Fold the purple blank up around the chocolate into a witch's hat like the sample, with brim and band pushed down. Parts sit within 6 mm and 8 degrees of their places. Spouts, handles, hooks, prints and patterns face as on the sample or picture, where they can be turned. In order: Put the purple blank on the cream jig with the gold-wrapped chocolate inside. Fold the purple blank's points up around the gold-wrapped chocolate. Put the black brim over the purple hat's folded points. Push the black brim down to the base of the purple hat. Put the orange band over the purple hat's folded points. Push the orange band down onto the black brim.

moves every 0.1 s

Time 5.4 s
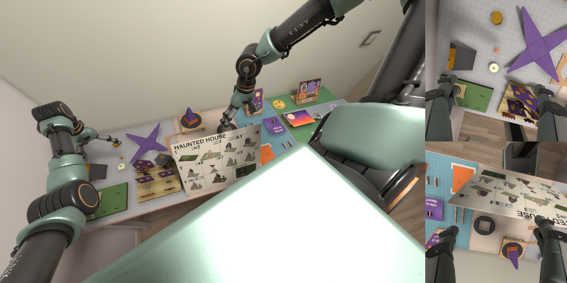C558 R526612348500600500415500447126t500425646i512574647m488574647e573495320 L371644328500600500585500553126t500575645i512426647m488426647e412594260

R501499498 L500499498
Lt500502499i500498499m500498499
Lt500510494i500490495m500490495
R500499499 Lt500519488i500480489m500480489
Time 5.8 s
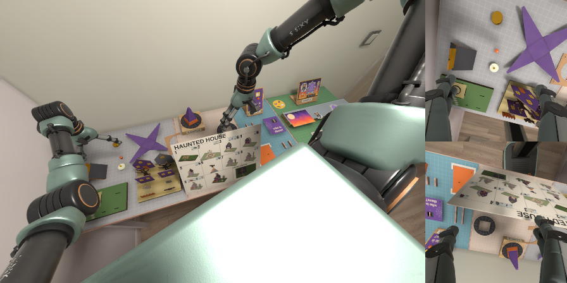C558 R526612348500600500415500447126t500425646i512574647m488574647e573495320 L370645328500600500585500553126t500580643i512421644m488421644e412594260

Lt500523482i500475484m500475484
Lt500519485i500480486m500480486
hold
hold
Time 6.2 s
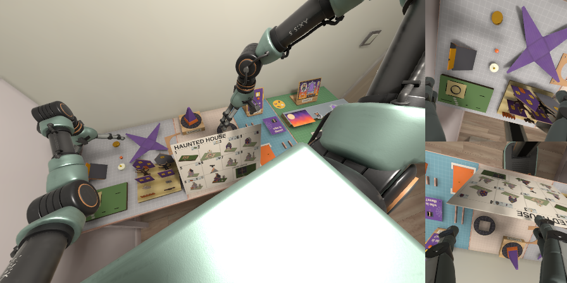C558 R526612348500600500415500447126t500425646i512574647m488574647e573495320 L370645328500600500585500553126t500601627i512399630m488399630e412594260

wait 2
Rt500498499i500503499m500503499
Rt500490494i500510495m500510495
Rt500481487i500520488m500520488
Rt500476482i500525484m500525484
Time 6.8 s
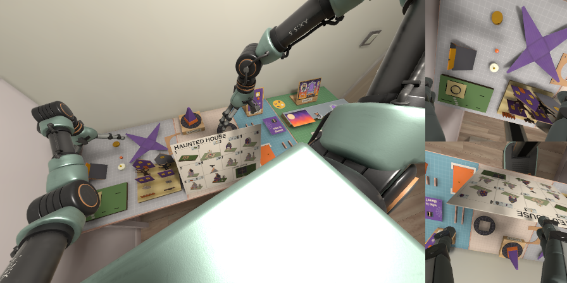C558 R526612348500600500415500447126t500417641i512582643m488582643e573495320 L370645328500600500585500553126t500602626i512398629m488398629e412594260

Rt500481485i500521486m500521486
hold
hold
hold
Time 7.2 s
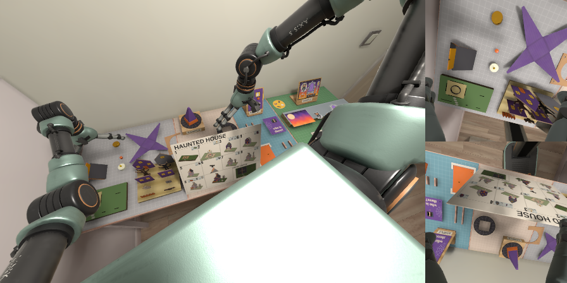C558 R526612348500600500415500447126t500398626i512602629m488602629e573495320 L370645328500600500585500553126t500602626i512398629m488398629e412594260

hold
R500499498i500500499m500500499
R498498498500501502500
R494498498500501505500
R489497499499502508500
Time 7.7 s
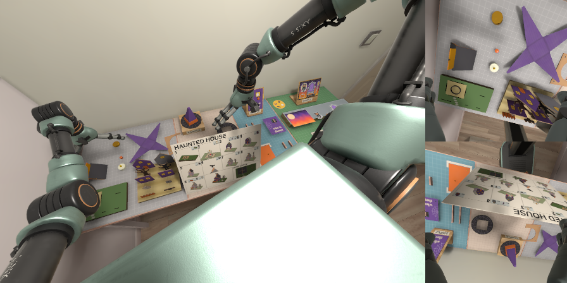C558 R524612348495600499415495448126t500398626i512601629m488601629e575495320 L371645328500600500585500553126t500602626i512398629m488398629e413594260

R484495500499503512500
R479492502500504515500
R475489503500505518500
R471485506500506521500
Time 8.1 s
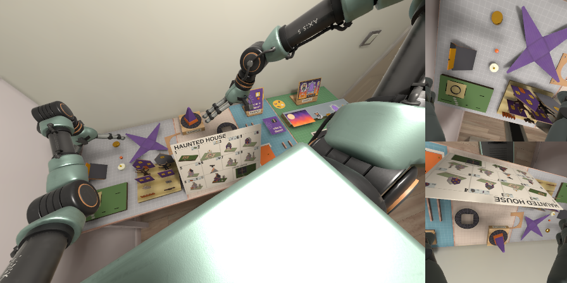C558 R513608349471596499415474454126t500398626i512601629m488601629e581499320 L370645328500600500585500553126t500602626i512398629m488398629e412594260

R470481509500507523500
R468476513501509526500
R469470518502511528500
R472464523503513529500
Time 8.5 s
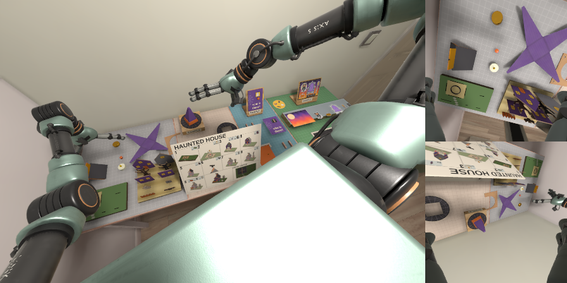C558 R498596357437577508426443466126t500398626i512601629m488601629e592507319 L370645328500600500585500553126t500602626i512398629m488398629e412594260

R478460527504514529500
R484456531504516530500
R492454536504519530500
R501456538504521528500
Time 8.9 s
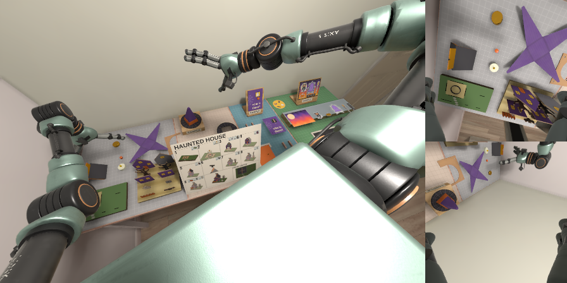C558 R491577373415543531450416478126t500398626i512601629m488601629e603520317 L370644328500600500585500553126t500602626i512398629m488398629e412594260

R510458541502523527500
R518463541500524526500e518545496
R525471539498525524500e516549495
R531482536496525520500e510549497
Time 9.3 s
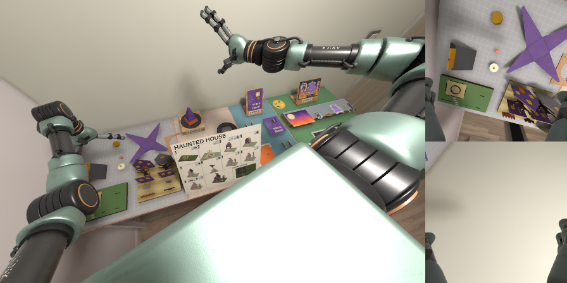C558 R499562393422513561479403494126t500398626i512601629m488601629e611539315 L370645328500600500585500553126t500602626i512398629m488398629e412594260

R534492534493524518500e506549497
R533502528490523516500e503549496
R531512523487521514500e499550497
R526519517485518512500
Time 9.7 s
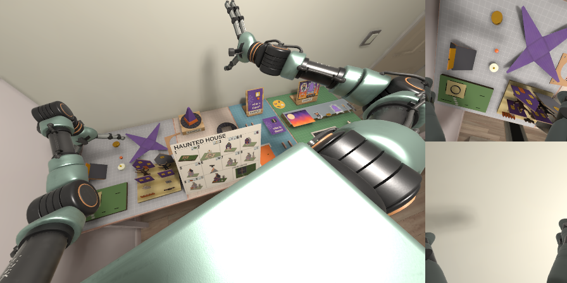C558 R513565407443511582502401514126t500398626i512601629m488601629e612559314 L370645328500600500585500553126t500602626i512398629m488398629e412594260

R520526510483515510500
R513531504481512508500
R506532498481509506500
R500532494482506505500
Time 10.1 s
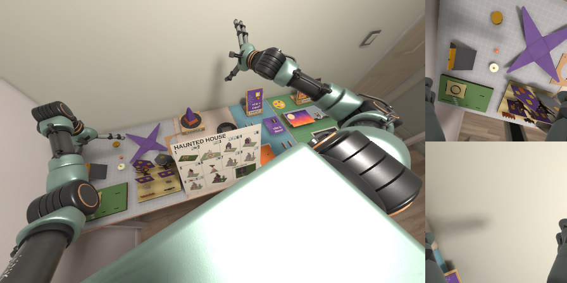C558 R518580409455529585518410540126t500398626i512601629m488601629e608576313 L370645328500600500585500553126t500602626i512398629m488398629e412594260

R494530490483503505500
R490528487483500504500
R487524485484499503500
R486520485486498503500
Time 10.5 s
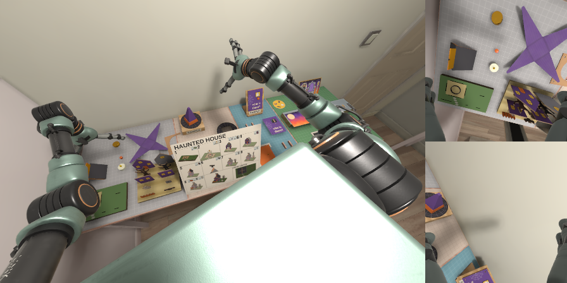C558 R514591405454545577522422559126t500398626i512601629m488601629e601589313 L370645328500600500585500553126t500602626i512398629m488398629e412594260

R486516485489497503500
R488513486491496502500
R490509488493496501500
R492506491495497501500
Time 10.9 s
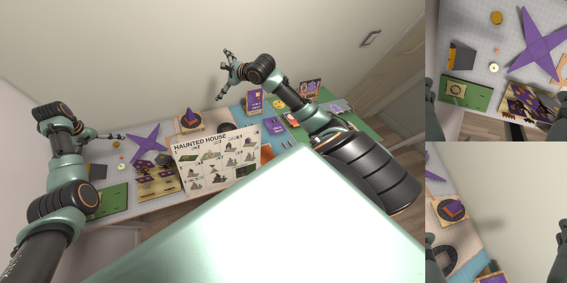C558 R508598399449554567521432571126t500398626i512601629m488601629e596595313 L370645328500600500585500553126t500602626i512398629m488398629e412594260

R495503493497499501500
hold
hold
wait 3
R501497497
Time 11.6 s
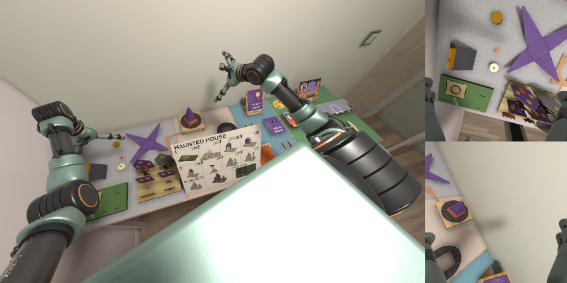C558 R507599398447555565521435573126t500398626i512601629m488601629e595596312 L370645328500600500585500553126t500602626i512398629m488398629e412594260

hold
hold
hold
R498503498497500502500t500505504i500495503m500495503 L506499495503507500500t500496503i500504502m500504502
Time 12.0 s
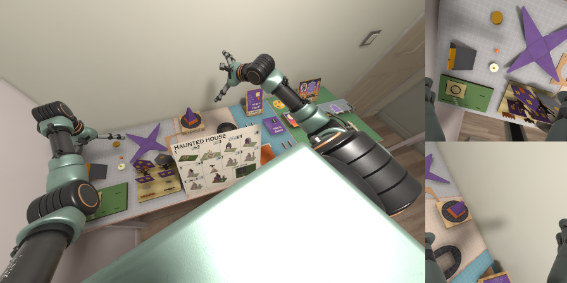C558 R507599398447555565521435573126t500398626i512601629m488601629e595595313 L371644328500600500586500552126t500602626i512398629m488398629e412594260

R496506498495500503500t500509508i500490506m500490506 L512499491506513499500i500503502m500503502
R495506498495500504500t500502502i500498502m500498502 L516499489506516499500i500503502m500503502
R495506498495500505500t500509506i500493505m500493505 L515499489506517499500t500495504i500506503m500506503
R495507498494500504500t500506505i500494504m500494504 L516500489507518499500t500495504
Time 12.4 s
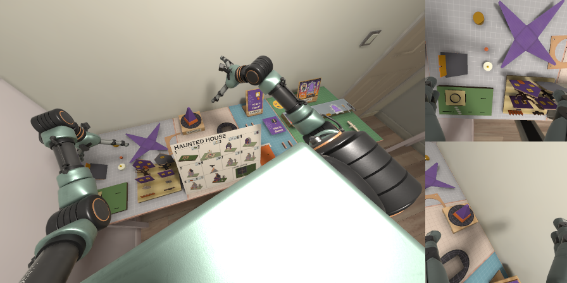C558 R505602397444557560525443578126t500406632i512594634m488594634e593598312 L377645324502599510596495529126t500597630i512404633m488404633e416604253

R495507498494500504500t500513509i500490506m500490506 L515499489507517499500t500492507i500509506m500509506
R494507499494500504500t500510508i500492505m500492505 L515500489507517499500t500498501i500502501m500502501
R494507499495500504500t500511508i500489507m500489507 L515500489507517500500t500492505i500507504m500507504
R495507498495500505500t500510507i500487508m500487508 L516500489507517500500t500495504i500506504m500506504
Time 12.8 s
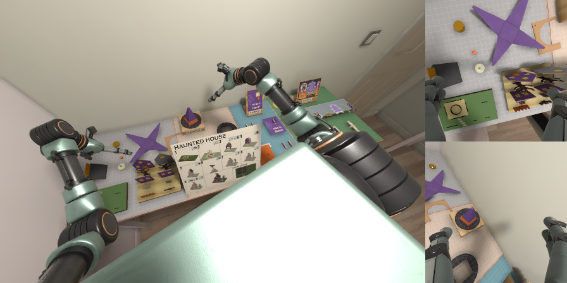C558 R502606397440559555528452583126t500418642i512583641m488583641e589601312 L385645320506598520600493502126t500590635i512411637m488411637e420612245

R495506498495500505500t500512505i500487507m500487507 L516499489507516501500t500491507i500509506m500509506
R495507498494500504500t500512503i500488504m500488504 L516499489508517501500t500492506i500510507m500510507
R495507498494500504500i500488502m500488502 L516499489508517501500t500489507i500510507m500510507
R495507499495500504500t500503500i500487500m500487500 L515500489508516502500t500490506i500510506m500510506
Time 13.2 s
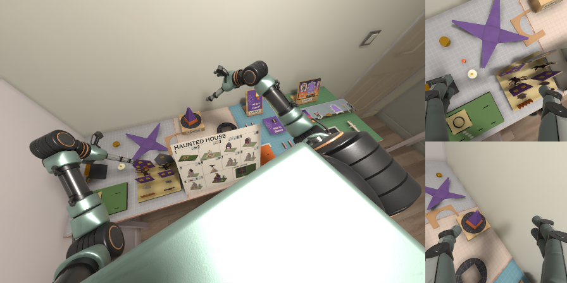C558 R500610397436559549531461587120t500431646i512568647m488568647e586603312 L392644316510595529597497476126t500580642i512421644m488421644e424618238

R495507499495500504500t500501500i500489500m500489500 L515500490508516502500t500490504i500511503m500511503
R495507499495500504500t500502500i500489500m500489500 L516500489509517502500t500492502i500506502m500506502
R495507498494500504500t500509500 L516499489509516503500t500493501i500506501m500506501
R494507498494500505500t500510500i500490500m500490500 L517499489509516503500i500505500m500505500
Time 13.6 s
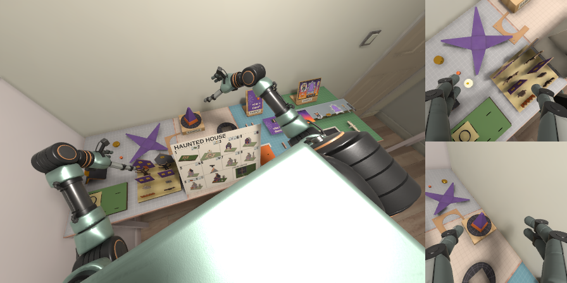C558 R498613397433559545533470589106t500434646i512556647m488556647e584605312 L398645313513592537590505456124t500571646i512429647m488429647e428623229

R495507499495500505500t500510500 L517500489509516504500t500495500i500509500m500509500
R495507499495500504500t500509500i500489500m500489500 L516500488509515504500t500491500i500510500m500510500
R495507498495500504500t500508499i500489500m500489500 L516500489509515504500t500494501i500504501m500504501
R496505498495500503500t500508499i500495500m500495500 L516500489510515505500t500501500i500502500m500502500
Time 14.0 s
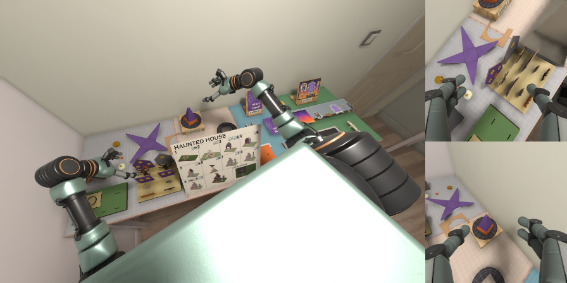C558 R495617397429558540535481592080t500447646i512544647m488544647e581607312 L406645309518587547574519436106t500563646i512439647m488439647e432627220

R497504499497500502500t500508500i500495500m500495500 L516500489510514505500t500495500i500508500m500508500
Rt500509500i500497500m500497500 L517500488510514505500t500492499i500510499m500510499
R499500498499500501500t500503500i500498500m500498500 L517500489510515506500t500490499i500510499m500510499
Rt500507500i500492499m500492499 L517499489510514507500t500491500i500510500m500510500
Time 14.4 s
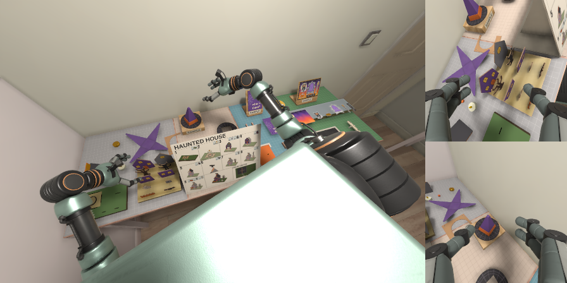C558 R494618397427558538535484592070t500455646i512541647m488541647e580608312 L414645305521581555556536425089t500555646i512449646m488449646e437629210

R500498499500500500500t500501500i500499500m500499500 L517500489511514507500t500493500
R501498499t500504500i500497500m500497500 L517500489511513507500t500494500
Ri500503500m500503500 L517500488511513507500t500493500i500508500m500508500
Ri500502500m500502500 L518500488511513507500t500492500i500510500m500510500
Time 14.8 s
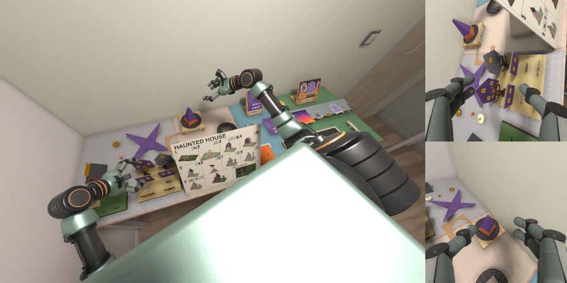C558 R494618397428558538535484592064t500458646i512539647m488539647e580608312 L421645300524574563535554424074t500548646i512457647m488457647e443630199

L517500489511512508500t500491500i500512500m500512500
L517500489512512509500t500492500i500510500m500510500
L518500488512511509500t500492500i500508500m500508500
L518500488512511509500t500489500
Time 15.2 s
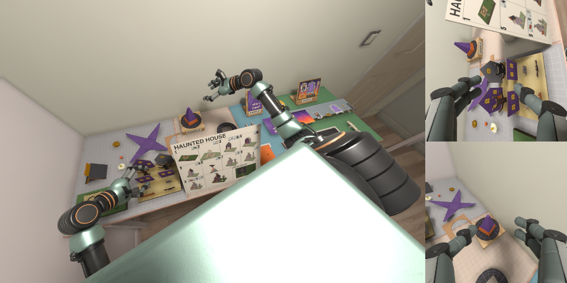C558 R494618397428558538535484592064t500458646i512540647m488540647e580608312 L429645296526565571514570430053t500538646i512468647m488468647e451628189

L517499489512511509500t500488500i500509500m500509500
L518500488512510510500t500488500i500506500m500506500
L518500488512510510500t500487500i500509500m500509500
L516500489511509510500t500494500
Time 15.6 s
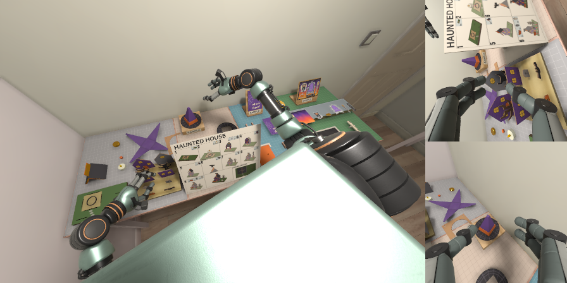C558 R494618397428558538535483592064t500458646i512540647m488540647e579608312 L437645292529556578492582443030t500523646i512476647m488476647e459625180

L514500491510508508500t500494500i500506500m500506500
L510500493507506506500t500496500i500506500m500506500
L506500495504504503500t500492497i500505498m500505498
Lt500487495i500509497m500509497
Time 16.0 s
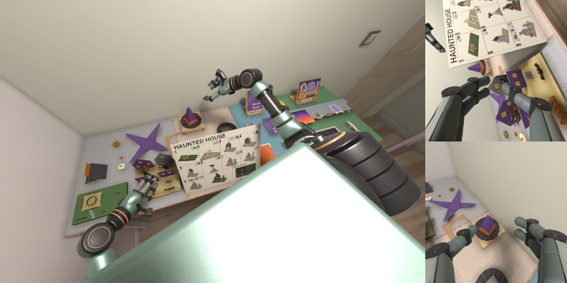C558 R494618398428558538535483592064t500458646i512540647m488540647e579608312 L441645290531551580482586452017t500517645i512483646m488483646e464623175

L500500499500500500500t500499500i500501500m500501500
hold
hold
R500499498 Lt500503501
hold
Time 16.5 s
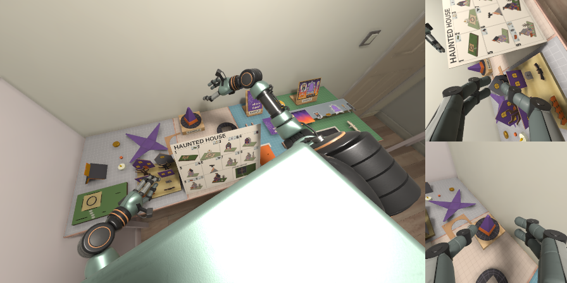C558 R494618397428558538535483592064t500458646i512540647m488540647e579608312 L441645290530552580482586452017t500517645i512483647m488483647e464623175

L500499498
R499499499 L500498497
hold
hold
hold
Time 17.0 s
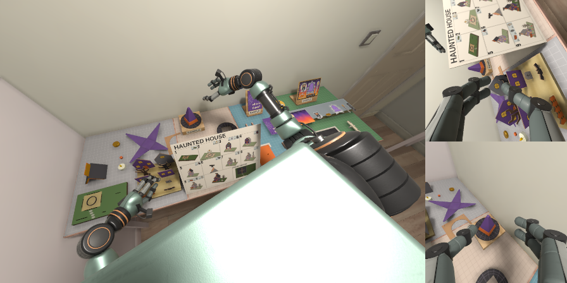C558 R494618398428558538535483592064t500458646i512540647m488540647e579608312 L441645289530552580482586452017t500518645i512483647m488483647e464622175

R500499498 B502502502
B507510508
B515521516
B522532523
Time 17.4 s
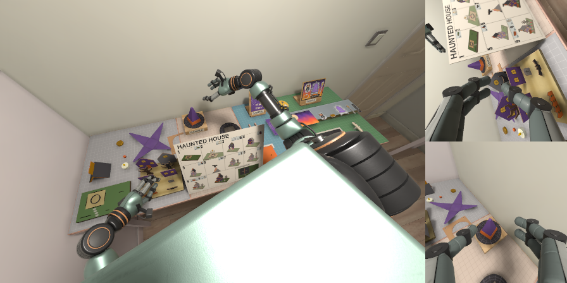C558 R493618397427557538535484592064t500459646i512540647m488540647e575608312 L440644289530552580481585452017t500518645i512483647m488483647e461623175

B528540529
B532547535
B534550538
B535551539
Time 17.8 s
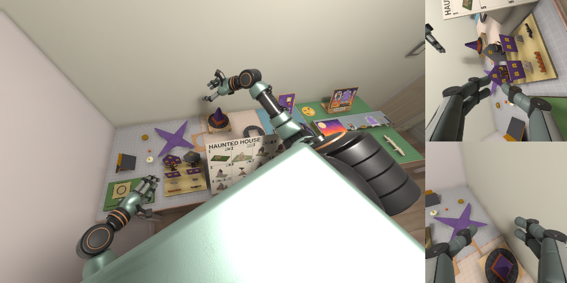C558 R494618397428558538535484592064t500459646i512540647m488540647e579608312 L441645289531552580482586451017t500518645i512483647m488483647e464622174

B533549537
B531546535
B526538530
B521529524
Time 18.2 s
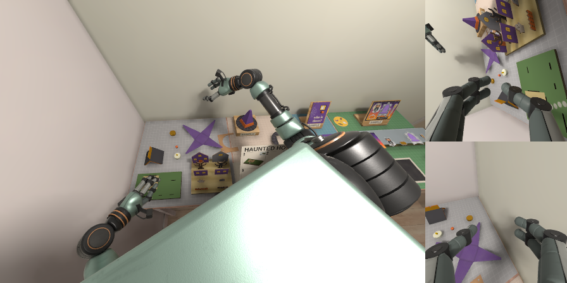C558 R494618397428558538535483592064t500459646i512540647m488540647e577608313 L442645289531552580482586452017t500518645i512483647m488483647e464622174

B514520516
B507509507
hold
hold
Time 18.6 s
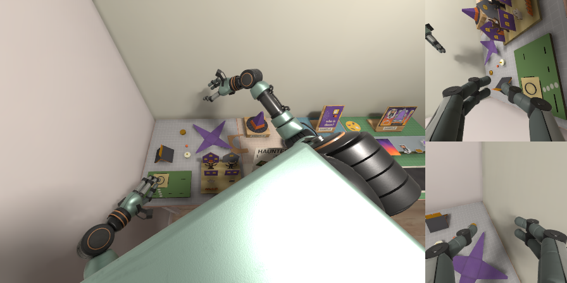C558 R495618397428558538535483592064t500459646i512540647m488540647e581608312 L442645289531551580482586452017t500518645i512483647m488483647e466622175

hold
hold
hold
hold
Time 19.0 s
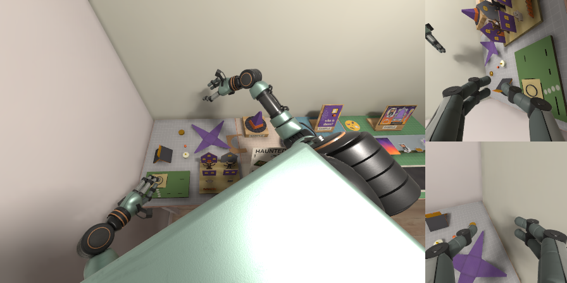C558 R494618397428558538535484592064t500459646i512540647m488540647e579608312 L441645289530552580482586452017t500518645i512483647m488483647e464622175

hold
hold
hold
R501496488
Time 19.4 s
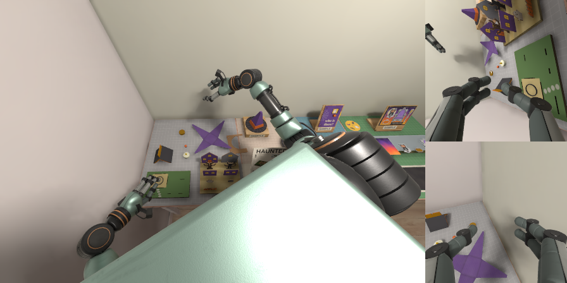C558 R494618397428558538535483592064t500459646i512540647m488540647e579608312 L441644289530552580482586452017t500518645i512483647m488483647e464622175

R500493475
R499491462
R498490453
R494496450
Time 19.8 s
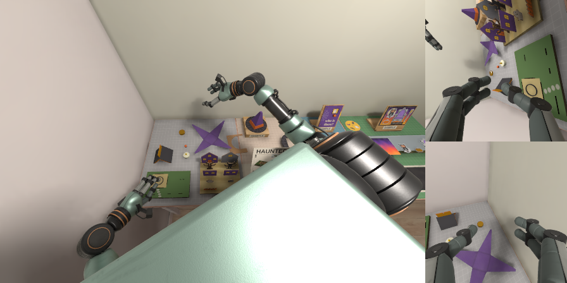C558 R494615383428558538535483592064t500459646i512540647m488540647e590605307 L441645289531552580482586452017t500518645i512483647m488483647e464622175

R488505451
R479518459
R472529469
R469535479
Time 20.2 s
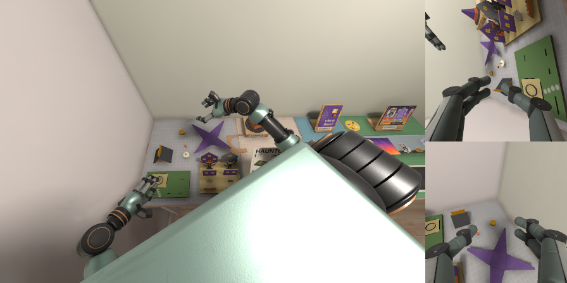C558 R486622366428557538536483592064t500459646i512540647m488540647e583617293 L441644289530552580482586452017t500518645i512483647m488483647e464623175

R468539484
R469540487
R469539488
R469540488
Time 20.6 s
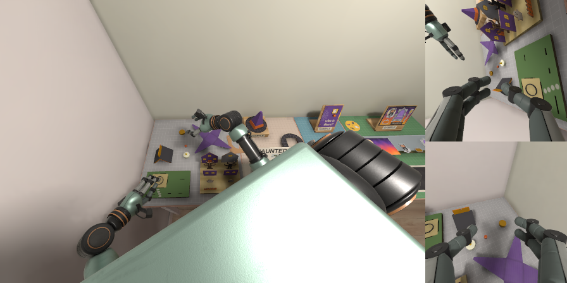C558 R472640360428558538535483592064t500459646i512540647m488540647e559629275 L441645289530552580482586452017t500518645i512483647m488483647e465623175

R469539490
R470540497501501500500
R472540507
R478535522
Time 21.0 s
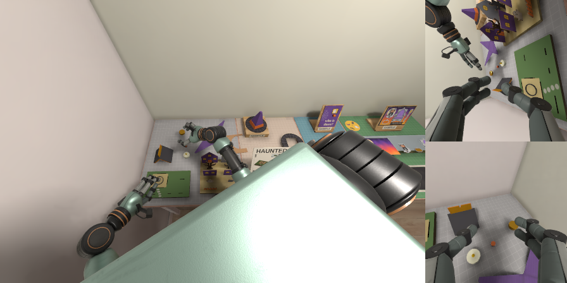C558 R459658359428557539536483592064t500459646i512540647m488540647e543630269 L441645290530552580482586452017t500518645i512483647m488483647e465623176

R484529535
R493521542
R498514542
R500508533
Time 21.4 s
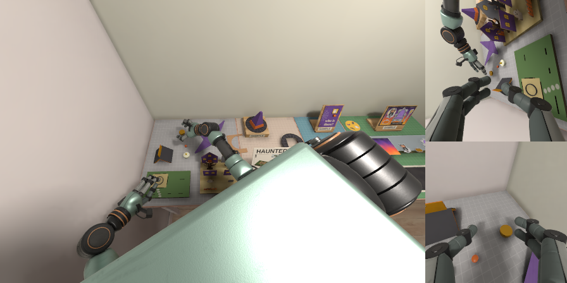C558 R454669375428557539536483592064t500459646i512540647m488540647e538627285 L441645289530552580482586451017t500518645i512483647m488483647e465622175

R501504523
R501502512
R500500506
hold
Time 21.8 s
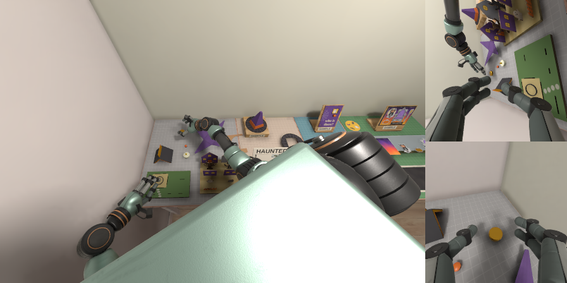C558 R454670383428557539536483592064t500459646i512540647m488540647e536624293 L441645289530552580482586452017t500518645i512483647m488483647e465622175

hold
R501499500
hold
R500500500i500499500m500499500
R497507501500502500500t500504500i500497500m500497500
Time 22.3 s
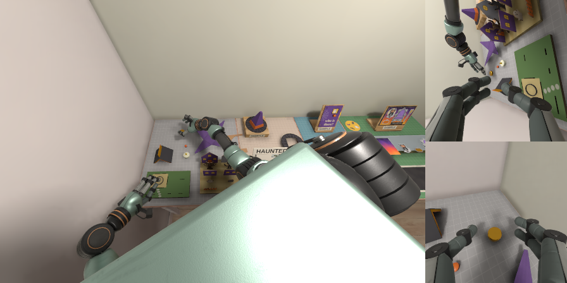C558 R454671383428557539536483592064t500459646i512540647m488540647e536624293 L441645289531552580482586452017t500518645i512483647m488483647e465622175

R494515503500504500500t500503500
R492522505500506500500t500505500i500496500m500496500
R491524506500507500500t500510498i500492499m500492499
R492519506500506500500t500502500i500498500m500498500
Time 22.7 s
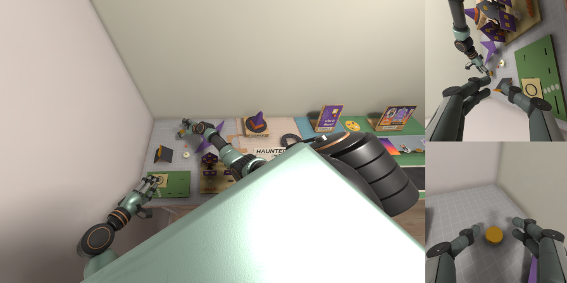C558 R450681386432557545544483588051t500466645i512534646m488534646e531622295 L441645289530552580482586452017t500518645i512483647m488483647e465622175

R495514504500504500500t500499500
R498508501500503500500
R499504500i500502500m500502500
hold
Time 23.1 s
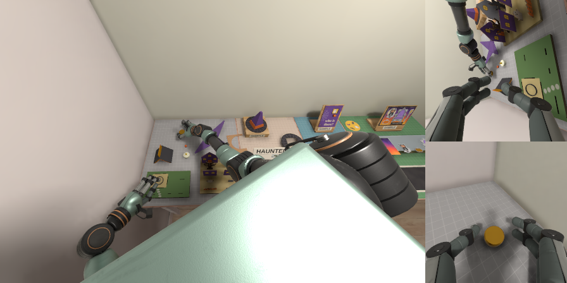C558 R449684387433557548547483586055t500463645i512535647m488535647e528621297 L441645289530552580482586452017t500518645i512483647m488483647e465622175

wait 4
R501498500
hold
hold
hold
R500500500
R500502500
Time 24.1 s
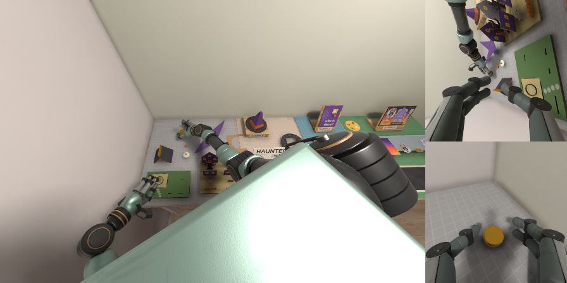C558 R449684388433557548547483586056t500463645i512536646m488536646e528620298 L441645289531552580482586452017t500518645i512483647m488483647e465622175

R500503500
R501504499
R501504499
R501504499
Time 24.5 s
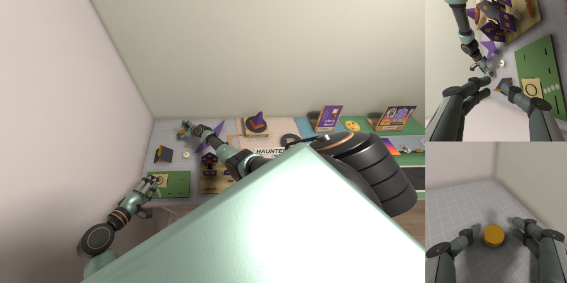C558 R449686388433557548547483586056t500463645i512536646m488536646e527620299 L441645289530552580482586452017t500518645i512483647m488483647e465622175

R500504499
R500504499
R500503499
R501503499
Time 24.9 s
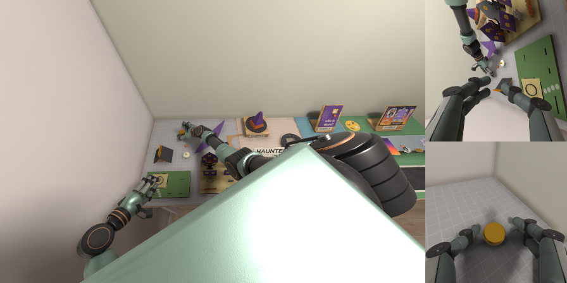C558 R449689388433557548547483587056t500463645i512536646m488536646e526619300 L441645289530552580482586452017t500518645i512483647m488483647e465622175

R501504499
R501504500
R501498499
hold
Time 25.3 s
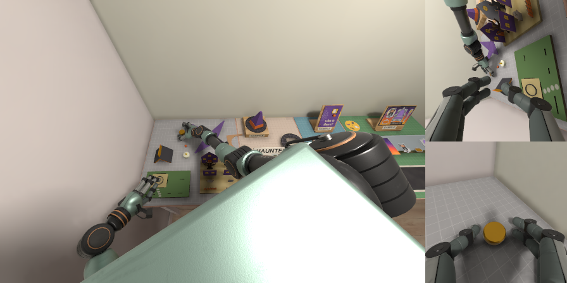C558 R449689388433557548547483587056t500463645i512536646m488536646e526618301 L441645289530552580482586452017t500518645i512483647m488483647e464622175

hold
hold
hold
hold
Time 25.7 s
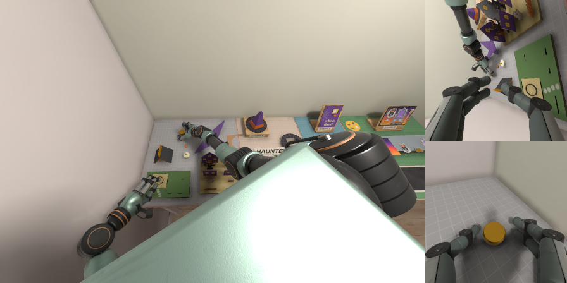C558 R449689388433557548547483587056t500463645i512536646m488536646e526619300 L441645289531552580482586452017t500518645i512483647m488483647e465622175

Rt500507500i500493500m500493500
Rt500512500i500488500m500488500
Rt500512500i500488500m500488500
Rt500512500i500488500m500488500
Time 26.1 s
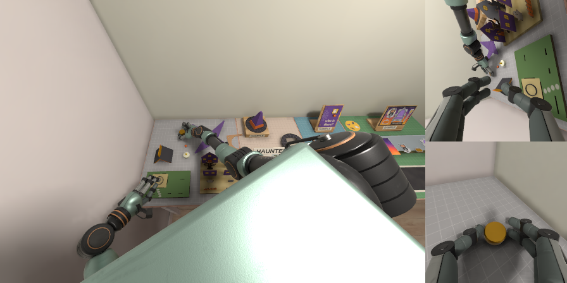C558 R449689388433557548547483586038t500472645i512527647m488527647e526619300 L441645289531552580482586452017t500518645i512483647m488483647e465622175

Rt500502500i500498500m500498500
Rt500504498i500498499m500496498
Rt500507497i500498498m500493497
Rm500493498
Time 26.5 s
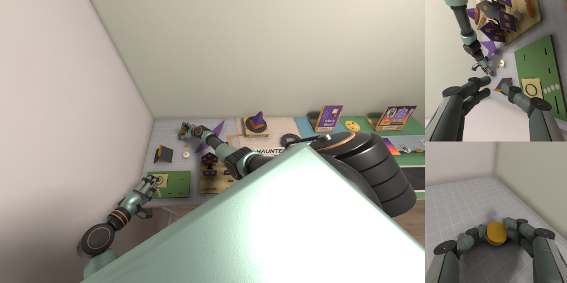C558 R449689388433557548547483586032t500475645i512522645m488526646e526619300 L441645289531552580482586452017t500518645i512483647m488483647e465622175

Rt500508498i500496499m500491498
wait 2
Rm500490498
hold
R500497499
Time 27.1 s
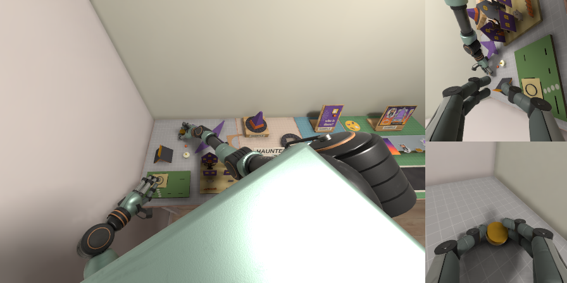C558 R449689388433557548547483586030t500476645i512518645m488527647e526619300 L441645289531552580482586452017t500518645i512483647m488483647e465622175

R500494499
R500489499
R501483499
R502480498500498500500
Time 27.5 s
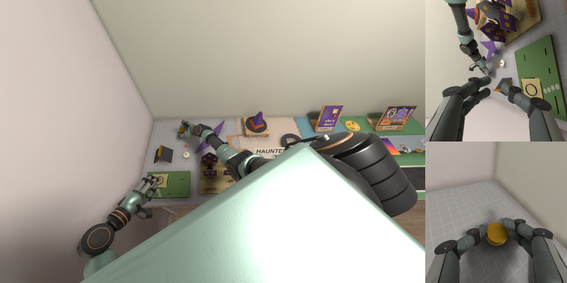C558 R449684388433557547547483587029t500476645i512518645m488527647e527620298 L441645289531552580482586452017t500518645i512483647m488483647e465622175

R503481497498492499500
R504482496497486498500
R505482495496483498500t500505499
R505482494496483498500t500502500i500502501m500492499
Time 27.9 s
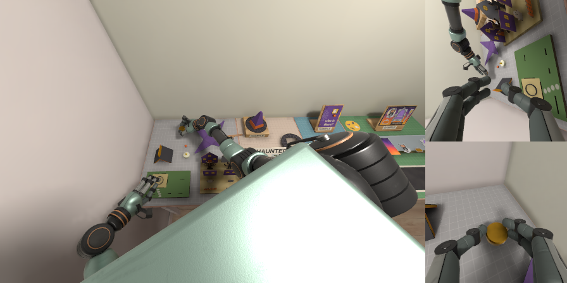C558 R450676386427561530528486595030t500476645i512518645m488527647e531620300 L441645289531552580482586452017t500518645i512483647m488483647e465622175

R504481494496483498500t500504499m500492498
R504481494496482498500t500503500i500503501m500494499
R504480494496482498500
R505482494496483498500
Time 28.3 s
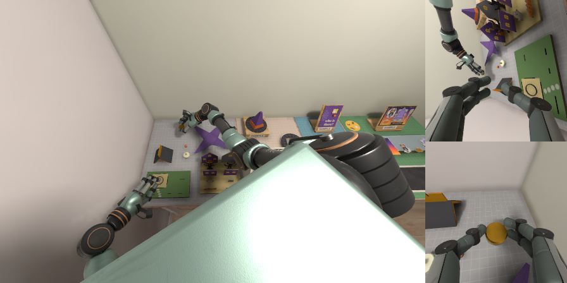C558 R452669383424565507502492600032t500475646i512521646m488526647e533616308 L441645289530552580482586452017t500518645i512483647m488483647e465622175

R504482495495483498500t500504499
R504482495495483498500
R504483495496484498500
R503486495497487499500
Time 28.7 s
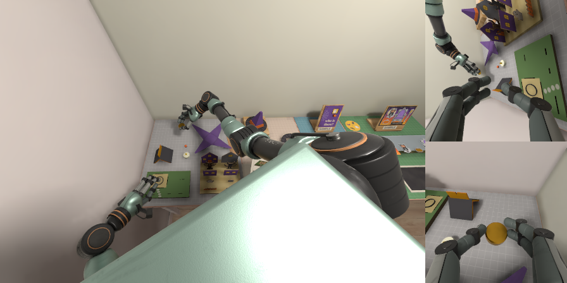C558 R454662380427567484477498597032t500475646i512521646m488526647e530608318 L441645289530552580482586452017t500518645i512483647m488483647e465622175

R502490496498492499500
R502494497499495499500
hold
hold
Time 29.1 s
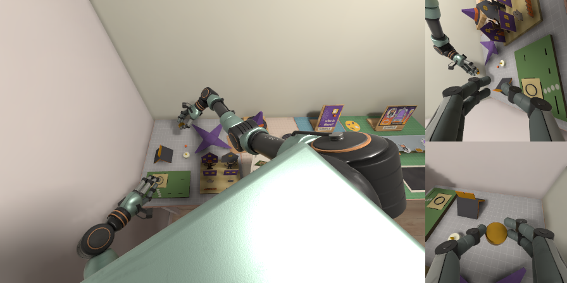C558 R454660380429567479471500596032t500475646i512521646m488526647e529605321 L441645289530552580482586452017t500518645i512483647m488483647e465622175

hold
hold
B497495492
B489485476
L503499499500501501500 B480474459
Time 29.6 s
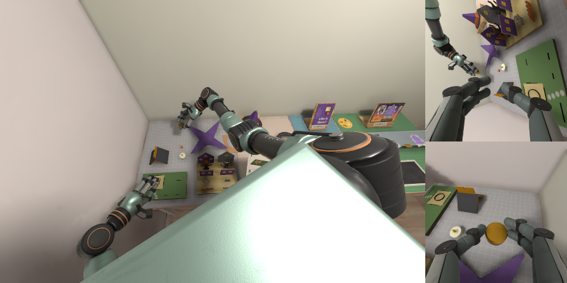C558 R456660379430568479471500596032t500475646i512521646m488526647e529605321 L443645289531551580483586452017t500518645i512483647m488483647e467622174

B475467447
B472463442
B473464443
R497499497 B477470452
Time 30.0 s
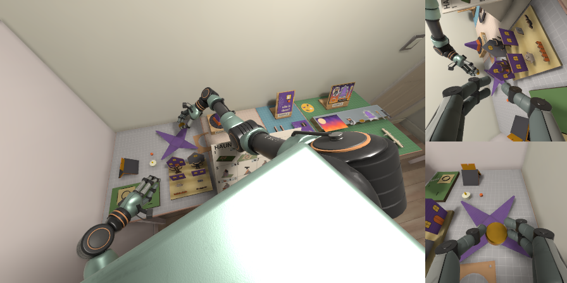C558 R453660379429567479471500596032t500475646i512521646m488526647e522605321 L440644289531552580481585452017t500518645i512483647m488483647e461622173

L494500498 B485481467
B494493487
hold
hold
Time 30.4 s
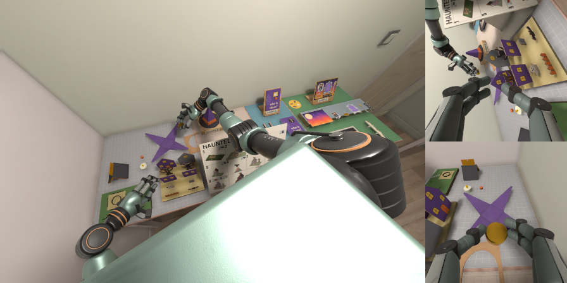C558 R453660379429567479471500596032t500475646i512521646m488526647e528605321 L441645289531552580481585452017t500518645i512483647m488483647e463623175

hold
hold
hold
hold
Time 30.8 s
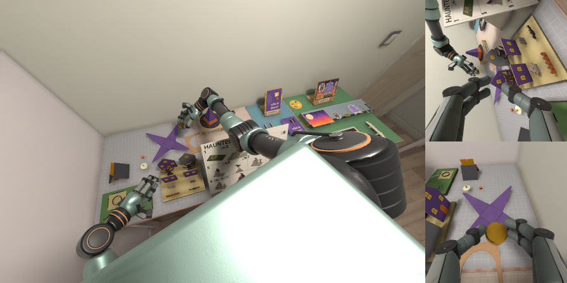C558 R454660379429567479471500596032t500475646i512521646m488526647e528605321 L441644289531552580481585452017t500518645i512483647m488483647e464622174

hold
hold
hold
L493502507
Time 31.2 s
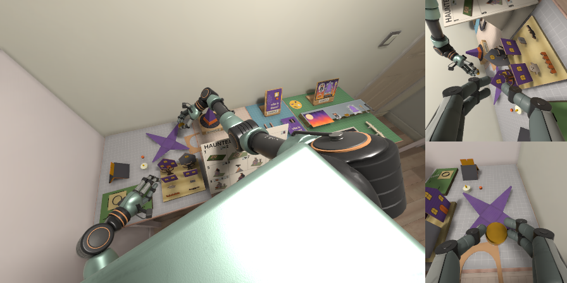C558 R454660380429567479471500596032t500475646i512521646m488526647e529605321 L441645290531552580481585452017t500518645i512483647m488483647e465623175

L487505516
L479510525
L473514531
L469519534
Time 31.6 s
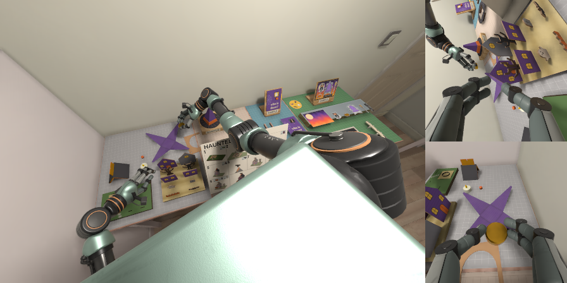C558 R454660379429567479471500596032t500475646i512521646m488526647e529605321 L430650302531552580481586452017t500518645i512483647m488483647e454627184

L470522534
L473525531
L474528530
L476529527
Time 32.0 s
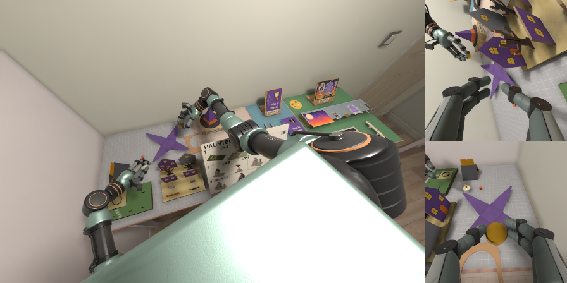C558 R454660379429567479471500596032t500475646i512521646m488526647e529605321 L418662316531552580481586452017t500518645i512483647m488483647e443629199

L479527524
L484522518
L489515511
L494509506
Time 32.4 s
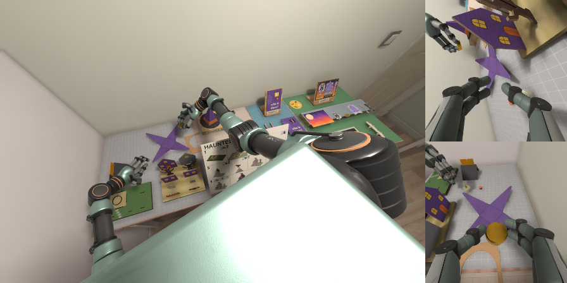C558 R454660379429567479471500596032t500475646i512521646m488526647e529605320 L412671323531552580481586452017t500518645i512483647m488483647e437629209

L497504503
hold
hold
R501499499
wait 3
L501499499
hold
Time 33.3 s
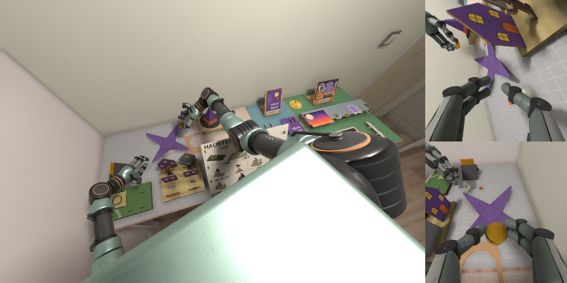C558 R454660379429567479471500596032t500475646i512521646m488526647e529605321 L411672324531552580481585452017t500518645i512483647m488483647e436628211

L501499499
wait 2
L502508501
L504517503
L506521507
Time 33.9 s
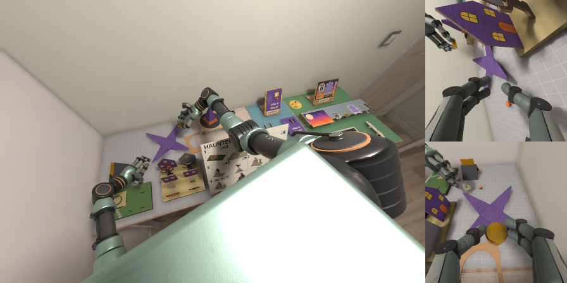C558 R454660379429567479471500596032t500475646i512521646m488526647e529605321 L412675324531552580481585452017t500518645i512483647m488483647e436628212

L507520510
L506515512
L506511513
L507507514
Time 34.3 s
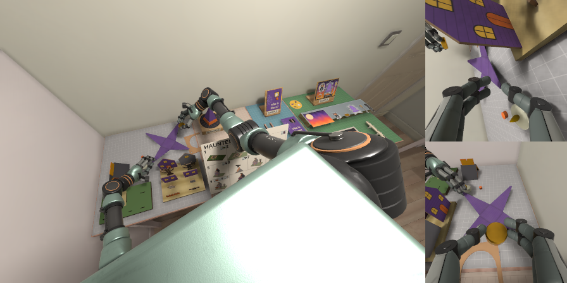C558 R454660379429567479471500596032t500475646i512521646m488526647e529605320 L415683330531552580481586452017t500518645i512483647m488483647e437627219

L507505514
L506503513
L505503512
L504502508
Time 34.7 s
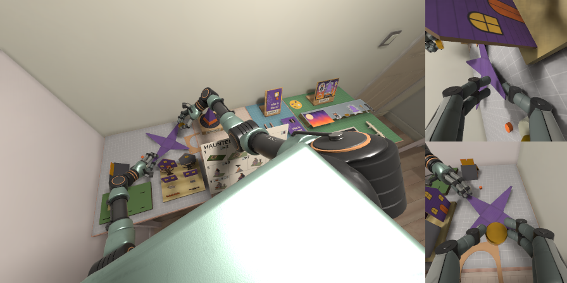C558 R454660379429567479471500596032t500475646i512521646m488526647e529605320 L417685336531552580481586452017t500518645i512483647m488483647e437626226

L503500505
hold
hold
hold
L500499499
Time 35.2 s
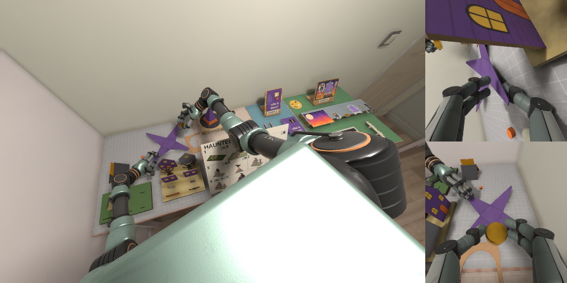C558 R454660379429567479471500596032t500475646i512521646m488526647e529605320 L418686338531552580481585452017t500518645i512483647m488483647e437625227

Lt500496500i500504500m500504500
L499500500t500495500i500505500m500505500
Lt500495500i500505500m500505500
L500500500t500495500i500505500m500505500
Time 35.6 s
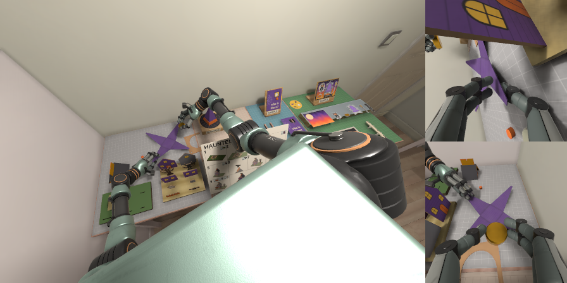C558 R454660379429567479471500596032t500475646i512521646m488526647e529605320 L418686338531552580481585452008t500513645i512487647m488487647e437625227

Lt500495500i500505500m500505500
Lt500495500i500505500m500505500
Lt500495500i500505500m500505500
Lt500498500i500503500m500503500
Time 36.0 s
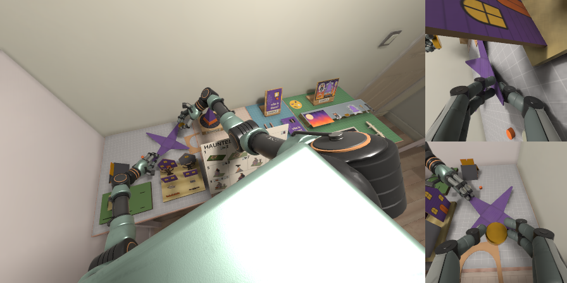C558 R454660379429567479471500596032t500475646i512521646m488526647e529605320 L418687338531552580481585452000t500509646i512492647m488492647e437625228

Lt500496498i500503498m500503498
Lt500492496i500506497m500506497
Lt500489494i500508496m500507496
Lt500490495i500507497
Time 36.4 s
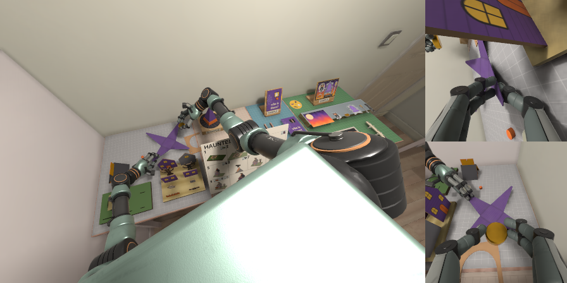C558 R454660379429567479471500596032t500475646i512521646m488526647e529605320 L418687338531552580481585452000t500507645i512493646m488493646e437625228

Li500508497m500508497
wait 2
R507491495 L500494498503500499500
R515481492 L500489498507500497500
R525472488 L500484498511500495500
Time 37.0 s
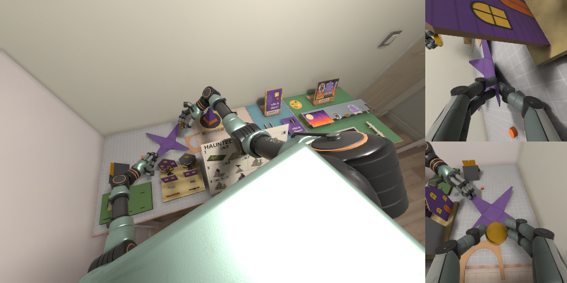C558 R458656378429567479471500596032t500475646i512521646m488526647e533609318 L418684338532547582483588456000t500507645i512493646m488493646e437625226

R531467484 L501479498515500494500
R536467482 L501473498517500494500
R538470481t500505498i500499500m500493498 L500470497516499494500
R539476481t500506498 L502471493510499496500
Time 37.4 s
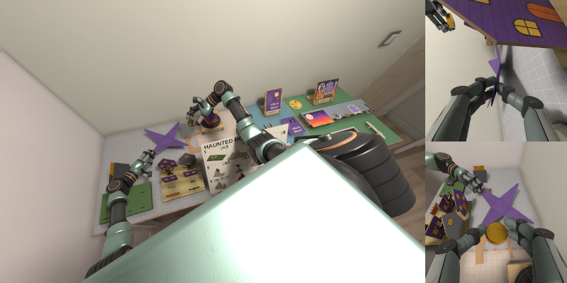C558 R472643371429567479472499596032t500475646i512521646m488526647e549615312 L417673338535524591491597477000t500507645i512493646m488493646e436626223

R536483482t500507498i500498500m500492498 L505473487
R529489485t500507498i500498499m500491498 L508467480501500500500
R521493489t500508498i500497499m500490497 L509460475
R512495493t500506499i500499500m500491498 L510456472501499500500
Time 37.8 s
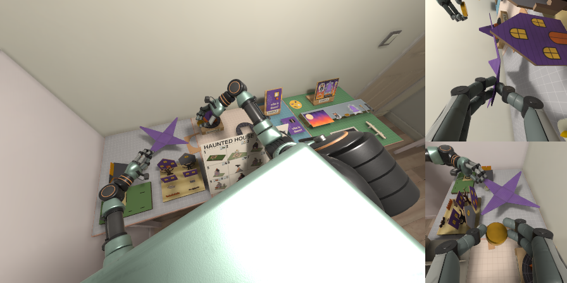C558 R485638365429567479471499596030t500476645i512519645m488526647e565615309 L420659330534521591492598480000t500507645i512493646m488493646e441629210

R506497496t500503499i500502500m500493498 L510455472
Ri500503501m500494499 L509455473501499500500
Rt500503499 L509455473
L511455472501499499500
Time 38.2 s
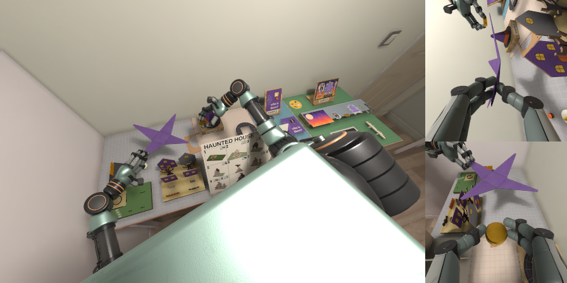C558 R487638365429567479471500596032t500475645i512521646m488526647e567615309 L425640319532521592492598480000t500507645i512493646m488493646e447629196

L511454472
L510456473501499500500
L509460475
L507468480
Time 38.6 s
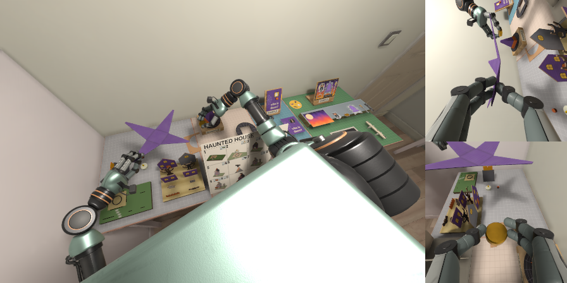C558 R487637365429567479471500596032t500475645i512521646m488526647e567615309 L429621307531521593493598480000t500507645i512493646m488493646e447627184

L505478487
L503487492
L502493495
L501496497
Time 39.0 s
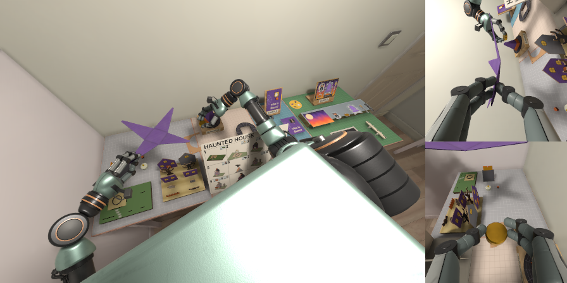C558 R487638365429567479471500596032t500475645i512521646m488526647e567615309 L431614303531521593493598481000t500507645i512493646m488493646e445626180

hold
hold
hold
hold
L499499499
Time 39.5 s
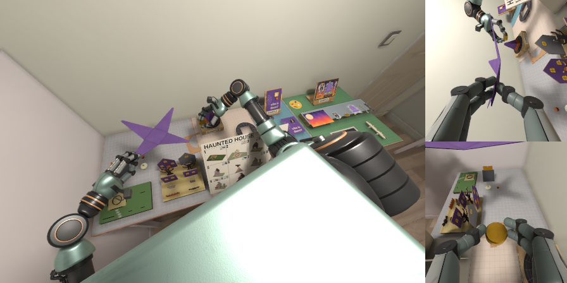C558 R487638365429567479471500596032t500475645i512521646m488526647e567615309 L431614303531520593493598481000t500507645i512493646m488493646e445626180

hold
hold
hold
B500499500
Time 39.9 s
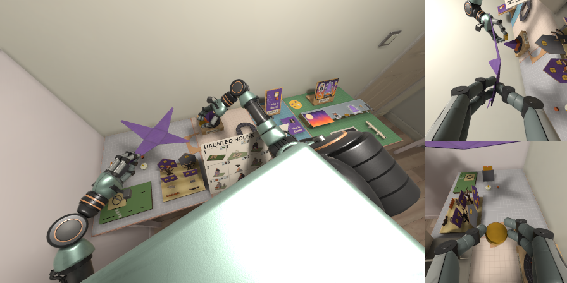C558 R487638365429567479471500596032t500475645i512521646m488526647e567615309 L431614303531520593493598481000t500507645i512493646m488493646e444626180

B499496500
B497491499
B496486498
B495482498
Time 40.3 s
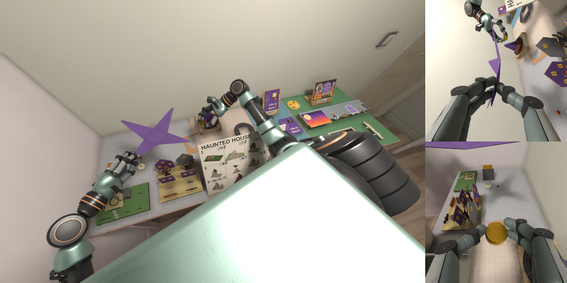C558 R487637365429567479471500596032t500475645i512521646m488526647e567615309 L431614303531520593493598481000t500507645i512493646m488493646e444626180

B493478498
B492474498
B491470498
B490465497
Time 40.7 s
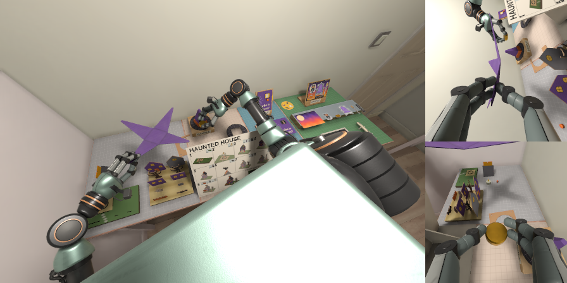C558 R487637365429567479471500596032t500475645i512521646m488526647e566615309 L431614303531520593493598481000t500507645i512493646m488493646e443626179

B488461496
B487457496
B487455496
Lt500492497i500508496m500508496 B486451496
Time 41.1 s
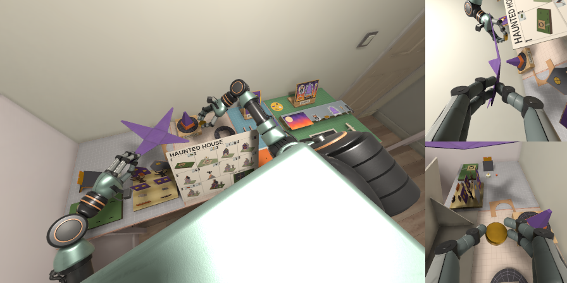C558 R487637365429567479471500596032t500475645i512521646m488526647e564615309 L431614303531520593493598481000t500507645i512493646m488493646e441626179

L500500499 B484447495
B483444495
B482442495
B482440495
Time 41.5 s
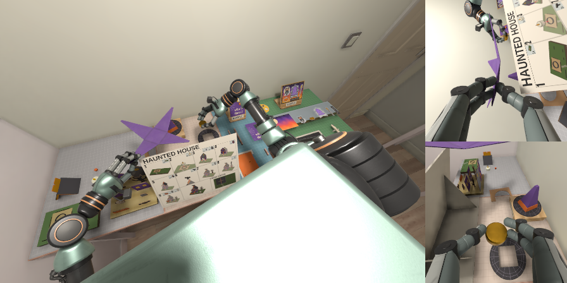C558 R487638365429567479471500596032t500475645i512521646m488526647e563615308 L431614303531520593493598481000t500507645i512493646m488493646e441626179

B481437494
B481435494
B480434494
B480432494
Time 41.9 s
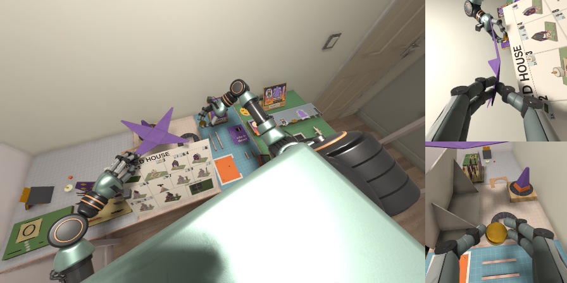C558 R487638365429567479471500596032t500475645i512521646m488526647e563615308 L431614303531520593493598481000t500507645i512493646m488493646e441626179

B479431494
B479430493
B479430493
B479429494
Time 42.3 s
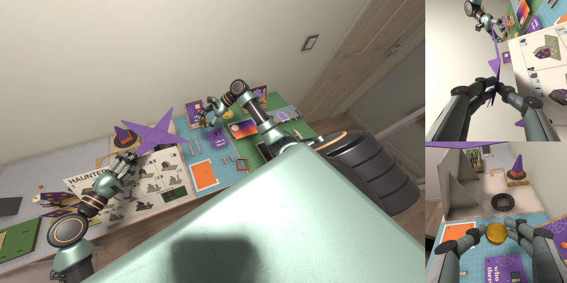C558 R487637365429567479471500596032t500475645i512521646m488526647e563615308 L431614303531520593493598481000t500507645i512493646m488493646e440626179

B479430494
B478429494
B478428493
B479430494
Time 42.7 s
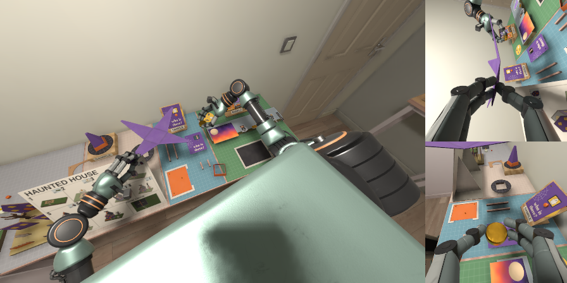C558 R487637365429567479471500596032t500475645i512521646m488526647e563615308 L431614303531520593493598481000t500507645i512493646m488493646e440626179

B480432494
B479431494
B480433494
B481436494
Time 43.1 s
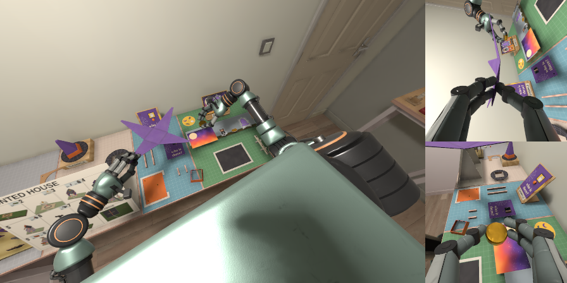C558 R487638365429567479471500596032t500475645i512521646m488526647e563615308 L431614303531520593493598481000t500507645i512493646m488493646e441626179

B482439494
B482440494
B482442495
B483445495
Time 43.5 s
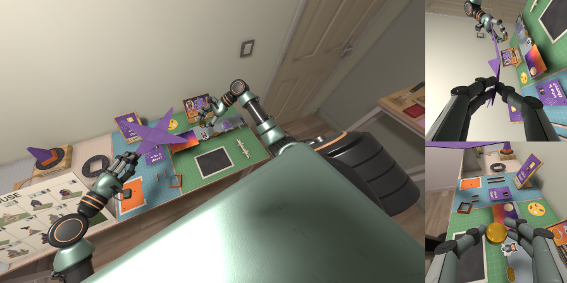C558 R487638365429567479471500596032t500475645i512521646m488526647e564615308 L431614303531520593493598481000t500507645i512493646m488493646e441626179

B485449496
B486451496
B487455496
B488459496
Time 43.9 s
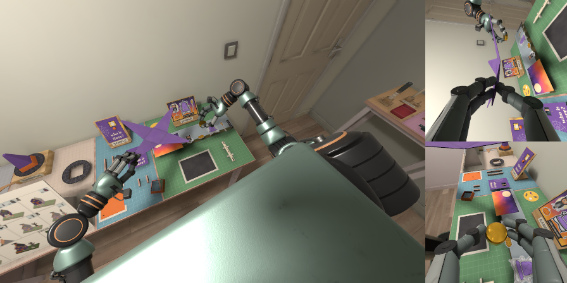C558 R487638365429567479471500596032t500475645i512521646m488526647e564615309 L430614303531521593493598481000t500507645i512493646m488493646e442626179

B489463497
B490467497
B491470497
B492475497
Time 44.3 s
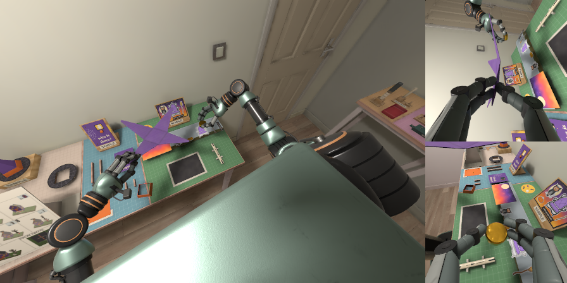C558 R487638365429567479471500596032t500475645i512521646m488526647e565615309 L430614303531520593493598481000t500507645i512493646m488493646e442626179

B494479498
B495484499
B496488499
B498492499
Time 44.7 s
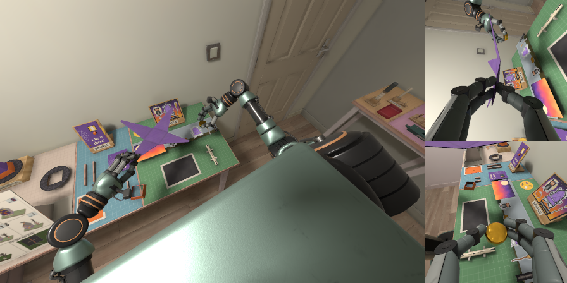C558 R486638365429567479471500596032t500475645i512521646m488526647e566615309 L430614303531521593493598481000t500507645i512493646m488493646e443626179

hold
hold
hold
hold
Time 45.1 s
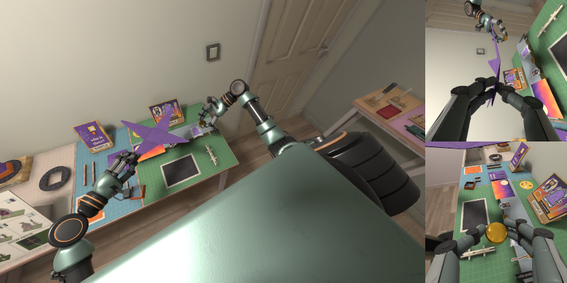C558 R487638365429567479471500596032t500475645i512521646m488526647e567615309 L431614303531520593493598481000t500507645i512493646m488493646e444626180

hold
hold
hold
hold
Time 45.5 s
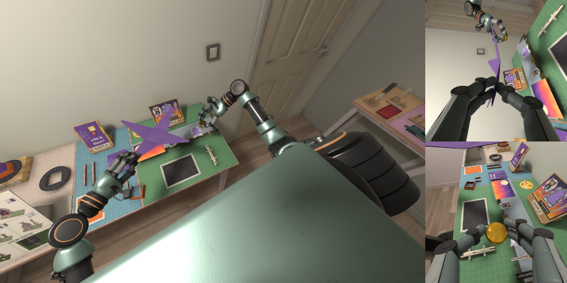C558 R487638365429567479471500596032t500475645i512521646m488526647e567615309 L431614303531520593493598481000t500507645i512493646m488493646e444626180

hold
L502509495
L504520491
L507530486
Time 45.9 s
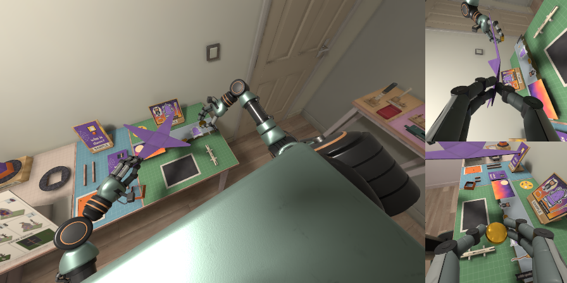C558 R487638365429567479471500596032t500475645i512521646m488526647e567615309 L432620301531520593493598481000t500507645i512493646m488493646e446625177

L509538483
L510543482501501500500
L509546481
L509546481
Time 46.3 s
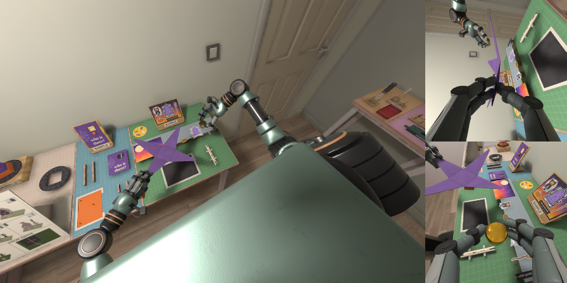C558 R487638365429567479471500596032t500475645i512521646m488526647e567615309 L436640294532520593493598482000t500507645i512493646m488493646e453622170

L509545482
L509545482
L509546482500501500500
L508547484498501500500
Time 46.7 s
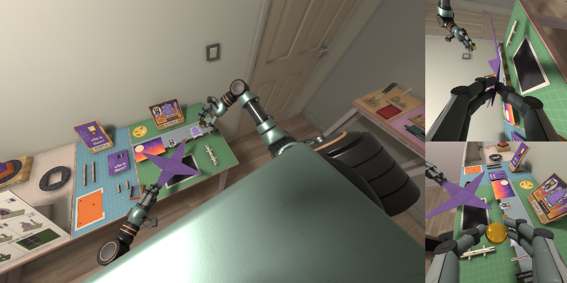C558 R487638365429567479471500596032t500475645i512521646m488526647e567615309 L440660286533520593493598482000t500507645i512493646m488493646e458620168

L506546488496500501500
L504541494494500502500
L502534498492501503500
L500525500491500504500
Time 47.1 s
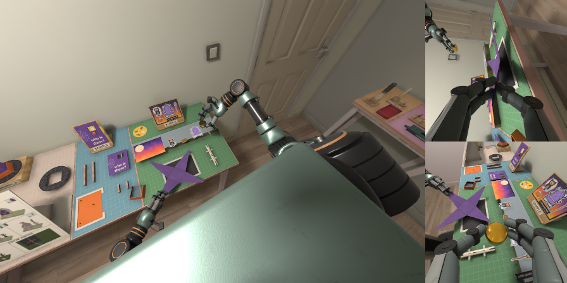C558 R487638365429567479471500596032t500475645i512521646m488526647e567615310 L441676284532527591491596474000t500507645i512493646m488493646e459622172

L500519500490500504500
L501515500489500504500
L500512501490500504500
L500508501493500503500
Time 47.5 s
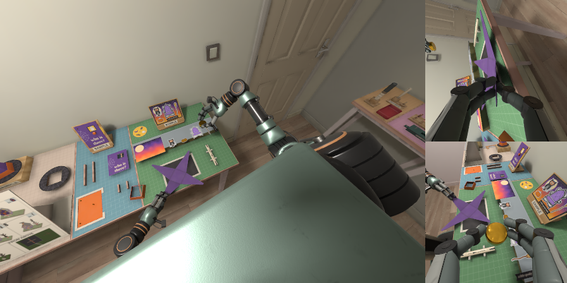C558 R487638365429567479471500596032t500475645i512521646m488526647e567615309 L441684285530544585485590459000t500507645i512493646m488493646e461623174

L500504500495500502500
hold
L500500499
hold
hold
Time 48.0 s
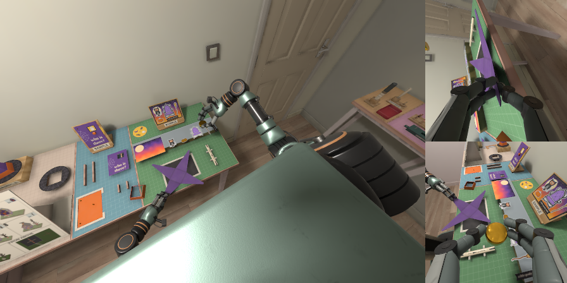C558 R487638365429567479471500596032t500475645i512521646m488526647e567615309 L441685285529547583484588456000t500507645i512493646m488493646e462623175

Lt500493497i500506498m500505498
Lt500498499i500502499m500502499
Lt500501500i500499500m500499500
Lt500502500i500498500m500498500
Lt500503500i500497500m500497500
Lt500504500i500496500m500496500
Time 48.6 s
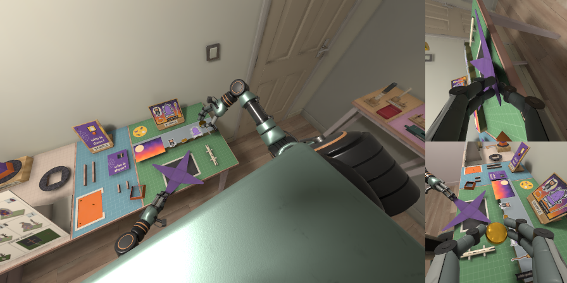C558 R487638365429567479471500596032t500475645i512521646m488526647e567615309 L441685285529547583484588456002t500510646i512491646m488491646e462623175

Lt500508500i500492500m500492500
hold
hold
hold
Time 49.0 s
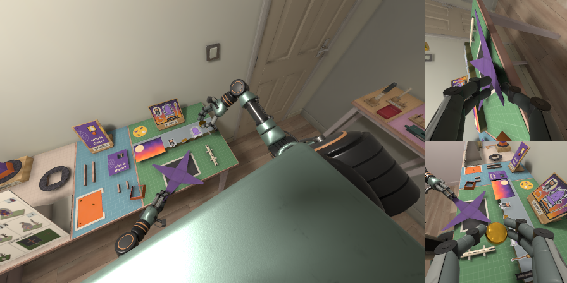C558 R487638365429567479471500596032t500475645i512521646m488526647e567615309 L441685285529547583484588456016t500517646i512483646m488484646e462623175

Lt500501500
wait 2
R495504490501499501500 L498498494
R489511480501497502500 L496497488499500500500
R483517470502495503500 L494495481498500501500
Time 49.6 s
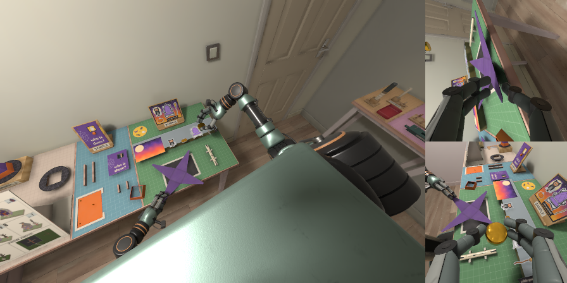C558 R484640361428566478469499595032t500475645i512521646m488526647e566617306 L441685282529548583484588455017t500518646i512483646m488483646e461622173

R478521464502494503500 L492494477498500501500
R476523461502494503500 L491494475498500501500
R475524459503494504500 L491492476498500500500
R475524459503494504500 L494485486498500500500
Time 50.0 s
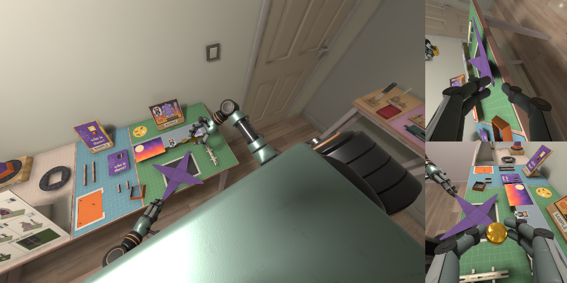C558 R475650345427563474461493592032t500475645i512521646m488526647e559624293 L437682273529551581483586452017t500518646i512483646m488483646e456618163

R476524461502494504500 L497479498497499499500t500502500i500498500m500498500
R477524461502494504500 L496478507494497495500
R478524462503494504500 L493480513490495492500t500503500i500497500m500497500
R477524462502494503500 L491483515487494491500
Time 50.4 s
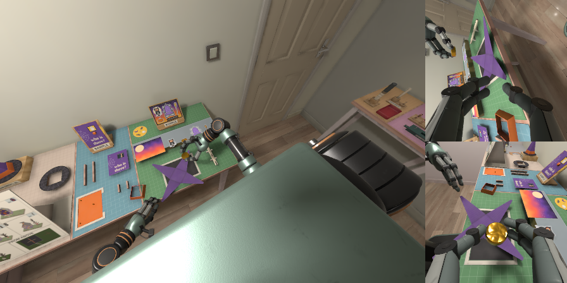C558 R464661328426560469453487588032t500475645i512521646m488526647e549629278 L435674275529556577491582444021t500520646i512481646m488482646e453618162

R479521465502494503500 L490488515486493490500t500503500i500497500m500497500
R484516472502496503500 L490490515487493490500
R489512480501497502500 L490490515487493490500t500503500i500497500m500497500
R494506488 L490490515486494490500
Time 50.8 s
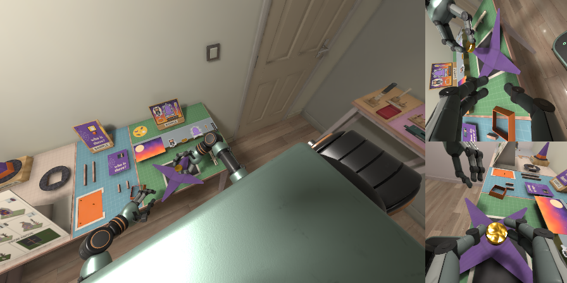C558 R457669315426558466448484584032t500475645i512521646m488526647e542629268 L430669281531566568509569428026t500522646i512479647m488479646e449623172

R497503494 L490490516486494490500t500503500i500497500m500497500
L490490516486493491500
L490490515487493491500t500503500i500497500m500497500
L491490515487494490500
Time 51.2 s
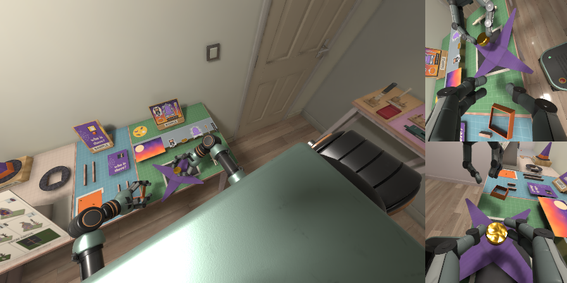C558 R456670314426558465448484584032t500475645i512521646m488526647e541629267 L425665288535575557525551418032t500525646i512476647m488476646e443627185

L491491515487494490500t500503500i500497500m500497500
R501499499 L490491515487494491500
L490490515487494491500t500503500i500497500m500497500
L490490515487494490500
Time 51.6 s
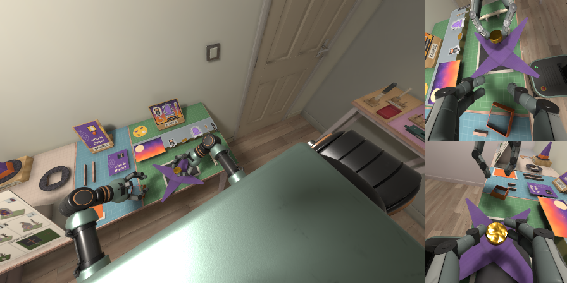C558 R456670314426558465448484584032t500475645i512521646m488526647e541629267 L421662295542579545539529413038t500528646i512473647m488473646e436629200

L490490515487493490500t500503500i500497500m500497500
L490490515487493491500
R501499499501499501500 L490492515486494491500t500503500i500497500m500497500
L491496514487494491500
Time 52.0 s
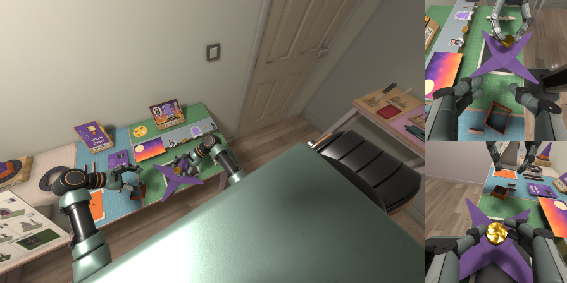C558 R456670314426557465448483583032t500475645i512521646m488526647e541629267 L416658301550580533550504414043t500531646i512470647m488470647e428626215

R501499499500500500500 L492501513489495492500m500498500
L495508508493497495500
L498512503497498498500
R501499499 L500510500499499499500
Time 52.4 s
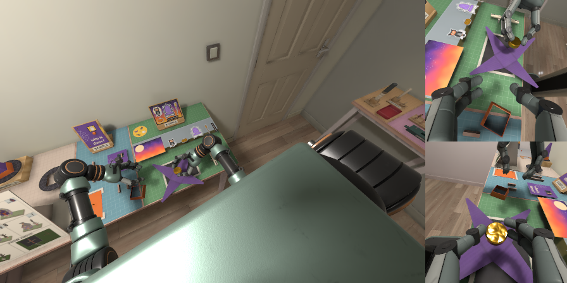C558 R456670313426557465448483583032t500475645i512521646m488526647e542629266 L414661305556579526555489417046t500532646i512469647m488469647e425624223

L501505499
L500502499
hold
hold
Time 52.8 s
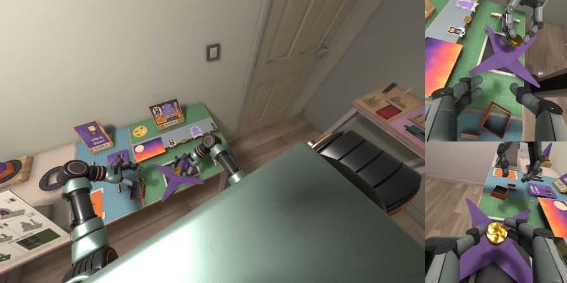C558 R456670313426557465448483583032t500475645i512521646m488526647e541629266 L414663305556578526555489417046t500532646i512469647m488469647e424624223

hold
R498507499 L500509504499500504500
R496515500 L499519509497500507500
R494522501 L497528514495499510500
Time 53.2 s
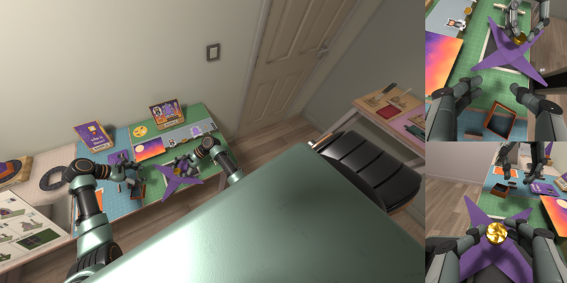C558 R455673314426557465448483583032t500475645i512521646m488526647e541629267 L413667307552582525555490417046t500532646i512469647m488469647e426624226

R494524501 L496533517495499511500
R495519500500499500500 L497528514496500510500
R496512500 L499520509497500508500
R498507499 L499511505498500505500
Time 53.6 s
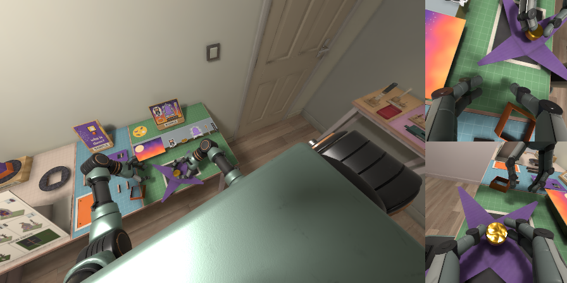C558 R452682314426557464447483583032t500475645i512521646m488526647e538629270 L411681313540590519557492418046t500532646i512469647m488469647e430622233

R500504499 L500505502
R500501499 L500501500500499501500
hold
hold
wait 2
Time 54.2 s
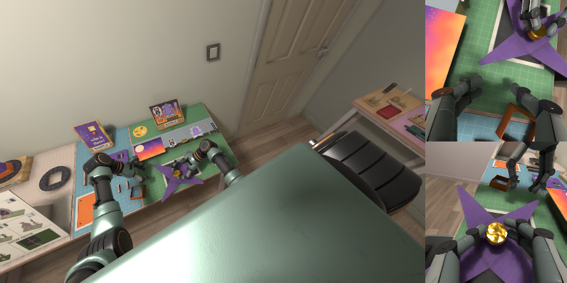C558 R452683314426557464447483583032t500475645i512521646m488526647e538629270 L411682314538590518558492419046t500532646i512469647m488469647e430621235

R502503498 L502506500500501500500
R503507496 L504512502
R503509497 L506510503
R501508499 L508506502
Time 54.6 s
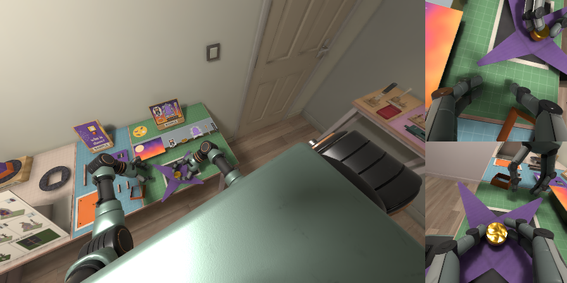C558 R453686313426557464447483583032t500475645i512521646m488526647e538629270 L412686314539590518557492418046t500532646i512469647m488469647e430621236

R501507500 L511503503
R501506499 L514501504501500499500
R501506499 L515499504501500498500
R501506499m500493498 L517497504502500497500
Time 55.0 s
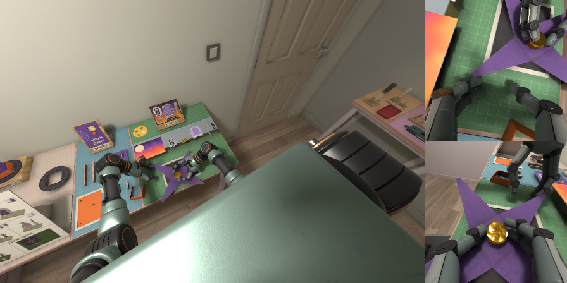C558 R452688313426557464447483583031t500475645i512521646m488526647e537629272 L417687317540590519557492418047t500532646i512468647m488469647e433621237

R501506499t500504500i500499500m500492498 L519493501503500494500
Rt500504499i500498499m500490497 L518488497504500492500
Rt500505499 L521484492505500489500
Rt500507498i500497499 L524483489505501487500
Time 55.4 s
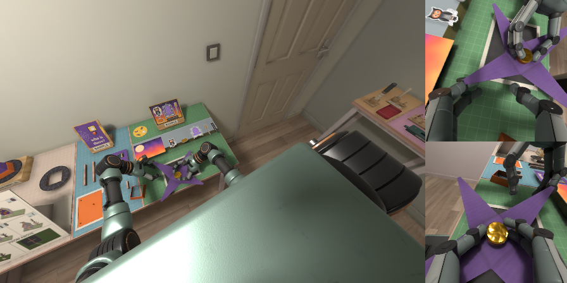C558 R452689314426557464447483583030t500476645i512520645m488526646e537629272 L425681316549583525556491418048t500532646i512465647m488469647e436623234

Rm500489498 L527486487505501486500i500504500
L526489488505500487500i500502500
Rt500506499 L525492488505500489500i500501500
L522494490505501491500
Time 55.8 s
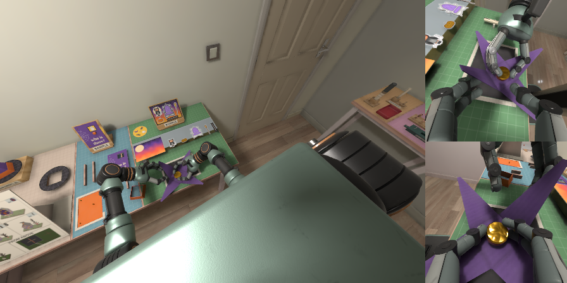C558 R452689314426557464447483583029t500476645i512518645m488527646e537629272 L437676311564571531554487417047t500532646i512468647m488469647e440627226

R502505499 L518496492503501493500
L512498494502500495500
L503498496503502498500
L496498494505504501500
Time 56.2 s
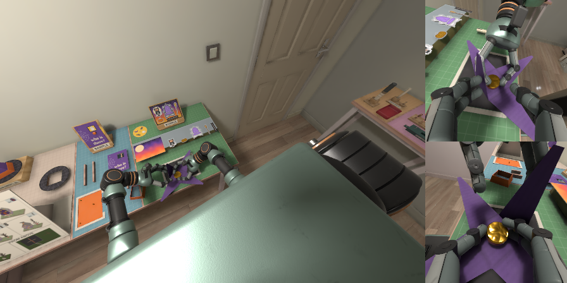C558 R452689314426557464447483583029t500476645i512518645m488527646e537629273 L442675309569564533552488415047t500532646i512468647m488469647e442628222

L487500489507507504500
L480502485509509505500
L477505482509510506500
L478508481508509507500
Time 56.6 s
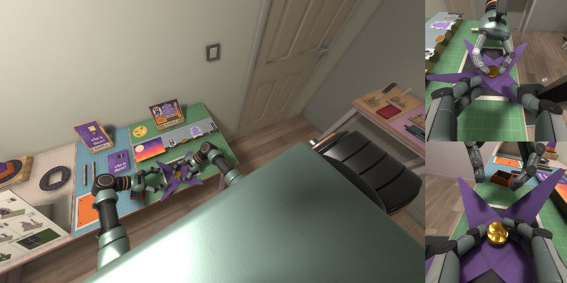C558 R452689314426557464447483583029t500476645i512518645m488527646e537629273 L435676303568565532541502409047t500532646i512468647m488469647e437628217

L484514481507508507500
L490520482505506506500
L496522483503504504500
L500518485502503503500
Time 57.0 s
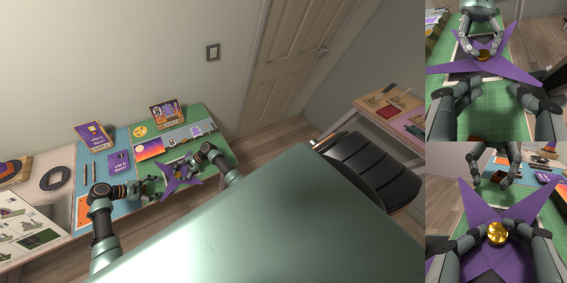C558 R452689314426557464447483583029t500476645i512518645m488527646e537629273 L429684295566569531532512406047t500532646i512468647m488469647e434628212

L507510488
L513503491
L518500495
L519498500
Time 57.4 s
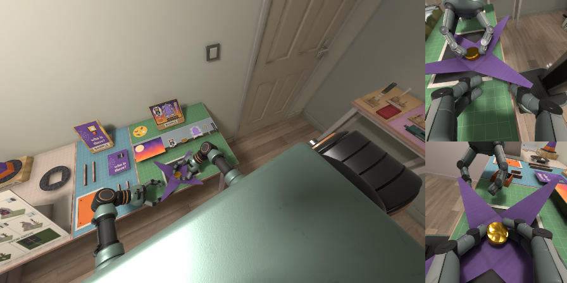C558 R452689314426557464447483583029t500476645i512518645m488527646e537629273 L434687291565569531530514406047t500532646i512468647m488469647e438629208

L514492505499499499500
L509485511498497497500
L505481516498496495500
L504479519497496494500
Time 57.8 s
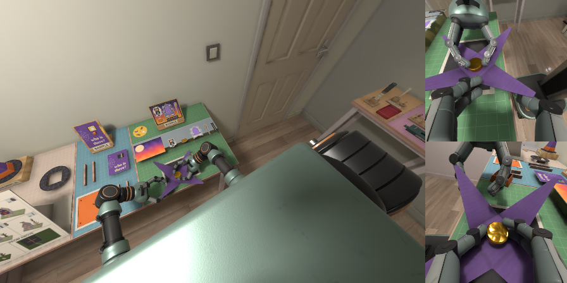C558 R452689314426557464447482583029t500477645i512518645m488527647e537629273 L439681295567567532534510407047t500533646i512468647m488469647e441629210

L505482522497495493500
L506488524497495493500
L506491525497496494500
L505493523498497494500
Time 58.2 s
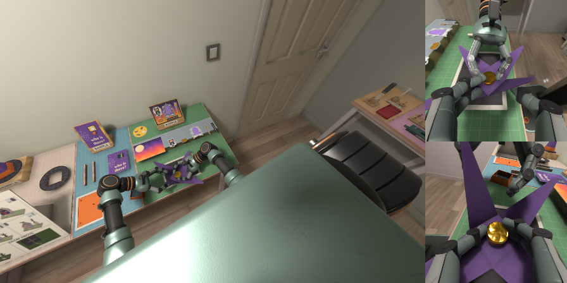C558 R452689314426557464447482583029t500477645i512518645m488527647e537629273 L441675305571562533541502409047t500533646i512468647m488469647e441628219

L504496517500498495500
L503497511502499496500
L502498505
hold
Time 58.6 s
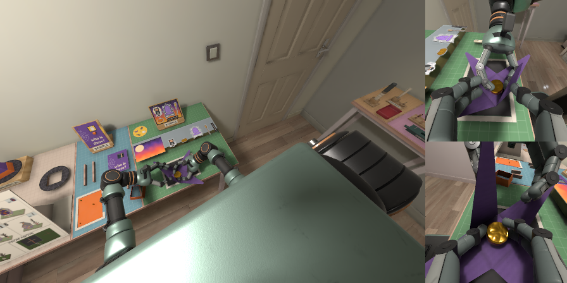C558 R452689314426557464447483583029t500477645i512518645m488527647e537629272 L442674311574557535543500410047t500533646i512468647m488469647e440627223

hold
hold
R501501499t500512497i500494499m500482495 L492500495
R502497499t500513496i500493498m500484495 L486500491t500498500i500501500m500501500
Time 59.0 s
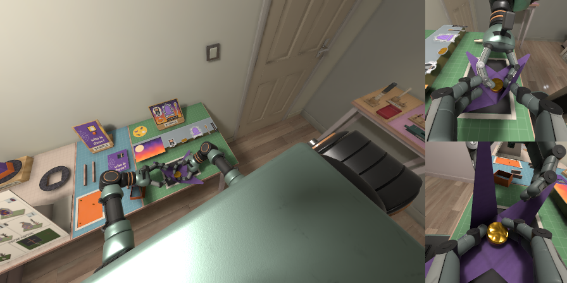C558 R452688314426557464447483583027t500477645i512516645m488527647e537629272 L440674309574558535543500410047t500533646i512468647m488469647e439627222

R501497498t500504499i500498500m500494499 L485499490t500499500
Rt500499500i500504501m500501500 L488499492t500495500i500504500m500504500
Rt500497500i500508501m500502500 L491498493t500496499i500503499m500503499
Rt500496500i500508501m500503500 L493497495t500489497i500508498m500508498
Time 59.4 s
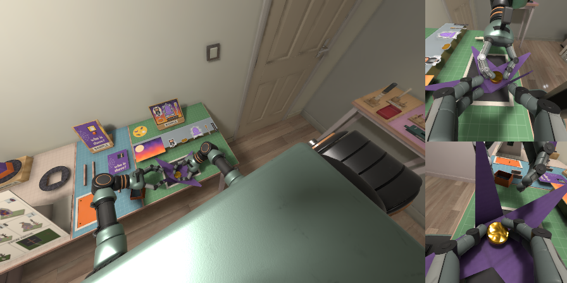C558 R453688313426557464447483583032t500475645i512518645m488529647e538629271 L435674306574557535543501410040t500529645i512471646m488472646e435627219

Rt500495500i500507500m500504500 L496496497t500495500i500505500m500505500
R501499500t500494500i500510501m500505500 L497496498t500496501i500508501m500507501
R500497500t500495500i500509501m500502500 L500496499t500498501i500503501m500502501
R501493500i500508501m500499500 L503496500t500496500i500507500m500507500
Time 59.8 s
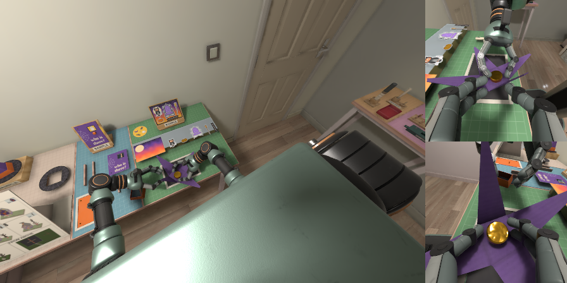C558 R453687313426557464447483583045t500469645i512528646m488533647e538629271 L435672306574557535543500410028t500523645i512478647m488478646e434627219

R503487502499502498500t500498500 L507497502t500495500m500505500
R506482504497504496500m500499500 L510498503t500495500i500505500
R510482505497504496500 L518499504t500496500i500505500m500504500
R514485506498503495500 L525501505t500497499i500502499m500502499
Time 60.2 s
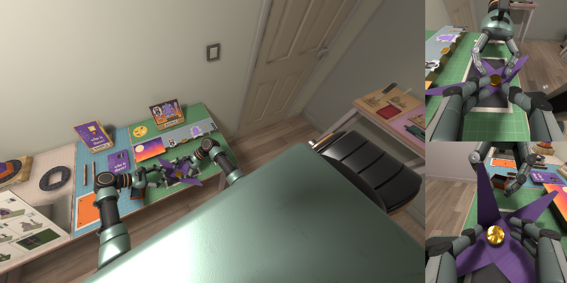C558 R456680315428560466450489586046t500468645i512531646m488532647e540629270 L440672308574557535543500410017t500518645i512484647m488483646e438627220

R518489510499503493500 L528506506t500490496i500508497m500508497
R521491515498505491500 L529511507t500498500i500502500m500501500
R523494519498506489500 L523513506t500493498i500506499m500505499
R525495523499506487500 L515513504t500503502i500498502m500499502
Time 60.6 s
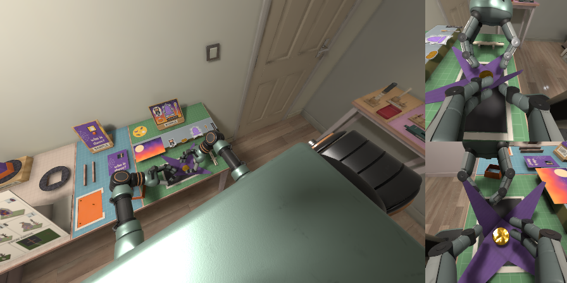C558 R465677323435570470456498590047t500468645i512531646m488532647e544629272 L451677311574557535543500410007t500512644i512488645m488487645e446628222

R523497524499506487500 L508511502t500498500i500501500m500501500
R521498524499507487500 L504507501t500504502i500497501m500498501
R518500525499508488500 L502502500
R517501526499508488500
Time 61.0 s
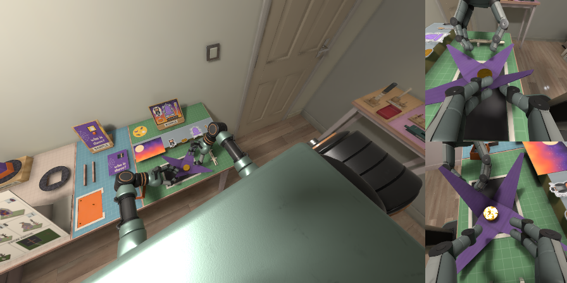C558 R474677334446581475467507594047t500468645i512531646m488532647e547629280 L452680311574557535543500410011t500515645i512486646m488486646e447627223

R513501524500506489500 L501499499
R509502520501504490500
R505503515502502492500
R502504510503501493500
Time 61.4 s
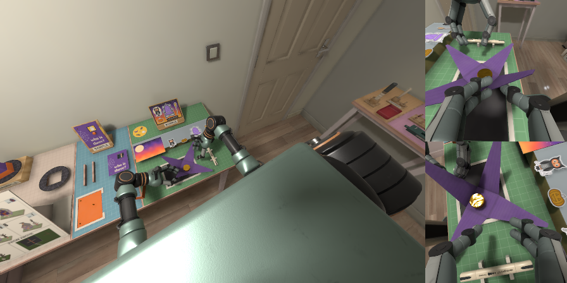C558 R478679343457588479473509596047t500468645i512531646m488532647e544627286 L453680311574558535543500410012t500515645i512486646m488486646e447627223

R500506506503500494500
R500507504503500496500
R500504502502500498500
hold
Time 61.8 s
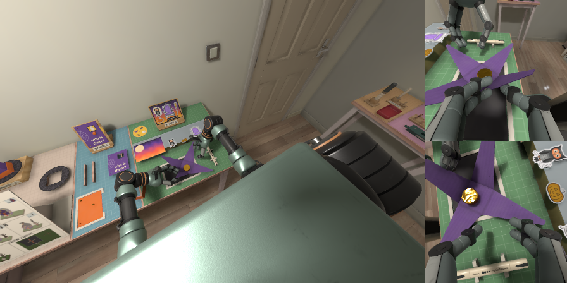C558 R478682345462591482473508596047t500468645i512531646m488532647e542627287 L453680311574557535543500410012t500515645i512486646m488486646e447627223

hold
L501499498505504502500t500501500i500499500m500499500
L501499497510508504500t500502500i500498500m500498500
L501499497512510506500
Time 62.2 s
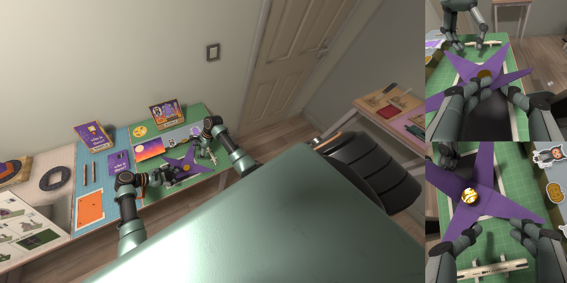C558 R478682345462591482473508596047t500468645i512531646m488532647e541627287 L453680311574557535535511407014t500517645i512485646m488485646e447627223

R500499499 L501498497512510506500t500502500i500497500m500497500
L501498497512510506500t500502500
L501498496513510506500t500502500i500497500m500498500
L502499496513511506500t500502500
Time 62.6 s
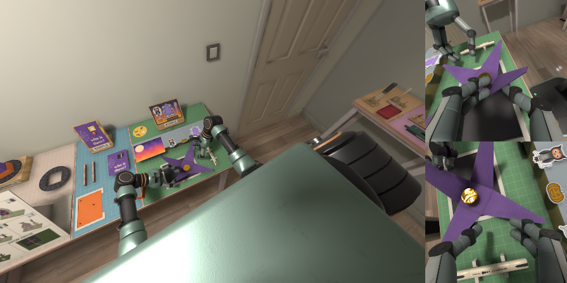C558 R478682345462591482473508596047t500468645i512531646m488532647e541627287 L453679310574558534519531407019t500519646i512482646m488482646e448628222

L502499497512510506500t500502500i500498500m500498500
L502499497512510506500
L503499497513510506500
L504499497513510506500
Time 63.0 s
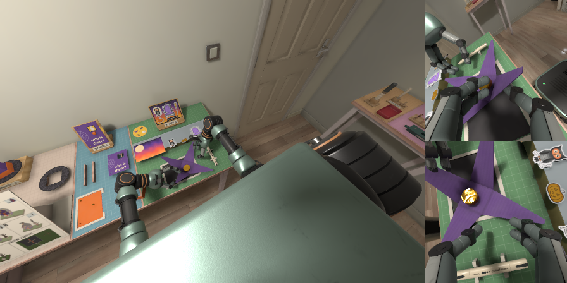C558 R478682345462591482473508596047t500468645i512531646m488532647e541627287 L454679309574558534501549413022t500520646i512481646m488481646e449628221

L504500497512510506500
L504501497511510505500
L504501498509508505500
L503500498506505503500
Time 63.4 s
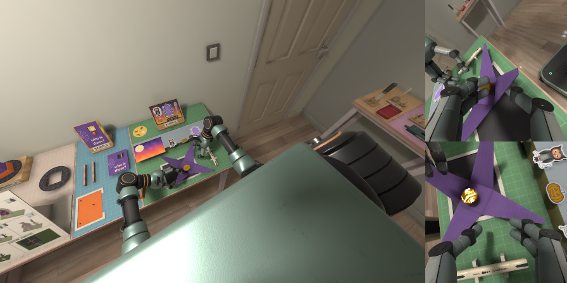C558 R478682345462591482473508596047t500468645i512531646m488532647e541627287 L456680308574559533487560421022t500520646i512481646m488481646e451628221

L502499498504503502500
hold
hold
hold
L500501497504500499500t500495500i500504500m500504500
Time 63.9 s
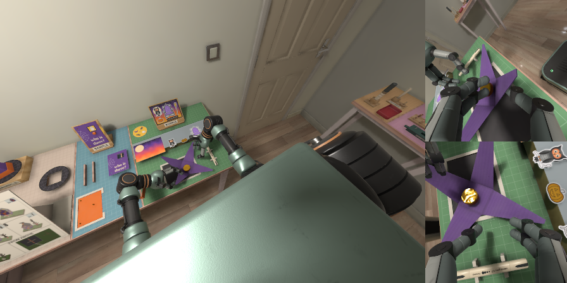C558 R478682345462591482473508596047t500468645i512531646m488532647e541627287 L456680308574559533484563424022t500520646i512481646m488481646e451628221

L500502495507500498500m500508500
L500503493508499497500t500495500i500504500m500504500
L499503494507500498500t500495500i500505500m500504500
L499502496505500499500t500495500m500505500
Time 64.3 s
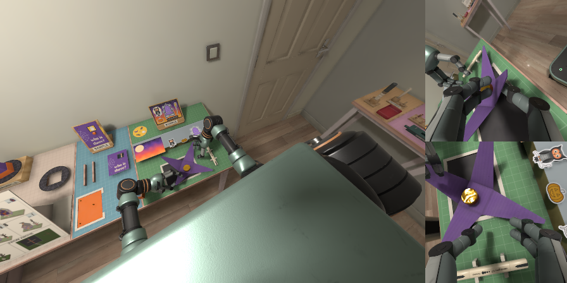C558 R478682345462591482473508596047t500468645i512531646m488532647e541627287 L456681306575553539486571431012t500515646i512485646m488486646e450629217

L500501498503500499500t500495500i500505500
Lt500495500i500505500m500505500
L500499500501500500500t500495500i500505500m500505500
L500499500t500495500i500505500m500505500
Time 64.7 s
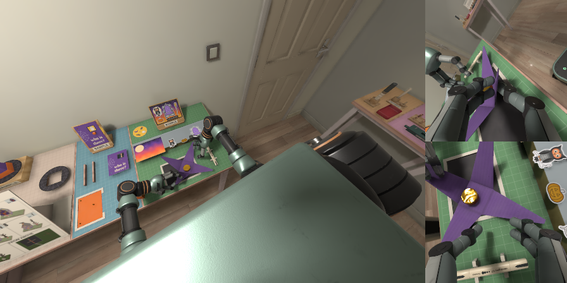C558 R478682345462591482473508596047t500468645i512531646m488532647e541627287 L456681306576551541486573433001t500509646i512490647m488491647e450629216

L500499498i500505500m500505500
L496499495500501500500t500498499i500501499m500501499
L492499492500503500500t500495497i500503498m500503498
L491499492500503500500t500492496i500504498m500505497
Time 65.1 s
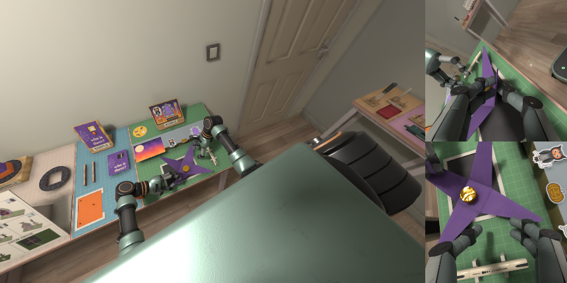C558 R478682345462591482473508596047t500468645i512531646m488532647e541627287 L454681304576551539485573434000t500508646i512492647m488492647e448629215

L491499491500503500500t500491496i500506498m500507497
L491499491500503500500
L491499491500503500500i500506497
L491500491500503500500
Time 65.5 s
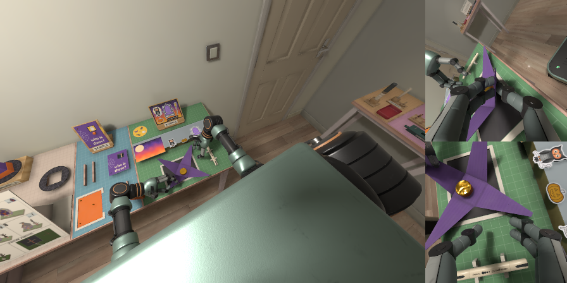C558 R478682345462591482473508596047t500468645i512531646m488532647e541627287 L450681301578551536482573434000t500507645i512492646m488493646e444629214

L491500491500503500500
L491499491500503500500
L490499491500503500500
L491499491500503500500
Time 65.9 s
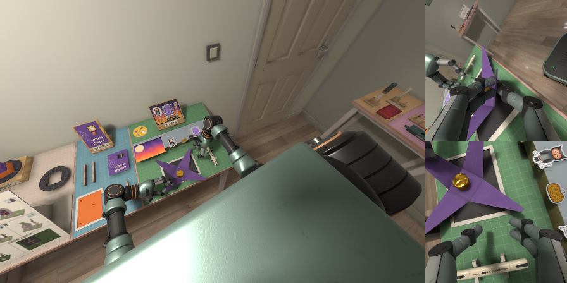C558 R478682345462591482473508596047t500468645i512531646m488532647e541627287 L446681297580551532479573435000t500507645i512492646m488493646e440629213

L491499491
L494499493500502500500
L496499495
hold
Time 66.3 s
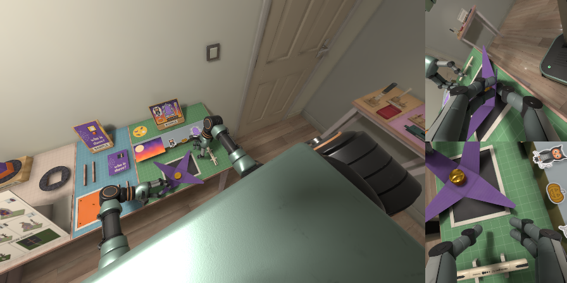C558 R478682345462591482473508596047t500468645i512531646m488532647e541627287 L443681294581551530477573436000t500507645i512492646m488493646e437629213

hold
hold
Lt500496498i500503499m500503499
Lt500501500i500501500m500501500
Lt500502500i500498500m500498500
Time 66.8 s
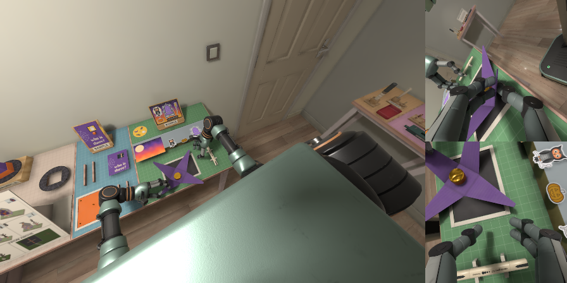C558 R478682345462591482473508596047t500468645i512531646m488532647e541627287 L443681294581551530477573436000t500508646i512492646m488492647e437629212

Lt500503500i500497500m500497500
Lt500503500i500496500m500496500
Lt500508500i500492500m500492500
Lt500512500i500490500m500490500
Lt500510500m500491500
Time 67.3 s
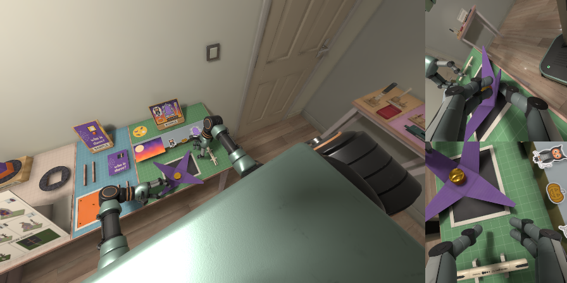C558 R478682345462591482473508596047t500468645i512531646m488532647e541627287 L443681294581551530477573436009t500513646i512487646m488487647e437629212

hold
hold
hold
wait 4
L500500499
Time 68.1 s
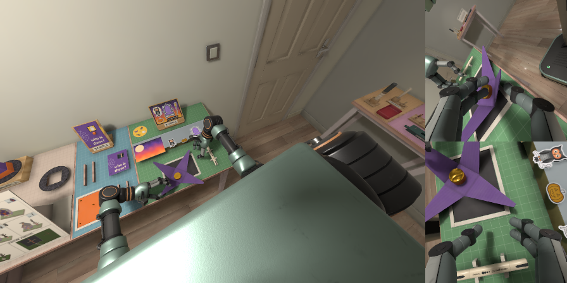C558 R478682345462591482473508596047t500468645i512531646m488532647e541627287 L443681294581551530477573436024t500521646i512480646m488480647e437629212

L494500502498499499500
L484499505495496498500
L479498508491493497500
L480497510488491496500
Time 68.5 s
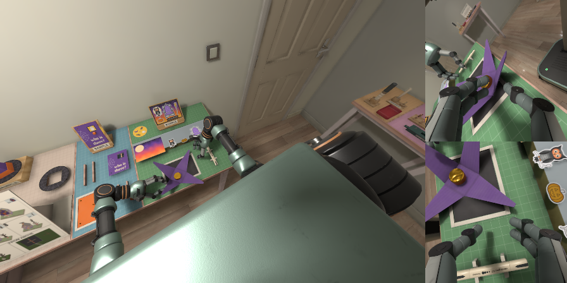C558 R478682345462591482473508596047t500468645i512531646m488532647e541627287 L436681297580551531485567427024t500521646i512480646m488480647e433627215

L486496511487489496500t500498499m500502499
L496494511487489496500t500494498i500503499m500504499
L502493511486489496500t500498500i500501500m500501500
L503493511486489496500t500494498i500504499m500504499
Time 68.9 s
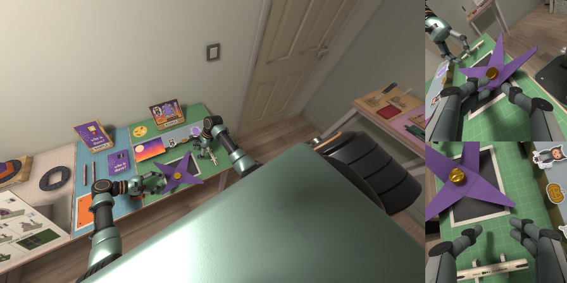C558 R478682345462591482473508596047t500468645i512531646m488532647e541627287 L434679302578553533502550414019t500518645i512481646m488482646e431626219

L504494510487489496500t500502501i500499501m500499501
L505494509487490496500t500495499i500503499m500504499
L509494508487490496500t500501502i500501501m500501501
L513495506487490496500t500498500i500502500m500503500
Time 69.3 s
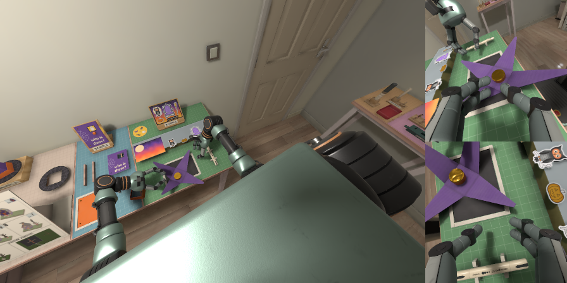C558 R478682345462591482473508596047t500468645i512531646m488532647e542627287 L437677306576554535519532407015t500516645i512483646m488484646e433626221

L517496504486489495500t500494498i500506499m500506499
L520496504487489495500t500499500i500500501m500501500
L521498503487490496500t500497499i500502499m500502499
L522499504487490496500t500503502i500499501m500498501
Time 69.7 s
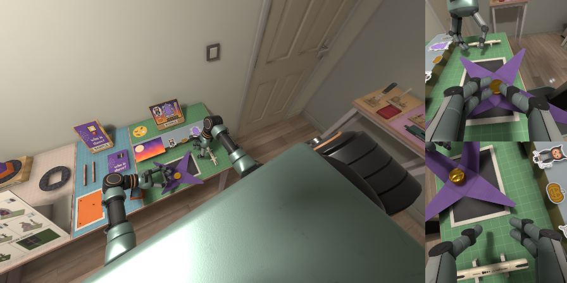C558 R478682345462591482473508596047t500468645i512531646m488532647e541627287 L444676308575556535534513407010t500513644i512485646m488487646e440628221

L521501504489491496500
L517506504493494497500i500500501
L512507503496497499500
L507506501
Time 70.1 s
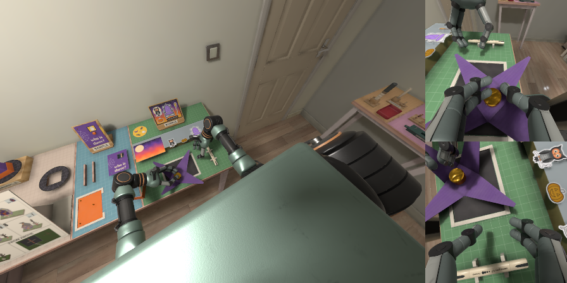C558 R478682345462591482473508596047t500468645i512531646m488532647e541627287 L451679310574557535543500410013t500515646i512485647m488486647e446628222

L503503500
hold
hold
hold
L501504498
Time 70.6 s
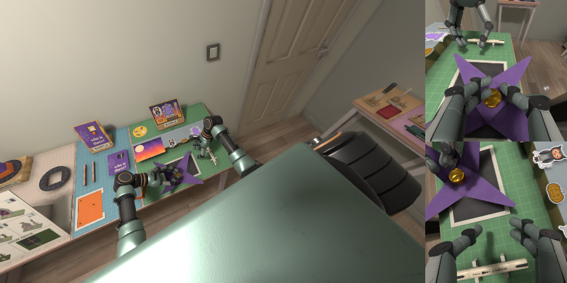C558 R478682345462591482473508596047t500468645i512531646m488532647e541627287 L452680311574557535543500410012t500515646i512485647m488486647e447628222

L501508497
L501509498
L500506499
L500505499
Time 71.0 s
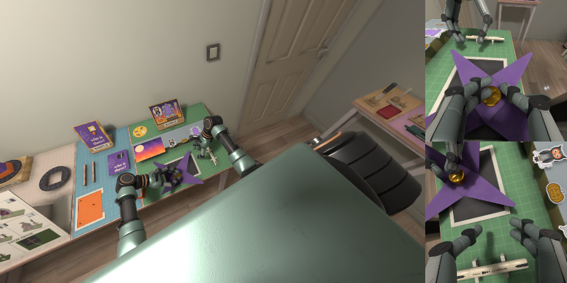C558 R478682345462591482473508596047t500468645i512531646m488532647e541627287 L452683310574557535543500410012t500515646i512485647m488486647e446627223

L500503499
L501501500
L501501501
L501500502
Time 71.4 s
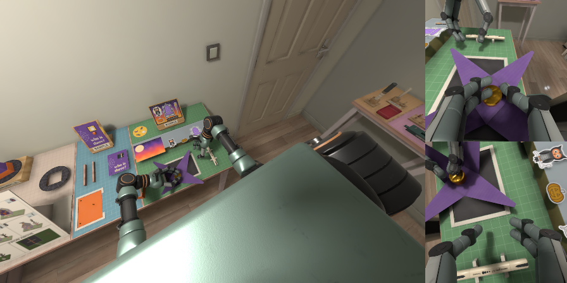C558 R478682345462591482473508596047t500468645i512531646m488532647e541627287 L452684311574557536543500410012t500515646i512485647m488487646e446627223

L501500502
L501500502m500498501
L501500502m500497501
hold
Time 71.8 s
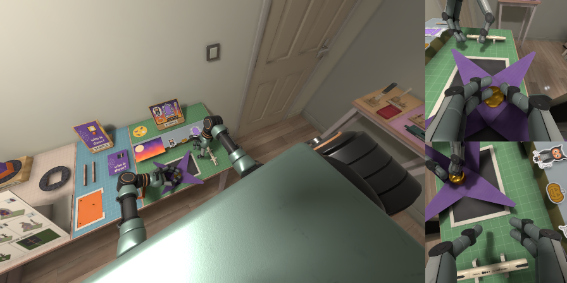C558 R478682345462591482473508596047t500468645i512531646m488532647e541627287 L452684312574557536543500410012t500515646i512485647m488487646e446627224

hold
L501500499m500496502
hold
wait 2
R498506500 L500501497
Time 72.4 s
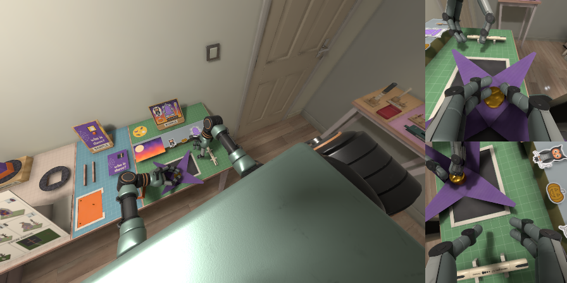C558 R478682345462591482473508596047t500468645i512531646m488532647e541627287 L452684312574557536543500410013t500515646i512485647m488485647e446627225

R496512501500499500500 L500501496
R494511499 L500502496
R493507497 L500503496
R491503494
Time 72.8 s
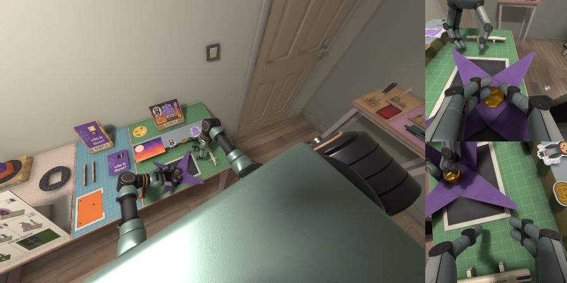C558 R475686345462591481472508596047t500468645i512531646m488532647e539626288 L452684312574557536543501410013t500515646i512485647m488483647e446627224

R489499493500500501500 Lm500501500
R487499491499500502500 L500503497m500501499
R486498490499500503500 Lm500502499
R487493486497500506500
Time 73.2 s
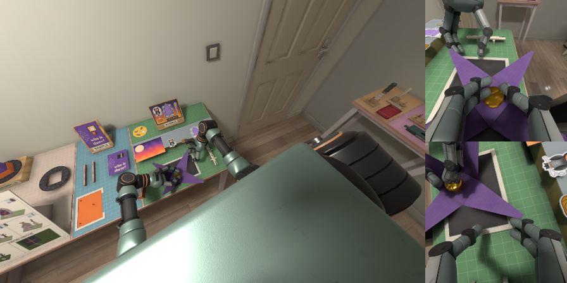C558 R470686341459589481472508596047t500468645i512531646m488532647e535626286 L452684312574557536543501410013t500515646i512485647m488484646e446627224

R490487483496500509500i500500501 L501503497
R493483479495500511500
R494482475494500512500 Lm500500501
R494485473494500512500
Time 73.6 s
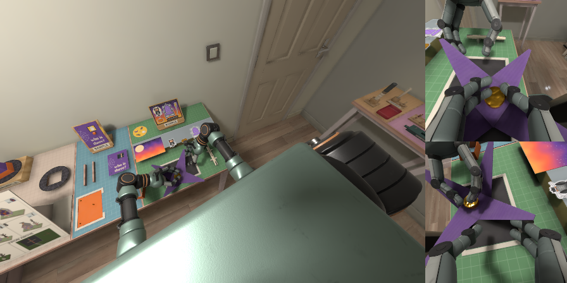C558 R466680333446580474471511595047t500468645i512532647m488532647e539628280 L452684312574557536543501410012t500515646i512485647m488485646e446627224

R492489471494500512500
R492492472495500511500
R493494475496500510500 Lm500500501
R494496480496500508500
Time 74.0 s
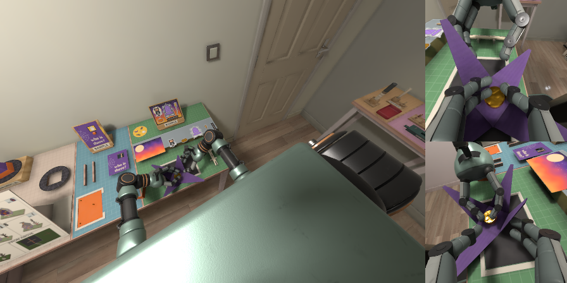C558 R462676321434568469469513594047t500468645i512532647m488532647e543629272 L452684312574557536543501410012t500515646i512485647m488486646e446627224

R497497487497499505500
R502498495501497503500
R508499501504496503500 Lm500500501
R518500505507493503500
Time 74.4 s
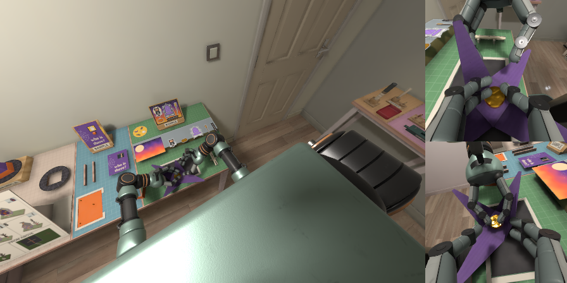C558 R463675318431564467465511593047t500468645i512532647m488532647e545630270 L452684312574557536543501410012t500515646i512485647m488486646e446627224

R525501507510491503500
R529504506511491503500
R530508504511491502500 Lm500499501
R526515499509492501500
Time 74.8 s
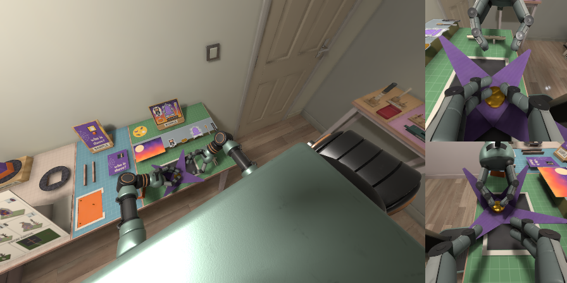C558 R475677321433567468453495588047t500468645i512532647m488532647e555629272 L452684312574557536543501410012t500515646i512485647m488486646e446627224

R519519496507494501500
R515521492505496500500
R512518490504497499500
R506510486
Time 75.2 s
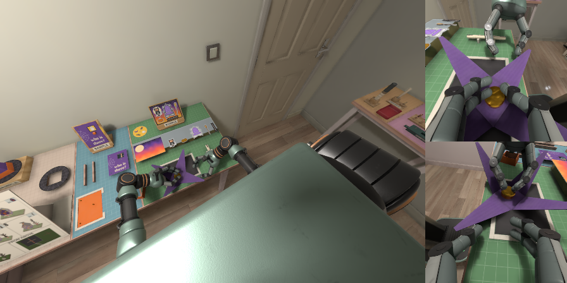C558 R482686318435569469447487584047t500468645i512532647m488532647e560629270 L452684312574557536543501410012t500515646i512485647m488486646e446627224

R499503484501499500500 Lm500498501
R493500483
R488498485
R486492492498502500500
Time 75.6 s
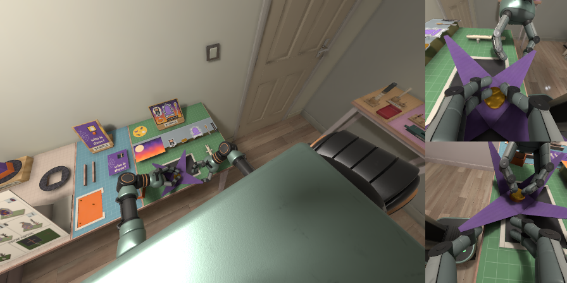C558 R479686312435569469446487583047t500468645i512532647m488532647e558629264 L452684312574557536543501410012t500515646i512485647m488486646e446627224

R486486499496503500500
R485481506495504501500
R483479509494505502500 Lm500497502
R479482511493505502500
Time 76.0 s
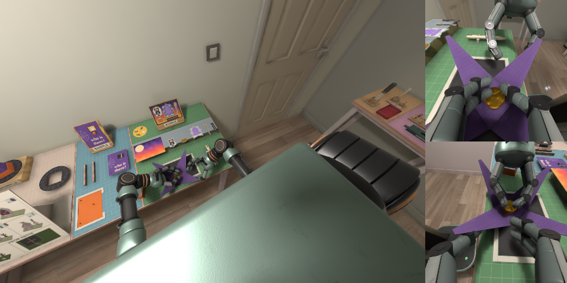C558 R473679313432566468451492587047t500468645i512532647m488532647e554630265 L452684312574557536543501410012t500515646i512485647m488486646e446627224

R476486512493505502500
R476490512494504502500
R478493510495503502500
R483496508496502503500 Lm500496501
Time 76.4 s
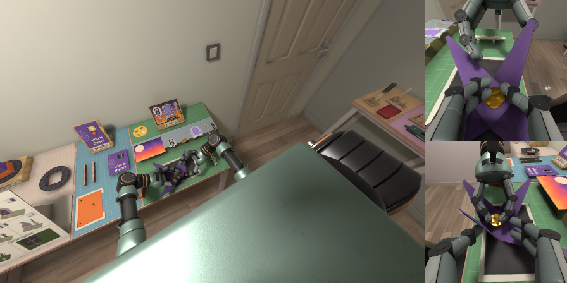C558 R462675318429561466456499590048t500467645i512532647m488532647e546630271 L452684312574557536543501410012t500515646i512485647m488486647e446627224

R491497506497501504500
R508499506497501503500
R523501508496502501500
R529503509495503501500
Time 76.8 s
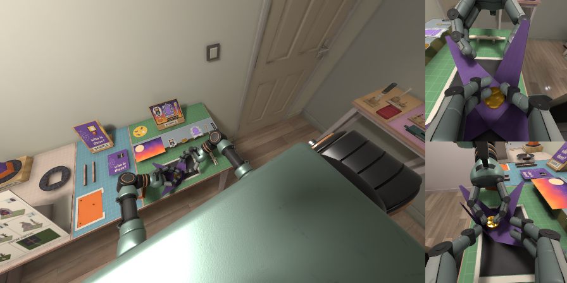C558 R465674321426556464458503591048t500467645i512532647m488532647e549629275 L452684312574557536543501410013t500515646i512485647m488485647e446627224

R527503509495503501500t500499501i500501500m500501500
R524504509495503501500
R522506509495502502500t500496501i500504500m500504500
R521509508496502503500t500492500i500508500m500508500 Lm500498501
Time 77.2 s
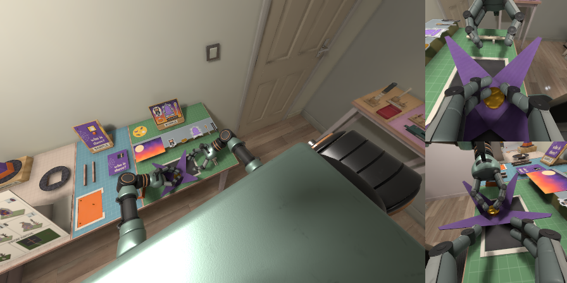C558 R475676326423552463462509592050t500466646i512533647m488533647e558628280 L452684312574557536543501410013t500515646i512485647m488485647e446627224

R520512509496501503500t500497500i500503500m500503500
R516512507497500504500t500491500i500510500m500510500
R511509505499500504500t500497500i500503500m500504500
R505506501500500504500t500489500i500511500m500511500 Lm500499502
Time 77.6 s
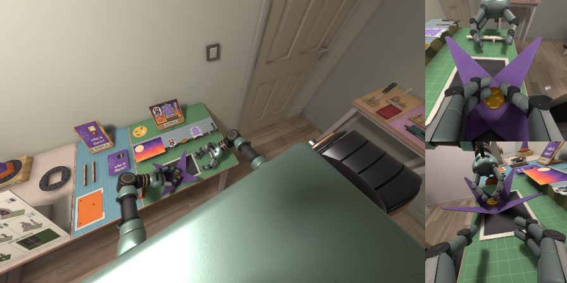C558 R482681329420546461462511592066t500458646i512541647m488541647e561627284 L452684312574557536543501410013t500515646i512485647m488485646e446627224

R501502500501499505500t500497499i500503499m500503499
R499501499501499505500t500489499i500511499m500511499
R498501499501499504500t500496500i500505500m500504500 Lm500499501
R494502497500499503500t500488500i500512500m500512500
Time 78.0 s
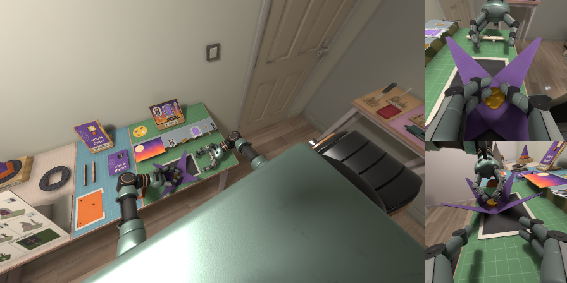C558 R482682329417540461460507591082t500450645i512549647m488549646e561626286 L452684312574557536543501410013t500515646i512485647m488485647e446627224

R490503495500499503500t500497500i500503500m500502500
R486504493500499504500t500491500i500509500m500509500
R485504493500499503500t500486500i500515500m500515500
R490502495t500478499i500519500m500519500
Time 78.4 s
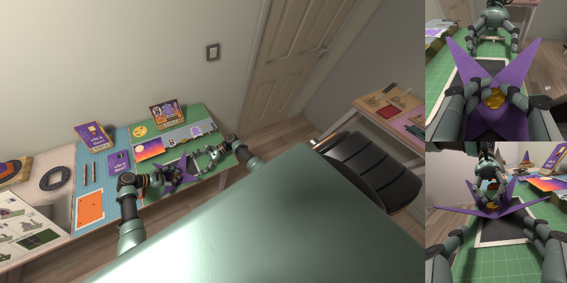C558 R477684327416536459459506591101t500440646i512559647m488558647e556627286 L452684312574557536543501410012t500515646i512485647m488486647e446627224

R496500497501500501500t500476494i500526492m500526493 Lm500498500
Rt500477489i500527487m500528487
R501499499500500500500t500474482i500530482m500530482
Rt500479484m500522486 Lm500497501
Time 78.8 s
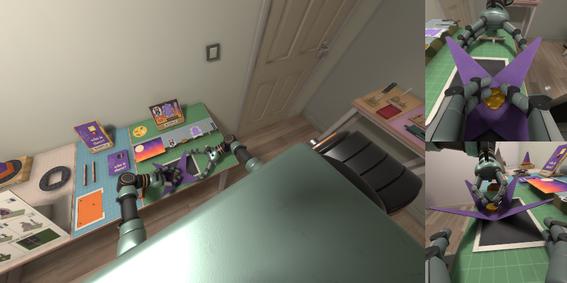C558 R476684326416536460458505591126t500412637i512590637m488590637e555627286 L452684312574557536543501410012t500515646i512485647m488486646e446627224

Rt500485488
Rt500494495
L500500498
L500496498t500502500i500499500m500496501
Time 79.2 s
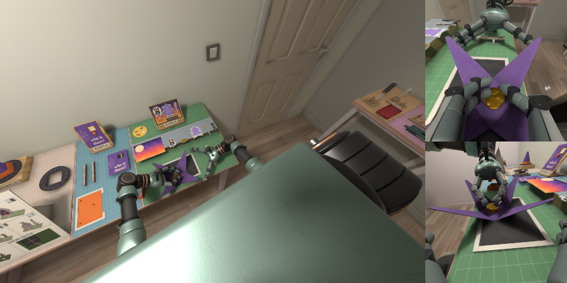C558 R476684326416536459458505591126t500397626i512601629m488601629e555627286 L452684311574557536543501410013t500515646i512485647m488485646e446627224

L499495497503503502500t500504500i500497500m500494501
L496497496508506504500t500502500i500499500m500499500
L494500495511508505500t500506500i500494500m500496500
L493500495513509506500t500501500i500498500m500501499
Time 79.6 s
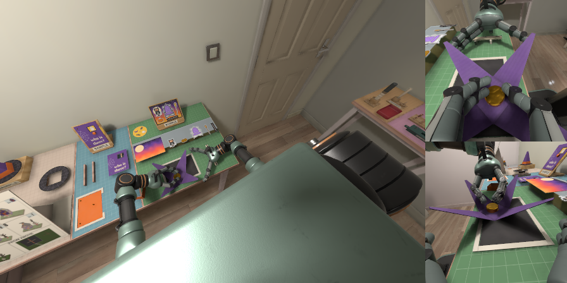C558 R476684326416536459458505591126t500397626i512601629m488601629e555627285 L451683310574558536536512407019t500519646i512483647m488481647e445628222

L493500496513509505500t500507500i500492500m500494500
L494500496511508505500t500501500i500498500m500500499
L495499497508505504500t500506500i500494500m500494500
L497499498505503502500
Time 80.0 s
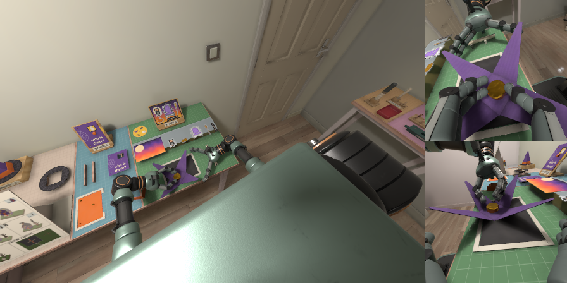C558 R476684326416536459458505591126t500397626i512601629m488601629e556627285 L448683309573557537524529407027t500523646i512478647m488478647e444628221

L499499498502502501500m500496500
hold
hold
hold
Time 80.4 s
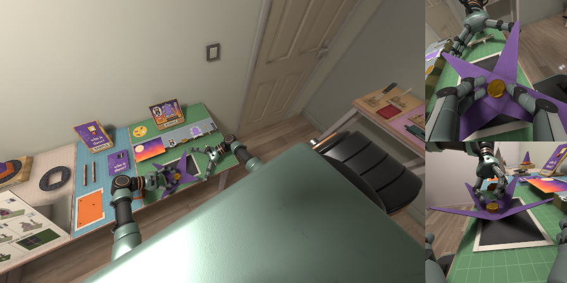C558 R476684326416536459458505591126t500397626i512601629m488601629e555627285 L448683309573557536522531407034t500527646i512475647m488475647e443628221

L500501502496505501500t500502500i500498500m500498500
L499502504492510502500t500504500i500496500m500496500
L499502506489513502500
L499503506489513502500
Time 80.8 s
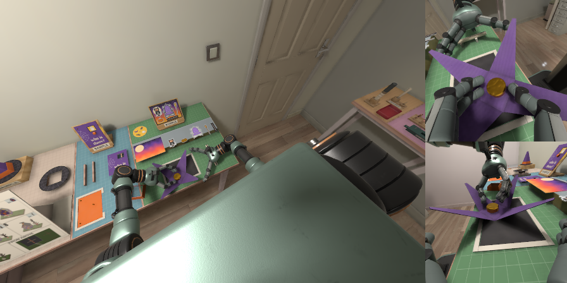C558 R476684326416536460458505591126t500397626i512601629m488601629e555627285 L447685310576562518507519402041t500530646i512472647m488471647e440625231

L500504504492509502500m500499500
L500506501496505502500
L501506500499502501500
L501505500500501500500
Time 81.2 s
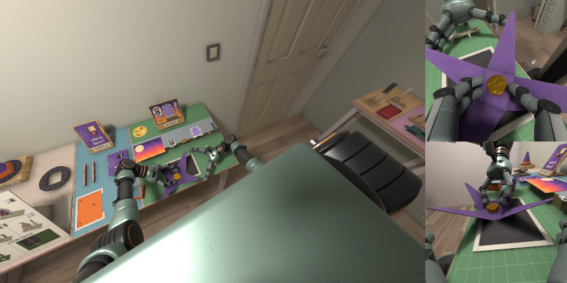C558 R476684326416536459458505591126t500397626i512601629m488601629e556627285 L448687311576564509500514401042t500530646i512471647m488471647e436620239

L501503502
L501501503
L501500503
L501500503
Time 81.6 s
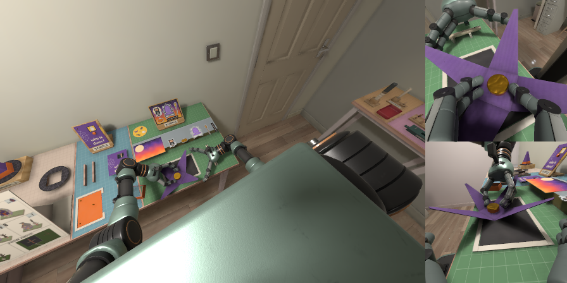C558 R476684326416536459458505591126t500397626i512601629m488601629e556627285 L448688313576564509500514401042t500530646i512471647m488471647e436619242

hold
hold
hold
hold
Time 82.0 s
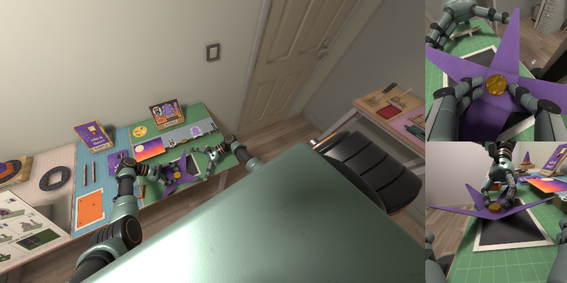C558 R476684326416536459458505591126t500397626i512601629m488601629e555627285 L448688313576564509500514401042t500530646i512471647m488471647e435619243

hold
L500497498
L500494498
L499488497500499500500
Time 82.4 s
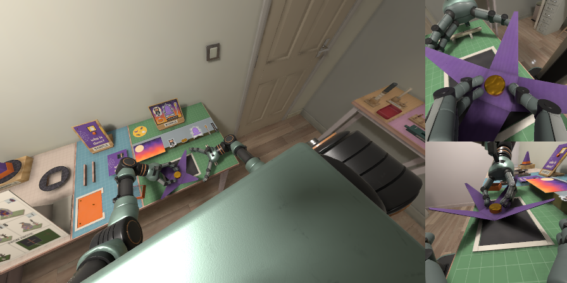C558 R476684326416536459458505591126t500397626i512601629m488601629e556627285 L448687313576564509500514401042t500530646i512471647m488471647e436619242

L498483496499496499500
L494484494498491498500
L490489491497486496500
L487492490496484495500
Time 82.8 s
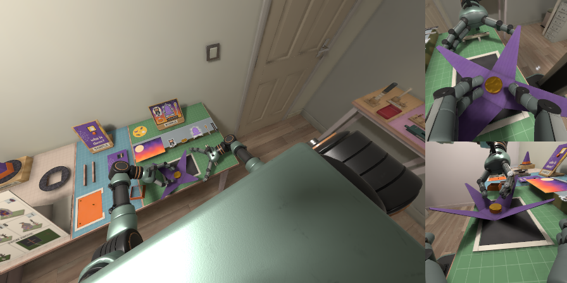C558 R476684326416536459458505591126t500397626i512601629m488601629e555627285 L444681310576562518516509402042t500530646i512471647m488471647e437623234

L487492490496483495500
L486493489496483494500
L483494488496484493500
L475496485495486492500
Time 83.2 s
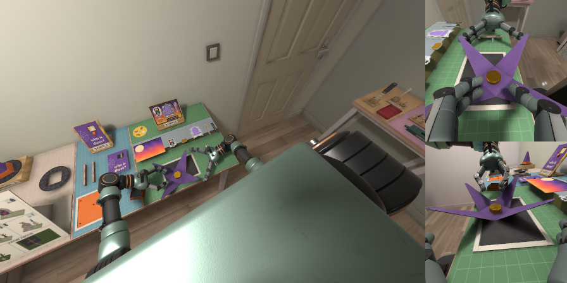C558 R476684326416536459458505591126t500397626i512601629m488601629e555627285 L437678306575557533540501408042t500530646i512471647m488471647e435627222

L470500483496489491500t500504500i500496500m500496500
L469503484497492491500
L474505487498496493500
L480506489499499495500t500510500i500490500m500490500
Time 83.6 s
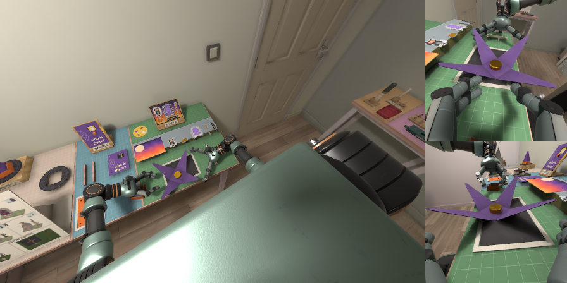C558 R476684326416536460458505591126t500397626i512601629m488601629e556627286 L425680300578549538548491413049t500534646i512467647m488467647e426625217

L486507491501499496500t500503500i500496500m500496500
L492506495t500510500i500489500m500489500
L496505497501500499500t500503500i500497500m500497500
L500503499501501499500t500511500i500489500m500489500
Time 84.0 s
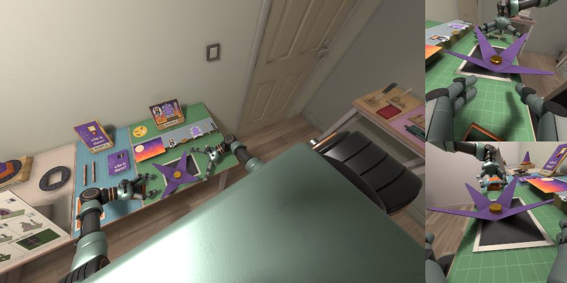C558 R476684326416536460458505591126t500397626i512601629m488601629e556627285 L422683298580546540548491413066t500542646i512459647m488459647e421624218

L502502500501501500500t500503500i500497500m500497500
L504501501502501501500t500511500i500489500m500489500
L505501501t500504500i500496500m500496500
L505501500501501501500t500512500i500488500m500488500
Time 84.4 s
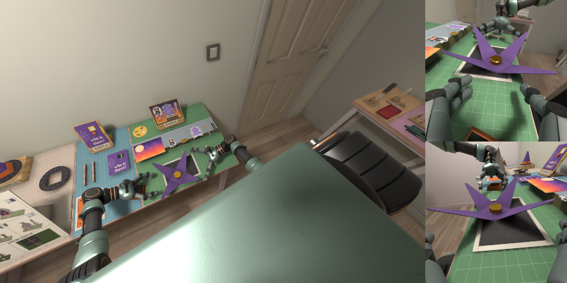C558 R476684326416536459458505591126t500397626i512601629m488601629e556627285 L423684299580545539547493412083t500551646i512451647m488451647e422624219

L504501500t500517499i500483499m500483499
L503500500t500524499i500481500m500480500
L501499500501500500500t500523496i500476495m500476495
Lt500519495i500479494m500479494
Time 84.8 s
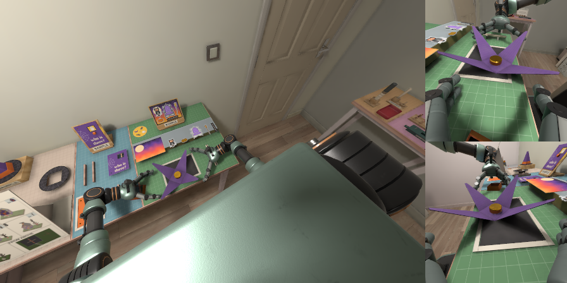C558 R476684326416536459458505591126t500397626i512601629m488601629e556627285 L424684299580545539547494412126t500576644i512428646m488427645e422624220

Lt500512495
Lt500506497
Lt500503498
hold
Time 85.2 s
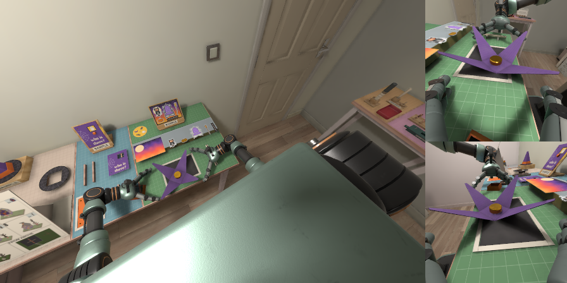C558 R476684326416536459458505591126t500397626i512601629m488601629e556627285 L424684299580545540547494412126t500584640i512417641m488417641e422624220

hold
hold
Lt500495503i500504502m500504502
L500498499499500501500
L500497499t500486507i500511505m500511505
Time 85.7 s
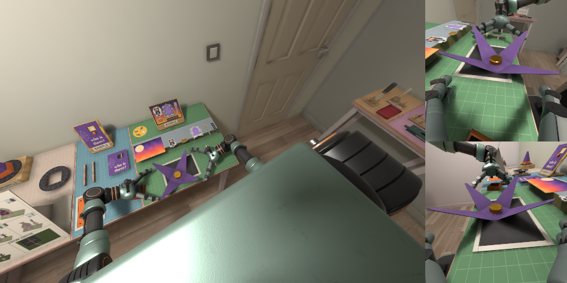C558 R476684326416536459458505591126t500397626i512601629m488601629e556627285 L424684299580546539547494412126t500581642i512419643m488419643e422624219

L500496498t500493504i500507504m500507504
L499496498500500501500t500490502i500511503m500510503
Lt500494500i500510501m500510501
L500497499499500501500t500494500i500513501m500514501
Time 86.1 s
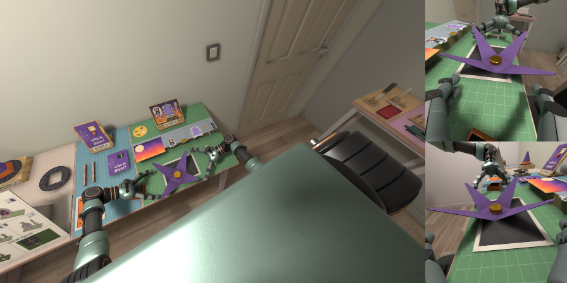C558 R476684326416536459458505591126t500397626i512601629m488601629e556627285 L423683299579547539547494412120t500570646i512432647m488432646e422624218

L500497499i500512500m500513500
L500497499500500501500t500494500i500511500m500511500
Lt500491500i500507500
L501498499500499501500t500491500i500510500m500505500
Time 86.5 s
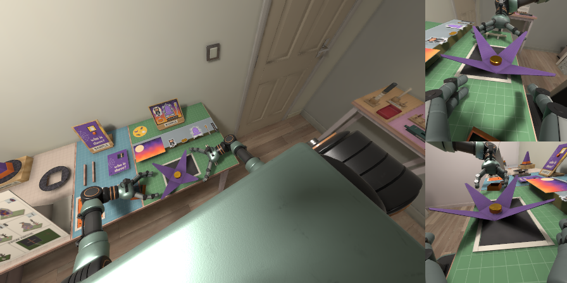C558 R476684326416536459458505591126t500397626i512601629m488601629e556627285 L423682299578548539547494412100t500562646i512444647m488444646e423624218

L501497499t500491499i500508500m500509500
L501497499499500501500t500492499i500511500m500511500
L501497500t500492500m500513500
L503496501500501502500t500492500i500511500m500511500
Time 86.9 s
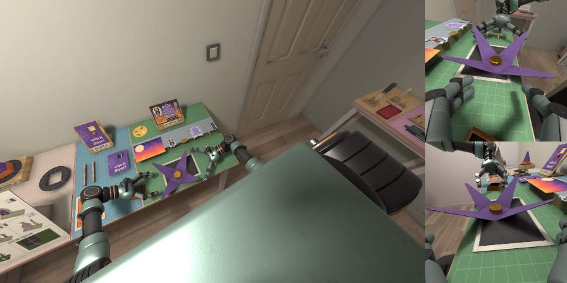C558 R476684326416536459458505591126t500397626i512601629m488601629e556627285 L423681299578550538548494412080t500552645i512455647m488456646e423625217

L505494501500501503500t500492500m500508500
L507493502500500504500t500492500i500511500m500506500
L509494503501501503500t500491500i500505500m500505500
L513495506501501503500t500491500i500505500m500505500
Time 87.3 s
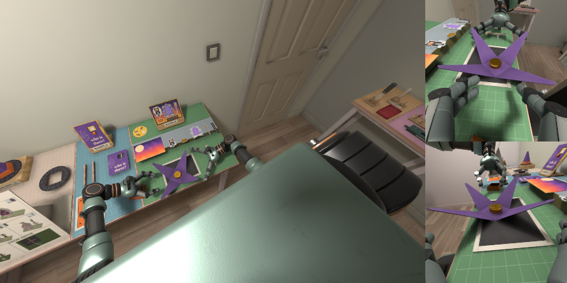C558 R476684326416536459458505591126t500397626i512601629m488601629e556627285 L427679301575554538547497412062t500543646i512464647m488463646e426626216

L518496509501501503500t500489500i500504500m500505500
L524497512501501503500t500495500i500504500m500505500
L527498514501502503500t500495500
L529500515t500495499i500504499m500504499
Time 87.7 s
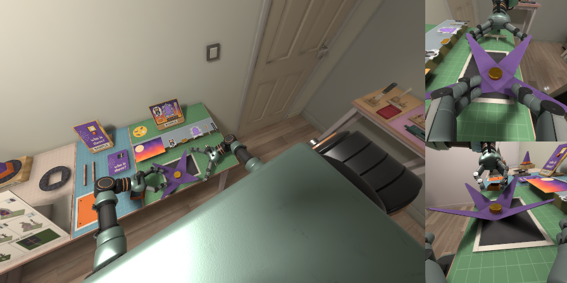C558 R476684326416536459458505591126t500397626i512601629m488601629e556627285 L437678307574557537545500411050t500535646i512468647m488468646e434627219

L529502515t500490498i500508498m500507499
L528505514500500501500t500498500i500502500m500502500
L528507513t500501501i500498501m500498501
L526508511t500504501i500496501
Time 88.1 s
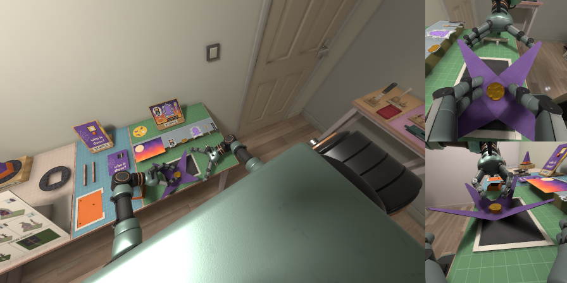C558 R476684326416536459458505591126t500397626i512601629m488601629e555627285 L449681313573557537545500411043t500531645i512470647m488470646e443627224

L521508509
L513509506m500499500
L505509502
L501508499
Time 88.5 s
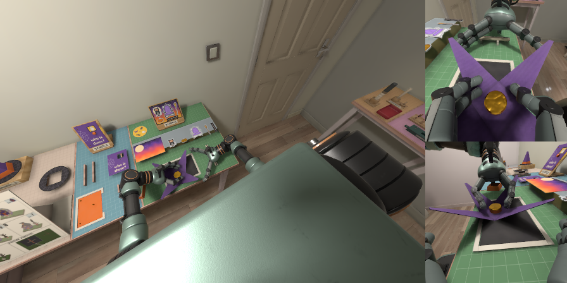C558 R476684326416536459458505591126t500397626i512601629m488601629e555627285 L454685315573557537545500411047t500533645i512469647m488468647e446626227

L500505499
R500499499
L500500498
hold
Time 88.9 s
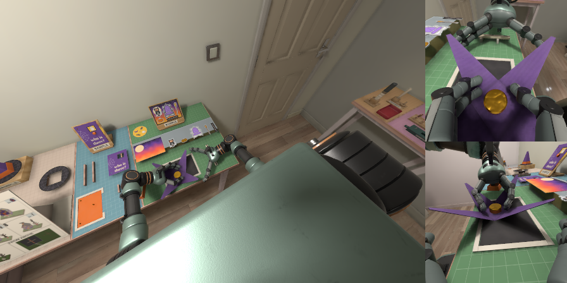C558 R476684326416536459458505591126t500397626i512601629m488601629e555627285 L454687315573557537545500411047t500533645i512469647m488468647e446626227

L500499499
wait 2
L500499497
L501499494
L501499493
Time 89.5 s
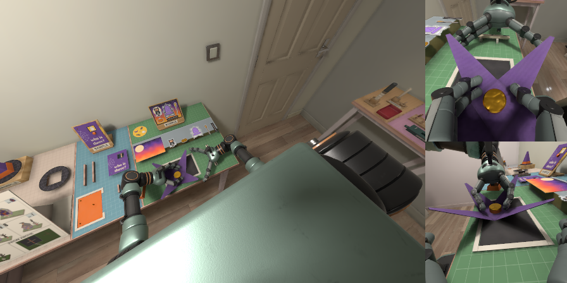C558 R476684326416536459458505591126t500397626i512601629m488601629e555627285 L454686315573557537545500411047t500533645i512469647m488468647e446626226

L501499494
L500499496
L500500497
hold
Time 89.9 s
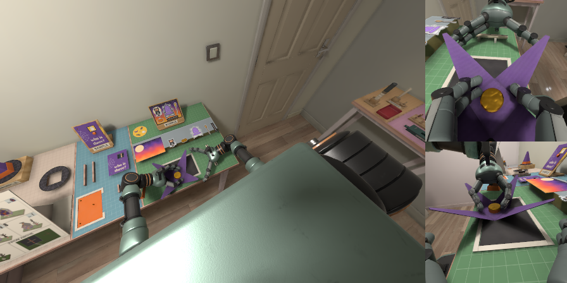C558 R476684326416536459458505591126t500397626i512601629m488601629e555627285 L454687313573557537545500411047t500533645i512469647m488468647e447627225

L500499498
hold
hold
L501499501
L500497502
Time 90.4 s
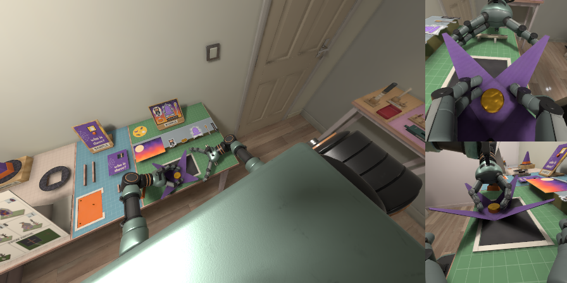C558 R476684326416536459458505591126t500397626i512601629m488601629e555627285 L454686313573557537545500411047t500533645i512469647m488468647e447627225

L500490502
L498484500
L490483496
L479486490
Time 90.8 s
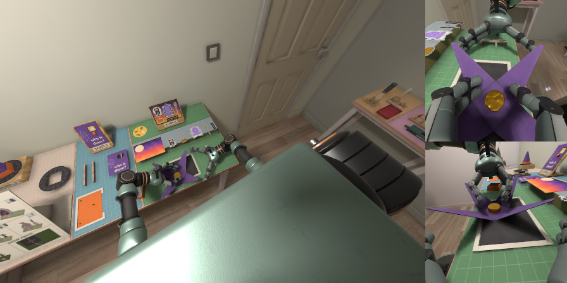C558 R476684326416536459458505591126t500397626i512601629m488601629e555627285 L451681313573557537545500411047t500533645i512469647m488468647e447627224

L467488484500500499500
L458491480500500498500
L456496479499499495500
L459501480498497492500t500504500i500495500m500496500
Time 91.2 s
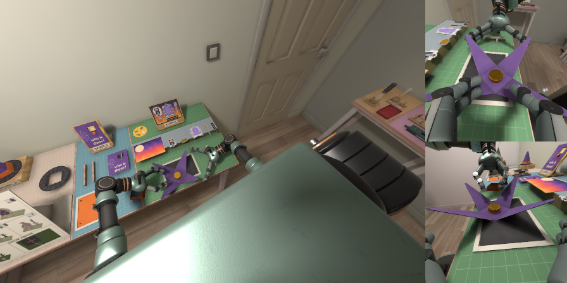C558 R476684326416536459458505591126t500397626i512601629m488601629e556627286 L434678305576554537546497411047t500533645i512469647m488468647e435627219

L466503483498497492500t500505500m500495500
L476505487499497493500t500504500i500496500m500496500
L482508490500498495500t500510500i500490500m500490500
L487509492500499497500t500504500i500496500m500496500
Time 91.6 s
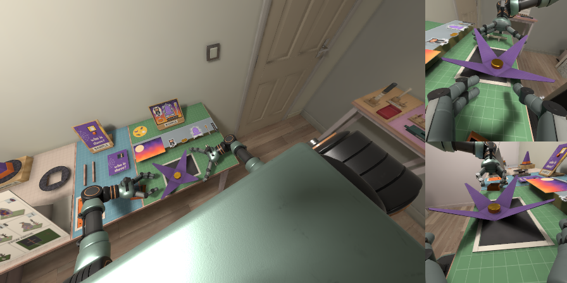C558 R476684326416536460458505591126t500397626i512601629m488601629e556627285 L424681299579547539548491413061t500540645i512461647m488461647e424625217

L492507495500500498500t500511500i500489500m500489500
L497505497501501499500t500503500i500497500m500497500
L501503500t500511500i500489500m500489500
L503501500501500500500t500503500i500496500m500496500
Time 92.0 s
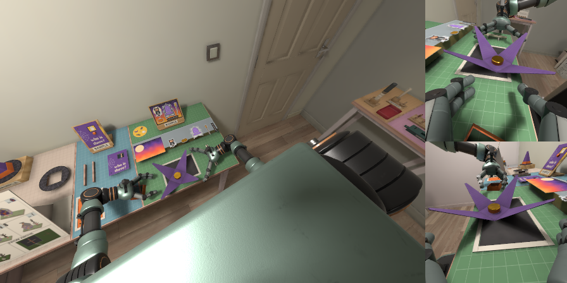C558 R476684326416536459458505591126t500397626i512601629m488601629e556627285 L422683299580545539548491413077t500548646i512453647m488453647e421624219

L504501501501500501500t500511500i500489500m500489500
L505501501502501501500t500503500i500497500m500497500
L505501501t500511500i500489500m500489500
L504501501t500516500i500484500m500484500
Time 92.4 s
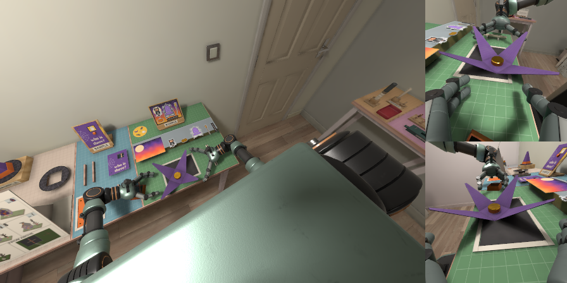C558 R476684326416536459458505591126t500397626i512601629m488601629e556627285 L424684300580545539547493412094t500556646i512445647m488445647e422624220

Lt500522499i500480499m500480499
Lt500522496i500475494m500475494
Lt500515495
Lt500511495
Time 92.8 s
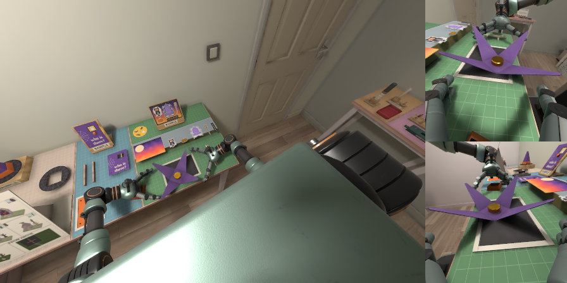C558 R476684326416536459458505591126t500397626i512601629m488601629e556627285 L424684300580545539547493412126t500580642i512420643m488419643e422624220

L501499499t500507496
hold
Lt500501499m500499499
hold
Lt500498501m500501500
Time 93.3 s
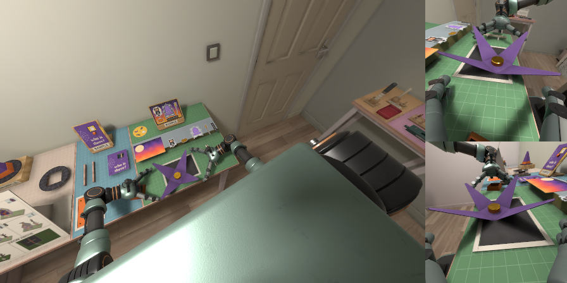C558 R476684326416536459458505591126t500397626i512601629m488601629e556627285 L424684300580545539547493412126t500585639i512417641m488417641e422624220

R495500496500500501500 L504499500501500500500m500501500
R487500490499499503500 L510498502i500501501m500500501
R482500488498498504500 L512497504t500498501i500502501m500501500
R482500489499499504500 L511497505t500495502i500505502m500503501
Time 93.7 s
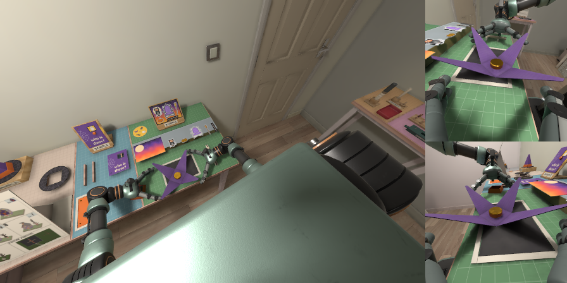C558 R472684323415533458457505590126t500397626i512601629m488601629e552628285 L427684301580545540547494412126t500584640i512417642m488417641e425625220

R483501491499500504500 L510497504t500501500i500502501m500502501
R485501492499500504500 L509496503500500499500t500498501i500503501m500503501
R485500492499500504500 L508496503i500502502m500500501
R487500492499500503500 L507496502500499499500t500496503i500503503m500503503
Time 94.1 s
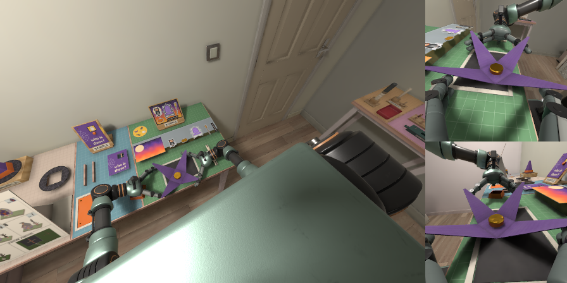C558 R464685319414526457457504590126t500397626i512601629m488601629e546628285 L431682303580544540547493412126t500581641i512421643m488420643e427625220

R487500493499500503500 L506495501i500503502m500507504
R489499494 L504494501500500499500t500496503i500507503m500505503
R490499494499500502500 L504493501t500488502i500508501m500511502
R490499494 L505492502500500499500m500505501
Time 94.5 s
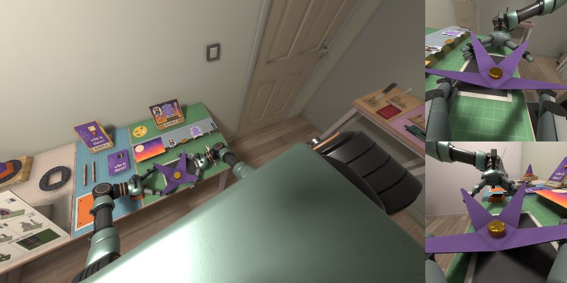C558 R459685317413522457456504590126t500397626i512601629m488601629e542627285 L433680304581543540548493412126t500576645i512427646m488426646e429626220

R491499495500500502500 L505493501500499498500t500491500i500512500m500512500
R492499495 L505493501t500496500i500506500m500506500
R493499495500500501500 L505494501500500498500t500491500i500512500m500512500
R493500495499499501500 L505495501i500506500m500505500
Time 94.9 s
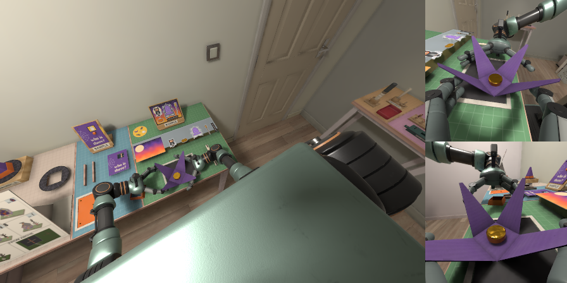C558 R455685315412520457456503590126t500397626i512601629m488601629e540627284 L435678305581542541548492413113t500567645i512436647m488436647e430626219

R494500496 L505495501500499498500t500492500i500512500m500512500
R494499496500500501500t500501501i500499501m500499501 L505496501t500494500i500506500m500505500
R495499496t500502501 L505497501499500499500t500493500i500512500m500512500
R496499497t500505503i500496503m500496503 L505497501499500498500t500493500i500506500m500505500
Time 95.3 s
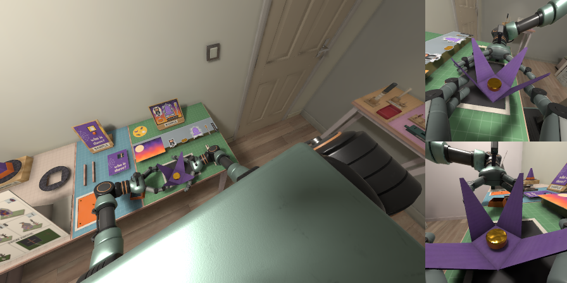C558 R452685313412519456456503590126t500398626i512601630m488601630e537627284 L437676306582540541548490413092t500556646i512447646m488447647e431626219

R497498498t500505504i500495503m500495503 L505497502499499498500t500493500i500512500m500512500
Rt500501501i500499501m500499501 L506497502499499498500t500493500i500506500m500505500
R499499498t500504503i500497502m500497502 L506498502499499498500t500492500i500512500m500512500
R498499498t500505504i500495502m500495502 L505498501499499498500t500492500i500506500m500506500
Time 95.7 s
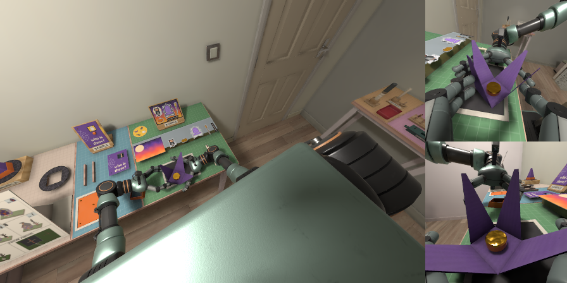C558 R451685313412519456456503590126t500402629i512598632m488598632e537627284 L439676307583538541549486414074t500548645i512457646m488456647e432627220

R498499498501500500500i500490506m500490506 L504499501499499498500t500492500i500511500m500512500
R498498498t500504504i500495502m500495502 L504499501499499498500t500492500i500506500m500506500
Rt500509507i500496503m500496503 L505499501t500489500i500510500m500510500
R499499498t500505504i500495504m500495504 L505499501500500498500t500488500i500506500m500505500
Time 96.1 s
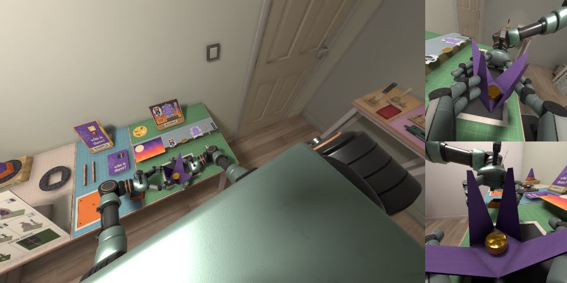C558 R450685312412519456456502590126t500408635i512590636m488590636e536627284 L441675308583536542550484415055t500538646i512466647m488466647e433627220

R498499497t500510507i500490507m500490507 L504499501500500498500t500488500i500505500m500505500
R498499497t500502501i500497502m500497502 L503499501t500495500i500505500m500505500
R499499498t500503502i500496502m500496502 L503499500500500499500t500495500i500505500m500505500
L502499500i500502500m500502500
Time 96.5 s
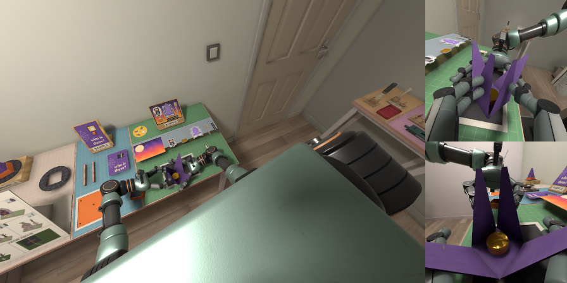C558 R449685312412519456456502590126t500415639i512584640m488584640e536627283 L442675308584534542549483415039t500529646i512472647m488472647e434627221

Rt500503502i500496502m500496502 Lt500493498i500504499m500504499
Ri500497502m500497502 Lt500493498i500504499m500505499
Rt500501500i500500501m500500501
Rt500504502i500498501m500498501
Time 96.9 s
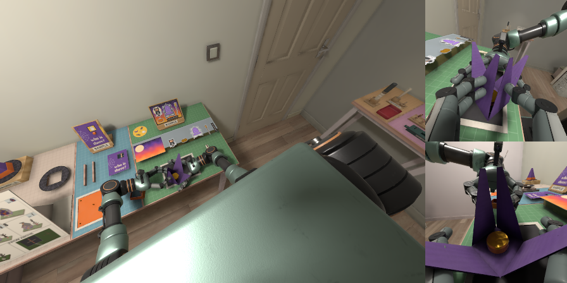C558 R449685312412519456456502590126t500417641i512582642m488582642e536627283 L442675308584534542549482415029t500522644i512476646m488476646e434626221

Rt500499500i500501500m500501500 Li500503500m500503499
Rt500502502i500497501m500497501 Lt500500501i500501500
Rt500505502i500496502m500496502 Lt500501501m500501500
Rt500507503i500494503m500494503 Lt500499500m500501500
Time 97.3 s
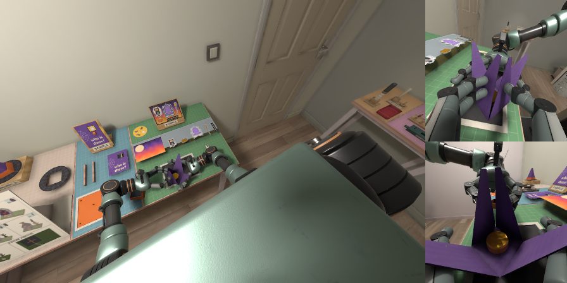C558 R449685312412519456456502590126t500419642i512580643m488580643e536627283 L442675308584534542549482415026t500522645i512478646m488478646e434626221

R500499499 L502499499t500496499i500502500m500503500
R500498499 L503499500
R499498499501500501500t500502501i500498501m500498501
R498499498t500503501i500497501m500497501 L502499501
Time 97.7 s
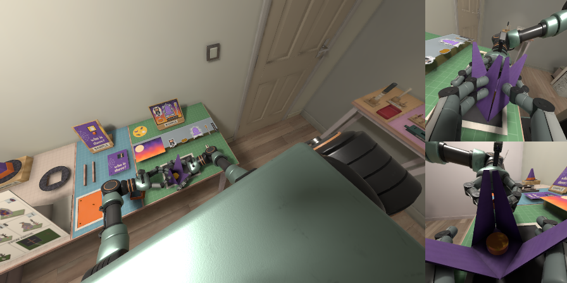C558 R449684311412519456456502590126t500424644i512576645m488576645e536627283 L443675309584534542549482415021t500519644i512480646m488480646e434627222

R497499498t500507503i500493503m500493503 L502499501t500498500i500502500m500502500
R497499498501500500500t500509503i500491503m500491503 L502499500m500502500
R498499497t500508503i500492503 L502499499501500501500i500502500m500502500
R498499497 L502499499t500498500i500502500m500503500
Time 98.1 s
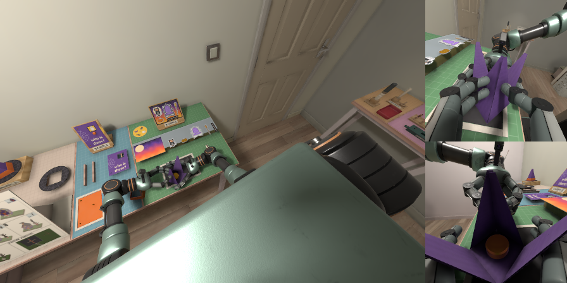C558 R447684311412519456456501590121t500431647i512569647m488569648e535627282 L444675309584534542549483415018t500517644i512481646m488481646e435627222

R498499498501500501500t500503501i500497501m500497501 L502498500i500502500
R498499498i500498500 L501498500501501500500
R498500498t500502500i500498500m500498500 L501498500t500498500i500502500m500503500
R498500498501501500500i500498500m500498500
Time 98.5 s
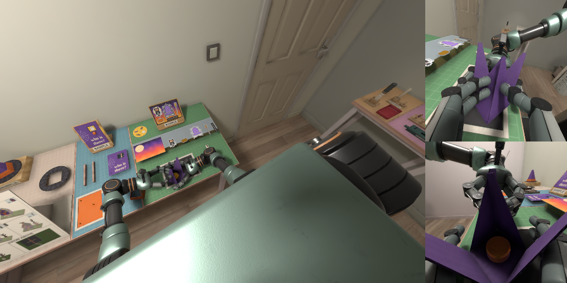C558 R446685310412519457456500590113t500435648i512565648m488565649e534627282 L444675309584534542549484414015t500515644i512483646m488483646e435627222

R498500499t500502500
R498500498501502500500t500502500i500498500m500498500 L502499499500499500500t500498500i500502500m500502499
R498500498501502501500t500502500i500498500 L502499500499499500500
R499500498501502501500t500502500m500498500 Lt500498500i500502500m500502499
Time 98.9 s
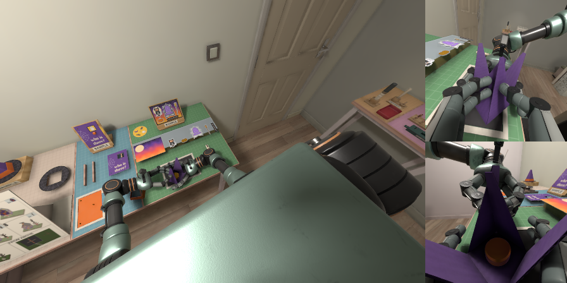C558 R445685310411519459458498591108t500438648i512563649m488563649e534627281 L444675309584534542549484415011t500513644i512485646m488485646e435627222

Rt500502499i500498499m500498499 Lm500502500
L501499499t500498500
Rt500502499i500498499m500498499 Li500501500m500502500
R500499499t500503500i500497500m500497500 Lt500499500
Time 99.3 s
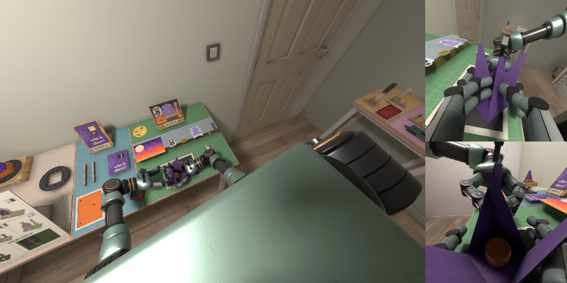C558 R445685310410519460459498591104t500440647i512561648m488560648e534627280 L444675309584534542549483415009t500512644i512486646m488486646e435627222

Rt500504500i500496500m500497500 Lm500501500
Rm500497500 Lt500501500i500499500
Rt500503500i500497500m500497500 Lt500501501i500499501
Rt500503500i500497500m500497500 Lt500501500i500499500
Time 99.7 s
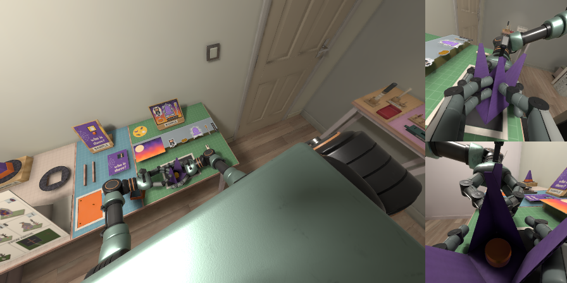C558 R445685310410519460459497591096t500444647i512557648m488557648e534627280 L444675309584534542549483415009t500513644i512486646m488486646e435627222

R499500499501501500500i500497500m500497500 L501499500t500499500i500501500m500499500
R499500499501502500500t500503500i500497500m500497500 L501499500499500499500t500499500
R499500499501502501500t500503500i500497500m500497500
R499501500t500503500i500497500m500497500
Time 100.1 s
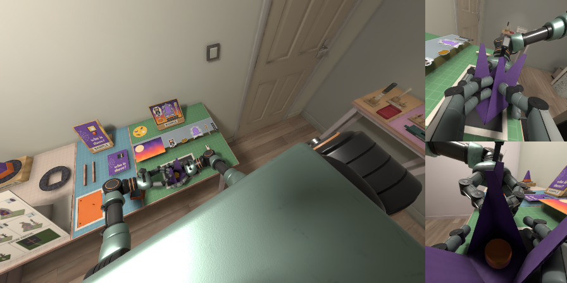C558 R444685310409519462461496592090t500447647i512554648m488554648e534627279 L444675310584534542549482415009t500512644i512487646m488485646e435627222

R499501500501501500500t500503499i500496499m500497499 L502499499m500501500
R500500500501502500500t500503499m500497499 Lm500501500
R500500499t500504499i500496499m500496499 Lt500501500
R500500499501501500500t500505500i500496500m500496500
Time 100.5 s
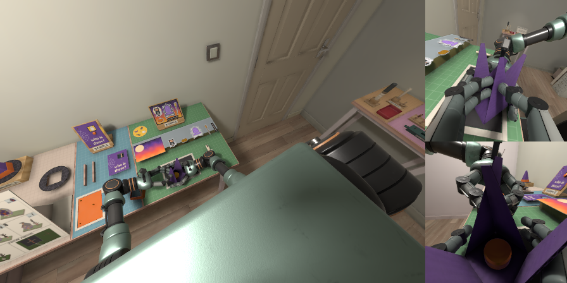C558 R444686310409519464463495593083t500450646i512550647m488550647e534627279 L445675309584534542549482415008t500512644i512487646m488485646e435627222

Rm500496500
R500499499501500501500t500504500i500495500m500495500
R500499499501500501500t500504499i500495500
R500499500501501501500t500505499i500495500m500496500
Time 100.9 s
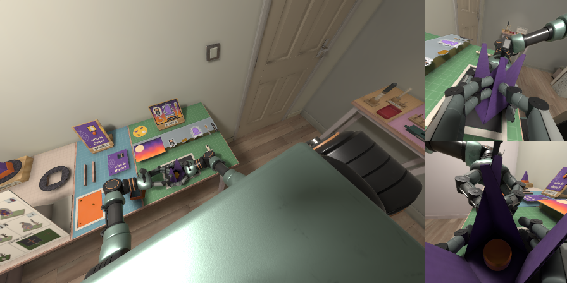C558 R443686310408519465463494593073t500455646i512545647m488545647e534627279 L445675309584534542549482415009t500513644i512487646m488486646e435627222

R501499500502501501500t500505499i500496500m500496500
Rt500506500i500494500m500493500
Rt500506500i500494500m500493500
Rt500506500i500494500m500493500
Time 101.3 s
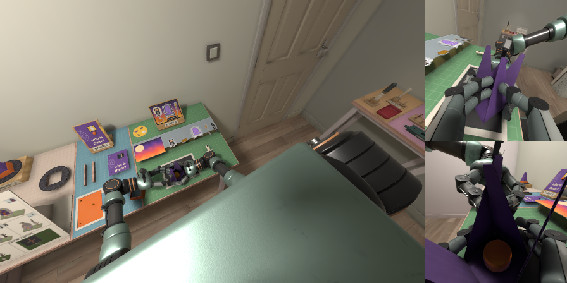C558 R443686310408519466464492593062t500461645i512539647m488540647e535628278 L445675309584534542549482415009t500513644i512487646m488486646e435627222

Rt500506499i500494499m500493499
Rt500506499i500494499m500493499
Rt500506499i500494499m500493499
Rt500506500i500495500m500494500
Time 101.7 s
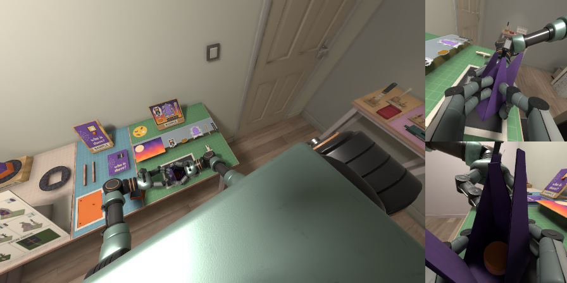C558 R444686310408519466464492593049t500467644i512533646m488533646e535628278 L445675309584534542549482415009t500513644i512487646m488485646e435627222

Rt500505500i500495500m500495500
Rt500505500i500495500m500495500
Rt500505500i500496500m500494500 Lm500501499
Ri500497500m500493500
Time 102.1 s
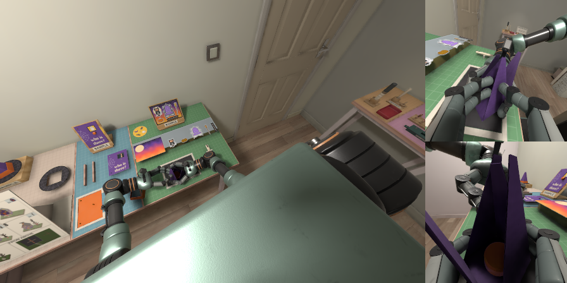C558 R444686310408519466464492593042t500471645i512528646m488531646e535628278 L445675310584534542549482415009t500513644i512487646m488485646e435627222

Rt500505500i500497500
Rm500493499
hold
Rt500504499m500494499
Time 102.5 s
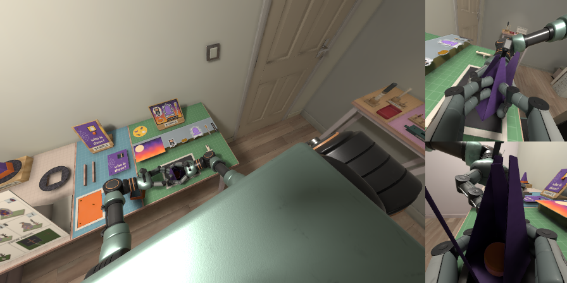C558 R443686310408519466464492593039t500471645i512525646m488531646e535628278 L445675310584534542549482415010t500513644i512487646m488485646e435627222

Rt500502500m500497500 Lm500502499
Rt500499500i500501500m500501500
Rt500498500i500502500m500502500
Rt500497500i500504500m500503500
Rt500496500i500505500m500503500 Lm500502500
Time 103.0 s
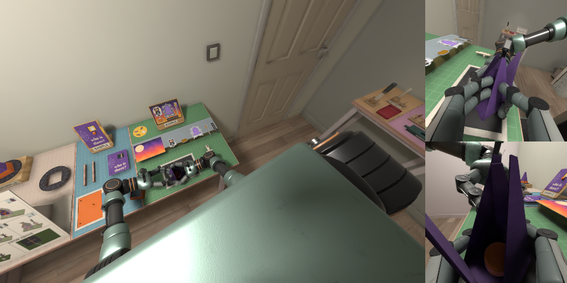C558 R443686310408519466464492593043t500469645i512526646m488533646e535628278 L445675310584534542549482415009t500513644i512487646m488485646e435627222

Rt500491500i500512500m500508500 Lt500499500
Rt500483500i500517501m500516500
Rt500484500m500517500
Rt500491500m500509500 Lt500499499m500502499
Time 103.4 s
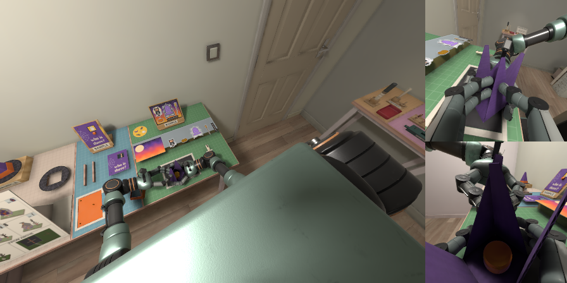C558 R444686310408519466464492593072t500455645i512541647m488547647e535628278 L445675309584534542549482415009t500513644i512487646m488486646e435627222

Rt500498500i500504500m500499500
hold
Rt500502500m500499500
R500498499t500506500i500497500m500498500 Lm500501500
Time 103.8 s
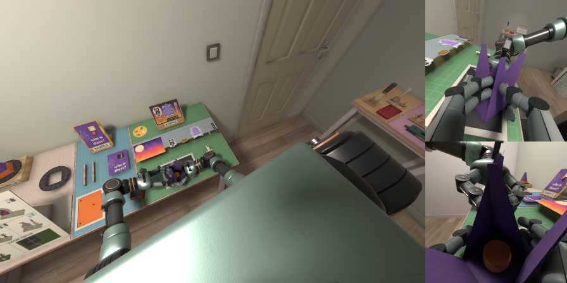C558 R444686310408519466464492593076t500453645i512545647m488547647e535628278 L445675309584534542549482415008t500513644i512487646m488487645e435627222

Rt500507500i500496500m500498500
R499498499t500505500i500497500
Rt500503500i500496500m500498500 Lt500499500
R499499499t500506500i500494500m500495500 Lm500501500
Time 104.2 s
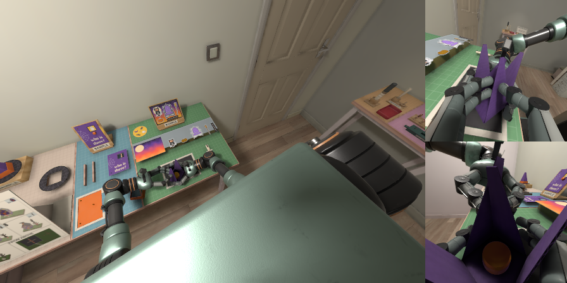C558 R443686310408519466464492593068t500458645i512541647m488545647e534628278 L445675309584534542549482415008t500512644i512487646m488486646e435627222

Rt500506500i500493499m500494500 Lm500501500
R500499499 Lm500500499
R500499499t500505500i500494500m500495500 Lm500500499
Rt500505500i500494500m500495500 Lm500499500
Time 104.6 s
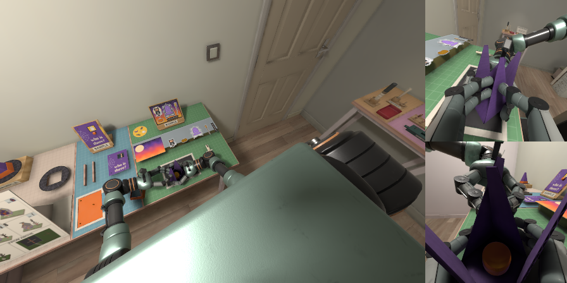C558 R443686310408519466464492593057t500464645i512535646m488540647e534628278 L445675309584534542549482415008t500512644i512487646m488486646e435627222

Rt500506500i500494500m500494500 Lm500500501
Rt500506499i500494499m500494499
R501500499t500506499i500494499m500494499
Rt500506499i500495499m500494499 Lt500501500
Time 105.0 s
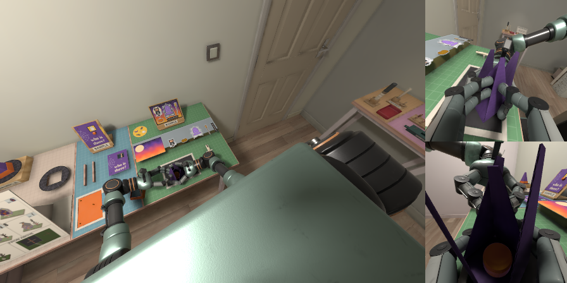C558 R443686310408519466464492593043t500471645i512528646m488534646e534628278 L445675309584534542549482415008t500512644i512487646m488485646e435627222

Ri500496500m500495500
Rt500504500i500496500m500495500 Lm500501499
Rt500504500i500496500m500496500
Rt500504500m500496500
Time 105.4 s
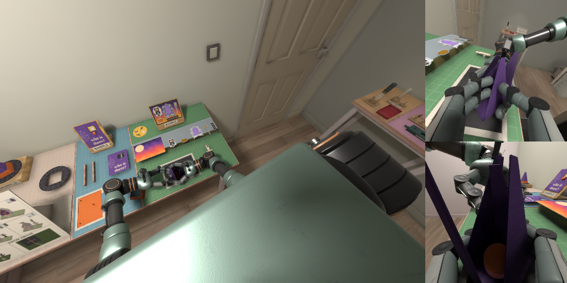C558 R443686310408519466464492593036t500474644i512523645m488530646e534628278 L445675310584534542549482415009t500513644i512487646m488485646e435627222

Rt500504500i500497500m500495500
hold
Rt500504499i500498500m500494499
Lm500502499
hold
R501500499
Rt500502500m500497500
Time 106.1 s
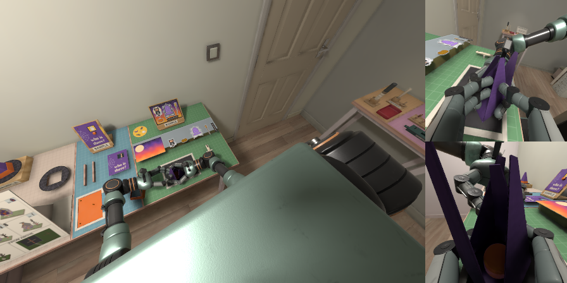C558 R443686310408519466464491593031t500476644i512520645m488529646e534628278 L445675310584534542549482415010t500513644i512487646m488485646e435627222

Rt500501500m500499500
Rt500499500i500501500m500501500 Lm500503499
R501499500t500497500i500503500m500502500
Rt500496500i500504500m500503500
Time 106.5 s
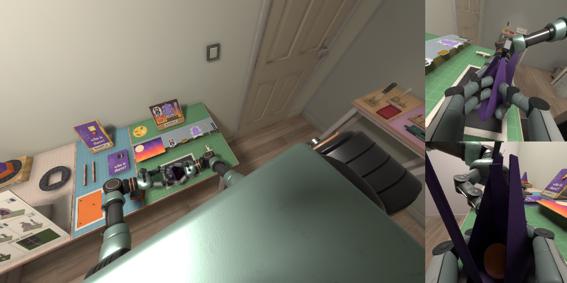C558 R443686310408519466464492593036t500474644i512521645m488532646e534628278 L445675310584534542549482415009t500513644i512487646m488486646e435627222

Rt500495500i500506500m500504500 Lt500499500
Rt500485501i500517501m500514501
Rt500481500i500518501m500518500
Rt500481500i500515501m500514500
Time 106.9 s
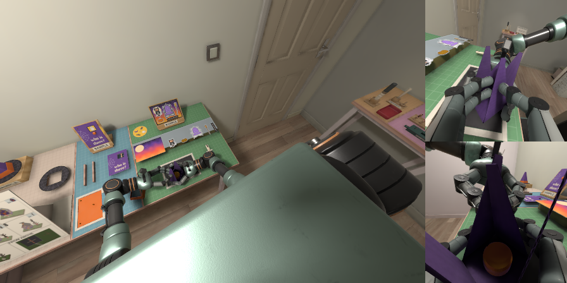C558 R443686310408519466464492593066t500458645i512537646m488545647e534628278 L445675309584534542549482415008t500513644i512487646m488486645e435627222

Rt500493500m500504500
Rt500500501i500504500m500497500 Lm500501500
Ri500501500m500498500
R500498499t500506500i500497500m500497500
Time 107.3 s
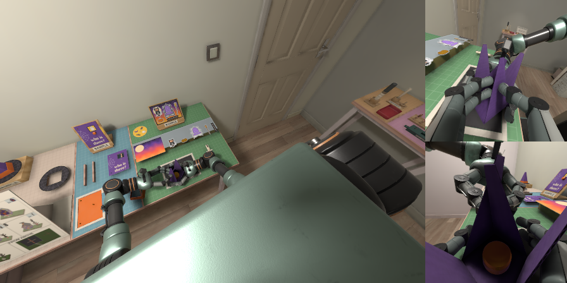C558 R443686310408519466464492593072t500455646i512542646m488546646e534628278 L445675309584534542549482415008t500512644i512487646m488486646e435627222

R499498498t500508500i500495500m500496500
R498499498
R498499498i500498500m500495500 Lm500501500
R498498498500501500500t500504500i500494500m500496500 Lm500500501
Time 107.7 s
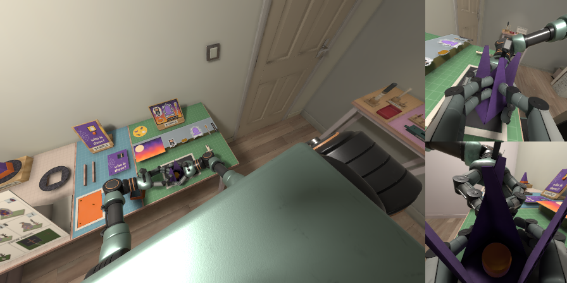C558 R442686310408519466464492593061t500462645i512538646m488542646e534627278 L445675309584534542549482415008t500512644i512487646m488487646e435627222

R497498498i500494499 Lm500499500
R498499498500501500500t500505499m500495500
R499499499t500503500i500499500
Rt500501500i500502501
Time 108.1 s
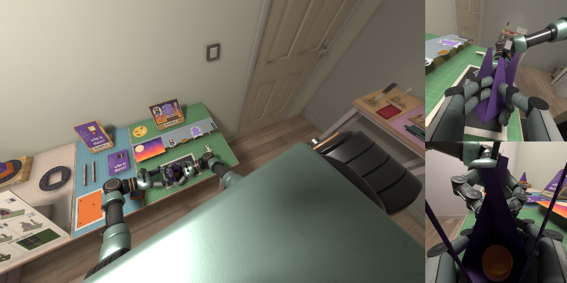C558 R441686309407519467465492593052t500466645i512533646m488537646e533628277 L445675309584534542549482415008t500512644i512487646m488485646e435627222

Rt500501500i500498501
Rt500504500i500493500m500497500
hold
Rt500505499i500493499m500496499
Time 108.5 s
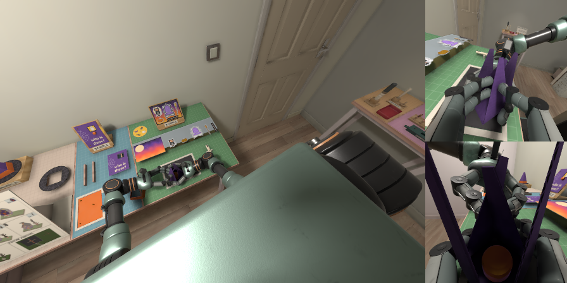C558 R441686309407519467465492593045t500469645i512528646m488535646e533628277 L445675309584534542549482415008t500512644i512487646m488485646e435627222

R500500500t500505499i500494499m500496499
Rm500496499 Lt500501500
R501500499t500503500i500496500m500496500
Rt500503500i500497500 Lm500501500
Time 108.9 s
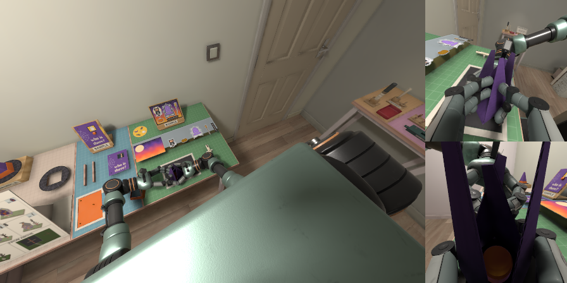C558 R441686310407519467465492593037t500473644i512523646m488531645e533627277 L445675309584534542549482415009t500512644i512487646m488485646e435627222

Rt500503500i500497500m500497500
Rt500504500i500496500m500497500
Rt500502500i500498500
hold
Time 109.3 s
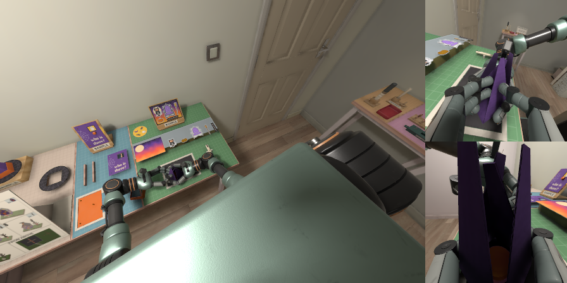C558 R441686309407519467465492593030t500477644i512520646m488528646e533627277 L445675309584534542549482415009t500513644i512487646m488485646e435627222

Ri500499500m500498500
hold
Lm500501500
hold
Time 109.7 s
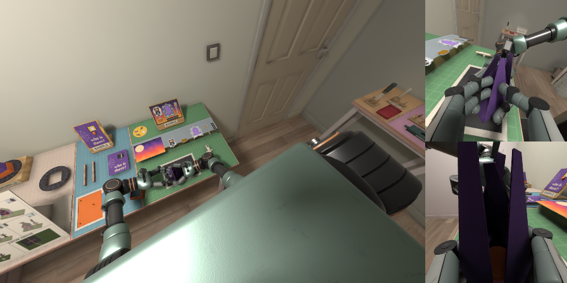C558 R441686309407519467465492593030t500477644i512519646m488527646e533627277 L445675309584534542549482415009t500513644i512487646m488486646e435627222

Rt500501500
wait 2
Ri500499500
hold
Lm500501499
hold
Rm500499500
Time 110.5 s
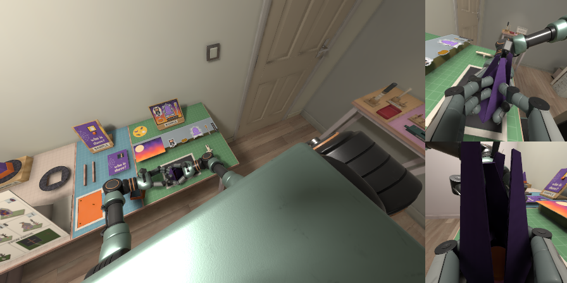C558 R441686309407519467465492593029t500477644i512518646m488527646e533628277 L445675309584534542549482415009t500513644i512487646m488486646e435627222

Lt500499500
Lt500501500i500499500m500499500
L498499498501500501500t500502500i500498500m500498500
L494498496502500501500t500501500i500499500m500499500
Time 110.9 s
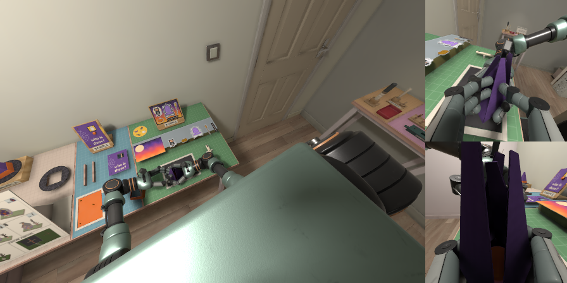C558 R441686309407519467465492593028t500477644i512518646m488527646e533627277 L444675309584534542549483415010t500513644i512486646m488485646e435627222

L490498495503501501500t500508500i500494500m500493500
L488498493503502502500t500505501i500497501m500497501
L485497492503501502500t500510501i500491501m500492501
L483496491503501502500t500504501i500496501m500498501
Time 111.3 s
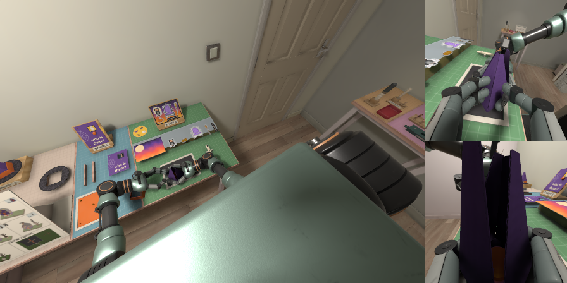C558 R441686309407519467465492593028t500477644i512518646m488527646e533627277 L439674307584534542548488413021t500520645i512482646m488480646e432626220

L480494489502502504500t500507501i500493500m500494500
L476491488501502507500t500501501i500498500m500499500
L478493488499498509500t500503500i500497500m500497500
L481496488497493511500t500501500m500499500
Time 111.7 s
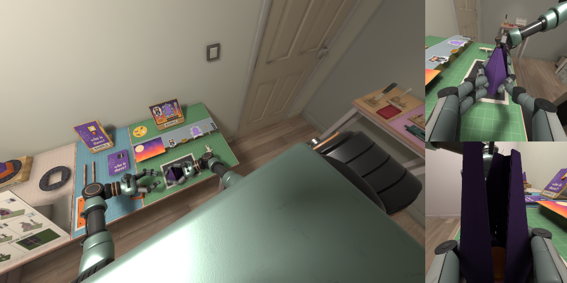C558 R441686309407519467465492593028t500477644i512518646m488527646e533627277 L429672302581542542549493413030t500524646i512477647m488477647e427626215

L483498488496489512500
L484498489495487512500i500500501m500501500
L484499490494487512500t500499500i500501500m500501500
L483499490495487512500
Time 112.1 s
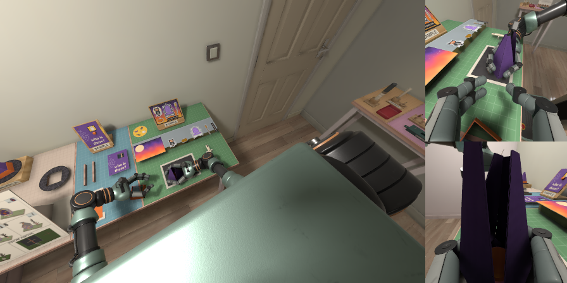C558 R441686310407519467465492593028t500477644i512518646m488527646e533628277 L421672298563559551564497424032t500525645i512476647m488476647e428627202

L483500490495487512500
L484500489494487512500i500501500m500501500
L484499490495487512500t500498499i500502499m500502499
L483499490495487513500t500499500i500501500m500501500
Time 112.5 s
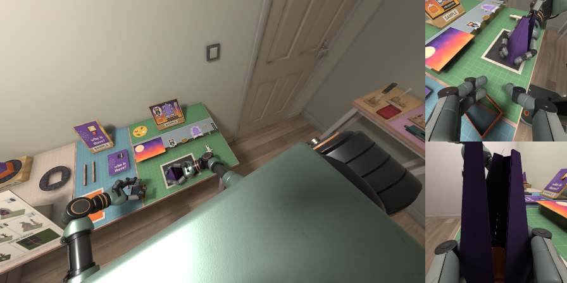C558 R441686310407519467465492593028t500477644i512518646m488527646e533627277 L413672293540573556578504438030t500524645i512477647m488477646e430627192

L484500490494487513500t500498500i500502500m500502500
L484500490494487512500t500496500i500503500m500502500
L483500490495487512500t500499500i500501500m500501500
L483500490495487513500t500496499i500503499m500503499
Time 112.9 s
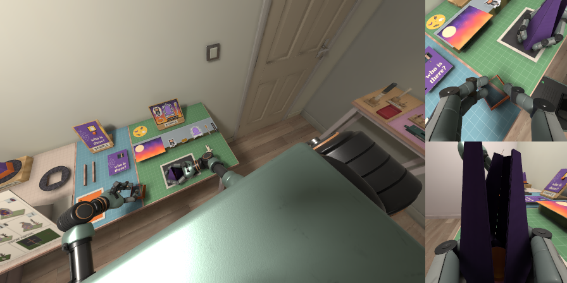C558 R441686310407519467465492593028t500477644i512518646m488527646e533627277 L405673290518582555586514451025t500521645i512479646m488479646e434627187

L484500491494487513500t500501500i500500501m500501500
L484500491494486512500i500500501m500500501
R501500500 L484500490494486512500t500499500i500501500m500500501
L484500490494487513500t500496500i500503499m500502500
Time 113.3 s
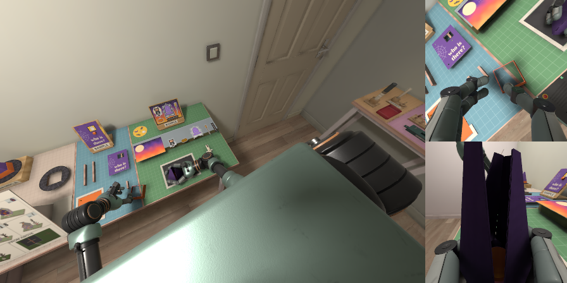C558 R441686310407519467465492593028t500477644i512518646m488527646e533627278 L396673285489587547591528470024t500521645i512480647m488479647e441628188

L484500491494487513500t500499500m500502499
L483500491494487513500t500501501i500501500m500501500
L483500491494487513500t500501500m500501500
L483501491494487513500
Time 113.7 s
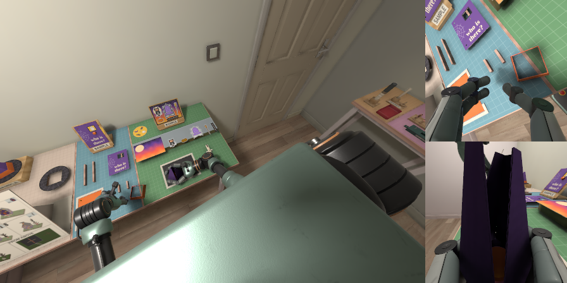C558 R441686310407519467465492593028t500477644i512518646m488527646e533627278 L388673281464587535589543484021t500520645i512482646m488481647e449629192

L483501491495487512500t500498500i500501500m500502500
L483501491495487513500t500496499i500503499m500503499
L483501491494487513500t500499500i500501500m500501500
L483501491494487513500t500497499i500503499m500503499
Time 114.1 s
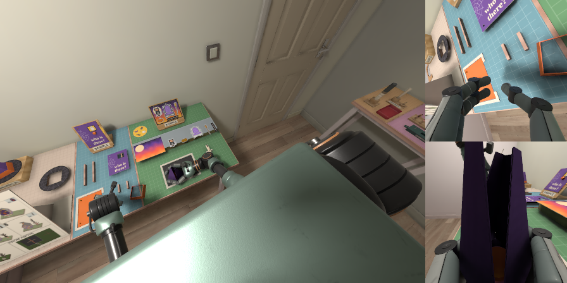C558 R441686310407519467465492593028t500477644i512518646m488527646e533627278 L379674277443580519581558497017t500517645i512483646m488483646e455629199

L483500492494487513500t500499500i500501500m500501500
L482500492494486513500t500497499i500502499m500502499
L483501491495487512500t500501500i500500501m500500501
L484501492495488511500t500498500i500502500m500502500
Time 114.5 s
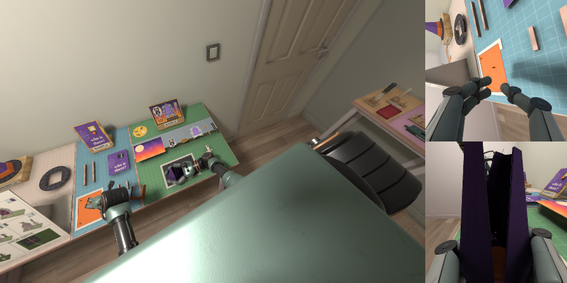C558 R441686310407519467465492593028t500477644i512518646m488527646e533627278 L371675272428569499569572506014t500516644i512485646m488484646e456629206

L488500494496491509500
L493500495497494506500t500502501i500499500m500499500
L497499497t500502501
L499499498500499501500
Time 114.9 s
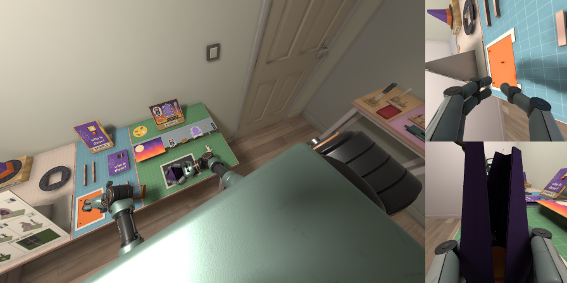C558 R441686310407519467465492593028t500477644i512518646m488527646e533627277 L367675270422562489561579509015t500516645i512484646m488484646e454629209

L500499499
hold
hold
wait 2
R501499499
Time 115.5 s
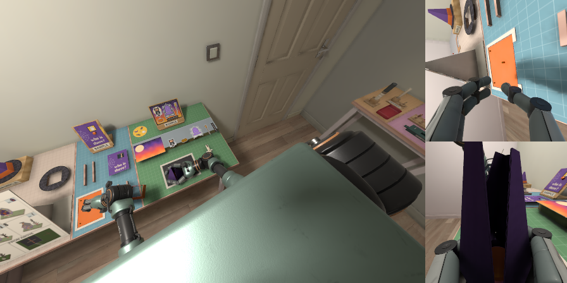C558 R441686310407519467465492593028t500477644i512518646m488527646e533627278 L367675270422562489561579509016t500517645i512484646m488483646e454629209

R502499498 B502501499
R504499497 B504503498
R505499496500499500500 B505504498
R504499495 B506504498
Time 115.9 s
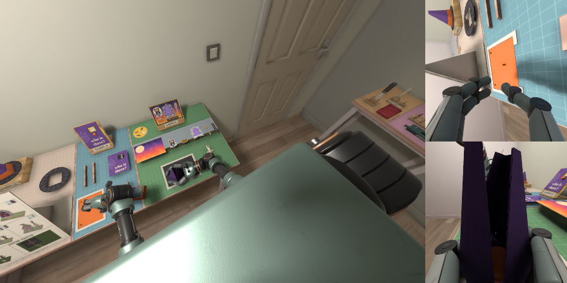C558 R442686308408519467465492593028t500477644i512518646m488527646e534628276 L367675270422562489561579509016t500517645i512484646m488483646e454629209

R506499494 B507505497
R508500494 B508506496
R509499493500499500500 B509506496
R509499492 B511507496
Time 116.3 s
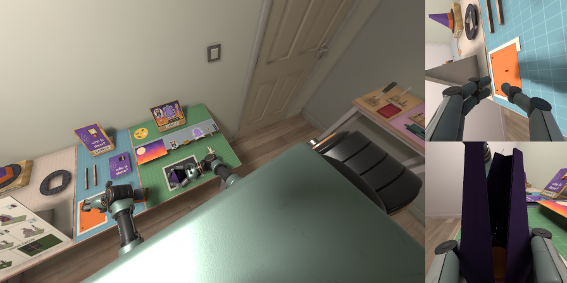C558 R445686306408519466464492593028t500477644i512518646m488527646e537629274 L367675270422562489561579509016t500517645i512484646m488483646e454629210

R510500492500499500500 B511507496
R510500492 B512508495
R511499492500499500500 B512508495
R512499491500498501500 B513509494
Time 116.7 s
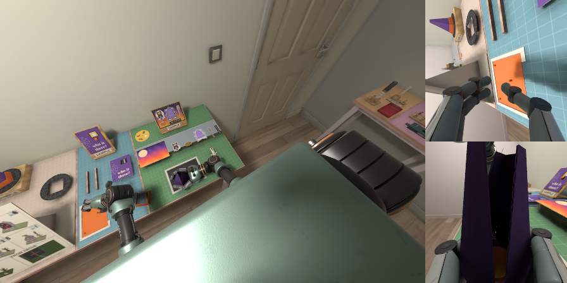C558 R450686303409520465462492592028t500477644i512518646m488527646e541629269 L367675270422562489561579509016t500517645i512484646m488483646e455629209

R511499491 B513509494
R512499491500499500500 B514509494
R512499491500499500500 B513509495
R512499491 B513509495
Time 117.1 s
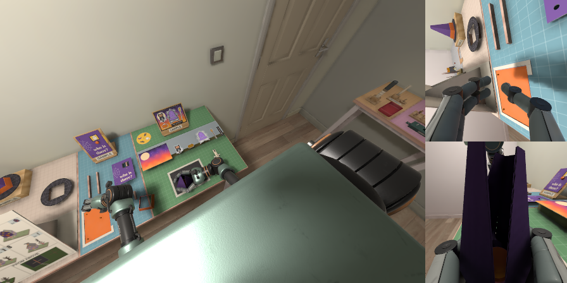C558 R455686299409519463461492592028t500477644i512518646m488527646e544630266 L367675270422562489561579509016t500517645i512484646m488483646e454629209

R513500490500499500500 B514509494
R512499491500498500500 B514509494
R512499492 B513509495
R510499493 B512508495
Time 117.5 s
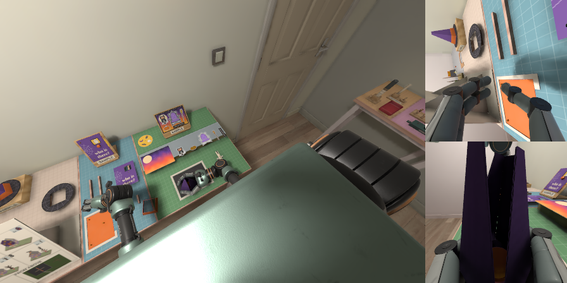C558 R461686295410519461459492591028t500477644i512518646m488527646e549630263 L367675270422562489561579509016t500517645i512484646m488483646e455629209

R510499491500499501500 B511507495
R511499492 B510507495
R510500494500499500500 B509507496
R509500494 B509506497
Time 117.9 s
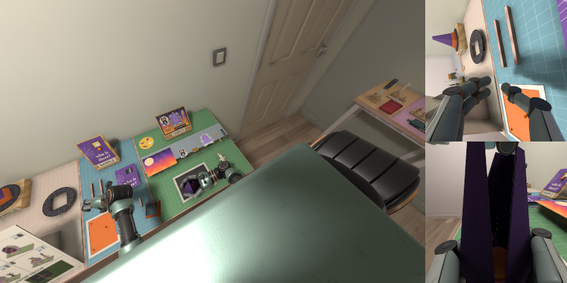C558 R464686293410519460458492590028t500477644i512518646m488527646e552630261 L367675270422562489561579509016t500517645i512484646m488483646e454629209

R507499495500499500500 B508505497
R506499495 B507505497
R505500496 B506504497
R504499497 B504503498
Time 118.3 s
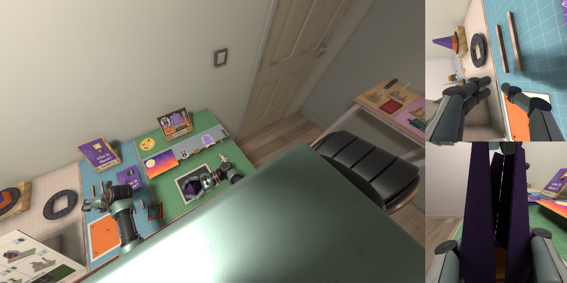C558 R467686291411519460457492590028t500477644i512518646m488527646e554629259 L367675270422562489561579509016t500517645i512484646m488483646e455629209

R503499498 B503502499
R502499498
hold
hold
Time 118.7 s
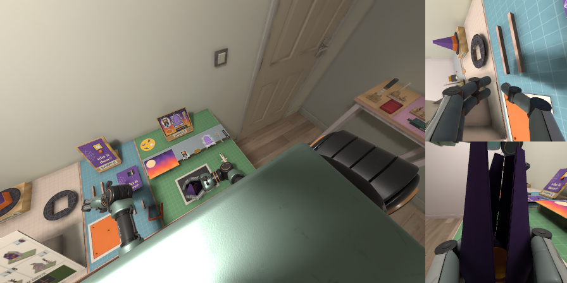C558 R467686291411519460457492590028t500477644i512518646m488527646e554629259 L367675270422562489561579509016t500517645i512484646m488483646e454629210

L491499496
L479499492
L468499488
L460499486
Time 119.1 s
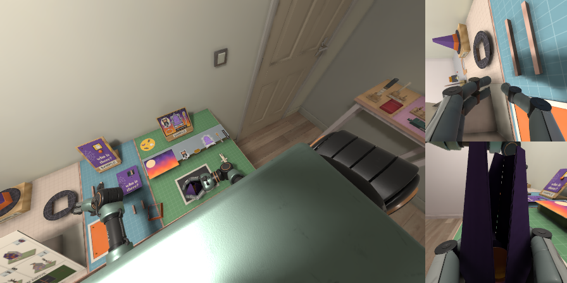C558 R467686291411519460457492590028t500477644i512518646m488527646e554629259 L356675267422561489561579509016t500517645i512484646m488483646e446630207

L455499484
L455499484
L457499484
L462498486500500500500
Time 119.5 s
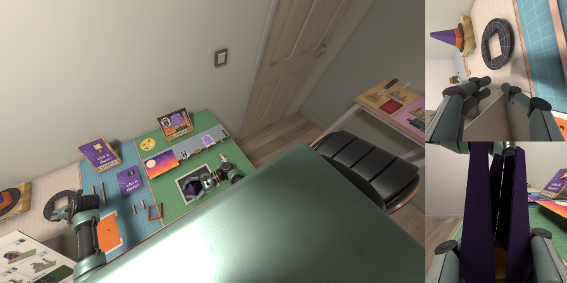C558 R467686291411519460457492590028t500477644i512518646m488527646e554629259 L339675261422562489561579509016t500517645i512484646m488483646e429627202

L471498489
L481499493
L490499495
L495498497
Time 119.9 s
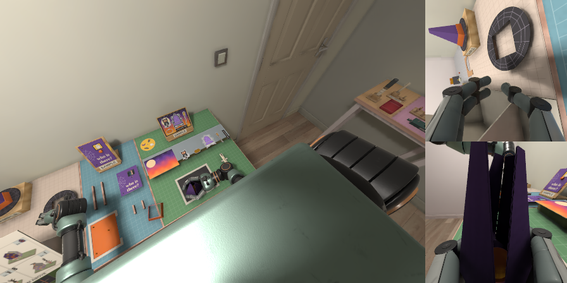C558 R467686291411519460457492590028t500477644i512518646m488527646e554629259 L329675257422562489561579509016t500517645i512484646m488483646e421625200

hold
hold
L501499500
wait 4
L502498500
hold
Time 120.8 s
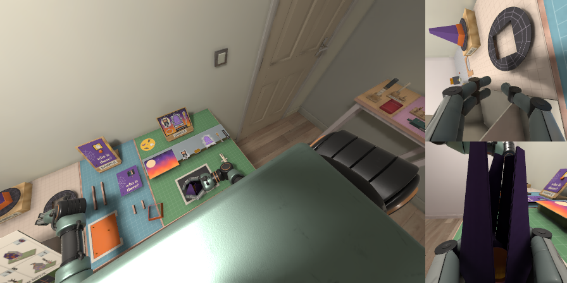C558 R467686291411519460457492590028t500477644i512518646m488527646e554629259 L329675257422562489561579509016t500517645i512484646m488483646e421625200

hold
hold
L498509502t500501500
L495519504i500499500m500499500
L494523505
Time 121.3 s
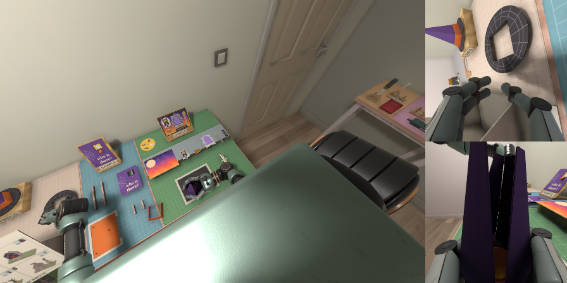C558 R467686291411519460457492590028t500477644i512518646m488527646e554629259 L328679258422562489561579509017t500518645i512483646m488483646e420625204

L495522505t500501500
L496518505
L496513505
L494506506
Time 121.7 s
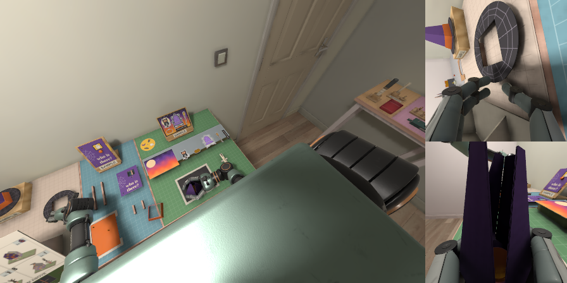C558 R467686291411519460458492590028t500477644i512518646m488527646e554629259 L325688261422562489561579509018t500518645i512483646m488483646e419624210

L492501508
L491499510
L491499510t500502501
L493500507
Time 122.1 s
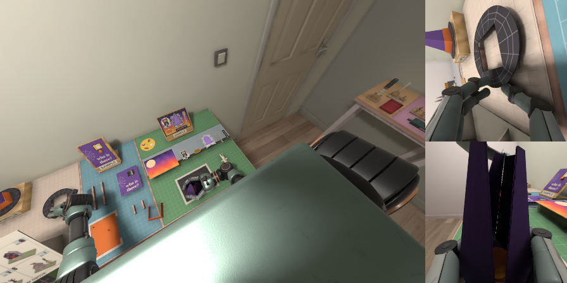C558 R467686291411519460457492590028t500477644i512518646m488527646e554629259 L321688265422562489561579509017t500517645i512483646m488483646e416622216

L496500504t500503501
hold
hold
Lt500504501
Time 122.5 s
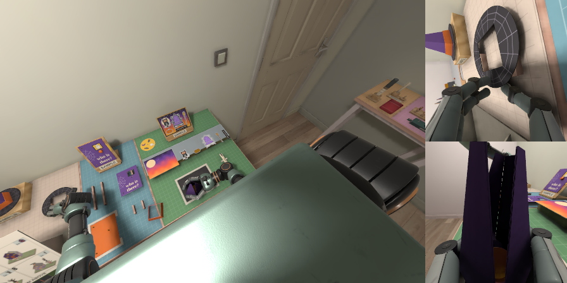C558 R467686291411519460457492590028t500477644i512518646m488527646e554629259 L320688266422562489561579509017t500517645i512483646m488483646e415621218

Lt500504502
L500500500t500505502
L496500503500502500500
L492500507500503500500
L490500509500504500500t500505502
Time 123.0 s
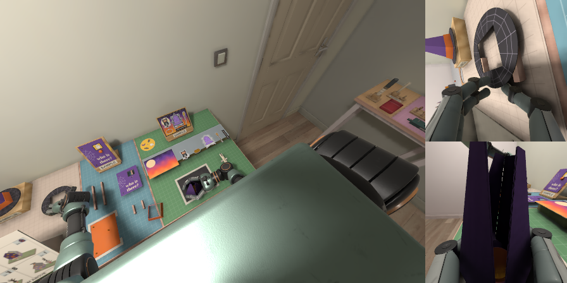C558 R467686291411519460457492590028t500477644i512518646m488527646e554629259 L317688268422562491561579507017t500517645i512483646m488483646e413620220

L490500509500504500500
L492500506500503500500
L495500503t500506501
hold
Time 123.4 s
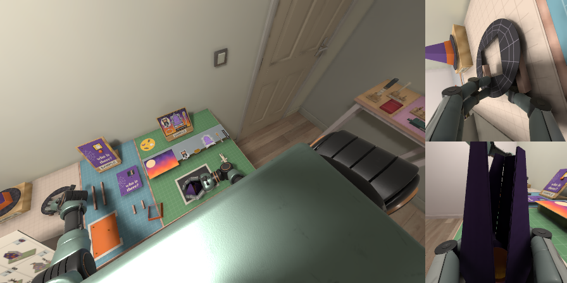C558 R467686291411519460457492590028t500477644i512518646m488527646e553629259 L315688271422562494562579505018t500518645i512483646m488483646e411619222

hold
L498501501
hold
Lt500506502
L499500500500500501500t500500501i500504500m500504500
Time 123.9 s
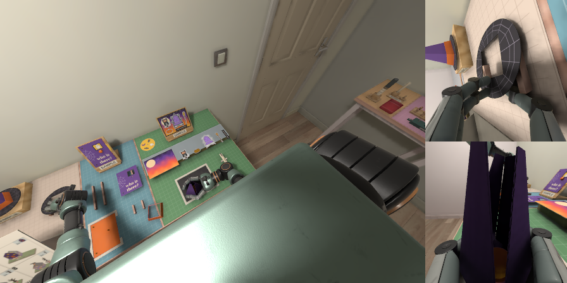C558 R467686291411519460457492590028t500477644i512518646m488527646e553629259 L315688271422562494562578505018t500518645i512483646m488483646e411619223

L499499500500500504500t500497501
L499498500500500508500i500504500m500504500
L499496500500500512500t500496500i500505500m500505500
L500493500500499514500t500494500m500505500
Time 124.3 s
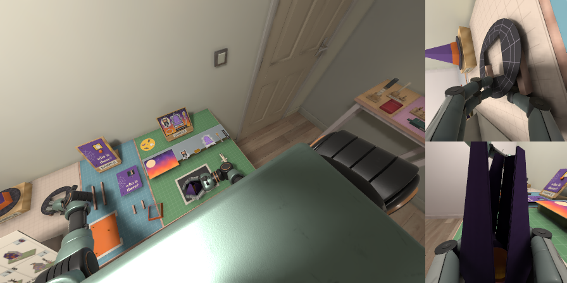C558 R467686291411519460457492590028t500477644i512518646m488527646e554629259 L315687271416554494554584504012t500516646i512487646m488487646e413619223

L501490500499499516500i500504500
L500486501499500517500t500494500i500505500m500505500
L501482501499500517500t500494499i500505500m500505500
L501477501500500517500t500494499i500505500m500505500
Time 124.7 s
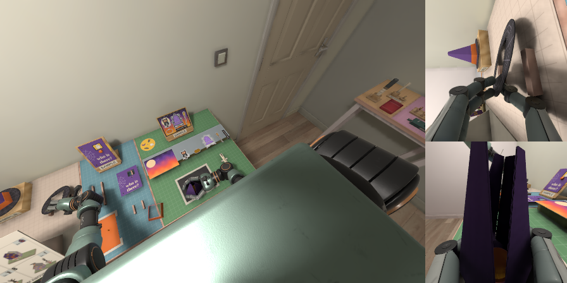C558 R467686291411519460457492590028t500477644i512518646m488527646e554629259 L315682271406533493533594502001t500510646i512492647m488492647e416620226

L501477500500500515500t500498499i500501500m500501500
L502479499499500512500t500495497i500503498m500503498
L502485498t500491495i500506496m500506496
L501494498500500502500t500490495i500507496m500508496
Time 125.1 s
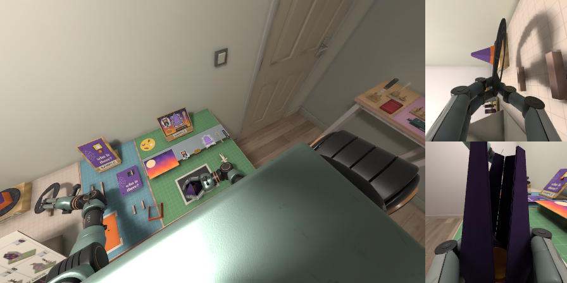C558 R467686290411519460457492590028t500477644i512518646m488527646e554629259 L315674271402517493517599501000t500509645i512493646m488493647e417621225

hold
hold
Li500506498
hold
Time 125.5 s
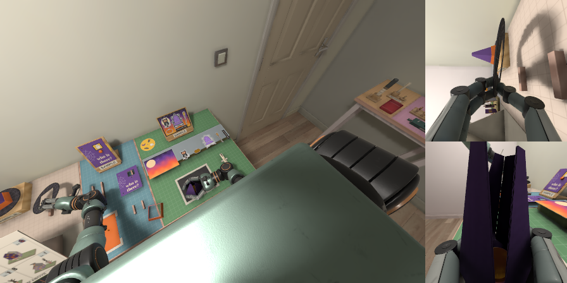C558 R467686290411519460457492590028t500477644i512518646m488527646e554629259 L315673271402516493516599501000t500508644i512494646m488493646e417621225

hold
hold
hold
L504493507498503496500
L508485517496506491500
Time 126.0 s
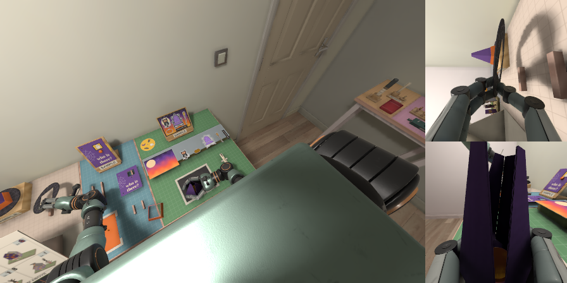C558 R468686290411519460457492590028t500477644i512518646m488527646e554629259 L315673272402518494518598500000t500508644i512494646m488494646e418621224

L510475524496510490500
L510467526497514491500
L509460527499516492500
L508454528501518494500
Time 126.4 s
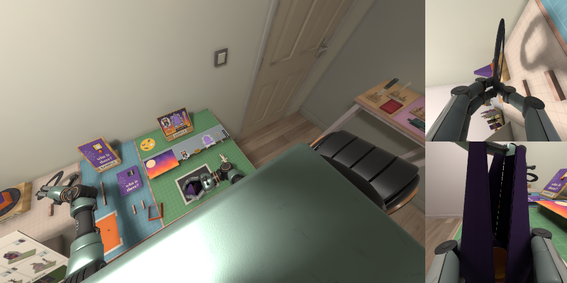C558 R467686291411519460457492590028t500477644i512518646m488527646e554629259 L319660284406532511532594491000t500508644i512494646m488494646e421624215

L509453527502518495500
L512455526502518496500
L515459524502518497500
L519461524502519498500
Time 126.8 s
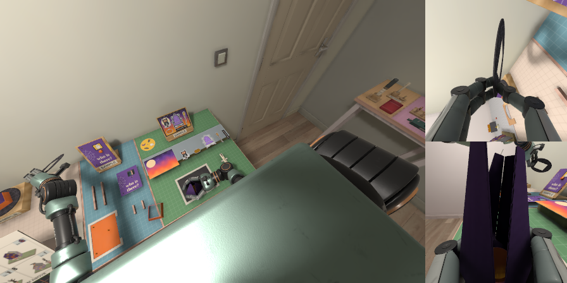C558 R467686291411519459457492590028t500477644i512518646m488527646e554629259 L324640296415537537534593485000t500508644i512494646m488494646e418624208

L522465523502519498500
L524467522502519498500
L526472521502519497500
L527477519501519497500
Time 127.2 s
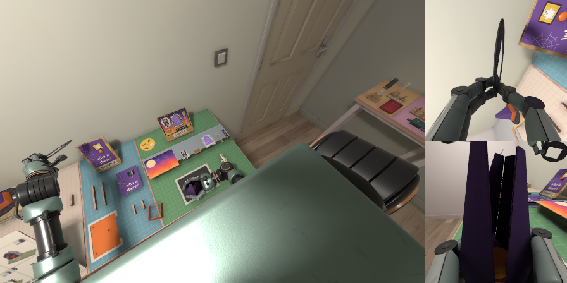C558 R467686291411519460457492590028t500477644i512518646m488527646e554629259 L334627307430539560532592478000t500508644i512494646m488494646e414622205

L530480518501519498500
L531483516500518498500
L533486515500519497500
L533490514500519497500
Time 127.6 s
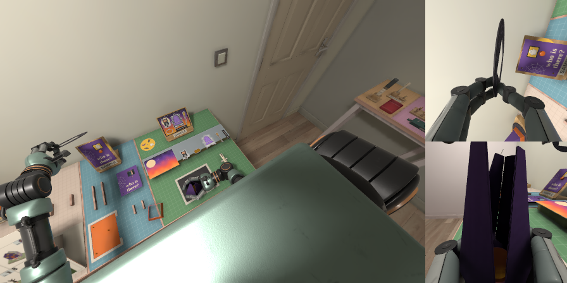C558 R467686291411519460457492590028t500477644i512518646m488527646e554629259 L348620315451541577528591469000t500508644i512494646m488494646e412621203

L534493512500519497500
L534495510500518497500
L535498509499518497500
L536501508499519497500
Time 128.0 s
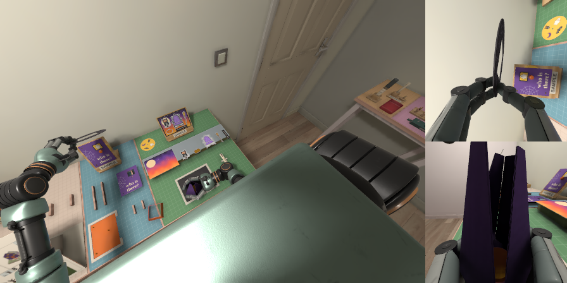C558 R467686291411519460457492590028t500477644i512518646m488527646e554629259 L363618320475543587522590462000t500508644i512494646m488494646e411621203

L537503506500519497500t500492497i500507497
L537505504500519497500
L537507502500519497500
L537509500501519496500
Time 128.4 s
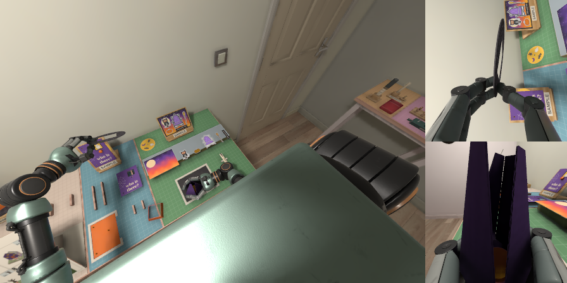C558 R467686291411519460457492590028t500477644i512518646m488527646e554629259 L380621323502544590514589456000t500508645i512494646m488494646e413622203

L538511498501519496500
L537512497502518497500
L537514495503518497500
L538515492503518497500
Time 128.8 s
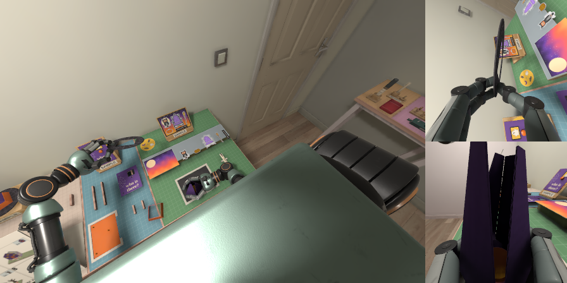C558 R467686291411519460457492590028t500477644i512518646m488527646e554629259 L397626322529540587507590456000t500508645i512494646m488494646e417624204

L539516490504518497500
L539518488505518496500
L539518485506517496500
L540519483507517497500
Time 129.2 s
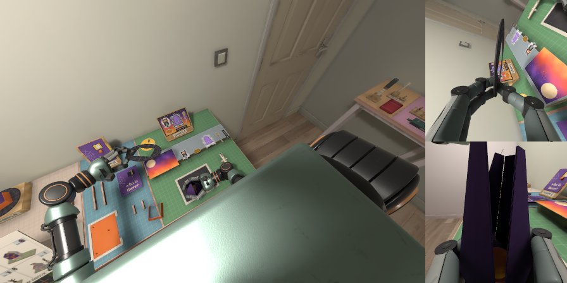C558 R467686291411519460457492590028t500477644i512518646m488527646e554629259 L414634317553532579501593462000t500508645i512494646m488494646e424626203

L540520480509516497500
L542521477510515496500
L541520475511514496500
L542520472513513496500
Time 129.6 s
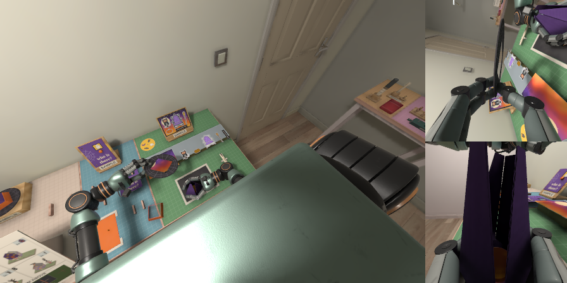C558 R467686291411519460457492590028t500477644i512518646m488527646e554629259 L432643307571517568499597477000t500508645i512494646m488494646e433628200

L540517472513511496500
L537515472513509496500
L528510478511507496500
L520507484508505497500
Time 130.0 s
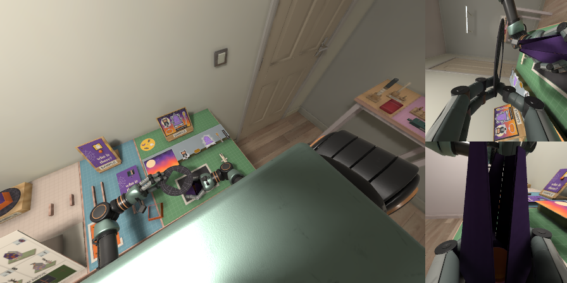C558 R467686291411519460457492590028t500477644i512518646m488527646e554629259 L448649296580500560503600496000t500508645i512494646m488494646e442629196

L512504490504503499500
L506502495502501499500
L503501497501501500500
hold
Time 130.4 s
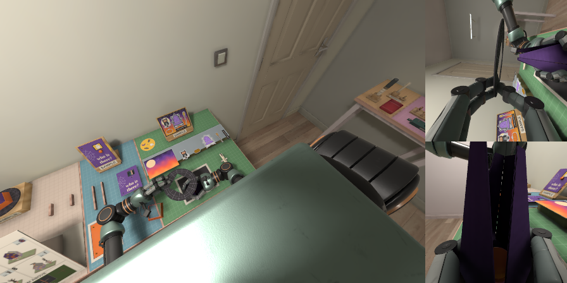C558 R467686291411519460457492590028t500477644i512518646m488527646e554629259 L452651293582496558505600500000t500508645i512494646m488494646e445629196

hold
hold
hold
L506507499502498497500
L512515498504496494500
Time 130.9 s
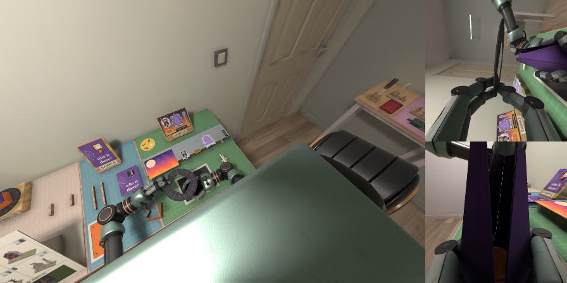C558 R467686291411519460457492590028t500477644i512518646m488527646e554629259 L452652293581495558506600501000t500508645i512494646m488494646e445629196

L514518497505496493500
L511515497504497495500
L506514498502498497500
L502512499
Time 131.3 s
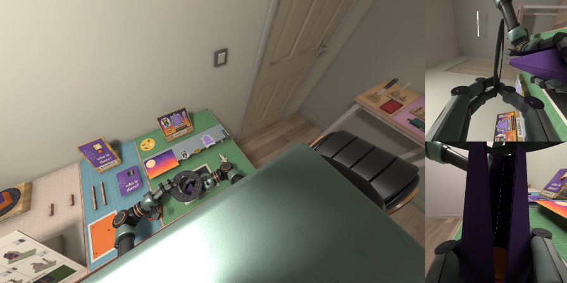C558 R467686291411519460457492590028t500477644i512518646m488527646e554629259 L457659293577485561514599507000t500508645i512494646m488494646e448630198

L500511499
L499510499500500501500
L499507499
L500504499499500501500
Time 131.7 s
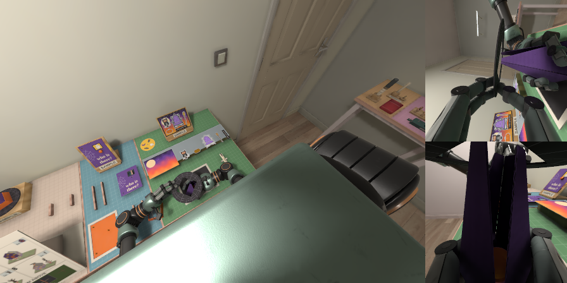C558 R467686291411519460457492590028t500477644i512518646m488526646e554629259 L456663293577485561513599507000t500508645i512494646m488494646e447630200

L500502499
hold
hold
hold
Rt500502500i500499500m500498500 L500502500499500501500
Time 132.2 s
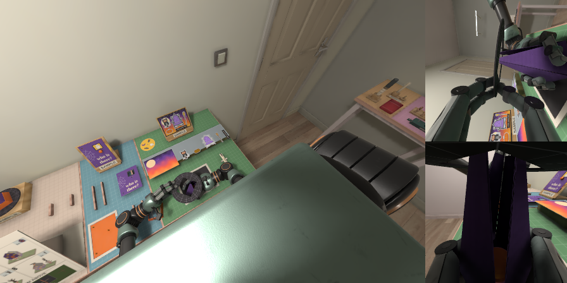C558 R467686291411519460457492590028t500477644i512518646m488527646e554629259 L456664293577486562513599507000t500508645i512494646m488494646e447630200

L500505500498500503500
Rt500501500m500499500 L500505500498500503500
Rt500498500i500501500m500501500 L500504499498500502500
R501499500t500496500i500503500m500503500 L500502499
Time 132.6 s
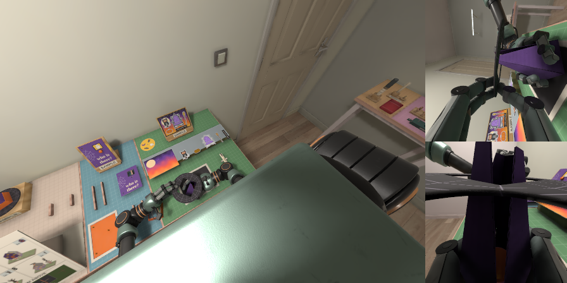C558 R467686291411519460457492590027t500478644i512517646m488526646e554629259 L456667293578490562509599504000t500508645i512494646m488494646e447630200

Rt500495500i500505500m500505500 L500500499500500501500
R502499500t500495500i500506500m500506500
Rt500487501i500517501m500513501
R503500499t500480501i500524501m500520501
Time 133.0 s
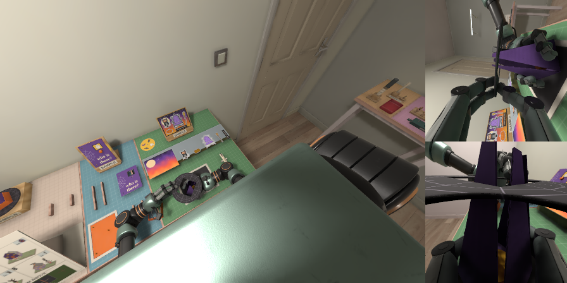C558 R468686291411519460457492590040t500471645i512524646m488533646e554629259 L456667293578491562508600503000t500508645i512494646m488494646e447630200

R503500500t500473501i500530501m500526501
R503499500t500471500i500531500m500525500
R503499501t500471500i500528500m500529499
R505499501t500478500i500524499m500523497
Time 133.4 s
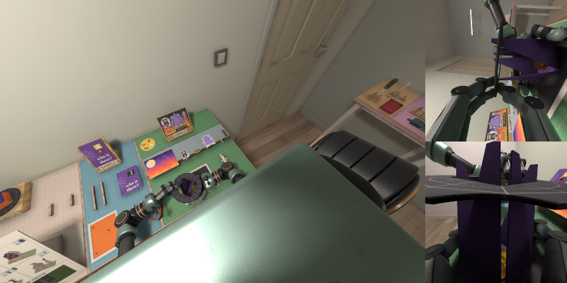C558 R469686291411519460458492590106t500439646i512560647m488563647e555629260 L456667293578491562509600504000t500508645i512494646m488494646e447630200

R506499502t500488500i500516498m500514498
R508499502t500493499m500503499
R511499503t500495498 L502500500
R516499506t500497499 L506503502499500502500
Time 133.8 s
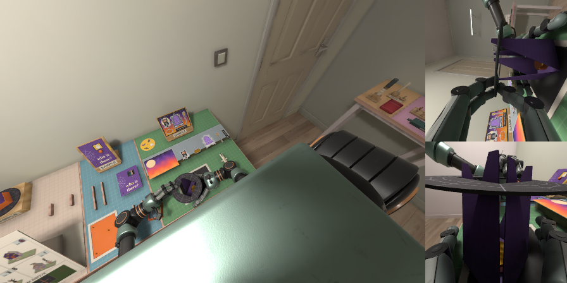C558 R472686293411519460457492590126t500424645i512575646m488575646e557629261 L456667293578491562509600503000t500508645i512494646m488494646e447630200

R523498510t500499499i500500501 L509506505497500504500
R533496514500500498500t500501500 L510509506496500505500
R542494518499500496500t500502501i500498501m500499501 L510511505496500505500
R545493520499501493500 L508511503495500506500
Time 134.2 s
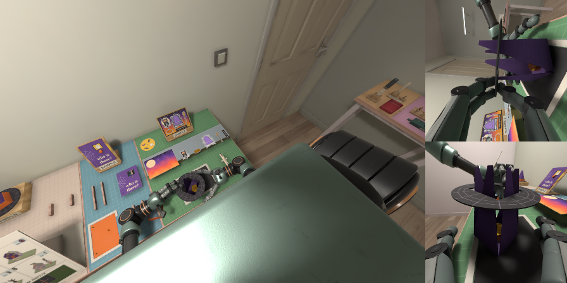C558 R486685299411522459457494590126t500424645i512575646m488575646e568627264 L460671295578499562502600498000t500508645i512494646m488494646e449630201

R545491521499501490500t500502501m500497501 L506511502495500506500
R537482519501499488500t500505502i500497501m500495502 L503508500497500505500
R528474516503498487500t500502500i500498500m500498500 L501505500498500503500
R516474510504498489500t500503501i500498501m500498501 L500502499
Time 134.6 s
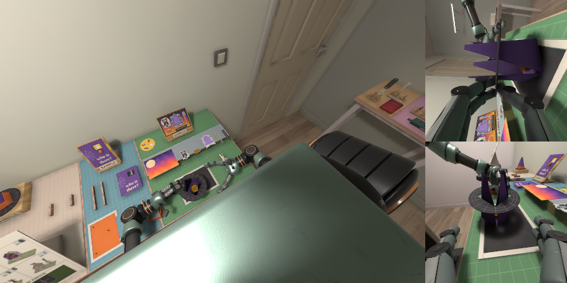C558 R502678308417538459456500590126t500428646i512572647m488571647e584621269 L461675296578508562495600493000t500508645i512494646m488494646e451630202

R508479505504498492500t500500499i500499499m500500499
R503486502503499495500t500502501i500498501m500498501
R502491501502499497500t500498499i500501499m500501499
R501496500t500499499i500501499
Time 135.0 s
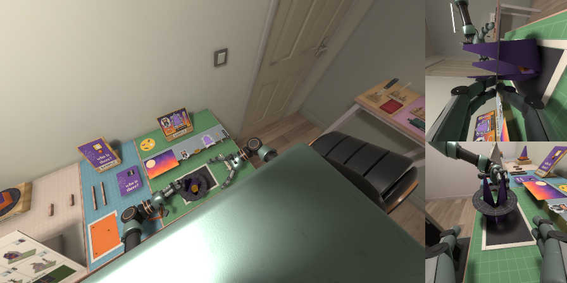C558 R504672310421547460454500589125t500429646i512571647m488570647e591617271 L461676296578508562495600493000t500508645i512494646m488494646e451630202

Ri500501499
Li500508496m500506497
hold
hold
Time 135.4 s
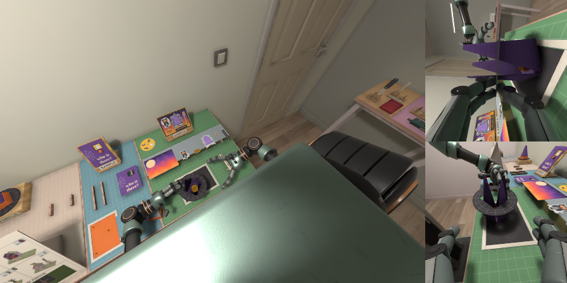C558 R505672310422547459454500589126t500427645i512572646m488572646e591617271 L461676296578508562495600493000t500508645i512494646m488494646e451630202

hold
hold
R499500499
L499500499
R500499499
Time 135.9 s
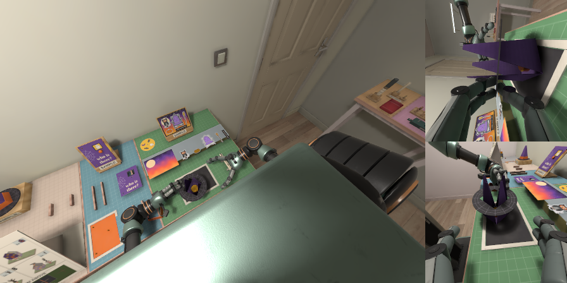C558 R504672310422547459454500589126t500427645i512572646m488572646e591618271 L461676296578508562495600493000t500508645i512494646m488494646e451630202

hold
hold
R495497496501499500500t500502500i500498500m500498500 Lt500496498i500504498m500503499
R489494494501498499500t500503500i500497500m500496500 Lt500499500i500501500m500501500
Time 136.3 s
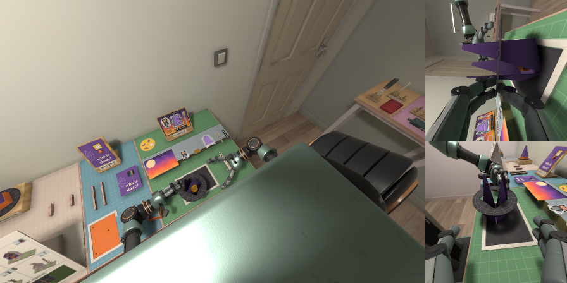C558 R503671310422547459453499588126t500428645i512571646m488572646e590618270 L461676296578508562495600493000t500508645i512494646m488494646e450630202

R487494493501498499500t500505501i500497501m500497501 L500499499t500502500i500498500m500498500
R487494492502499500500t500503500i500497500m500497500 Lt500503500i500497500m500497500
R487495492502500500500t500503501i500497501m500497501 Lt500504500i500496500m500496500
R487496492502499499500t500501500i500498500m500497500 L500499499t500508500i500492500m500492500
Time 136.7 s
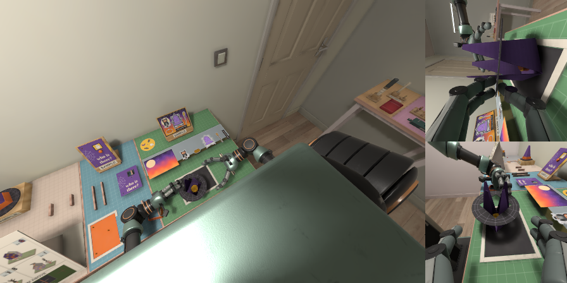C558 R498669307423549459452498588118t500432646i512567647m488567647e587620268 L461676296578508562495600493003t500511645i512492646m488491646e451630202

R487496492502499499500t500501500i500499500 Lt500515500i500483500m500484500
R486496492502499500500t500505501i500496501m500496501 L499499499t500519500i500479501m500480501
R486498491t500499500i500501500m500501500 Lm500483501
R485498491502499500500t500503501i500497501m500497501 Lt500509500
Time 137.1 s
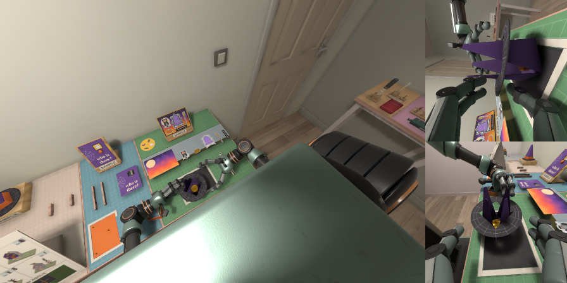C558 R492668303424550459451496587113t500435646i512565648m488564647e581623264 L461676296578508562495600493038t500529646i512473647m488473647e450630202

R485498491t500501499i500499499m500499499
R485499491502499500500t500501500i500500499m500500499 Li500498500
R484499490t500505500i500498500m500497500
R483499490502499501500t500503499i500497499m500497499 L498499499
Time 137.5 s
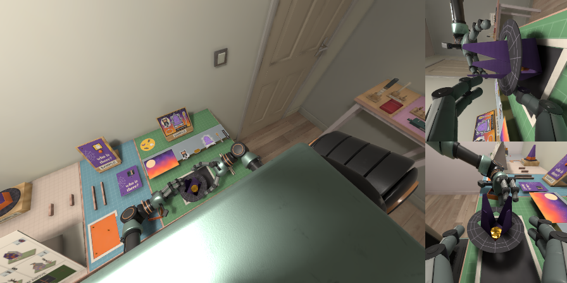C558 R485668300424551459450494586111t500436646i512564647m488564647e573625259 L461676296578508562495600493046t500532646i512469647m488469647e450630202

R483499490t500502500i500498500m500498500 L491499498
R485500491501499500500t500500499m500499499 L483499497
R490500494t500501500i500499500m500498500 L477496496
Rt500506501i500495501m500494501 L475494496
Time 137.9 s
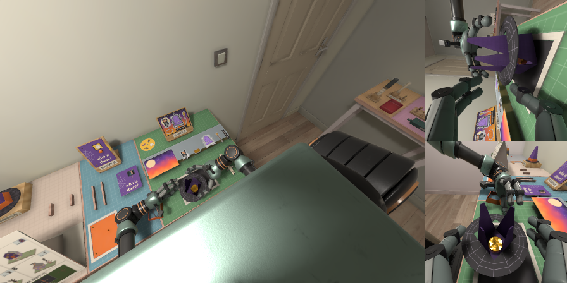C558 R479668296425551459448492585106t500439646i512562647m488561646e566627254 L454675295578508562495600493046t500532646i512469647m488469647e446630202

Rt500501500i500499500m500498500 L480493498
R502499499t500498500m500501500 L486494498
L493496498
L496497498
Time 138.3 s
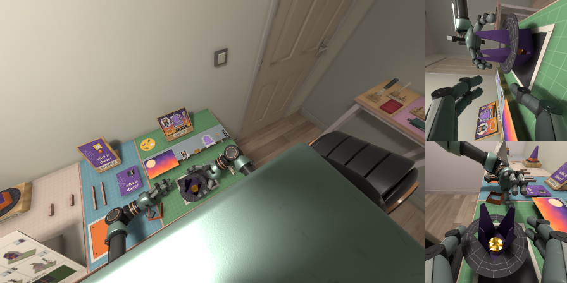C558 R479668296425551459448492585104t500439646i512560647m488559647e566627254 L447673295578508562495600493046t500532646i512469647m488469647e441629201

hold
Rm500501500
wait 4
L501499500
hold
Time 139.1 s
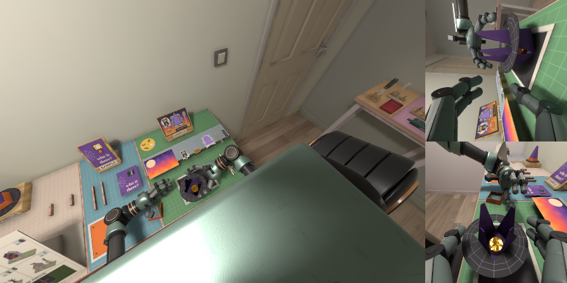C558 R479668296425551459448492585105t500438646i512561647m488560647e566627254 L447673295578508562495600493046t500532646i512469647m488469647e440629201

hold
L501500499
hold
R501500499t500501500 L500498499
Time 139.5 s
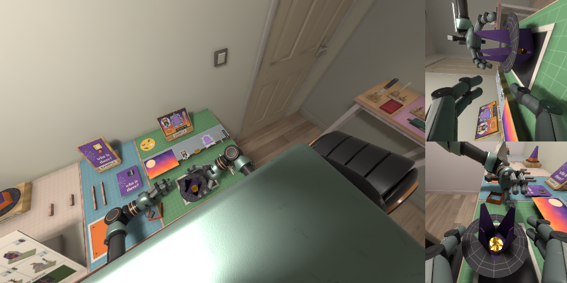C558 R479668296425551459448492585105t500438646i512561647m488560647e566627254 L447673295578508562495600493046t500532646i512469647m488469647e441629201

R497505497501502500500t500505500i500497500m500497500 L498491497
R494509495501503500500t500501500i500501500m500501500 L495485494
R495511495500502500500t500503500i500498500m500497500 L493486492
R497512497t500498500i500500499m500501500 L493489493
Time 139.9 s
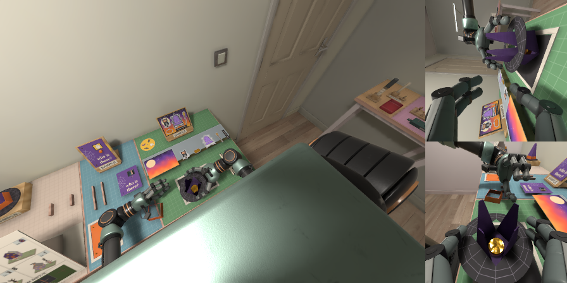C558 R477672295423552462451492587103t500441646i512560647m488560647e564627252 L445668293578509562495600493046t500532646i512469647m488469647e440629197

R499514500 L495493495
R500516501m500501500 L497497497
R501517500i500501500 L498498498
R501516499
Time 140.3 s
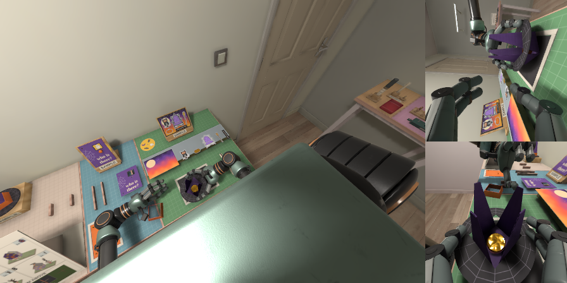C558 R477680295423551461451492587104t500439646i512560646m488560647e562627253 L443666291578508562495600493046t500532646i512469647m488469647e439629196

R502514500 L501499499
R502513500
R501512500
R501511499
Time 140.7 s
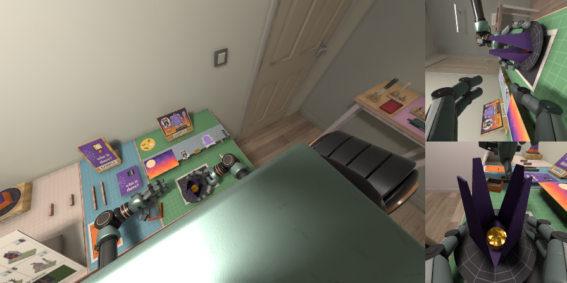C558 R477685295423551462451492587104t500439646i512560646m488560647e561628254 L443666292578508562495600493046t500532646i512469647m488469647e439629196

R501508499
R501505499t500500499
R501503500
hold
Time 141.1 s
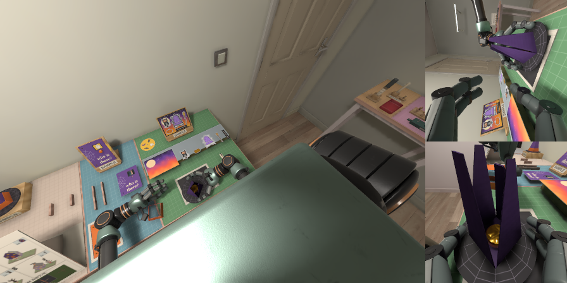C558 R477687296423551462451492587104t500439645i512560646m488560647e561628255 L443666292578508562495600493046t500532646i512469647m488469647e439629196

Rm500499500
R501501500t500501500
hold
hold
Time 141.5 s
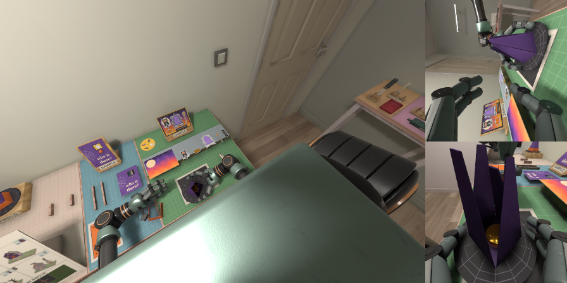C558 R477688296423551462451492587104t500439645i512560646m488560647e560628255 L443666292578508562495600493046t500532646i512469647m488469647e439629196

R501498499
R502495500t500499501i500501500m500501500
R506490503500501500500
R513486505499501499500t500496500i500503500m500504500
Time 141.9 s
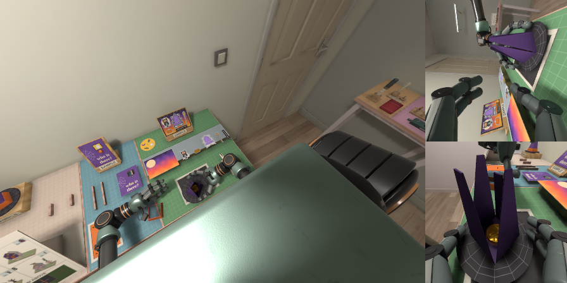C558 R479685297423552462452492587106t500438646i512561646m488560647e562628255 L443666292578508562495600493046t500532646i512469647m488469647e439629196

R521482508498501498500t500497500
R527480512498502498500
R532480515499502497500
R531481516499502496500t500501500m500499500
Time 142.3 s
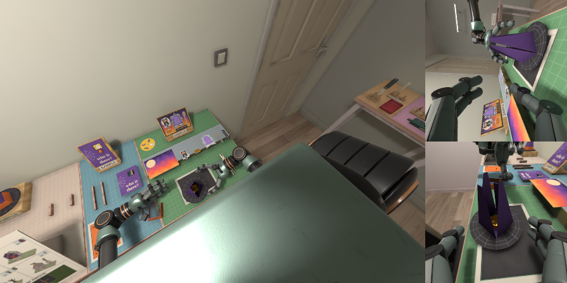C558 R491677302425555463454496589111t500435645i512563646m488563647e575625259 L443666292578508562495600493046t500532646i512469647m488469647e439629196

R513482515500503497500m500499500
R491483514502503498500t500503500i500498500m500497500
R474479518503504498500t500505501i500496501
R466476522503506498500t500503500i500496500m500497500
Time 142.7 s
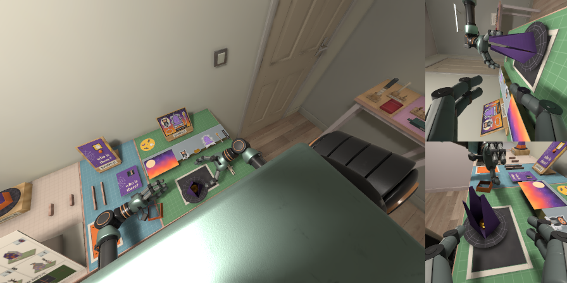C558 R485668311425558469459496591105t500439646i512561647m488561647e576625263 L443666292578508562495600493046t500532646i512469647m488469647e438629196

R462479526504507498500t500504501i500496501m500496501
R461483528505508498500t500511501i500491501m500491501
R461488528505508498500t500502500i500497500m500497500
R464493526504507498500m500499500
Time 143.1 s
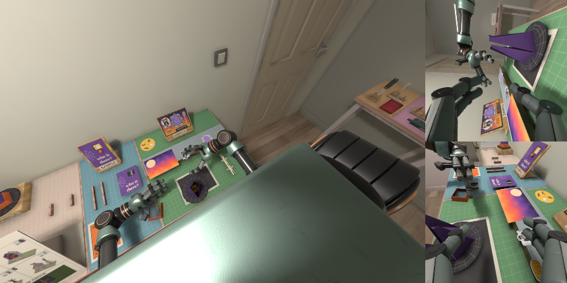C558 R468662323424562481469491595093t500445646i512554647m488555647e558629266 L443666292578508562495600493046t500532646i512469647m488469647e439629196

R471497520503505498500t500507500i500493500m500493500
R481500513502504498500t500499500i500499500m500499500
R489500508t500508500i500493500m500492500
R495499504501501500500t500496499i500504499m500504499
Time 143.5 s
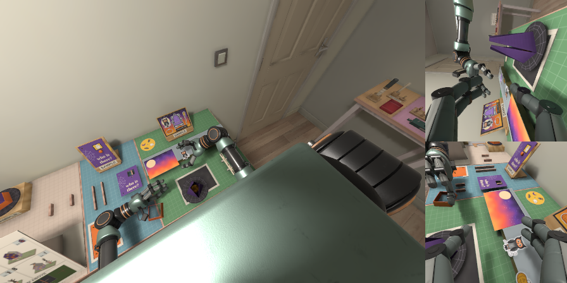C558 R461662328425564486473489596088t500447646i512552647m488552647e547630269 L443666291578508562495600493046t500532646i512469647m488469647e439629195

R499499501501501500500
hold
hold
Ri500501500m500501500 B500501500
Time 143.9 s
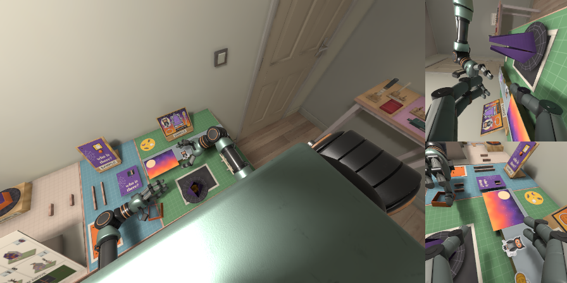C558 R460662329425564487474489596094t500444646i512555646m488555646e546630269 L443666291578508562495600493046t500532646i512469647m488469647e439629195

B496506501
B489515503
B480526505
B473535507
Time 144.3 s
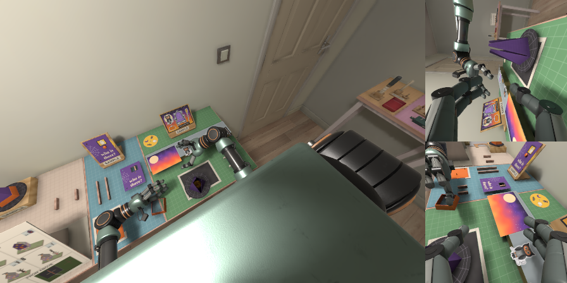C558 R460663327424564487474489596095t500444646i512555646m488556646e547629268 L443666290578509562495600492046t500532646i512469647m488469647e439629195

R497497493 B467543508
B464547509
B462548509
B462548510
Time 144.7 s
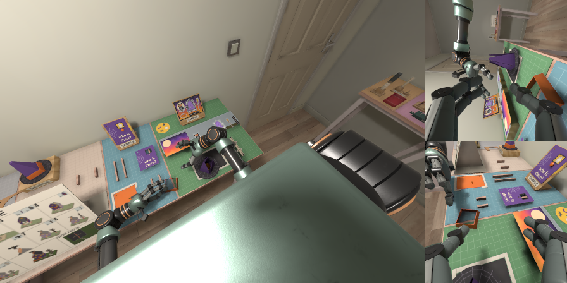C558 R460662329425565487474489596095t500444646i512555646m488556646e548630272 L443666292578508562495600493046t500532646i512469647m488469647e440629199

B465545509
B469540508
B475533506
B482523505
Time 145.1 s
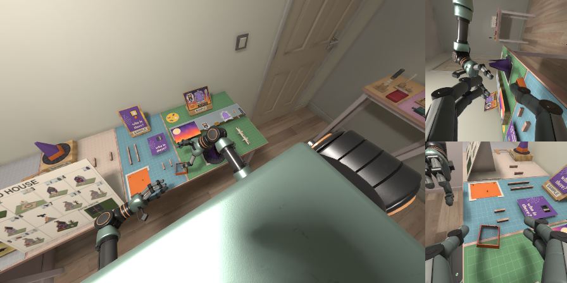C558 R460662330425565488474488596095t500444646i512555646m488556646e547630272 L443666292578508562495600493046t500532646i512469647m488469647e440629199

B490513503
hold
hold
hold
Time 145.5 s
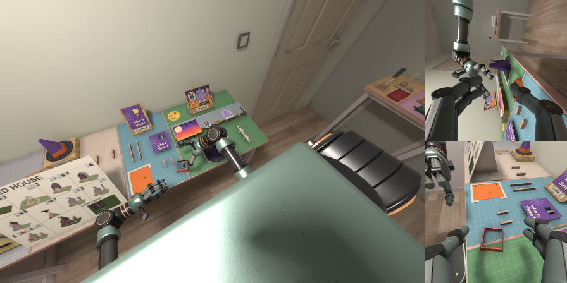C558 R460663329425564487474489596095t500444646i512555646m488556646e546630269 L443666292578508562495600493046t500532646i512469647m488469647e439629195

hold
hold
R500498496
hold
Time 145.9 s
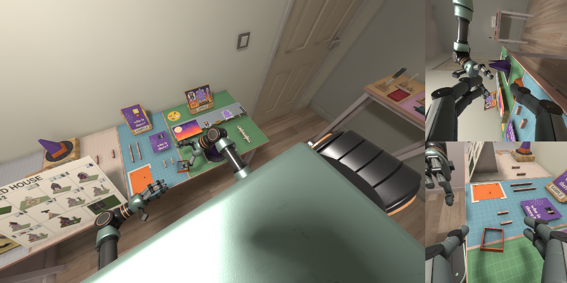C558 R460662329425564487474489596095t500444646i512555646m488556646e546630269 L443666292578508562495600493046t500532646i512469647m488469647e439629196

hold
hold
hold
R499510498t500501500i500499500m500499500
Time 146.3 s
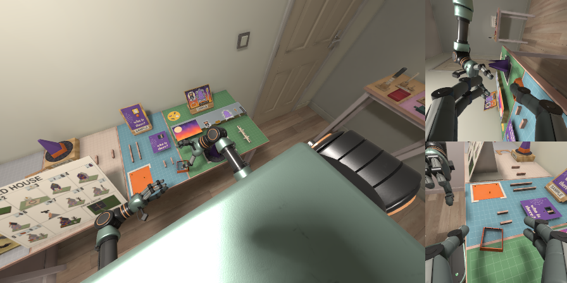C558 R460663329425564487474489596095t500444646i512555646m488556646e546630269 L443666291578508562495600493046t500532646i512469647m488469647e439629195

R496522497
R494534496t500505500i500496500m500496500
R494539497t500503500
R495535497t500505501i500495501m500495501
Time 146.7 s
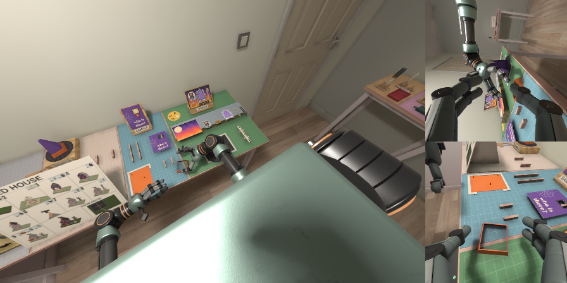C558 R458678328425564487474489596088t500447646i512552646m488553646e544630269 L443666291578508562495600493046t500532646i512469647m488469647e439629196

R497526498t500501500i500498500m500498500
R499520499i500497500m500497500
R501517499t500505500i500494500m500494500
R501512499t500499500i500499500m500499500
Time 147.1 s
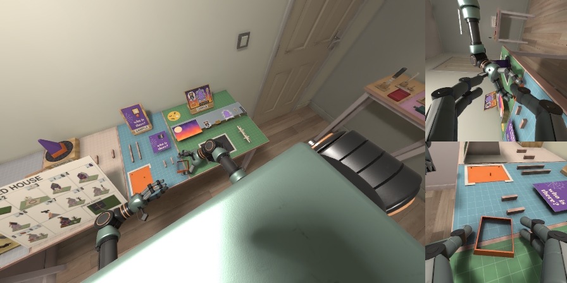C558 R457687327424564487474489596083t500449646i512549646m488549647e542629270 L443666291578508562495600493046t500532646i512469647m488469647e439629195

R501506499t500499500i500502500m500502500
R500502500m500503500
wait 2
R501499499
Rt500506500i500495500m500496500
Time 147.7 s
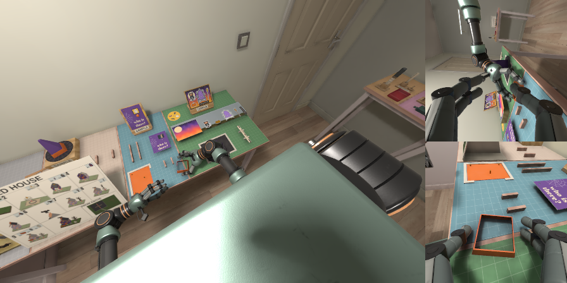C558 R457689328425564487474489596085t500448646i512551646m488550647e542629270 L443666291578508562495600493046t500532646i512469647m488469647e439629195

Rt500514500i500488500m500488500
Ri500488500
Rt500508500i500488500m500488500
Rt500503500i500489500m500488500
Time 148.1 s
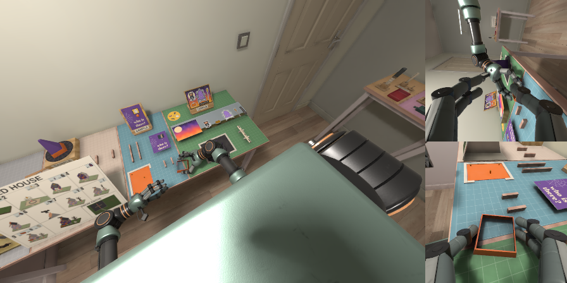C558 R457689328425564487474489596062t500460646i512539646m488540647e542629270 L443666291578508562495600493046t500532646i512469647m488469647e439629195

Rt500499500i500495500m500499500
Ri500495500m500502500
Rt500502499i500499500m500499499
Rt500506499i500497499m500494499
Rt500506499
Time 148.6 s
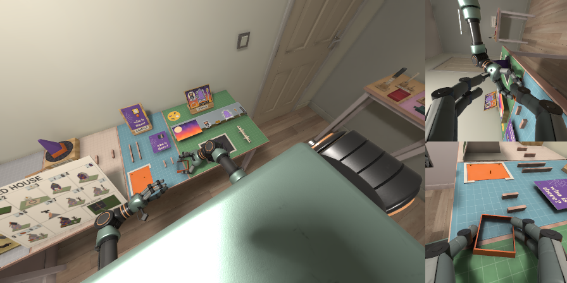C558 R457689328425564487474489596057t500461645i512532646m488537646e542629270 L443666291578508562495600493046t500532646i512469647m488469647e439629195

Rt500506500i500497500
Rm500494500
Ri500497500
Rt500506499m500493499
Ri500496499m500493499
R501498499
R501495499
R501491499
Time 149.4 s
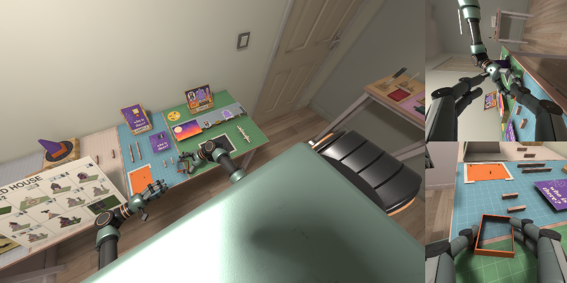C558 R457688327425564487474489596053t500463645i512531646m488536646e542629270 L443666291578508562495600493046t500532646i512469647m488469647e439629195

R500485500
R501481500
R507479501500502501500
R515478504500504501500
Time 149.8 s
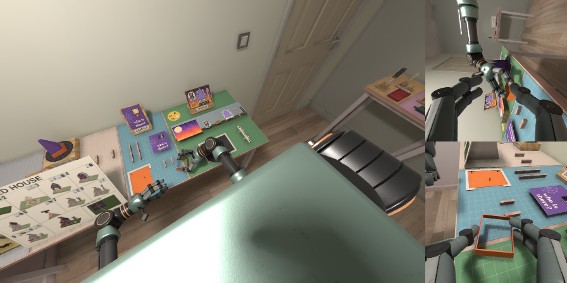C558 R458680328424564488475488596052t500463645i512530646m488535646e544630268 L443666291578508562495600493046t500532646i512469647m488469647e439629195

R524473508500507500500
R532467511500509500500
R537467513500511500500
R539469514500512500500
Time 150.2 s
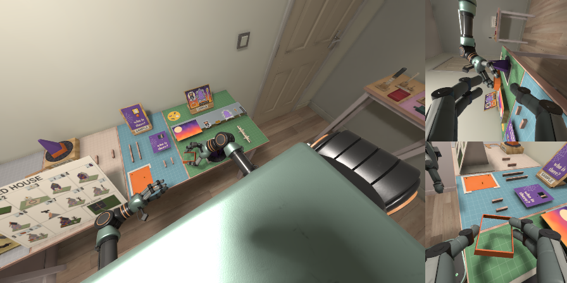C558 R471668333424565498488488599052t500463645i512530646m488535646e558629267 L443666291578508562495600493046t500532646i512469647m488469647e439629196

R542470515500512500500
R542473515500512501500
R543475515500513501500
R544477515500513500500
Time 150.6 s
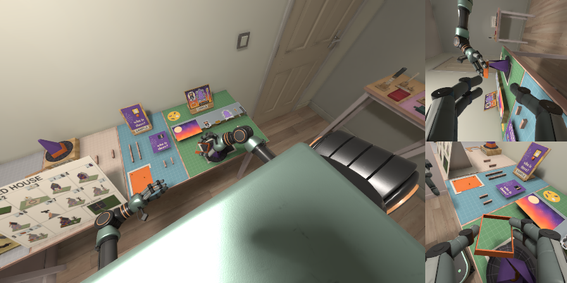C558 R489656340425564513507489599052t500463645i512530646m488534646e585621273 L443666291578508562495600493046t500532646i512469647m488469647e439629196

R543482514500513500500
R540489514501512500500
R531495511501510500500
R521499507500507501500
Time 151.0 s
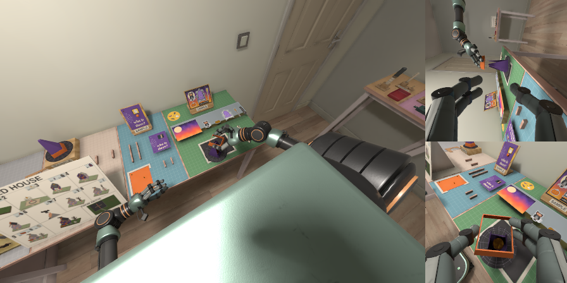C558 R506651347428565526524488596052t500463645i512530646m488534646e608600283 L443666291578508562495600493046t500532646i512469647m488469647e438629196

R513500504500504500500
R508500502
R503499500501501500500
hold
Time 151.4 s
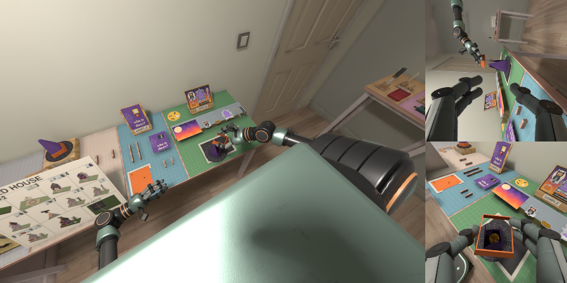C558 R510651349429564528528489595052t500463645i512530646m488534646e613594285 L443666291578508562495600493046t500532646i512469647m488469647e438629196

hold
hold
hold
R493508499500501500500t500507499i500496499m500493499
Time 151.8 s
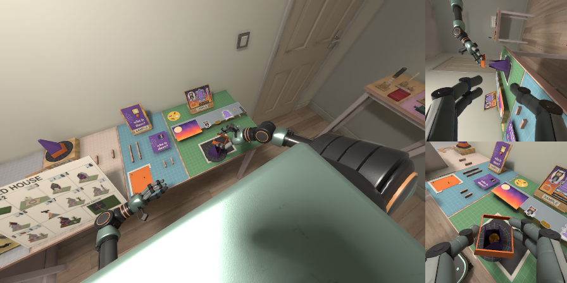C558 R509651349429564529528488595052t500463645i512530646m488534646e613594285 L443666291578508562495600493046t500532646i512469647m488469647e438629195

R487518499500502501500t500509499i500495499m500492499
R488526499
R494531500t500509499i500494499m500492499
R496534503
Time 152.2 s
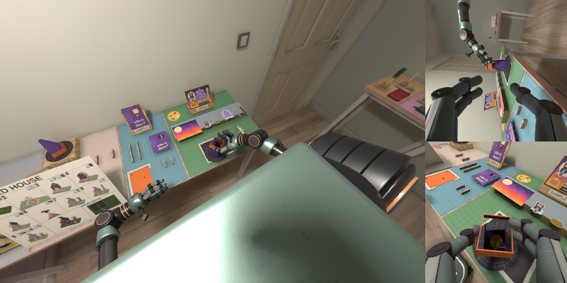C558 R505664349429564530530489595050t500465645i512529646m488534646e600610274 L443666292578508562495600493046t500532646i512469647m488469647e439629196

R496534505
R497534504i500494499m500492499
R498533502
R500525500
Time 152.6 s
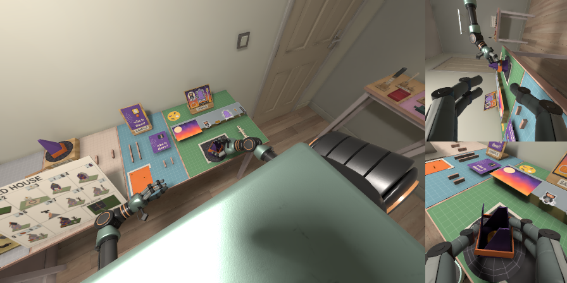C558 R504679351429563530530489595050t500465645i512529646m488534647e589619270 L443666291578508562495600493046t500532646i512469647m488469647e439629195

R501517499
R501513498
R501514497
R501515497m500488498
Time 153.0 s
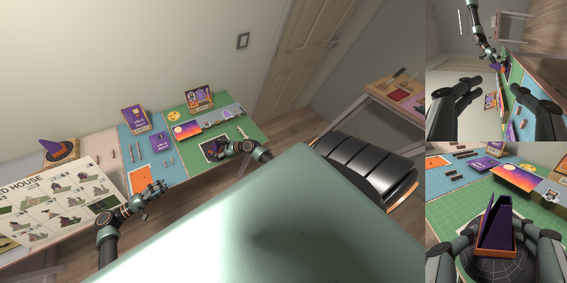C558 R503682352428562531530487594051t500465645i512530645m488537647e585621270 L443667292578508562495600493046t500532646i512469647m488469647e438629196

R502516497
R502515497
R502514496m500489499
hold
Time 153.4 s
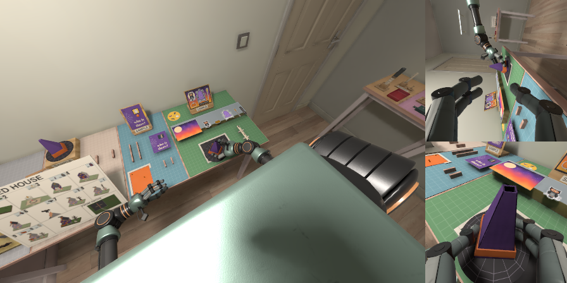C558 R503684353428562532530486594052t500465645i512532645m488536647e584621271 L443666292578508562495600493046t500532646i512469647m488469647e438629197

R502512497
hold
hold
R500500501500500500500
hold
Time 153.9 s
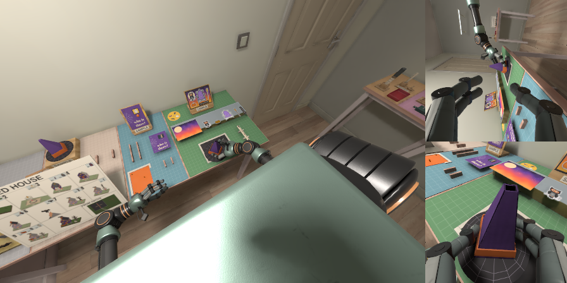C558 R503684352428561532530486594053t500464645i512532645m488535647e585621270 L443666292578508562495600493046t500532646i512469647m488469647e438629196

hold
R500502500
Ri500494500m500492498
R500499500500500500500
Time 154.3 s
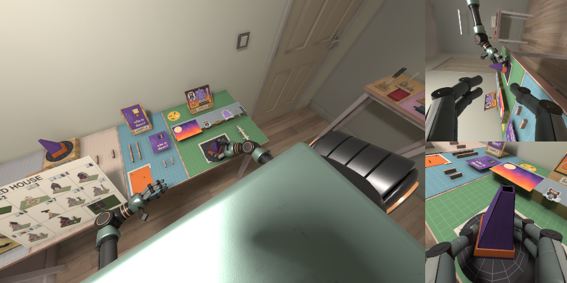C558 R503683352428561532530486594052t500464645i512531645m488534647e585621270 L443666292578508562495600493046t500532646i512469647m488469647e438629196

hold
hold
hold
hold
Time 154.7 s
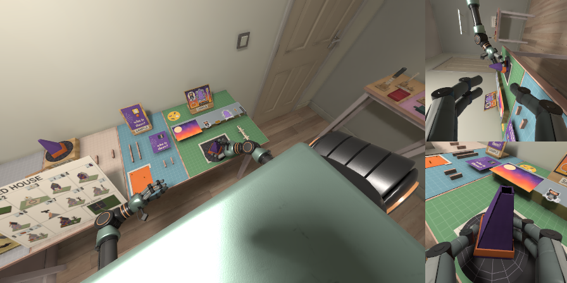C558 R503683352427561532530486594052t500464645i512531646m488534647e585621270 L443666292578508562495600493046t500532646i512469647m488469647e438629196

R500499499500500500500
hold
hold
hold
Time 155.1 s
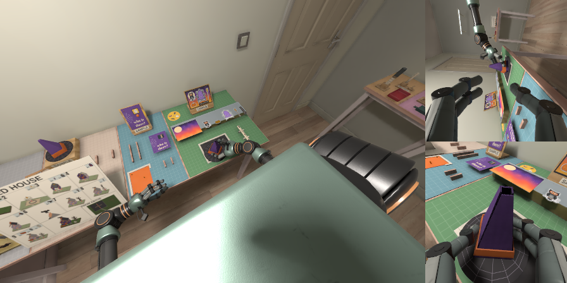C558 R503683352427561532530486594052t500464645i512531646m488534647e585621269 L443666292578508562495600493046t500532646i512469647m488469647e438629196

Rt500507499i500495500m500495499
Rt500502500i500499500m500498500
Rt500499500i500501500m500501500
Rt500497500i500502500m500502500
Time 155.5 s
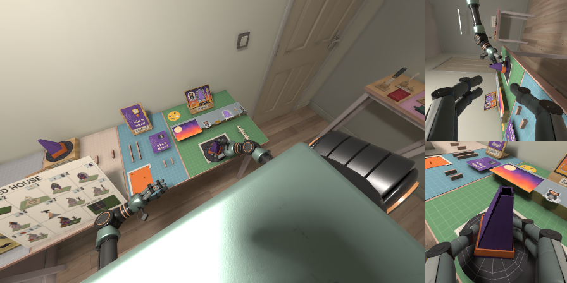C558 R503683352427561532530486594053t500463646i512532646m488535647e585621269 L443666292578508562495600493046t500532646i512469647m488469647e438629196

Rt500496500i500503500m500503500
Rt500496500i500506500m500505500
Rt500487500i500515501m500512500
Rt500488500i500515501m500512500
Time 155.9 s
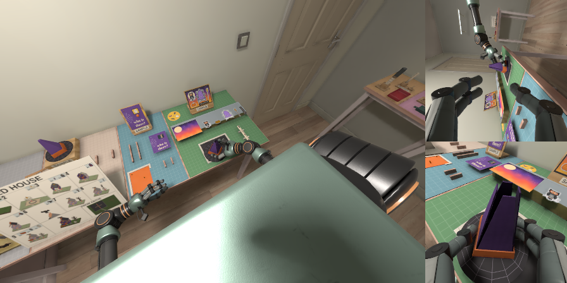C558 R503683352427561532530486594064t500458646i512538646m488540647e585621269 L443666292578508562495600493046t500532646i512469647m488469647e438629196

Rt500492500i500512500
hold
hold
Ri500501500
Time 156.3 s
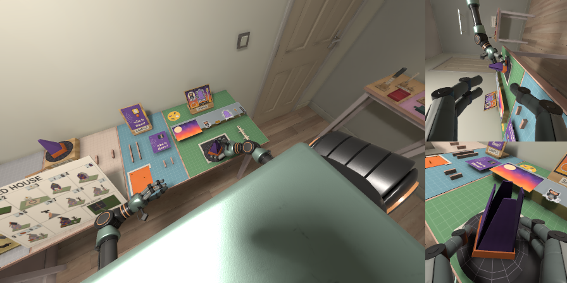C558 R503683352427561532530486594083t500449646i512549646m488549647e585621269 L443666292578508562495600493046t500532646i512469647m488469647e438629196

R502499499499500499500
R507497496497501497500
R513493492
R522482488
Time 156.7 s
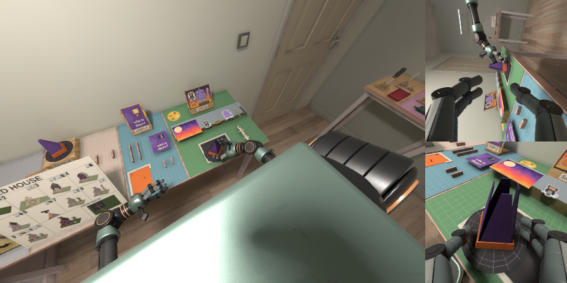C558 R508681350429564531530488594083t500450646i512550647m488549647e589619269 L443666291578508562495600493046t500532646i512469647m488469647e439629195

R529472486
R532470486
R529473487
R521479490
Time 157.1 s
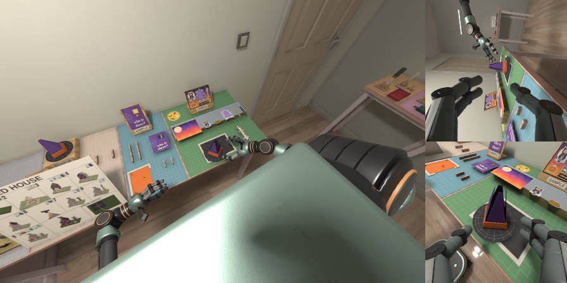C558 R520669345429564531530488595083t500450646i512550647m488549647e609601274 L443666292578508562495600493046t500532646i512469647m488469647e438629196

R513486493
R508491495500500500500
R504494497
hold
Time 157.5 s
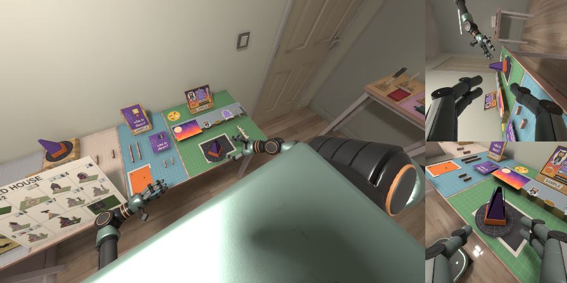C558 R524666343429564531530488595083t500450646i512550647m488549647e617590279 L443666292578508562495600493046t500532646i512469647m488469647e438629196

hold
R499500499t500499500
R493505503
R484511508499499500500i500501500m500501500
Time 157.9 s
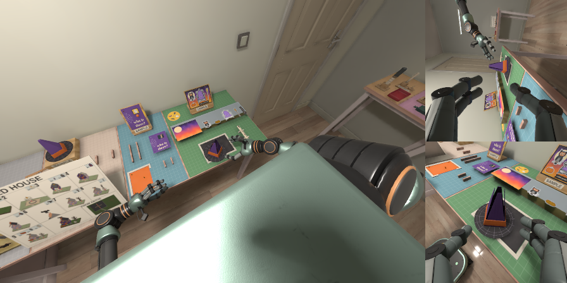C558 R521668344429564530530488595083t500449646i512550647m488549647e615593277 L443666292578508562495600493046t500532646i512469647m488469647e438629196

R475518512
R469524514500499500500
R470525513
R475523510
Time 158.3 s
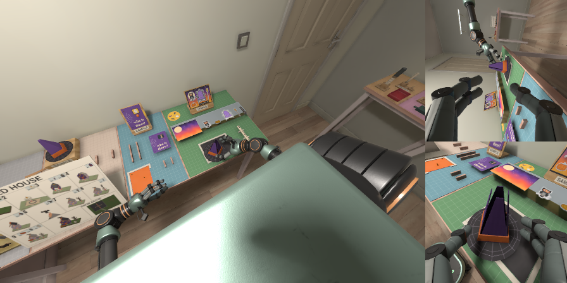C558 R509678350429564529529489595084t500449646i512550647m488550647e596614271 L443666292578508562495600493046t500532646i512469647m488469647e439629196

R482518506
R489513503
R495508502
R498505500
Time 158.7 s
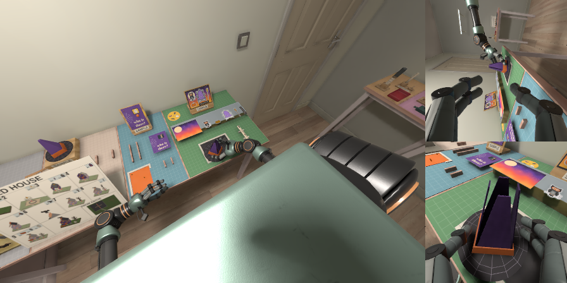C558 R505683352429564529529489595084t500449646i512550647m488550647e586620271 L443666291578508562495600493046t500532646i512469647m488469647e439629195

R499501500
hold
R500499499
Rt500505500i500496500m500497499
Rt500512500i500488500m500489499
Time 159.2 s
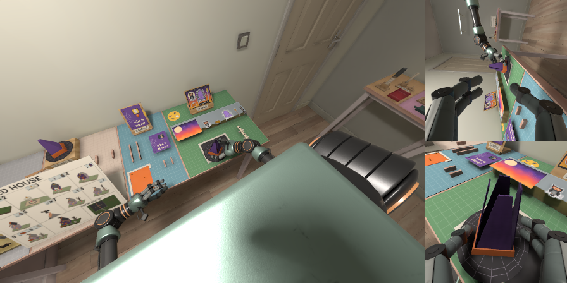C558 R504684352429564529529489595081t500451646i512549647m488548647e585621271 L443666291578508562495600493046t500532646i512469647m488469647e438629196

Ri500488500
Rt500509500i500488500m500488500
Ri500488500m500488500
Rt500508500i500489500m500489500
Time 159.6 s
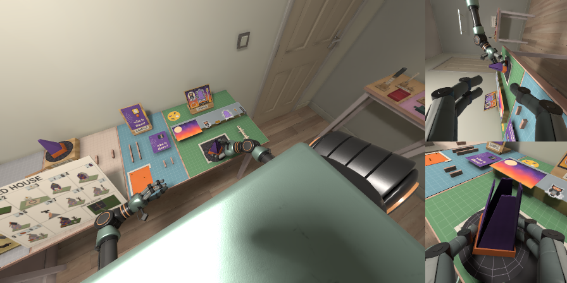C558 R504684352429564529529489595059t500460646i512535647m488537647e585621271 L443666292578508562495600493046t500532646i512469647m488469647e438629196

Rt500499500i500495500m500501500
Rt500500499i500499500m500499500
Rt500503499i500499499m500496499
Rt500506499i500497499m500493499
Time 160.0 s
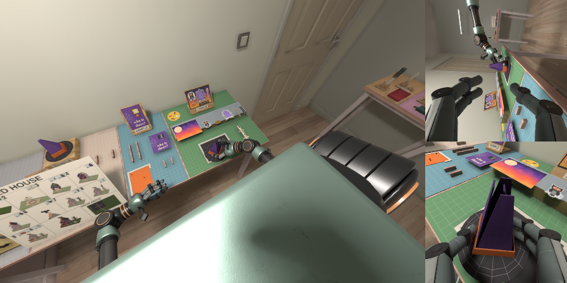C558 R504684352429564529529489595057t500460645i512531646m488537647e585621271 L443666292578508562495600493046t500532646i512469647m488469647e438629196

hold
Rt500506500
Ri500498500
Ri500498500
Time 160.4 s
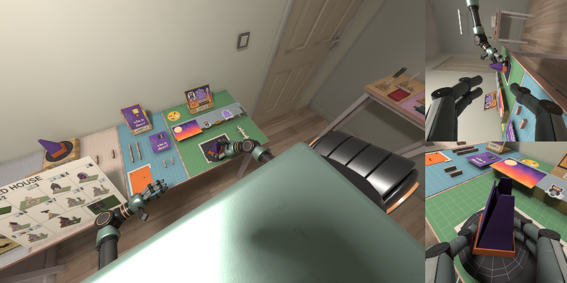C558 R504684352429564529529489595055t500461646i512529646m488536646e585621271 L443666292578508562495600493046t500532646i512469647m488469647e438629196

Rt500506499m500493499
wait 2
R500501499
R500502499
R501502499
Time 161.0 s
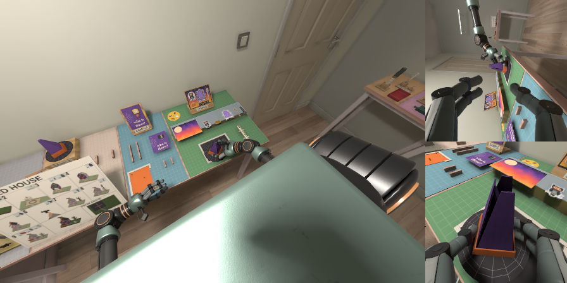C558 R504684352429564529529489595055t500461645i512529646m488536646e585621271 L443666292578508562495600493046t500532646i512469647m488469647e438629196

R501502499
hold
hold
R500499499500500500500
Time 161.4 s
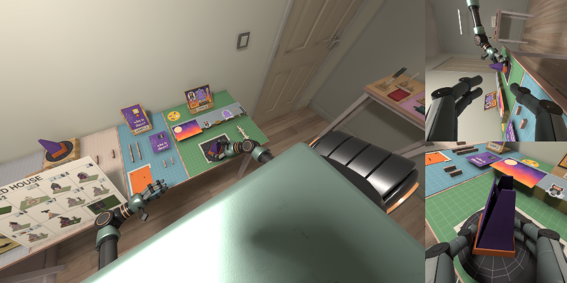C558 R504685352429564529529488595055t500461645i512529646m488536646e585621271 L443666292578508562495600493046t500532646i512469647m488469647e438629196

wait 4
Rt500505500m500495500
Rt500504500i500499500
hold
hold
R501502500
R501504500
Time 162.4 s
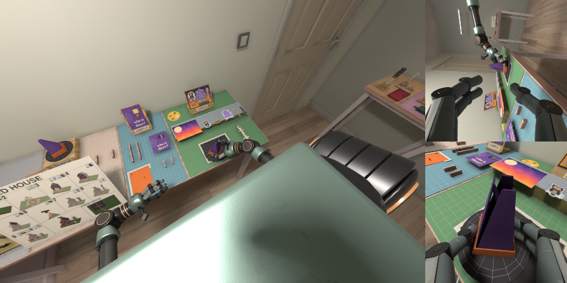C558 R504685352429563529529489595055t500460646i512529646m488536647e585621271 L443666292578508562495600493046t500532646i512469647m488469647e438629196

R500505499500499499500
R500505499
hold
Rt500505499m500494499
Rt500506499
hold
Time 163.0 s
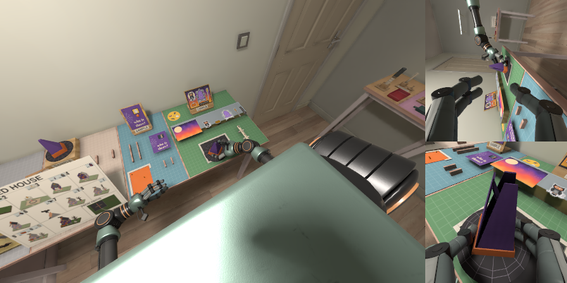C558 R504685352429564529528488595055t500460645i512529646m488536646e584621271 L443666292578508562495600493046t500532646i512469647m488469647e438629196

R500500500500500500500i500498500
hold
R500500500
hold
R500499499
hold
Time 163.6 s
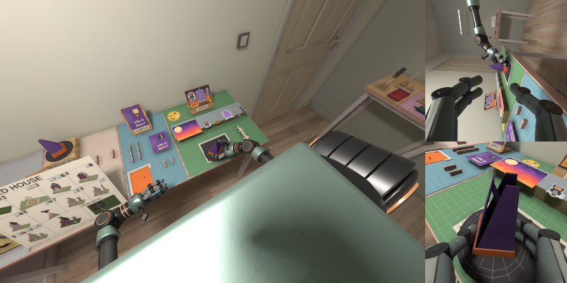C558 R504685352429563529528488595055t500460645i512529646m488536646e584621271 L443666292578508562495600493046t500532646i512469647m488469647e438629196

hold
R500500500
R500499499
hold
hold
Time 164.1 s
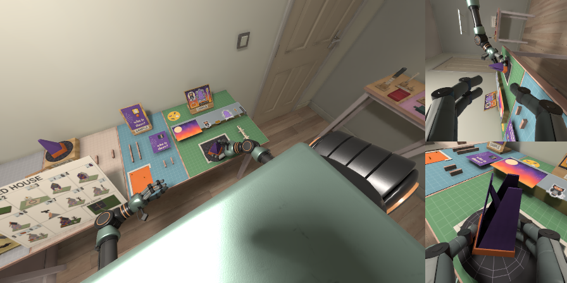C558 R504685352429564529528488595055t500460645i512529646m488536646e584621271 L443666292578508562495600493046t500532646i512469647m488469647e438629196

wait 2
Rt500503500i500499500m500497500
Rt500501500i500499500m500499500
Rt500499500i500501500m500501500
Rt500497500i500503500m500503500
Rt500496500i500505500m500504500
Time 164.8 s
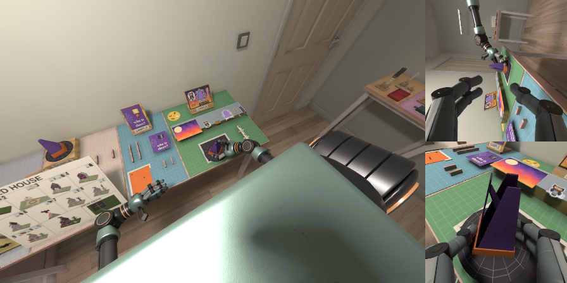C558 R504685352429564529528488595058t500459645i512530646m488537647e584621271 L443666292578508562495600493046t500532646i512469647m488469647e438629196

Rt500493500i500511500m500507500
Rt500490500i500518501m500511500
Rt500493500
hold
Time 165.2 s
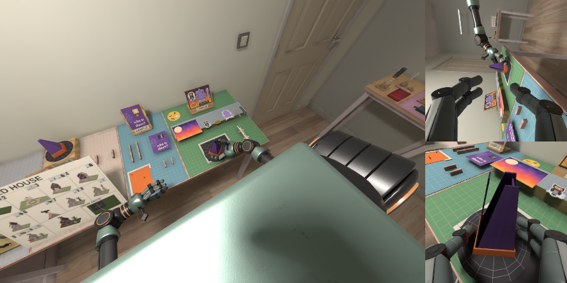C558 R504685352429564529528488595079t500450646i512545647m488547647e584621271 L443666292578508562495600493046t500532646i512469647m488469647e438629196

hold
hold
hold
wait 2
R505493497499500500500
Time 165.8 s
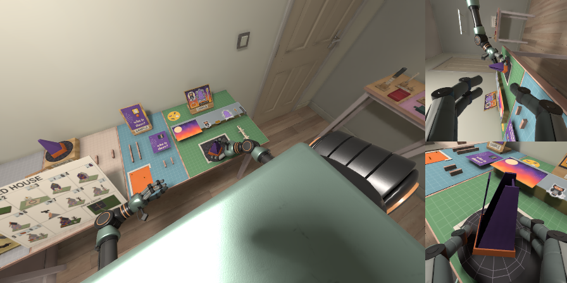C558 R504685352429564529528488595083t500449646i512549647m488549647e584621271 L443666291578508562495600493046t500532646i512469647m488469647e439629196

R512485495
R521477492
R529470488
R532468486
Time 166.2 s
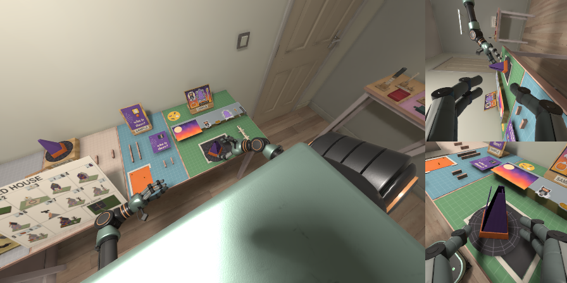C558 R514674348429564529528489595083t500449645i512549647m488549647e599612272 L443666291578508562495600493046t500532646i512469647m488469647e439629196

R530471486
R521479490
R514485493
R508490495
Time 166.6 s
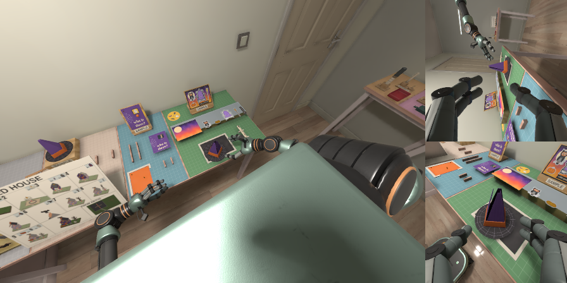C558 R523666344429564528528489595083t500449645i512549647m488549647e615592279 L443666291578508562495600493046t500532646i512469647m488469647e438629196

R504494497
hold
hold
hold
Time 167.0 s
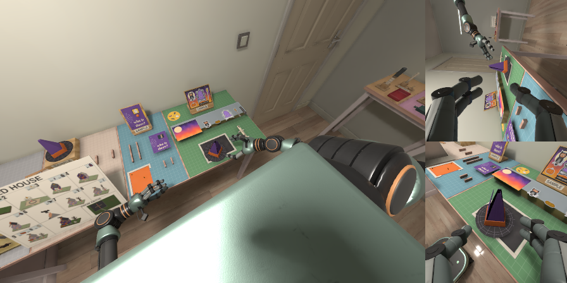C558 R523665344429564529528489595083t500449645i512549647m488549647e617589281 L443666292578508562495600493046t500532646i512469647m488469647e438629196

hold
hold
hold
hold
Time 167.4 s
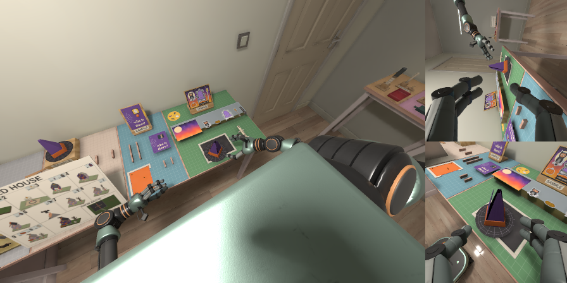C558 R524665344429564529528489595083t500449645i512549647m488549647e617589281 L443666291578508562495600493046t500532646i512469647m488469647e438629196

hold
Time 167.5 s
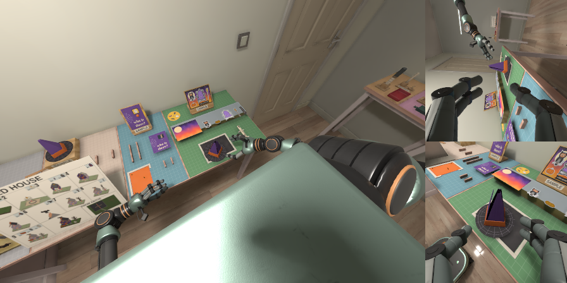C558 R524665344429564529528489595083t500449645i512549647m488549647e617589281 L443666291578508562495600493046t500532646i512469647m488469647e438629196

hold
hold
hold
hold
hold
R500499498
done
